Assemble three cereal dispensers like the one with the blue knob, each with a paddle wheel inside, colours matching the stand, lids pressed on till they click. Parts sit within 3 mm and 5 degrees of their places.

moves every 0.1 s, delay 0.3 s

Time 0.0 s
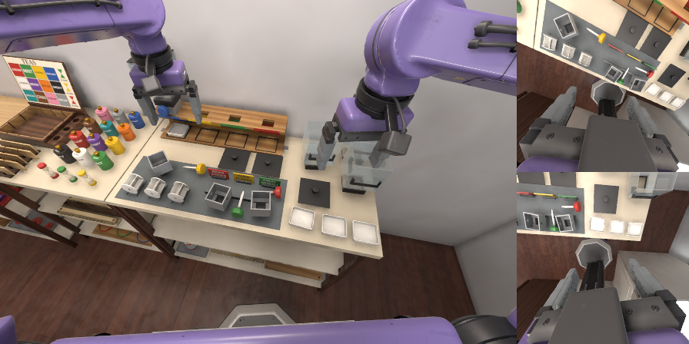C553 R543582318500600500600500505094e612531271 L452586354500600500600500505094e418518278 E497553

hold
B500500505
B500500515
B500500523
B500500520
B504500509
B516500501
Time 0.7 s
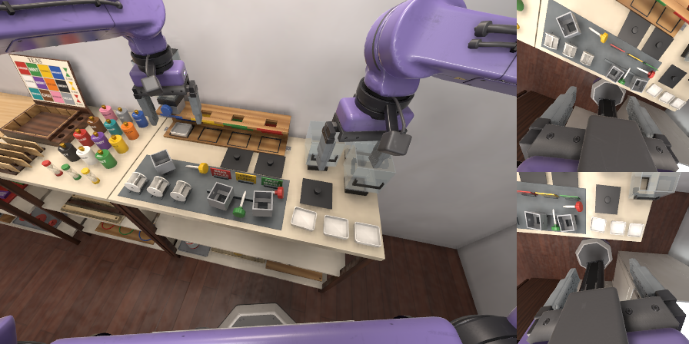C553 R543582318500600500600500505094e612531270 L451586354500600500600500505094e418518278 E497553

B533500498
R502502505 L502502505 B546500499
B551500499
B548500500
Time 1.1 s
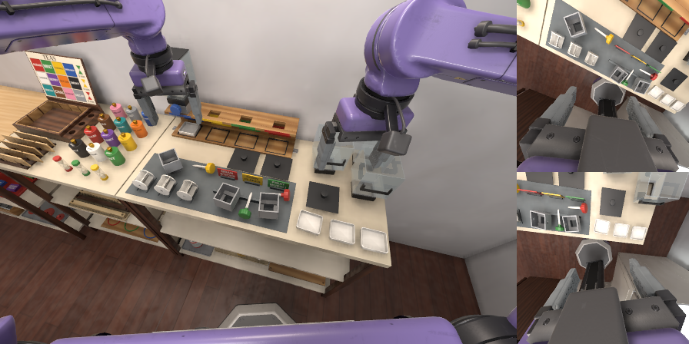C552 R543581318500600501600500505094e612532274 L452585355500600501600500505094e418518280 E497553

B538500500
B522500500
B507500496
B499500486
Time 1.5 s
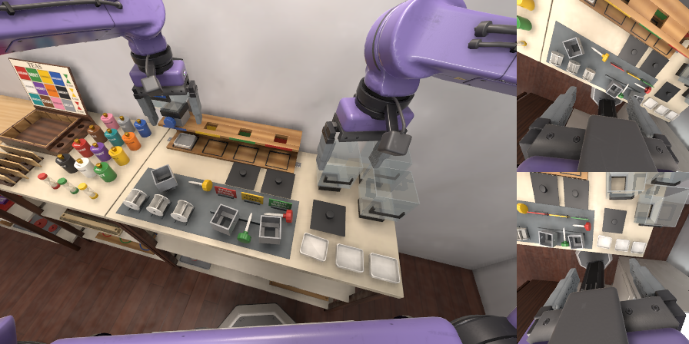C553 R543582317500600499600500505094e613531266 L452587353500600499600500505094e419518273 E497553

B498500471
R501500500 L501500501 B499500456
B500500443
L503501503 B501500434
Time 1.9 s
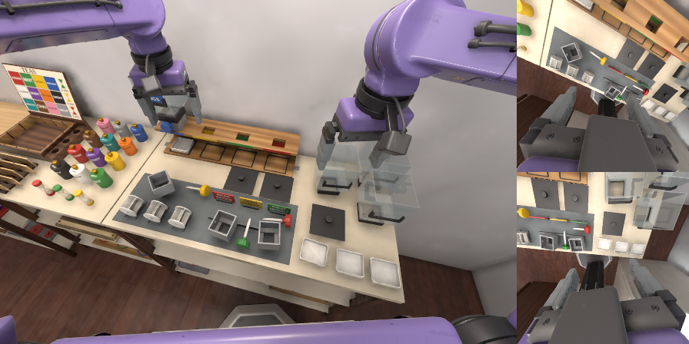C553 R543582318500600500600500505094e612531273 L452586354501600500600499505094e418518278 E497553

R502500499 B501500427
B500500423
R501499498 L501499498 B499500422
B500500425
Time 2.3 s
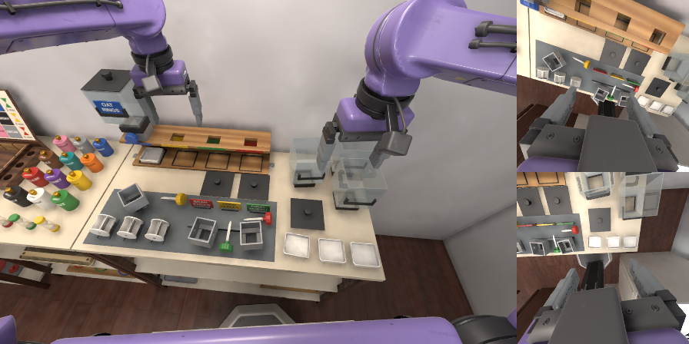C553 R543582318500600500600500505094e611531273 L452586354500600500600500505094e417518275 E497553

B500500430
B500500438
R499500500 B500500448
L498499499 B500500462
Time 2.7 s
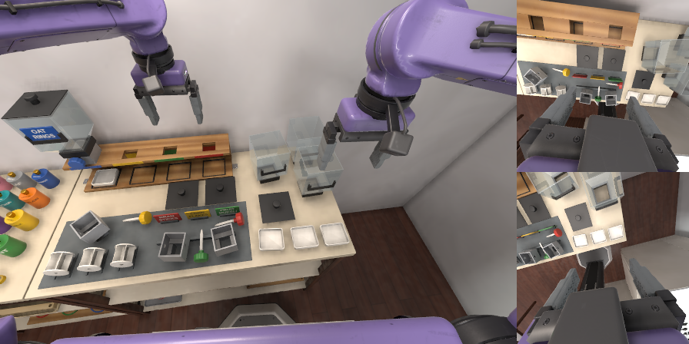C553 R543582318500600500600500505094e611532274 L452586354500600500600500505094e417518276 E497553

B500500476
R498500500
R497500501 L497500500
hold
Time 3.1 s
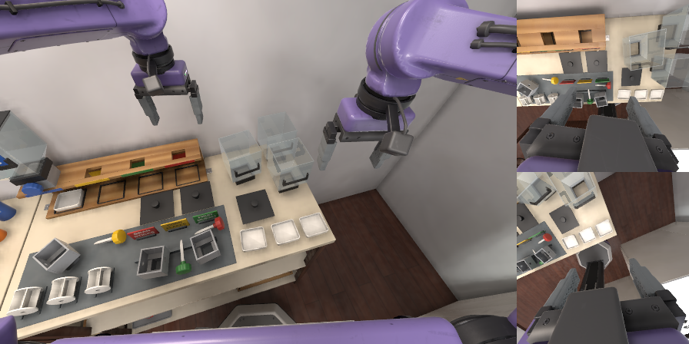C553 R543582318500600500600500505094e612532272 L452586354500600500600500505094e418518277 E497553

hold
L500500499
hold
hold
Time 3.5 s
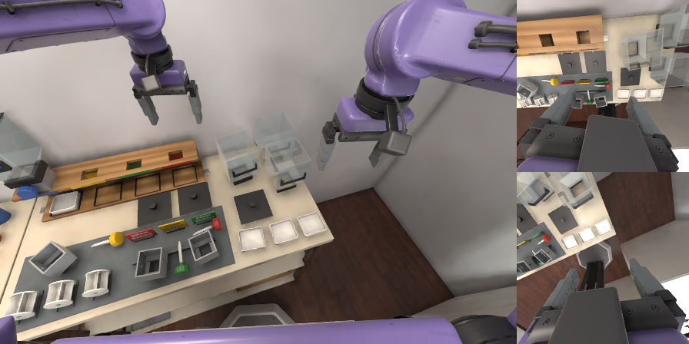C553 R543582318500600500600500505094e613531271 L452586354500600500600500505094e419518278 E497553

hold
hold
E511499
E536498
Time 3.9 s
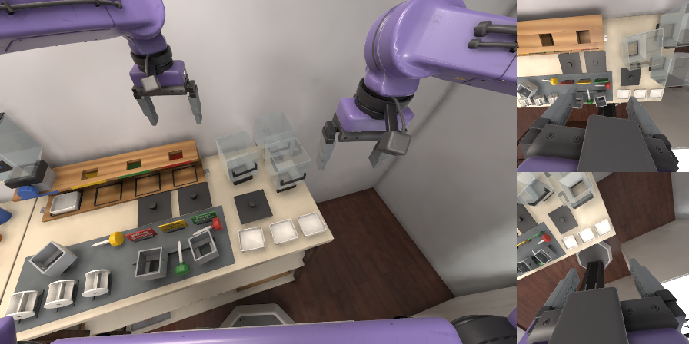C553 R543582318500600500600500505094e612531271 L451586354500600500600500505094e418518278 E497553

E568497
E592496
E597495
E579496
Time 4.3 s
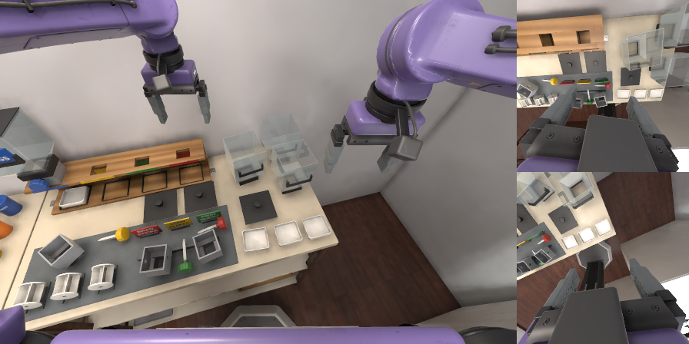C553 R549582315500600500600500498094e615531263 L460586357500600500600500498094e422518283 E501553

hold
hold
hold
hold
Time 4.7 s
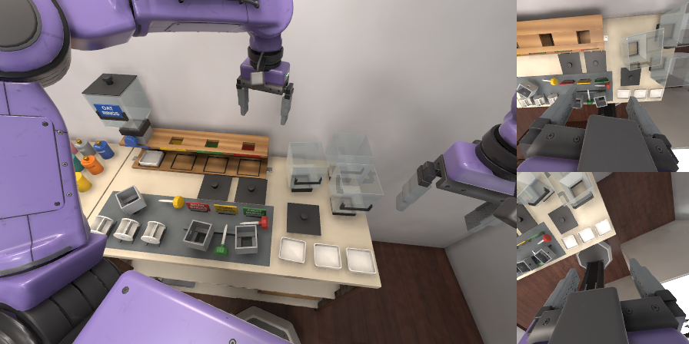C552 R575582291500600500592500462094e618532219 L508586363500600500593500462094e445518308 E522552

hold
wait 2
R512498505 L498508493499504501490
R526497510 L495516486497509501500
R543495517 L492527477496515503500
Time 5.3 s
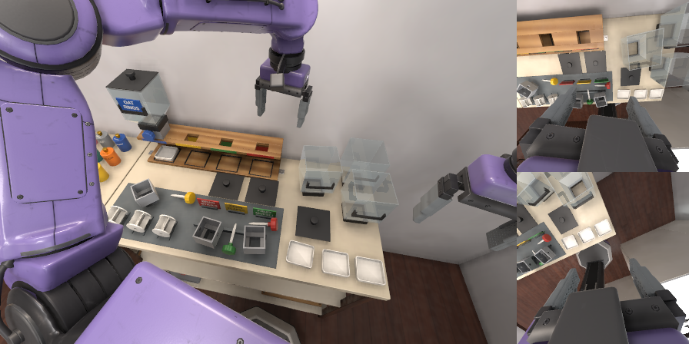C551 R577582288500600500591500457094e617532214 L514586362500600500591500458094e449519310 E525552

R554494521 L490533471495519503500
R560493524e506510507 L489538467494521504500
R560493524e505509510 L488539466494522505500
R552494520e504507511 L488539466494522505500
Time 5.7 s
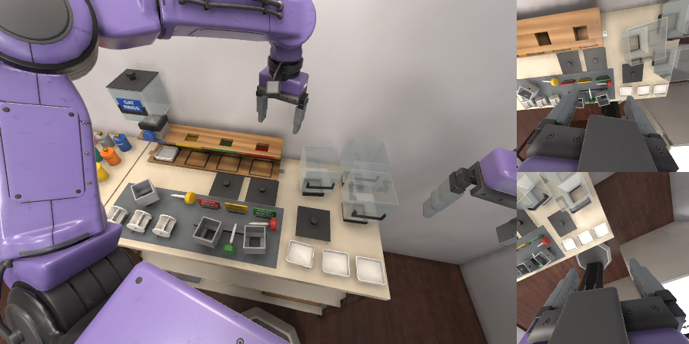C551 R584581290500600500591500458094e618533214 L513590359499600497587500451084e447519311 E525552

R540495516e502504510 L488539467494523506500
R524497509 L488540467495522506500
R512498505 L487540467495522506500e501510510
L487539466496522506500e503510510
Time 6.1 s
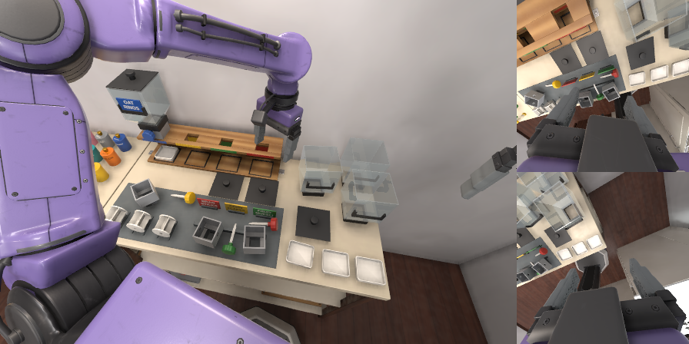C551 R603579298499600500591501458094e619536216 L509603348493599492572500431084e444520312 E525552

L487539467496522506500
L487539467497522507500
L487539468497522507500
L487539468497523507500
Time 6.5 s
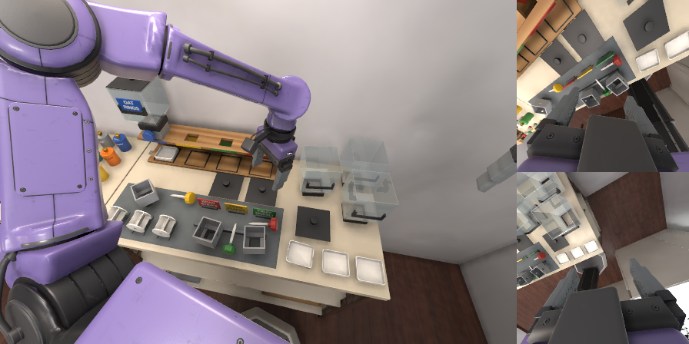C551 R609578300500600500591500458094e620536218 L504618336482598490550500413084e445524316 E525552

L488538468498522507500e519512509
L487538469498522507500
L488537470499521507500
L489532475499518506500
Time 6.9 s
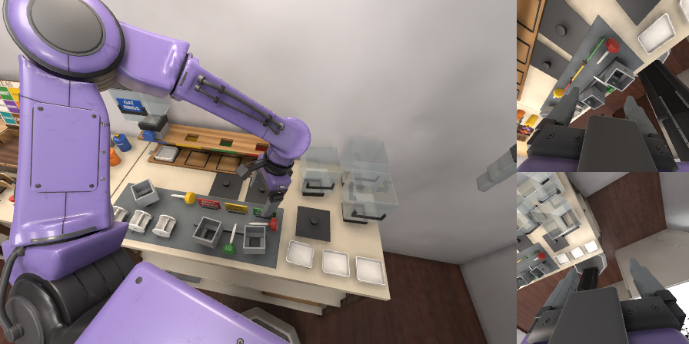C551 R609578300500600500591500458094e620536218 L501629326473596492530500404084e449526318 E525552

L493524481500514504500
L496514488500509502500
L498507494
hold
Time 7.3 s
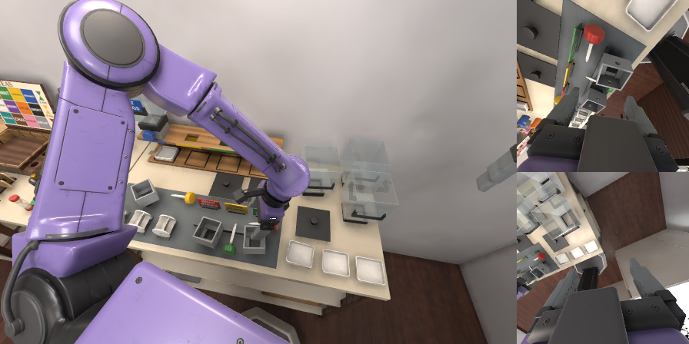C551 R609578300500600500591500457094e620536218 L497641317464593498506500400084e457530321 E525552

R499500500
hold
hold
hold
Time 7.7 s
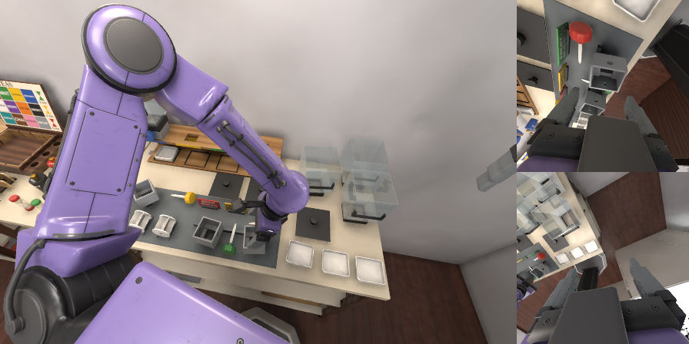C551 R609578300500600500591500457094e620536218 L496645314463593501498500400084e460532321 E525552

L501510499500499500500
L502521498
L502529497e517519508
L501531498e516521509
L501528499e513520508
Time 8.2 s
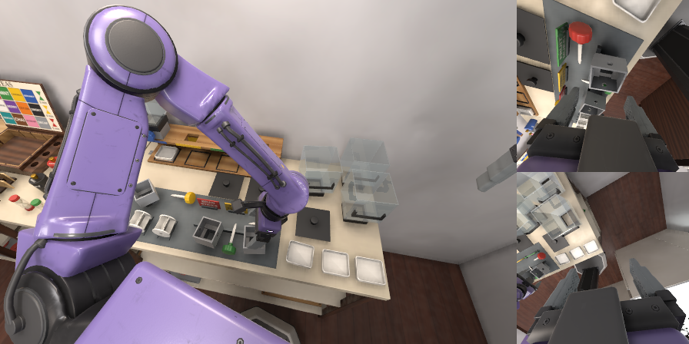C551 R609578300500600500591500457094e620536218 L496648313463593501499500400084e462533322 E525552

L500525499500500500500
L500517500
hold
hold
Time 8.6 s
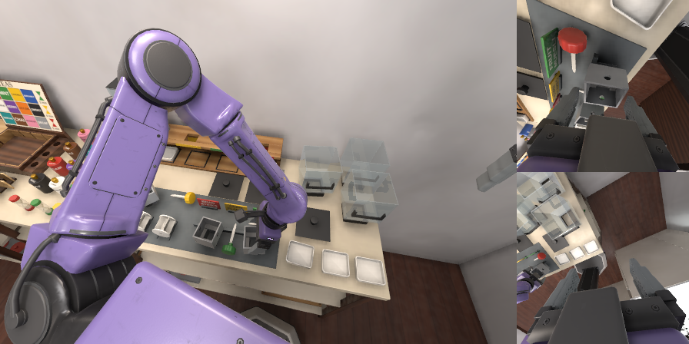C552 R609579300500600500591500457094e620536218 L496656313462593500499500400084e466538323 E525552

L500500500500500500482
hold
hold
hold
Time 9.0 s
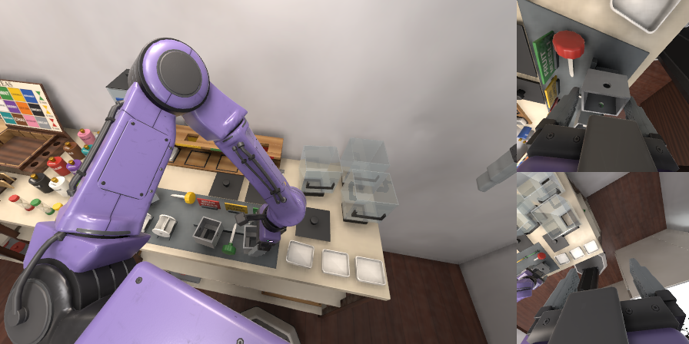C551 R609578300500600500591500457094e620536218 L496659313462593500499500400083e468541324 E525552

L500500500500500500496
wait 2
L500486501500501500500
L500472503500503500500
L499460511500509500500
L499456519500515500500e472477493
L499456525500521500500e469480494
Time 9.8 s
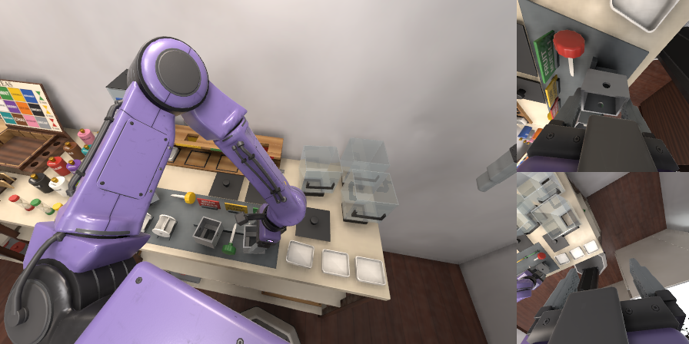C552 R609578300500600500591500457094e620536218 L496658313462593501498500400070e468541324 E525552

L499458528500523500500e468484495
L499460529500524501500
L499461530500524501500
L499462530500525501500
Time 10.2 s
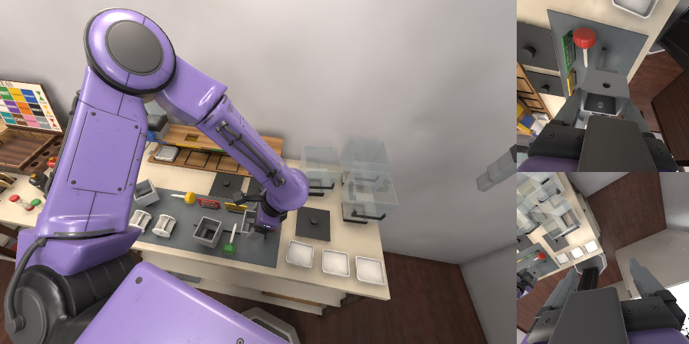C551 R609578300500600500591500457094e620536218 L496642320464593508478500402070e457531321 E525552

L500464531500525500500
L500468532501525500500e470499499
L501473535501524500500
L502479537501524500500
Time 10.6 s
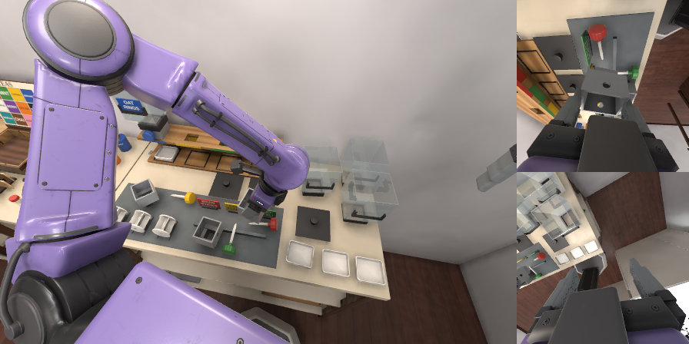C551 R609578300500600500591500457094e620536218 L496631329466593516455499411070e449528320 E525552

L503484540500524500500
L504490542500524500500
L504495544500524500500e482520511
L505500546501524500500e484523512
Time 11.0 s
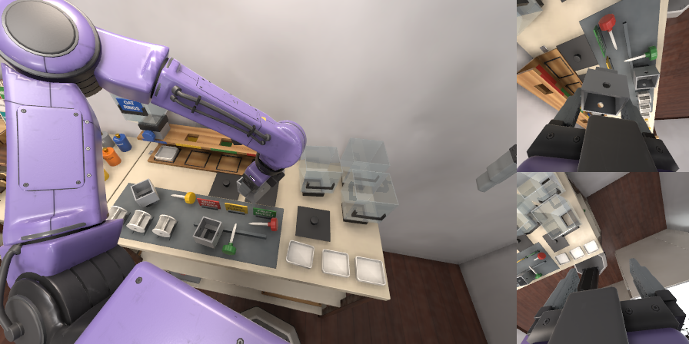C551 R609579300500600500591500457094e620536218 L496622340473593525432500427070e440529320 E525552

L506503548501524500500e485525513
L506504548501525500500
L506505548500525500500
L506505548500525500500
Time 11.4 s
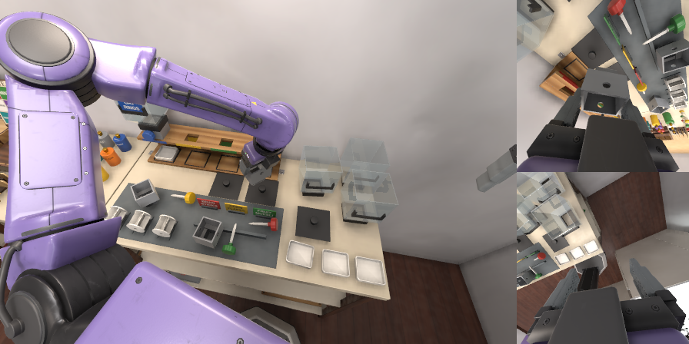C551 R609578300500600500591500457094e620536218 L498621355480593532415500448070e434534323 E525552

L506505548500524500500
L507505548501524499500e494524509
L507506548501524499500e496525509
L507506547501525499500e498524509
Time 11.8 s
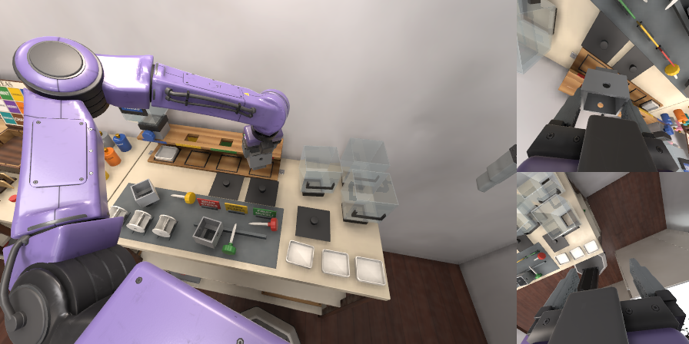C551 R609579300500600500591500457094e620536218 L500623370489593535404499473070e430542327 E525552

L507505545500524499500e503522509
L506504538500520499500e504518507
L505503530500516499500
L504501518
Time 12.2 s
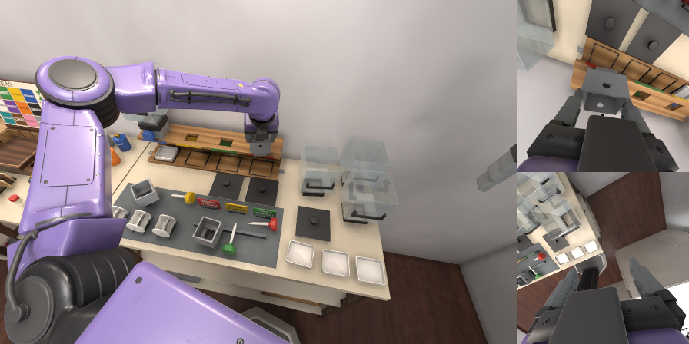C552 R609578300500600500591500457094e620536218 L502624386500593537400499501070e429550330 E525552

L503500508501505500500
hold
hold
hold
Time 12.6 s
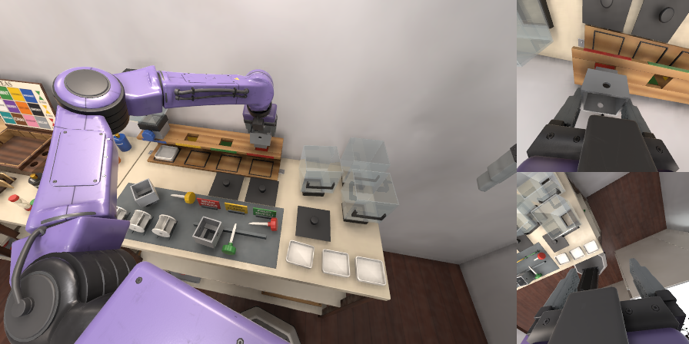C552 R609578300500600500591500458094e620536218 L503625396507593536402500518070e431555331 E525552

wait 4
L500503498500500499500
L501507497
L501511497499500499500
L501512498
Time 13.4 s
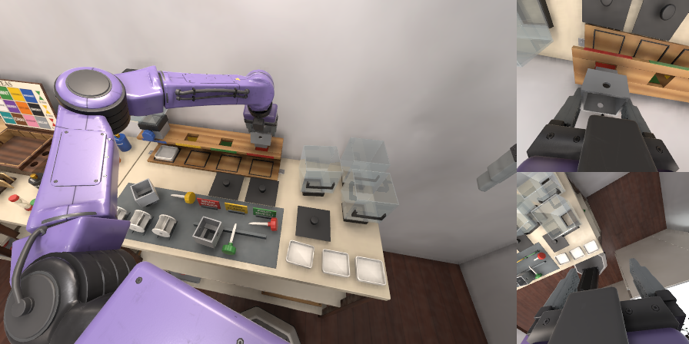C552 R609578300500600500591500457094e620536218 L503625396507593537402500518070e431555332 E525552

L500514500
L500516500
L500518500
L500518499
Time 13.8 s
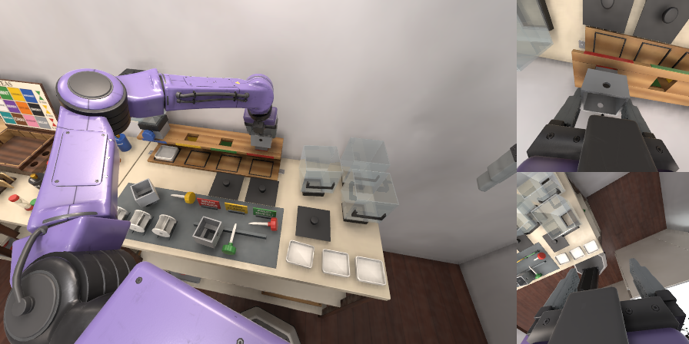C551 R609578300500600500591500457094e620536218 L504628395507593536402501518070e431555332 E525552

L500513500
hold
hold
hold
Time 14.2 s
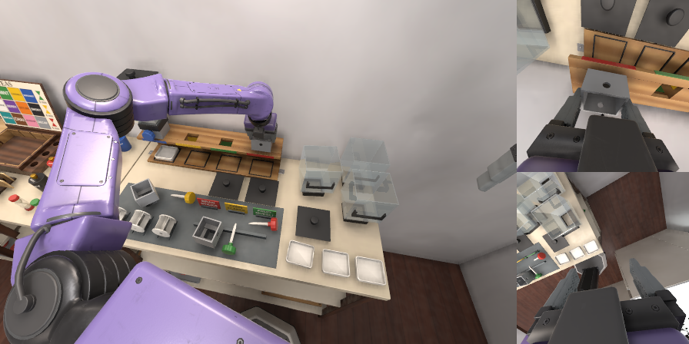C552 R609578300500600500591500457094e620536218 L504634395507593536402501518070e432557333 E525552

hold
L499501500500500500515
hold
hold
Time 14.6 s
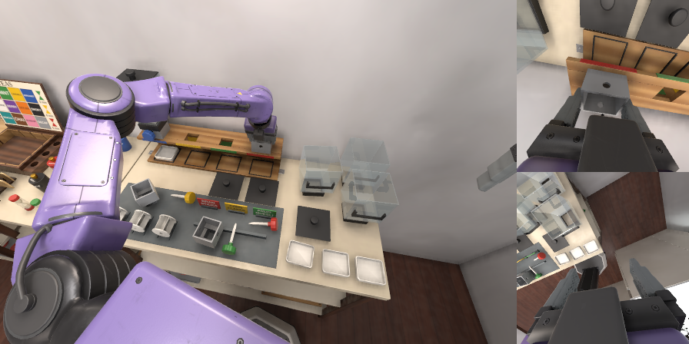C551 R609578300500600500591500457094e620536218 L504635395508593536402501518070e432558333 E525552

hold
hold
hold
L500487500
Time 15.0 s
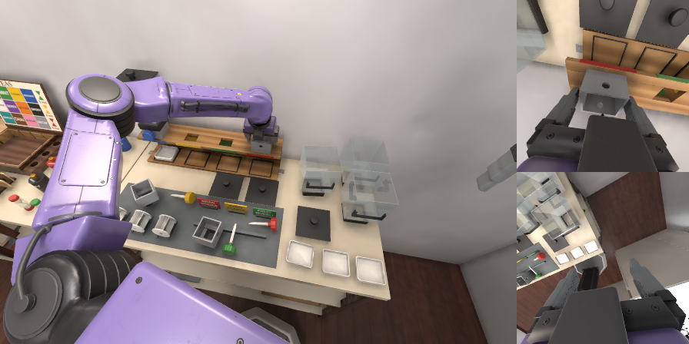C551 R609578300500600500591500457094e620536218 L504636395508593536402501518085e432558333 E525552

L500473499e495492497
L501457498e494485495
L504450493e494483494
L513461477502500500500
L523478460503500500508
L530495446504500500500
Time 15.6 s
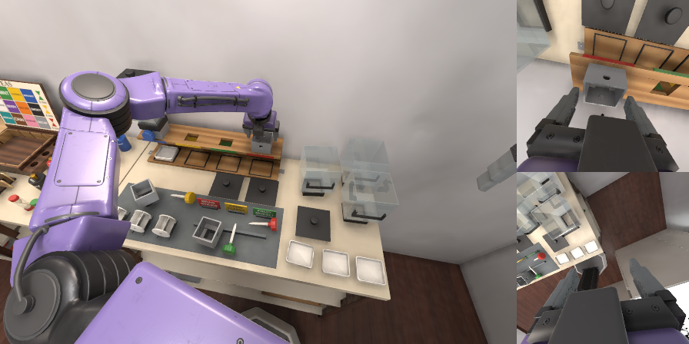C552 R609578300500600500591500457094e620536218 L504629395508593537402501518085e430556332 E525552

L534503441505500499500e513485497
L535506439505500499500e518486498
L534508439505500499500e524485498
L534509439505500499500e531485498
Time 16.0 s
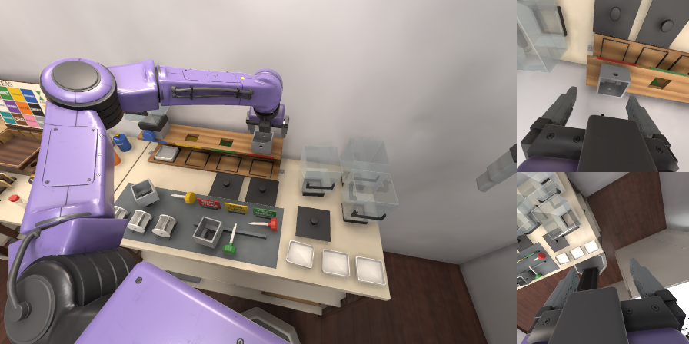C551 R609578300500600500591500457094e620536218 L510620385508592539402501518093e431550330 E525552

L534511439505500499500e536487498
L534515440505500499500
L534519441505500499500
L532524443505500499500
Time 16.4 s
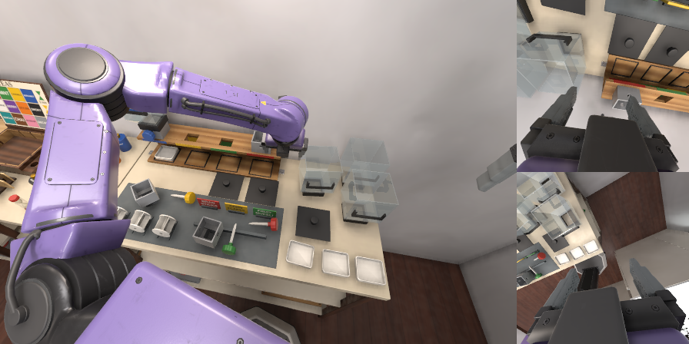C551 R609578300500600500591500457094e620536218 L521622365509589545402501518093e438544329 E525552

L531528444505500499500e557500492
L530532446505500499500e559506490
L530536447505500499500e562512487
L529539449505501499500e563516483
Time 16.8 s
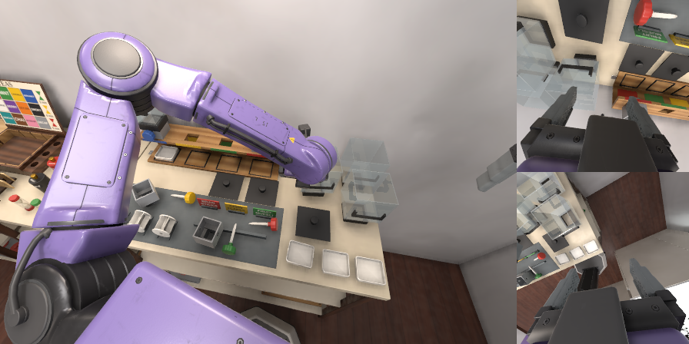C551 R609578300500600500591500457094e620536218 L532627346509586550402500518093e453541328 E525552

L529539449505501499500e563520478
L529539449504501499500e561524474
L529539449504500499500e558530472
L528539449505500498500e551544476
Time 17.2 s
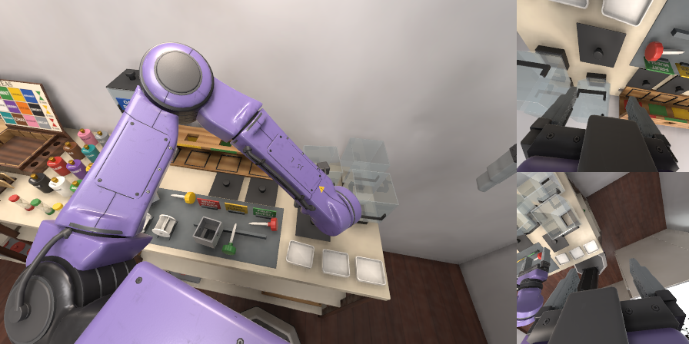C551 R609578300500600500591500457094e620536218 L543640326510582556402500518093e479545322 E525552

L527538451505500498500e541554481
L523533457504501498500e530557486
L518525467503501499500e520549489
L511515480
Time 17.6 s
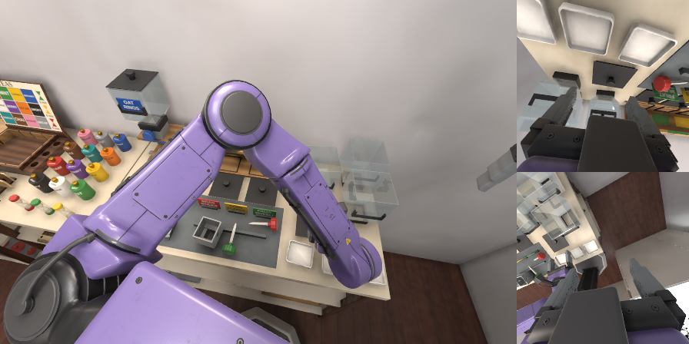C551 R609578300500600500591500457094e620536218 L551651312510580560402499518093e493553315 E525552

hold
hold
hold
hold
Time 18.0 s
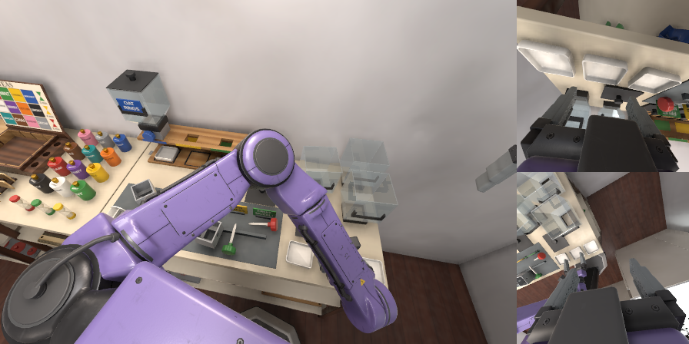C551 R609579300500600500591500457094e620537218 L558661300511577563402500518093e501570311 E525552

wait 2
L500511499e500515501
L501523499e498528502
L501531499500499500500e497539502
L500529500e495540502
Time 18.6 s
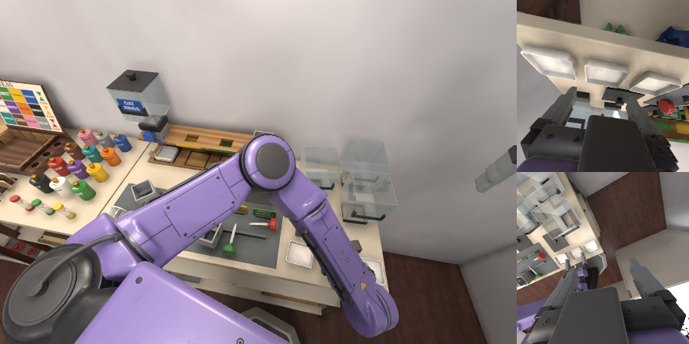C551 R609579300500600500591500457094e620537218 L558662299512577563402500519093e501571311 E525552

L500521500e495528502
Le496517501
hold
L500500499500500500484
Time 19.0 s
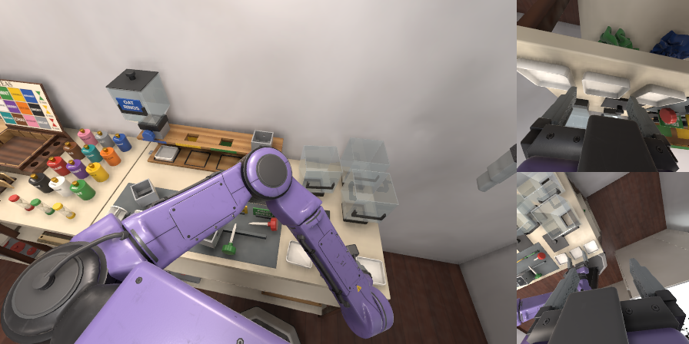C551 R609578300500600500591500458094e620536218 L559669299511577563402500518093e501580311 E525552

L499500500
hold
hold
L500500500
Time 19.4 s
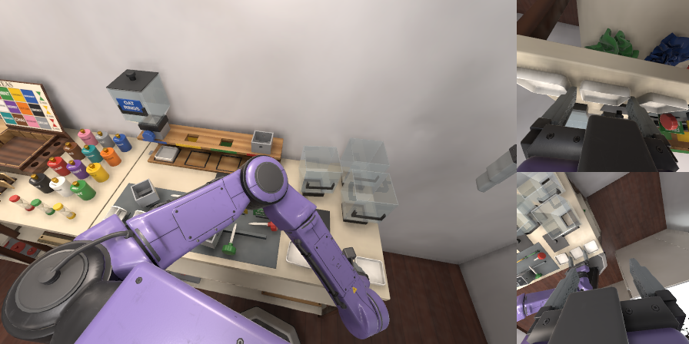C551 R609579300500600500591500457094e620537218 L559672299511577563402500518079e500585312 E525552

L500500500500500500497
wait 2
L497487502e492500509
L492474507e485494517
L479467519e472486529
L466468532e465471534
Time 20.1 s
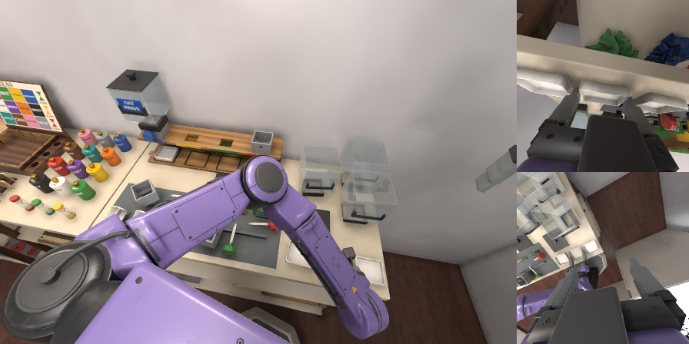C551 R609579300500600500591500457094e620537218 L559672299511577563402500518079e500585312 E525552

L456472541
L452473545
L450473545500500500500e444466532
L450474545e439471528
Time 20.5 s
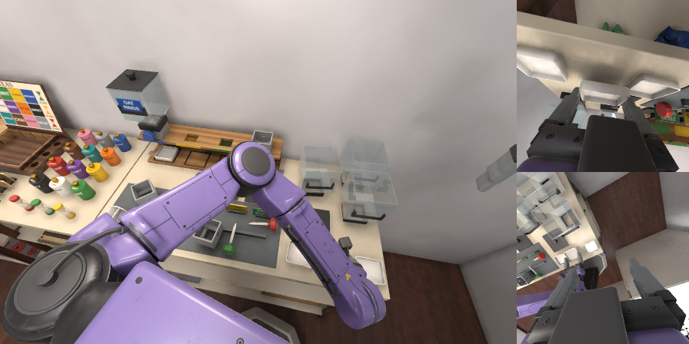C551 R609579300500600500591500457094e620537218 L553664304512577563402500518079e493581319 E525552

L450474546e433476524
L449475546e430477518
L449477547e428480512
L448481547e425484506
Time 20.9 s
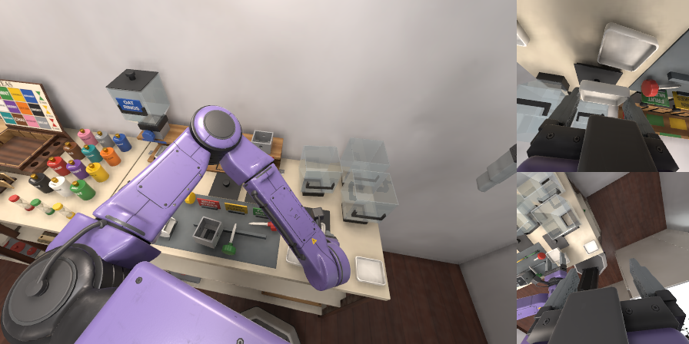C551 R609578300500600500591500458094e620536218 L536654320512577563402501519079e470567332 E525552

L448487547e422490501
L448492547e423495495
L448498548e426502489
L447503548
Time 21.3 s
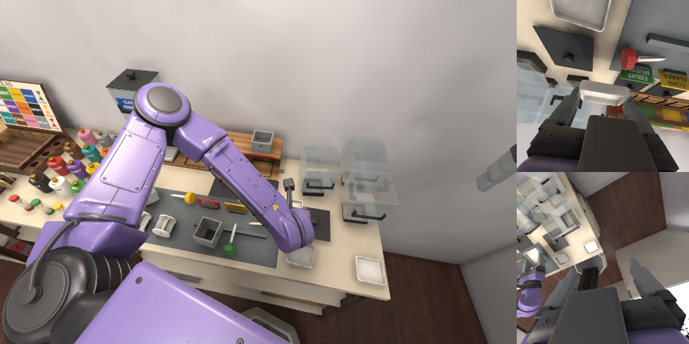C552 R609578300500600500591500457094e620536218 L521647333512577563402500519079e452562335 E525552

L447509548
L448512547501500500500
L448515547e447513476
L449516547e452515475
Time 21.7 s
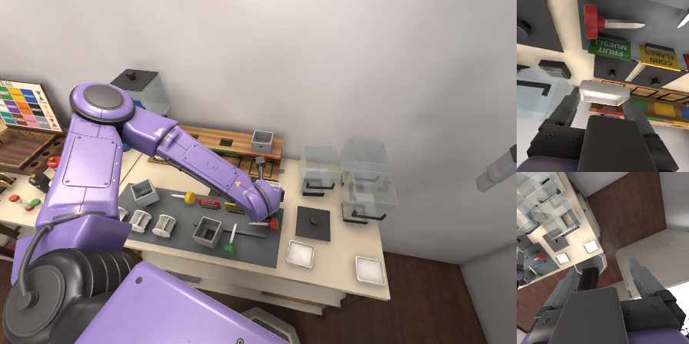C551 R609578300500600500591500458094e620536218 L504645349512577563402500519079e427562332 E525552

L449517547
L449518546
L455519547
L462521548
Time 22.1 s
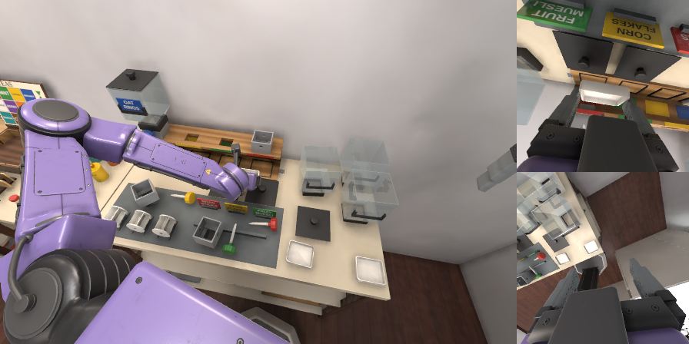C551 R609578300500600500591500457094e620536218 L488650365512577563402501519079e408566325 E525552

L473523548
L484524546
L494523540
L501519533
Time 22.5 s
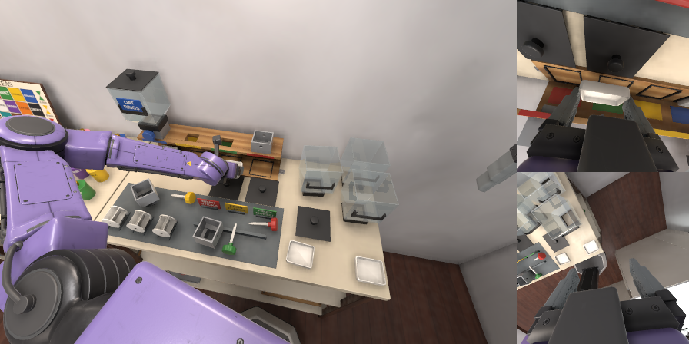C551 R609578300500600500591500457094e620536218 L472656380512576563402500519079e400569319 E525552

L503512520
L503506510
hold
hold
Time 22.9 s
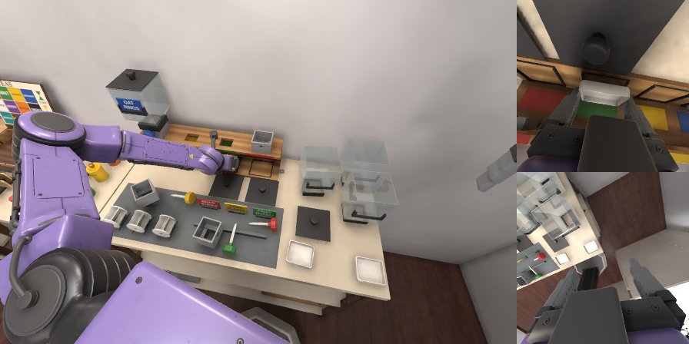C552 R609578300500600500591500457094e620536218 L468664394512576563402500519079e406569324 E525552

hold
hold
hold
hold
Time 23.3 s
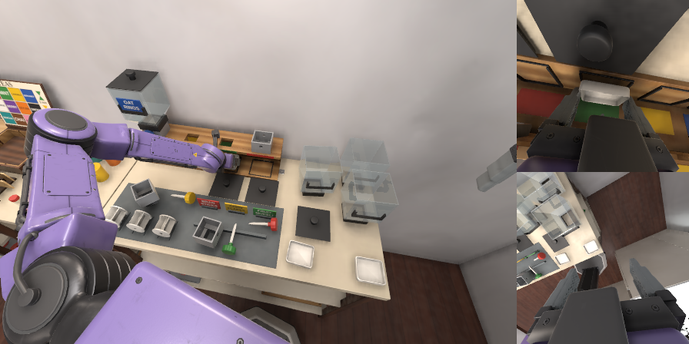C551 R609578300500600500591500457094e620536218 L469666397512576563402500519079e409570326 E525552

hold
L500501503e501504501
L501503506499500501500
L500506506
L501507503
L500508500
L500507500
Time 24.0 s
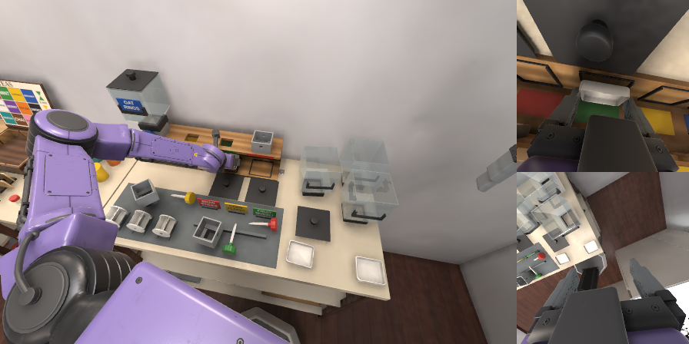C551 R609579300500600500591500457094e620536218 L469666398512577563402500518079e409570326 E525552

L500505500
L500503500
hold
hold
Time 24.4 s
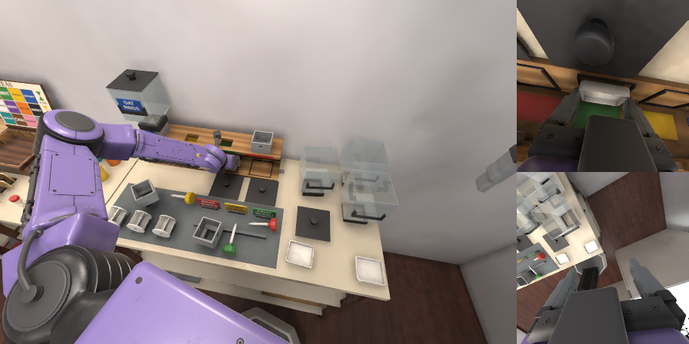C552 R609579300500600500591500457094e620537218 L469669398511577563402500519079e411571327 E525552

L500501500500500500514
hold
hold
hold
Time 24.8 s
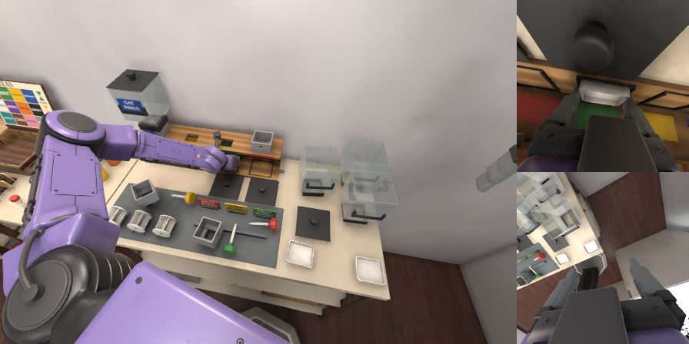C551 R609579300500600500591500457094e620537218 L469669399512577563402500518079e411572327 E525552

L500500500
hold
hold
L497497488
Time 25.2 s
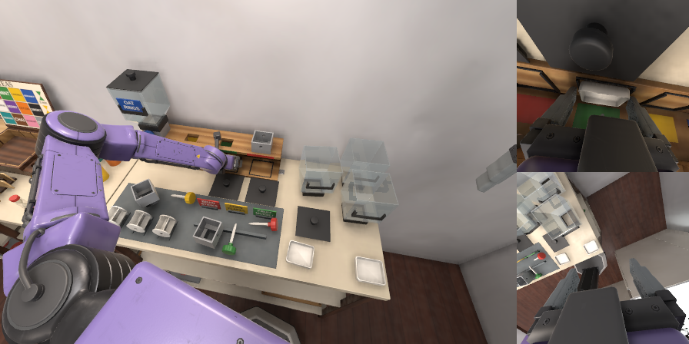C552 R609579300500600500591500457094e620537218 L469670398512577563402500518093e411572327 E525552

L496494476
L497489463
L501486456
L513481453500501500500
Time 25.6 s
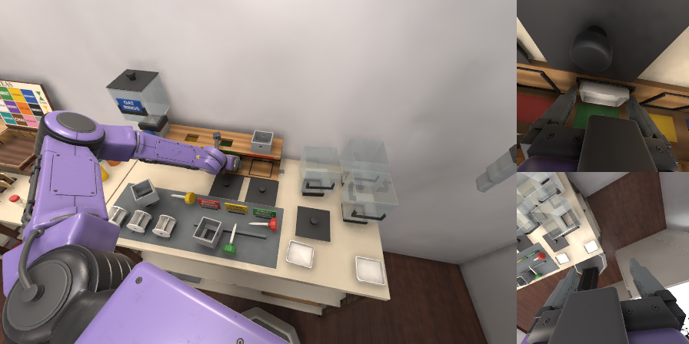C552 R609579300500600500591500457094e620537218 L469669397512577563402500519093e411572327 E525552

L525478451e489499492
L535475451500502500500
L539473451500502500500
L541472451500502500500
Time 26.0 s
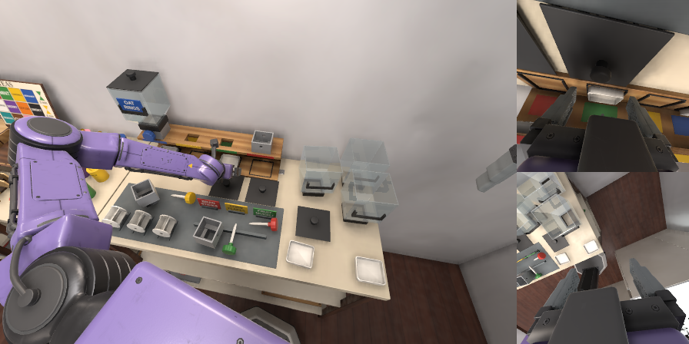C551 R609579300500600500591500457094e620537218 L470664383512577563402500519093e403571322 E525552

L541473451500502500500
L541476450500502500500
L541479449500502500500e534490519
L542484448500502500500e542493521
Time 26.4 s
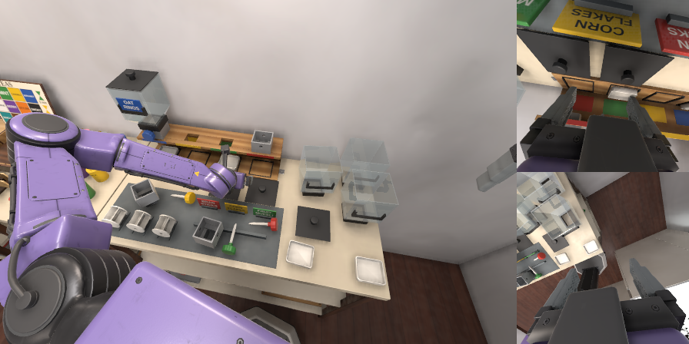C551 R609578300500600500591500457094e620536218 L484654365513577563402500521093e406568323 E525552

L543490447e551495523
L543498447500502500500e561500522
L543504447500502500500e567503520
L543511447500502500500e572509516
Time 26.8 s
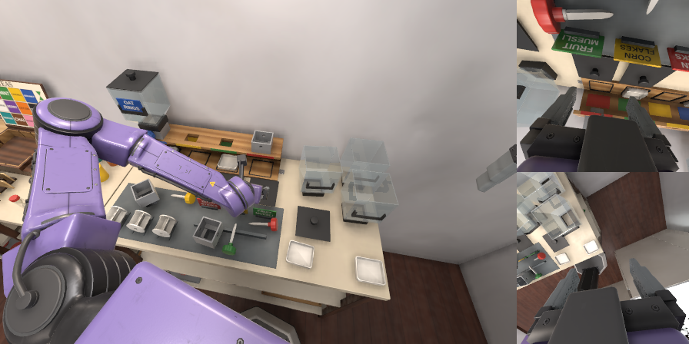C551 R609578300500600500591500457094e620536218 L496649350514577563403500523093e414566328 E525552

L543515448500502500500e575516510
L542519448499502500500e575522503
L541521448499502499500e572524497
L541522449499502499500e569525491
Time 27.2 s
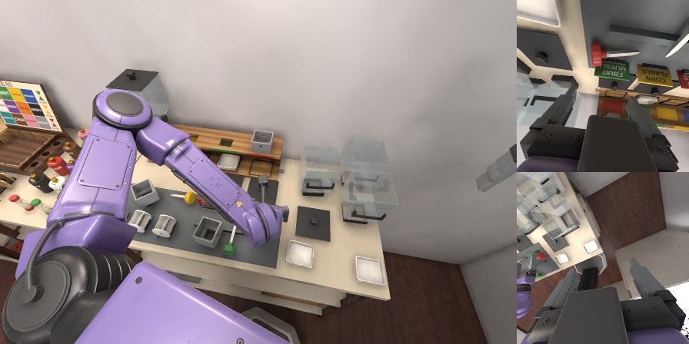C551 R609578300500600500591500457094e620536218 L510650333515576563403499525093e435566335 E525552

L539521451500502499500e566526485
L534518458500502500500e554523484
L526513467500502500500
L516508480
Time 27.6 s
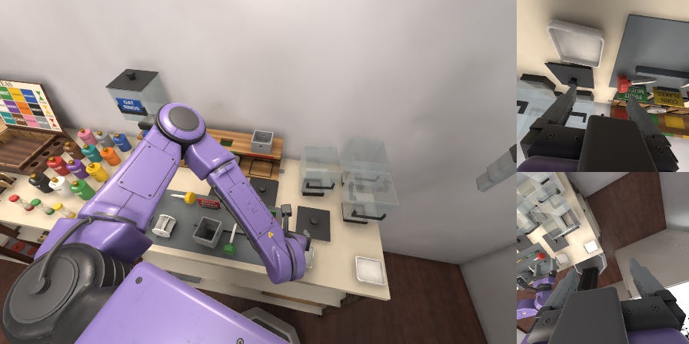C551 R609578300500600500591500458094e620536218 L524657316517577562404500526093e459573335 E525552

L507504490
hold
hold
hold
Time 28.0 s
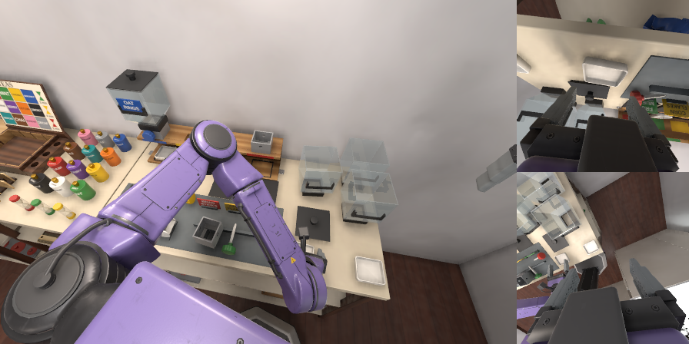C551 R609579300500600500591500457094e620536218 L532661306518577562404500528093e475580330 E525552

hold
hold
L500511500
L501522499e505514496
L501530499e505520495
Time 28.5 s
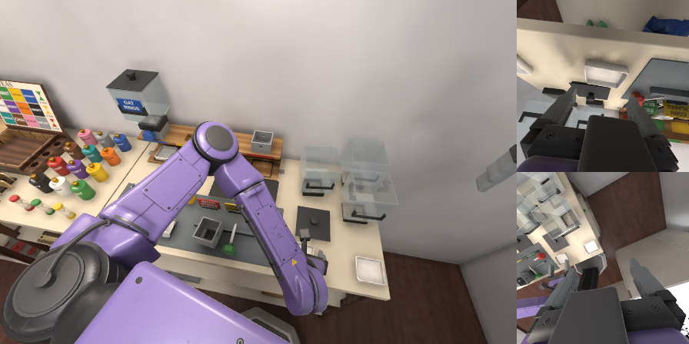C551 R609579300500600500591500457094e620537218 L532662306518577562404500528093e476580330 E525552

L501529499e504520495
L500520500
hold
hold
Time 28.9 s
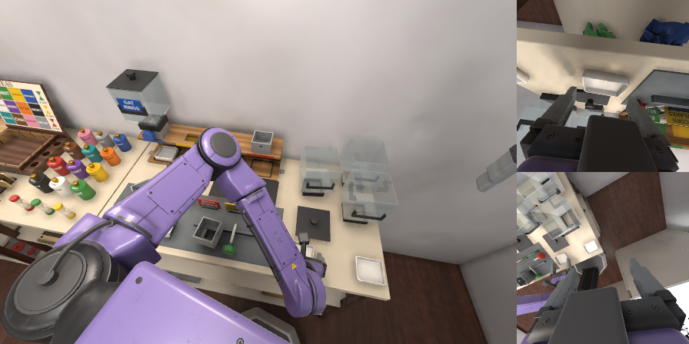C551 R609579300500600500591500457094e620536218 L532668305518577562404500528093e477584329 E525552

L499501499500500499483
hold
hold
hold
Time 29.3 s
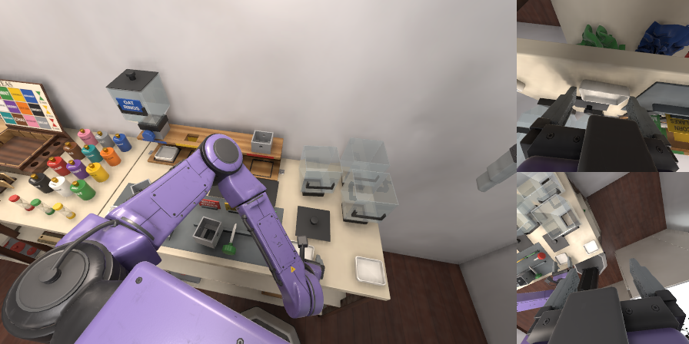C551 R609578300500600500591500457094e620536218 L532672305518577562404500528080e477587328 E525552

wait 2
L499488501
L498475503
L493461509e484473511
L485457517500499500500e473469514
L474462529e457470517
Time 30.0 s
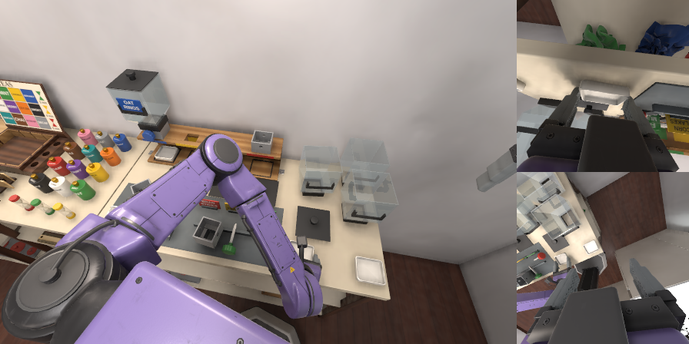C551 R609578300500600500591500457094e620536218 L532671305518577562404500528079e477587328 E525552

L465470539500498500500e445472516
L458479547e432477514
L455484549500498500500e426480509
L453488550e423482502
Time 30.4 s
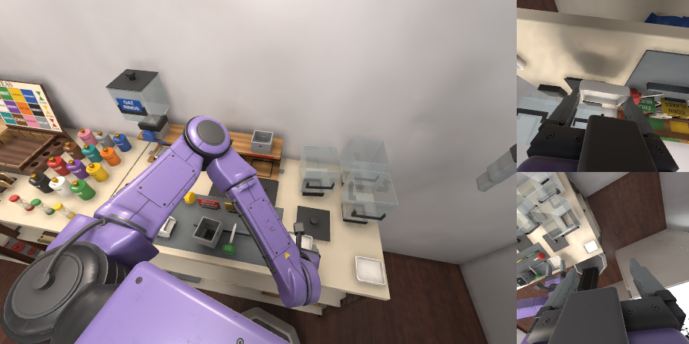C551 R609579300500600500591500457094e620536218 L528659310518577562404501528079e470577332 E525552

L451491550500498501500e422485495
L449495549e421488488
L448499548500498501500e424492482
L447502546501498500500e427497476
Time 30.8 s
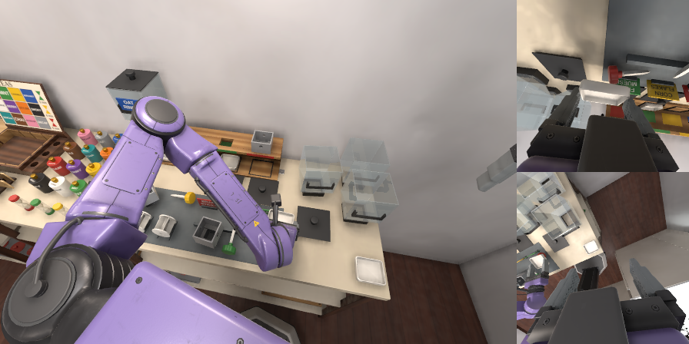C552 R609578300500600500591500458094e620536218 L514653325517577562403501526079e446570336 E525552

L446504545501498500500e430501470
L446506545e434505465
L446506544500498500500e437511460
L445506544
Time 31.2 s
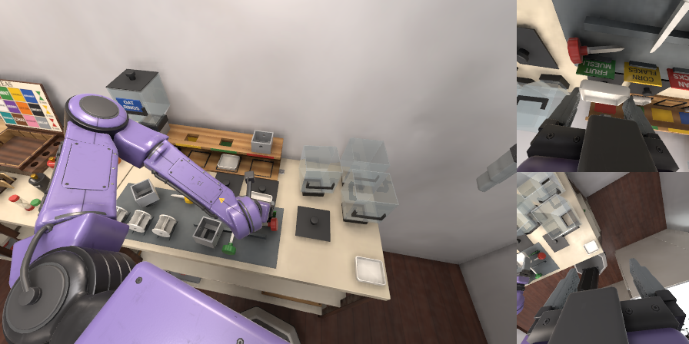C552 R609579300500600500591500457094e620536218 L496652343516577562403500524079e415567329 E525552

L445506543500498500500
L444506543
L444505542500498501500
L443504542
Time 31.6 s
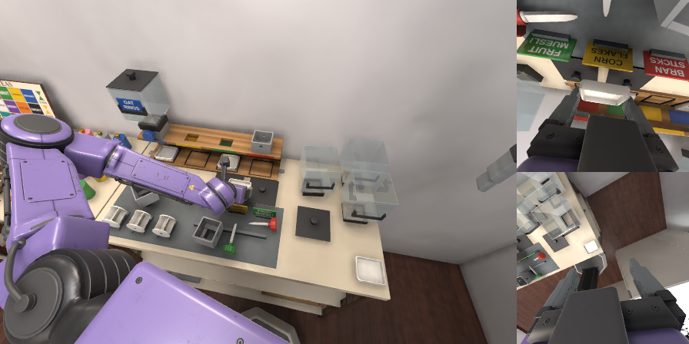C551 R609578300500600500591500457094e620536218 L480654356515577562403500523079e399569319 E525552

L443504541500498500500
L442504540
L443504540501498500500
L447506541
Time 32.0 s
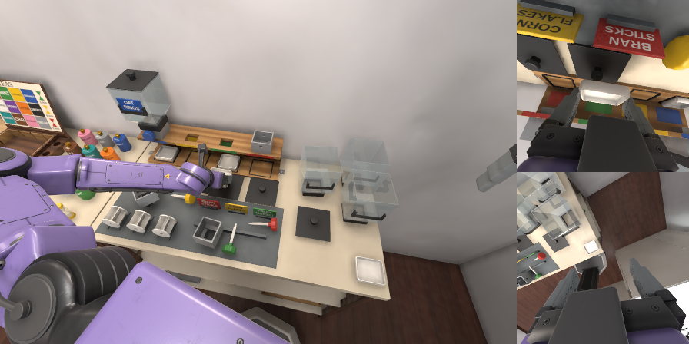C551 R609579300500600500591500457094e620537218 L462656370513577562402500521079e387575305 E525552

L454510544
L467515545500499501500
L480519545
L491519540
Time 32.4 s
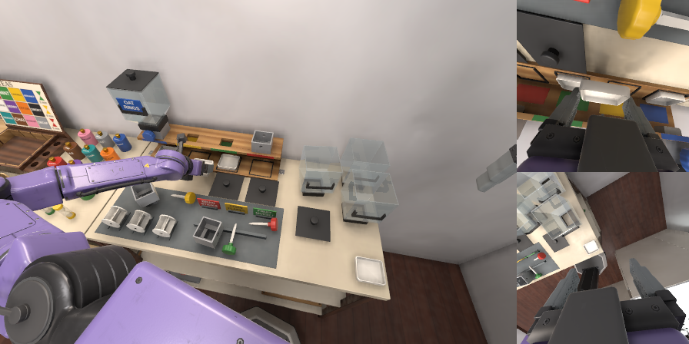C551 R609578300500600500591500457094e620537218 L443657383513577563402500519079e382580296 E525552

L499517533
L502512520
L503506509
hold
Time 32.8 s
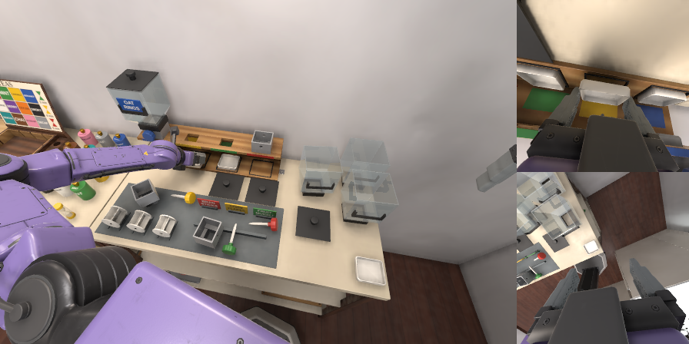C552 R609578300500600500591500457094e620536218 L434663398512577563402500518079e388574306 E525552

hold
hold
hold
hold
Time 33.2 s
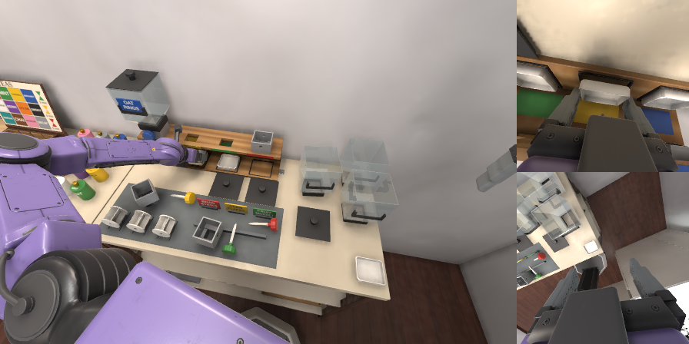C552 R609579300500600500591500457094e620536218 L435666403511577563402500518079e393572313 E525552

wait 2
L501501503500500499500
L502502507
L502505507
L501507504
L501508501
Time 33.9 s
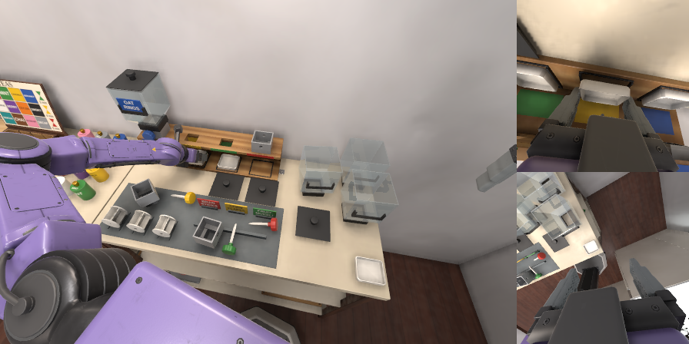C551 R609578300500600500591500457094e620536218 L435666404512577563402500518079e394572314 E525552

L500507500
L500505500
hold
L500502499
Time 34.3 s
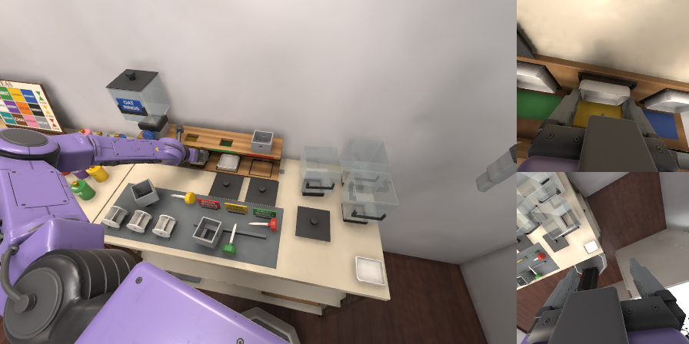C552 R609579300500600500591500457094e620536218 L435668405512577563402500518079e396572315 E525552

hold
hold
L500502499500500500514
hold
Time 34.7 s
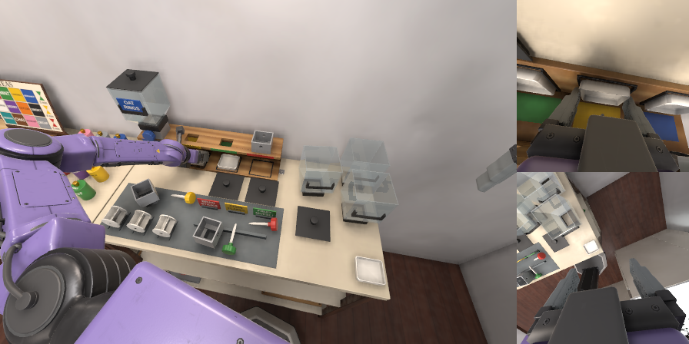C551 R609579300500600500591500457094e620536218 L435669405512577563402500518079e396573316 E525552

hold
hold
hold
hold
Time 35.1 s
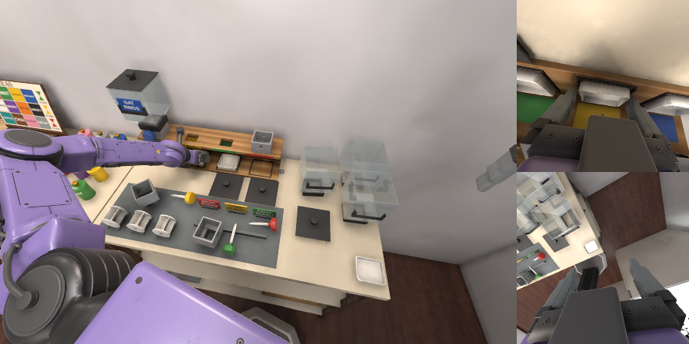C552 R609579300500600500591500457094e620536218 L435670405512577563402500518093e396573316 E525552

L497496488
L495493476499500500500
L494490462497498500500
L496489456495495500500
L500490458491491501500
L504492462487487501500
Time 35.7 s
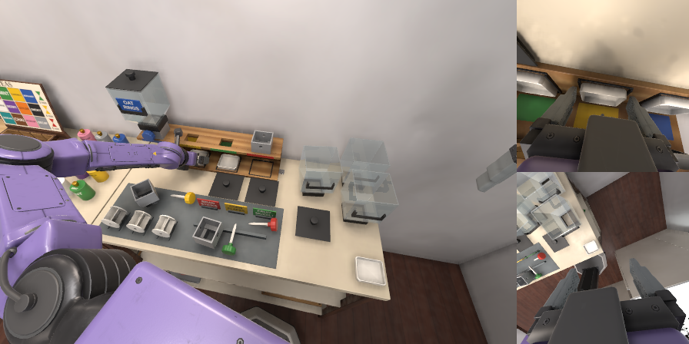C552 R609579300500600500591500457094e620536218 L434668400512577563402500518093e393573312 E525552

L508492467484484501500
L509493468483483501491
L509492468482483500500
L509492467482483499500
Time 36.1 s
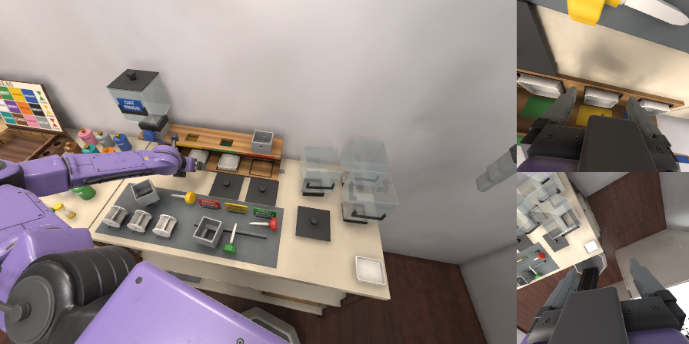C551 R609578300500600500591500457094e620536218 L435665386504584554400501505093e385577302 E525552

L509492467482483498500
L510492467483483498500
L510492468483483497500
L511491468483483496500
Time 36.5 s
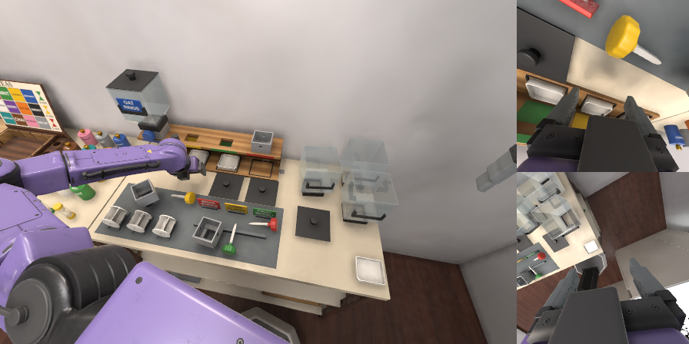C551 R609579300500600500591500457094e620536218 L437663377496592539401501489084e385576302 E525552

L511491468483483495500
L512491467483483494500
L512491467484482494500
L512490468484482493500
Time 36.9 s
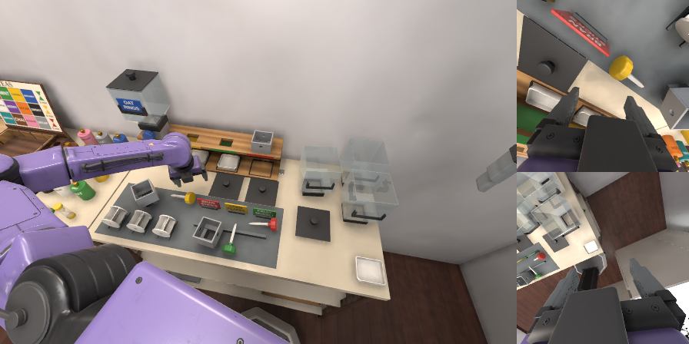C552 R609579300500600500591500457094e620536218 L441660366495598520405501470084e385575303 E525552

L513490468484483492500
L513490468485483491500
L513490469485483490500
L513490469486483490500
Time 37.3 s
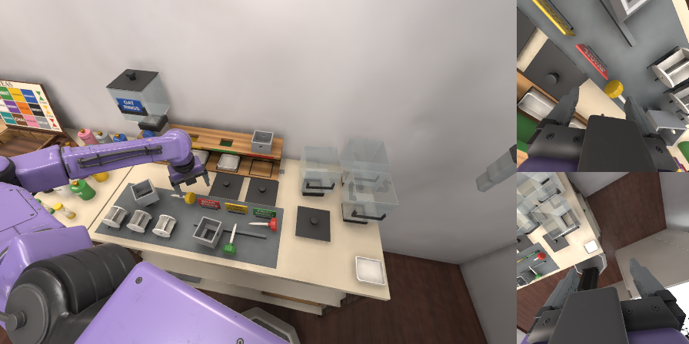C551 R609579300500600500591500457094e620536218 L444657356500600502412501452084e385575302 E525552

L514490469486483489500
L514489469487483489500
L515489470488483488500e491515477
L515489470488483487500e491517473
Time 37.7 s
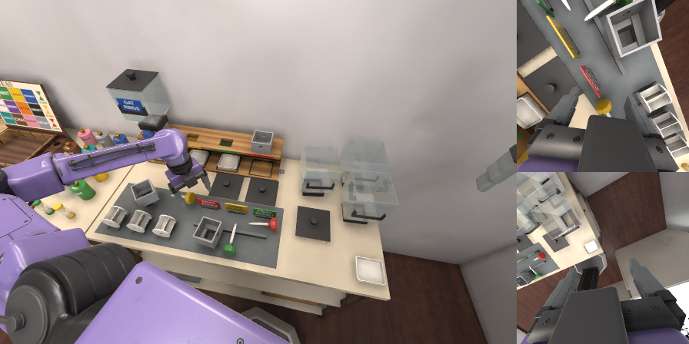C551 R609579300500600500591500457094e620536218 L449653345512598487423501436084e383578298 E525552

L515489470489483487500
L514489471490483486500
L515488471490484486500
L515488472491484485500
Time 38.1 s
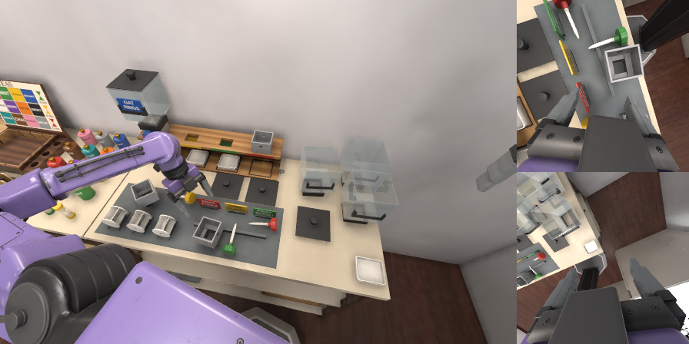C551 R609579300500600500591500457094e620537218 L454650335529593477438500422084e380584291 E525552

L515488473492484485500
L514489474493484485500
L512490478494486487500
L510492482495489490500
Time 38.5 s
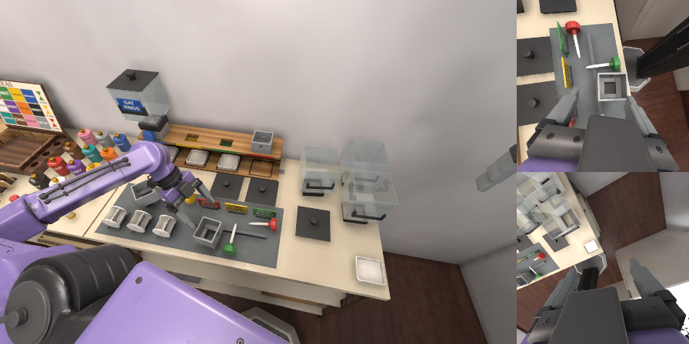C551 R609579300500600500591500457094e620536218 L459646326548584475453500411084e377591279 E525552

L506495490497493494500
hold
L501499499
hold
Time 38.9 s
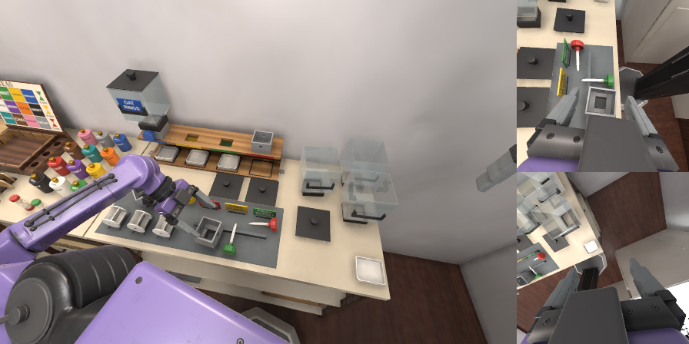C551 R609579300500600500591500457094e620537218 L463643319563575479469500405084e377597264 E525552

hold
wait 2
L500511500
L501522499
L501530499e503509500
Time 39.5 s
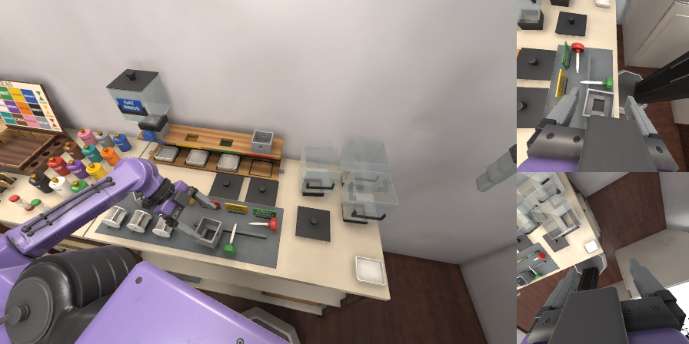C551 R609579300500600500591500457094e620537218 L463643318564574479470500405084e378597263 E525552

L501531499e503509500
L500529500
L500525500501500500500
L500517500
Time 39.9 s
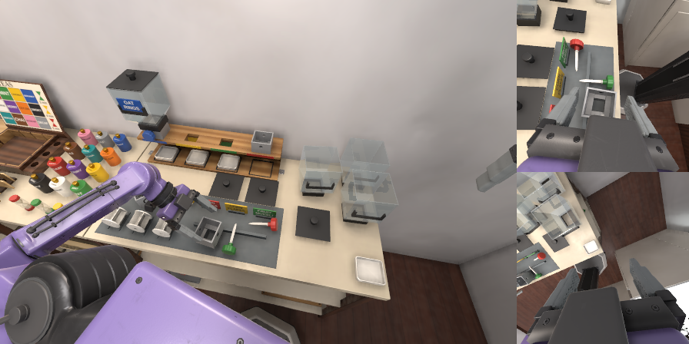C551 R609579300500600500591500457094e620537218 L463648318564574479470500405084e378598263 E525552

hold
L500503500500500500500
L500501500500500500481
L500500500
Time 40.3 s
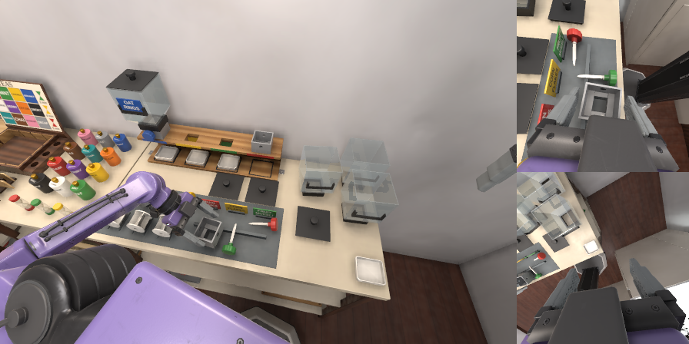C551 R609578300500600500591500457094e620536218 L463656318564574480469500405084e379600263 E525552

hold
hold
hold
hold
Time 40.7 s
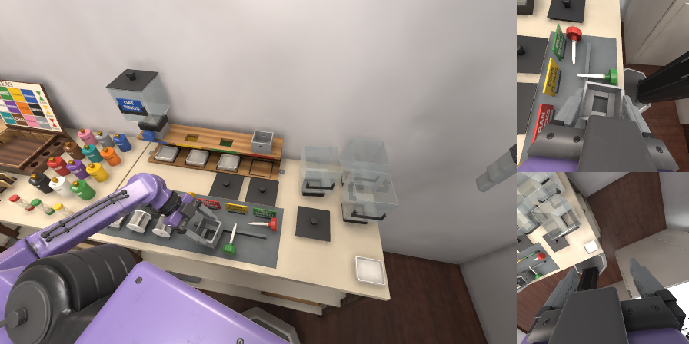C551 R609578300500600500591500457094e620536218 L463657318564574480469500405069e379601263 E525552

L500486500
L500472502500499500500
L501458509500495500500e497493499
L502453517500490500500e499495502
L505459528500484500500
L506470536500479500500
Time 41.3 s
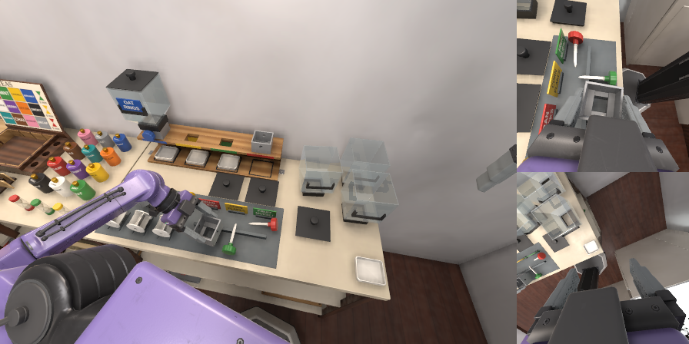C551 R609578300500600500591500457094e620536218 L463650319564574481471500404070e378599263 E525552

L506480542500476499500
L505484545500475499500
L505486545500475499500e500498516
L505486544500475500500e500496518
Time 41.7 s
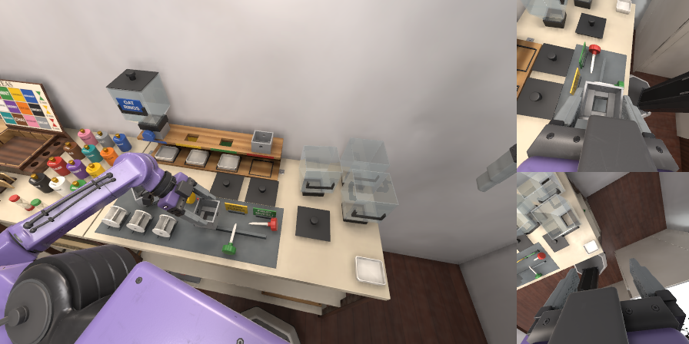C551 R609578300500600500591500457094e620536218 L465639329566575494491500400070e378597266 E525552

L505487544500475500500e500494520
L505487544501474500500e501491522
L504487545501474500500
L504487545501474500500
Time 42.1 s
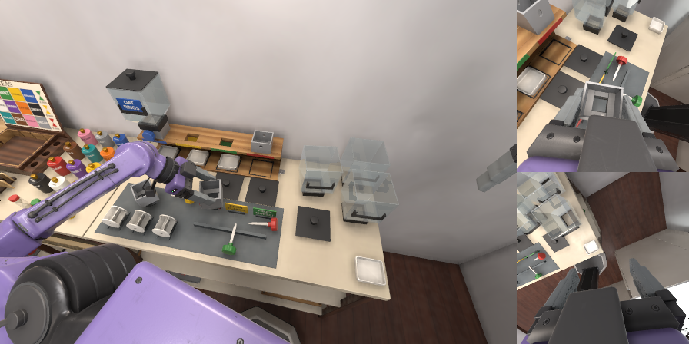C551 R609578300500600500591500457094e620536218 L466635342566574510516500401070e378596270 E525552

L503487544500475500500
L503487544500475500500
L503486544501475500500
L503486544501474500500
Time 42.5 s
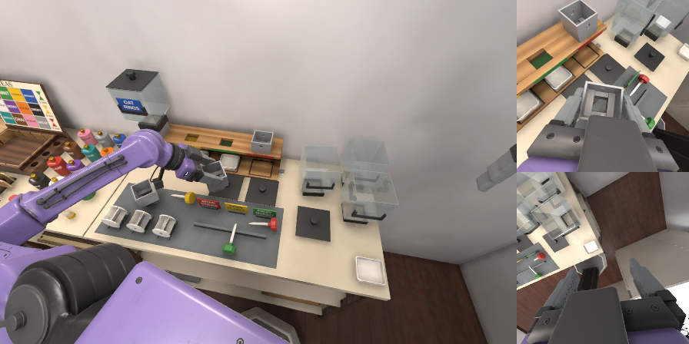C551 R609578300500600500591500457094e620536218 L468631357560575529543500410070e378593278 E525552

L502486543501474500500
L502487543501474500500
L502487543501475500500
L502487543500475500500
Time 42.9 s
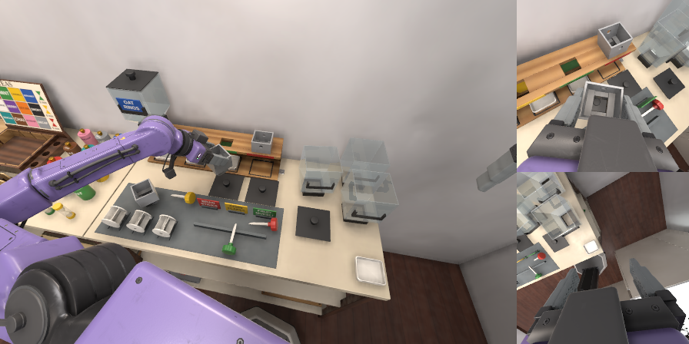C552 R609578300500600500591500457094e620536218 L469626371550575544567500425070e379585288 E525552

L501487543500475500500
L501486542500474500500
L501487542501475500500
L501490539501476500500
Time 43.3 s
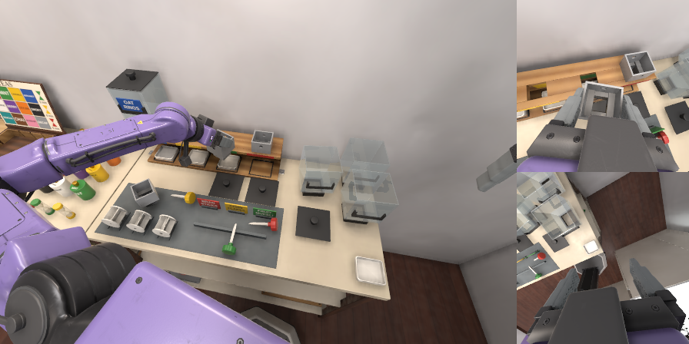C551 R609578300500600500591500457094e620536218 L469622385535575556585500447070e384575300 E525552

L501502531501481500500
L501514521500486500500
L500516511
L499511504
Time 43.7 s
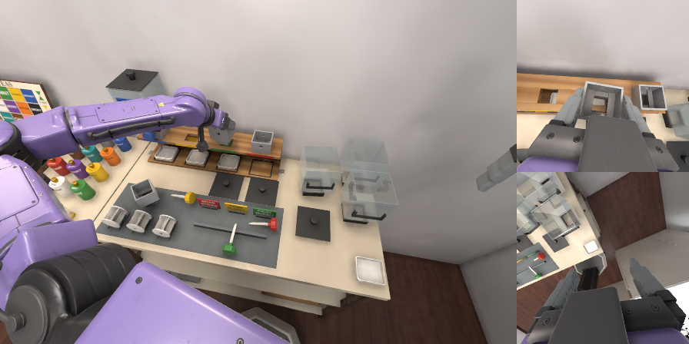C551 R609578300500600500591500457094e620536218 L470619398519574564596500473070e393565311 E525552

hold
hold
hold
hold
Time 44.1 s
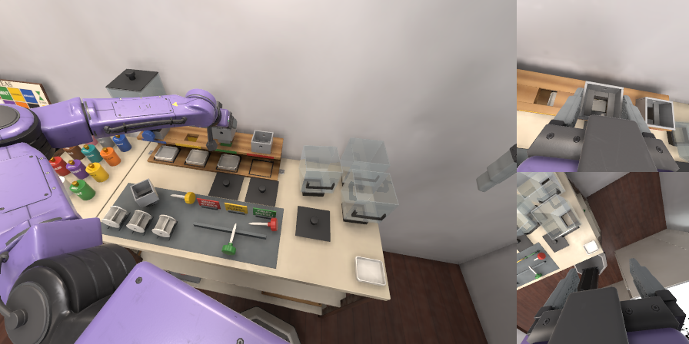C552 R609578300500600500591500457094e620536218 L470623402513575565598500482070e398561316 E525552

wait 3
L500503501501500500500
L501506501
L501510501
L500512500
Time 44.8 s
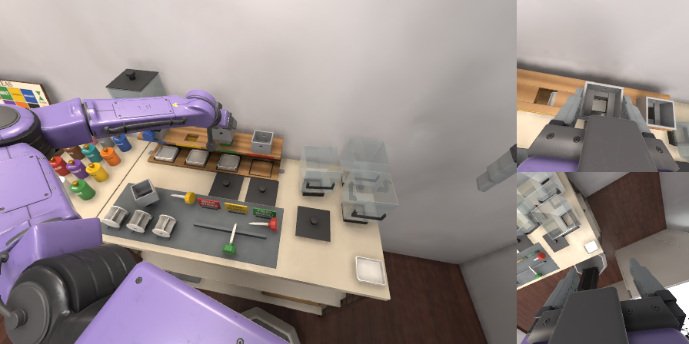C552 R609578300500600500591500457094e620536218 L470623402513575565598500481070e398561316 E525552

L500515500
L500517500
L500518500
L500517500
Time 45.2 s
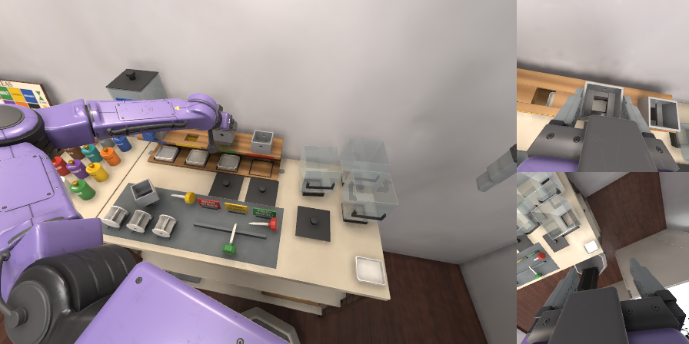C552 R609578300500600500591500457094e620536218 L470626403512574566598500482070e399562317 E525552

L500512499
L500507499
hold
hold
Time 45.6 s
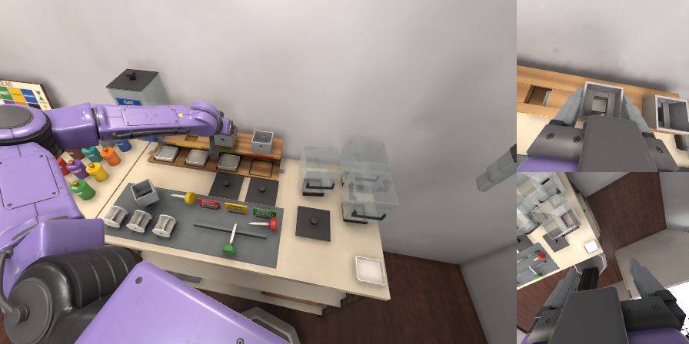C551 R609578300500600500591500457094e620536218 L470632403513574566598500482070e400563318 E525552

hold
hold
L500501500500500500515
hold
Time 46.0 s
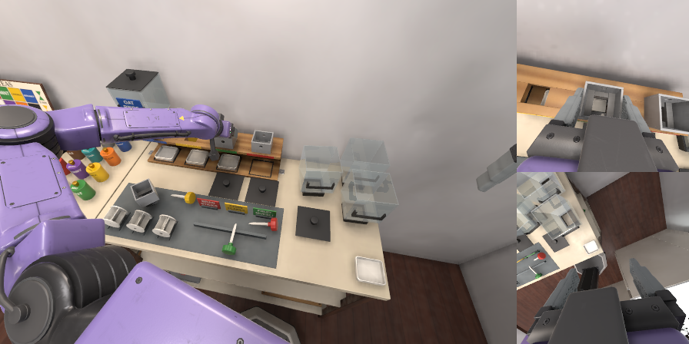C551 R609578300500600500591500457094e620536218 L470633403513574566598500482070e400563319 E525552

hold
hold
hold
hold
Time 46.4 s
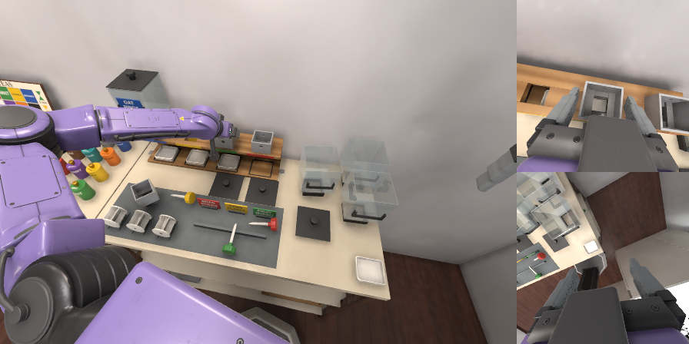C552 R609578300500600500591500457094e620536218 L470634402513574566598500481085e400563319 E525552

L500487500
L497475499
L485471491497504501500
L471477480494509502500
L456488469491514503500
L448498463489518503500
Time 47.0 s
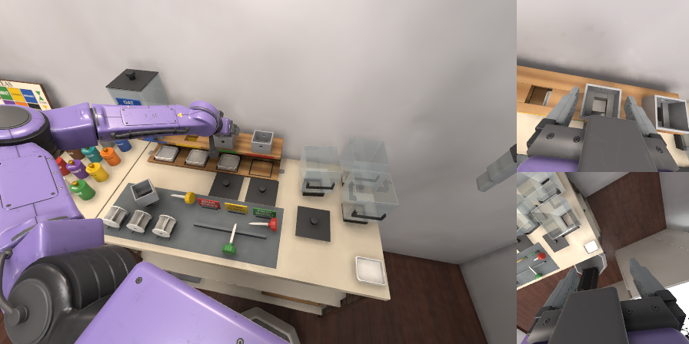C552 R609578300500600500591500457094e620536218 L469629402513574566598500481085e400562318 E525552

L443506459488519504500
L442510458488520505500
L442513458488520506500
L442516458488520507500
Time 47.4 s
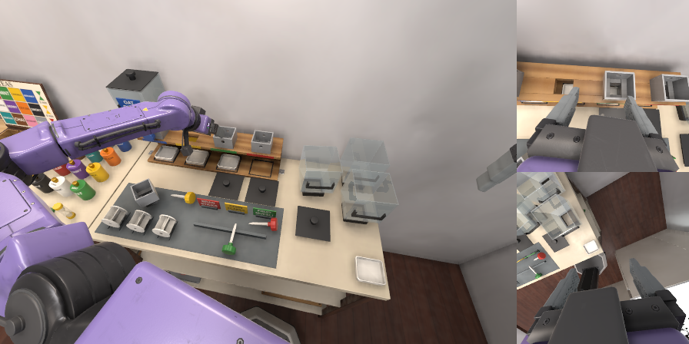C551 R609578300500600500591500458094e620536218 L456625393519580556594500467085e387570306 E525552

L441520459488520508500
L440523459488520508500
L440526460489520509500
L441529460490520509500
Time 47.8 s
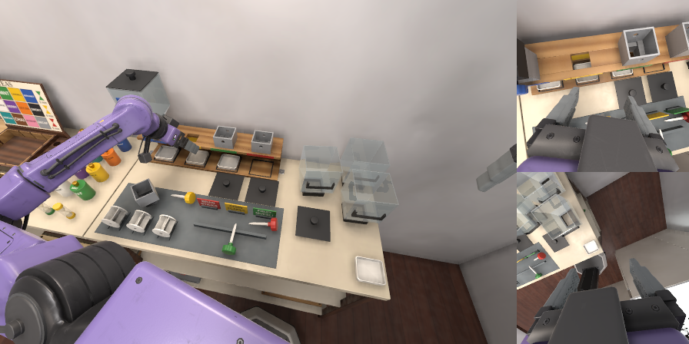C551 R609578300500600500591500457094e620536218 L434630378525589538583501444085e379590285 E525552

L442530461491520510500
L443530462491519510500
L451525468492516509500
L461520475494512508500
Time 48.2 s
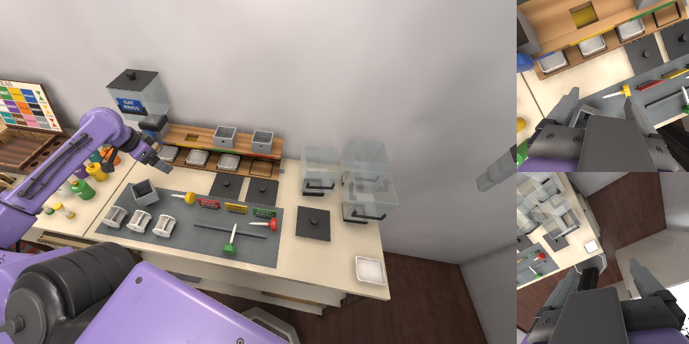C551 R609578300500600500591500457094e620536218 L418637367524594525570501429085e378596276 E525552

L476512484496507505500
L487506492
hold
hold
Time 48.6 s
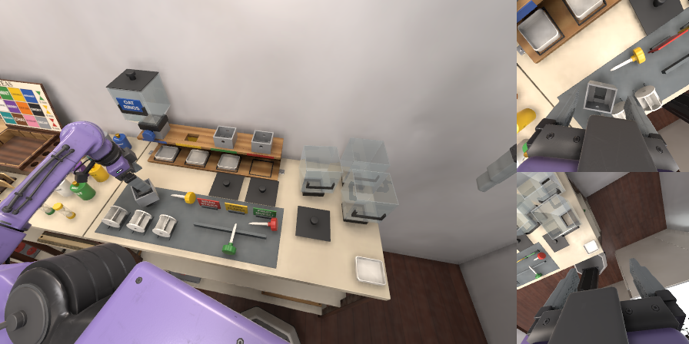C551 R609578300500600500591500457094e620536218 L402645356518597513556501417085e378598266 E525552

hold
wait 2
L500511500e502506500
L499521500e503509500
L499530500e504510499
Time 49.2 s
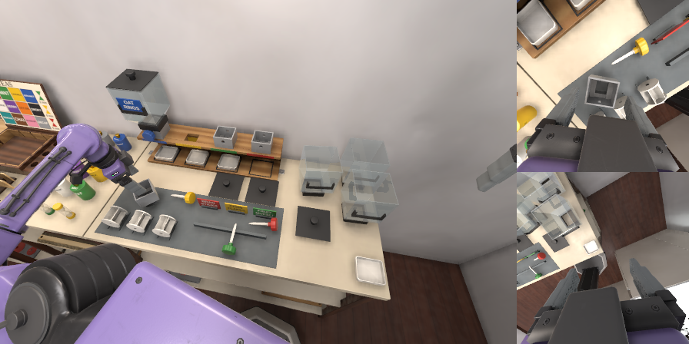C551 R609578300500600500591500457094e620536218 L401646355517598512555500417085e378598266 E525552

L499531500500501501500e504510499
L500529500
L500526499
L500517499500500500500
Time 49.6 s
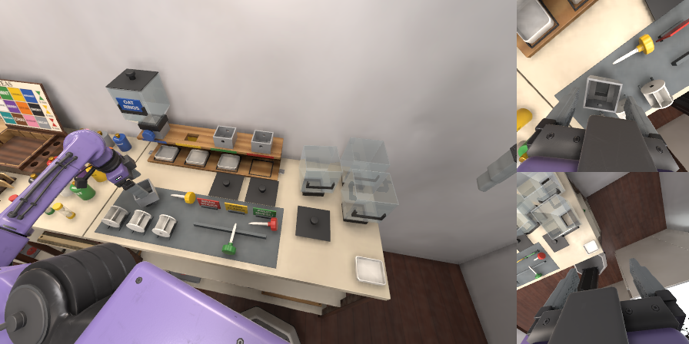C551 R609578300500600500591500457094e620536218 L401652355517598512555500417085e378600266 E525552

hold
hold
L500501500500500500481
hold
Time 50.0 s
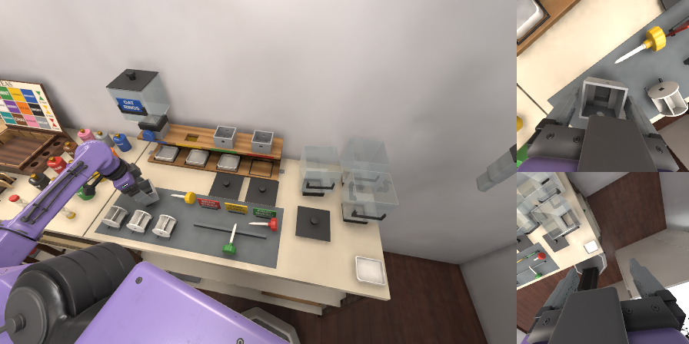C551 R609578300500600500591500457094e620536218 L400660355517598512555500416085e379602266 E525552

hold
hold
hold
hold
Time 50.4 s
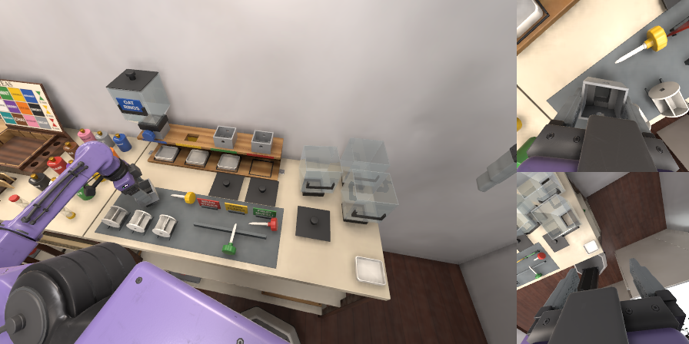C551 R609578300500600500591500457094e620536218 L400661355517598511555500416070e379602266 E525552

L501487500
L503473501500498500500
L508457505500495500500e495487506
L514448509500490500500e495484511
L521443513500486500500e495482517
L525441516500483500500
L527443520500482500500
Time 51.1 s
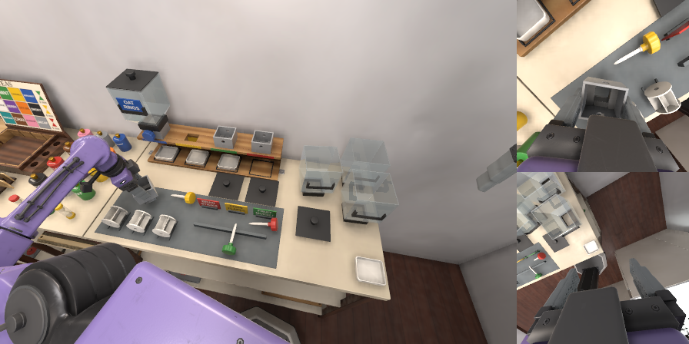C552 R609578300500600500591500457094e620536218 L401654356517598512556500417070e379600266 E525552

L529447526500481499500
L532456535500479499500
L534467544500478499500
L534481551500478500500
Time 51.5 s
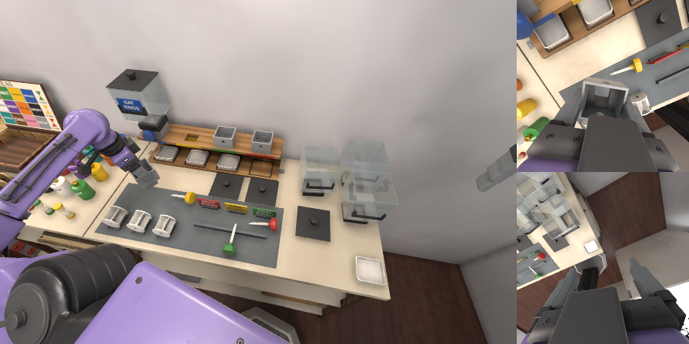C551 R609578300500600500591500457094e620536218 L408635361514598515570501429070e377593273 E525552

L532492556500480500500
L531501559501481500500
L529506560501481500500
L528508560501482500500
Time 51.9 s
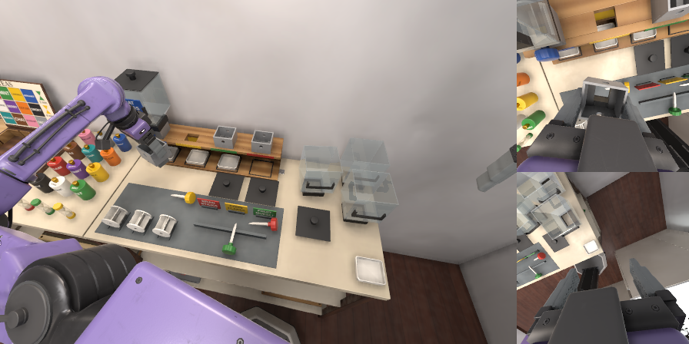C551 R609578300500600500591500457094e620536218 L419623374511598517585500447070e379582289 E525552

L527508558501482500500
L523507549502485500500
L518506538502488500500
L510504523
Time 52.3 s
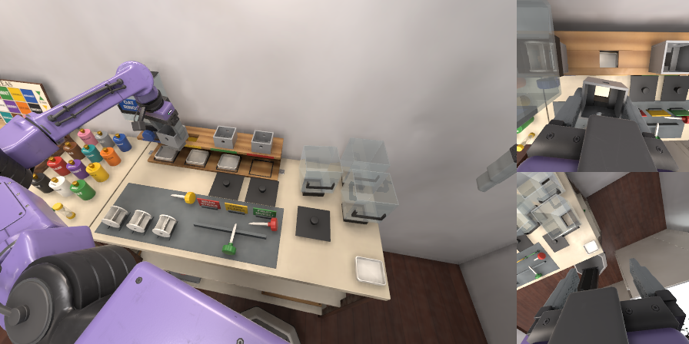C551 R609578300500600500591500457094e620536218 L429624393507598518594500466070e389570307 E525552

hold
hold
hold
hold
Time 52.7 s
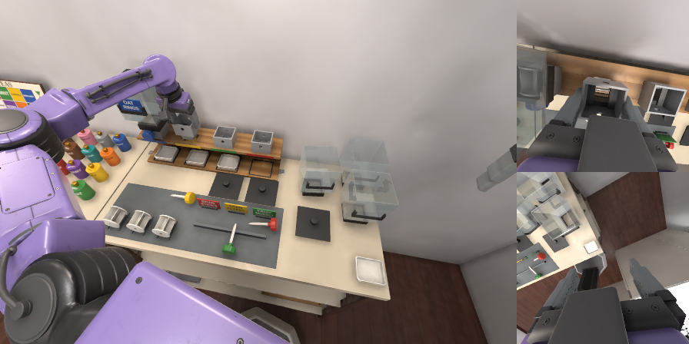C552 R609578300500600500591500457094e620536218 L436626406504598520598500481070e400564318 E525552

hold
L500499500
L500499500
hold
hold
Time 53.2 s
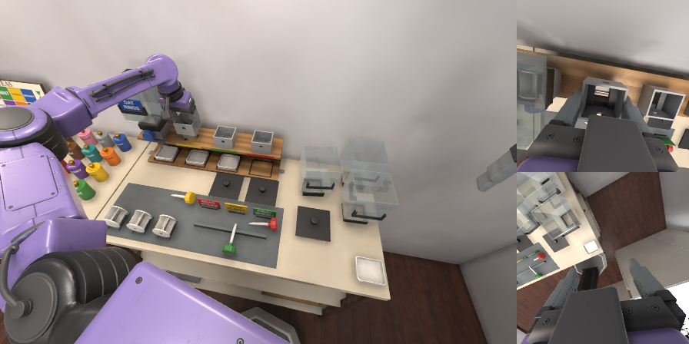C552 R609578300500600500591500457094e620536218 L436627407504598520598500481070e401564319 E525552

L499503500
L499507500
L499510500
L499512500
L499515500
L500517499
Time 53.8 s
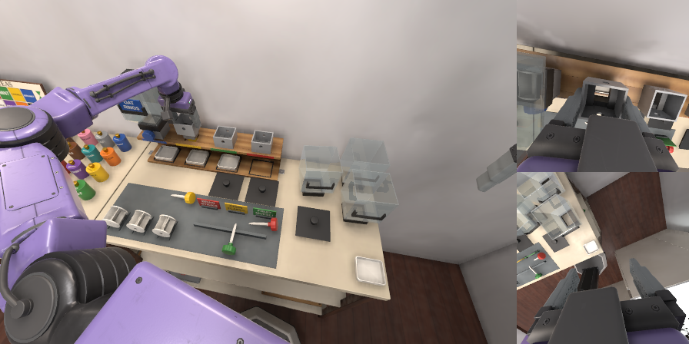C551 R609578300500600500591500457094e620536218 L436628408504598520598500481070e401564319 E525552

L500519499
L500517500
L500512500
hold
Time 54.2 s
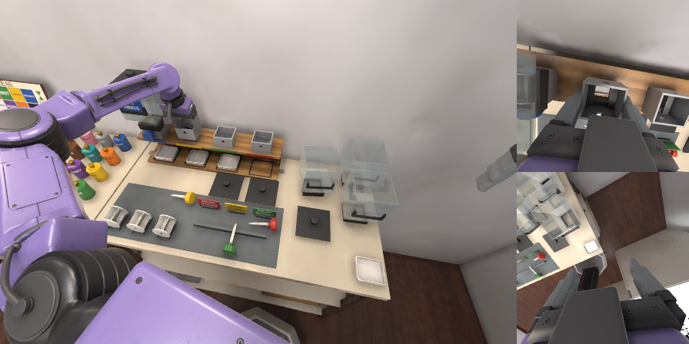C551 R609578300500600500591500457094e620536218 L435633408504598520598500481070e401565320 E525552

hold
hold
L500501500500500500514
hold
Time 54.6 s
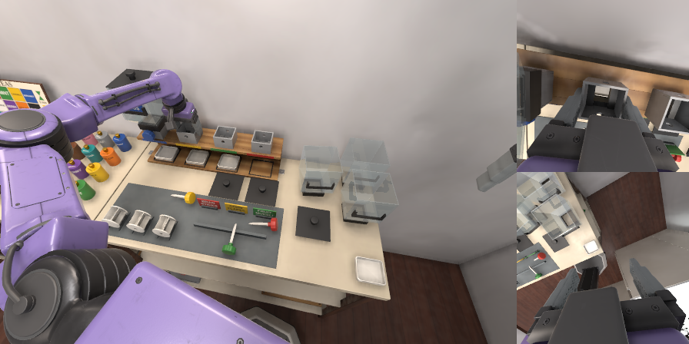C551 R609578300500600500591500457094e620536218 L435637408504598520598500481070e402566320 E525552

L500501500
hold
hold
hold
L500486499
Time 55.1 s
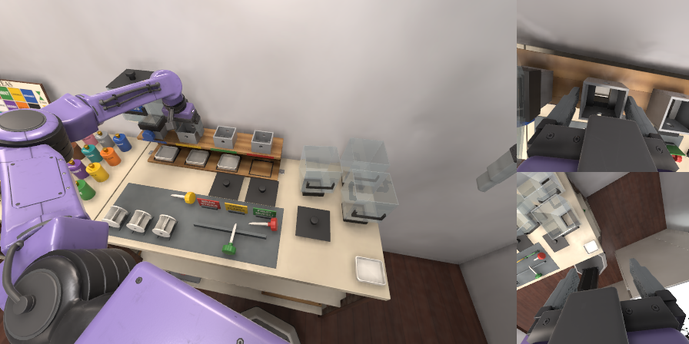C552 R609578300500600500591500457094e620536218 L436637408504598520598500481084e402566320 E525552

L499474496
L495471481
L490479463
L485494446
L481507436
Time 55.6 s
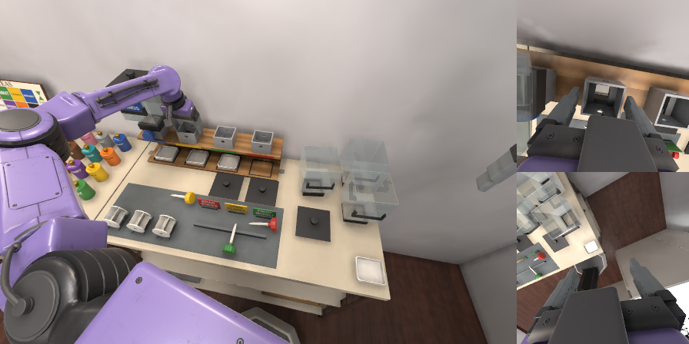C552 R609578300500600500591500457094e620536218 L435632407504598521598500481084e401565320 E525552

L479519434
L478527434499500500492
L477533437e472539442
L475535438499500500492e478536439
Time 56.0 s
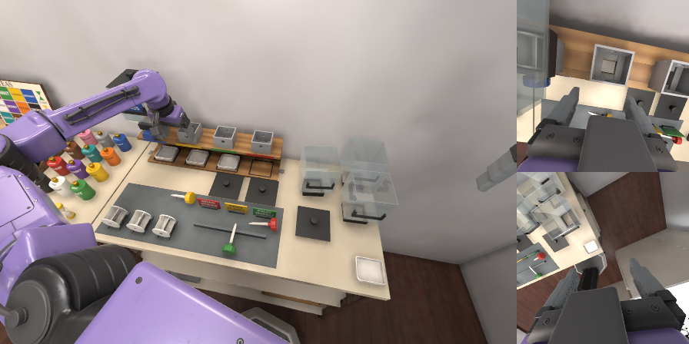C551 R609578300500600500591500457094e620536218 L431630391504598521598500481084e389569308 E525552

L469534440e483533434
L463531443499499500491e488532430
L455526447e495530430
L449522451499500500491
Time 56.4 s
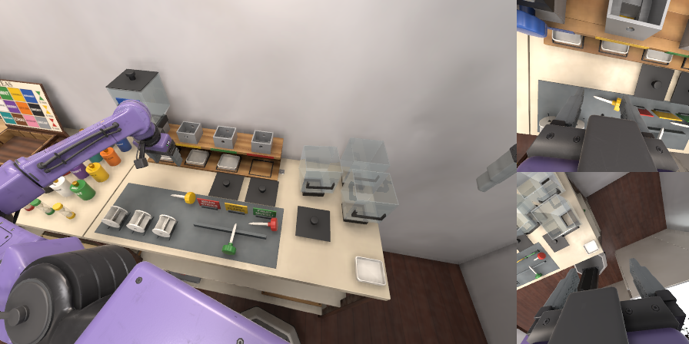C552 R609578300500600500591500457094e620536218 L423640370504598521598500481067e379582289 E525552

L442517456
L438513460500500500492
L436510463
L437509464e509499455
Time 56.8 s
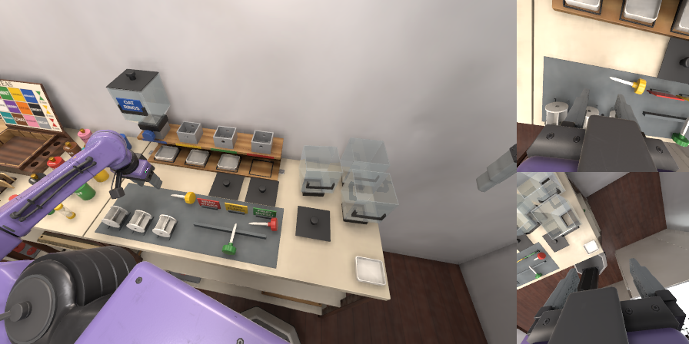C551 R609578300500600500591500457094e620536218 L409648353504598521598499482049e376593266 E525552

L446507470e505489466
L457506476e501482478
L473503486
hold
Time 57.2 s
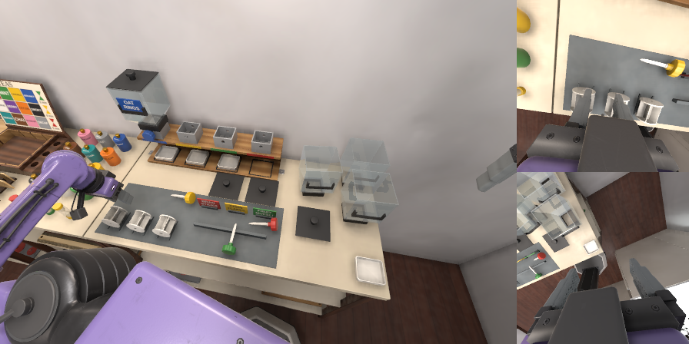C551 R609578300500600500591500457094e620536218 L388652341505598521598499482041e379597247 E525552

hold
hold
hold
hold
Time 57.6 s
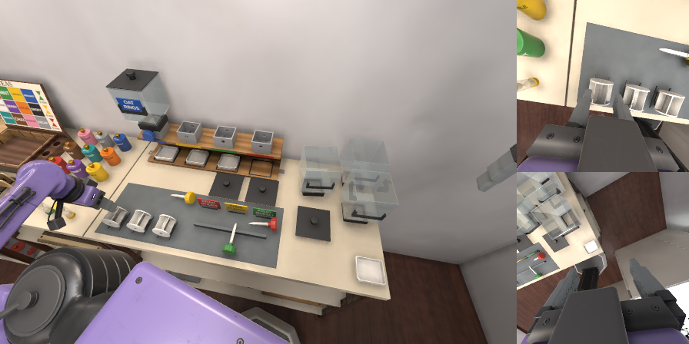C551 R609578300500600500591500457094e620536218 L379653336505598521598499482041e380592241 E525552

hold
L499512500e498495503
L498523501500500501500e496491506
L498531500e495488508
L498529500e495488508
L499520500e497492505
Le498495504
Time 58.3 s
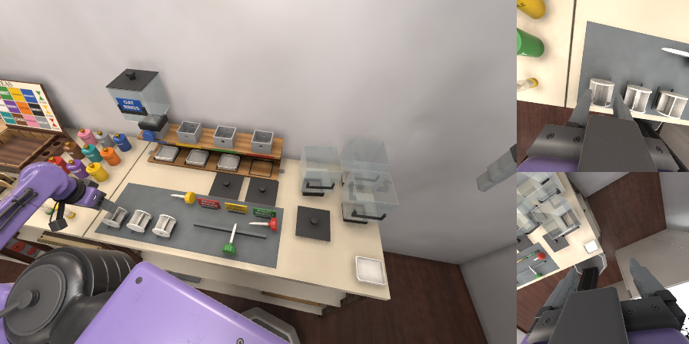C551 R609578300500600500591500457094e620536218 L379656336504598521598500482041e379591242 E525552

hold
L500500499500500500485
hold
L500500500
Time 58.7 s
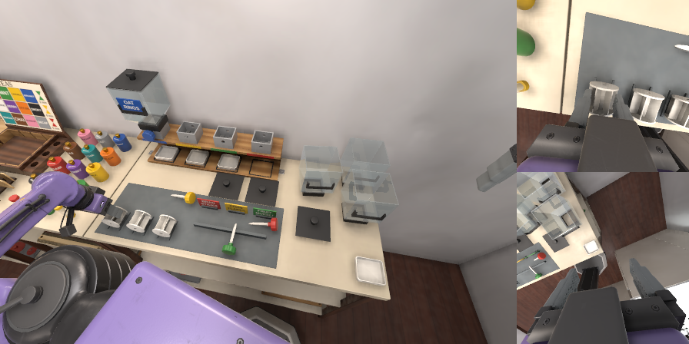C552 R609578300500600500591500457094e620536218 L379663336504598521598500482041e378588244 E525552

hold
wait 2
L501487500
L502472500
L504457500e500488493
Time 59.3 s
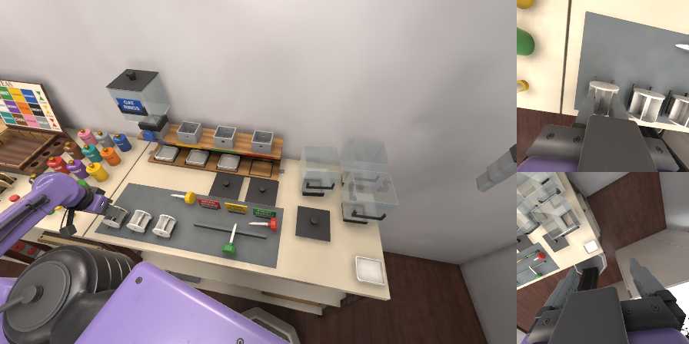C551 R609578300500600500591500457094e620536218 L378663336504598521598500482029e378587244 E525552

L508449499e500486493
L516443499e500485493
L524440499
L531438499
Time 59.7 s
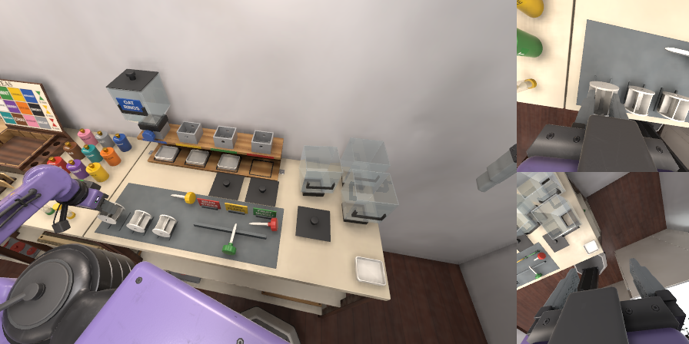C551 R609578300500600500591500457094e620536218 L380652336503598521598500482029e378584242 E525552

L536439501
L541441507
L544446516
L545456530
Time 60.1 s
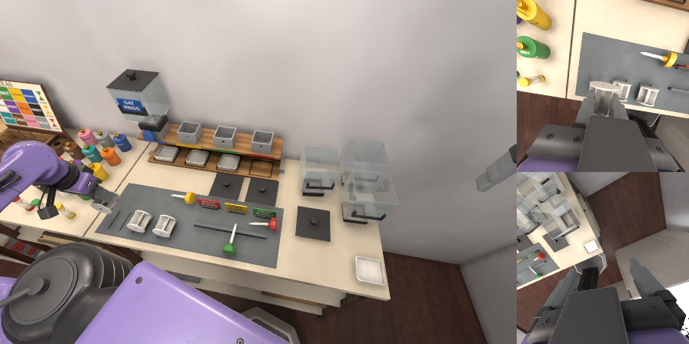C551 R609579300500600500591500457094e620537218 L388633336503598521598501482029e377577241 E525552

L544468543e491487560
L542482555500501499500e494495572
L538492562
L536499566
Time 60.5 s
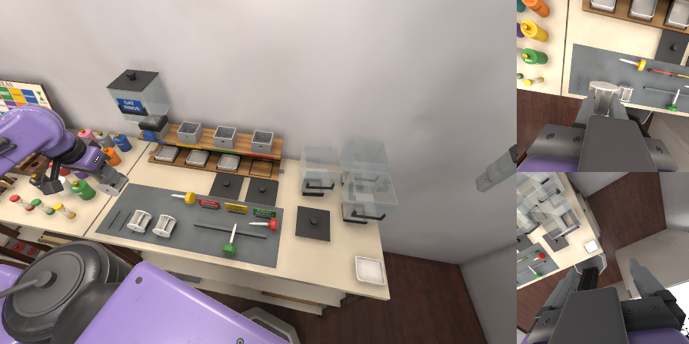C551 R609579300500600500591500457094e620537218 L400618342503598520598501482029e375571248 E525552

L534503566
L534504567
L533504567
L533504567
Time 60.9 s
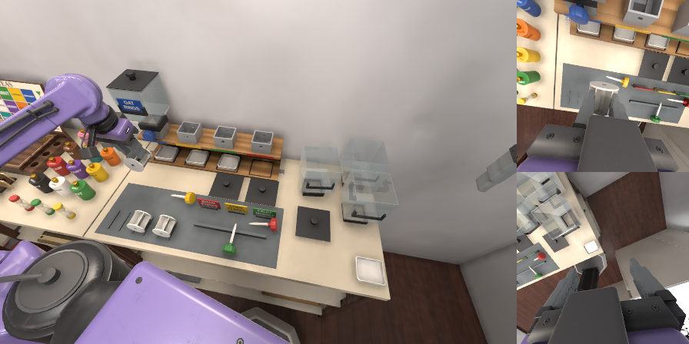C552 R609579300500600500591500457094e620536218 L413615361504598519598499481029e374570272 E525552

L532504567
L532504566
L531503565
L527503555e544506547
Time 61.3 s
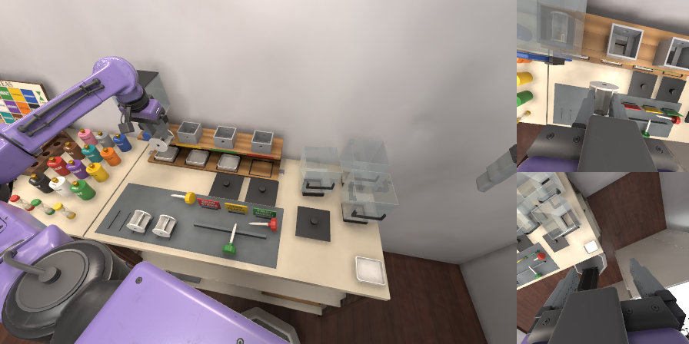C552 R609579300500600500591500457094e620537218 L424617383505598519598499481029e381573296 E525552

L521502543e536506534
L513502526
L505500513
hold
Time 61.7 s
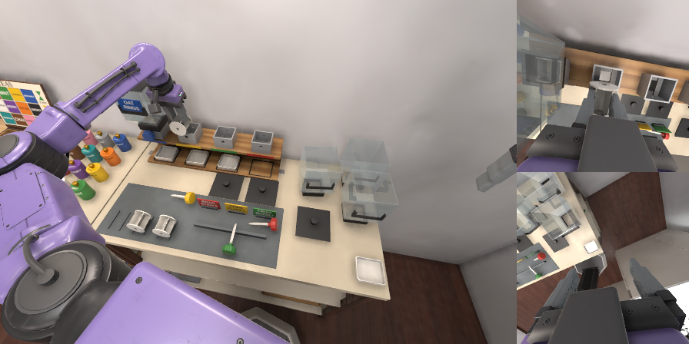C552 R609578300500600500591500458094e620536218 L434618403505598519598499481029e395574315 E525552

hold
hold
hold
hold
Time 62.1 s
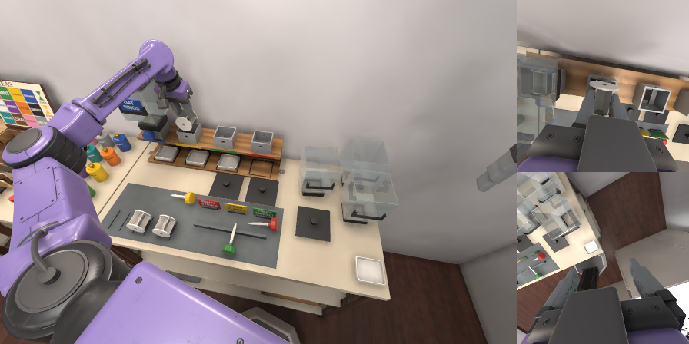C551 R609578300500600500591500457094e620536218 L436618408504598520598500481029e401576320 E525552

hold
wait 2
L499505500500500501500
L499511501
L499517501
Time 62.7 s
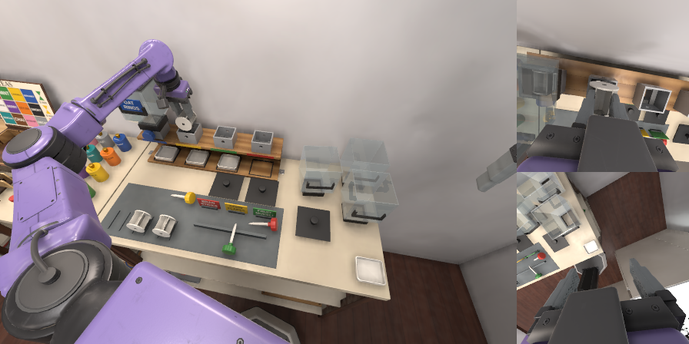C551 R609578300500600500591500457094e620536218 L436618408504598521598500481029e401576320 E525552

L499519500
L500521500
L500522499
L500522500
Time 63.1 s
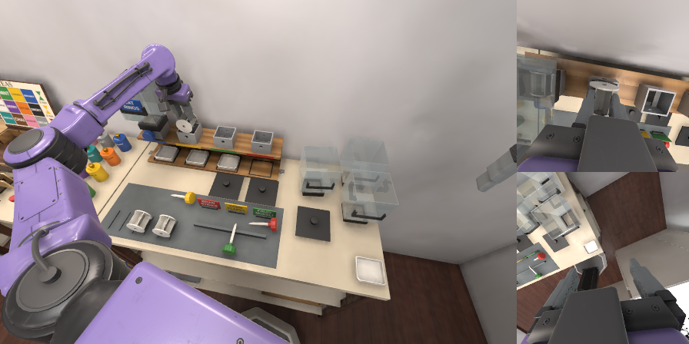C552 R609578300500600500591500457094e620536218 L436622408503598520598501481029e401576320 E525552

L500521500
L500515500
hold
hold
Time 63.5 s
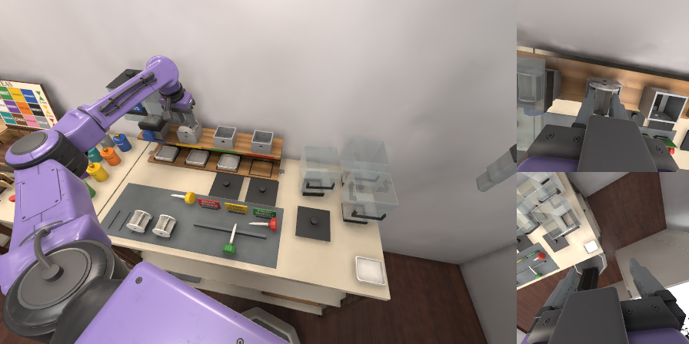C551 R609578300500600500591500457094e620536218 L436629408503598520598501481029e401577320 E525552

hold
L500500499500500501510
L500500500500500501507
L500500500
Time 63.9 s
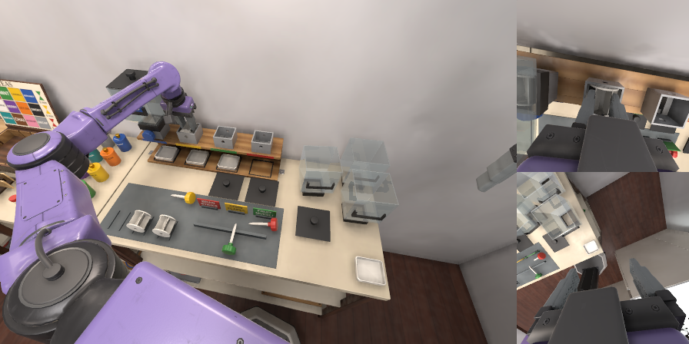C551 R609578300500600500591500457094e620536218 L436632408503598520598501481029e401578320 E525552

hold
hold
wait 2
L500488497500499500500
L500479494500496500500
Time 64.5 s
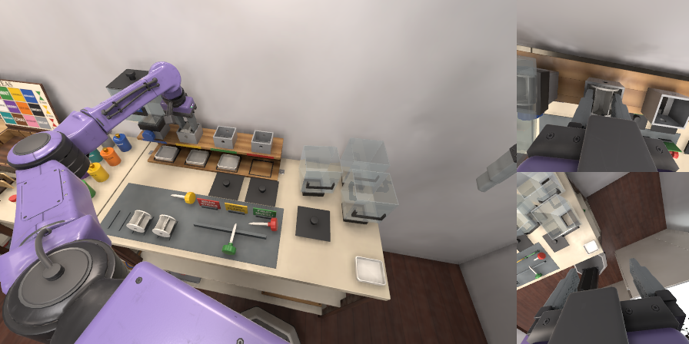C551 R609578300500600500591500457094e620536218 L436632408502598520598501481036e401578320 E525552

L500480484499489500500
L501490474498483500500
L501500466497478500500
L501504463497476499500
L501506463497476499500
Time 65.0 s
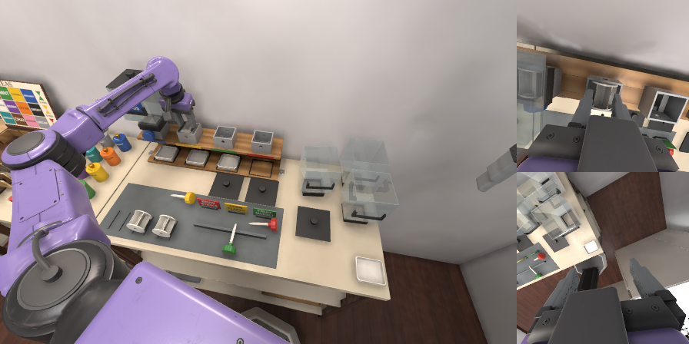C552 R609578300500600500591500457094e620536218 L436627407502598521599501485036e400577319 E525552

L501507463497476499509
L501509464496476499500
L501511464496475499509
L502514466496475498500
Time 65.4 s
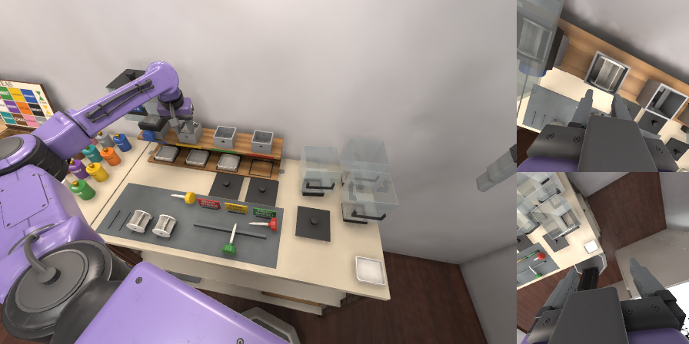C551 R609578300500600500591500457094e620536218 L436627395497598518599501511036e394575314 E525552

L501516468497475498500
L501519470497476498500
L501522471497476498500
L502524471497476498500
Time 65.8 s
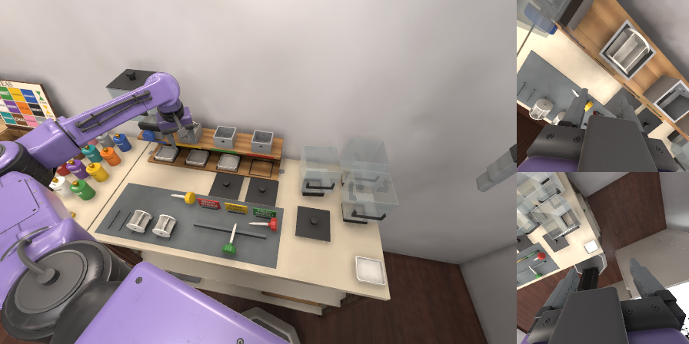C551 R609578300500600500591500457094e620536218 L436631384494599513593500538055e390575309 E525552

L502525472498475498500
L502526473498475498500
L502526474498475497500
L502527474498476497500
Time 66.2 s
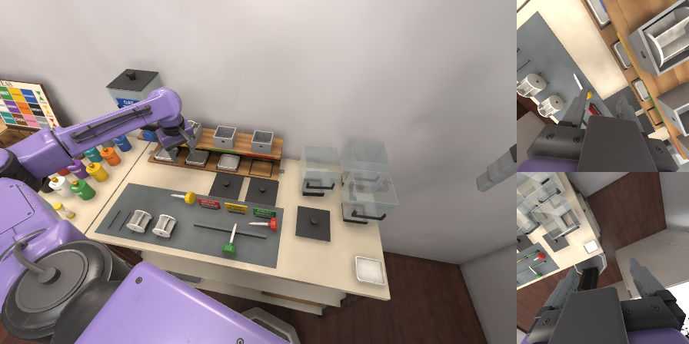C551 R609578300500600500591500457094e620536218 L437637374494599508579500561055e387575305 E525552

L502526474498476497500
L502526474498476497500
L502525474499477497500
L502522478499480498500
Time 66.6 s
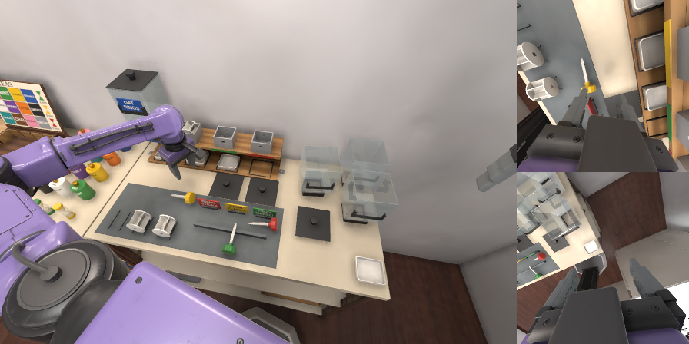C551 R609578300500600500591500457094e620536218 L438646365494600505558500581055e385576302 E525552

L502517483499484498500
L501510490
L501505495500495499500
hold
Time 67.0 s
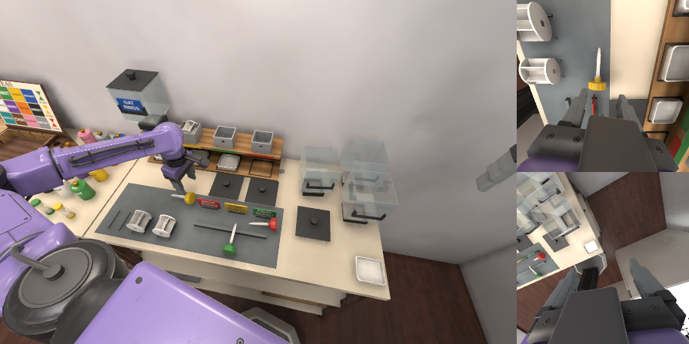C551 R609578300500600500591500457094e620536218 L438654357496600502535499594055e383576299 E525552

hold
hold
hold
hold
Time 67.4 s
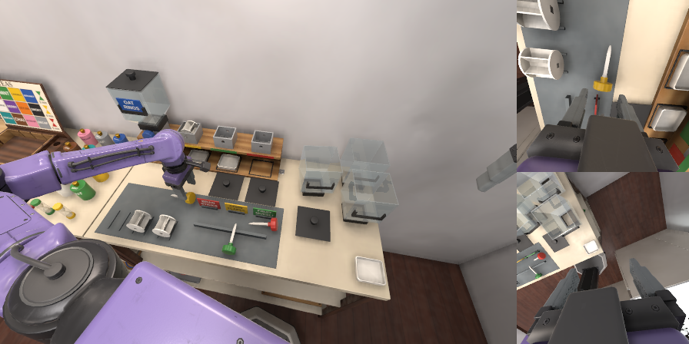C551 R609578300500600500591500457094e620536218 L439657355498600501527499596055e383576298 E525552

L499511500
L498522500499501500500
L498530500
L499532500
L500530500
L500526500
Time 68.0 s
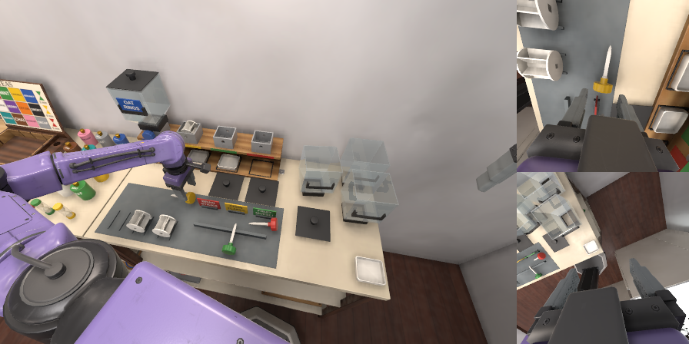C551 R609578300500600500591500457094e620536218 L438660355498600501527500596055e383576299 E525552

L500517500
hold
L500503500
L500501500500500500482
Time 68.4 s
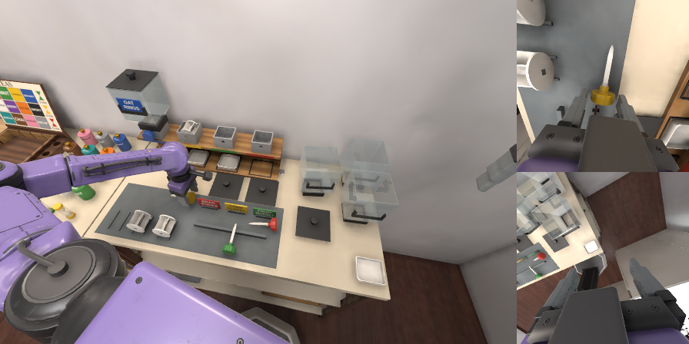C552 R609578300500600500591500457094e620536218 L438670355497600500528500596055e385578303 E525552

L500500500
hold
hold
hold
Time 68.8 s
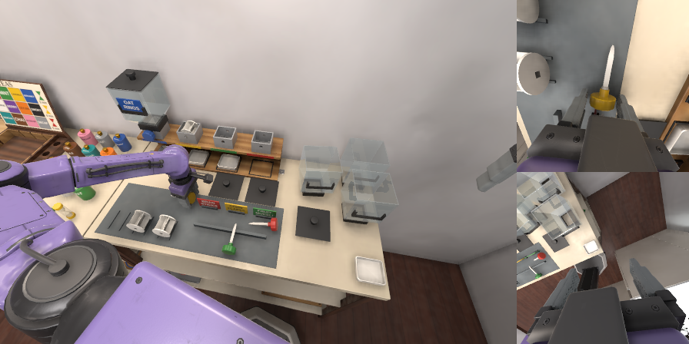C551 R609578300500600500591500457094e620536218 L438672355498600500528500596042e386579303 E525552

L500499500500500500494
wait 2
L500486500
L499473501501502500500
L498467504501508501500
L496470506501516503500
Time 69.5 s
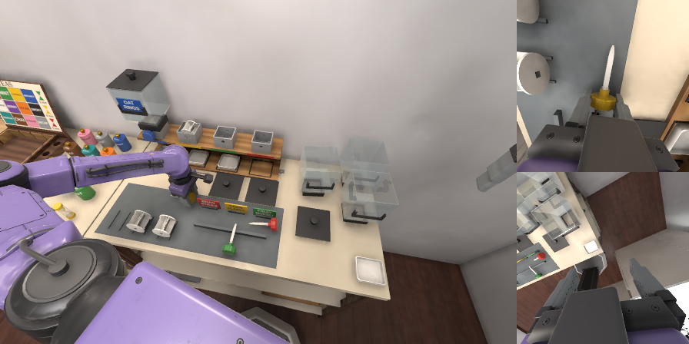C551 R609578300500600500591500457094e620536218 L438672355498600500528501596042e386579303 E525552

L495476509501521504500
L494481511502524504500
L494484512502524503500
L494486512502525503500
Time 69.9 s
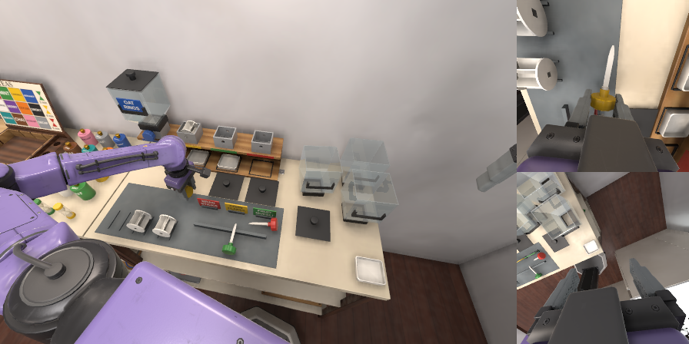C551 R609578300500600500591500457094e620536218 L437662356496600502537500593042e384577300 E525552

L494485512502525503500
L494485512503525504500
L494485512503524503500
L495485512503524503500
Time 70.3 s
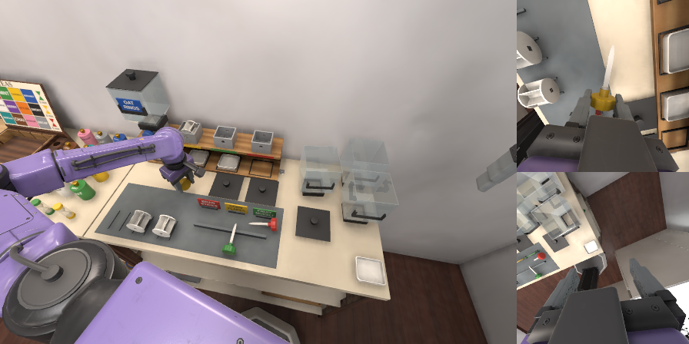C552 R609578300500600500591500457094e620536218 L435657360494600505562500579042e383576300 E525552

L494486512503524502500
L495486512503525502500
L495486512504525502500
L495485512504525502500
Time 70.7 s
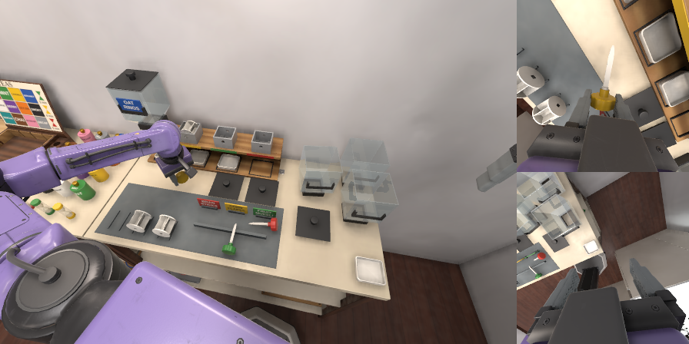C551 R609578300500600500591500457094e620536218 L434652364492599511581500559042e383576298 E525552

L495485512504525502500
L496485512504524501500
L496485512504524501500
L496485512504524500500
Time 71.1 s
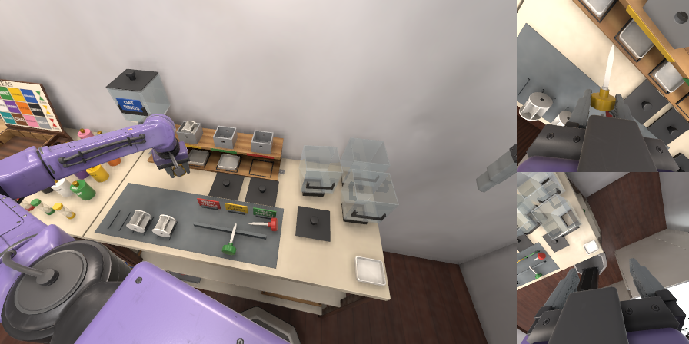C551 R609578300500600500591500457094e620536218 L432647368494598517594500534042e382575297 E525552

L496485512504525500500
L496486512504524500500
L496488510504521500500
L497491507503516500500
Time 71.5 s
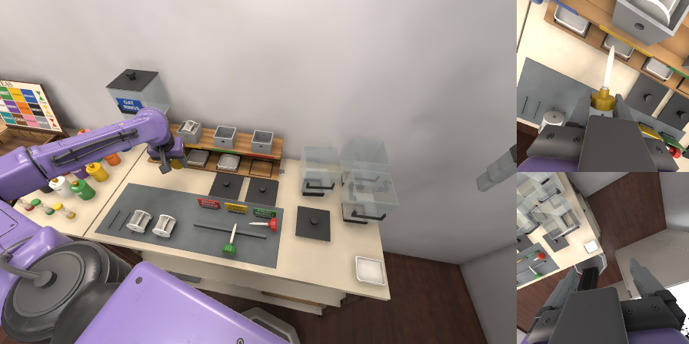C551 R609578300500600500591500457094e620536218 L430642372500597523600500503042e380575294 E525552

L499494504502510500500
hold
hold
hold
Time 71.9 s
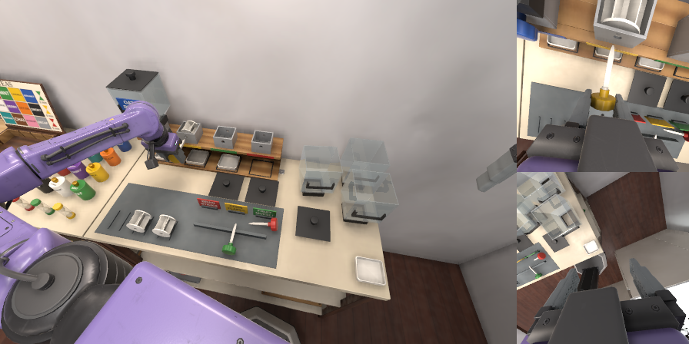C551 R609578300500600500591500457094e620536218 L429639375504597526599500484042e380575292 E525552

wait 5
L501499503
L502499507499500501500
L502499511
L503500514
L503500516
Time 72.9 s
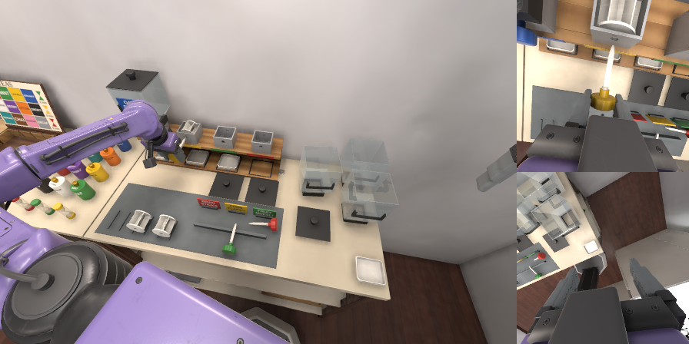C551 R609578300500600500591500457094e620536218 L430638376505596526598500481042e380575293 E525552

L503500518
L504499519
L504499520
L505499521501500501500
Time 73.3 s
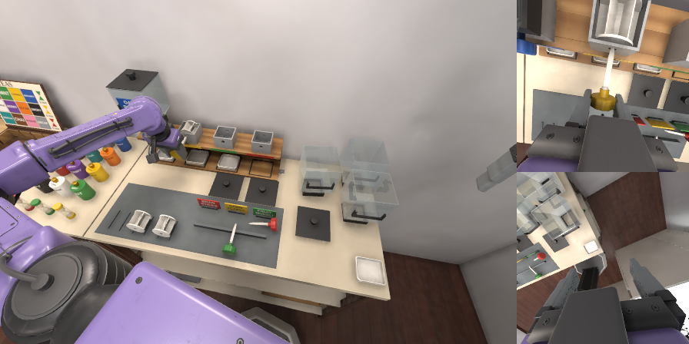C552 R609578300500600500591500457094e620536218 L430638379504597525598501481042e382575296 E525552

L504500522
L504500522
L504499521
L503499518
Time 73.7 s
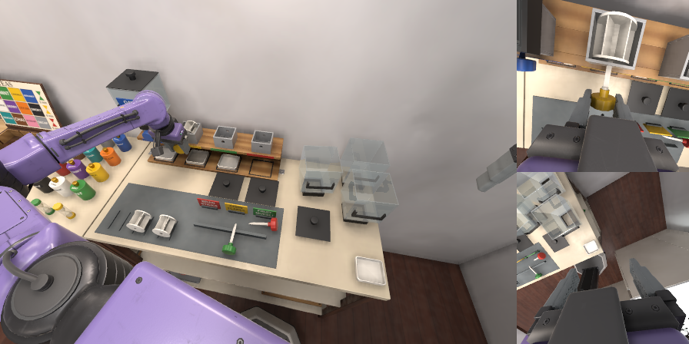C551 R609578300500600500591500457094e620536218 L432638386504597525598501481042e385575302 E525552

L502499514
hold
hold
hold
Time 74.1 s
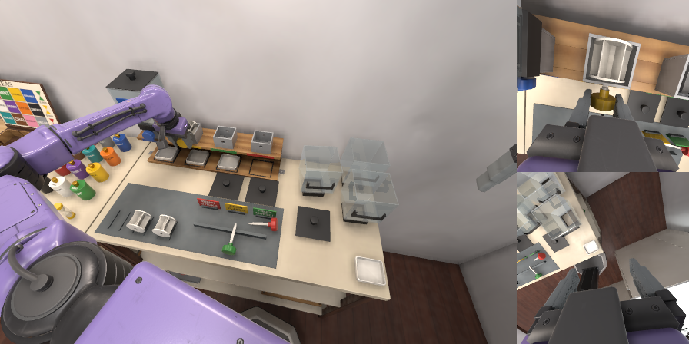C552 R609578300500600500591500457094e620536218 L433638393503597525598502481042e388575307 E525552

hold
hold
L500499500
L500498499
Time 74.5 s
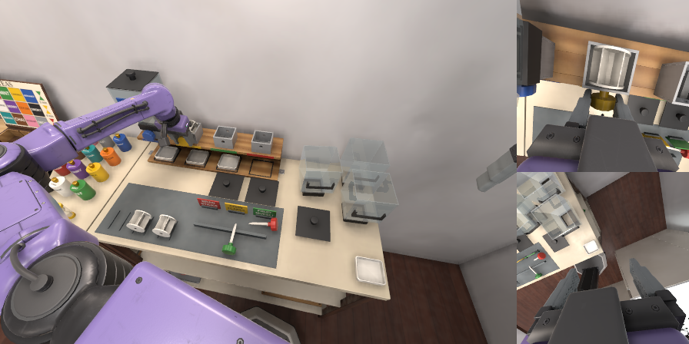C551 R609578300500600500591500457094e620536218 L433638395503597525598502481042e390575309 E525552

hold
L500498498
L500499498
L500500499
L500501499
L500501500500500500513
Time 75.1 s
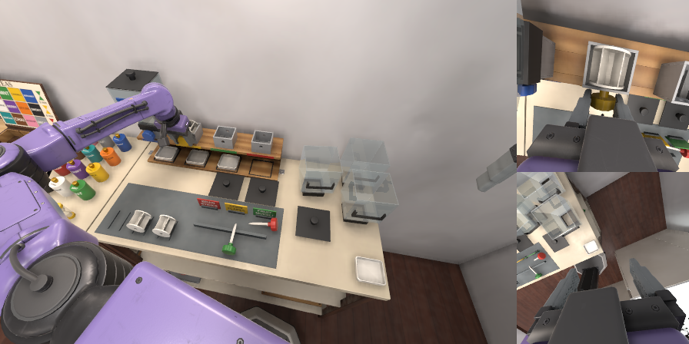C552 R609578300500600500591500457094e620536218 L433638394503597526598502481042e389575308 E525552

hold
hold
hold
hold
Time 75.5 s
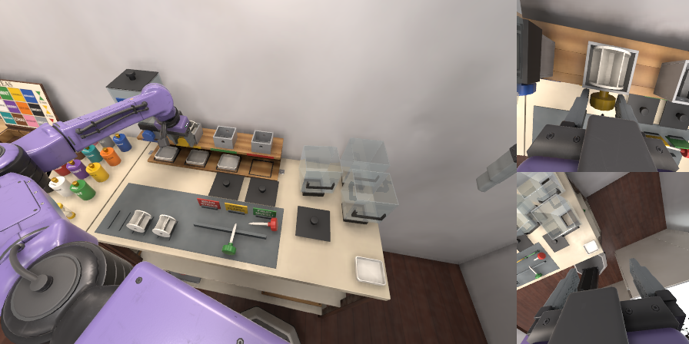C552 R609578300500600500591500457094e620536218 L433638394503597526598502481055e389575308 E525552

hold
L498493490
L497484482
L494469476
L492461473
L484469464499500500500
Re500500500 L477484454498500500487e477499457
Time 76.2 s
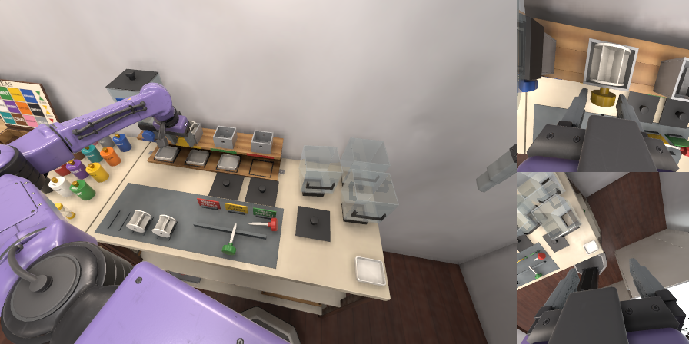C552 R609579300500600500591500457094e620536218 L433636392503597526598502481055e388575306 E525552

L470499446
L467506442498500500500
L467511441498500500500
L468516441
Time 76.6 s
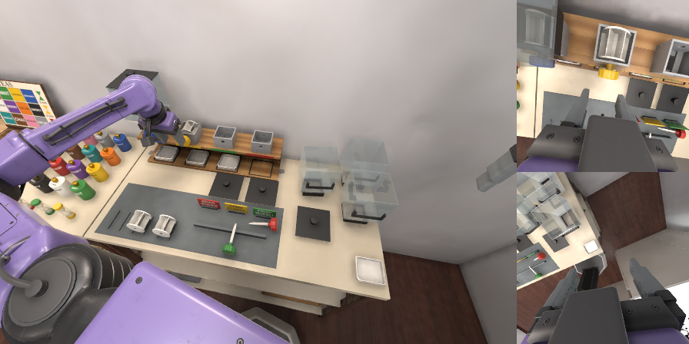C551 R609579300500600500591500457094e620536218 L428626381504597526598501481041e381574296 E525552

L469522443497500500500
L470526444
L470530446
L471533448498500500500
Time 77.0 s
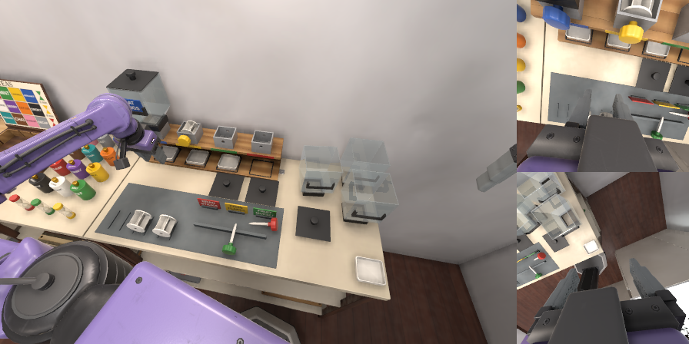C551 R609578300500600500591500457094e620536218 L418629363504597524598501481042e375574277 E525552

L473536450
L476538455498500500500
L483538466
L489534479
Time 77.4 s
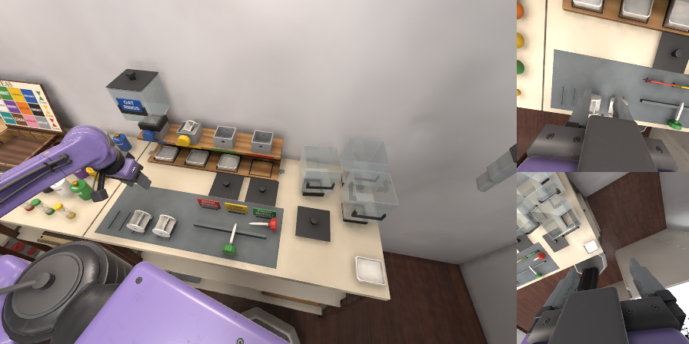C551 R609578300500600500591500457094e620536218 L408638345504597523598501481042e374575256 E525552

L495523491
L498512497
hold
hold
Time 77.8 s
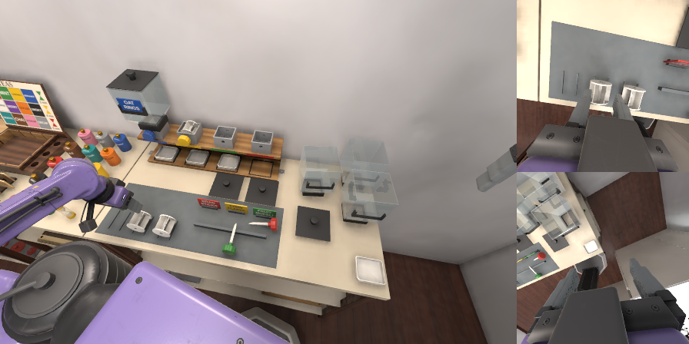C551 R609578300500600500591500457094e620536218 L402650333504598521598500481042e377576244 E525552

hold
hold
hold
L499511500e500505503
L498522500e499508504
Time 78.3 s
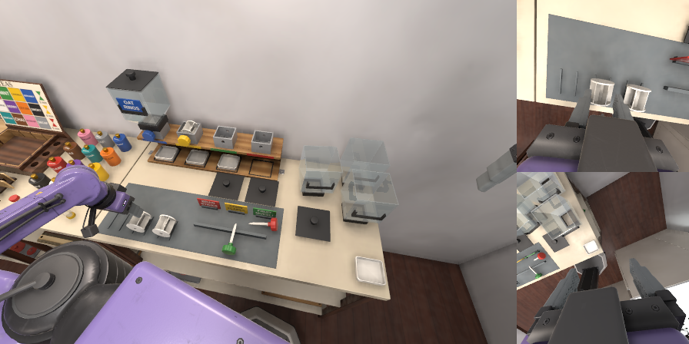C551 R609578300500600500591500457094e620536218 L401653332504598521598500481042e377576243 E525552

L498530500500500499500e499511506
L498529500
L500519500
L500510500
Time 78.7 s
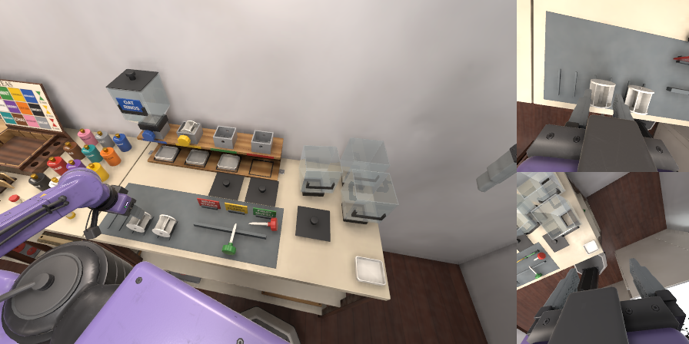C551 R609578300500600500591500457094e620536218 L401657332504598521598500481042e376577244 E525552

hold
L500500500500499500485
hold
L500500500
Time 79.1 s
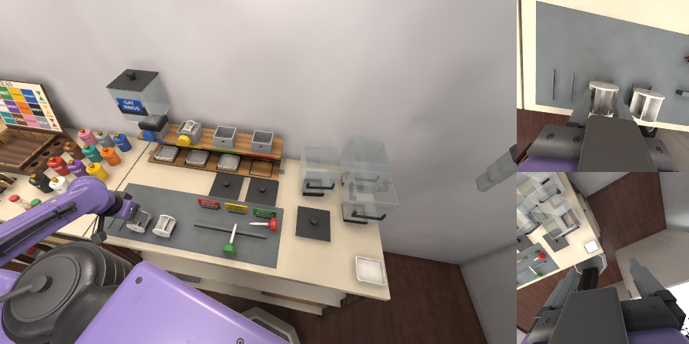C551 R609579300500600500591500457094e620536218 L401664332504598521598500481042e376579246 E525552

hold
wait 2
L500487500
L502473501
L507458504
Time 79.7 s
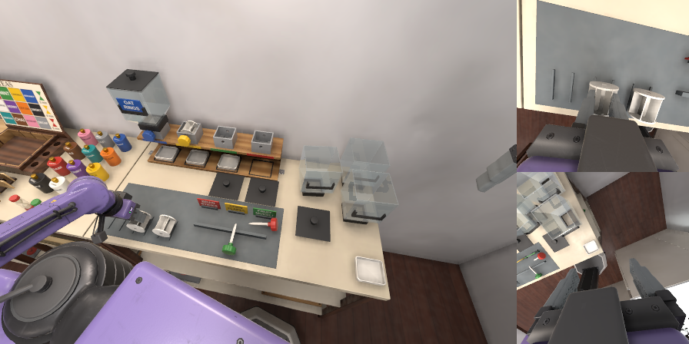C551 R609579300500600500591500457094e620537218 L401664332504598521598500482029e376579246 E525552

L515452508
L526451515e496491516
L537454523e493494531
L546458529
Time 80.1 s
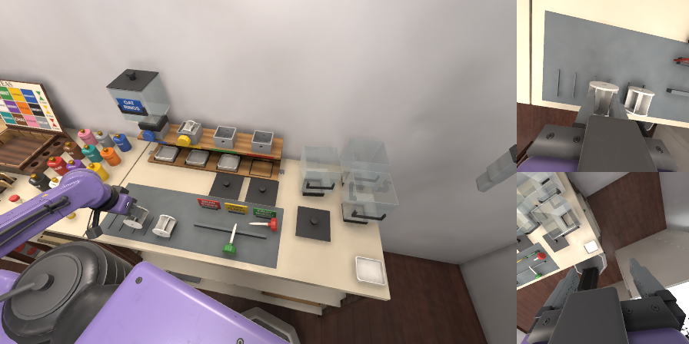C551 R609579300500600500591500457094e620536218 L402655333504598521598500482029e376577244 E525552

L551461532
L554463532500501500500
L555463533
L555463533
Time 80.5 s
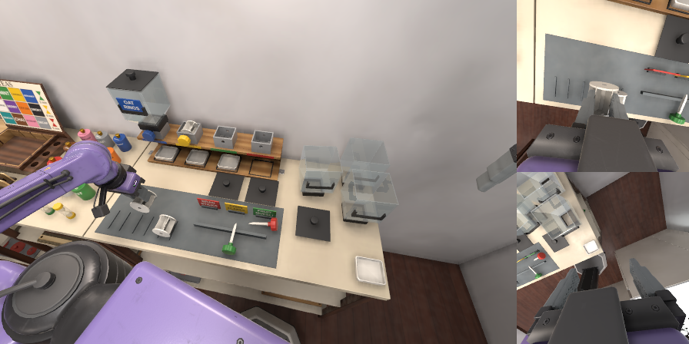C551 R609578300500600500591500457094e620536218 L413640340504598521598500482029e375575252 E525552

L555463533500500500500
L556466534
L557469535
L559474536
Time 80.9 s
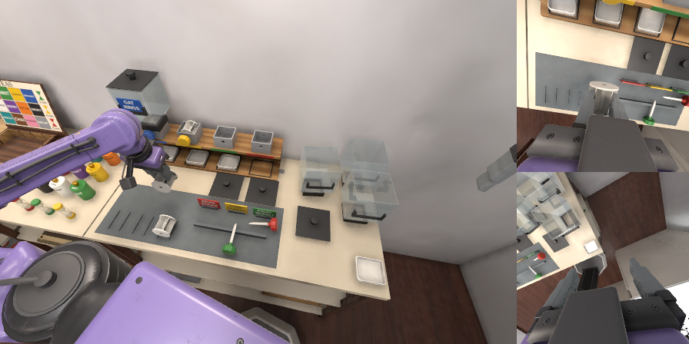C551 R609578300500600500591500457094e620536218 L431628351504598520598500481029e374573273 E525552

L560479537
L562485537
L562491538
L563497538
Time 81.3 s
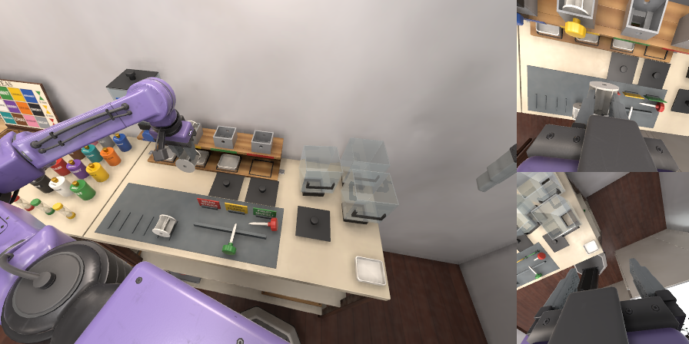C551 R609578300500600500591500457094e620536218 L452617364504598520598500482029e385573302 E525552

L563502538
L563504538501501500500e558502543
L563506538e562503538
L562506538e563504532
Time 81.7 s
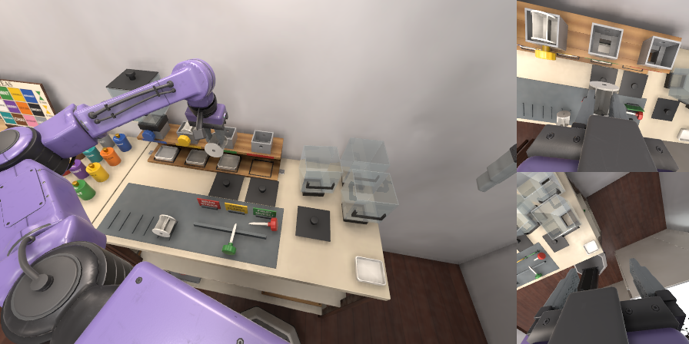C552 R609578300500600500591500457094e620536218 L470615375504598519598500482029e396573316 E525552

L560506537e564503526
L551506532e557502519
L540505525e547502513
L524503515
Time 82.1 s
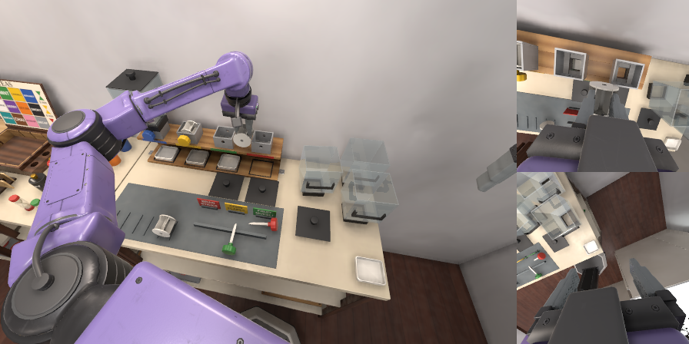C552 R609578300500600500591500457094e620536218 L491617387504598519598500481029e416573330 E525552

hold
hold
hold
L499500501
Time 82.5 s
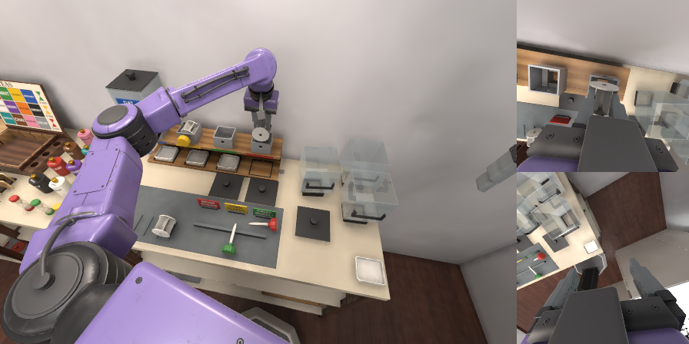C552 R609579300500600500591500457094e620536218 L504618395504598520598500481029e434574335 E525552

hold
hold
hold
hold
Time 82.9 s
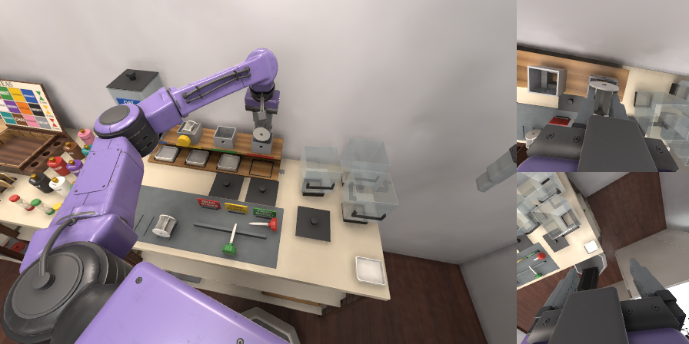C551 R609579300500600500591500457094e620537218 L504618395504598520598500481029e434574335 E525552

L499505500
L500511501
L500516501501499501500
L500519501
L500521500
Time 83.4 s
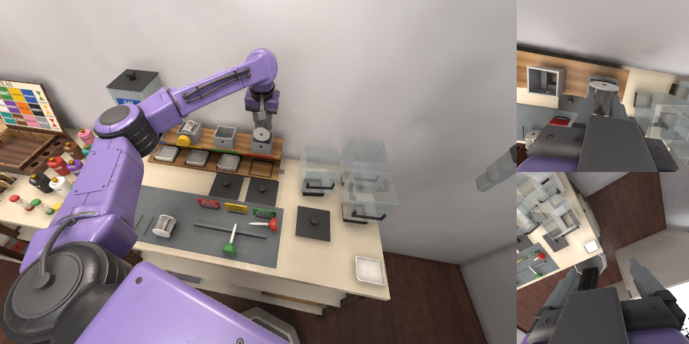C551 R609579300500600500591500457094e620537218 L504619395504598520598500481029e434574335 E525552

L499522500500500500500
L500522500e499512499
L500521500
L500515500
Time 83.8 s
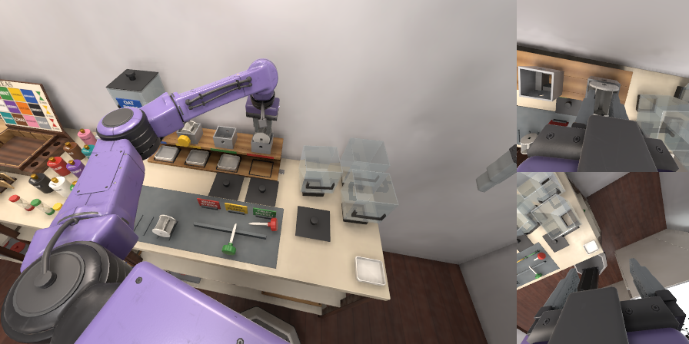C551 R609579300500600500591500457094e620537218 L504625396503598521598501482029e434576335 E525552

L500508500
hold
hold
L500500499500500500507
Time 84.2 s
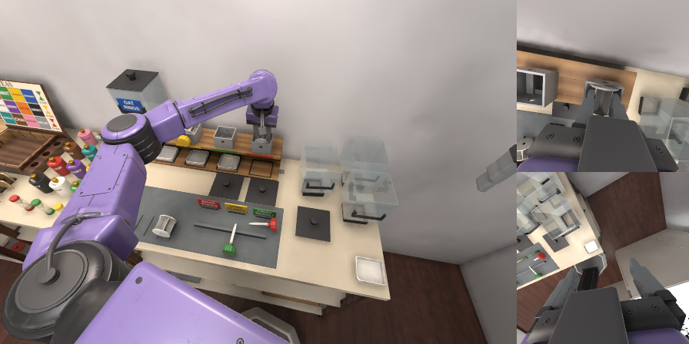C552 R609579300500600500591500457094e620536218 L504632396503598521598501481029e434579335 E525552

L500500500
hold
hold
hold
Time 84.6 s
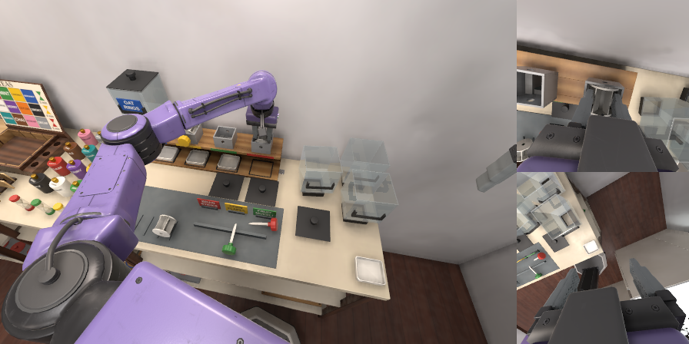C551 R609579300500600500591500457094e620537218 L504632396503598521598501481036e434579335 E525552

hold
L502488498
L506478495
L521477484502500499500
L536485472503500499500e513495502
L549493463504499499500e521496503
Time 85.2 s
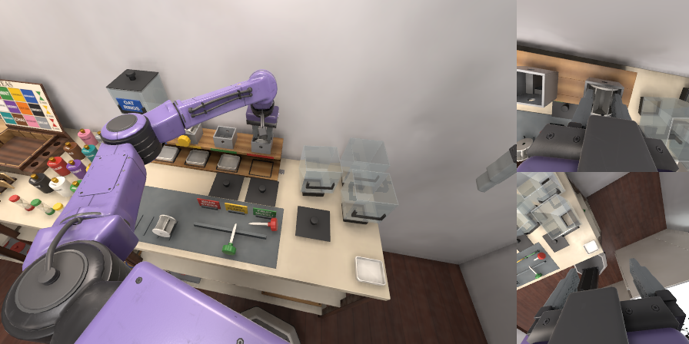C552 R609579300500600500591500457094e620537218 L504630395503598521598501481036e434579335 E525552

L554496460505499499486e527498503
L554498459505499499500e531496503
L554497459505499499500e533496501
L554498459504499499500e537495500
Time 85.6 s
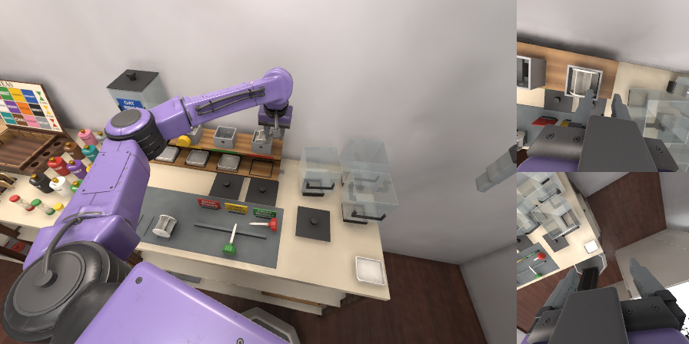C551 R609579300500600500591500457094e620536218 L516625387504597524598500482036e438576336 E525552

L554498458504499499500e541495498
L555497459505499499500e543496496
L555497459505500499500e546496493
L555498459505500499500e546496490
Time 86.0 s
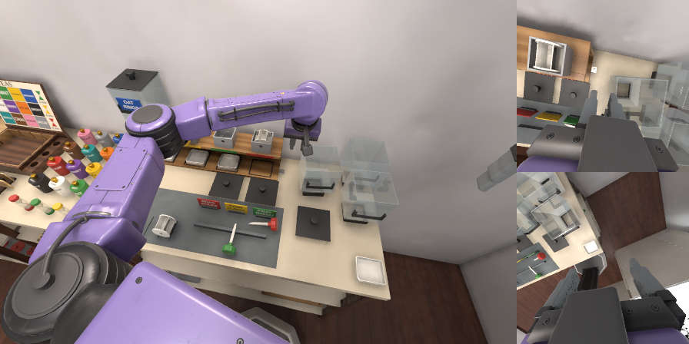C551 R609578300500600500591500457094e620536218 L536624372505595530599501483022e452574336 E525552

L554498458505499498500e549493487
L553498459505499498500e548494484
L551497461505499498500e548495481
L544497466e542498481
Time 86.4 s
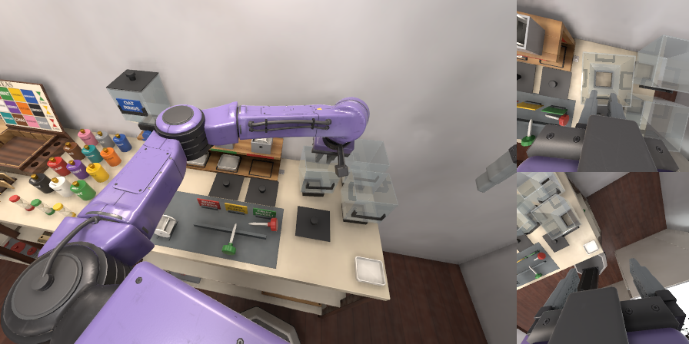C551 R609579300500600500591500457094e620537218 L551624360505594535599501484022e463573334 E525552

L534498473503500499500
L521499484
hold
hold
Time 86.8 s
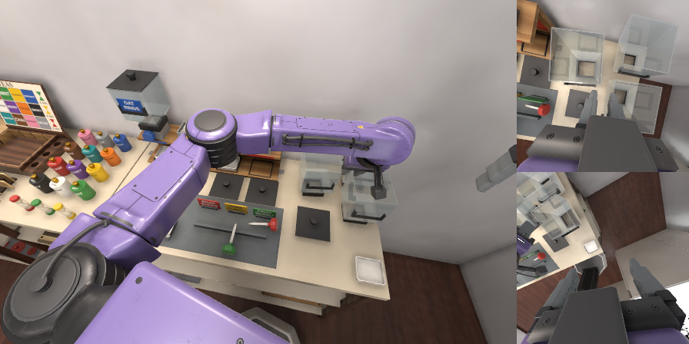C551 R609579300500600500591500457094e620537218 L567623348506592539599500485022e479572329 E525552

hold
hold
hold
hold
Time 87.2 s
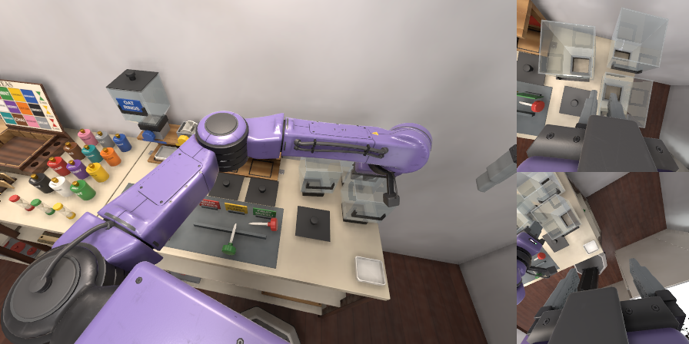C551 R609579300500600500591500457094e620537218 L571623345506591540599500485022e484571326 E525552

L500509499
L500518499500499500500
L501526499
L501527500e502515499
L501526500
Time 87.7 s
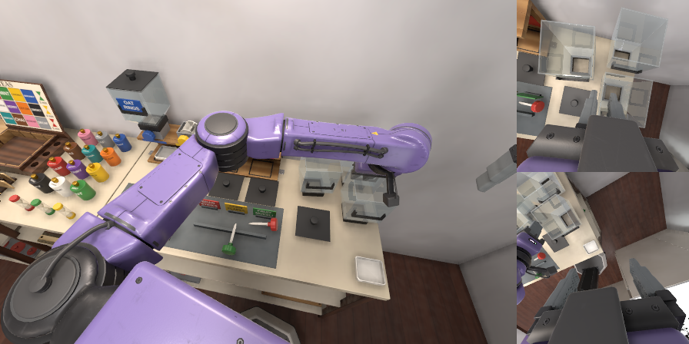C551 R609579300500600500591500457094e620537218 L571623345506591540599500485022e484571326 E525552

L500522500
L500515500
hold
hold
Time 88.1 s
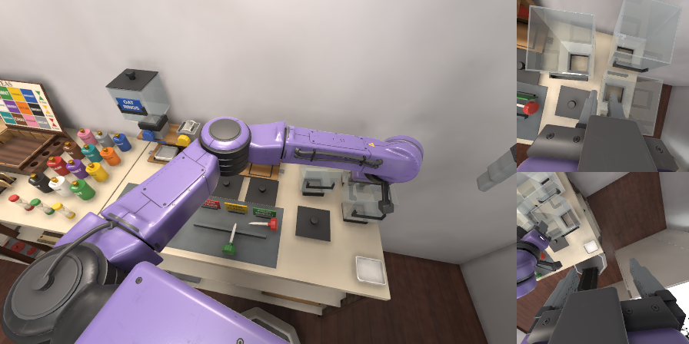C551 R609578300500600500591500458094e620536218 L572631345506591540599500486022e485575325 E525552

L499500500500500500478
hold
hold
hold
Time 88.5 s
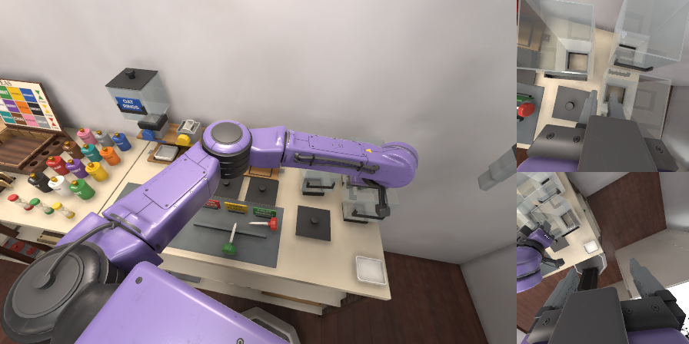C551 R609577300500600500591500458094e620536218 L572635345506591540599500486022e485576325 E525552

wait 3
L500487500
L500474500e500488501
L500460500500500500500e498482501
L500453499e500479500
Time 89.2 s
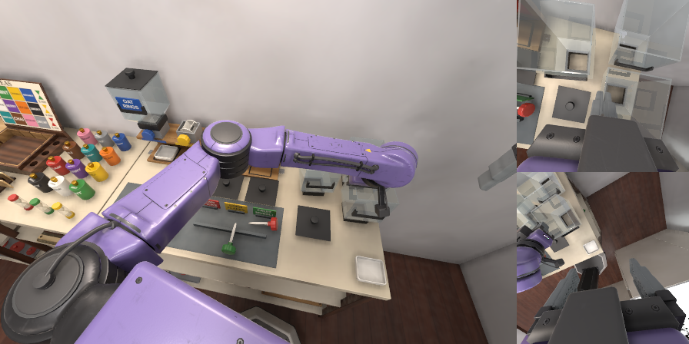C551 R609578300500600500591500457094e619536218 L571635345506591540599500486003e485576325 E525552

L500451499e500477499
L500451499e501477498
L500451499e501476497
L500451500e499478497
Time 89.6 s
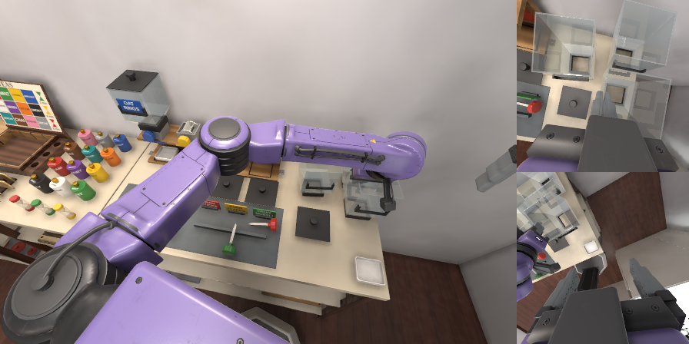C551 R609579300500600500590500457094e620537218 L571626345505591540599501486003e484573325 E525552

L497450501
L494449502
L486449504e489475501
L478451507e481477505
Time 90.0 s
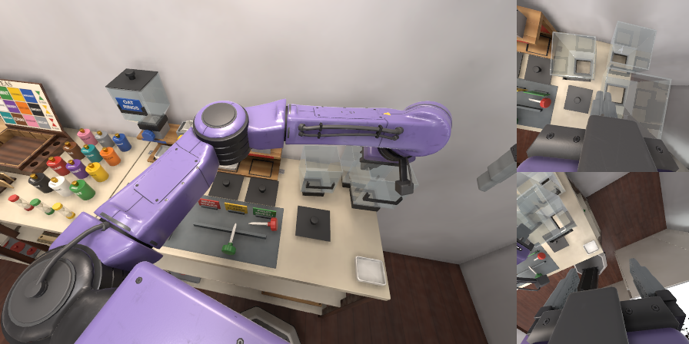C552 R609578300500600500591500458094e620536218 L571609345505592540599501486003e485564324 E525552

L466455511e471479510
L456462515e460482514
L446471519e449487517
L438480522500501500500e441493518
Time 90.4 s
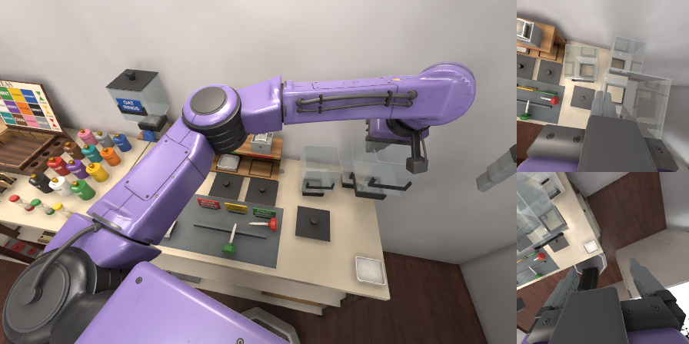C551 R609579300500600500591500457094e620536218 L568594346505591540599501486003e482557324 E525552

L433487524e436499517
L431490524e435502513
L431492524e435506509
L431494524e435509505
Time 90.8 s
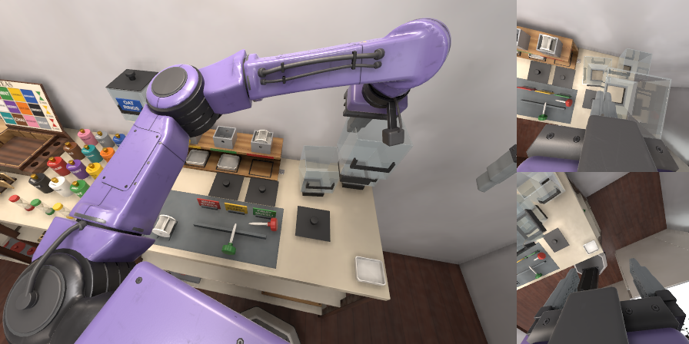C551 R609579300500600500591500457094e620536218 L550582353506591540599500485003e462552331 E525552

L431496525500500500500e437511501
L430497525e438513497
L430498526e440515493
L430500526500500500500e443517490
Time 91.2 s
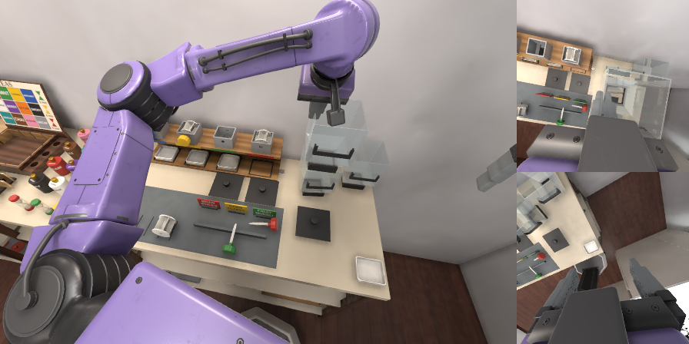C552 R609578300500600500591500458094e620536218 L530580360506591540599500484003e446553333 E525552

L431502526e444518486
L431503526500501500500e447518483
L431503527e451519481
L432503527
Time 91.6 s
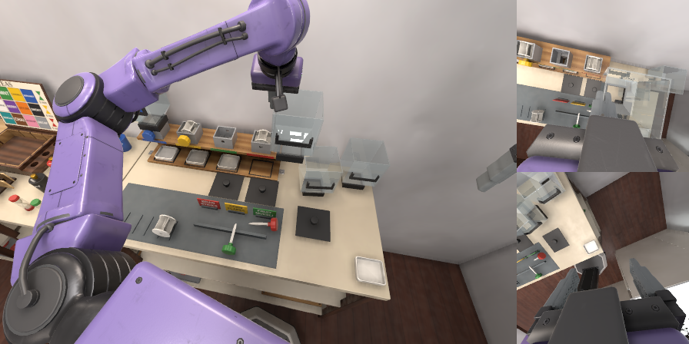C552 R609578300500600500591500457094e620536218 L505579369506591540599500484003e422559330 E525552

L433503528
L433504529500500500500
L434504531
L435504532
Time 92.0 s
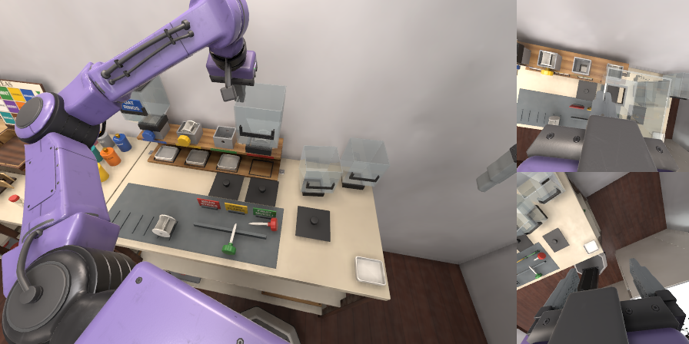C552 R609578300500600500591500457094e620536218 L485580377507591540598500483003e411564326 E525552

L436504533e479509483
L436504534e484510487
L436504535500500500500
L437504536
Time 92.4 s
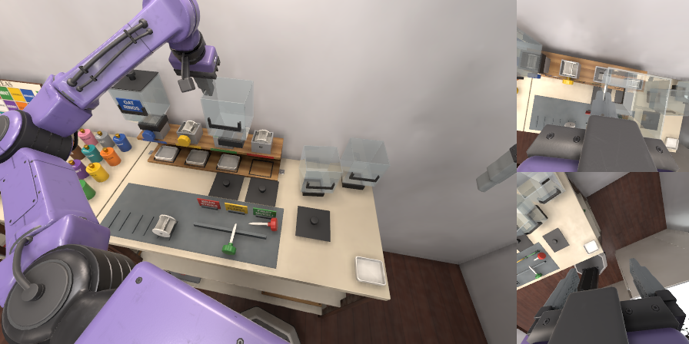C552 R609578300500600500591500457094e620536218 L464582387507592540598501482003e400567319 E525552

L437505536500501500500
L440504534
L448503529
L460502522
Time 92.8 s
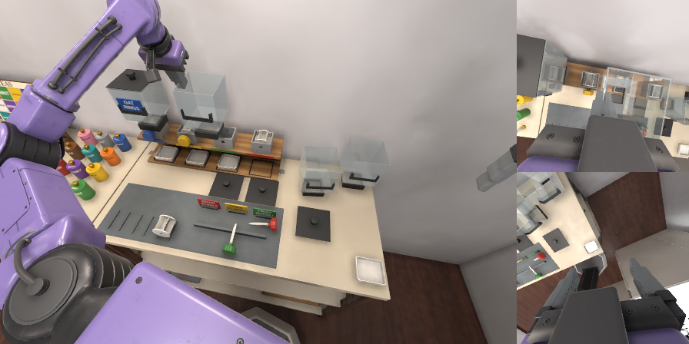C552 R609578300500600500591500457094e620536218 L443584398507592539598501482003e396569315 E525552

L476500514
hold
hold
hold
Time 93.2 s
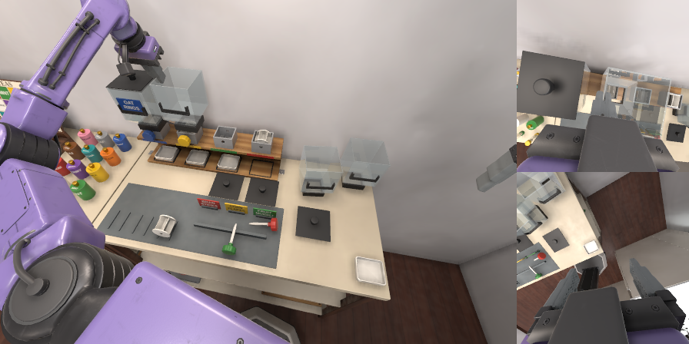C552 R609578300500600500591500457094e620536218 L425585408507592539598501481003e396569315 E525552

L501499499500500499500
hold
hold
hold
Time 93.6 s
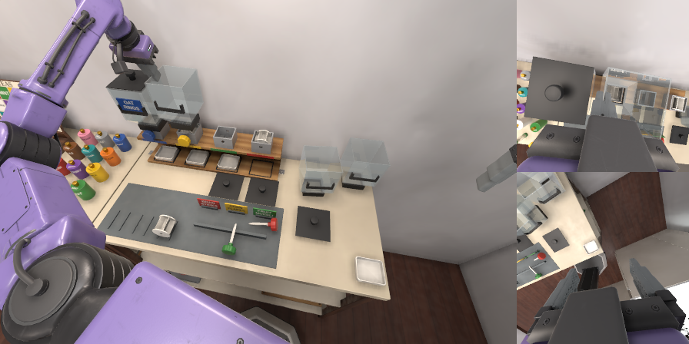C552 R609579300500600500591500457094e620536218 L422585410507592539598501481003e396569315 E525552

hold
hold
hold
L501498499
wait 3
L500502499500500499500
L500506499
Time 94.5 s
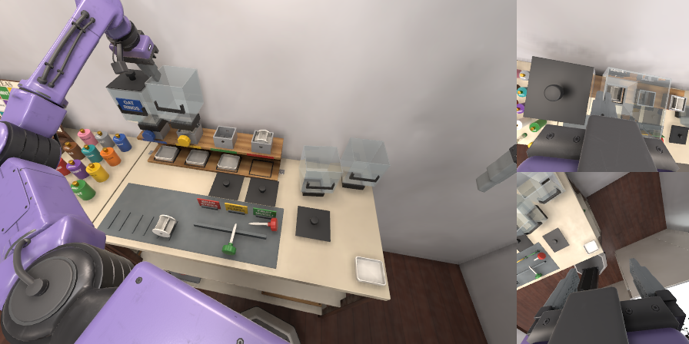C552 R609578300500600500591500457094e620536218 L422585410507592539598501481003e396569315 E525552

L500509499501500498500
L500510499
L501509499
L501508499
L501506499
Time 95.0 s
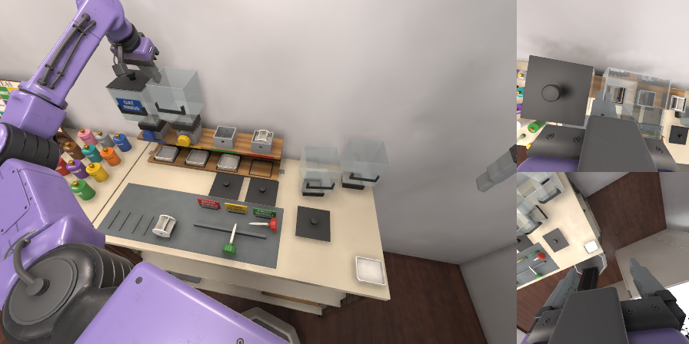C552 R609579300500600500591500457094e620536218 L422587410508592540598500481003e395569315 E525552

L500506499
L500505499
L500505499
L500503499
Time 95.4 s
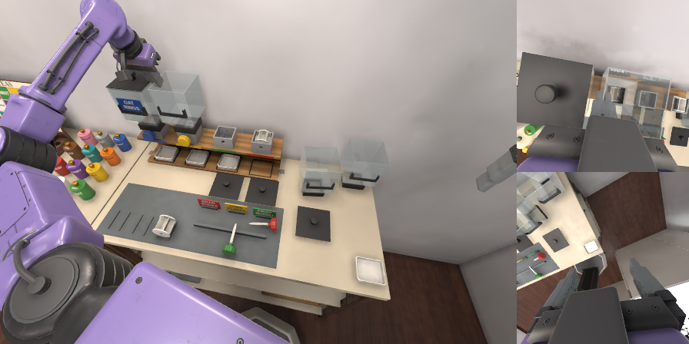C552 R609579300500600500591500457094e620536218 L422590410508591540598499481003e394570313 E525552

hold
hold
hold
L501500500500500500519
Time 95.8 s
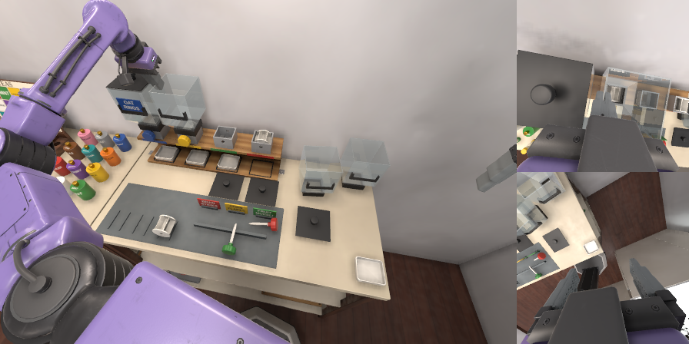C552 R609578300500600500591500457094e620536218 L422592410508591540598499481003e393571313 E525552

hold
hold
hold
hold
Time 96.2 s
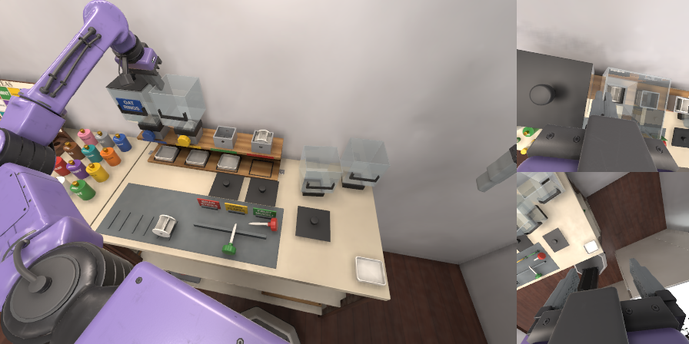C552 R609579300500600500591500457094e620536218 L422592410508591540598499481019e393571313 E525552

hold
hold
hold
hold
L499500500
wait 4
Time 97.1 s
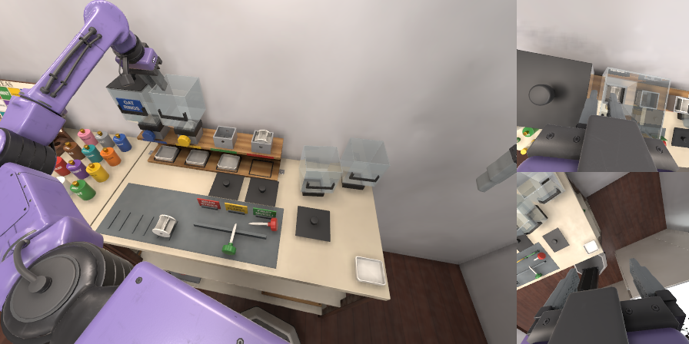C551 R609579300500600500591500457094e620536218 L422592410508591540598499481022e393571313 E525552

L500487499
L501474499e507497508
L502458495
L505454488499501500500
L513467472499502500500
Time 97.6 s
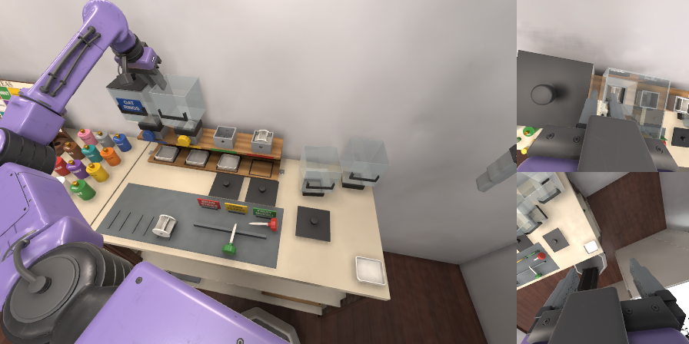C552 R609578300500600500591500457094e620537218 L422591410508591540598499481022e393571313 E525552

L520486455498503501500
L525504442497505501500
L528514437496505501500
L530523438495506501500
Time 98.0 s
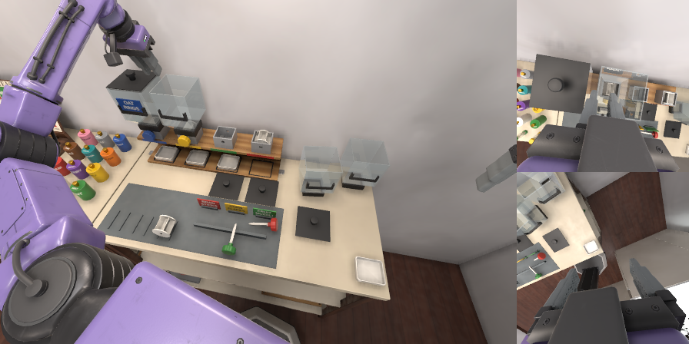C552 R609579300500600500591500457094e620537218 L425578405509591540598499480022e395568315 E525552

L533531443495506501500
L535542453495507501500
L535551463495507501500
L534559475495507501500
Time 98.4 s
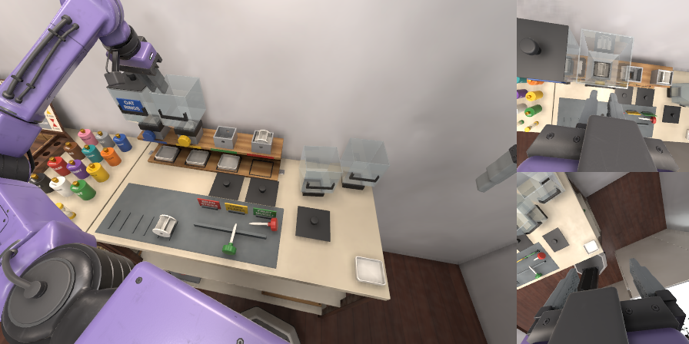C551 R609579300500600500591500457094e620537218 L434582386510593536597500475022e387570306 E525552

L532563485495506501500
L531565492495506501500
L530565495496506501500
L529565497496506501500
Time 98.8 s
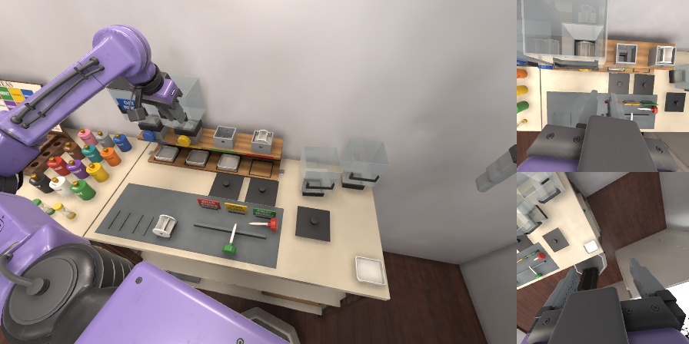C551 R609579300500600500591500457094e620537218 L446601374511595531594500467022e384572300 E525552

L528563497497505501500
L524554497498505501500
L519542497498504501500
L511525498
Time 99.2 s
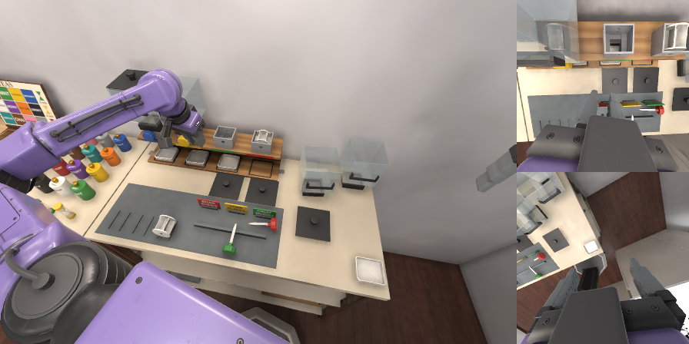C551 R609579300500600500591500457094e620537218 L455620373511596526592500461022e385573303 E525552

hold
hold
L500500500
hold
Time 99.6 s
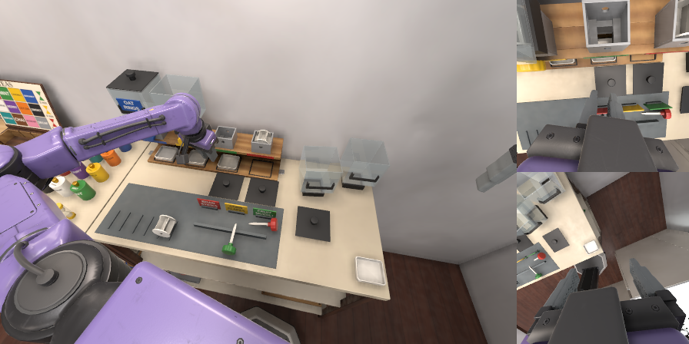C552 R609579300500600500591500457094e620537218 L460633372511597523591500458022e389575307 E525552

hold
B500500503
B500500514
B500500529
L498500500 B500500545
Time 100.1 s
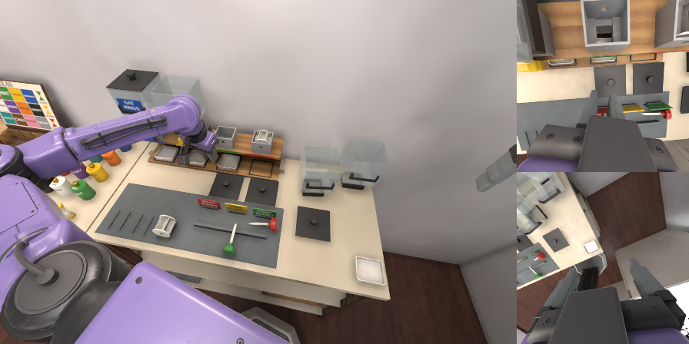C551 R609579300500600500591500457094e620537218 L461633372511597523591500458022e389575308 E525552

R497499502 B500500557
B500500567
L498500500 B500500573
B500500577
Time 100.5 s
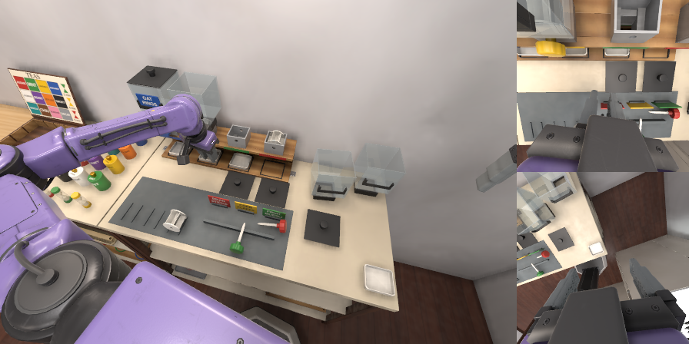C551 R609579300500600500591500457094e619537215 L460633372511597523591500458022e390575310 E525552

B500500576
B500500573
B500500565
B500500556
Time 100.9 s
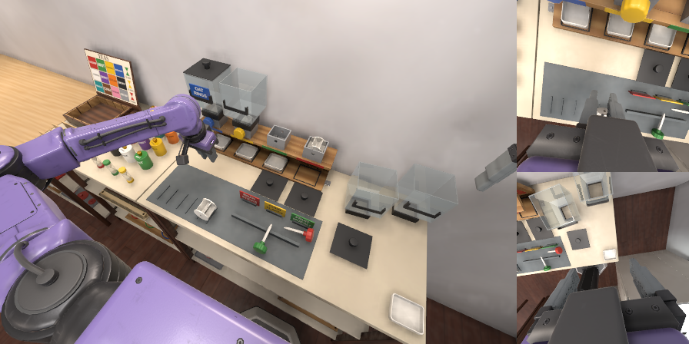C552 R609579301500600500591500458094e620536215 L460633372511597523591500458022e391575310 E525552

B500500543
L502499499 B500500528
R502500498 B500500513
L503499500
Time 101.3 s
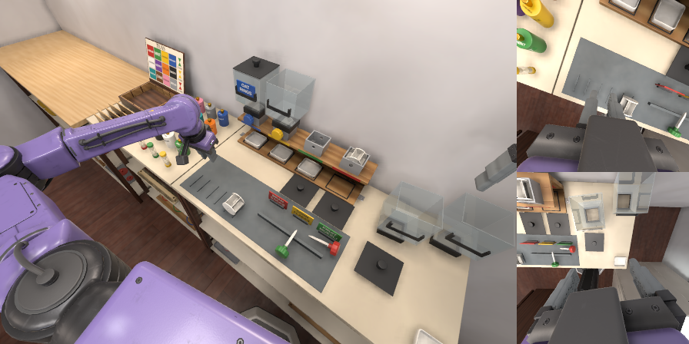C552 R609579301500600500591500457094e620536216 L460634372511597523591500458022e390575309 E525552

hold
hold
hold
R499500500
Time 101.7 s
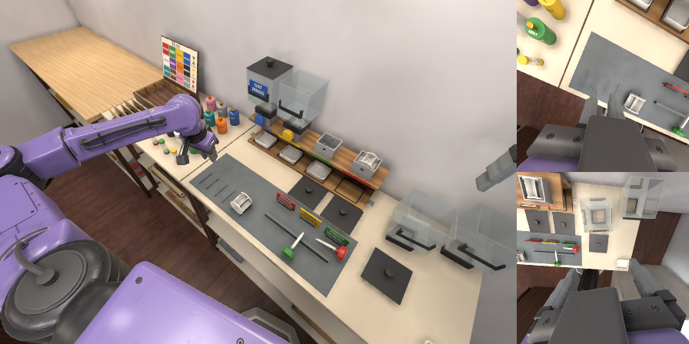C551 R609579300500600500591500457094e620536218 L461633372511597523591500458022e389575307 E525552

hold
hold
hold
E493500
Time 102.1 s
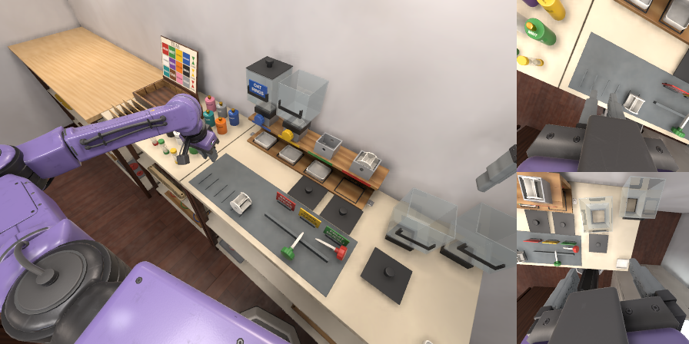C552 R609579300500600500591500458094e620536218 L461633372511597523591500458022e389575308 E525552

E470500
E438500
E407500
E390500
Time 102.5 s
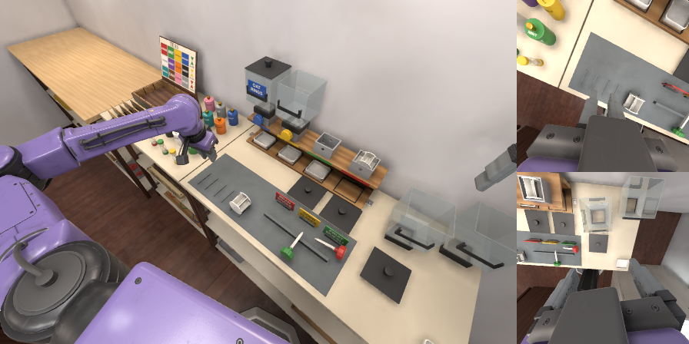C551 R608579302500600500591500459094e620537219 L459633372511597523591500459022e388575306 E525552

E393500
E418500
hold
hold
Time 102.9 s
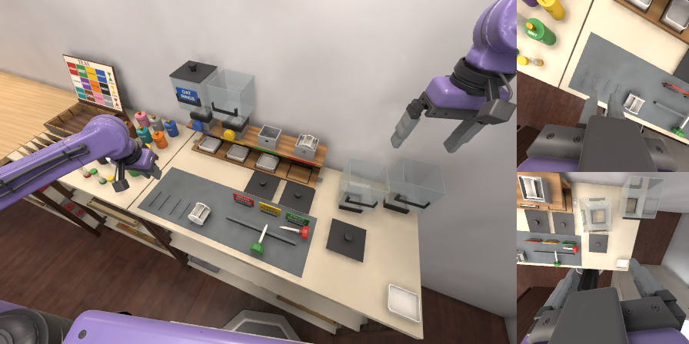C551 R577579335500600500600500494094e617537263 L412633348502597525600500494022e369575262 E504552

hold
hold
hold
hold
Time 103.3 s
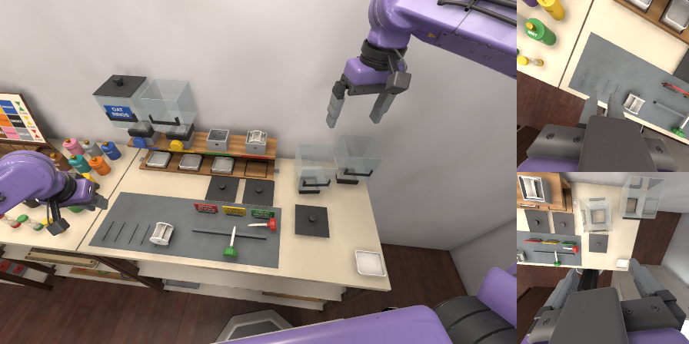C551 R552579350500600500599500516094e608537288 L389633326496597525599500516022e366575232 E491552

hold
R504511494497501500500
R509523487493502499500
R516539479489503498500
R520548473486504498500
R522554470485505498500e519525496
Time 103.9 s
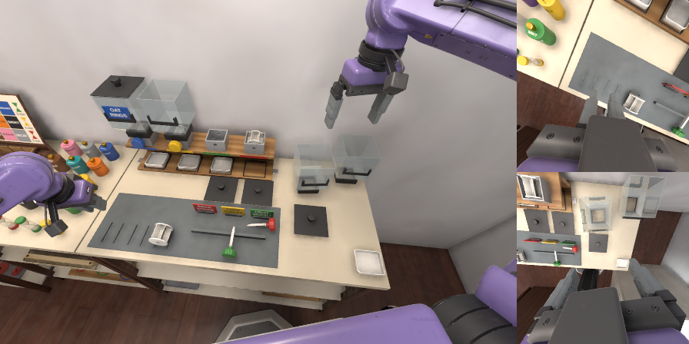C551 R552580349500600499599500516094e608537288 L389633326496597525599500516022e366575232 E491552

R523556468484506499500
R523556468484505499500
R523556468483505499500
R522556468483505499500
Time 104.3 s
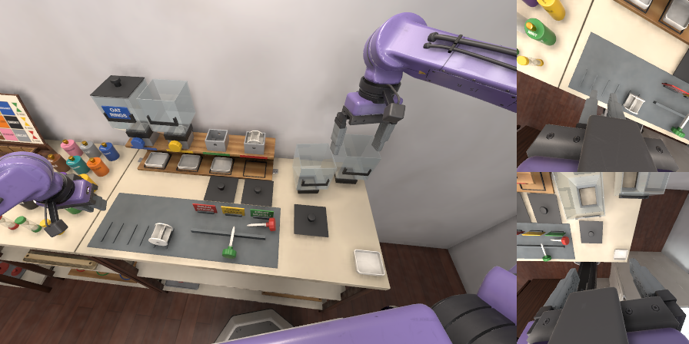C551 R559596341502599484599500511094e612542287 L389633326496597525599500516022e366575232 E491552

R522556468483505499500
R522555468484505499500e511527497
R522555469484505499500
R522555468484505499500
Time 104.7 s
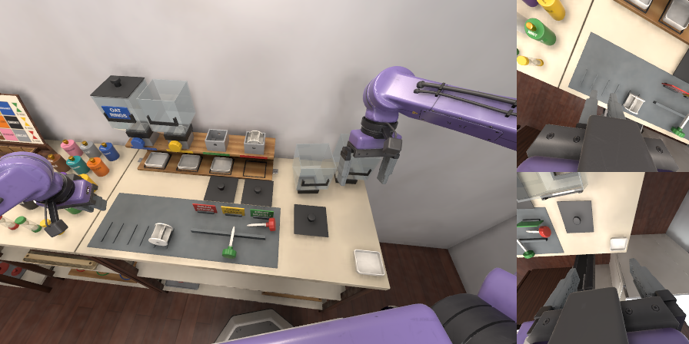C551 R566614330501594466600501505094e618550285 L389633326496597525599500516022e366575232 E491552

R521555469484505500500
R521555469484505500500
R521554469484505501500
R522554469484505501500e499521507
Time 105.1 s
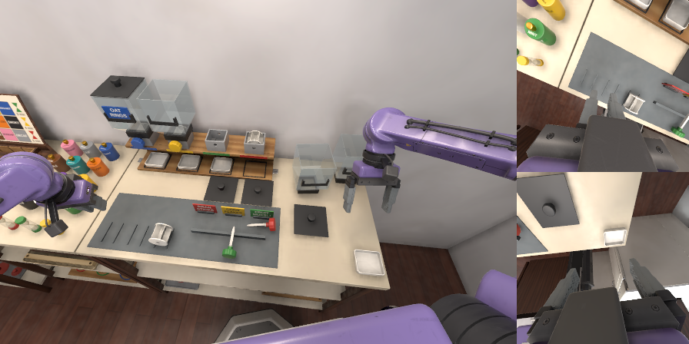C551 R573632320499586449600500499094e621559284 L389633326496597525599500516022e366575232 E491552

R521552471485505501500e498522508
R518544475487504501500e497518508
R513533481490503501500
R508520489
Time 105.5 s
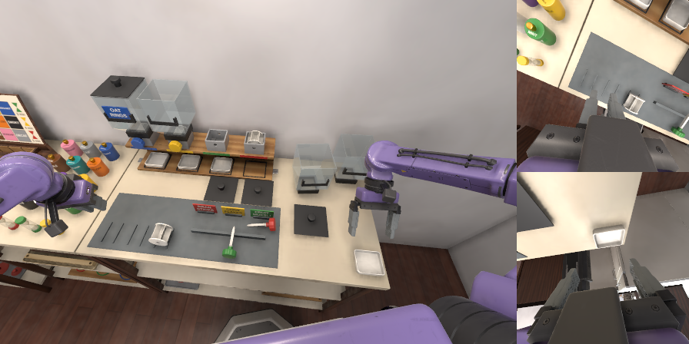C551 R580650310495575434600500493094e621565286 L389633326496597525599500516022e366575232 E491552

R504510494498501500500
R501503498
hold
hold
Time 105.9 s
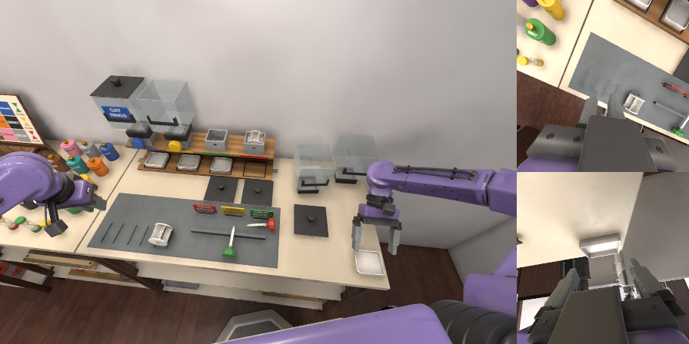C552 R584661304492567426599500490094e620570289 L389633325496597525599500516022e366575232 E491552

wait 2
R500511501
R500522501
R501529501
R500528501
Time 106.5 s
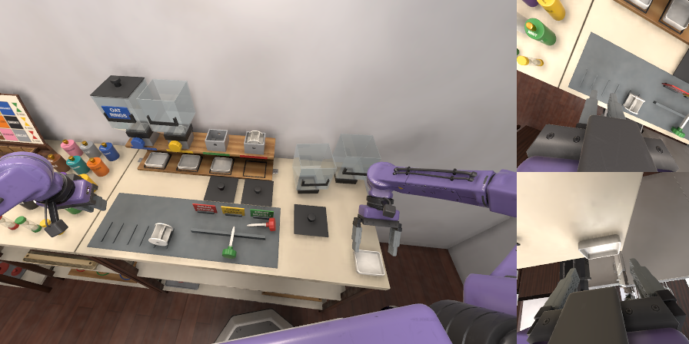C551 R585661304492567426599500490094e620570289 L389633325496597525599500516022e366575232 E491552

R500519500
hold
hold
R500501500500501500482
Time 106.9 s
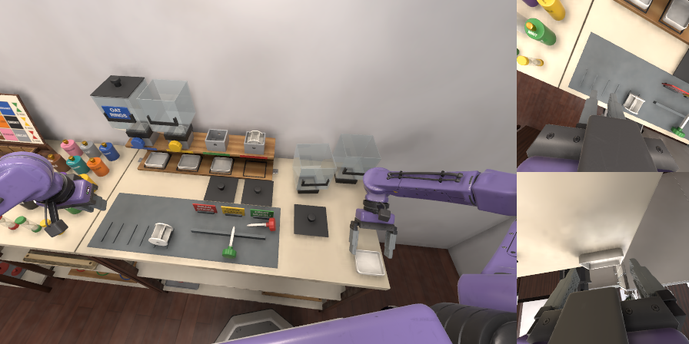C552 R585669304492567426599500490094e617573293 L389633325496597525599500516022e366575232 E491552

hold
hold
hold
hold
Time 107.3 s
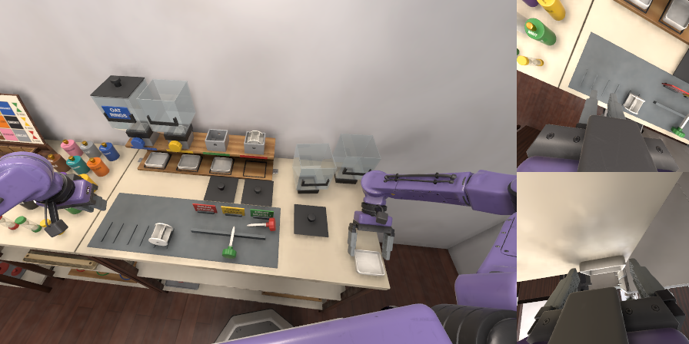C551 R585672304492567426599500489080e616574294 L389633326496597525599500516022e366575232 E491552

hold
R498487500500498499500
R495475499500495499500e506490492
R487470497500488500500
R480474495500482500500
R475480495500477500500
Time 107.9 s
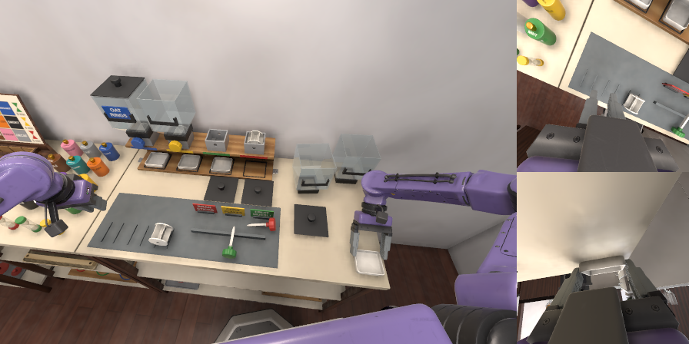C551 R585671304492567426599500489080e616573294 L389633326496597525599500516022e366575232 E491552

R472483496500476500500
R472484496499476500500
R472484495499476500500e476490522
R472484495500476500500e475490521
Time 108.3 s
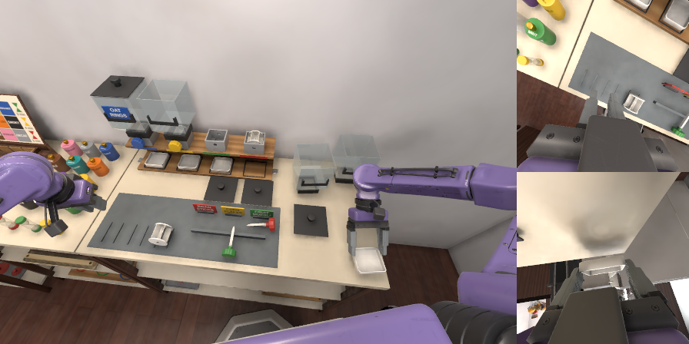C551 R579662303505567426600500506080e615569295 L389633326496597525599500516022e366575232 E491552

R472484495500476500500e473491521
R472484496500476500500e470490521
R472484497499475500500e468490521
R471484497500476500500
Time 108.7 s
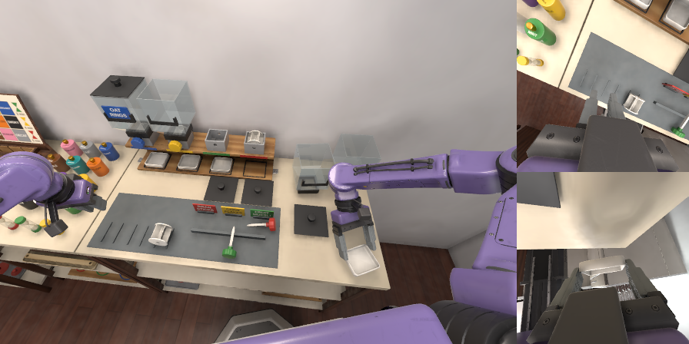C551 R569656301527567431593499536080e605564304 L389633326496597525599500516022e366575232 E491552

R471484497500476500500
R471484497500476500500
R471484498500476500500
R471485499500476500500e461491513
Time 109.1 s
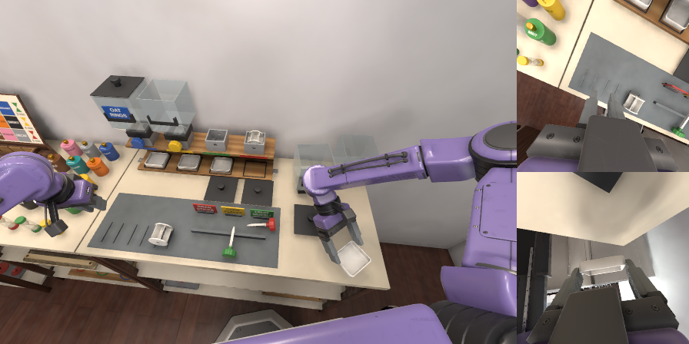C552 R561652300544567440581499558080e597562309 L389633325496597525599500516022e366575232 E491552

R471486501500476500500
R472488505499476500500
R474491509499475500500
R476494514500475500500
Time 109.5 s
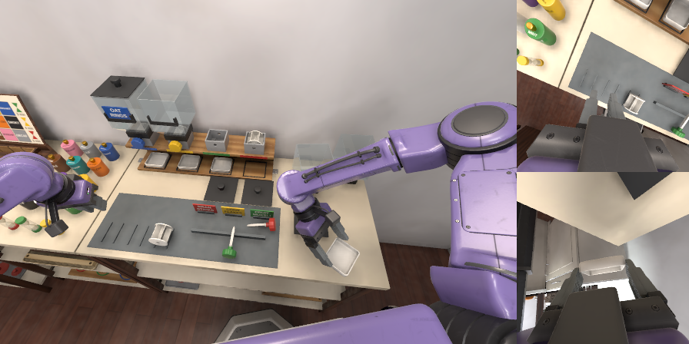C551 R550646300560567456560499580080e581558315 L389633325496597525599500516022e366575232 E491552

R477497518500475501500e469501505
R478500523500476501500e473505504
R479502527500476500500e477509504
R480505531500476500500
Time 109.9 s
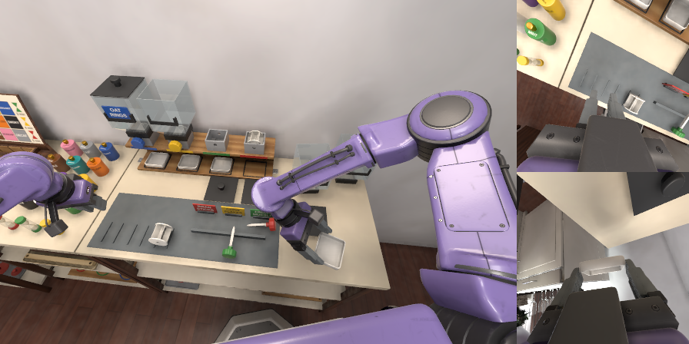C551 R542643302569567472538500592080e571556317 L389633326496597525599500516022e366575232 E491552

R481506533500476500500
R481507535500475500500
R481507535501475500500
R481507535501475500500e492517503
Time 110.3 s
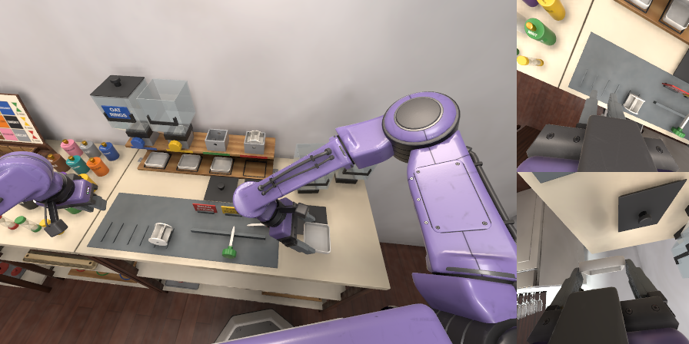C551 R535643310574567491512500599080e563558318 L389633326496597525599500516022e366575232 E491552

R481507535501476501500e496520503
R480507535500476501500e500522503
R480507535500475500500e501522502
R480507535500475500500e504524502 Le500500500
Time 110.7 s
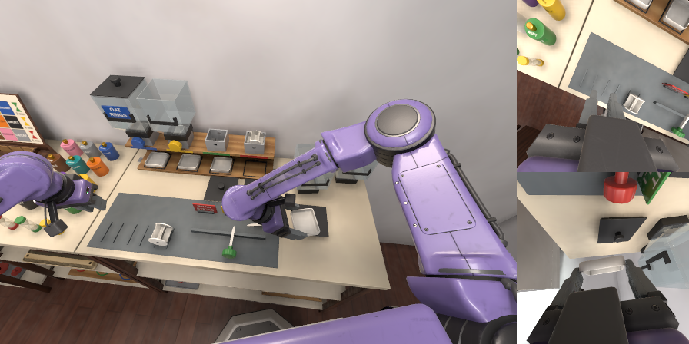C551 R529646322574567512484500599080e558562319 L389633326496597525599500516022e366575232 E491552

R480508535501475500500e507527502
R479507535500475501500
R479508534500475501500
R479508534500475501500
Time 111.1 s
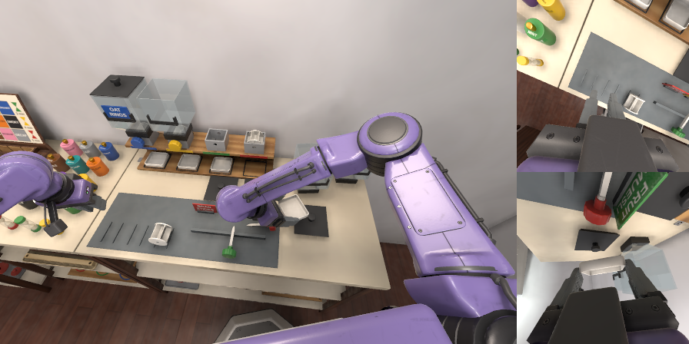C552 R522648333567567531458500591080e558569320 L389633325496597525599500516022e366575232 E491552

R479507534501475500500e512528498
R478507534501475500500e513526497
R478507533501475500500e513525496
R478507533500475501500
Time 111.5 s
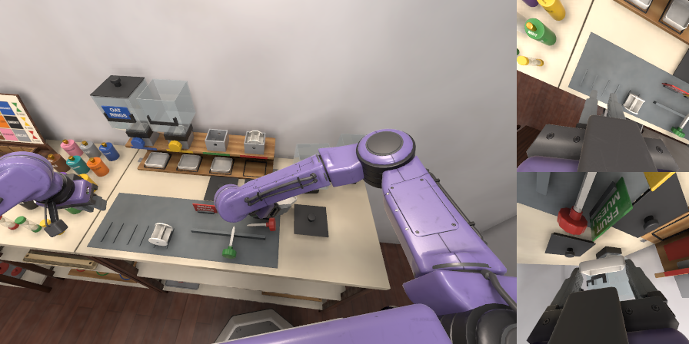C551 R514651346554568550432500573080e561580320 L389633325496597525599500516022e366575232 E491552

R478508533500475501500
R478508533500475501500
R477508534501475500500e507503499
R477510536501475500500e506503499
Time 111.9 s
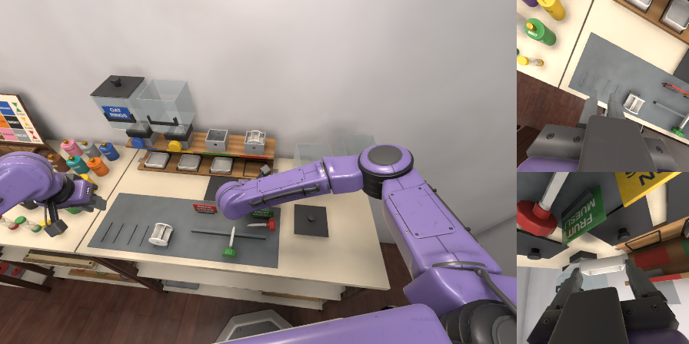C551 R508653355541567562416500555080e564586319 L389633325496597525599500516022e366575232 E491552

R479513540500476500500
R484517543500480501500
R490521545500485501500
R496522541e491508499
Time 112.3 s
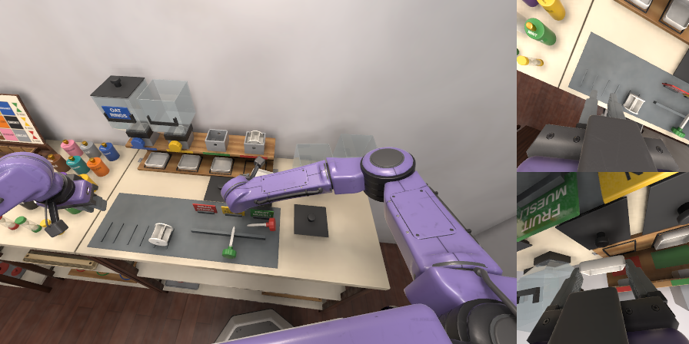C551 R500656366522567571405500530080e565588319 L389633325496597525599500516022e366575232 E491552

R500520534e492510498
R502514522
hold
hold
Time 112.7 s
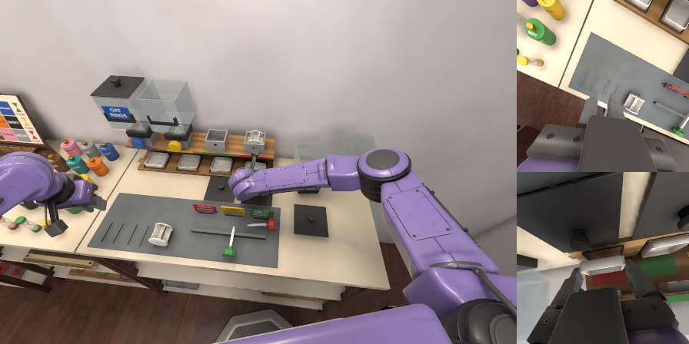C551 R496662380509567574401500512080e563588319 L389633325496597525599500516022e366575232 E491552

hold
hold
hold
hold
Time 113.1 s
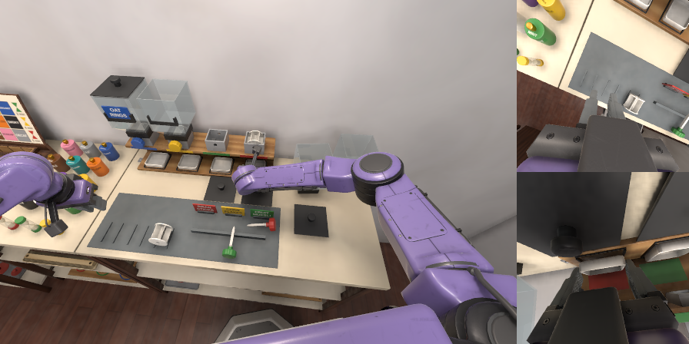C552 R496666386508567574401500511080e562591318 L389633325496597525599500516022e366575232 E491552

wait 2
R500501504
R500502507
R500504507
R500506505
R500508502
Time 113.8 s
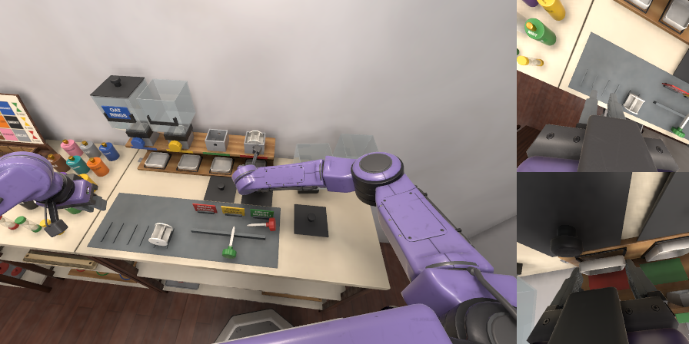C551 R496666386508567574401500511080e562591318 L389633326496597525599500516022e366575232 E491552

R500508500
hold
hold
hold
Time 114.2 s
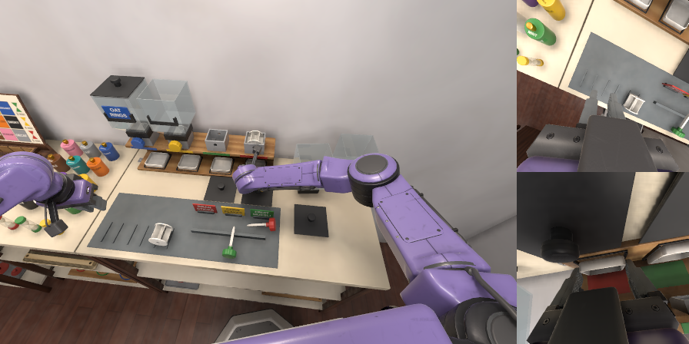C551 R496668388508567574401500511080e560591318 L389633325496597525599500516022e366575232 E491552

R500502500500500500500
hold
hold
R500502500500500500513
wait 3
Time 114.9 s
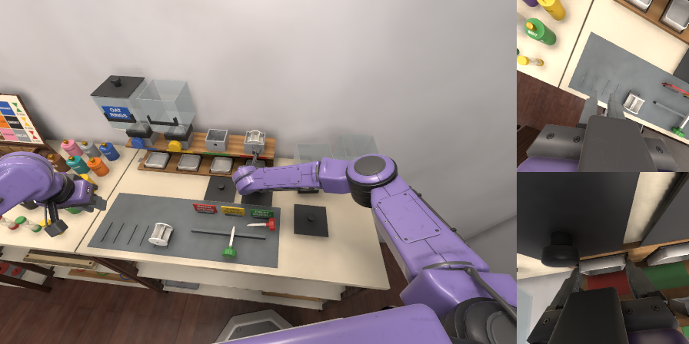C551 R496668388508567574401500510080e559592318 L389633326496597525599500516022e366575232 E491552

hold
hold
R499497487 L513507498504503500510
R498494474499500500500e512497500 L528516497507506501519
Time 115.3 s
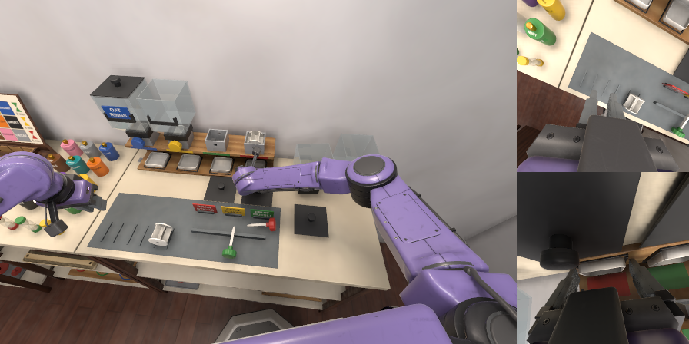C552 R496669388508567574401500510093e559592318 L389633325496597525599500516022e366575232 E491552

R498490460496500500500e515495501 L545526494512510501500
R501488454492501500500e517493501 L556531492515513501500
R505488456486502499500e517490501 L562534491516515500500
R509490460481503499500e517489501 L563534491516515499500
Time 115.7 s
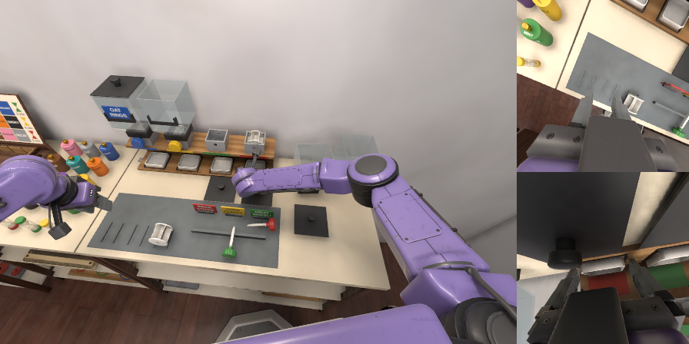C552 R496668385508567574401500510093e561591318 L392635325496596528599500514041e366575231 E491552

R511491464477504498500e515488501 L556530493514513498500
R512492465475504498488e513487501 L545524494512511498500
R512491465475504498500e511487501 L528514496
R512490464474503498487e511490500 L514507497504504499500
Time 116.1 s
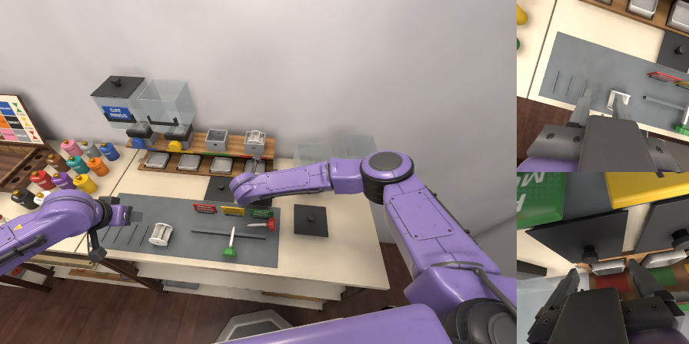C551 R497665371509575565401502512093e566589319 L410646323500590544600500499041e366578230 E491552

R513489464475502498500
R513489464474502497487
R513489464474502497500
R512489464474502497488e505493500
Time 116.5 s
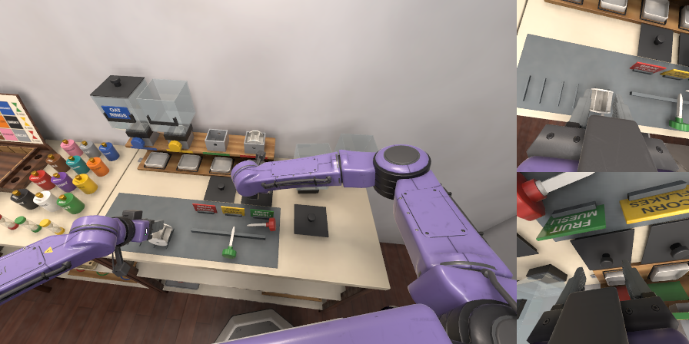C551 R501662359513590542401508515067e571585319 L422652321506585553599499489041e366580232 E491552

R512488464474501497500e507496499
R512488464474501497487
R513487464474500497500
R512487465475500498500
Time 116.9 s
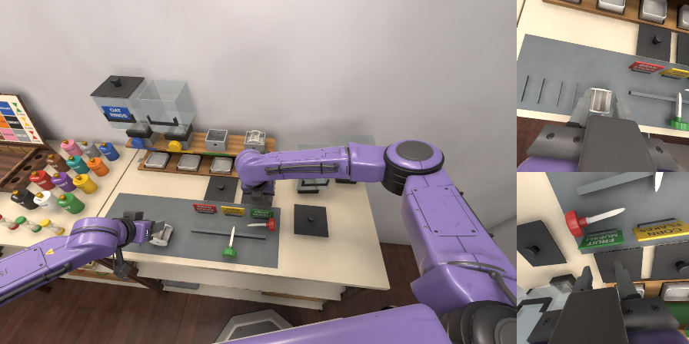C551 R505659348517597515402515513042e574582318 L422652321507584553599499489041e366580232 E491552

R510488470479500498500
R508490477483500499500
R505494486489500499500
hold
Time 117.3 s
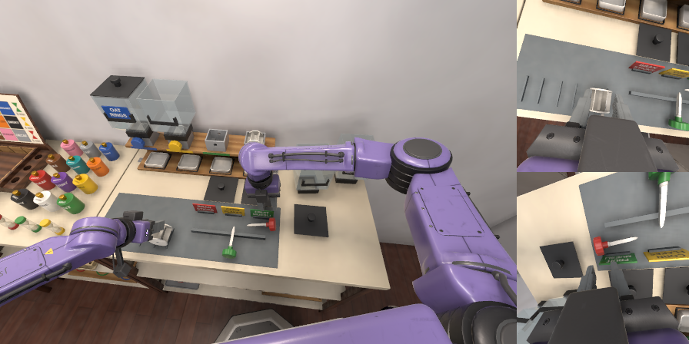C551 R509654335520597484403521508029e576579318 L422652321507584553599499489041e366580232 E491552

hold
hold
hold
hold
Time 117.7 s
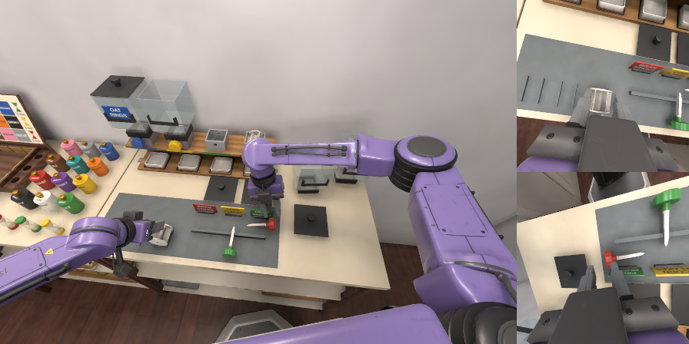C551 R511652330521594473403523505029e576579318 L422652321507584553599499489041e366580232 E491552

hold
L500511500
L500523500500499501500
L500531500
L500529500
L500520499
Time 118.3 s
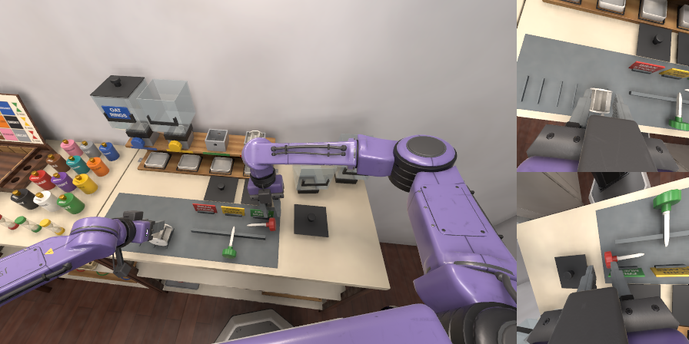C551 R511652330521594473403523505029e576579318 L422652321507584553599499489041e366580232 E491552

hold
hold
L501501500500500500486
hold
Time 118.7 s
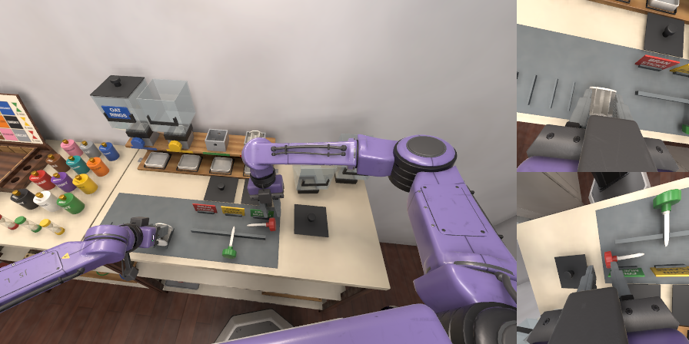C552 R511652330521594473403523505029e576579318 L422662321506585553599500490041e367582235 E491552

hold
L500500500
R500500500
hold
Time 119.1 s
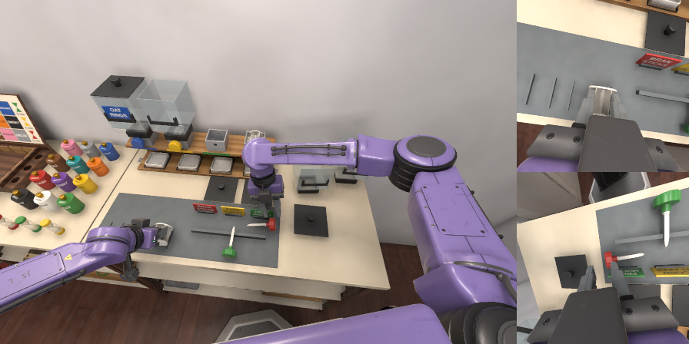C551 R511652330521594473403523505029e576579318 L422663321506585553599500490029e367583236 E491552

hold
L500488501
L501475502
L503460505
L506453510
L511450520
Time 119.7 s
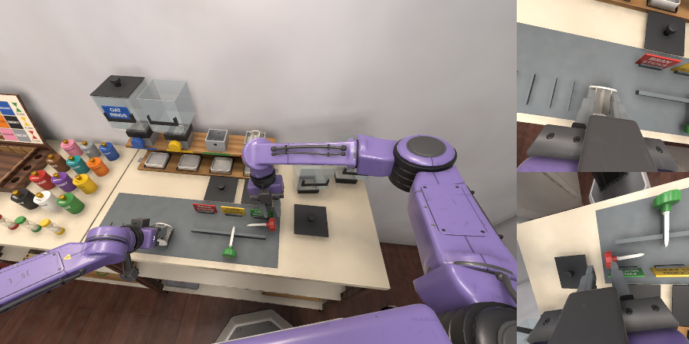C551 R511652330521594473403523505029e576579318 L422661321506585553599500490029e367582235 E491552

L516451529
L520452538e506496538
L523454544e511497548
L525455547e513496550
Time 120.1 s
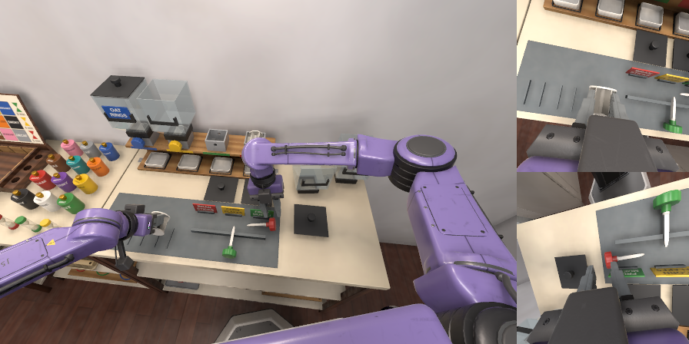C551 R511652330521594473403523505029e576579319 L425644327506585553599500490029e367579237 E491552

L526455548500500500500
L527457549
L528460551
L529466553
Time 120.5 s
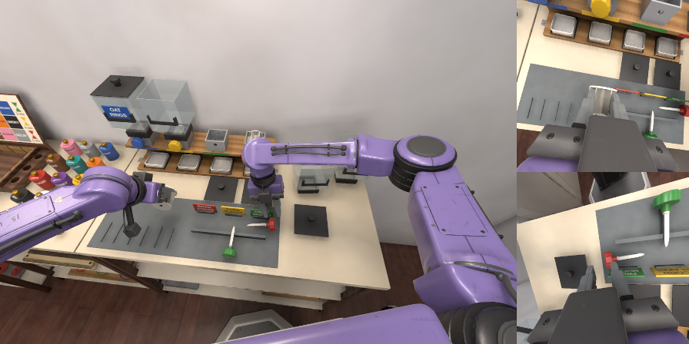C552 R511652330521594473403523505029e576579318 L432630341506585553599500490029e370577253 E491552

L530472556e535491552
L531480558e539495550
L532487560e544499549
L532494561e548501546
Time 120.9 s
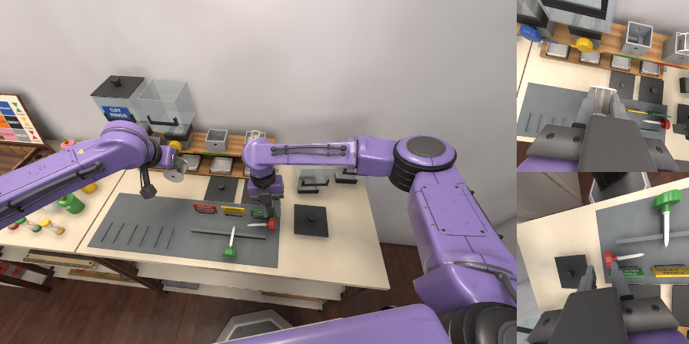C551 R511652330521594473403523505029e576579318 L440619356506585552599500490029e377574266 E491552

Re500500500 L533500561e553502543
L532505561e557505540
L531507559
L526506550
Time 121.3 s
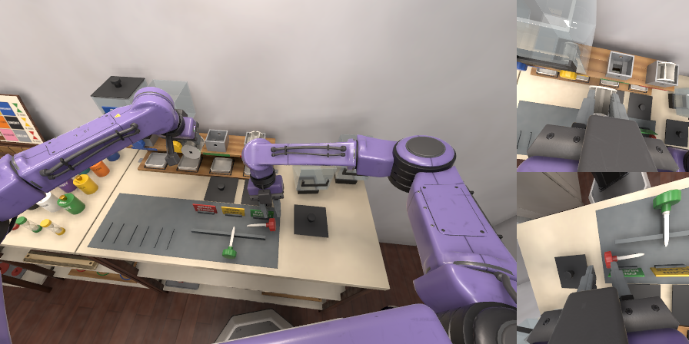C551 R511653330521594473403523505029e576579318 L451615376506585552599499490029e390573282 E491552

L520505539501500501500
L511503523
hold
L500501504501500500500
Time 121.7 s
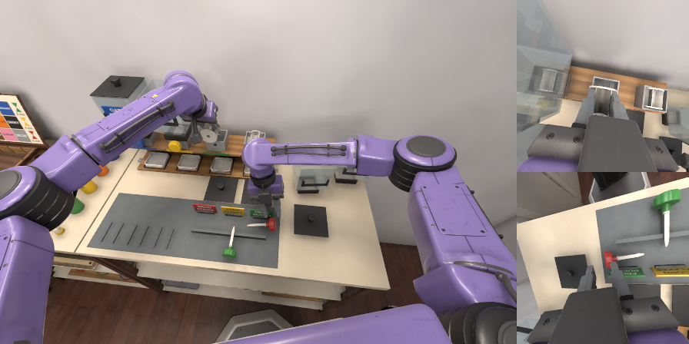C552 R511652330521594473403523505029e576579318 L461616394506585552599499490029e409574294 E491552

hold
hold
hold
hold
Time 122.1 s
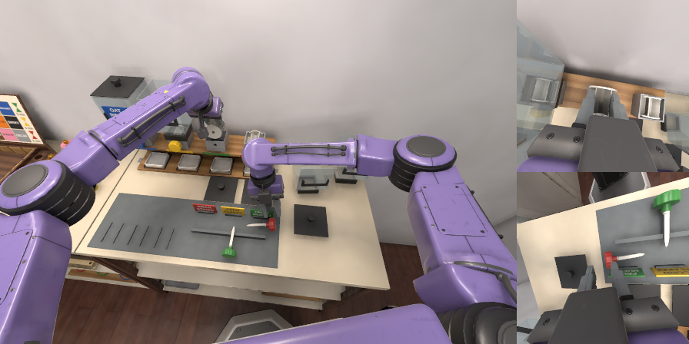C551 R511652330521594473403523505029e576579318 L463617399506585552599500490029e417574297 E491552

hold
hold
L499505499
L500510499501500499500
L500516499
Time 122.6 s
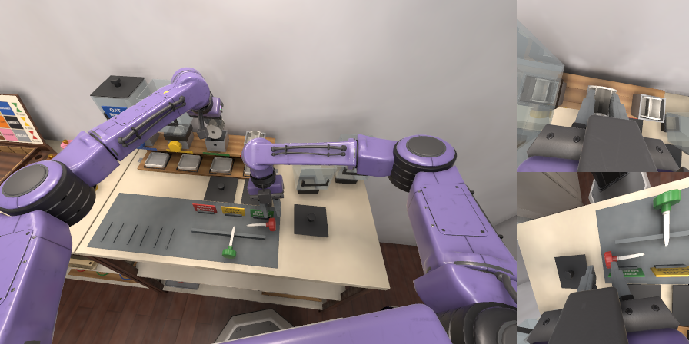C551 R511652330521594473403523505029e576579318 L463617399506585552599500490029e417574297 E491552

L500519499
L500521500e500512500
L500523500e501513500
L500523500e502513501
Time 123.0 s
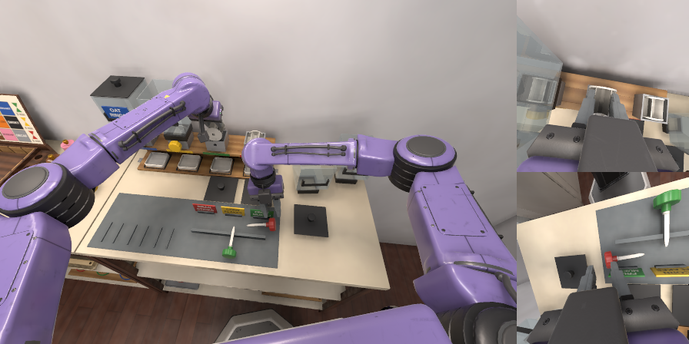C551 R511652330521594473403523505029e576579318 L463620398506584553599499490029e416575297 E491552

L501521500
L500515499
hold
hold
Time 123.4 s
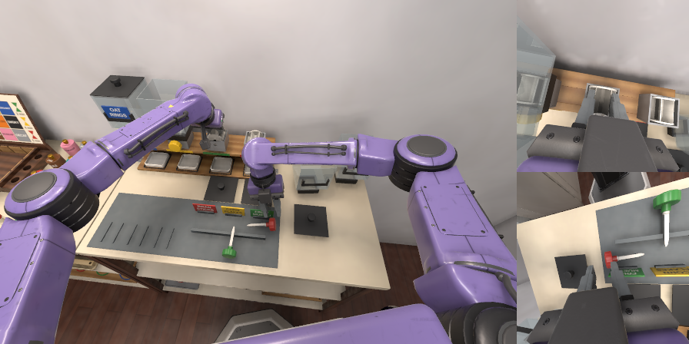C552 R511652330521594473403523505029e576578318 L463628398506585553599499490029e416578297 E491552

hold
hold
L500500500500500500507
hold
hold
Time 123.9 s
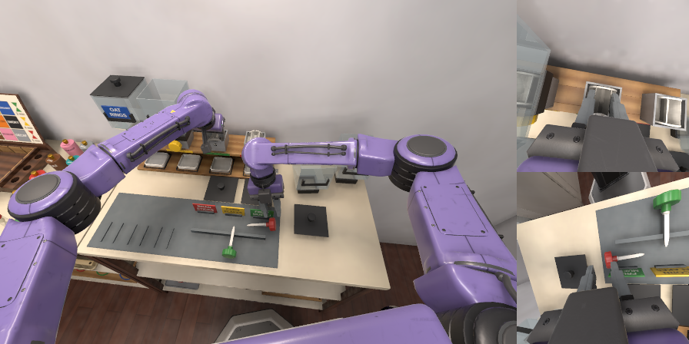C551 R511652330521594473403523505029e576578318 L463630398506584553599499490029e416580297 E491552

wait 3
R501511499 L501488496
R501523499500501499500e498514499 L501478488499500501500
R501531498e496520499 L503479469498500501500e476489491
R500533499e495521498 L504489448496500501500e463492487
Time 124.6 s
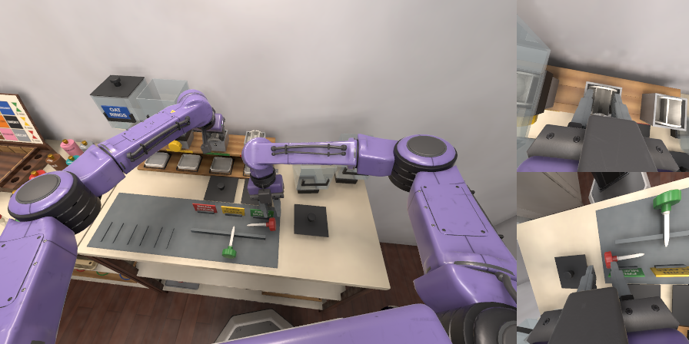C551 R511652330521594473403523505029e576578318 L463630398506584553599499490036e417580297 E491552

R500530499e495519498 L505500433494500501500e458495482
R500527499 L505503426493500501509e461495480
R500518500 L506504425493500501500
L506505424493500501518
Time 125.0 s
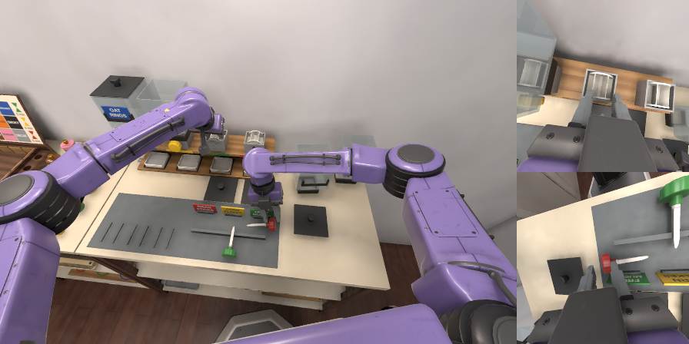C552 R511662329521594472403524506029e575584318 L464625388506586551599500490036e410577295 E491552

L507506424493500501500e473493482
R500500499501500500483 L506507424493500501500e476495483
R500500499e502500500 L507511425492500501500e481496485
L509515427492500501500e485497488
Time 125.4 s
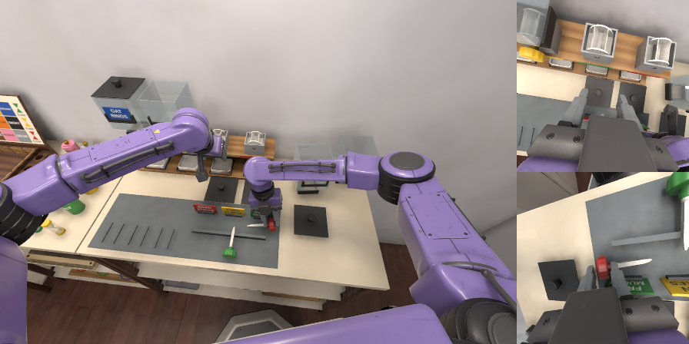C551 R511668330521594472403524506029e574589317 L466627364505589545599500489054e398576288 E491552

R500500500500500500500 L512522428492500501500e491500492
L514528431493499501500e496504497
L515535434493499501500e502509501
L516540438493500501500e507513505
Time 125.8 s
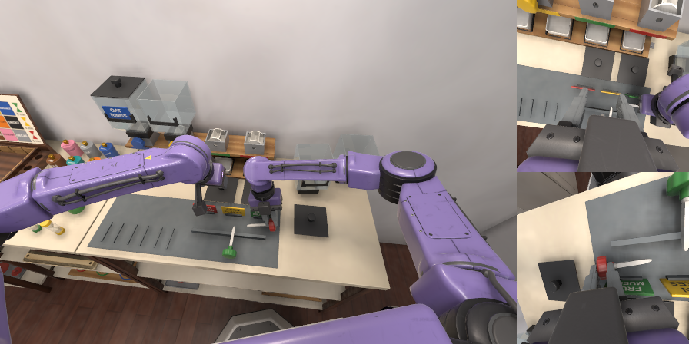C551 R511668330522594473403524506017e574588318 L468630340504592539599500489054e391574283 E491552

L517545441493500501500e511519508
L517547446493500501500
L513545460
L508539475497500500500
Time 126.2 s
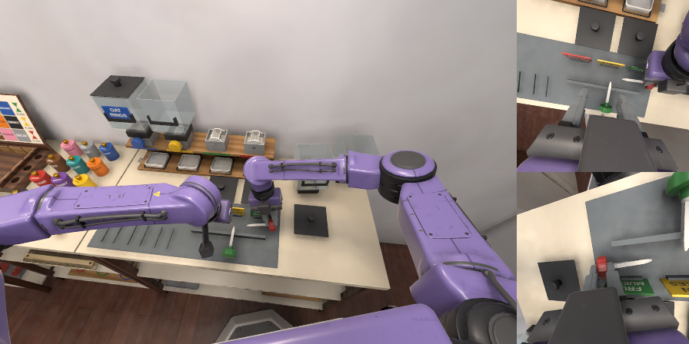C551 R511667329522594473403524506017e574588318 L473641319503595532599501490054e390575282 E491552

L503526488
L501514495
hold
R500500500
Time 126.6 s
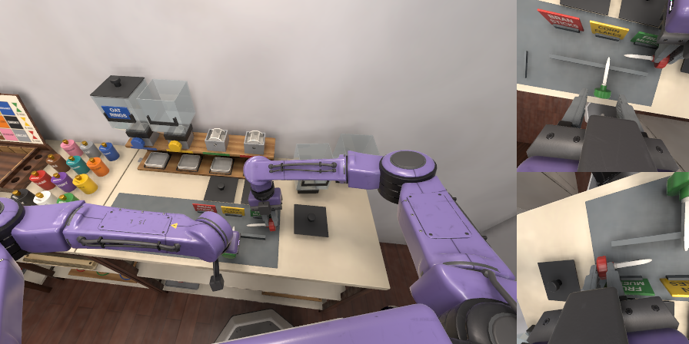C551 R511667329521594473403524506017e574588318 L477655306502596527600501490054e394582285 E491552

hold
hold
R500487500
R500474501
R498459502500503501500
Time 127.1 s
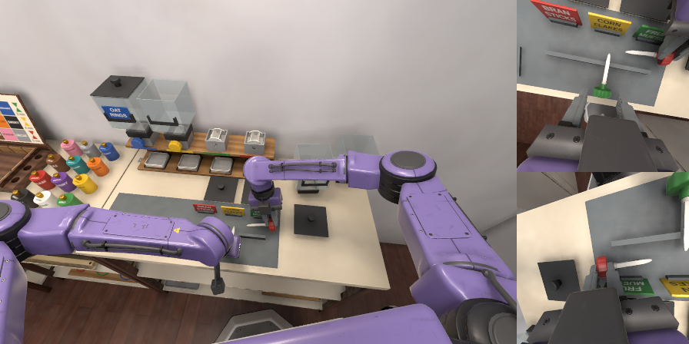C551 R511667330521594473403524506017e574588318 L477657305502596527600500490054e395584285 E491552

R497454504500507501500e508476501
R494459507500514502500 Le499503499
R492469511500519502500
R491480514500522503500
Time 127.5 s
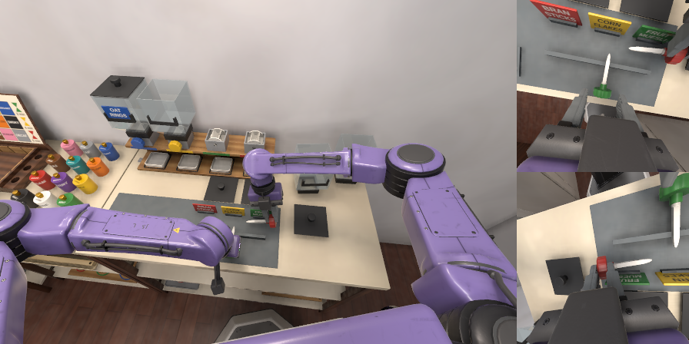C552 R511659330520594473403523507017e575584318 L477657305502596527600500490054e395584285 E491552

R490486515500523503500
R490489515501524504500
R490491515502524504500
R491491515502524503500
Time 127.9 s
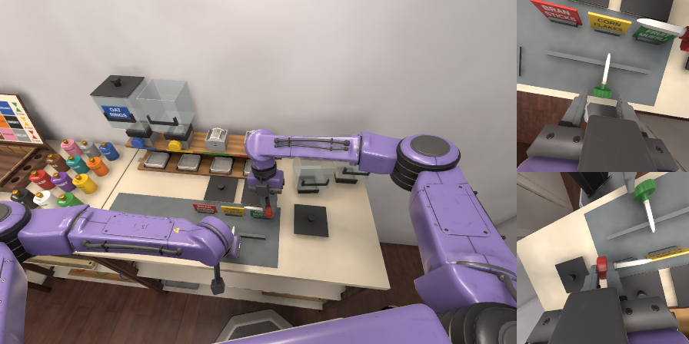C551 R509649333512595470406521527017e577578318 L477657305502596527600500490054e395584285 E491552

R491491515502524503500
R491491515502524503500e504496499
R490491515502524503500e505497499
R490491516503524503500e505497500
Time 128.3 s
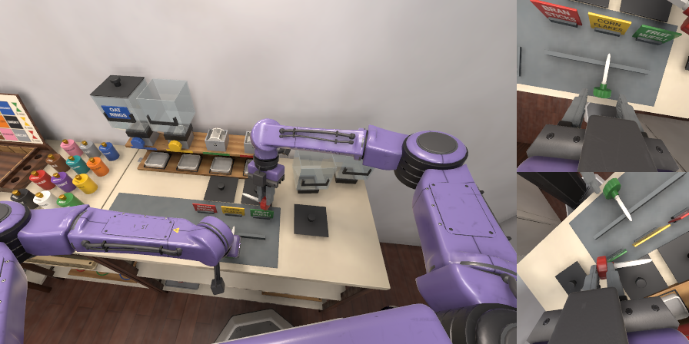C551 R505646338500595470416517552017e578576318 L477657305502596527600500490054e395584285 E491552

R491491517503524503500e504497500
R491491517503524502500e504496499
R491491517503524502500
R491491516503523502500
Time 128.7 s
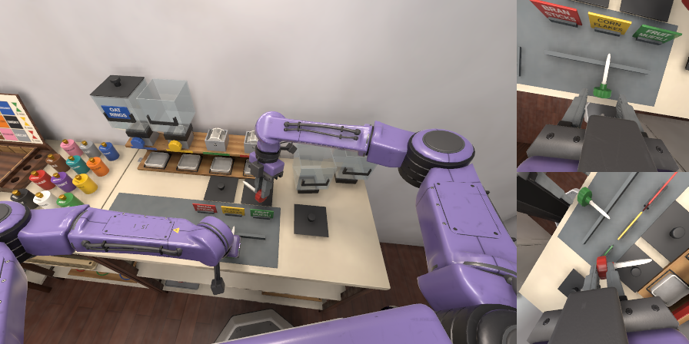C552 R502642344488596474436512575017e580574317 L477657305502596527600500490054e395584285 E491552

R492491517503523502500
R492491517503523502500
R492490517504524501500
R492490517504524501500e499492500
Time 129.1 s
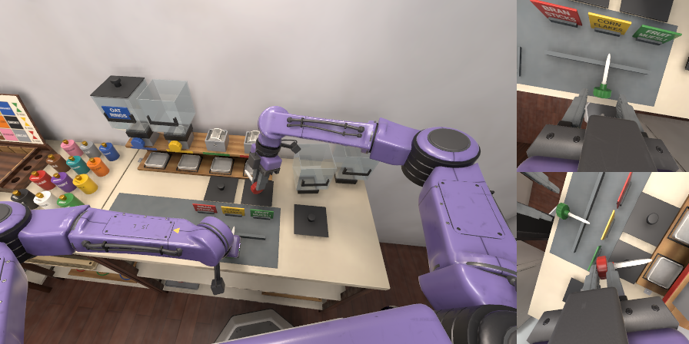C551 R499640349481596481455509589017e581573317 L477657305502596527600500490054e395585285 E491552

R492491517504524501500e499493500
R492491517504524501500e499495500
R493491517504523501500e498492500
R494492514503519500500
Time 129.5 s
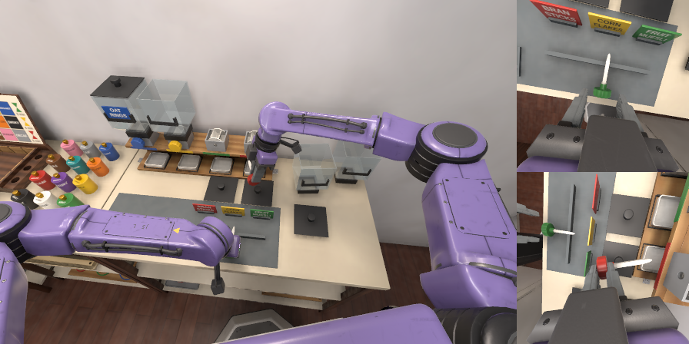C551 R497637355476597490480505598017e581570317 L477657305502596527600500490054e395584285 E491552

R496494511502515500500
R497495506501509500500
hold
hold
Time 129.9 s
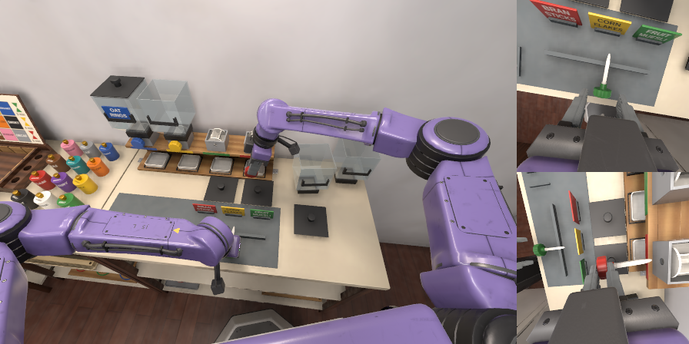C551 R494634360474597500505501600017e580568317 L477657305502596527600500490054e395585285 E491552

R500500500
hold
hold
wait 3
R501499503
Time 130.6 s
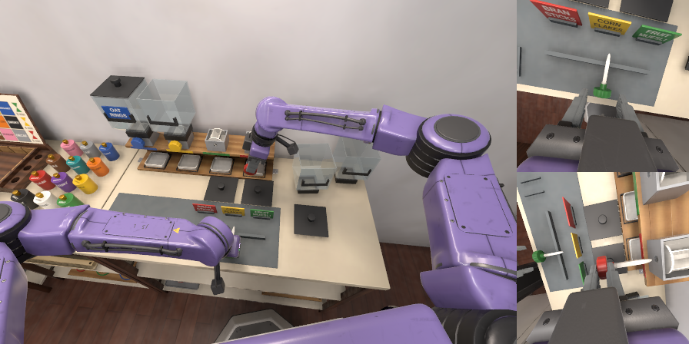C551 R494634361474597502511500599017e579566317 L477657305502596527600500490054e395585285 E491552

R501499506500500501500
R501499511
R502500513
R502500516
R502500518
R502500520
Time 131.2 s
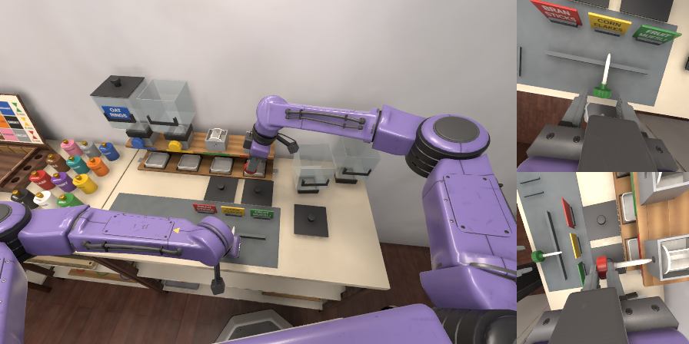C551 R494633363473596502510500599017e579567317 L477657305502596527600500490054e395585285 E491552

R502499521
R503499522
R502499522e488507503
R502500522501500499500
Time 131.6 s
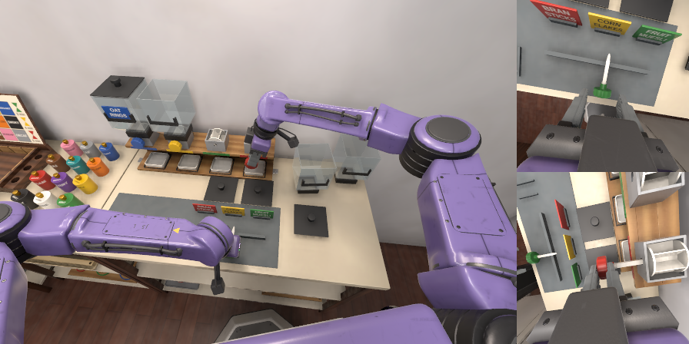C551 R495634368473596502511501599017e576568318 L477657305502596527600500490054e395585285 E491552

R502500521
R502500517
R502499513
R501499508
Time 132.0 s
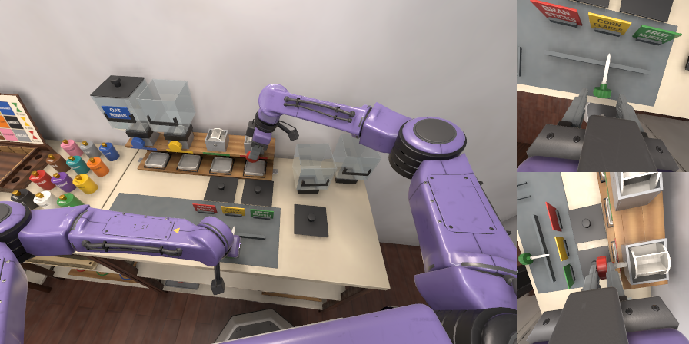C551 R495633376473596502510501599017e572570319 L477657305502596527600500490054e395585285 E491552

hold
hold
hold
hold
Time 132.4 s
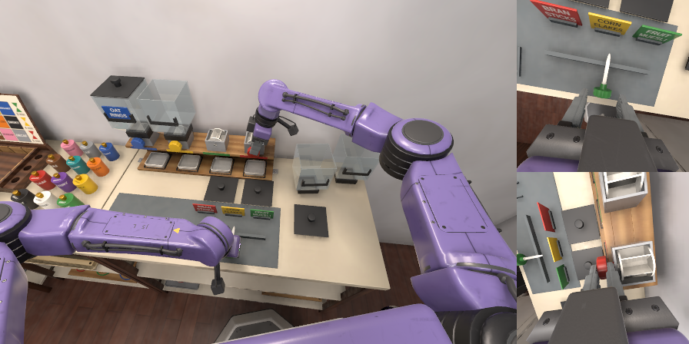C552 R496634380474597503510500599017e569570320 L477657305502596527600500490054e395585285 E491552

R500500500
R500499499
hold
R500499498
hold
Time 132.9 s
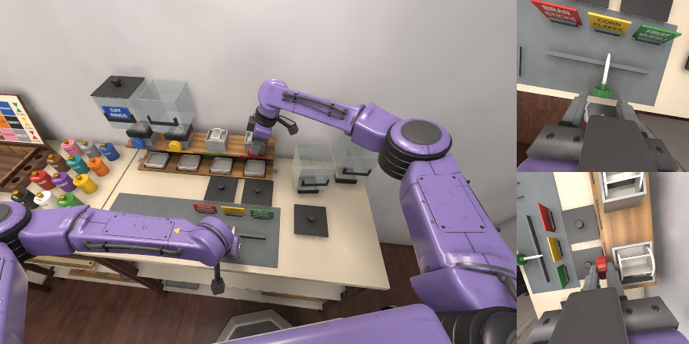C551 R496633381474597503510500599017e569570320 L477657305502596527600500490054e395585285 E491552

hold
R500500499
R500501500500500500510
R500501500500500500504
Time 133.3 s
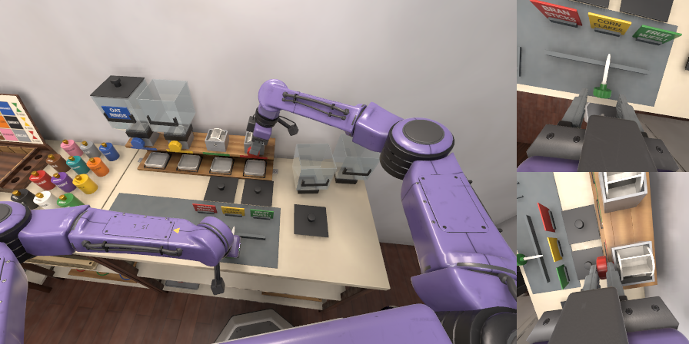C552 R496633380474597503510500599017e569570319 L477657305502596527600500490054e395585285 E491552

hold
hold
hold
hold
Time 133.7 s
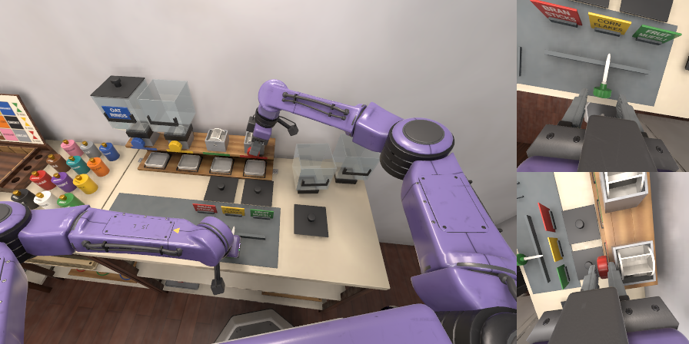C551 R496633380474597503510500599021e569570320 L477657306502596527600500490054e395585285 E491552

hold
hold
R500486500500501500500 L500511500
R503475500500502500500 L501522500499500499500
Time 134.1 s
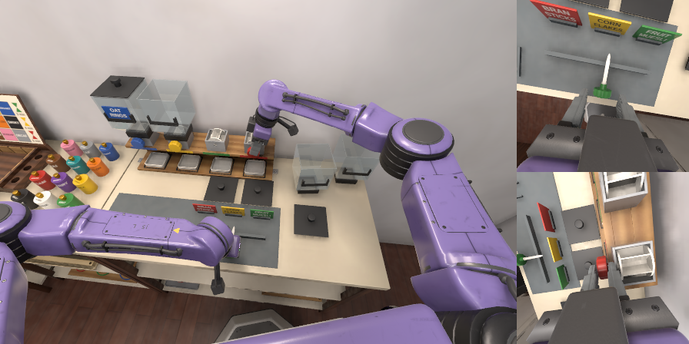C551 R496634380474597503510500599021e569570320 L477657305502596527600500490054e395585285 E491552

R512472498500508502500 L501531499e503519498
R523480495500515503500 L501532499e503521497
R531489494501521505500e545492488 L501530499
R535494494501523505500e546494486 L501526500
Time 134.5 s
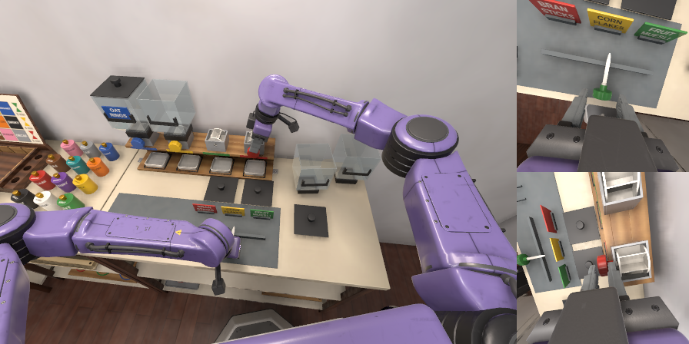C552 R496629380474596503512500599021e570568319 L478661305503596526600500490054e395586285 E491552

R536497494502524506500e546497484 L501518499
R536498493502524505500
R536498493502524505500 L499503500
R536498493502524505500 L499501500500500500482
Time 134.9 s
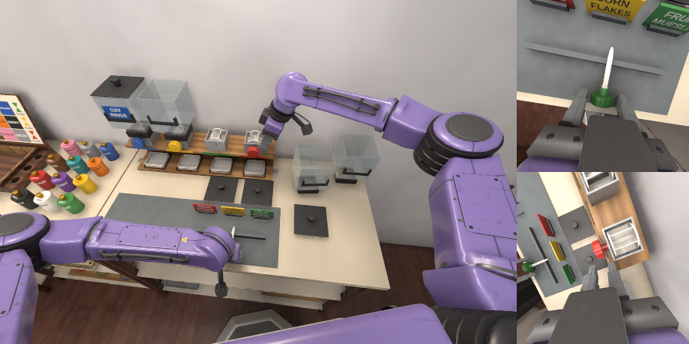C551 R506625378471595511534500594021e581565316 L478671305503597526600500490054e396592284 E491552

R537497494503524505500
R537498494503524504500
R538498494503524504500
R537498494504523504500e530502476
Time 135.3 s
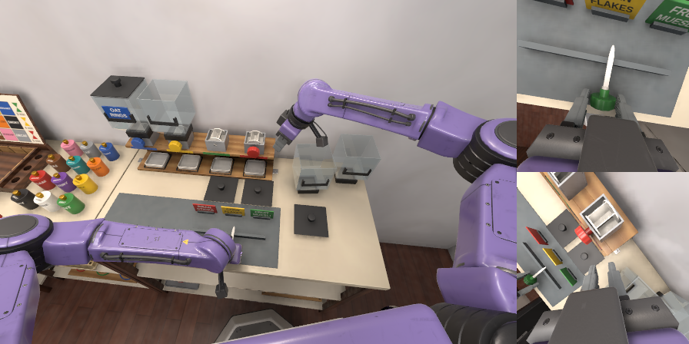C551 R518624376470593522558500581021e596563310 L478673305503597526600500490042e397593284 E491552

R538498494504524504500 L500500500500500500494
R538498494504524503500
R538498495504524502500
R538498495505524502500
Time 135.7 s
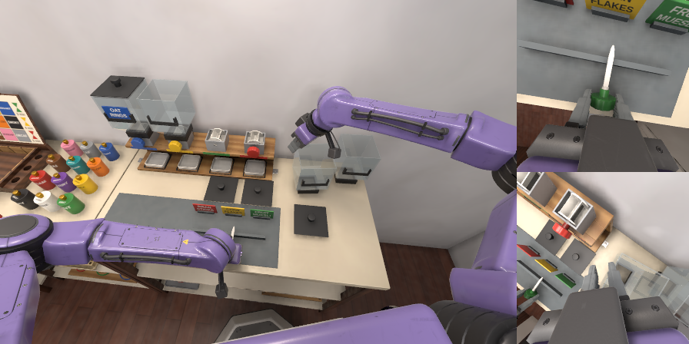C551 R532623374473590535580500560021e609562300 L478673305503597526600500490042e396593284 E491552

R539498494505524502500
R539498494505524502500
R539497494505524502500
R538498494505523501500
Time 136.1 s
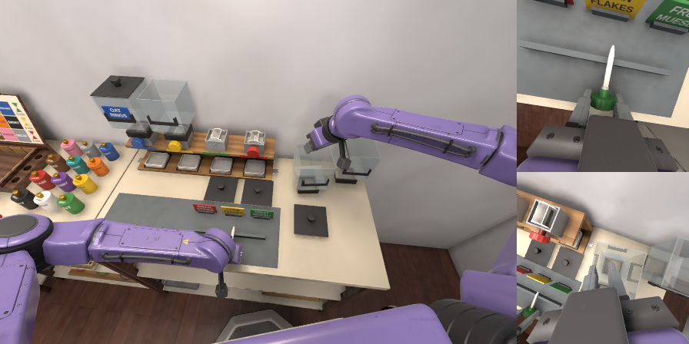C551 R543623373481587545592500539021e615563294 L478673305503597526600500490042e397593284 E491552

R532498495504520500500
R526499495503516500500
R516499497
hold
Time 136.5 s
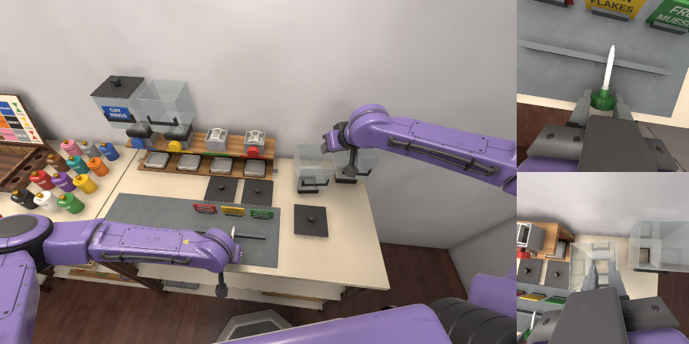C551 R556622371492584553599501514021e621565286 L478673305503597526600500490042e396593284 E491552

hold
hold
hold
L500488500
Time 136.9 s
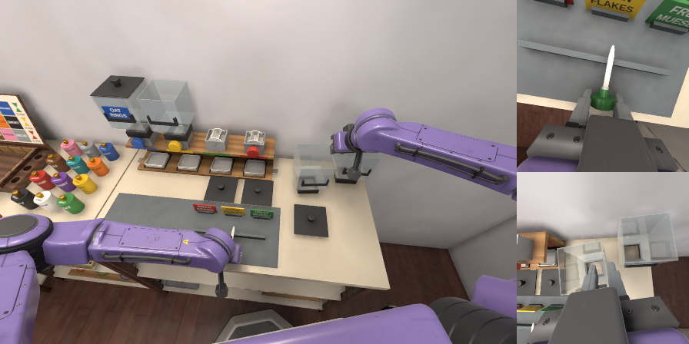C551 R561622370498583556600501503021e623566283 L478673305503597526600500490042e396593284 E491552

L499476503
L495466515
L491465529e491479499
L487467543e492481498
L484471552e494484498
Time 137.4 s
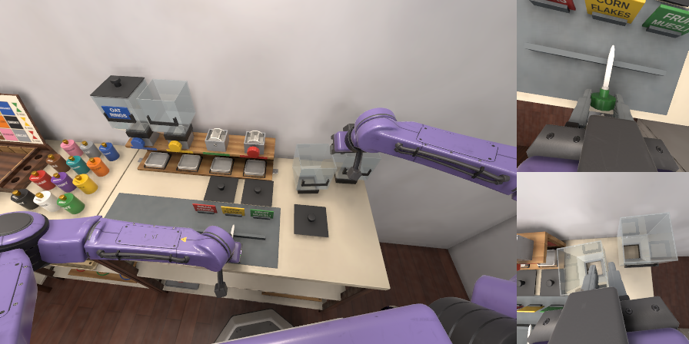C551 R561622370498583556600501503021e623566283 L477667307503596526600500490042e395590284 E491552

L482473557e496486499
L481474558e498488500
L481474559
L481474559
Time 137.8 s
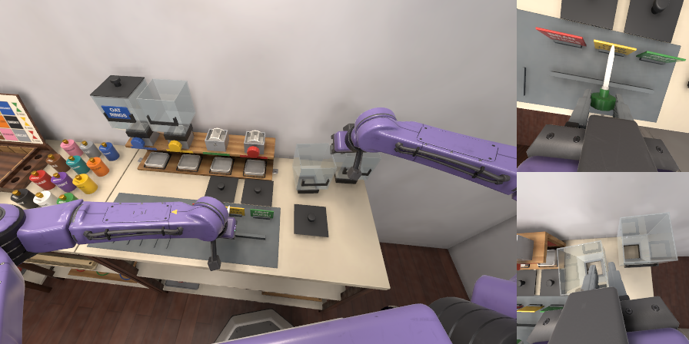C551 R561622370498583556600501503021e623566283 L473658319503597526600500490042e393585284 E491552

L482474559501501500500e506490506
L482475558e511493509
Re500503500 L482475558e512494509
L483476555e516494512
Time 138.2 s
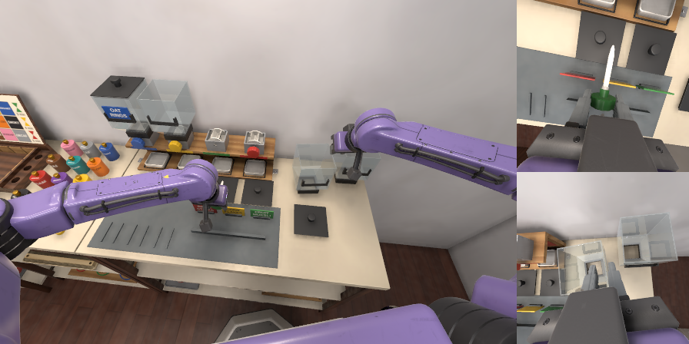C551 R561622370498583556600501503021e623566283 L467650339503597526600500490042e393581284 E491552

L485479547e514496510
L489483536
L493490521
L496495510
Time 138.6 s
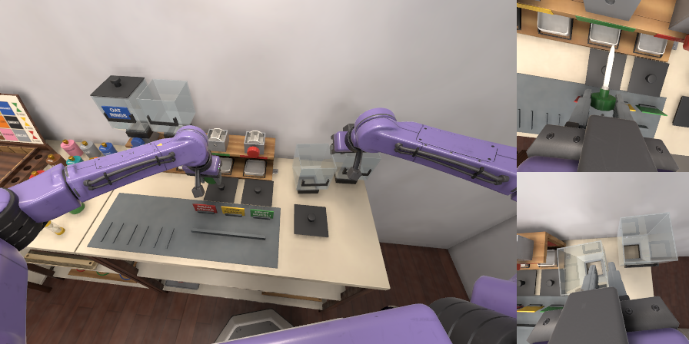C552 R561622370498583556600501503021e623566283 L461642357503597526599500489042e397578287 E491552

hold
hold
hold
hold
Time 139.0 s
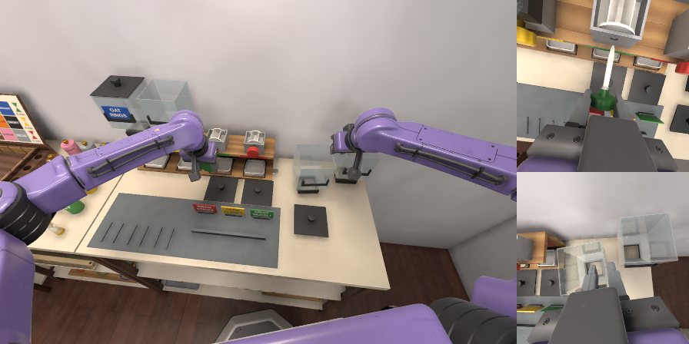C551 R561622370498583556600501503021e623566283 L459638365503596526599500489042e400577289 E491552

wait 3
L501500503499500500500
L502500506
L502500511
L502500513499500500500
L502500516
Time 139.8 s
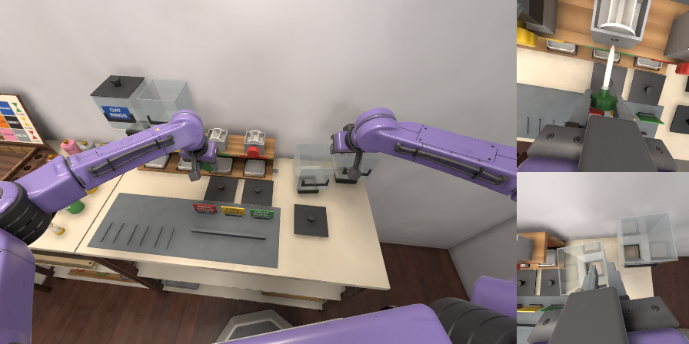C551 R561622370498583556600501503021e623566283 L459638366503597526599500489042e401577290 E491552

L502500517
L502500520
L502499521e518503509
L502499522e519506508
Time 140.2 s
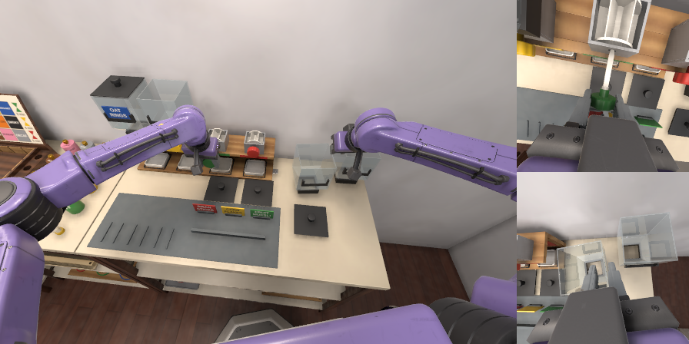C551 R561622370498583556600501503021e623566283 L460638370503597524599499489042e404577292 E491552

L502499522
L502499522501500501500
L502500521
L502500517
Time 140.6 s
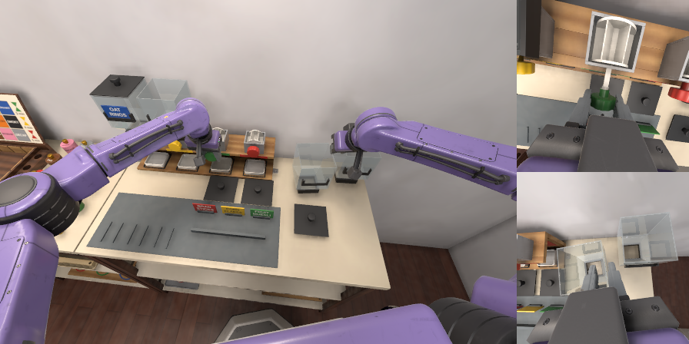C552 R561621370498583556600501503021e623567282 L460638377503597524599500489042e409578294 E491552

L502500513
hold
L500499504
L500499501
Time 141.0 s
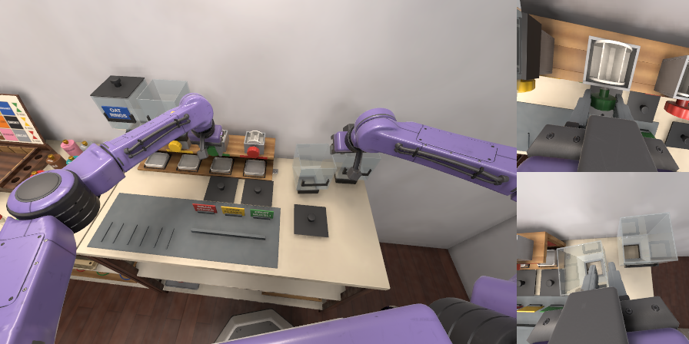C552 R561622370498583556600501503021e623567282 L461639383502597525599500489042e418579297 E491552

hold
hold
hold
hold
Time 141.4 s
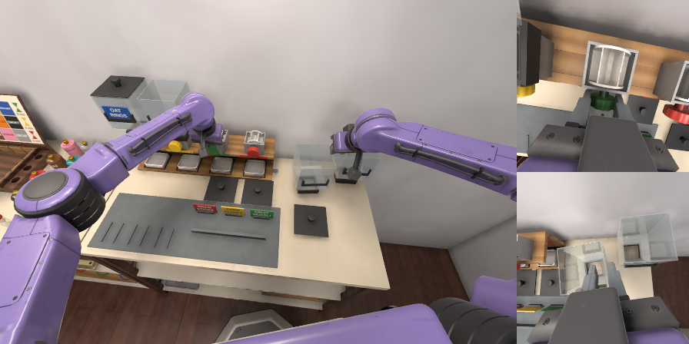C551 R561622370498583556600501503021e623567283 L461638384502597525599500489042e419579298 E491552

L500499500
L500498499
hold
L500499498
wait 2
L500500499
L500501499500500500513
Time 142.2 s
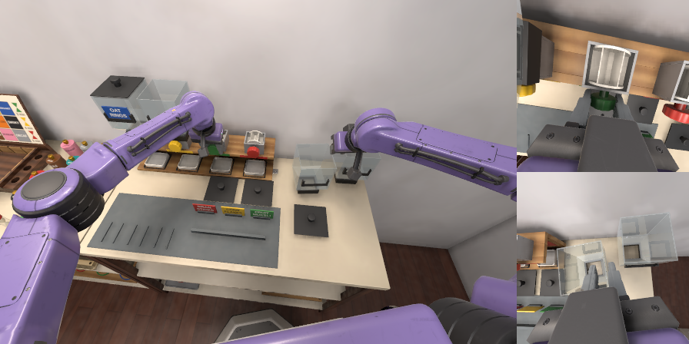C552 R561622370498583556600501503021e623567282 L461638384502597525599500489042e418579297 E491552

hold
hold
L499500500
hold
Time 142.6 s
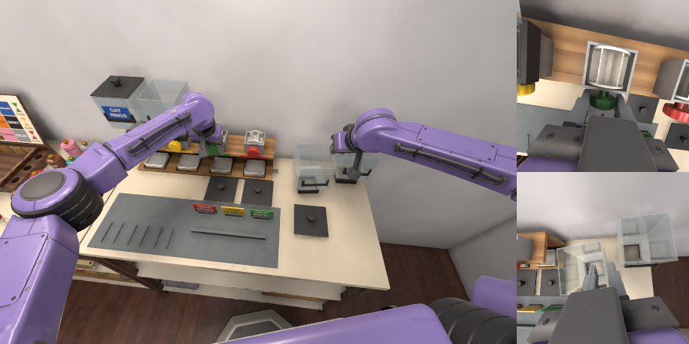C552 R561622370498583556600501503021e623567282 L461638384502597525599500489055e418579297 E491552

hold
L500500500
R500502500 L500499499
R500509500501500499500 L499493491
R501518500 L498484482
R501524500 L498470477e475485492
R500526500 L501460474e476482491
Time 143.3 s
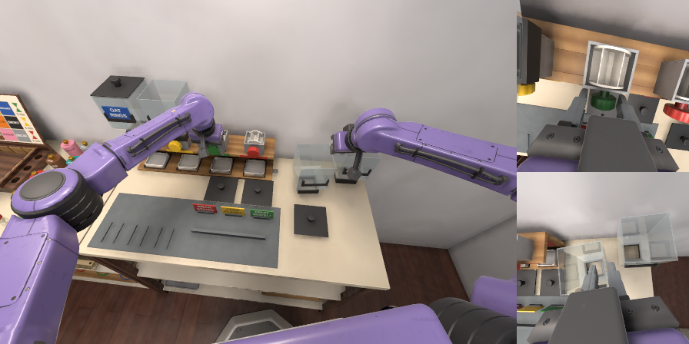C551 R561622370498583556600501503021e623567283 L461638384502597525599500489055e417579297 E491552

R500525500 L509461466501500500500e475481489
R500522500 L517471455502500499509e474482488
R500515499 L523487446e475487487
L525503443502500499511e478495488
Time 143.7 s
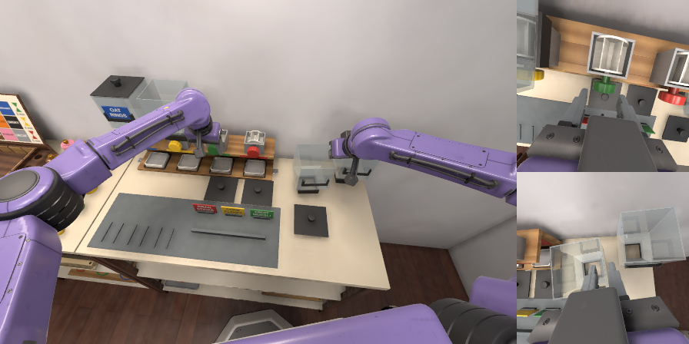C551 R561628370499583556600500503021e623568283 L461631378502597525599500489055e411575295 E491552

L523522448502500500500e484504491
R500500500500500500479 L520538455503500500509e488514494
L517550462502500499500e493519496
L516554466502500499510e496525497
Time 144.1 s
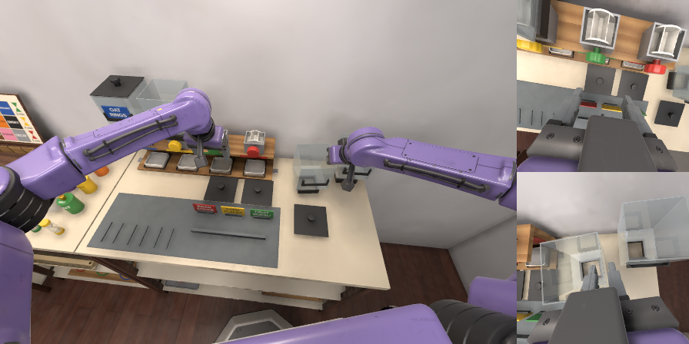C551 R561634370499583556600500503021e622568284 L468624360503596528599500489073e401570290 E491552

L514556468502500499500
L514554470503500499500
L511546474
L509536480e501517499
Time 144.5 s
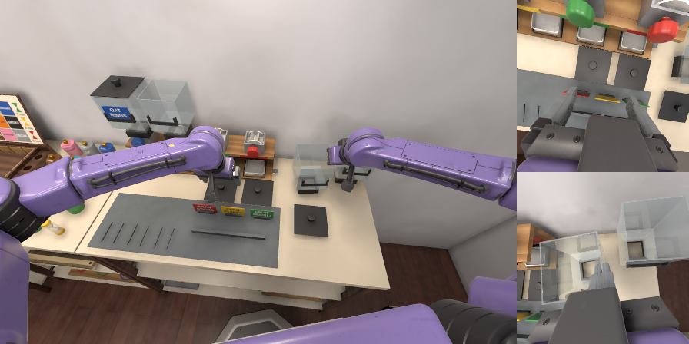C551 R561634370498583556600500503002e622569284 L473638349503595531599500490092e400575289 E491552

L505521488e501514499
Le500509499
hold
hold
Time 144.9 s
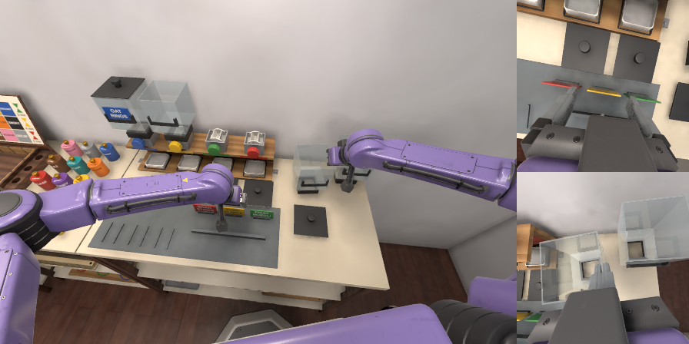C551 R561635370498583556600500503003e622569284 L477655340504594534599500490092e400584289 E491552

L500500500
hold
R499492500 L500500500501500500500
R498479501
R490462503
R479449505501501500500
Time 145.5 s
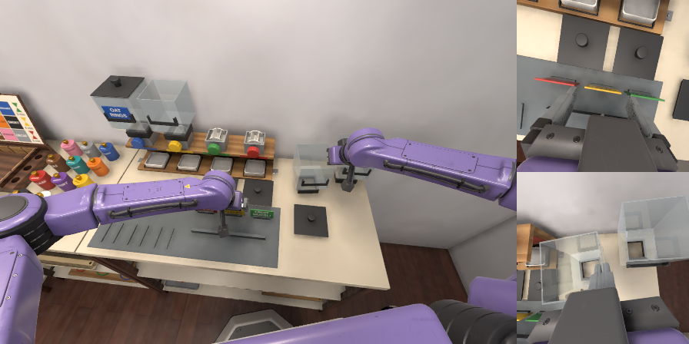C551 R561634370499583556600500503003e622569284 L478656339504594533599500490092e400585289 E491552

R468442507501502500500
R461439510501503500500e478475525
R457439511e472471527
R456440511500502501500e469470526
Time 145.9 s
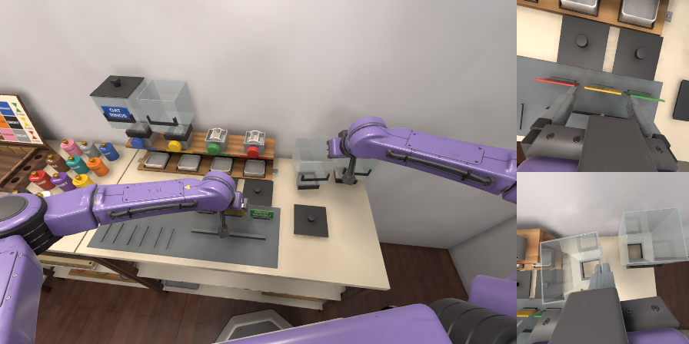C552 R559625371499583556600499503003e621566285 L477656339504594534599500490092e400585289 E491552

R456439511501502501500e467467523
R457439511501503501500
R456440511
R454442511501503501500
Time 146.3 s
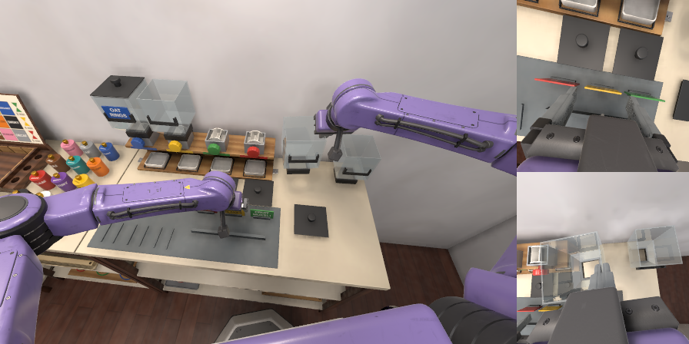C552 R544604374501583555600499500003e610554296 L478656339504594534599500490092e400585288 E491552

R450447512e451471518
R444455513501503501500e445475518
R438468515e439482519
R433482517501503501500e433488519 L500500500
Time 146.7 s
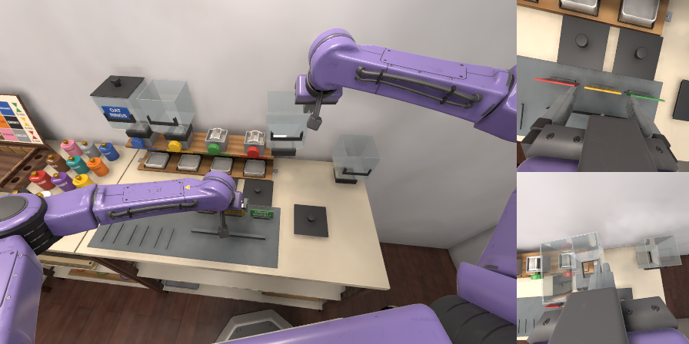C552 R532587378503583555600499497003e600545301 L478656339504594534599500490092e400585289 E491552

R431497517e431496518
R430509518501502501500e430505516
R431519517501502501500e429512513
R433523517501502501500e427519511
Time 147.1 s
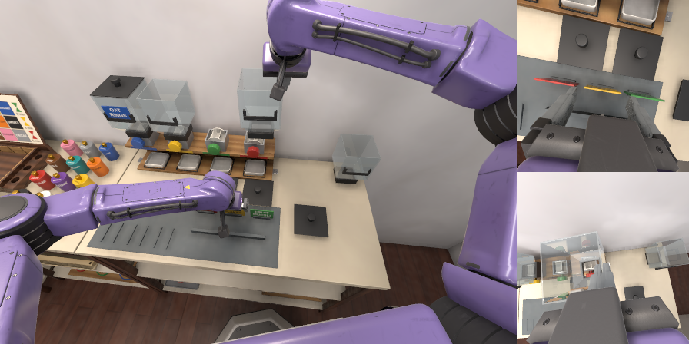C551 R512575383504583555600499494003e580537307 L478656339504594534599500490092e400585289 E491552

R439523515
R450519512501501500500
R465513508501501500500
R482507505
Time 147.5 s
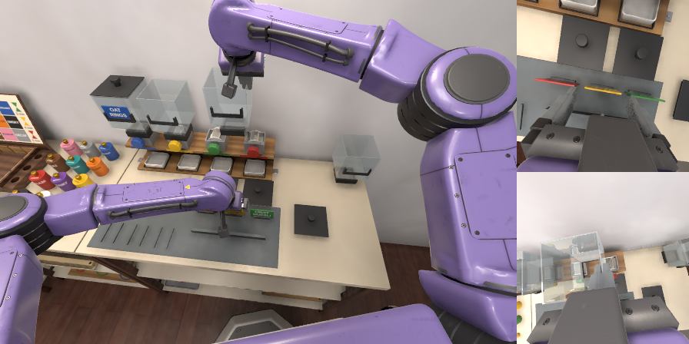C552 R487580389506583555600499490003e551542312 L478656339504594534599500490092e400584289 E491552

hold
hold
hold
hold
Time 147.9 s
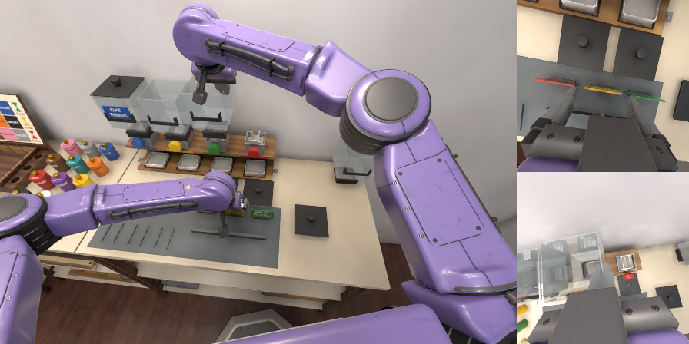C552 R476584391507583555599499489003e540546311 L478657339504594534599500490092e401585289 E491552

hold
hold
hold
hold
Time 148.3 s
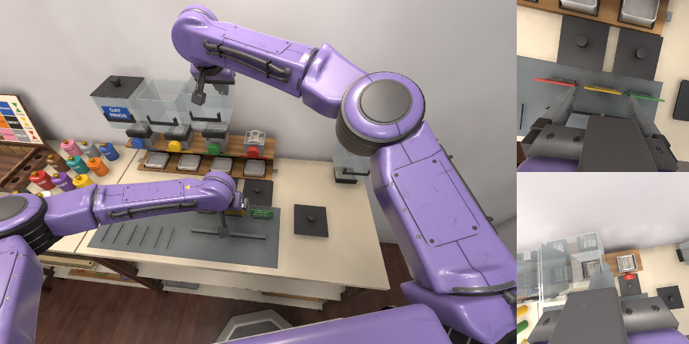C552 R476585392507583555599499489003e539546311 L478657339504594534599500490092e400585289 E491552

hold
R500502499501500502500
R500505499501499502500
R501508499501499502500
R501509499500499502500
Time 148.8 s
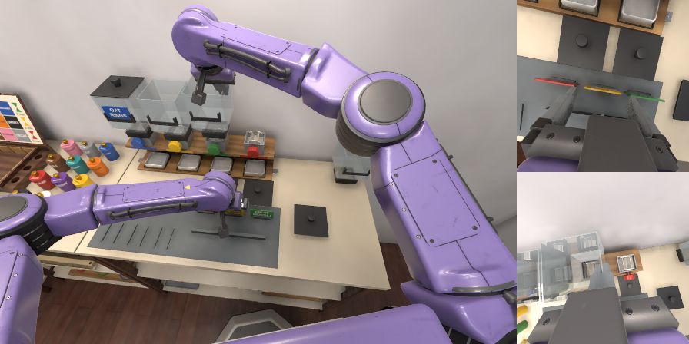C552 R476585392507583555599499489003e539546311 L478657339504594534599500490092e400585289 E491552

R501509500
R500507500
R499506499
R499506499
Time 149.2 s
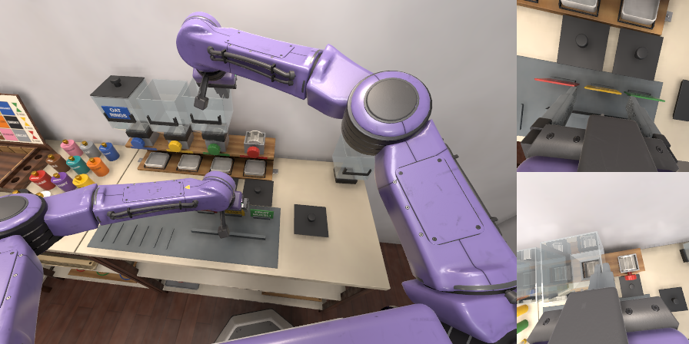C552 R476588392504583556600501490003e541546312 L478657339504594534599500490092e400585289 E491552

R500506499
R500506499
R500504499
hold
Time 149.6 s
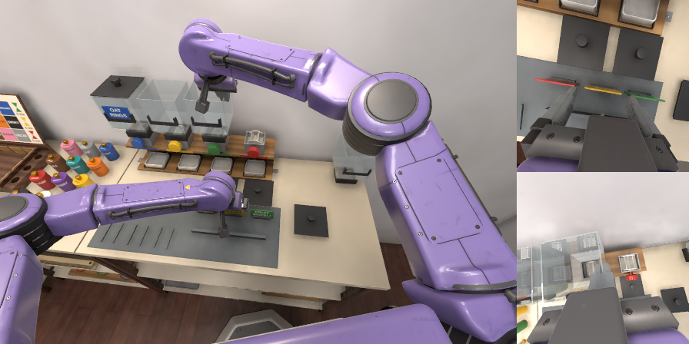C552 R476590392504583556600501490003e542547312 L478657339504594534599500490092e400585289 E491552

hold
hold
R500500500500500500519
hold
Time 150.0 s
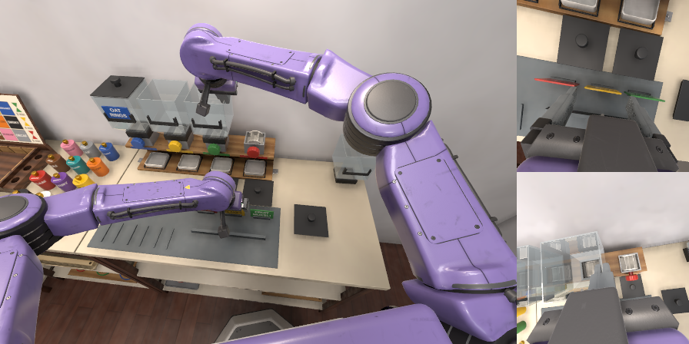C552 R476591392504583556600501490003e542547313 L478657339504594534599500490092e400585289 E491552

hold
hold
hold
hold
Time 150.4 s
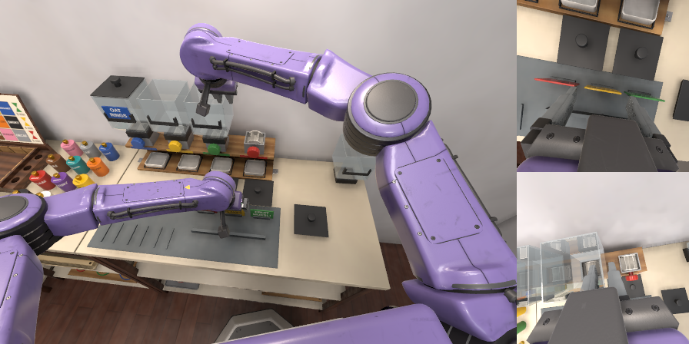C551 R476591392504583556600501490022e542547313 L478657339504594534599500490092e400585289 E491552

R500487500e500499499 L501508499
R503477499500499500500e503496499 L501516499499500500500
R517478497499493500500 L501523499
R534490494498486500500 L500524499
R548504492498480500500 L501523499
R556514491497477500500e581504503 L502519500
R558520490497476500500e582513498 L501513500
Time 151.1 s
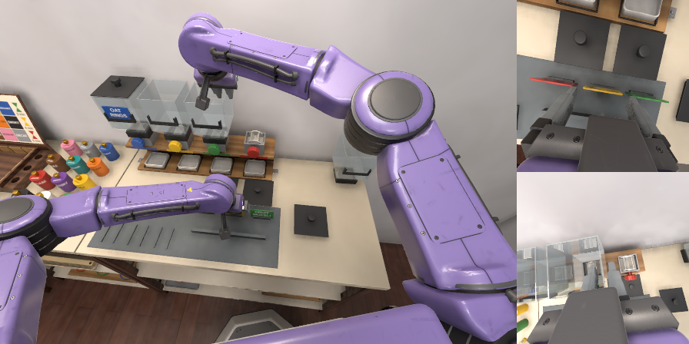C551 R479586392502583556600501494022e549545313 L478662339504594533599500490092e402588289 E491552

R558522489497475499500e578520494 L500507500
R557522488497475499500e573524489
R558522488497475499500e567526485 L499501500500500500484
R559523488497476499500e561526481
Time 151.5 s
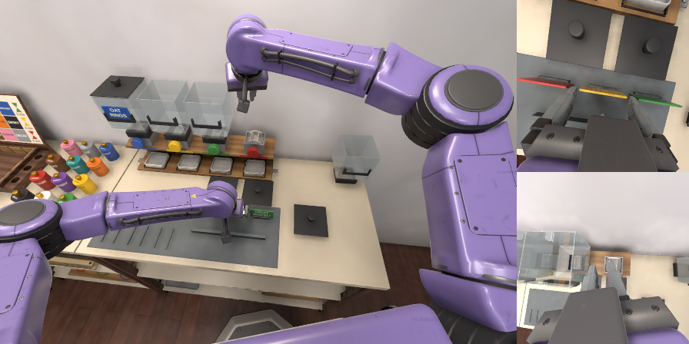C551 R493589389490584553599501516022e568546314 L478667338504594533599500490092e402590289 E491552

R559523488497476498500e555525478
R559523488497475498500e550527476
R558522488497475498500
R559522488498475498500
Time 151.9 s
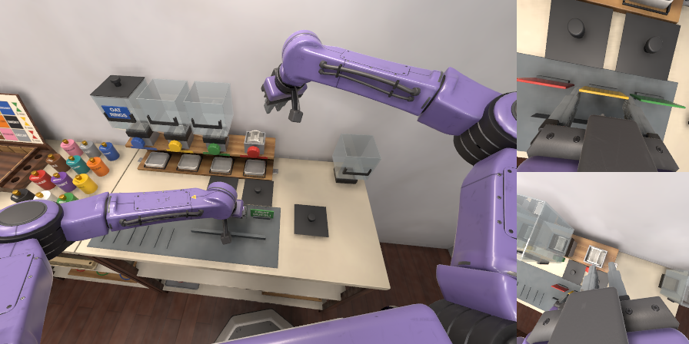C551 R512596386477586546591501542022e592554310 L478668339504594533599500490079e402590289 E491552

R559522488498476498500
R559522488498476498500
R559522488498476497500
R559522488498475497500
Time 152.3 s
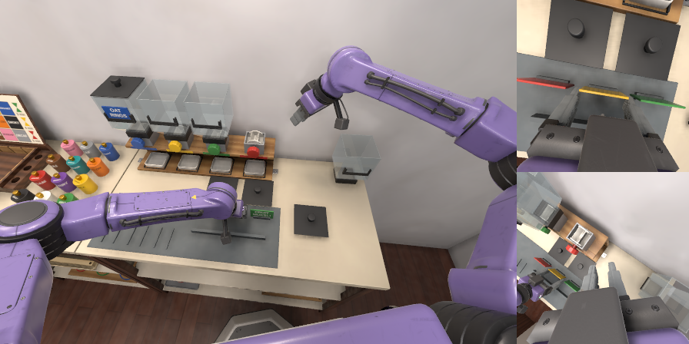C551 R531603382467587536575501566022e607562302 L478668339504594533599500490079e402590289 E491552

R559522488499475497500e517515481
R559522488499475497500
R560522488499475497500
R560521488499476497500
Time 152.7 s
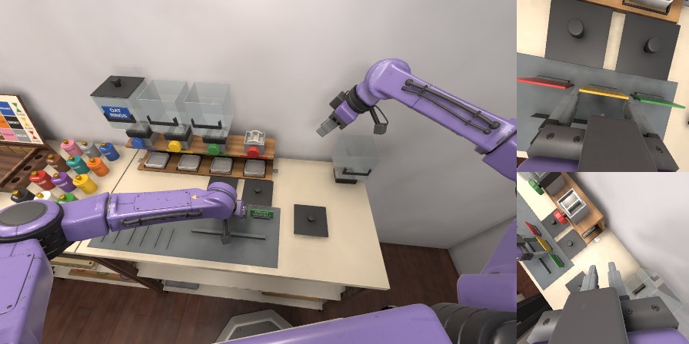C551 R553612377461589523552501586022e617568292 L478668339504594533599500490079e402590289 E491552

R558520488499476497500
R549518489500480497500
R538514492500484498500
R523508495500490499500
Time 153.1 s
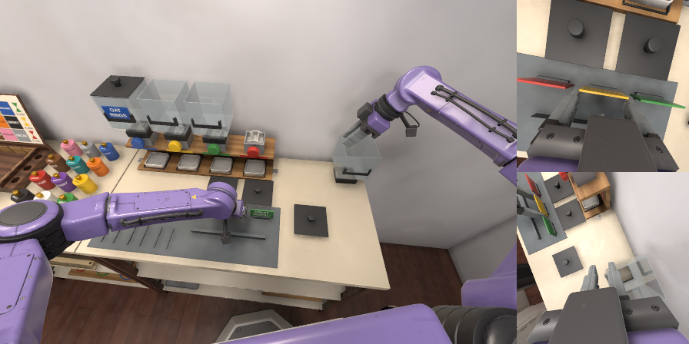C551 R570618374459590512529500596022e620571288 L478668339504594533599500490079e402590289 E491552

hold
R503501499
hold
hold
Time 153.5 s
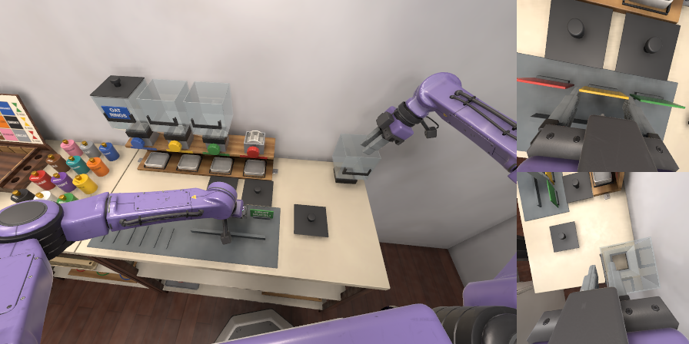C551 R584623371459591504510500600022e621572286 L478668339504594533599500490079e402590289 E491552

L500487500
L500474500
L498460502e493480500
L496453503e492478499
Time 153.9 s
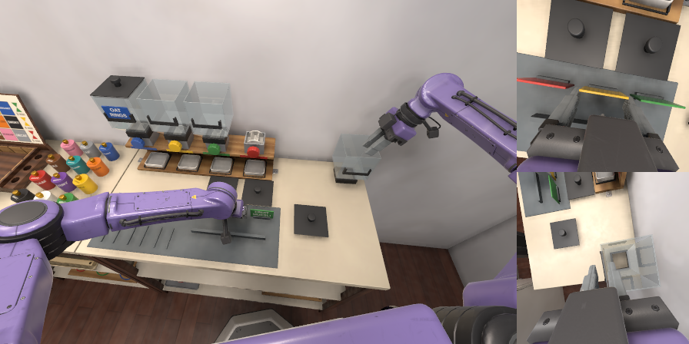C551 R585623371459591503508500600022e621572286 L478668339504594533599500490079e402590289 E491552

L490448507e490476497
L485445512e488474495
L480443517e486471493
L476442521e486473492
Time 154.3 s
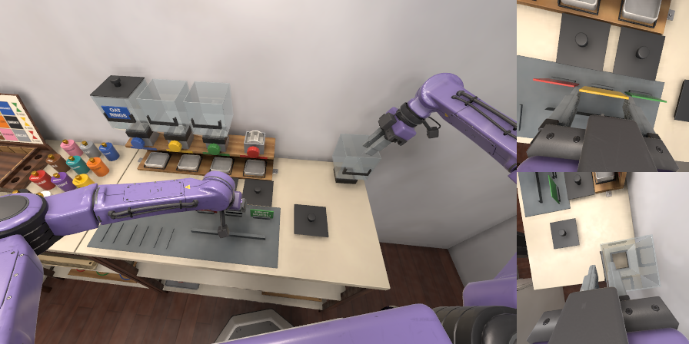C551 R585623371459591503508500600022e621572286 L477655339504594534599500490079e400585289 E491552

Re500499499 L473442523e487474491
L471442524e489476491
L470442524501500501500e489476490
L470442525e493477492
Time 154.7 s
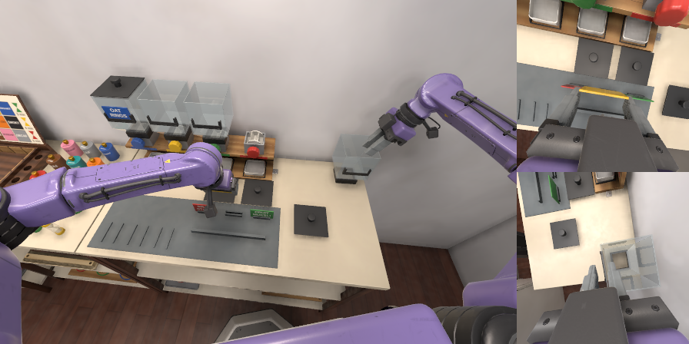C551 R585623371459591503508500600022e621572286 L471637345504594533599499490079e396576287 E491552

L468444527e495479493
L466447529e497483495
L462452532e498487496
L459457535
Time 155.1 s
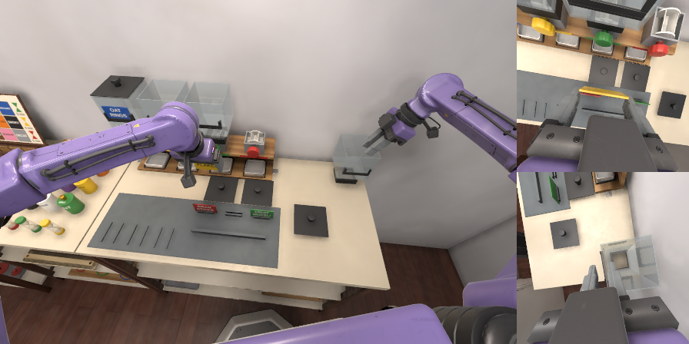C551 R585623371459591503508500600022e622572286 L461618353503594534599500490079e392568284 E491552

L455464537
L453469539
L451475541e509498507
L452481541
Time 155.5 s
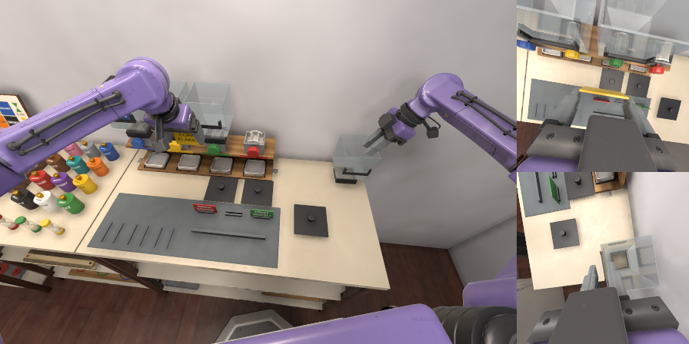C551 R585623371459591503508500600022e621572286 L448602363503594534599500489079e392563282 E491552

L458486535
L467491527
L480494517
L490497508
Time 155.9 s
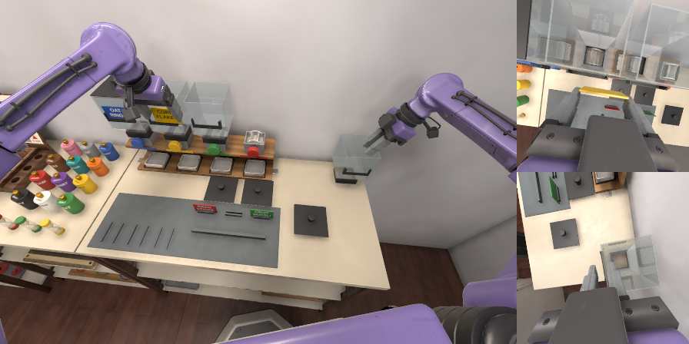C551 R585623371459591503508500600022e621572286 L433594377504594534599500489079e394561284 E491552

hold
hold
hold
hold
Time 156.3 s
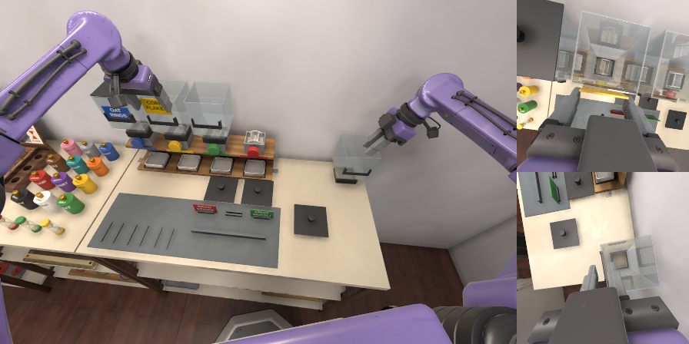C552 R585623371459591503508500600022e621572286 L426592382503594534599500490079e398561286 E491552

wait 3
L501502500501501500500
L501504501502501499500
L501505502503501499500
L500505502504500499500
L500506501
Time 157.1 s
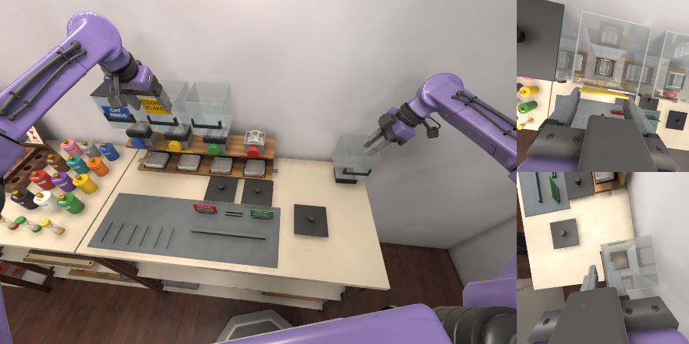C551 R585623371459591503508500600022e621572286 L426593382503594535599501489079e397561286 E491552

L500506500
L500506500
L500506500
hold
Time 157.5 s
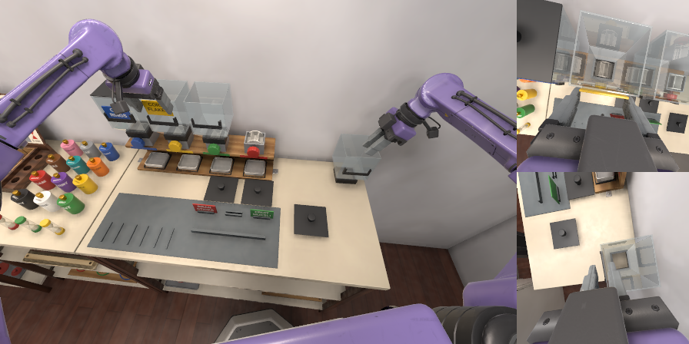C551 R585623371459591503508500600022e622572286 L426595383504592538599500489079e396562285 E491552

hold
hold
hold
L500505499498500500500
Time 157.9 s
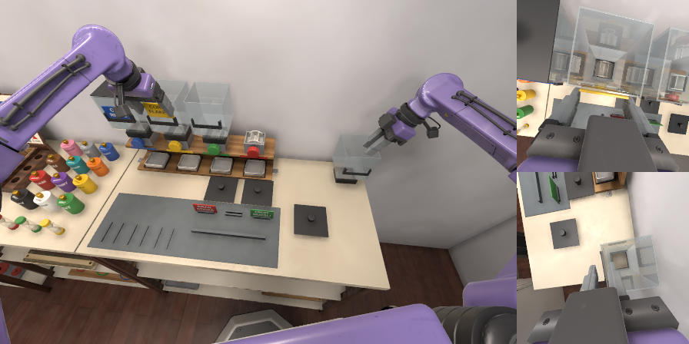C552 R585623371459591503508500600022e621572286 L426596383504592538599500489079e395563285 E491552

L500510499497500500500
L500515499496500500500e504508505
L500515500496500500500
L500511500
hold
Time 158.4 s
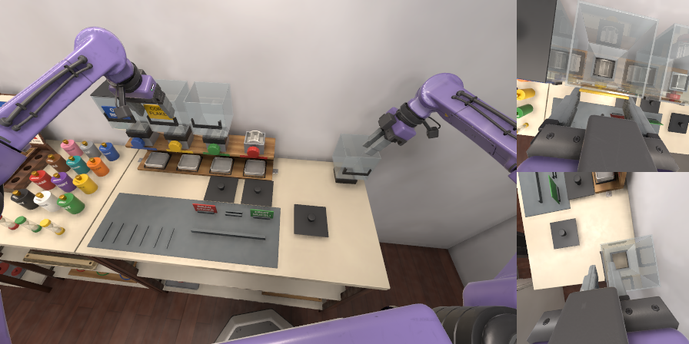C551 R585623371459591503508500600022e621572286 L426598383504593536599500489079e395563285 E491552

hold
hold
L500500500500500500510
L500500500500500500509
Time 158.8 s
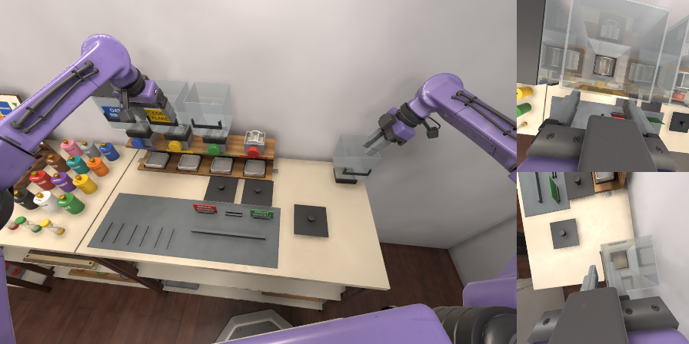C552 R585623371459591503508500600022e621572286 L426602383504594534599499489079e396565286 E491552

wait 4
R501509500 L501497489
R501518500 L503498478
R501526500 L509512469501500500500
R500526499 L516531466502500500500e474514479
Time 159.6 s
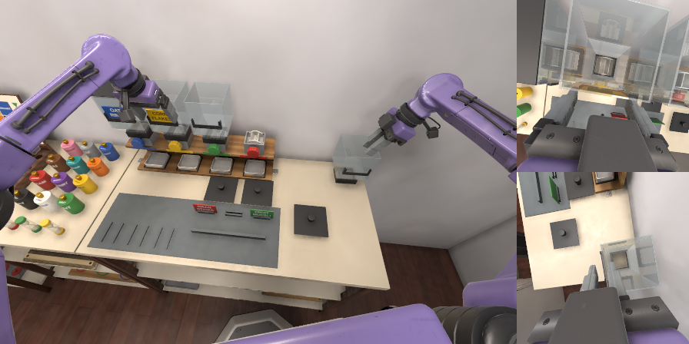C551 R585623371459591503508500600022e621572286 L426602383504594534599499489088e396565286 E491552

R500524500e499509501 L521546465503500500500e475520479
R500522500 L524553466503500499504e478522480
R500515501 L525553466503500499500e483521484
R500508500 L525553466503500499500
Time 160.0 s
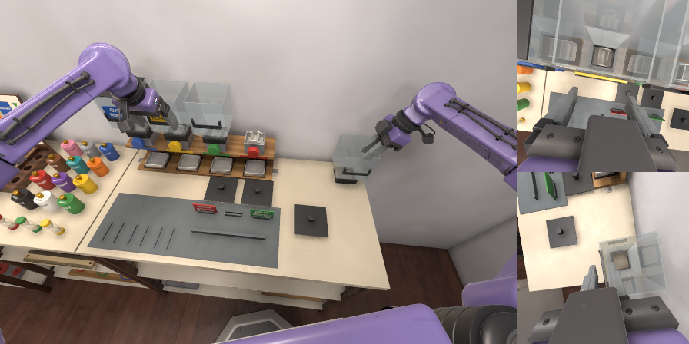C551 R585630371459591503508500600022e621573287 L429605375504594535599500489088e390566281 E491552

L525553465504500500500
R500500499500500499478 L525553465504500499500
L525553465504500499500e494521491
L525553466503500499500e496523493
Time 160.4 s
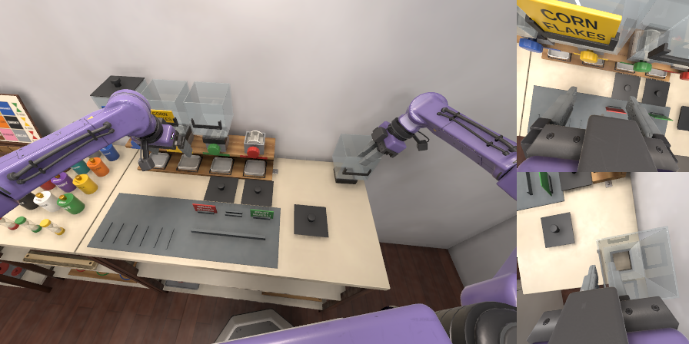C552 R585636371459591503508500600022e621575287 L437622364504592539599500489092e384573275 E491552

L525552466503500500500e499526495
L524550467503500500500e501524497
L521542472503501499500
L516533478
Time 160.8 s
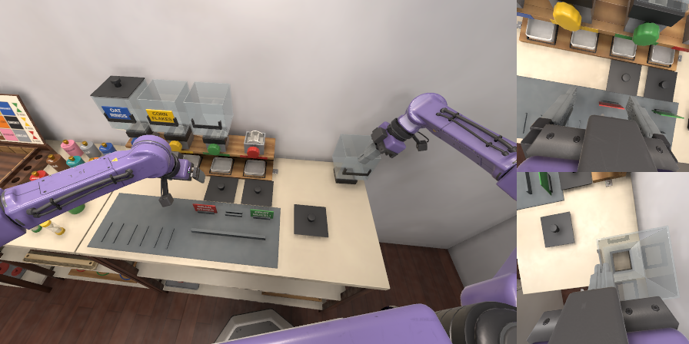C551 R585636371460592503508500600002e621575287 L446641351504590543599500490092e381581272 E491552

L510520487
R500500500500500500500 L505510493501500500500
hold
hold
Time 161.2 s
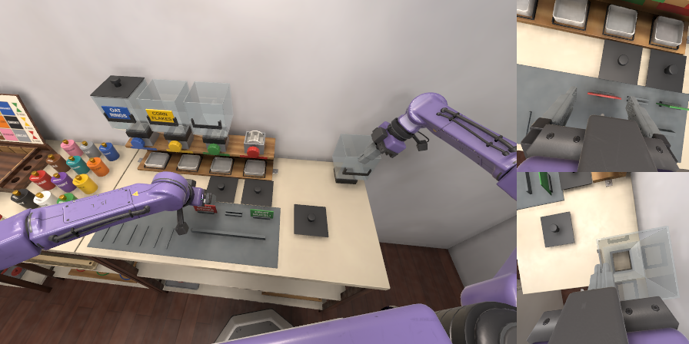C551 R585636371460591503508500600003e621575287 L452654343505589546599500489092e382586272 E491552

hold
hold
hold
hold
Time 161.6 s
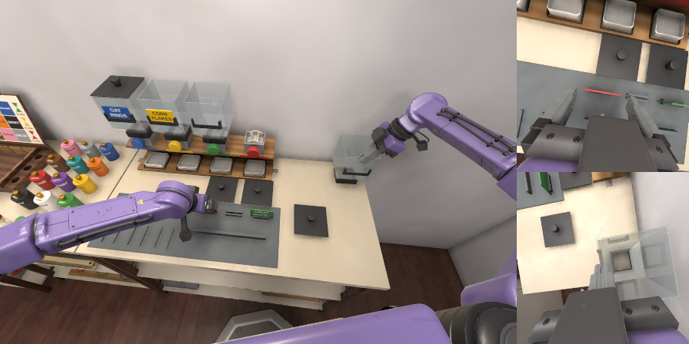C551 R586636371460591503508500600003e621575287 L453656341505588547599500489092e382588272 E491552

L499500501
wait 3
R499486501
R498472501
R493457502
R486449501
R474446501
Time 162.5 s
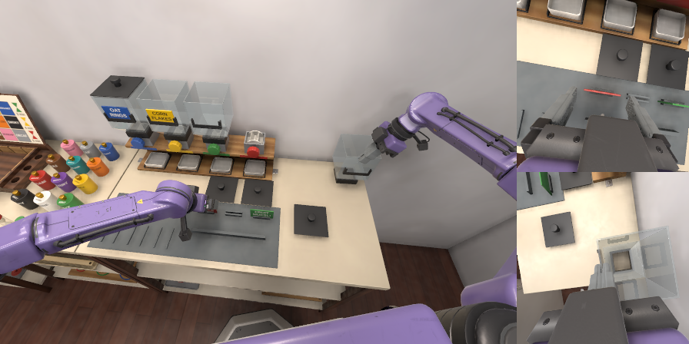C552 R585634371460592503508501600003e621575287 L453656342505588546599500489092e382587271 E491552

R464447503
R454450504
R448451505e485486518
R445452505e482486520
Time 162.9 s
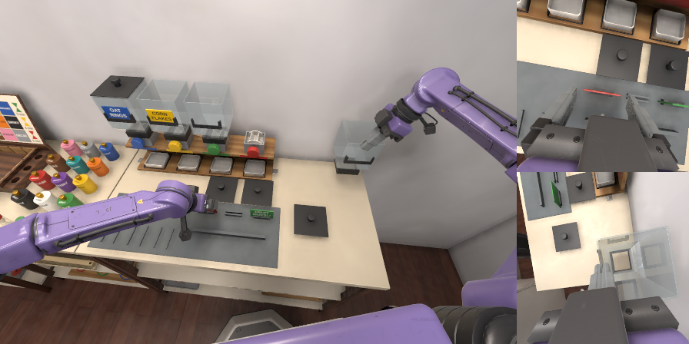C551 R579616372460592503508501600003e620570289 L453656342505588547599500489092e382587272 E491552

R444452505e479485522
R442455506501501501500
R441458506
R437463506
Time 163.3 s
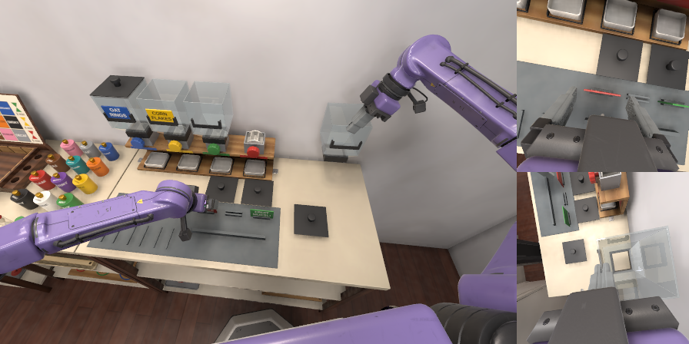C552 R564603373460592503508501600003e616566293 L453656341505588546599500489092e382587271 E491552

R435468506
R432476506e462485524
R430483506501501500500e459488524
R428491506e456492523
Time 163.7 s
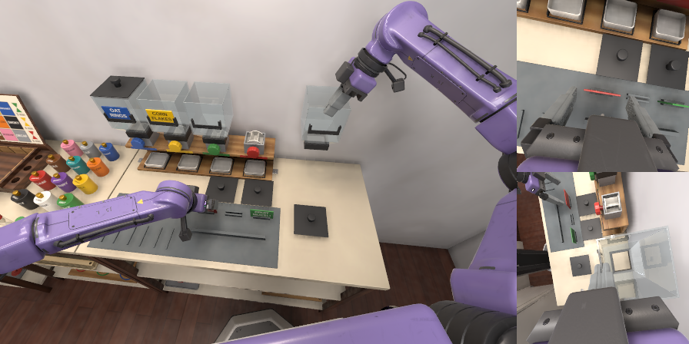C552 R544590375460591503509501600003e607560301 L453657342505588546599500489092e382588271 E491552

R428496507
R428500507
R431502507
R441502505
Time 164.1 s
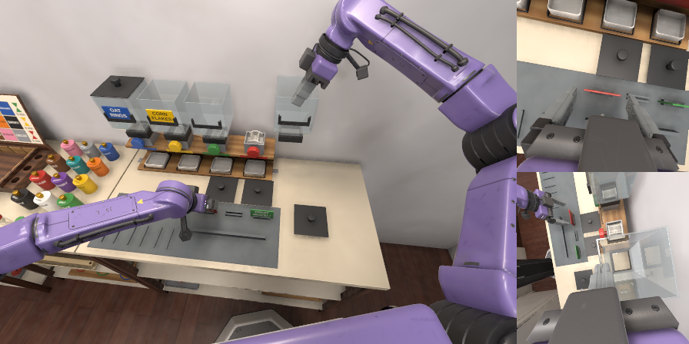C552 R518584378460592503510501600003e590555311 L453656342505588546599500489092e382587271 E491552

R454502504e463500509
R473501502
R487500502
hold
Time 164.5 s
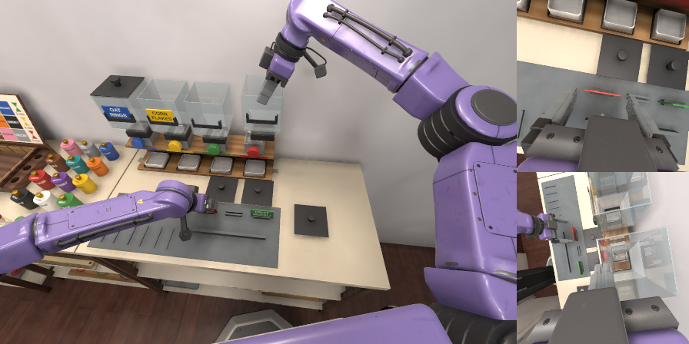C552 R500585379460592503510501600003e577553315 L453656341505588546599500489092e382587271 E491552

R500499500
hold
hold
hold
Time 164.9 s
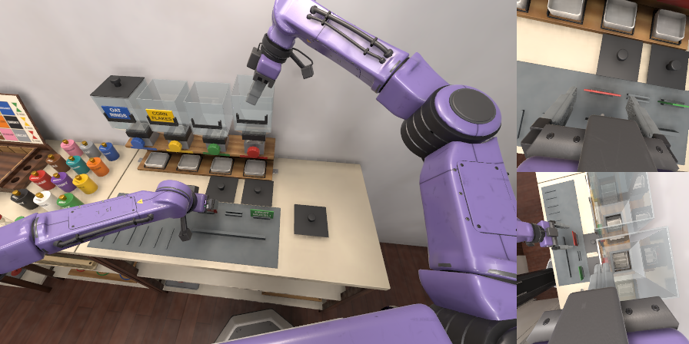C552 R494585380460591504510500599003e571553316 L453656342505588546599500489092e382587271 E491552

R500499500501500500500
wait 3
R501502499
R501506499
R501509499501500501500
R501510500
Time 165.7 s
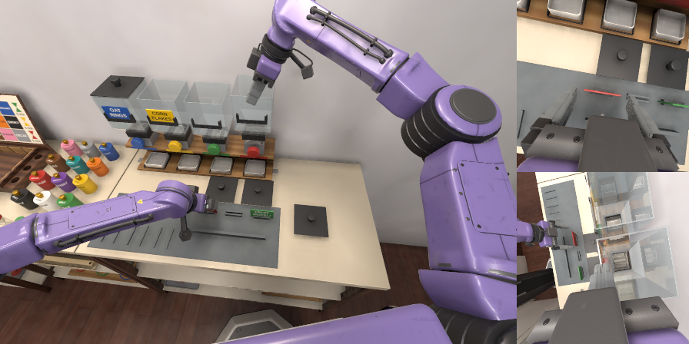C552 R495586380460591504510500600003e571553316 L453656342505588546599500489092e382587271 E491552

R501509500
R501508500
R501507500
R500506500
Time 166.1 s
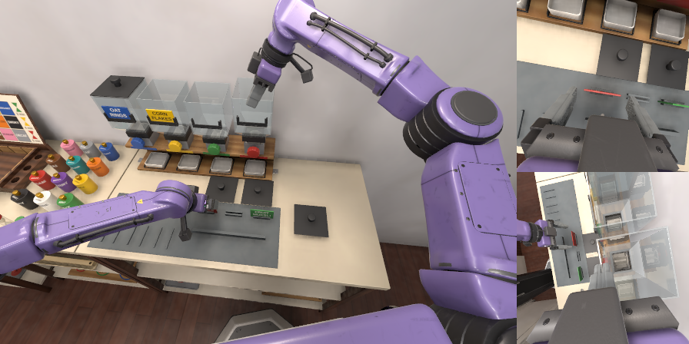C552 R495589380459591504510500600003e573555316 L453656342505588546599500489092e382587271 E491552

R500506500
R500506499
hold
hold
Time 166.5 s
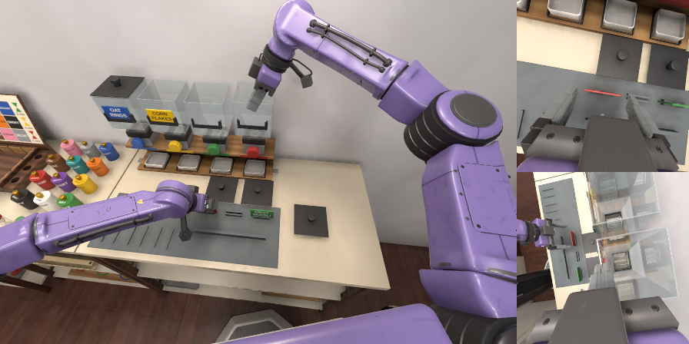C552 R495591380459591504510500599003e573556316 L453656342505588546599500489092e382587271 E491552

hold
hold
R500500500500500500519
hold
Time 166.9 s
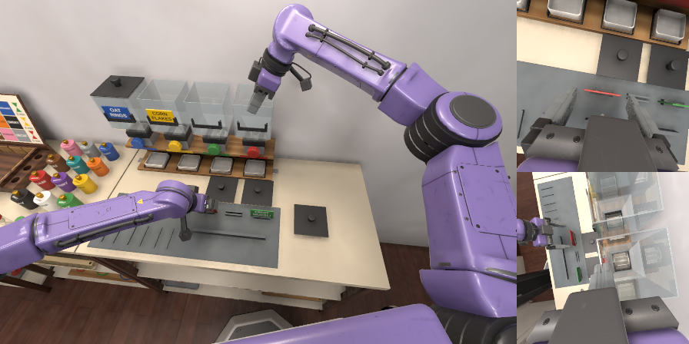C552 R495593380459591505510500600003e574556317 L453656342505588546599500489092e382587271 E491552

hold
hold
hold
hold
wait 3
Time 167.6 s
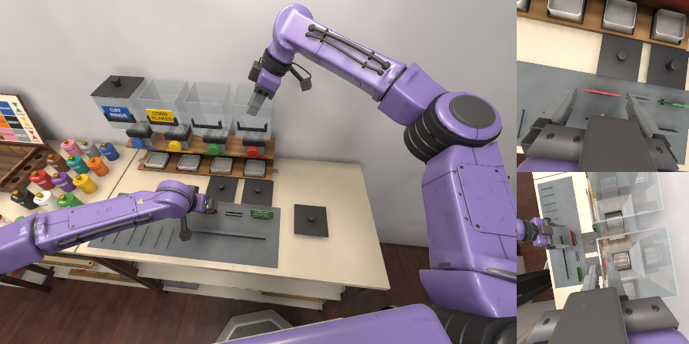C551 R495593380459591504510500600022e574556317 L453656342505588546599500489092e382587272 E491552

hold
R500488500 L500508500500499500500
R503477498 L501516499
R514477488500498500500e516493494 L501523499
R528487475500496500500e537499490 L501525499500499500500
R541502464500494501500 L501523499
R548512458500493501500 L501520499
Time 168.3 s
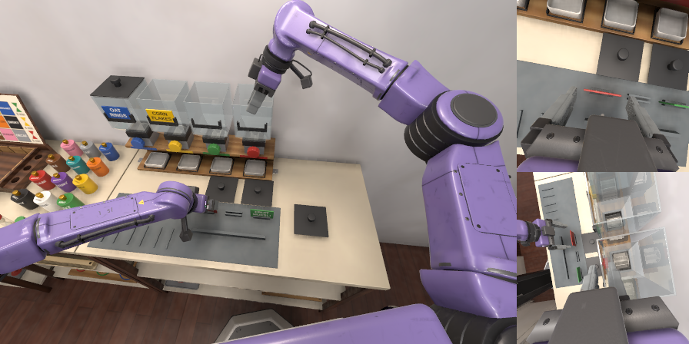C552 R495590380459591505510499599022e573555316 L453658342505588546600500490092e382588272 E491552

R549522457500492501500 L501513499
R547530457499491501511
R542539460499491501500
R538546464499491501511e544529473 L500501500500500500484
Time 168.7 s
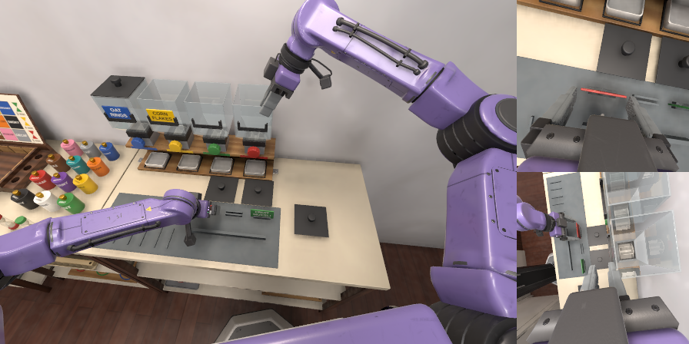C552 R506588371458591503505499600022e588555312 L453666341504589546600500491092e384591272 E491552

R533554469499491501500 L500500500
R530558473499491501500
R526562476499491501500
R524562477499492501500
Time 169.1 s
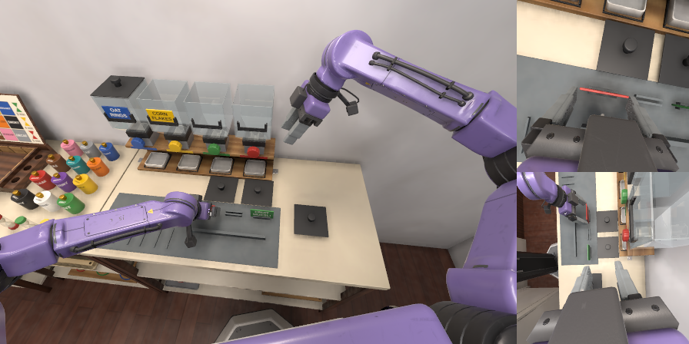C551 R520599358457590499496499600044e606562303 L453668341504588547600500491079e384592273 E491552

R523562478499492501500
R524562478499492501500
R524562478499492501500
R524562478500492501500e512520482
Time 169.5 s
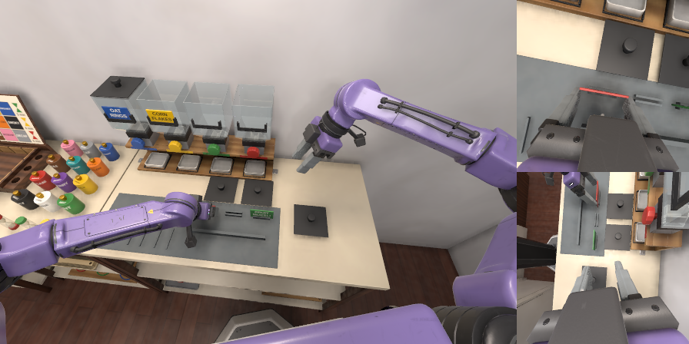C551 R529619349456590494486499599044e615571295 L453668341504588546600500491079e384592273 E491552

R523561478500492501500
R522560479500492501500
R519551482500493501500
R515539486500495500500 L500500500
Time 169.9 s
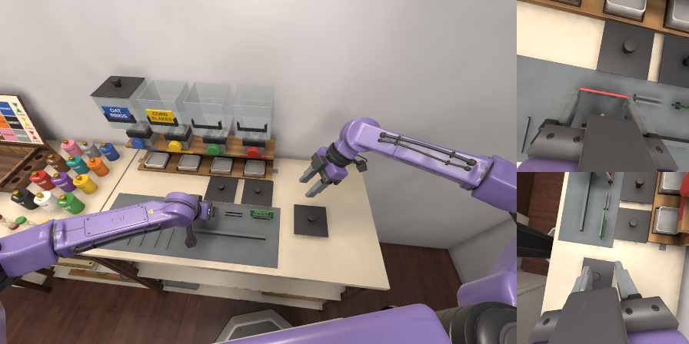C551 R537639343455589490477500597044e619576289 L453668341504588546600500491079e384592273 E491552

R509523492
R505511496
R502503499500500500500
hold
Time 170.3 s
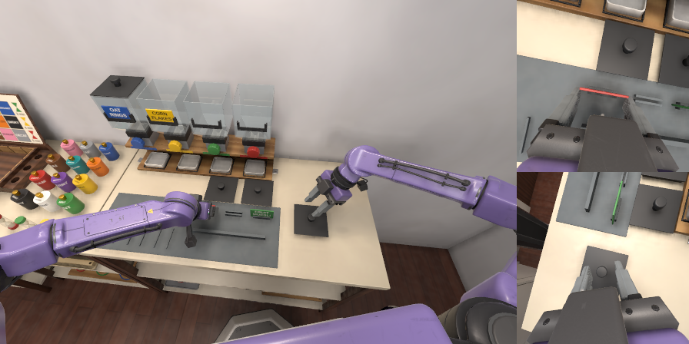C551 R543656336455588486469500595044e622581286 L453668341504588546600500491079e384592273 E491552

R500500500
hold
L500493500
L500481500
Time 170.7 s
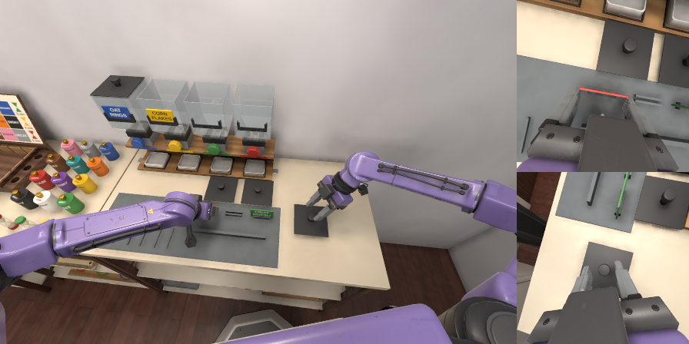C551 R544659335456588485468500595044e622581285 L453668341504588546600500491079e384592273 E491552

L501467501e495488498
L502457503e495485499
L506450505
L510445508
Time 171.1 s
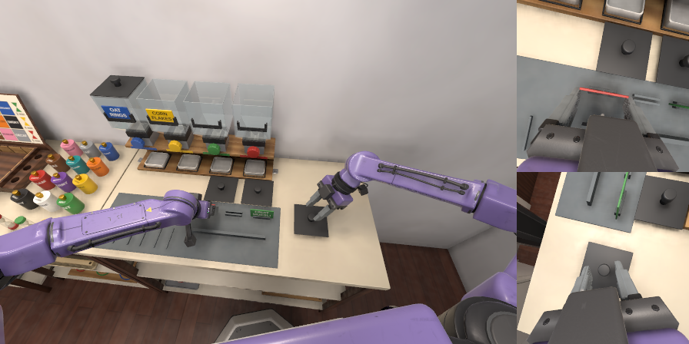C552 R544659335456588485468500595044e622581285 L453665341504588547600500491079e384591272 E491552

L515442512
L520440515e512475518
L523438518e515474520
L525438520e519474522
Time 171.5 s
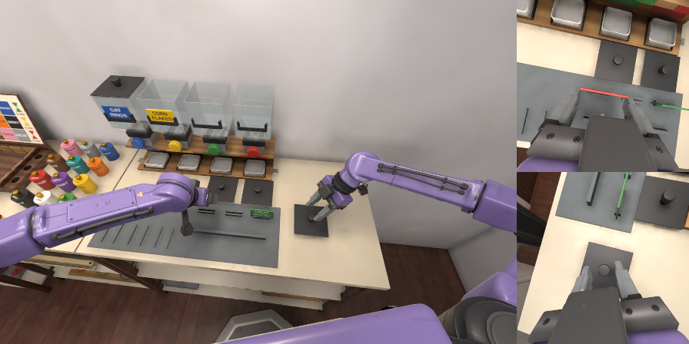C551 R544659335456588485468500595044e622581285 L456646344504588547600500491079e383583274 E491552

Re500500500 L526438521e522472522
L527438522500501500500e524472521
L529440523e529472522
L532443526e533473522
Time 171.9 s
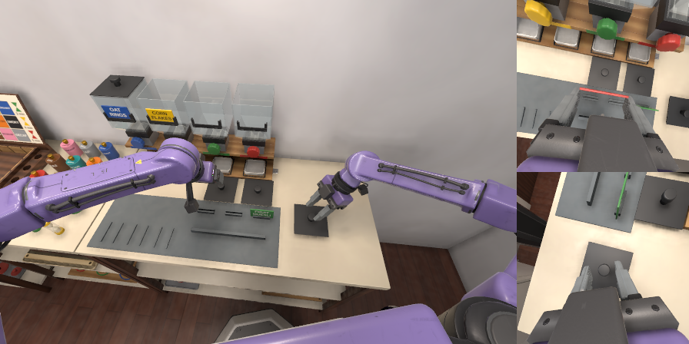C551 R544659335456588485468500595044e622581285 L462628349504588546600500491079e387576279 E491552

L536448529e541475524
L540454532e547477524
L544460535e553481523
L547467538e559485521
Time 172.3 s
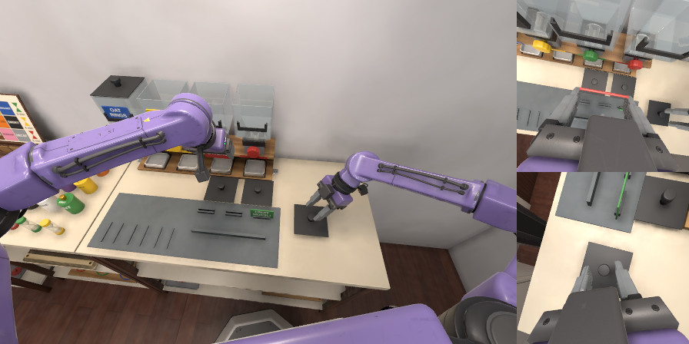C551 R544659335456588485468500595044e622581285 L473607358504589546599500490079e400566289 E491552

L545475536e558490517
L538482531e551494512
L527489521
L514494512
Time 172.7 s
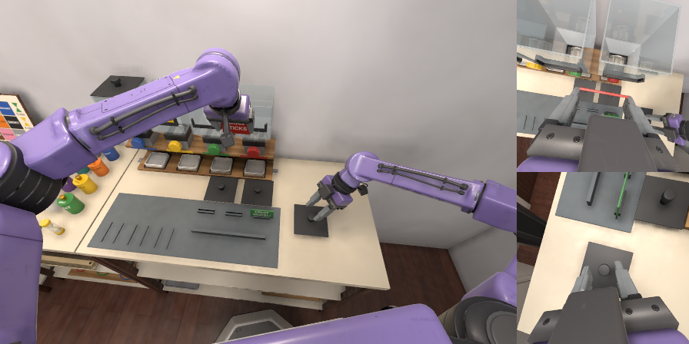C551 R544659335456588485468500595044e622581285 L486596369504589546599500490079e413561295 E491552

hold
L500500502501500499500
hold
hold
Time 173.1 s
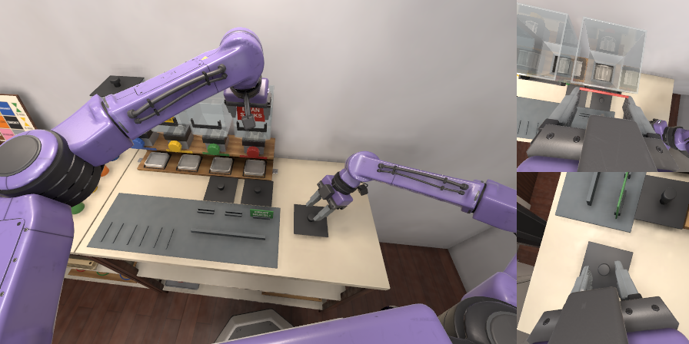C552 R544659335456588485468500595044e621581285 L495592375504589546600500490079e428559298 E491552

hold
hold
hold
hold
L500502500503500500500
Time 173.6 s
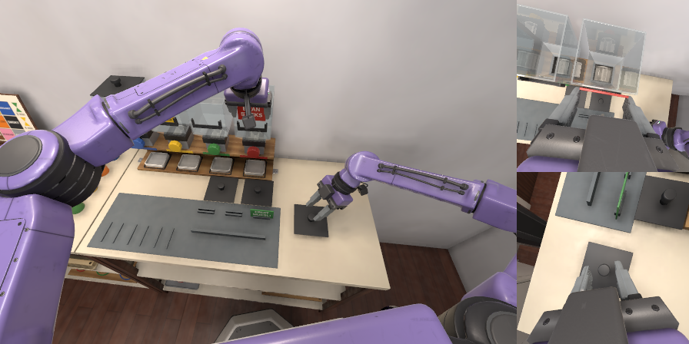C552 R544659335456588485468500595044e622581285 L495593376505588546599500490079e428559298 E491552

L500505501506500500500
L500507501
L500507500
L500506500
L500506500
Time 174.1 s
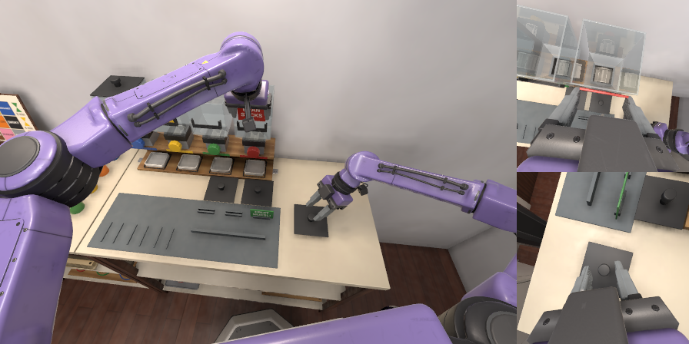C551 R544659335456588485468500595044e622581285 L495594376505587550599500490079e427559298 E491552

hold
hold
hold
hold
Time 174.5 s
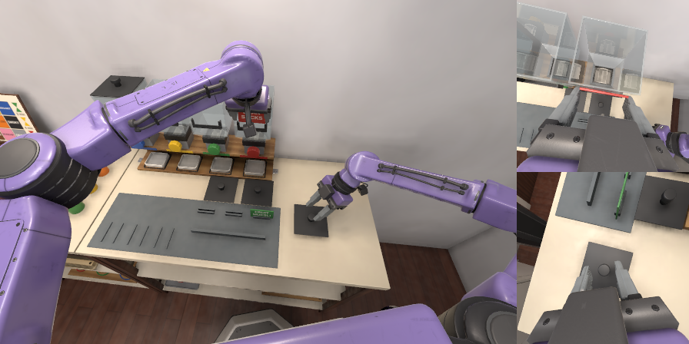C551 R544659335456588485468500595044e622581285 L495596376505586551599500490079e426560298 E491552

L500505500499500500500
L500510500497500500500
L500515499496500500500
L499515500496500500500e502510502
L500511499
hold
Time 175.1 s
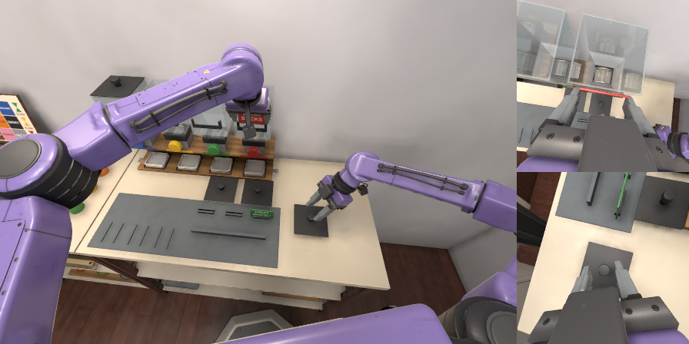C551 R544659335456588485468500595044e622581285 L495597376505586550599500490079e426561298 E491552

hold
hold
hold
hold
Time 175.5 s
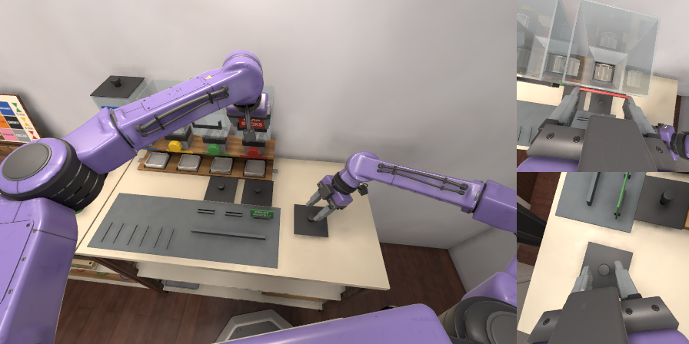C552 R544659335456588485468500595044e622581285 L495601376505588547599500490079e427563299 E491552

L499500500499500500509
hold
hold
L500500500
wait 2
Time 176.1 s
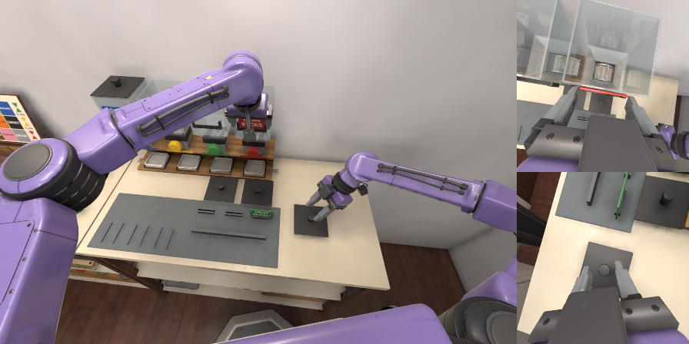C551 R544659335456588485468500595044e622581285 L495602376505588546600500490088e427563299 E491552

hold
L500499488
L500502476
L502518466499500500500e480503496
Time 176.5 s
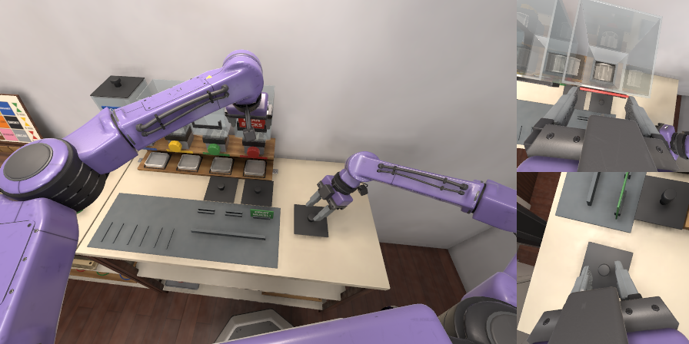C551 R544659335456588485468500595044e622581285 L495602376505588546600500490088e427563299 E491552

L504537463497500500500e484511498
L507554462496500500500e488521500
L508561463495501501504e491522500
L509563463495501501500e493524500
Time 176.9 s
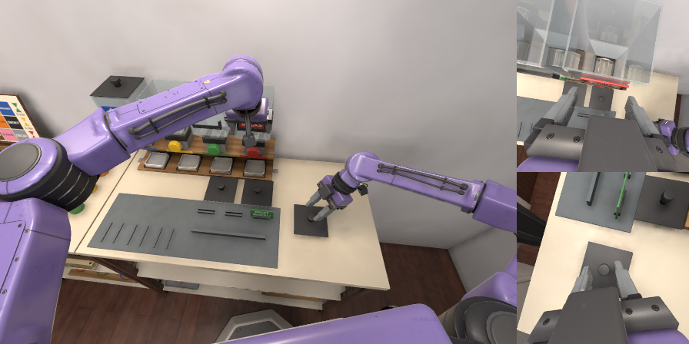C552 R544659335455588485468500595044e622581285 L495603370505588546600500490088e423563298 E491552

L509562462495500501500e496523500
L508561461495500500500e499524500
L508561461496500500500e500525500
L508562462496500500500e503526500
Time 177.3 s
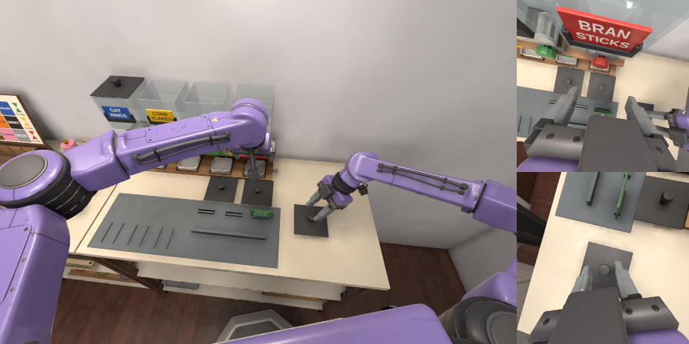C552 R544659335456588485468500595044e622581285 L498621358505590542599500489088e420569298 E491552

L508560463496500500500e506527500
L507551469496500500500e505524499
L506539475e505520499
L503524485498500500500
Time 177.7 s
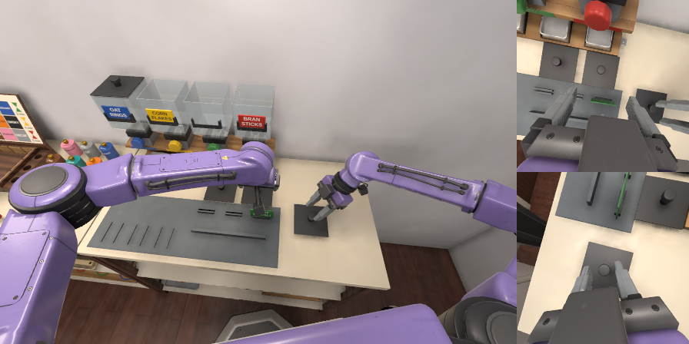C551 R544659335456588485468500595044e622581285 L500641346504592538599500490092e419577298 E491552

hold
hold
hold
hold
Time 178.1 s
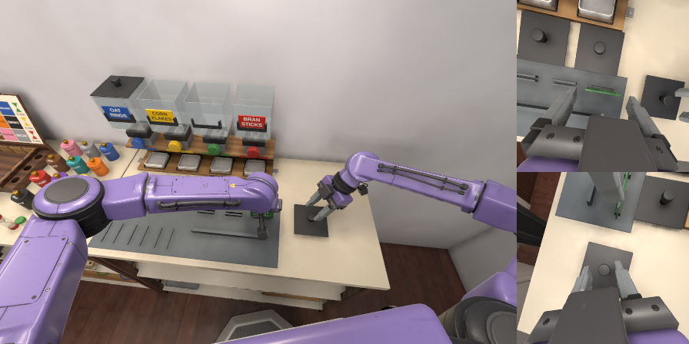C551 R544659335456588485468500595044e622581285 L502656337504594535599500490092e421584298 E491552

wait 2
L501508499
L501516499500500501500
L501523498
L501523499e506513499
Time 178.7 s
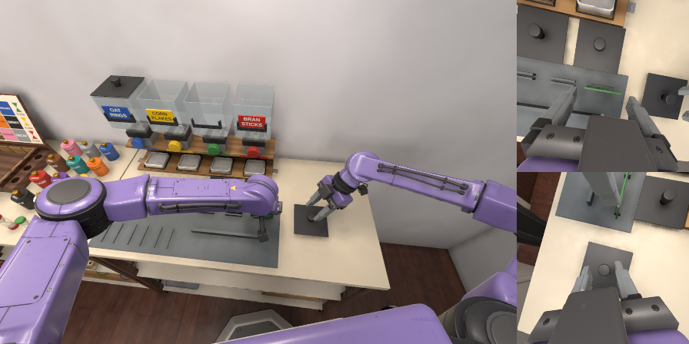C551 R544659335456588485468500595044e622581285 L502657336504594534599499490092e421585298 E491552

L501522499e504514498
L500519499
L499513500
hold
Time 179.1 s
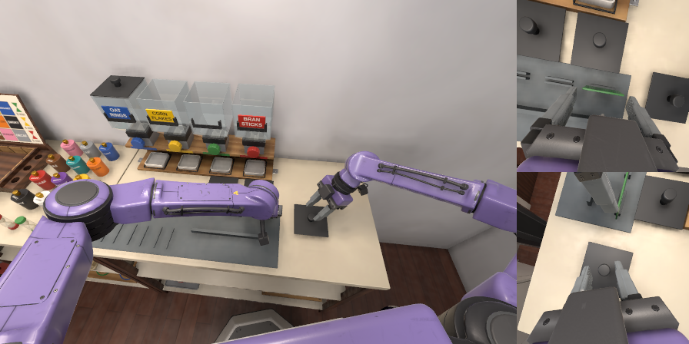C551 R544659335456588485468500595044e622581285 L503663336503594534599500490092e423589297 E491552

L500502500
L500500500500500500484
hold
hold
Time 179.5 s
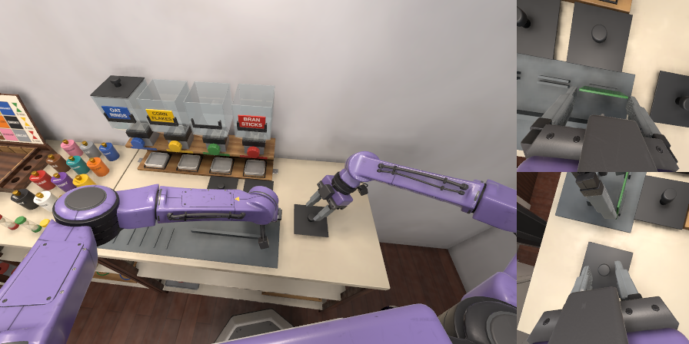C551 R544659335456588485468500595044e622581285 L503668336503594534599500490092e424590297 E491552

hold
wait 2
L500487500
L499473500
L498458502e491479502
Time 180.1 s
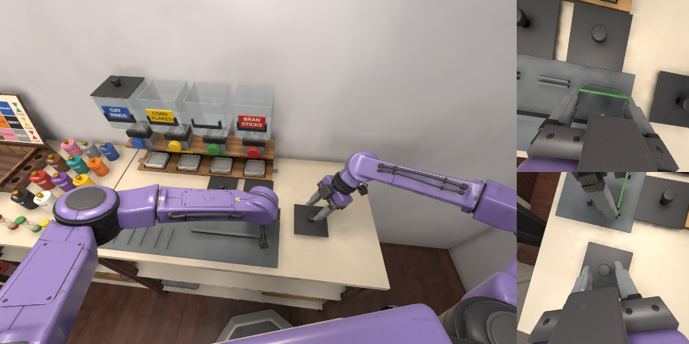C551 R544659335456588485468500595044e622581285 L503668336503594534599500490079e424590297 E491552

L496450504e489477501
L491445509
L486441514
L481439519e484468498
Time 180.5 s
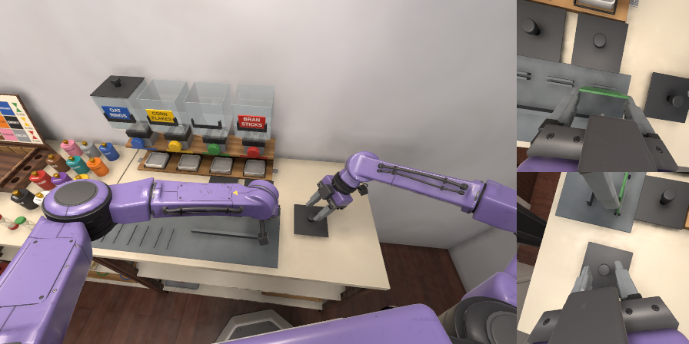C551 R544659335456588485468500595044e622581285 L502659336503594534599500490079e422586298 E491552

L478438522e482470495
L476437524e483472494
L474437526e484472493
L473437527e487472493
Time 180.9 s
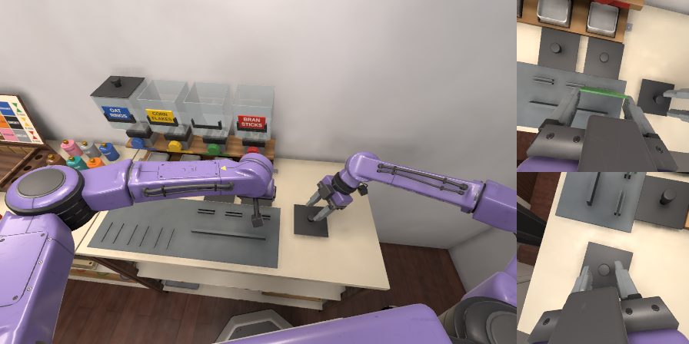C551 R544659335456588485468500595044e622581285 L498640341503594534599500490079e418577297 E491552

L472439528e489476493
L469442531e490479493
L466447535e494483495
L461453539e494487495
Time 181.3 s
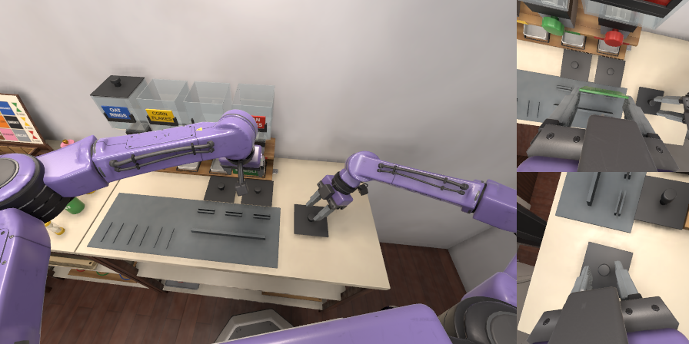C551 R544659335456588485468500595044e622581285 L489619349503594534599500490079e412568295 E491552

L458459542e497491497
L455467545e500494499
L454473546e503497501
L459481540500500500500e505499502
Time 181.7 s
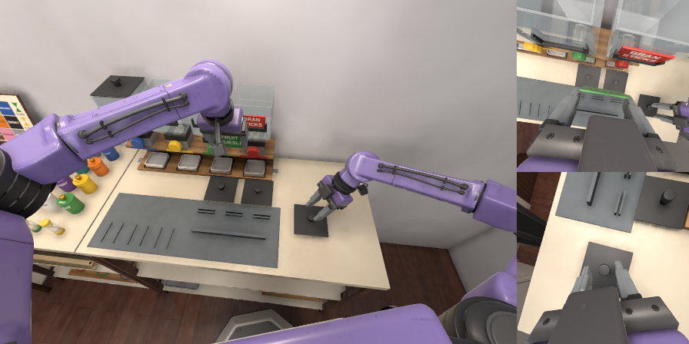C551 R544659335456588485468500595044e622581285 L478602361503594534599500490079e409561293 E491552

L468488532e506501503
L481494519
hold
hold
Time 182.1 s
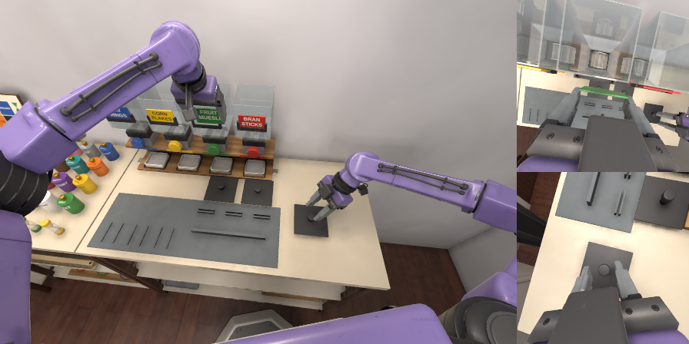C552 R544659335456588485468500595044e622581285 L464593375504594533599500490079e410560293 E491552

hold
hold
L499500500
hold
hold
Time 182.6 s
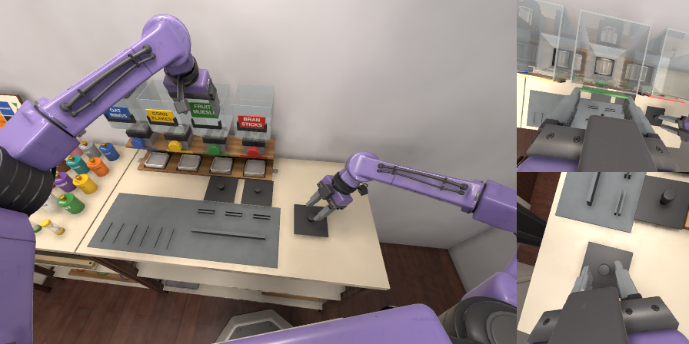C551 R544659335456588485468500595044e622581285 L461593378504594534599500490079e411560294 E491552

hold
hold
hold
L501500500
hold
L501499500
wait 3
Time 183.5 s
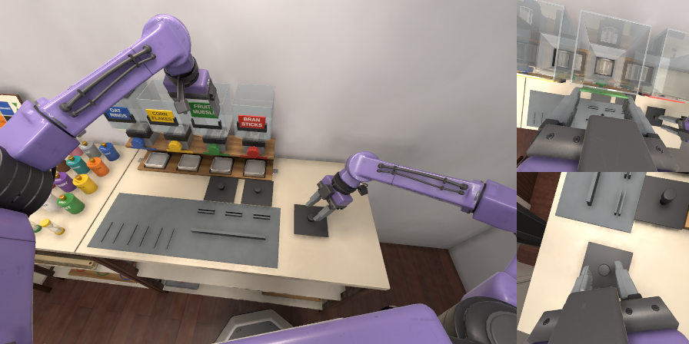C551 R544659335456588485468500595044e622581285 L461593378504594534599500490079e411560294 E491552

L500503501503499500500
L500506502505499500500
L499508501
L499507500
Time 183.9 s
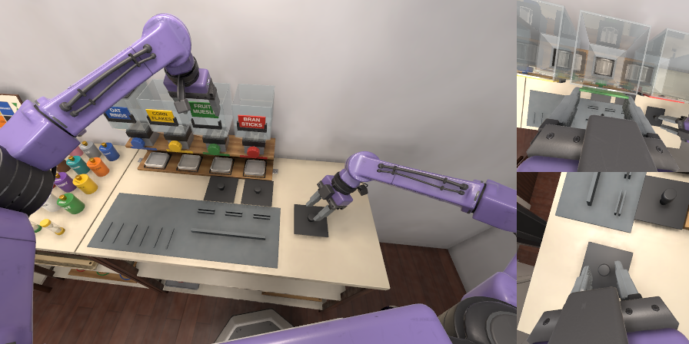C551 R544659335456588485468500595044e622581285 L461592379504594534599500490079e411560294 E491552

L500506500
L500506500
hold
L500503500
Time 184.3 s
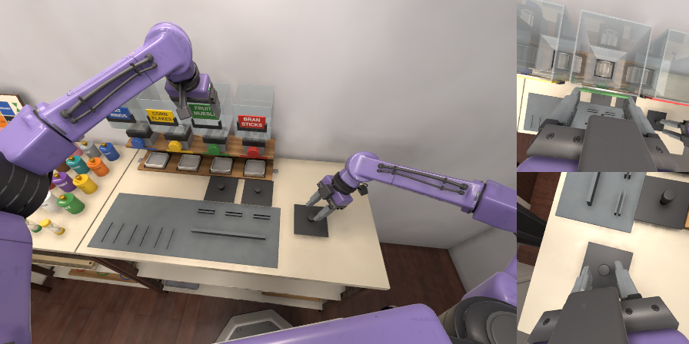C551 R544659335456588485468500595044e622581285 L461595379503592538600501490079e409561293 E491552

hold
hold
hold
L500505500499500500500
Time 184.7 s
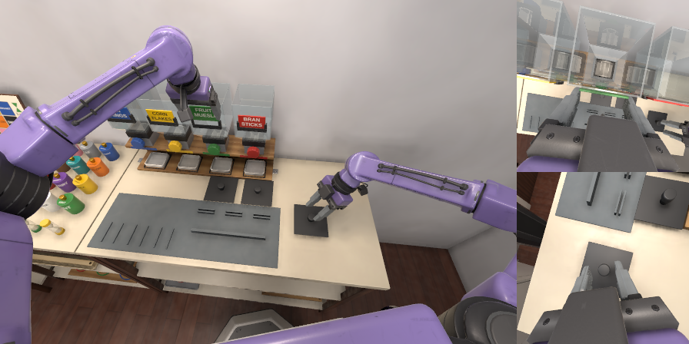C552 R544659335456588485468500595044e622581285 L461596379503592538600501490079e409562293 E491552

L500510500498500500500
L500514500497500500500
L500514500497500500500
L500510500497501500500
hold
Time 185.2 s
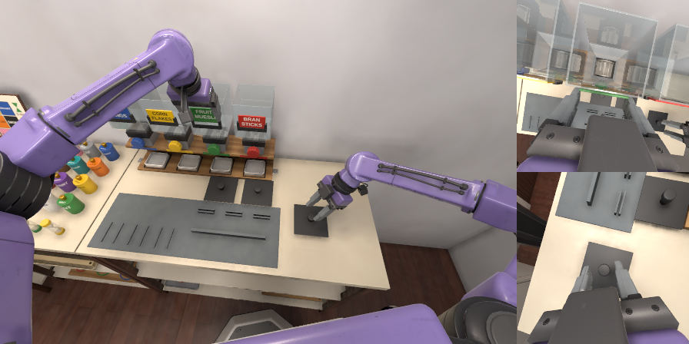C551 R544659335456588485468500595044e622581285 L461598379503593537600500490079e409562293 E491552

hold
L500500499500500500500
hold
hold
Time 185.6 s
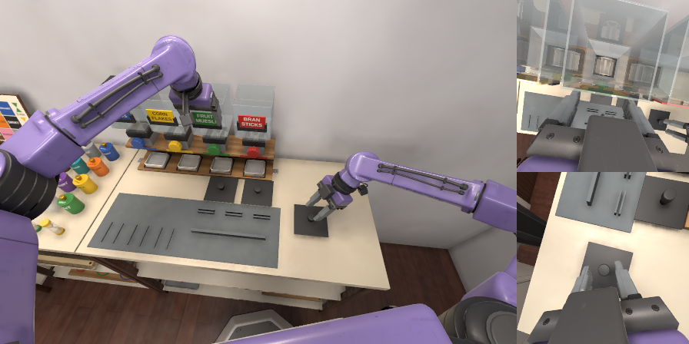C552 R544659335456588485468500595044e622581285 L461601379503594534599500490079e410564294 E491552

hold
L500500500500500500509
hold
hold
hold
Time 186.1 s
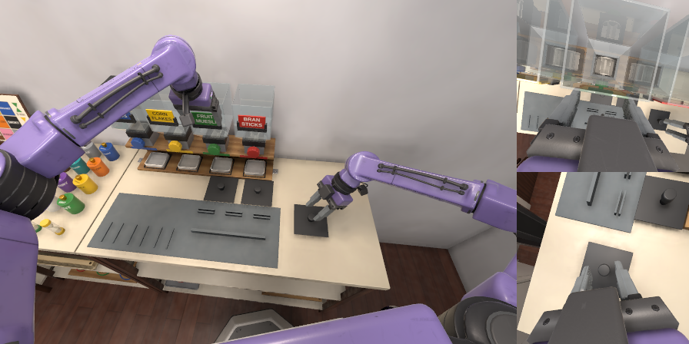C551 R544659335456588485468500595044e622581285 L461601379503594534599500490079e410564294 E491552

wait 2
L502498491501500500500e493502497
L505499482502500500500e487501494
L514514480504500500500e487507495
L523532484506500499500e492514498
L532548489507500499500e500523503
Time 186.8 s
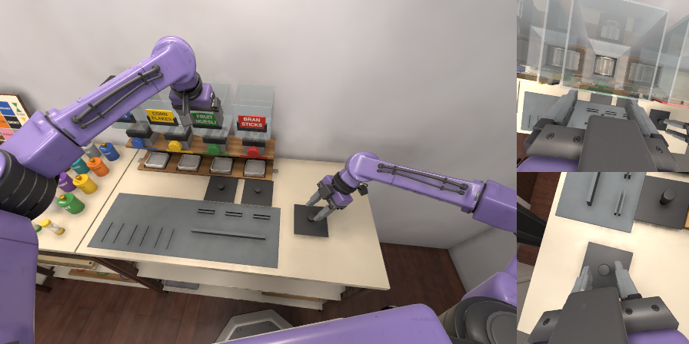C552 R544659335456588485468500595044e622581285 L461601379503594534599500490088e409564294 E491552

L536555492507500499489e504525504
L537556492508500499500e507527506
L536556492508500499482e510526505
L536555491509501498500e512528505
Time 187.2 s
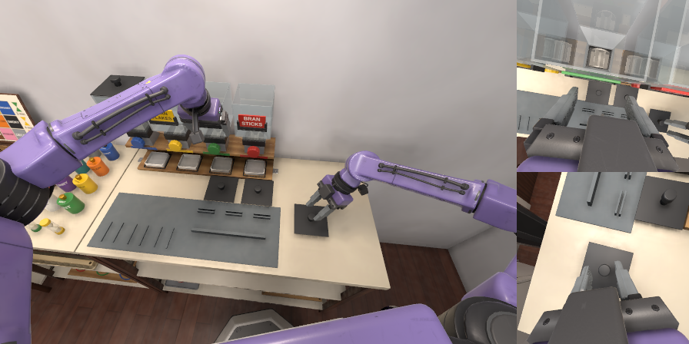C551 R544659336456588485468500595044e622581286 L467608373504592540600500490088e406567293 E491552

L536555491509501498489e516526506
L536555492508501499500e519529505
L537556491508500499489
L536555492508500499500
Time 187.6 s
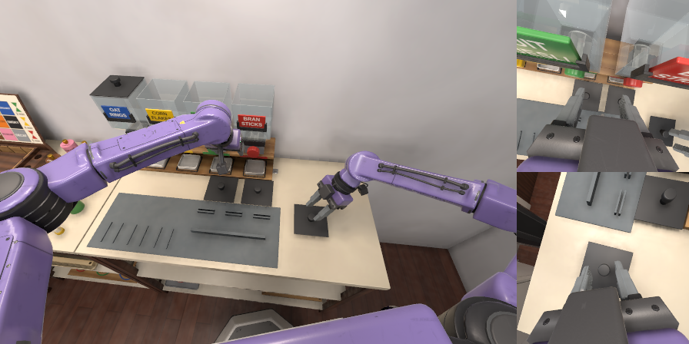C551 R544659335456588485468500595044e622581285 L479627371504588547600500490066e409576294 E491552

L535552492508500499500e525529502
L529544493507500499500
L522534494506501499500
L513520497
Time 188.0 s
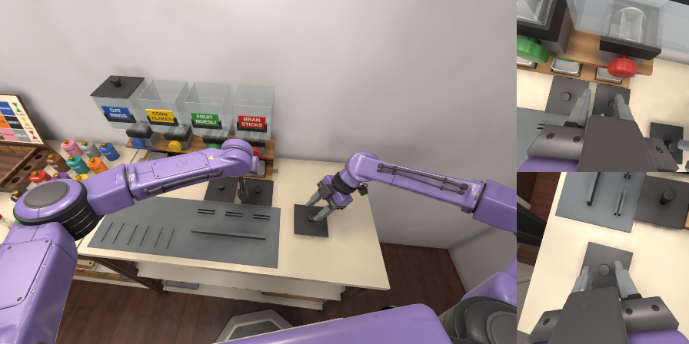C552 R544660335456588485468500595044e622581285 L491646368505583555599500490044e416585296 E491552

hold
hold
hold
hold
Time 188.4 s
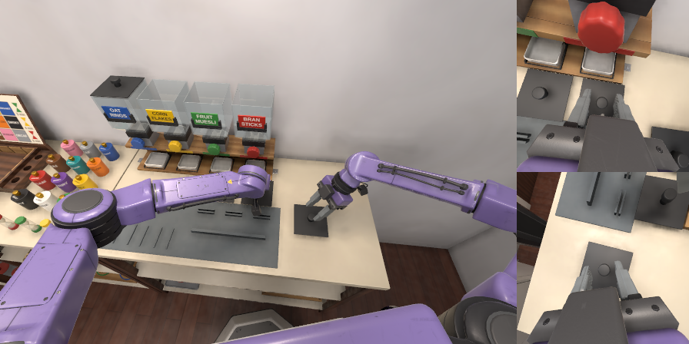C552 R544659335456588485468500595044e622581285 L499658366506579561599500489044e423592296 E491552

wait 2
L499509498500499500500
L499518496
L499526495
L500527496e505514497
L500525498e504514496
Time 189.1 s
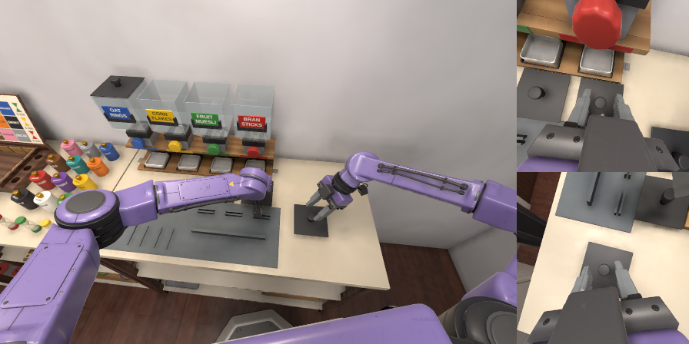C551 R544659335456588485468500595044e622581285 L499659366507579561599500489044e423593296 E491552

L500522499
L500514499
hold
hold
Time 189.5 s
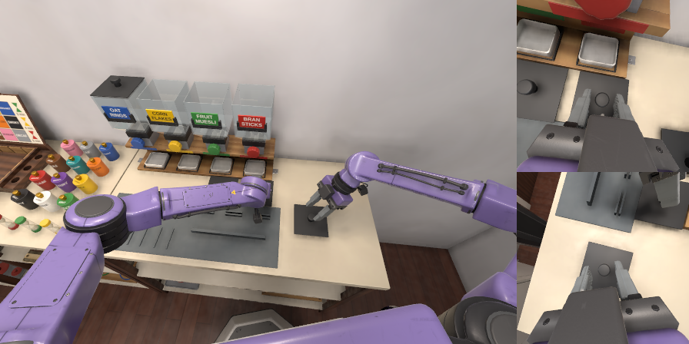C551 R544659335456588485468500595044e622581285 L499668365506579561600500490044e425597296 E491552

L500500500500500500471
L500500500
hold
hold
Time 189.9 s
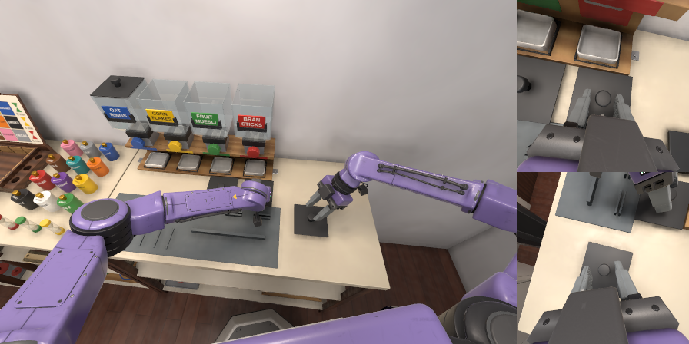C551 R544659335456588485468500595044e622581285 L499671364506579561600500490044e426599295 E491552

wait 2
L499486499
L497470498
L492451494e479479502
L487441488
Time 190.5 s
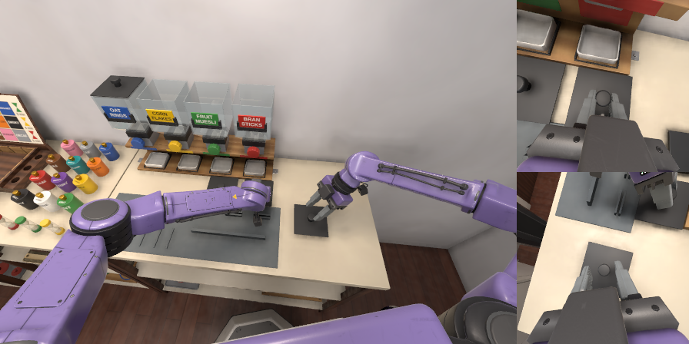C552 R544659335456588485468500595044e622581285 L499671364506579561600500490026e426598295 E491552

L484434484
L482431483e468465497
L481431483e470466495
L481431483e471466493
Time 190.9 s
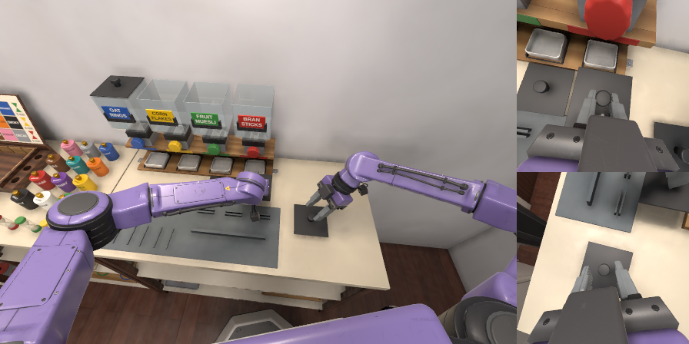C552 R544659335455588485468500595044e622581285 L497656362506579561599500490026e420593296 E491552

L481431483e474465492
Re500500500 L481431482e477465491
L481430482e478466489
L481430483e481464488
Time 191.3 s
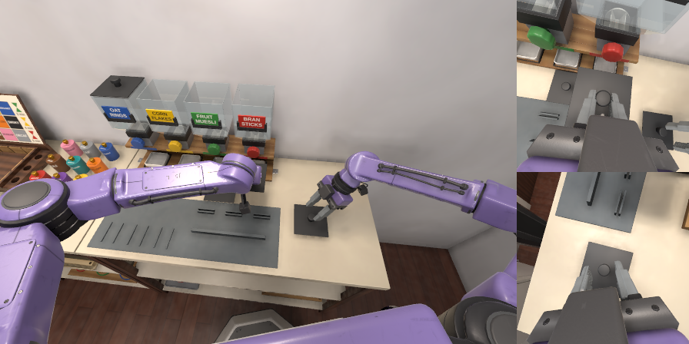C551 R544659335456588485468500595044e622581285 L491634357507579561599500490026e410582294 E491552

L480430484e481465486
L480431487e483465485
L478432497e487469486
L477435509e491473488
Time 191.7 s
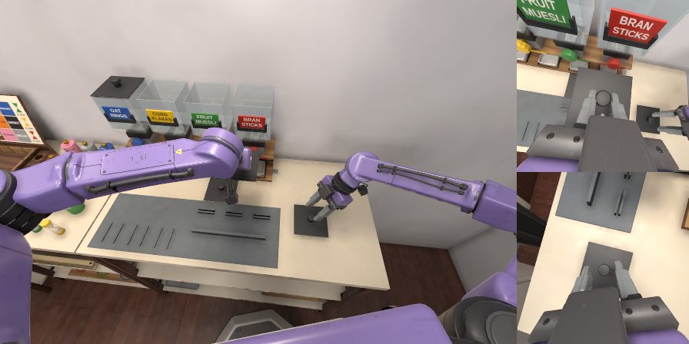C551 R544660335456588485468500595044e622581285 L485612351506579561599500490026e402571291 E491552

L475444528e496482493
L476455544e505491501
L477468558e512499508
L479479565e518504513
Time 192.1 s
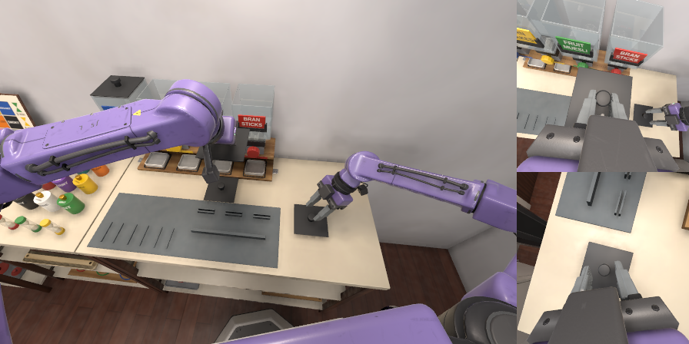C551 R544659335456588485468500595044e622581285 L478590351506579561599500490026e398560287 E491552

L480486569e524505516
L481489570e529505517
L480491570e534504518
L481494567e539503518
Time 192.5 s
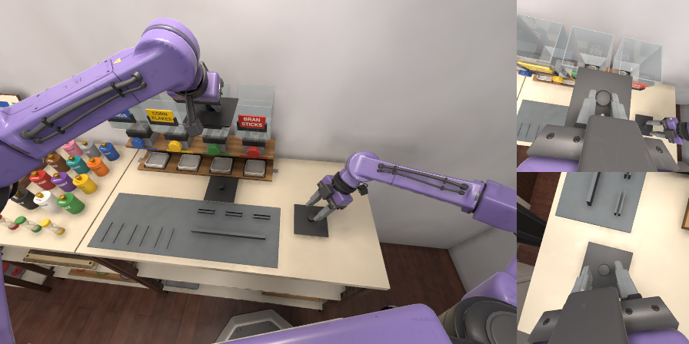C552 R544659335456588485468500595044e622581285 L470579369506579560599500490026e400558288 E491552

L485506552
L490517535
L495518517
hold
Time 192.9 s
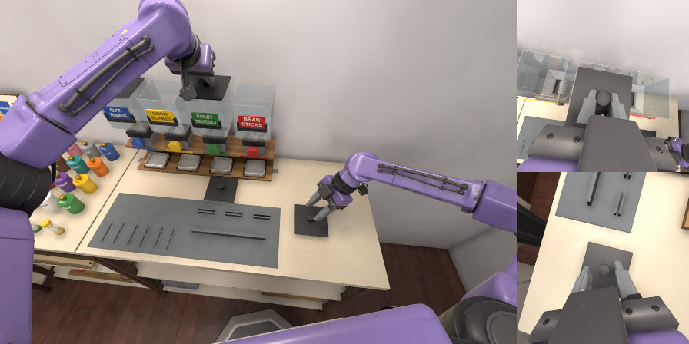C551 R544659335456588485468500595044e622581285 L464576391507580560599500490026e411559294 E491552

hold
hold
L501500500
hold
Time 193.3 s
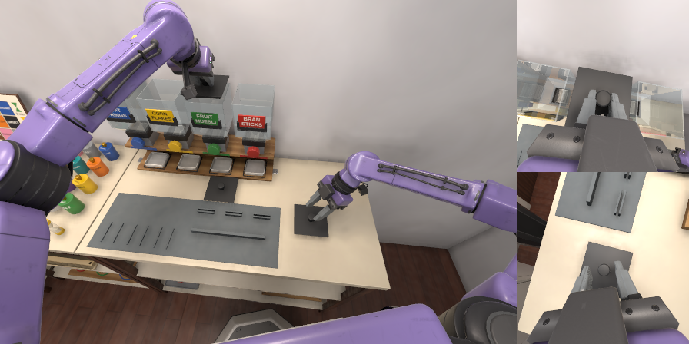C552 R544659335456588485468500595044e622581285 L462581397506579561599500490026e416561296 E491552

hold
hold
hold
L500503499
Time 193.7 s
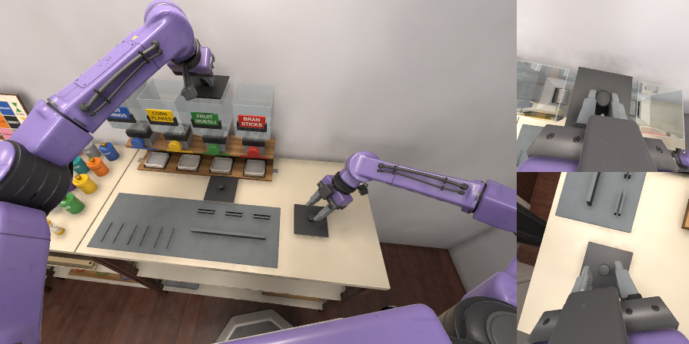C552 R544659335456588485468500595044e622581285 L462581397506579561600500490026e416562296 E491552

L500507498501499501500
L500511498
L500511498
L500513499
L500514500
L500515500e497510500
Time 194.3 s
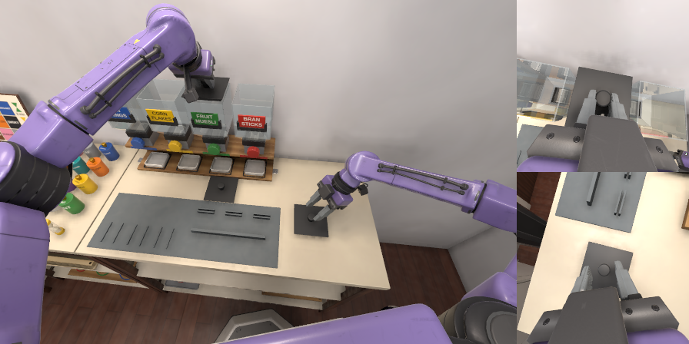C552 R544659335456588485468500595044e622581285 L463583397505578562600501491026e415562296 E491552

L500517500
L500517500
hold
L500517503
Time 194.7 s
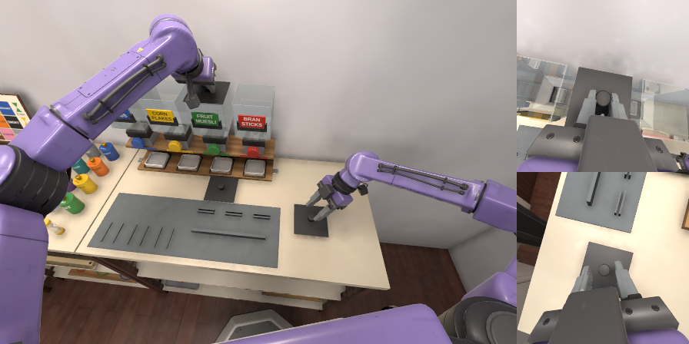C551 R544659336456588485468500595044e622581286 L462586397505578563600500491026e414564296 E491552

hold
L500517503
hold
hold
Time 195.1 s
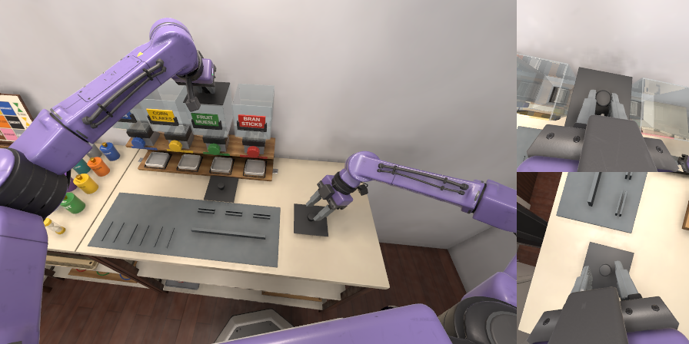C551 R544659336456588486468499595044e622581286 L462586397505576564600500491026e412565296 E491552

L500511503
L500503503
L500498503
L500495502
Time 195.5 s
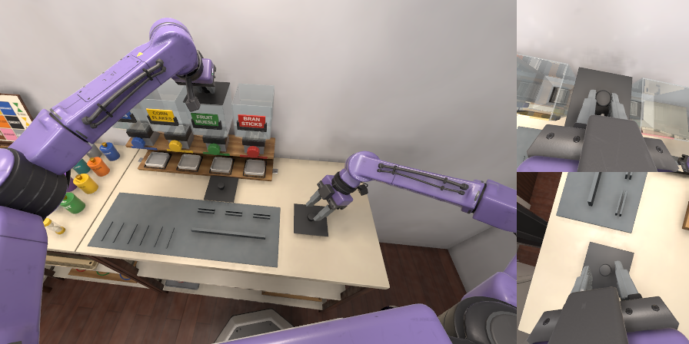C551 R544659336456588486468499595044e622581286 L462586397505576565600500491026e412565296 E491552

L500494500
hold
hold
L500497499
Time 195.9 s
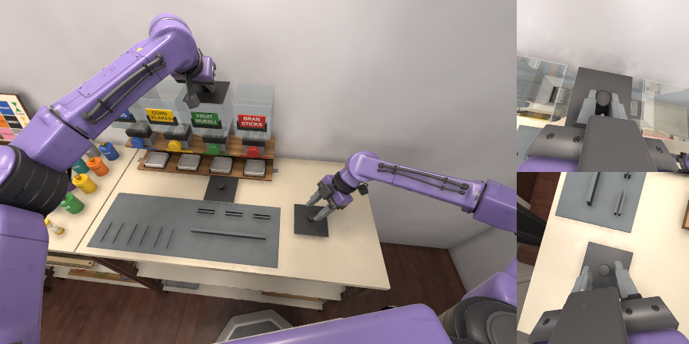C552 R544659335456588485468500595044e622581285 L462585397505578562600501491026e414563295 E491552

hold
hold
hold
L500500499
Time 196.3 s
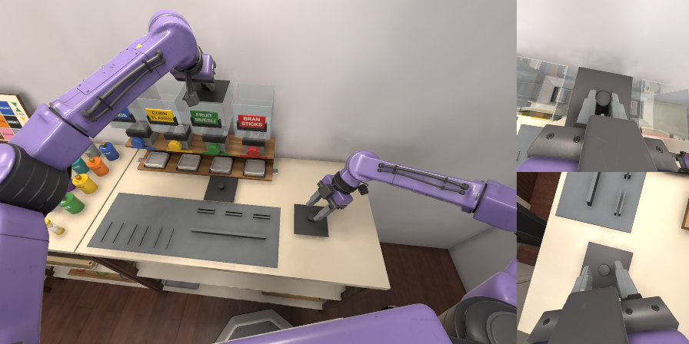C551 R544659335456588485468500595044e622581285 L462584397505578562600501491026e414563296 E491552

L500501498
L500503499
L500503499500500500518
hold
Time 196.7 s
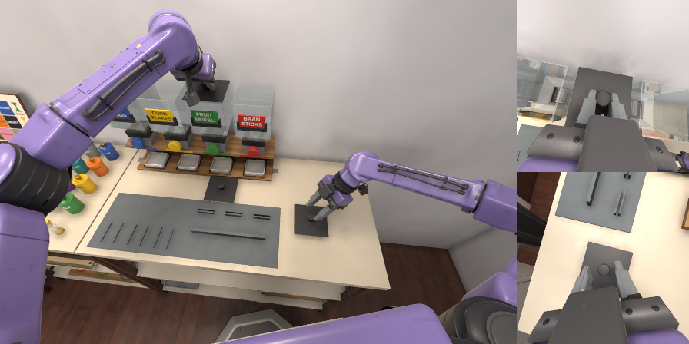C552 R544659335456588485468500595044e622581285 L462585397505578562600501491026e415563295 E491552

L500502499
hold
hold
hold
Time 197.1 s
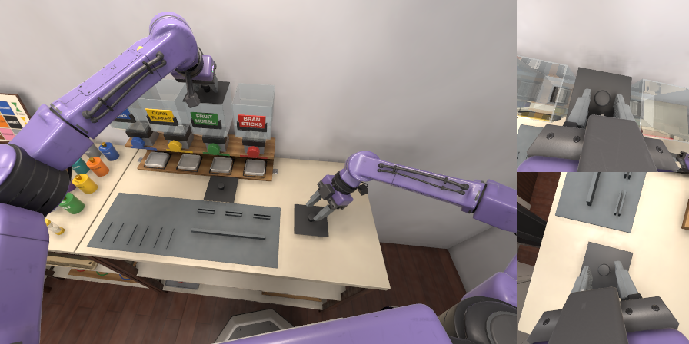C552 R544659335456588485468500595044e622581285 L463585397505578562600501491044e414563295 E491552

hold
hold
hold
hold
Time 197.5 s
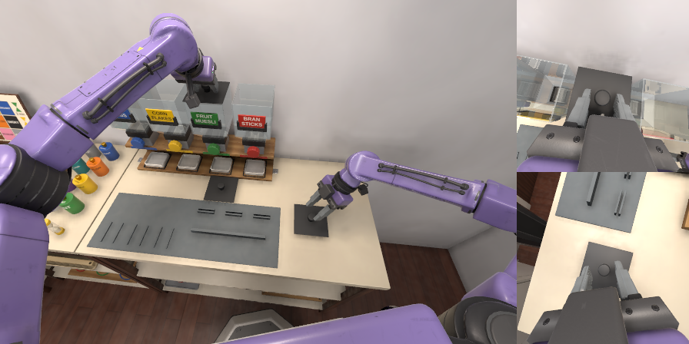C551 R544659335456588485468500595044e622581285 L463586397505578562600501491044e414563295 E491552

hold
hold
hold
hold
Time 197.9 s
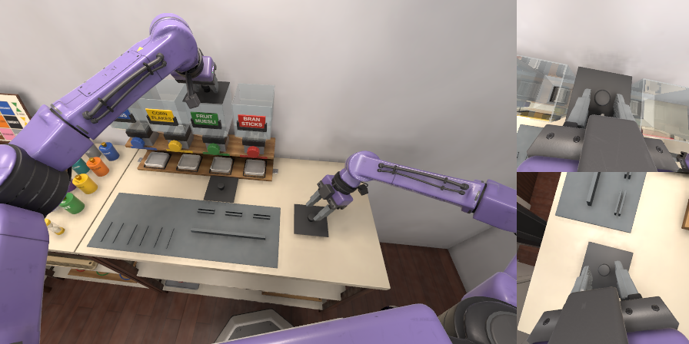C551 R544659335456588485468500595044e622581285 L462586397505578562600501491044e414563295 E491552

hold
R500509500 L500488498e501498500
R501517500500499500500 L500478492
R501525499 L499483475
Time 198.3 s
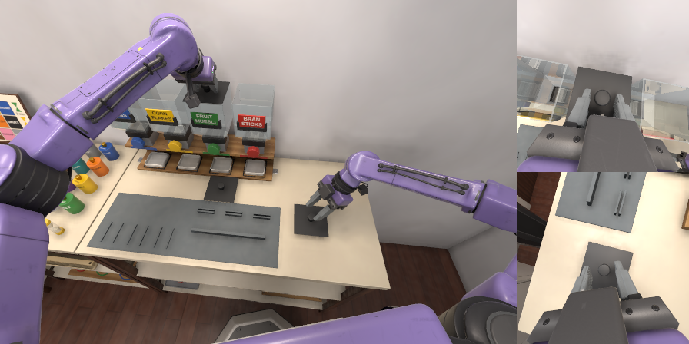C551 R544659335456588485468500595044e622581285 L463586397505578562600501491044e414563295 E491552

R500526499 L498498456e463499483
R500524499 L498514441e453507478
R499520500500500500500 L497524436e452511475
R500513500 L498535441e458515476
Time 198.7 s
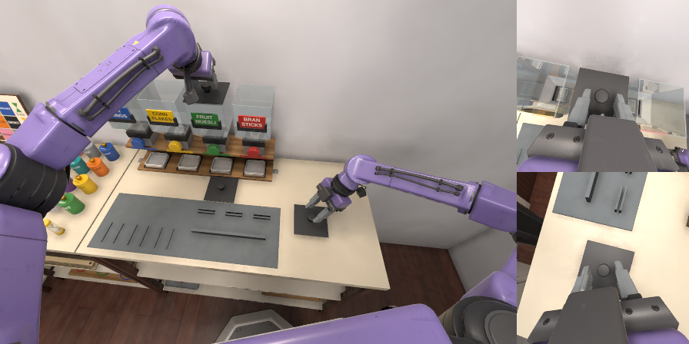C552 R545664335456588485467500595044e621583286 L463582394505578562600501491044e413562295 E491552

L500546450499501499500e466518479
R501503500 L501558465e477522485
R500501500500500500471 L502565478e486526491
Re500500500 L502570490e493530496
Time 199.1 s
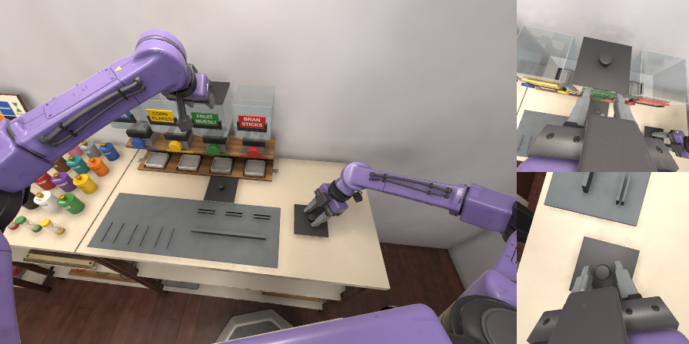C551 R545671335456588485467500594044e620585288 L462587376505578563600501491044e398565288 E491552

L503571498e500531500
L503571501e503532501
L503571502e505533501
L503571502e505531500
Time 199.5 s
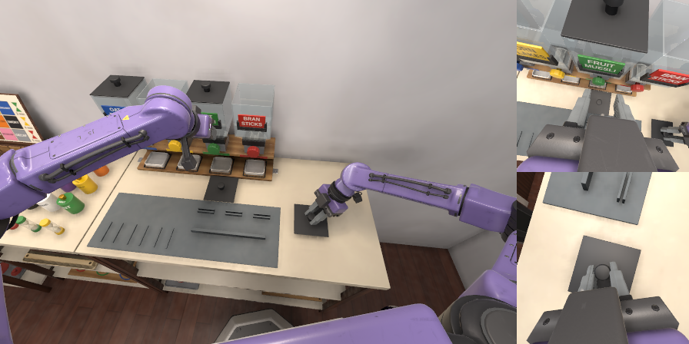C551 R545671335456588485467500594026e619585288 L462606367506578562600500490044e392572284 E491552

L503570502e507531500
L503570503e509531500
L503567503e510529500
L502558502500501500500e510525500
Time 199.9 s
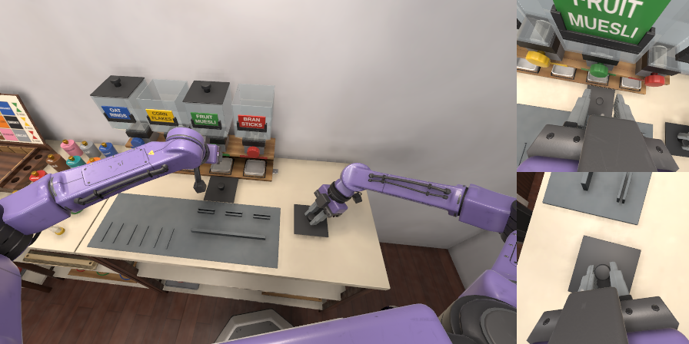C551 R545671335456588485467500594026e619585288 L463630367506578562600500490044e393583284 E491552

L502545501e508518500
L501527500e506513500
hold
hold
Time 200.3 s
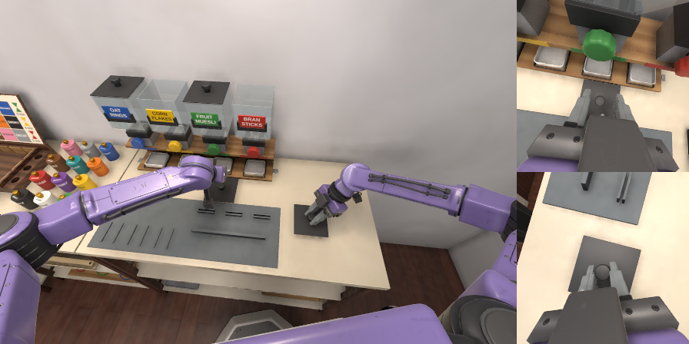C552 R545671335456588485467500594026e619585288 L464654368506579561599500490044e397594284 E491552

hold
R500487500
R500474501500501500500
R499460501500502500500
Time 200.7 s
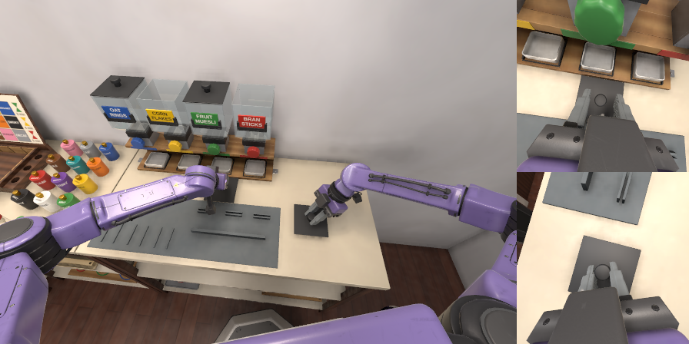C551 R545671335456588485467500594026e619585288 L465659368507579562599500489044e397596284 E491552

R497453501500503500500
R495448501500504500500
R492445503500506500500
R490443505499509500500e505491492
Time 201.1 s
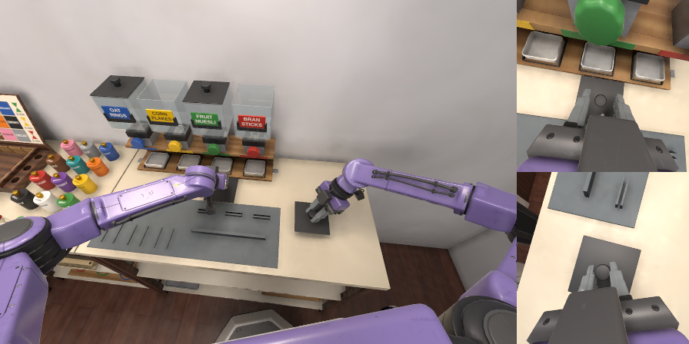C552 R545665335455588485468500595026e621583287 L465659368507579562599500489044e397596284 E491552

R487441506499512500500e504490495
R484440507499516500500
R481438509500519500500
R478437510500521500500
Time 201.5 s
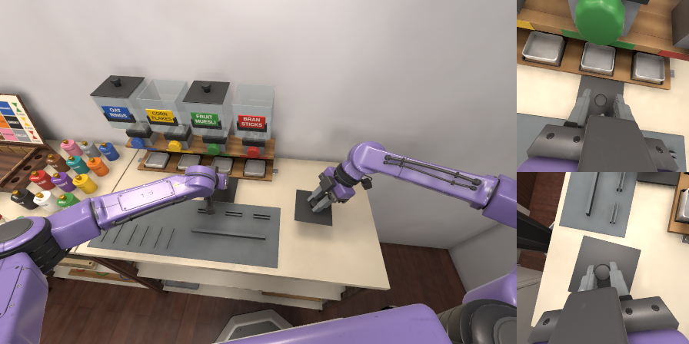C551 R542647336455588488474500597026e623578284 L465659368507579562599500489044e397596284 E491552

R476437511500522500500
R476438511500523500500
R476438511500524501500e491484513
R476437511500524501500e489482515
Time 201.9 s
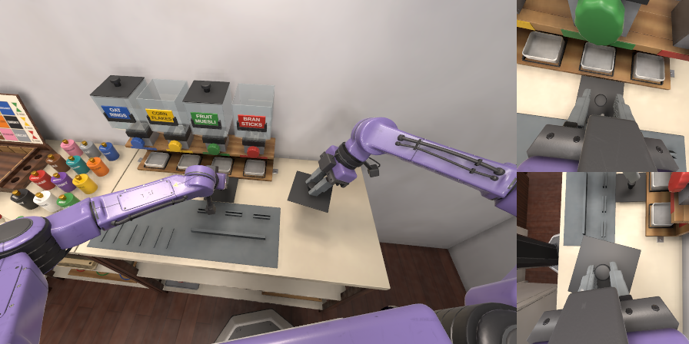C551 R537627339453588497494500600026e623574283 L465659368506579562599500489044e397596284 E491552

R477438512500524501500e485479518
R476441514500524500500e481475521 L500500500
R476445517500524500500e478474522
R475452522500524500500
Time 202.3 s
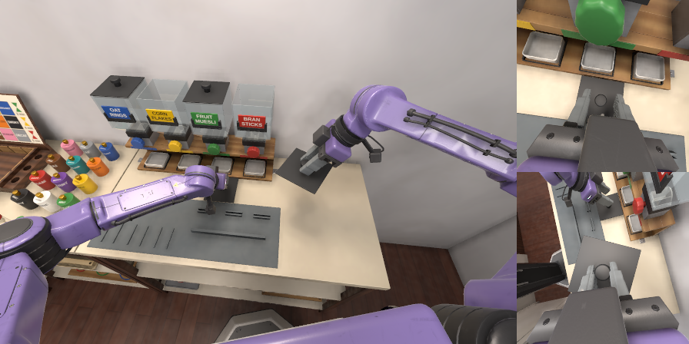C552 R529607343454588509520500598026e621568287 L465659368507579562599500489044e397596284 E491552

R475459527500524500500
R474468534501524500500
R474477540501524500500
R473486547501524500500e459480525
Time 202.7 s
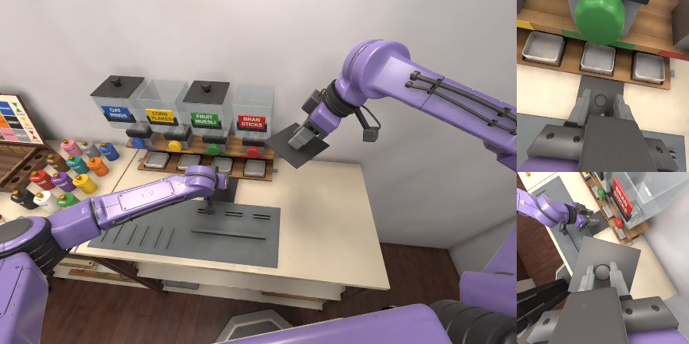C551 R521589348459589521546500589026e614560294 L465659368506579562599500489044e397596284 E491552

R472493552501525501500e455485526
R472500557501525501500e450490527
R472504560501524501500
R472506561501524500500
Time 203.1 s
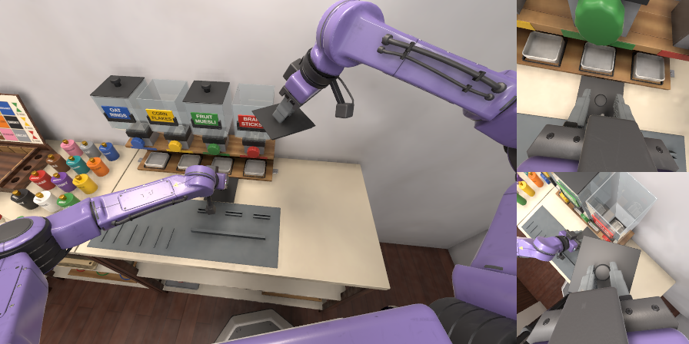C551 R513580360466589531568500573026e602551302 L465659368506579562599500489044e397596284 E491552

R473506559501523500500
R477506550501520500500
R482505538501515500500e454503511
R490503523501509500500
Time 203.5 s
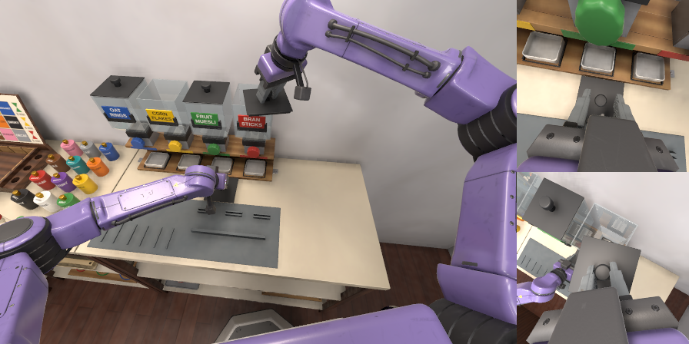C552 R504580379475589539585501552026e585548311 L465659368506579562599500489044e397596284 E491552

R496502511
hold
hold
hold
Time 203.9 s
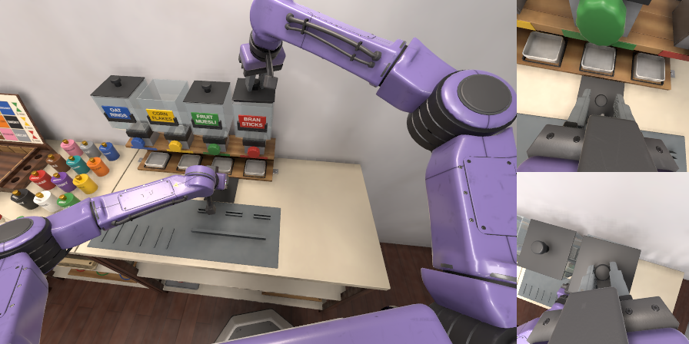C552 R497581393484589543594500535026e568547315 L465659368507579562599500489044e398596284 E491552

hold
hold
hold
hold
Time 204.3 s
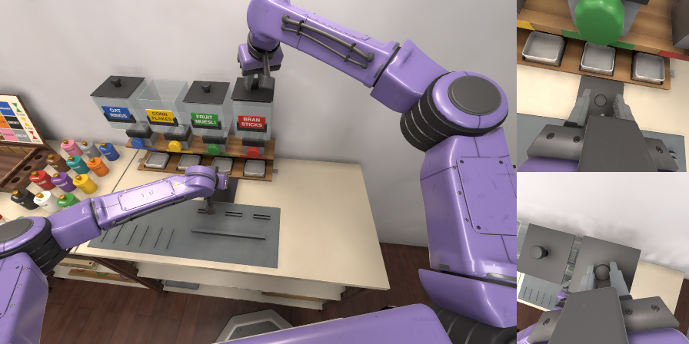C551 R496582394484588544594500533026e567548315 L465659368507579562599500489044e397596284 E491552

R500503500501501501500
R500506500501502501500
R500509500
R500511499
R500512499
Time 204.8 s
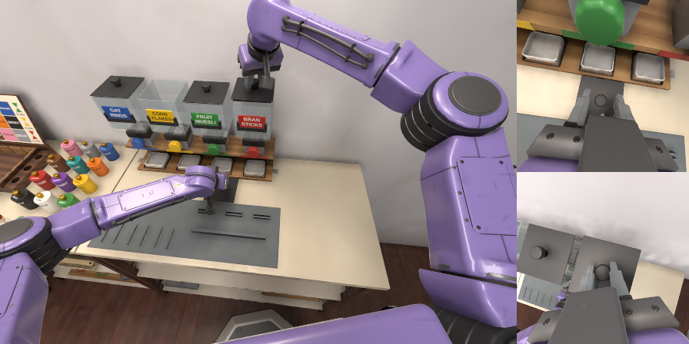C551 R496582394484588544594500533026e567548315 L465659368507579562599500489044e397596284 E491552

R500514499
R500515500
R500517499
R500518500
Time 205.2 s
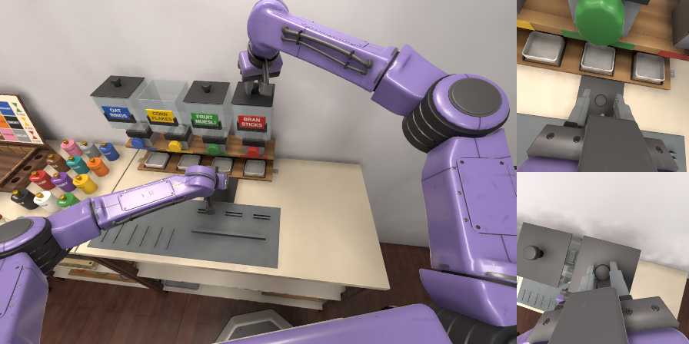C552 R497586394484588545595500532026e568549315 L465659368507579562599500489044e397596284 E491552

hold
R500518502497500499500
hold
hold
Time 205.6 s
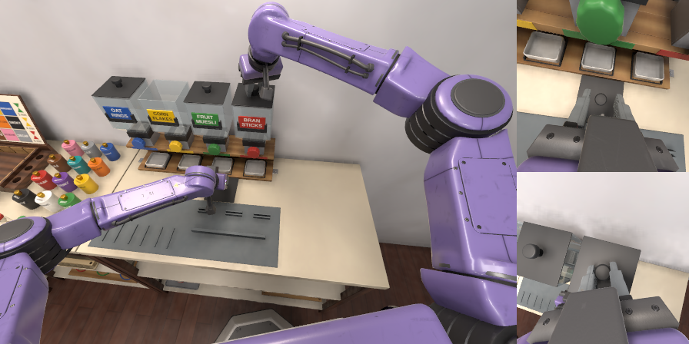C551 R497586395484586548595500532026e570549316 L465659369507578562599500489044e397596285 E491552

hold
R500509503
R500502503
R500498503e495501501
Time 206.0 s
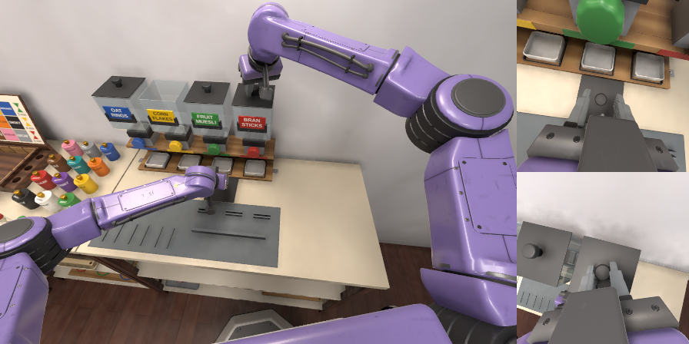C551 R497586395484587548595500532026e570549316 L465659369507578562599500489044e397596285 E491552

R500495501
R500494499
hold
R500495498
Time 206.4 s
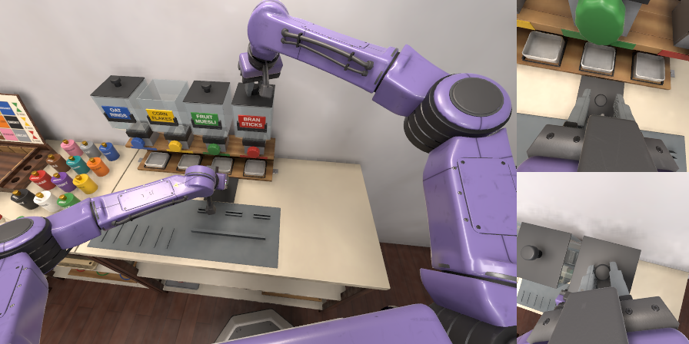C552 R497586394484588545595500532026e569549315 L465659368507579561599500489044e397596283 E491552

hold
hold
hold
hold
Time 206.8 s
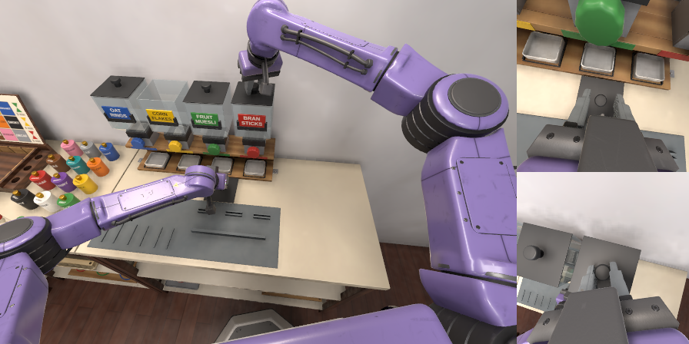C551 R497585394485588545595500532026e568549315 L465659368507579562599500489044e397596284 E491552

R500500499
R500502499
R500503499
R500504500500500500518
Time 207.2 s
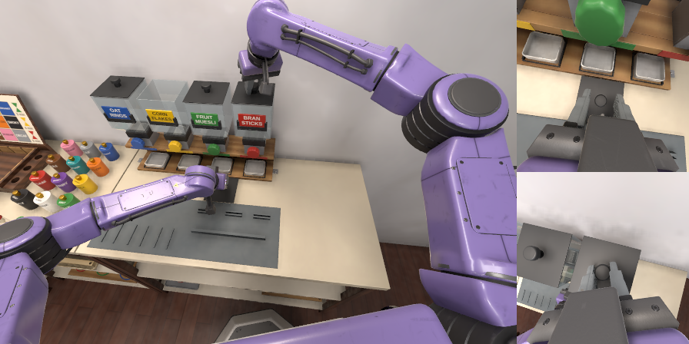C552 R497585394485588545595500532026e568549315 L465659368507579562599500489044e397596284 E491552

hold
hold
R500501499
hold
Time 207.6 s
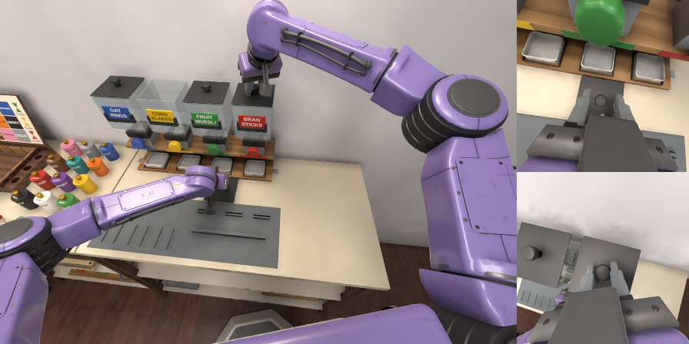C552 R496586394485588545595500532043e568549315 L465659368507579562599500489044e397596283 E491552

hold
hold
hold
hold
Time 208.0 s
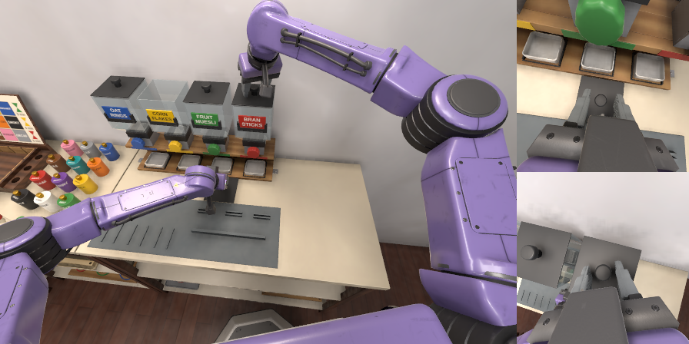C551 R496586394485588545595500532044e568549315 L465659368507579562599500489044e397596284 E491552

R501488499 L500509502
R503477494 L500517504499499500500
R509475478e518487492 L501525504
R517482460e537487487 L501525502
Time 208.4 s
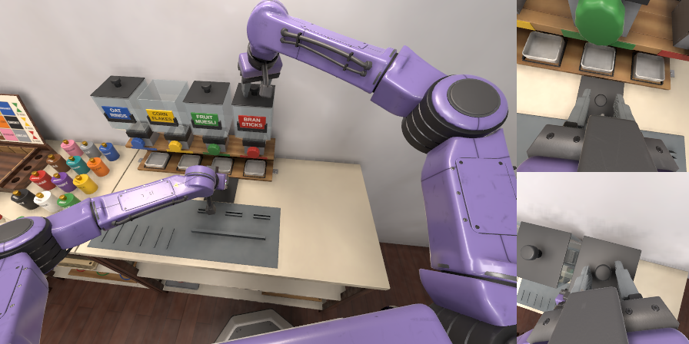C551 R497586394485588545595500532044e568549315 L465659368507579562599500489044e397596284 E491552

R524491445e550489482 L501524500
R527495438e553489478 L501520500
R528497435e551491476 L501515499
R527498435e548493474
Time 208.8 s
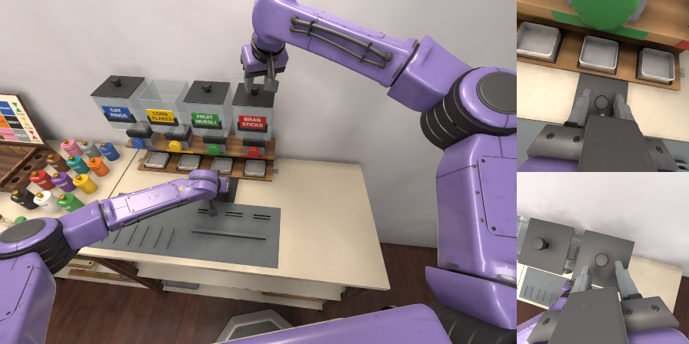C552 R500580386485588545595500532044e573546313 L465667369506579561600500490044e400598284 E491552

R527499436e544496473
R526499439e540498473 L499500500500500500471
R522499447
R517499459
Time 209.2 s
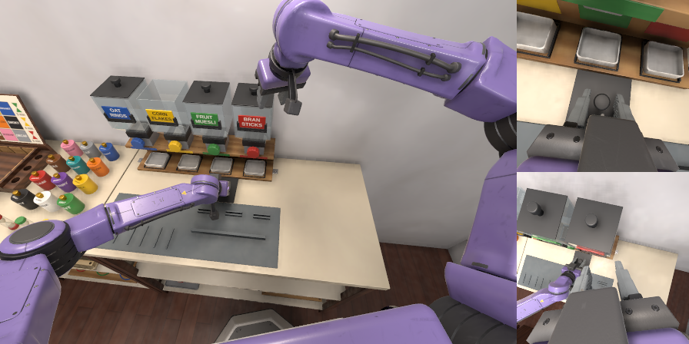C551 R510578364484587546595500532044e594542303 L465671369506579561600500490044e401601284 E491552

R511500475
R505501488
hold
hold
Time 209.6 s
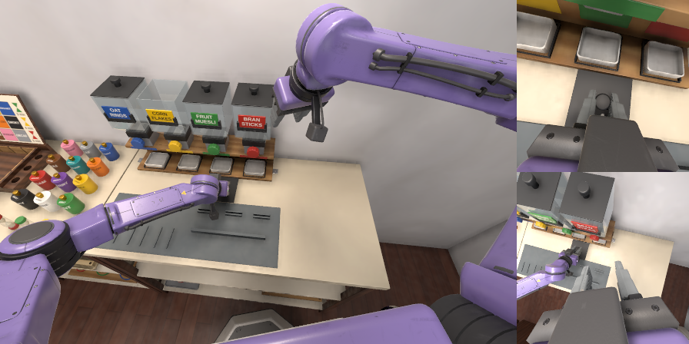C551 R515578350484588546595500532044e601542298 L465671370506579561600500490026e401601285 E491552

hold
hold
L499486499
L497472498
L490454496e481480495
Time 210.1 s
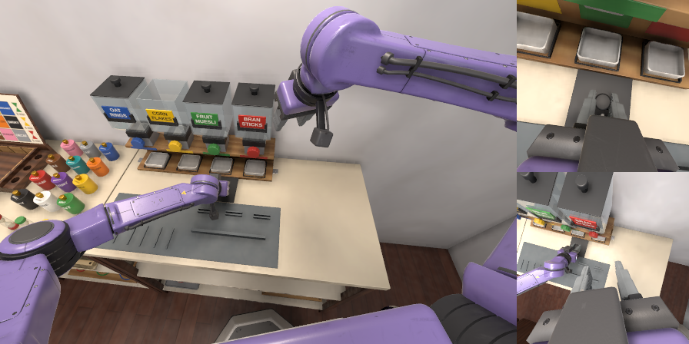C552 R516578348485588545595500532044e603541296 L465671369506579561600500490026e401600284 E491552

L484444493e475475491
L478438491e470472486
L475436489e470470484
L474436488e472469483
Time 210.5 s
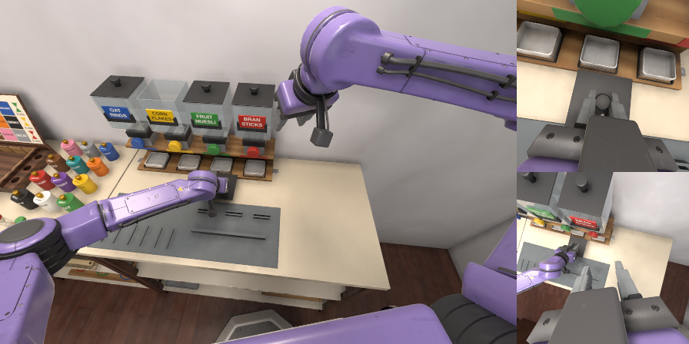C552 R516578348485588545595500532044e603541296 L464664369506579561600500490026e398597284 E491552

L474435489e473470481
L474435489500501500500e476472480
L474435489e479474480
L474435488
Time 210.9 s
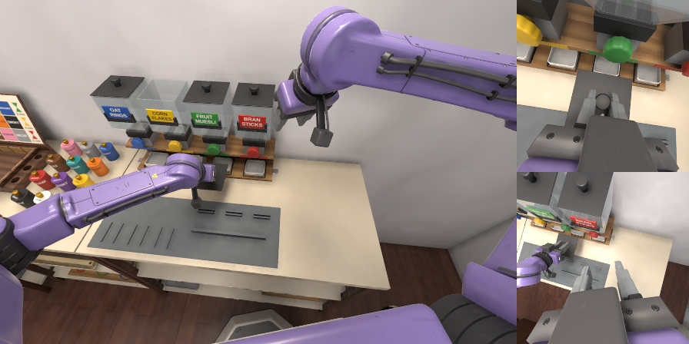C551 R516578348485588545595500532044e603541296 L456644366506579561600500490026e389588279 E491552

L474436488
L474435489
L474435490e488475482
L476434492e491478485
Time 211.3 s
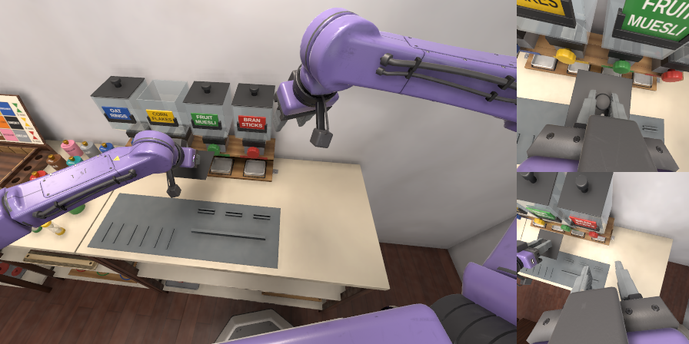C551 R516578348485588545595500532044e603542296 L447621362507579561599500489026e380577271 E491552

L478434497e496479491
L481433506e502479500
L483437518e509480510
L486453535
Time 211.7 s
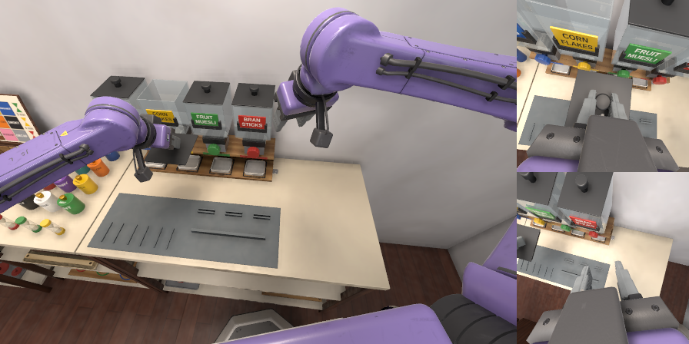C551 R516578348485588545595500532044e603542296 L439602359507579561599500489026e377571266 E491552

L489471551
L490489562
L491499568e534500537
L491505569e540504540
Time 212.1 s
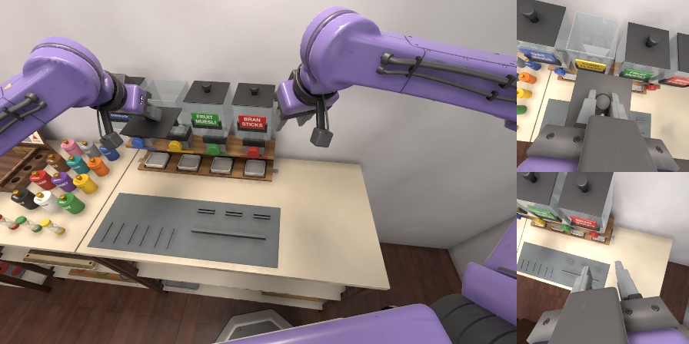C551 R516578348485588545595500532044e603541296 L434582363507579561599500489026e379564269 E491552

L492507567
L493507557
L495506544
L497504527
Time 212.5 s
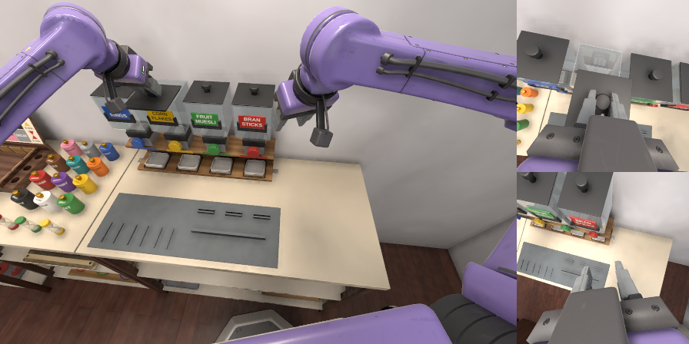C552 R516578348485588545595500532044e603541296 L430579387507579560599499489026e394563284 E491552

hold
L499500504501500500500
hold
hold
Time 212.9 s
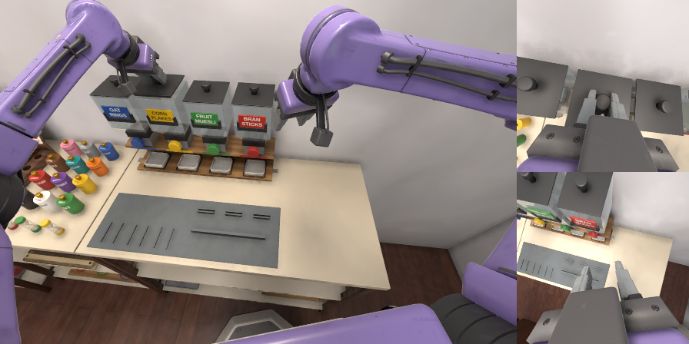C552 R516578348485588545595500532044e603541296 L428581400507579560599499489026e402562289 E491552

hold
hold
hold
hold
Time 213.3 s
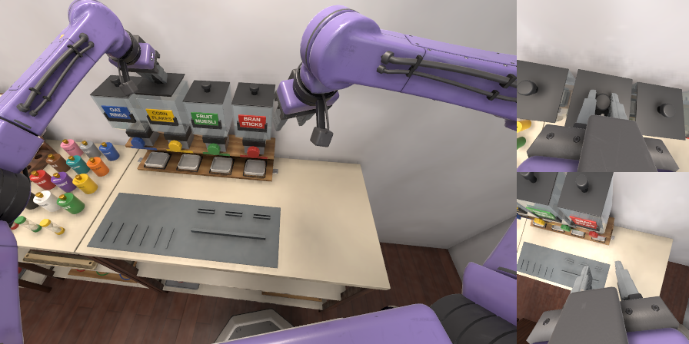C551 R516578348485588545595500532044e603541296 L428581401507579561599499489026e403562290 E491552

L500502500
L500505502
L501507503
L501508503
L501508502
L501510501
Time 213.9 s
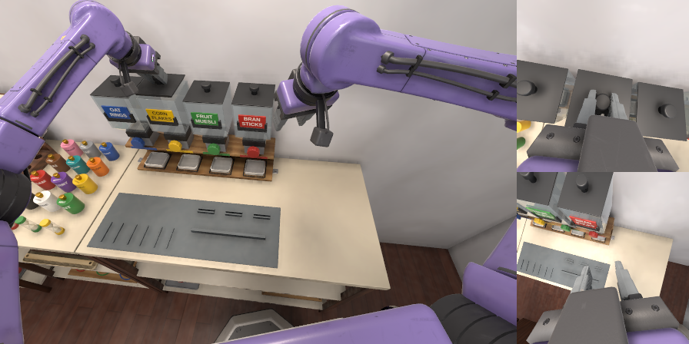C551 R516578348485588545595500532044e603541296 L428582402507579561599499489026e403562290 E491552

L500512500
L500514499e496510499
L500516499
L500518500500500500500
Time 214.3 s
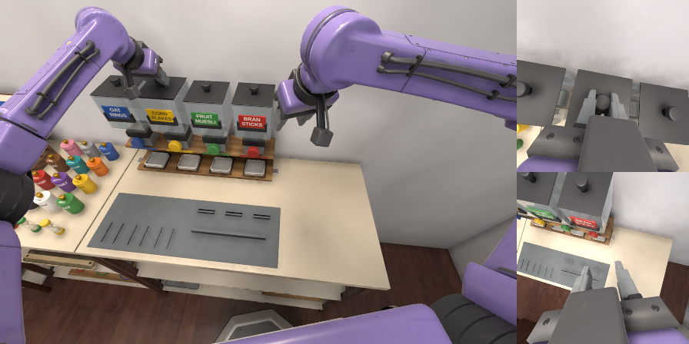C551 R516578348485588545595500532044e603541296 L429585402507579561599500489026e403563291 E491552

L500520501
hold
hold
hold
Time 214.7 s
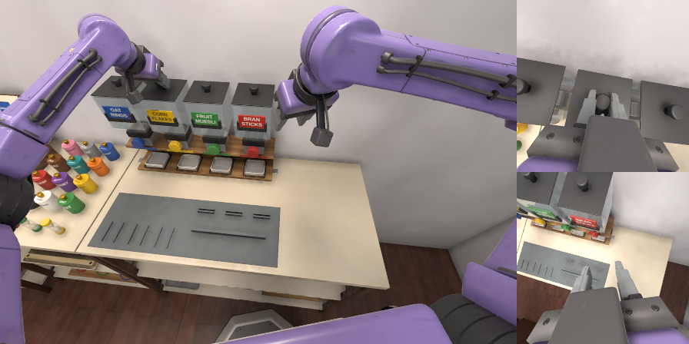C551 R516577348485588545595500532044e603541297 L428586403507577563599500489026e401565291 E491552

L500511504
L500503504
L500498504
L500495502
hold
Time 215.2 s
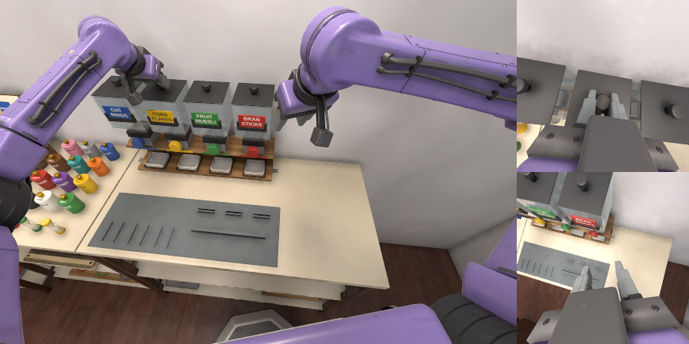C551 R516577348485588545595500532044e603541297 L428586403507577564599500489026e401566291 E491552

hold
L501495498
hold
hold
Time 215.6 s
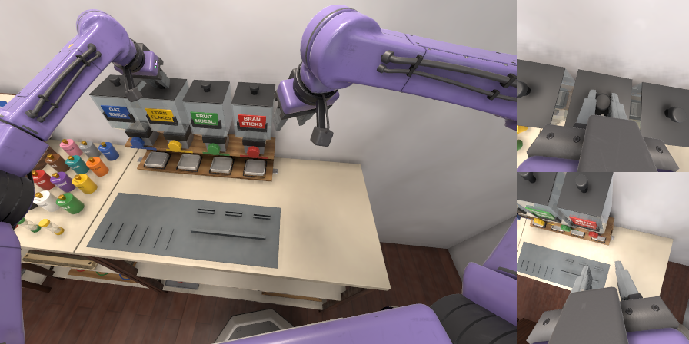C552 R516578348485588545595500532044e603541295 L428585402507579561599500489026e403564290 E491552

hold
L500501500
L500503499500500500518
L500504499
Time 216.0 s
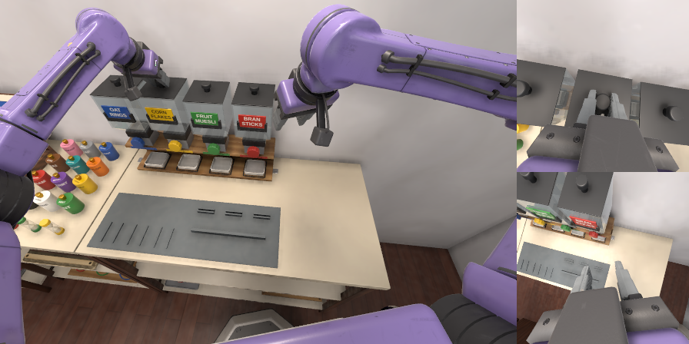C552 R516577348485588545595500532044e603541296 L429585402507579562599500489026e403564290 E491552

hold
hold
hold
hold
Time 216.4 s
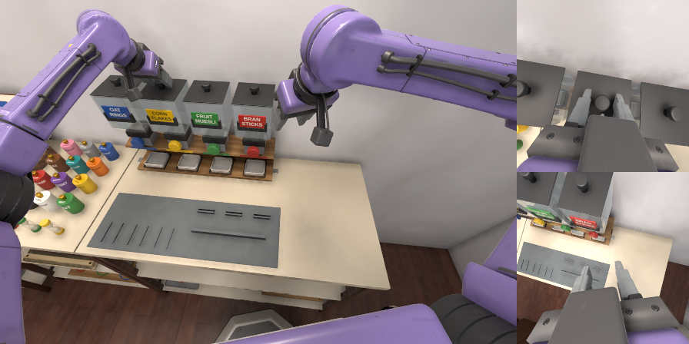C551 R516578348485588545595500532044e603541296 L429585402507579562599500489044e403564290 E491552

hold
hold
hold
L500489499
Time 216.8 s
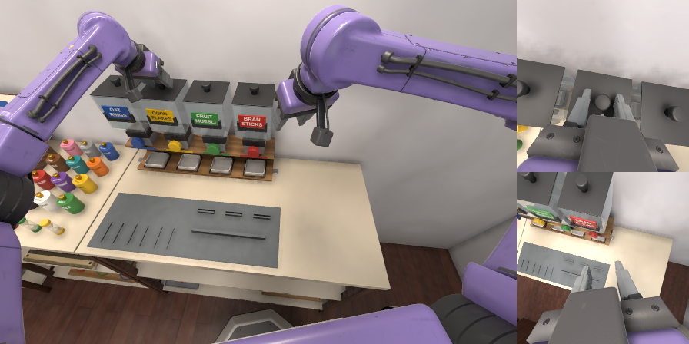C552 R516578348485588545595500532044e603541296 L429586402507579561599500489044e403564290 E491552

L500479496
L498474483e489493493
L496477466e472497482
L494482451e459500472
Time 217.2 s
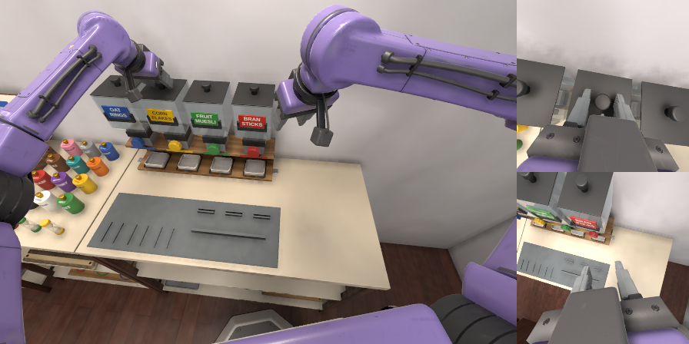C551 R516578348485588545595500532044e603541296 L428585402507579561599500489044e403564290 E491552

L493486443e455499464
L493489440e457499461
L494491442e463500463
L496493451
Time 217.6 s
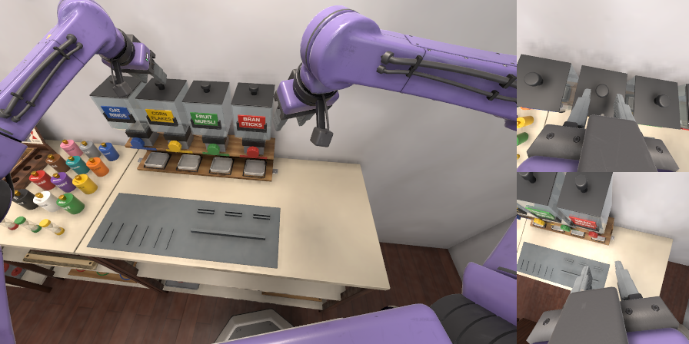C552 R516578348485588545595500532044e603541296 L427578394507578562599500489044e396562286 E491552

L497494463
L498497478
hold
hold
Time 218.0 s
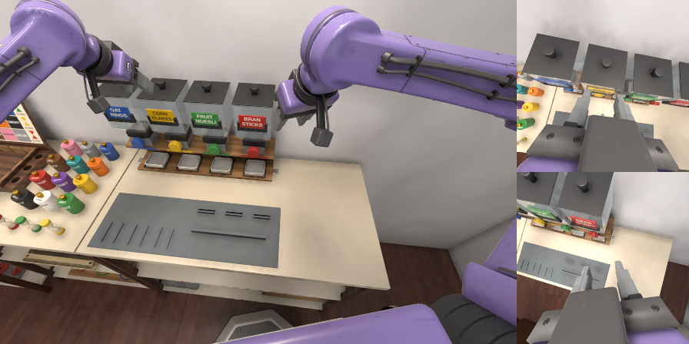C551 R516578348485588545595500532044e603541296 L426574376507578562599500489044e383562274 E491552

hold
hold
hold
hold
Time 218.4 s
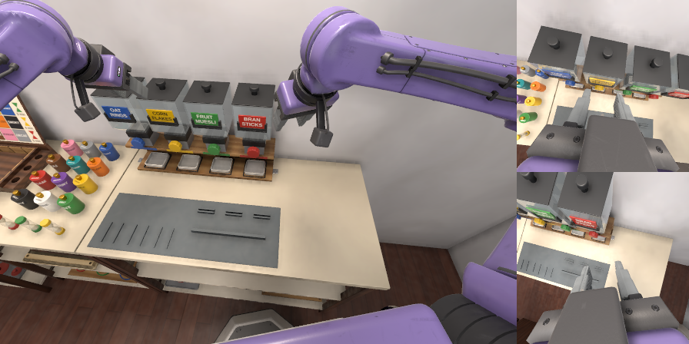C551 R516578348485588545595500532044e603541296 L425574370507578562599500489044e381562270 E491552

hold
hold
hold
hold
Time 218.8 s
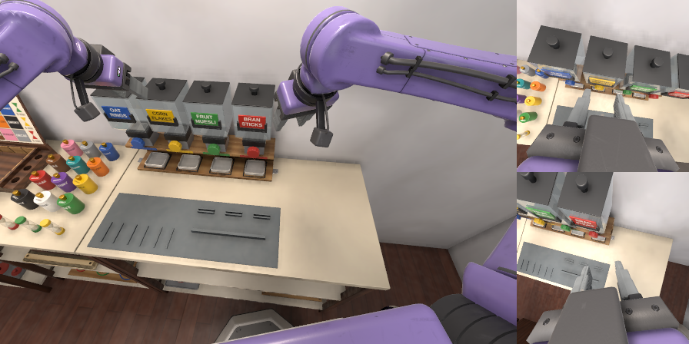C551 R516578348485588545595500532044e603541296 L425574370507579561599500489044e381562270 E491552

hold
hold
hold
hold
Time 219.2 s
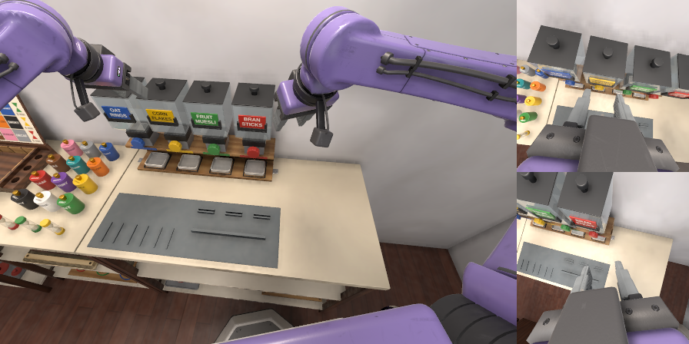C551 R516578348485588545595500532044e603541296 L425574370507579561599500489044e381562270 E491552

done
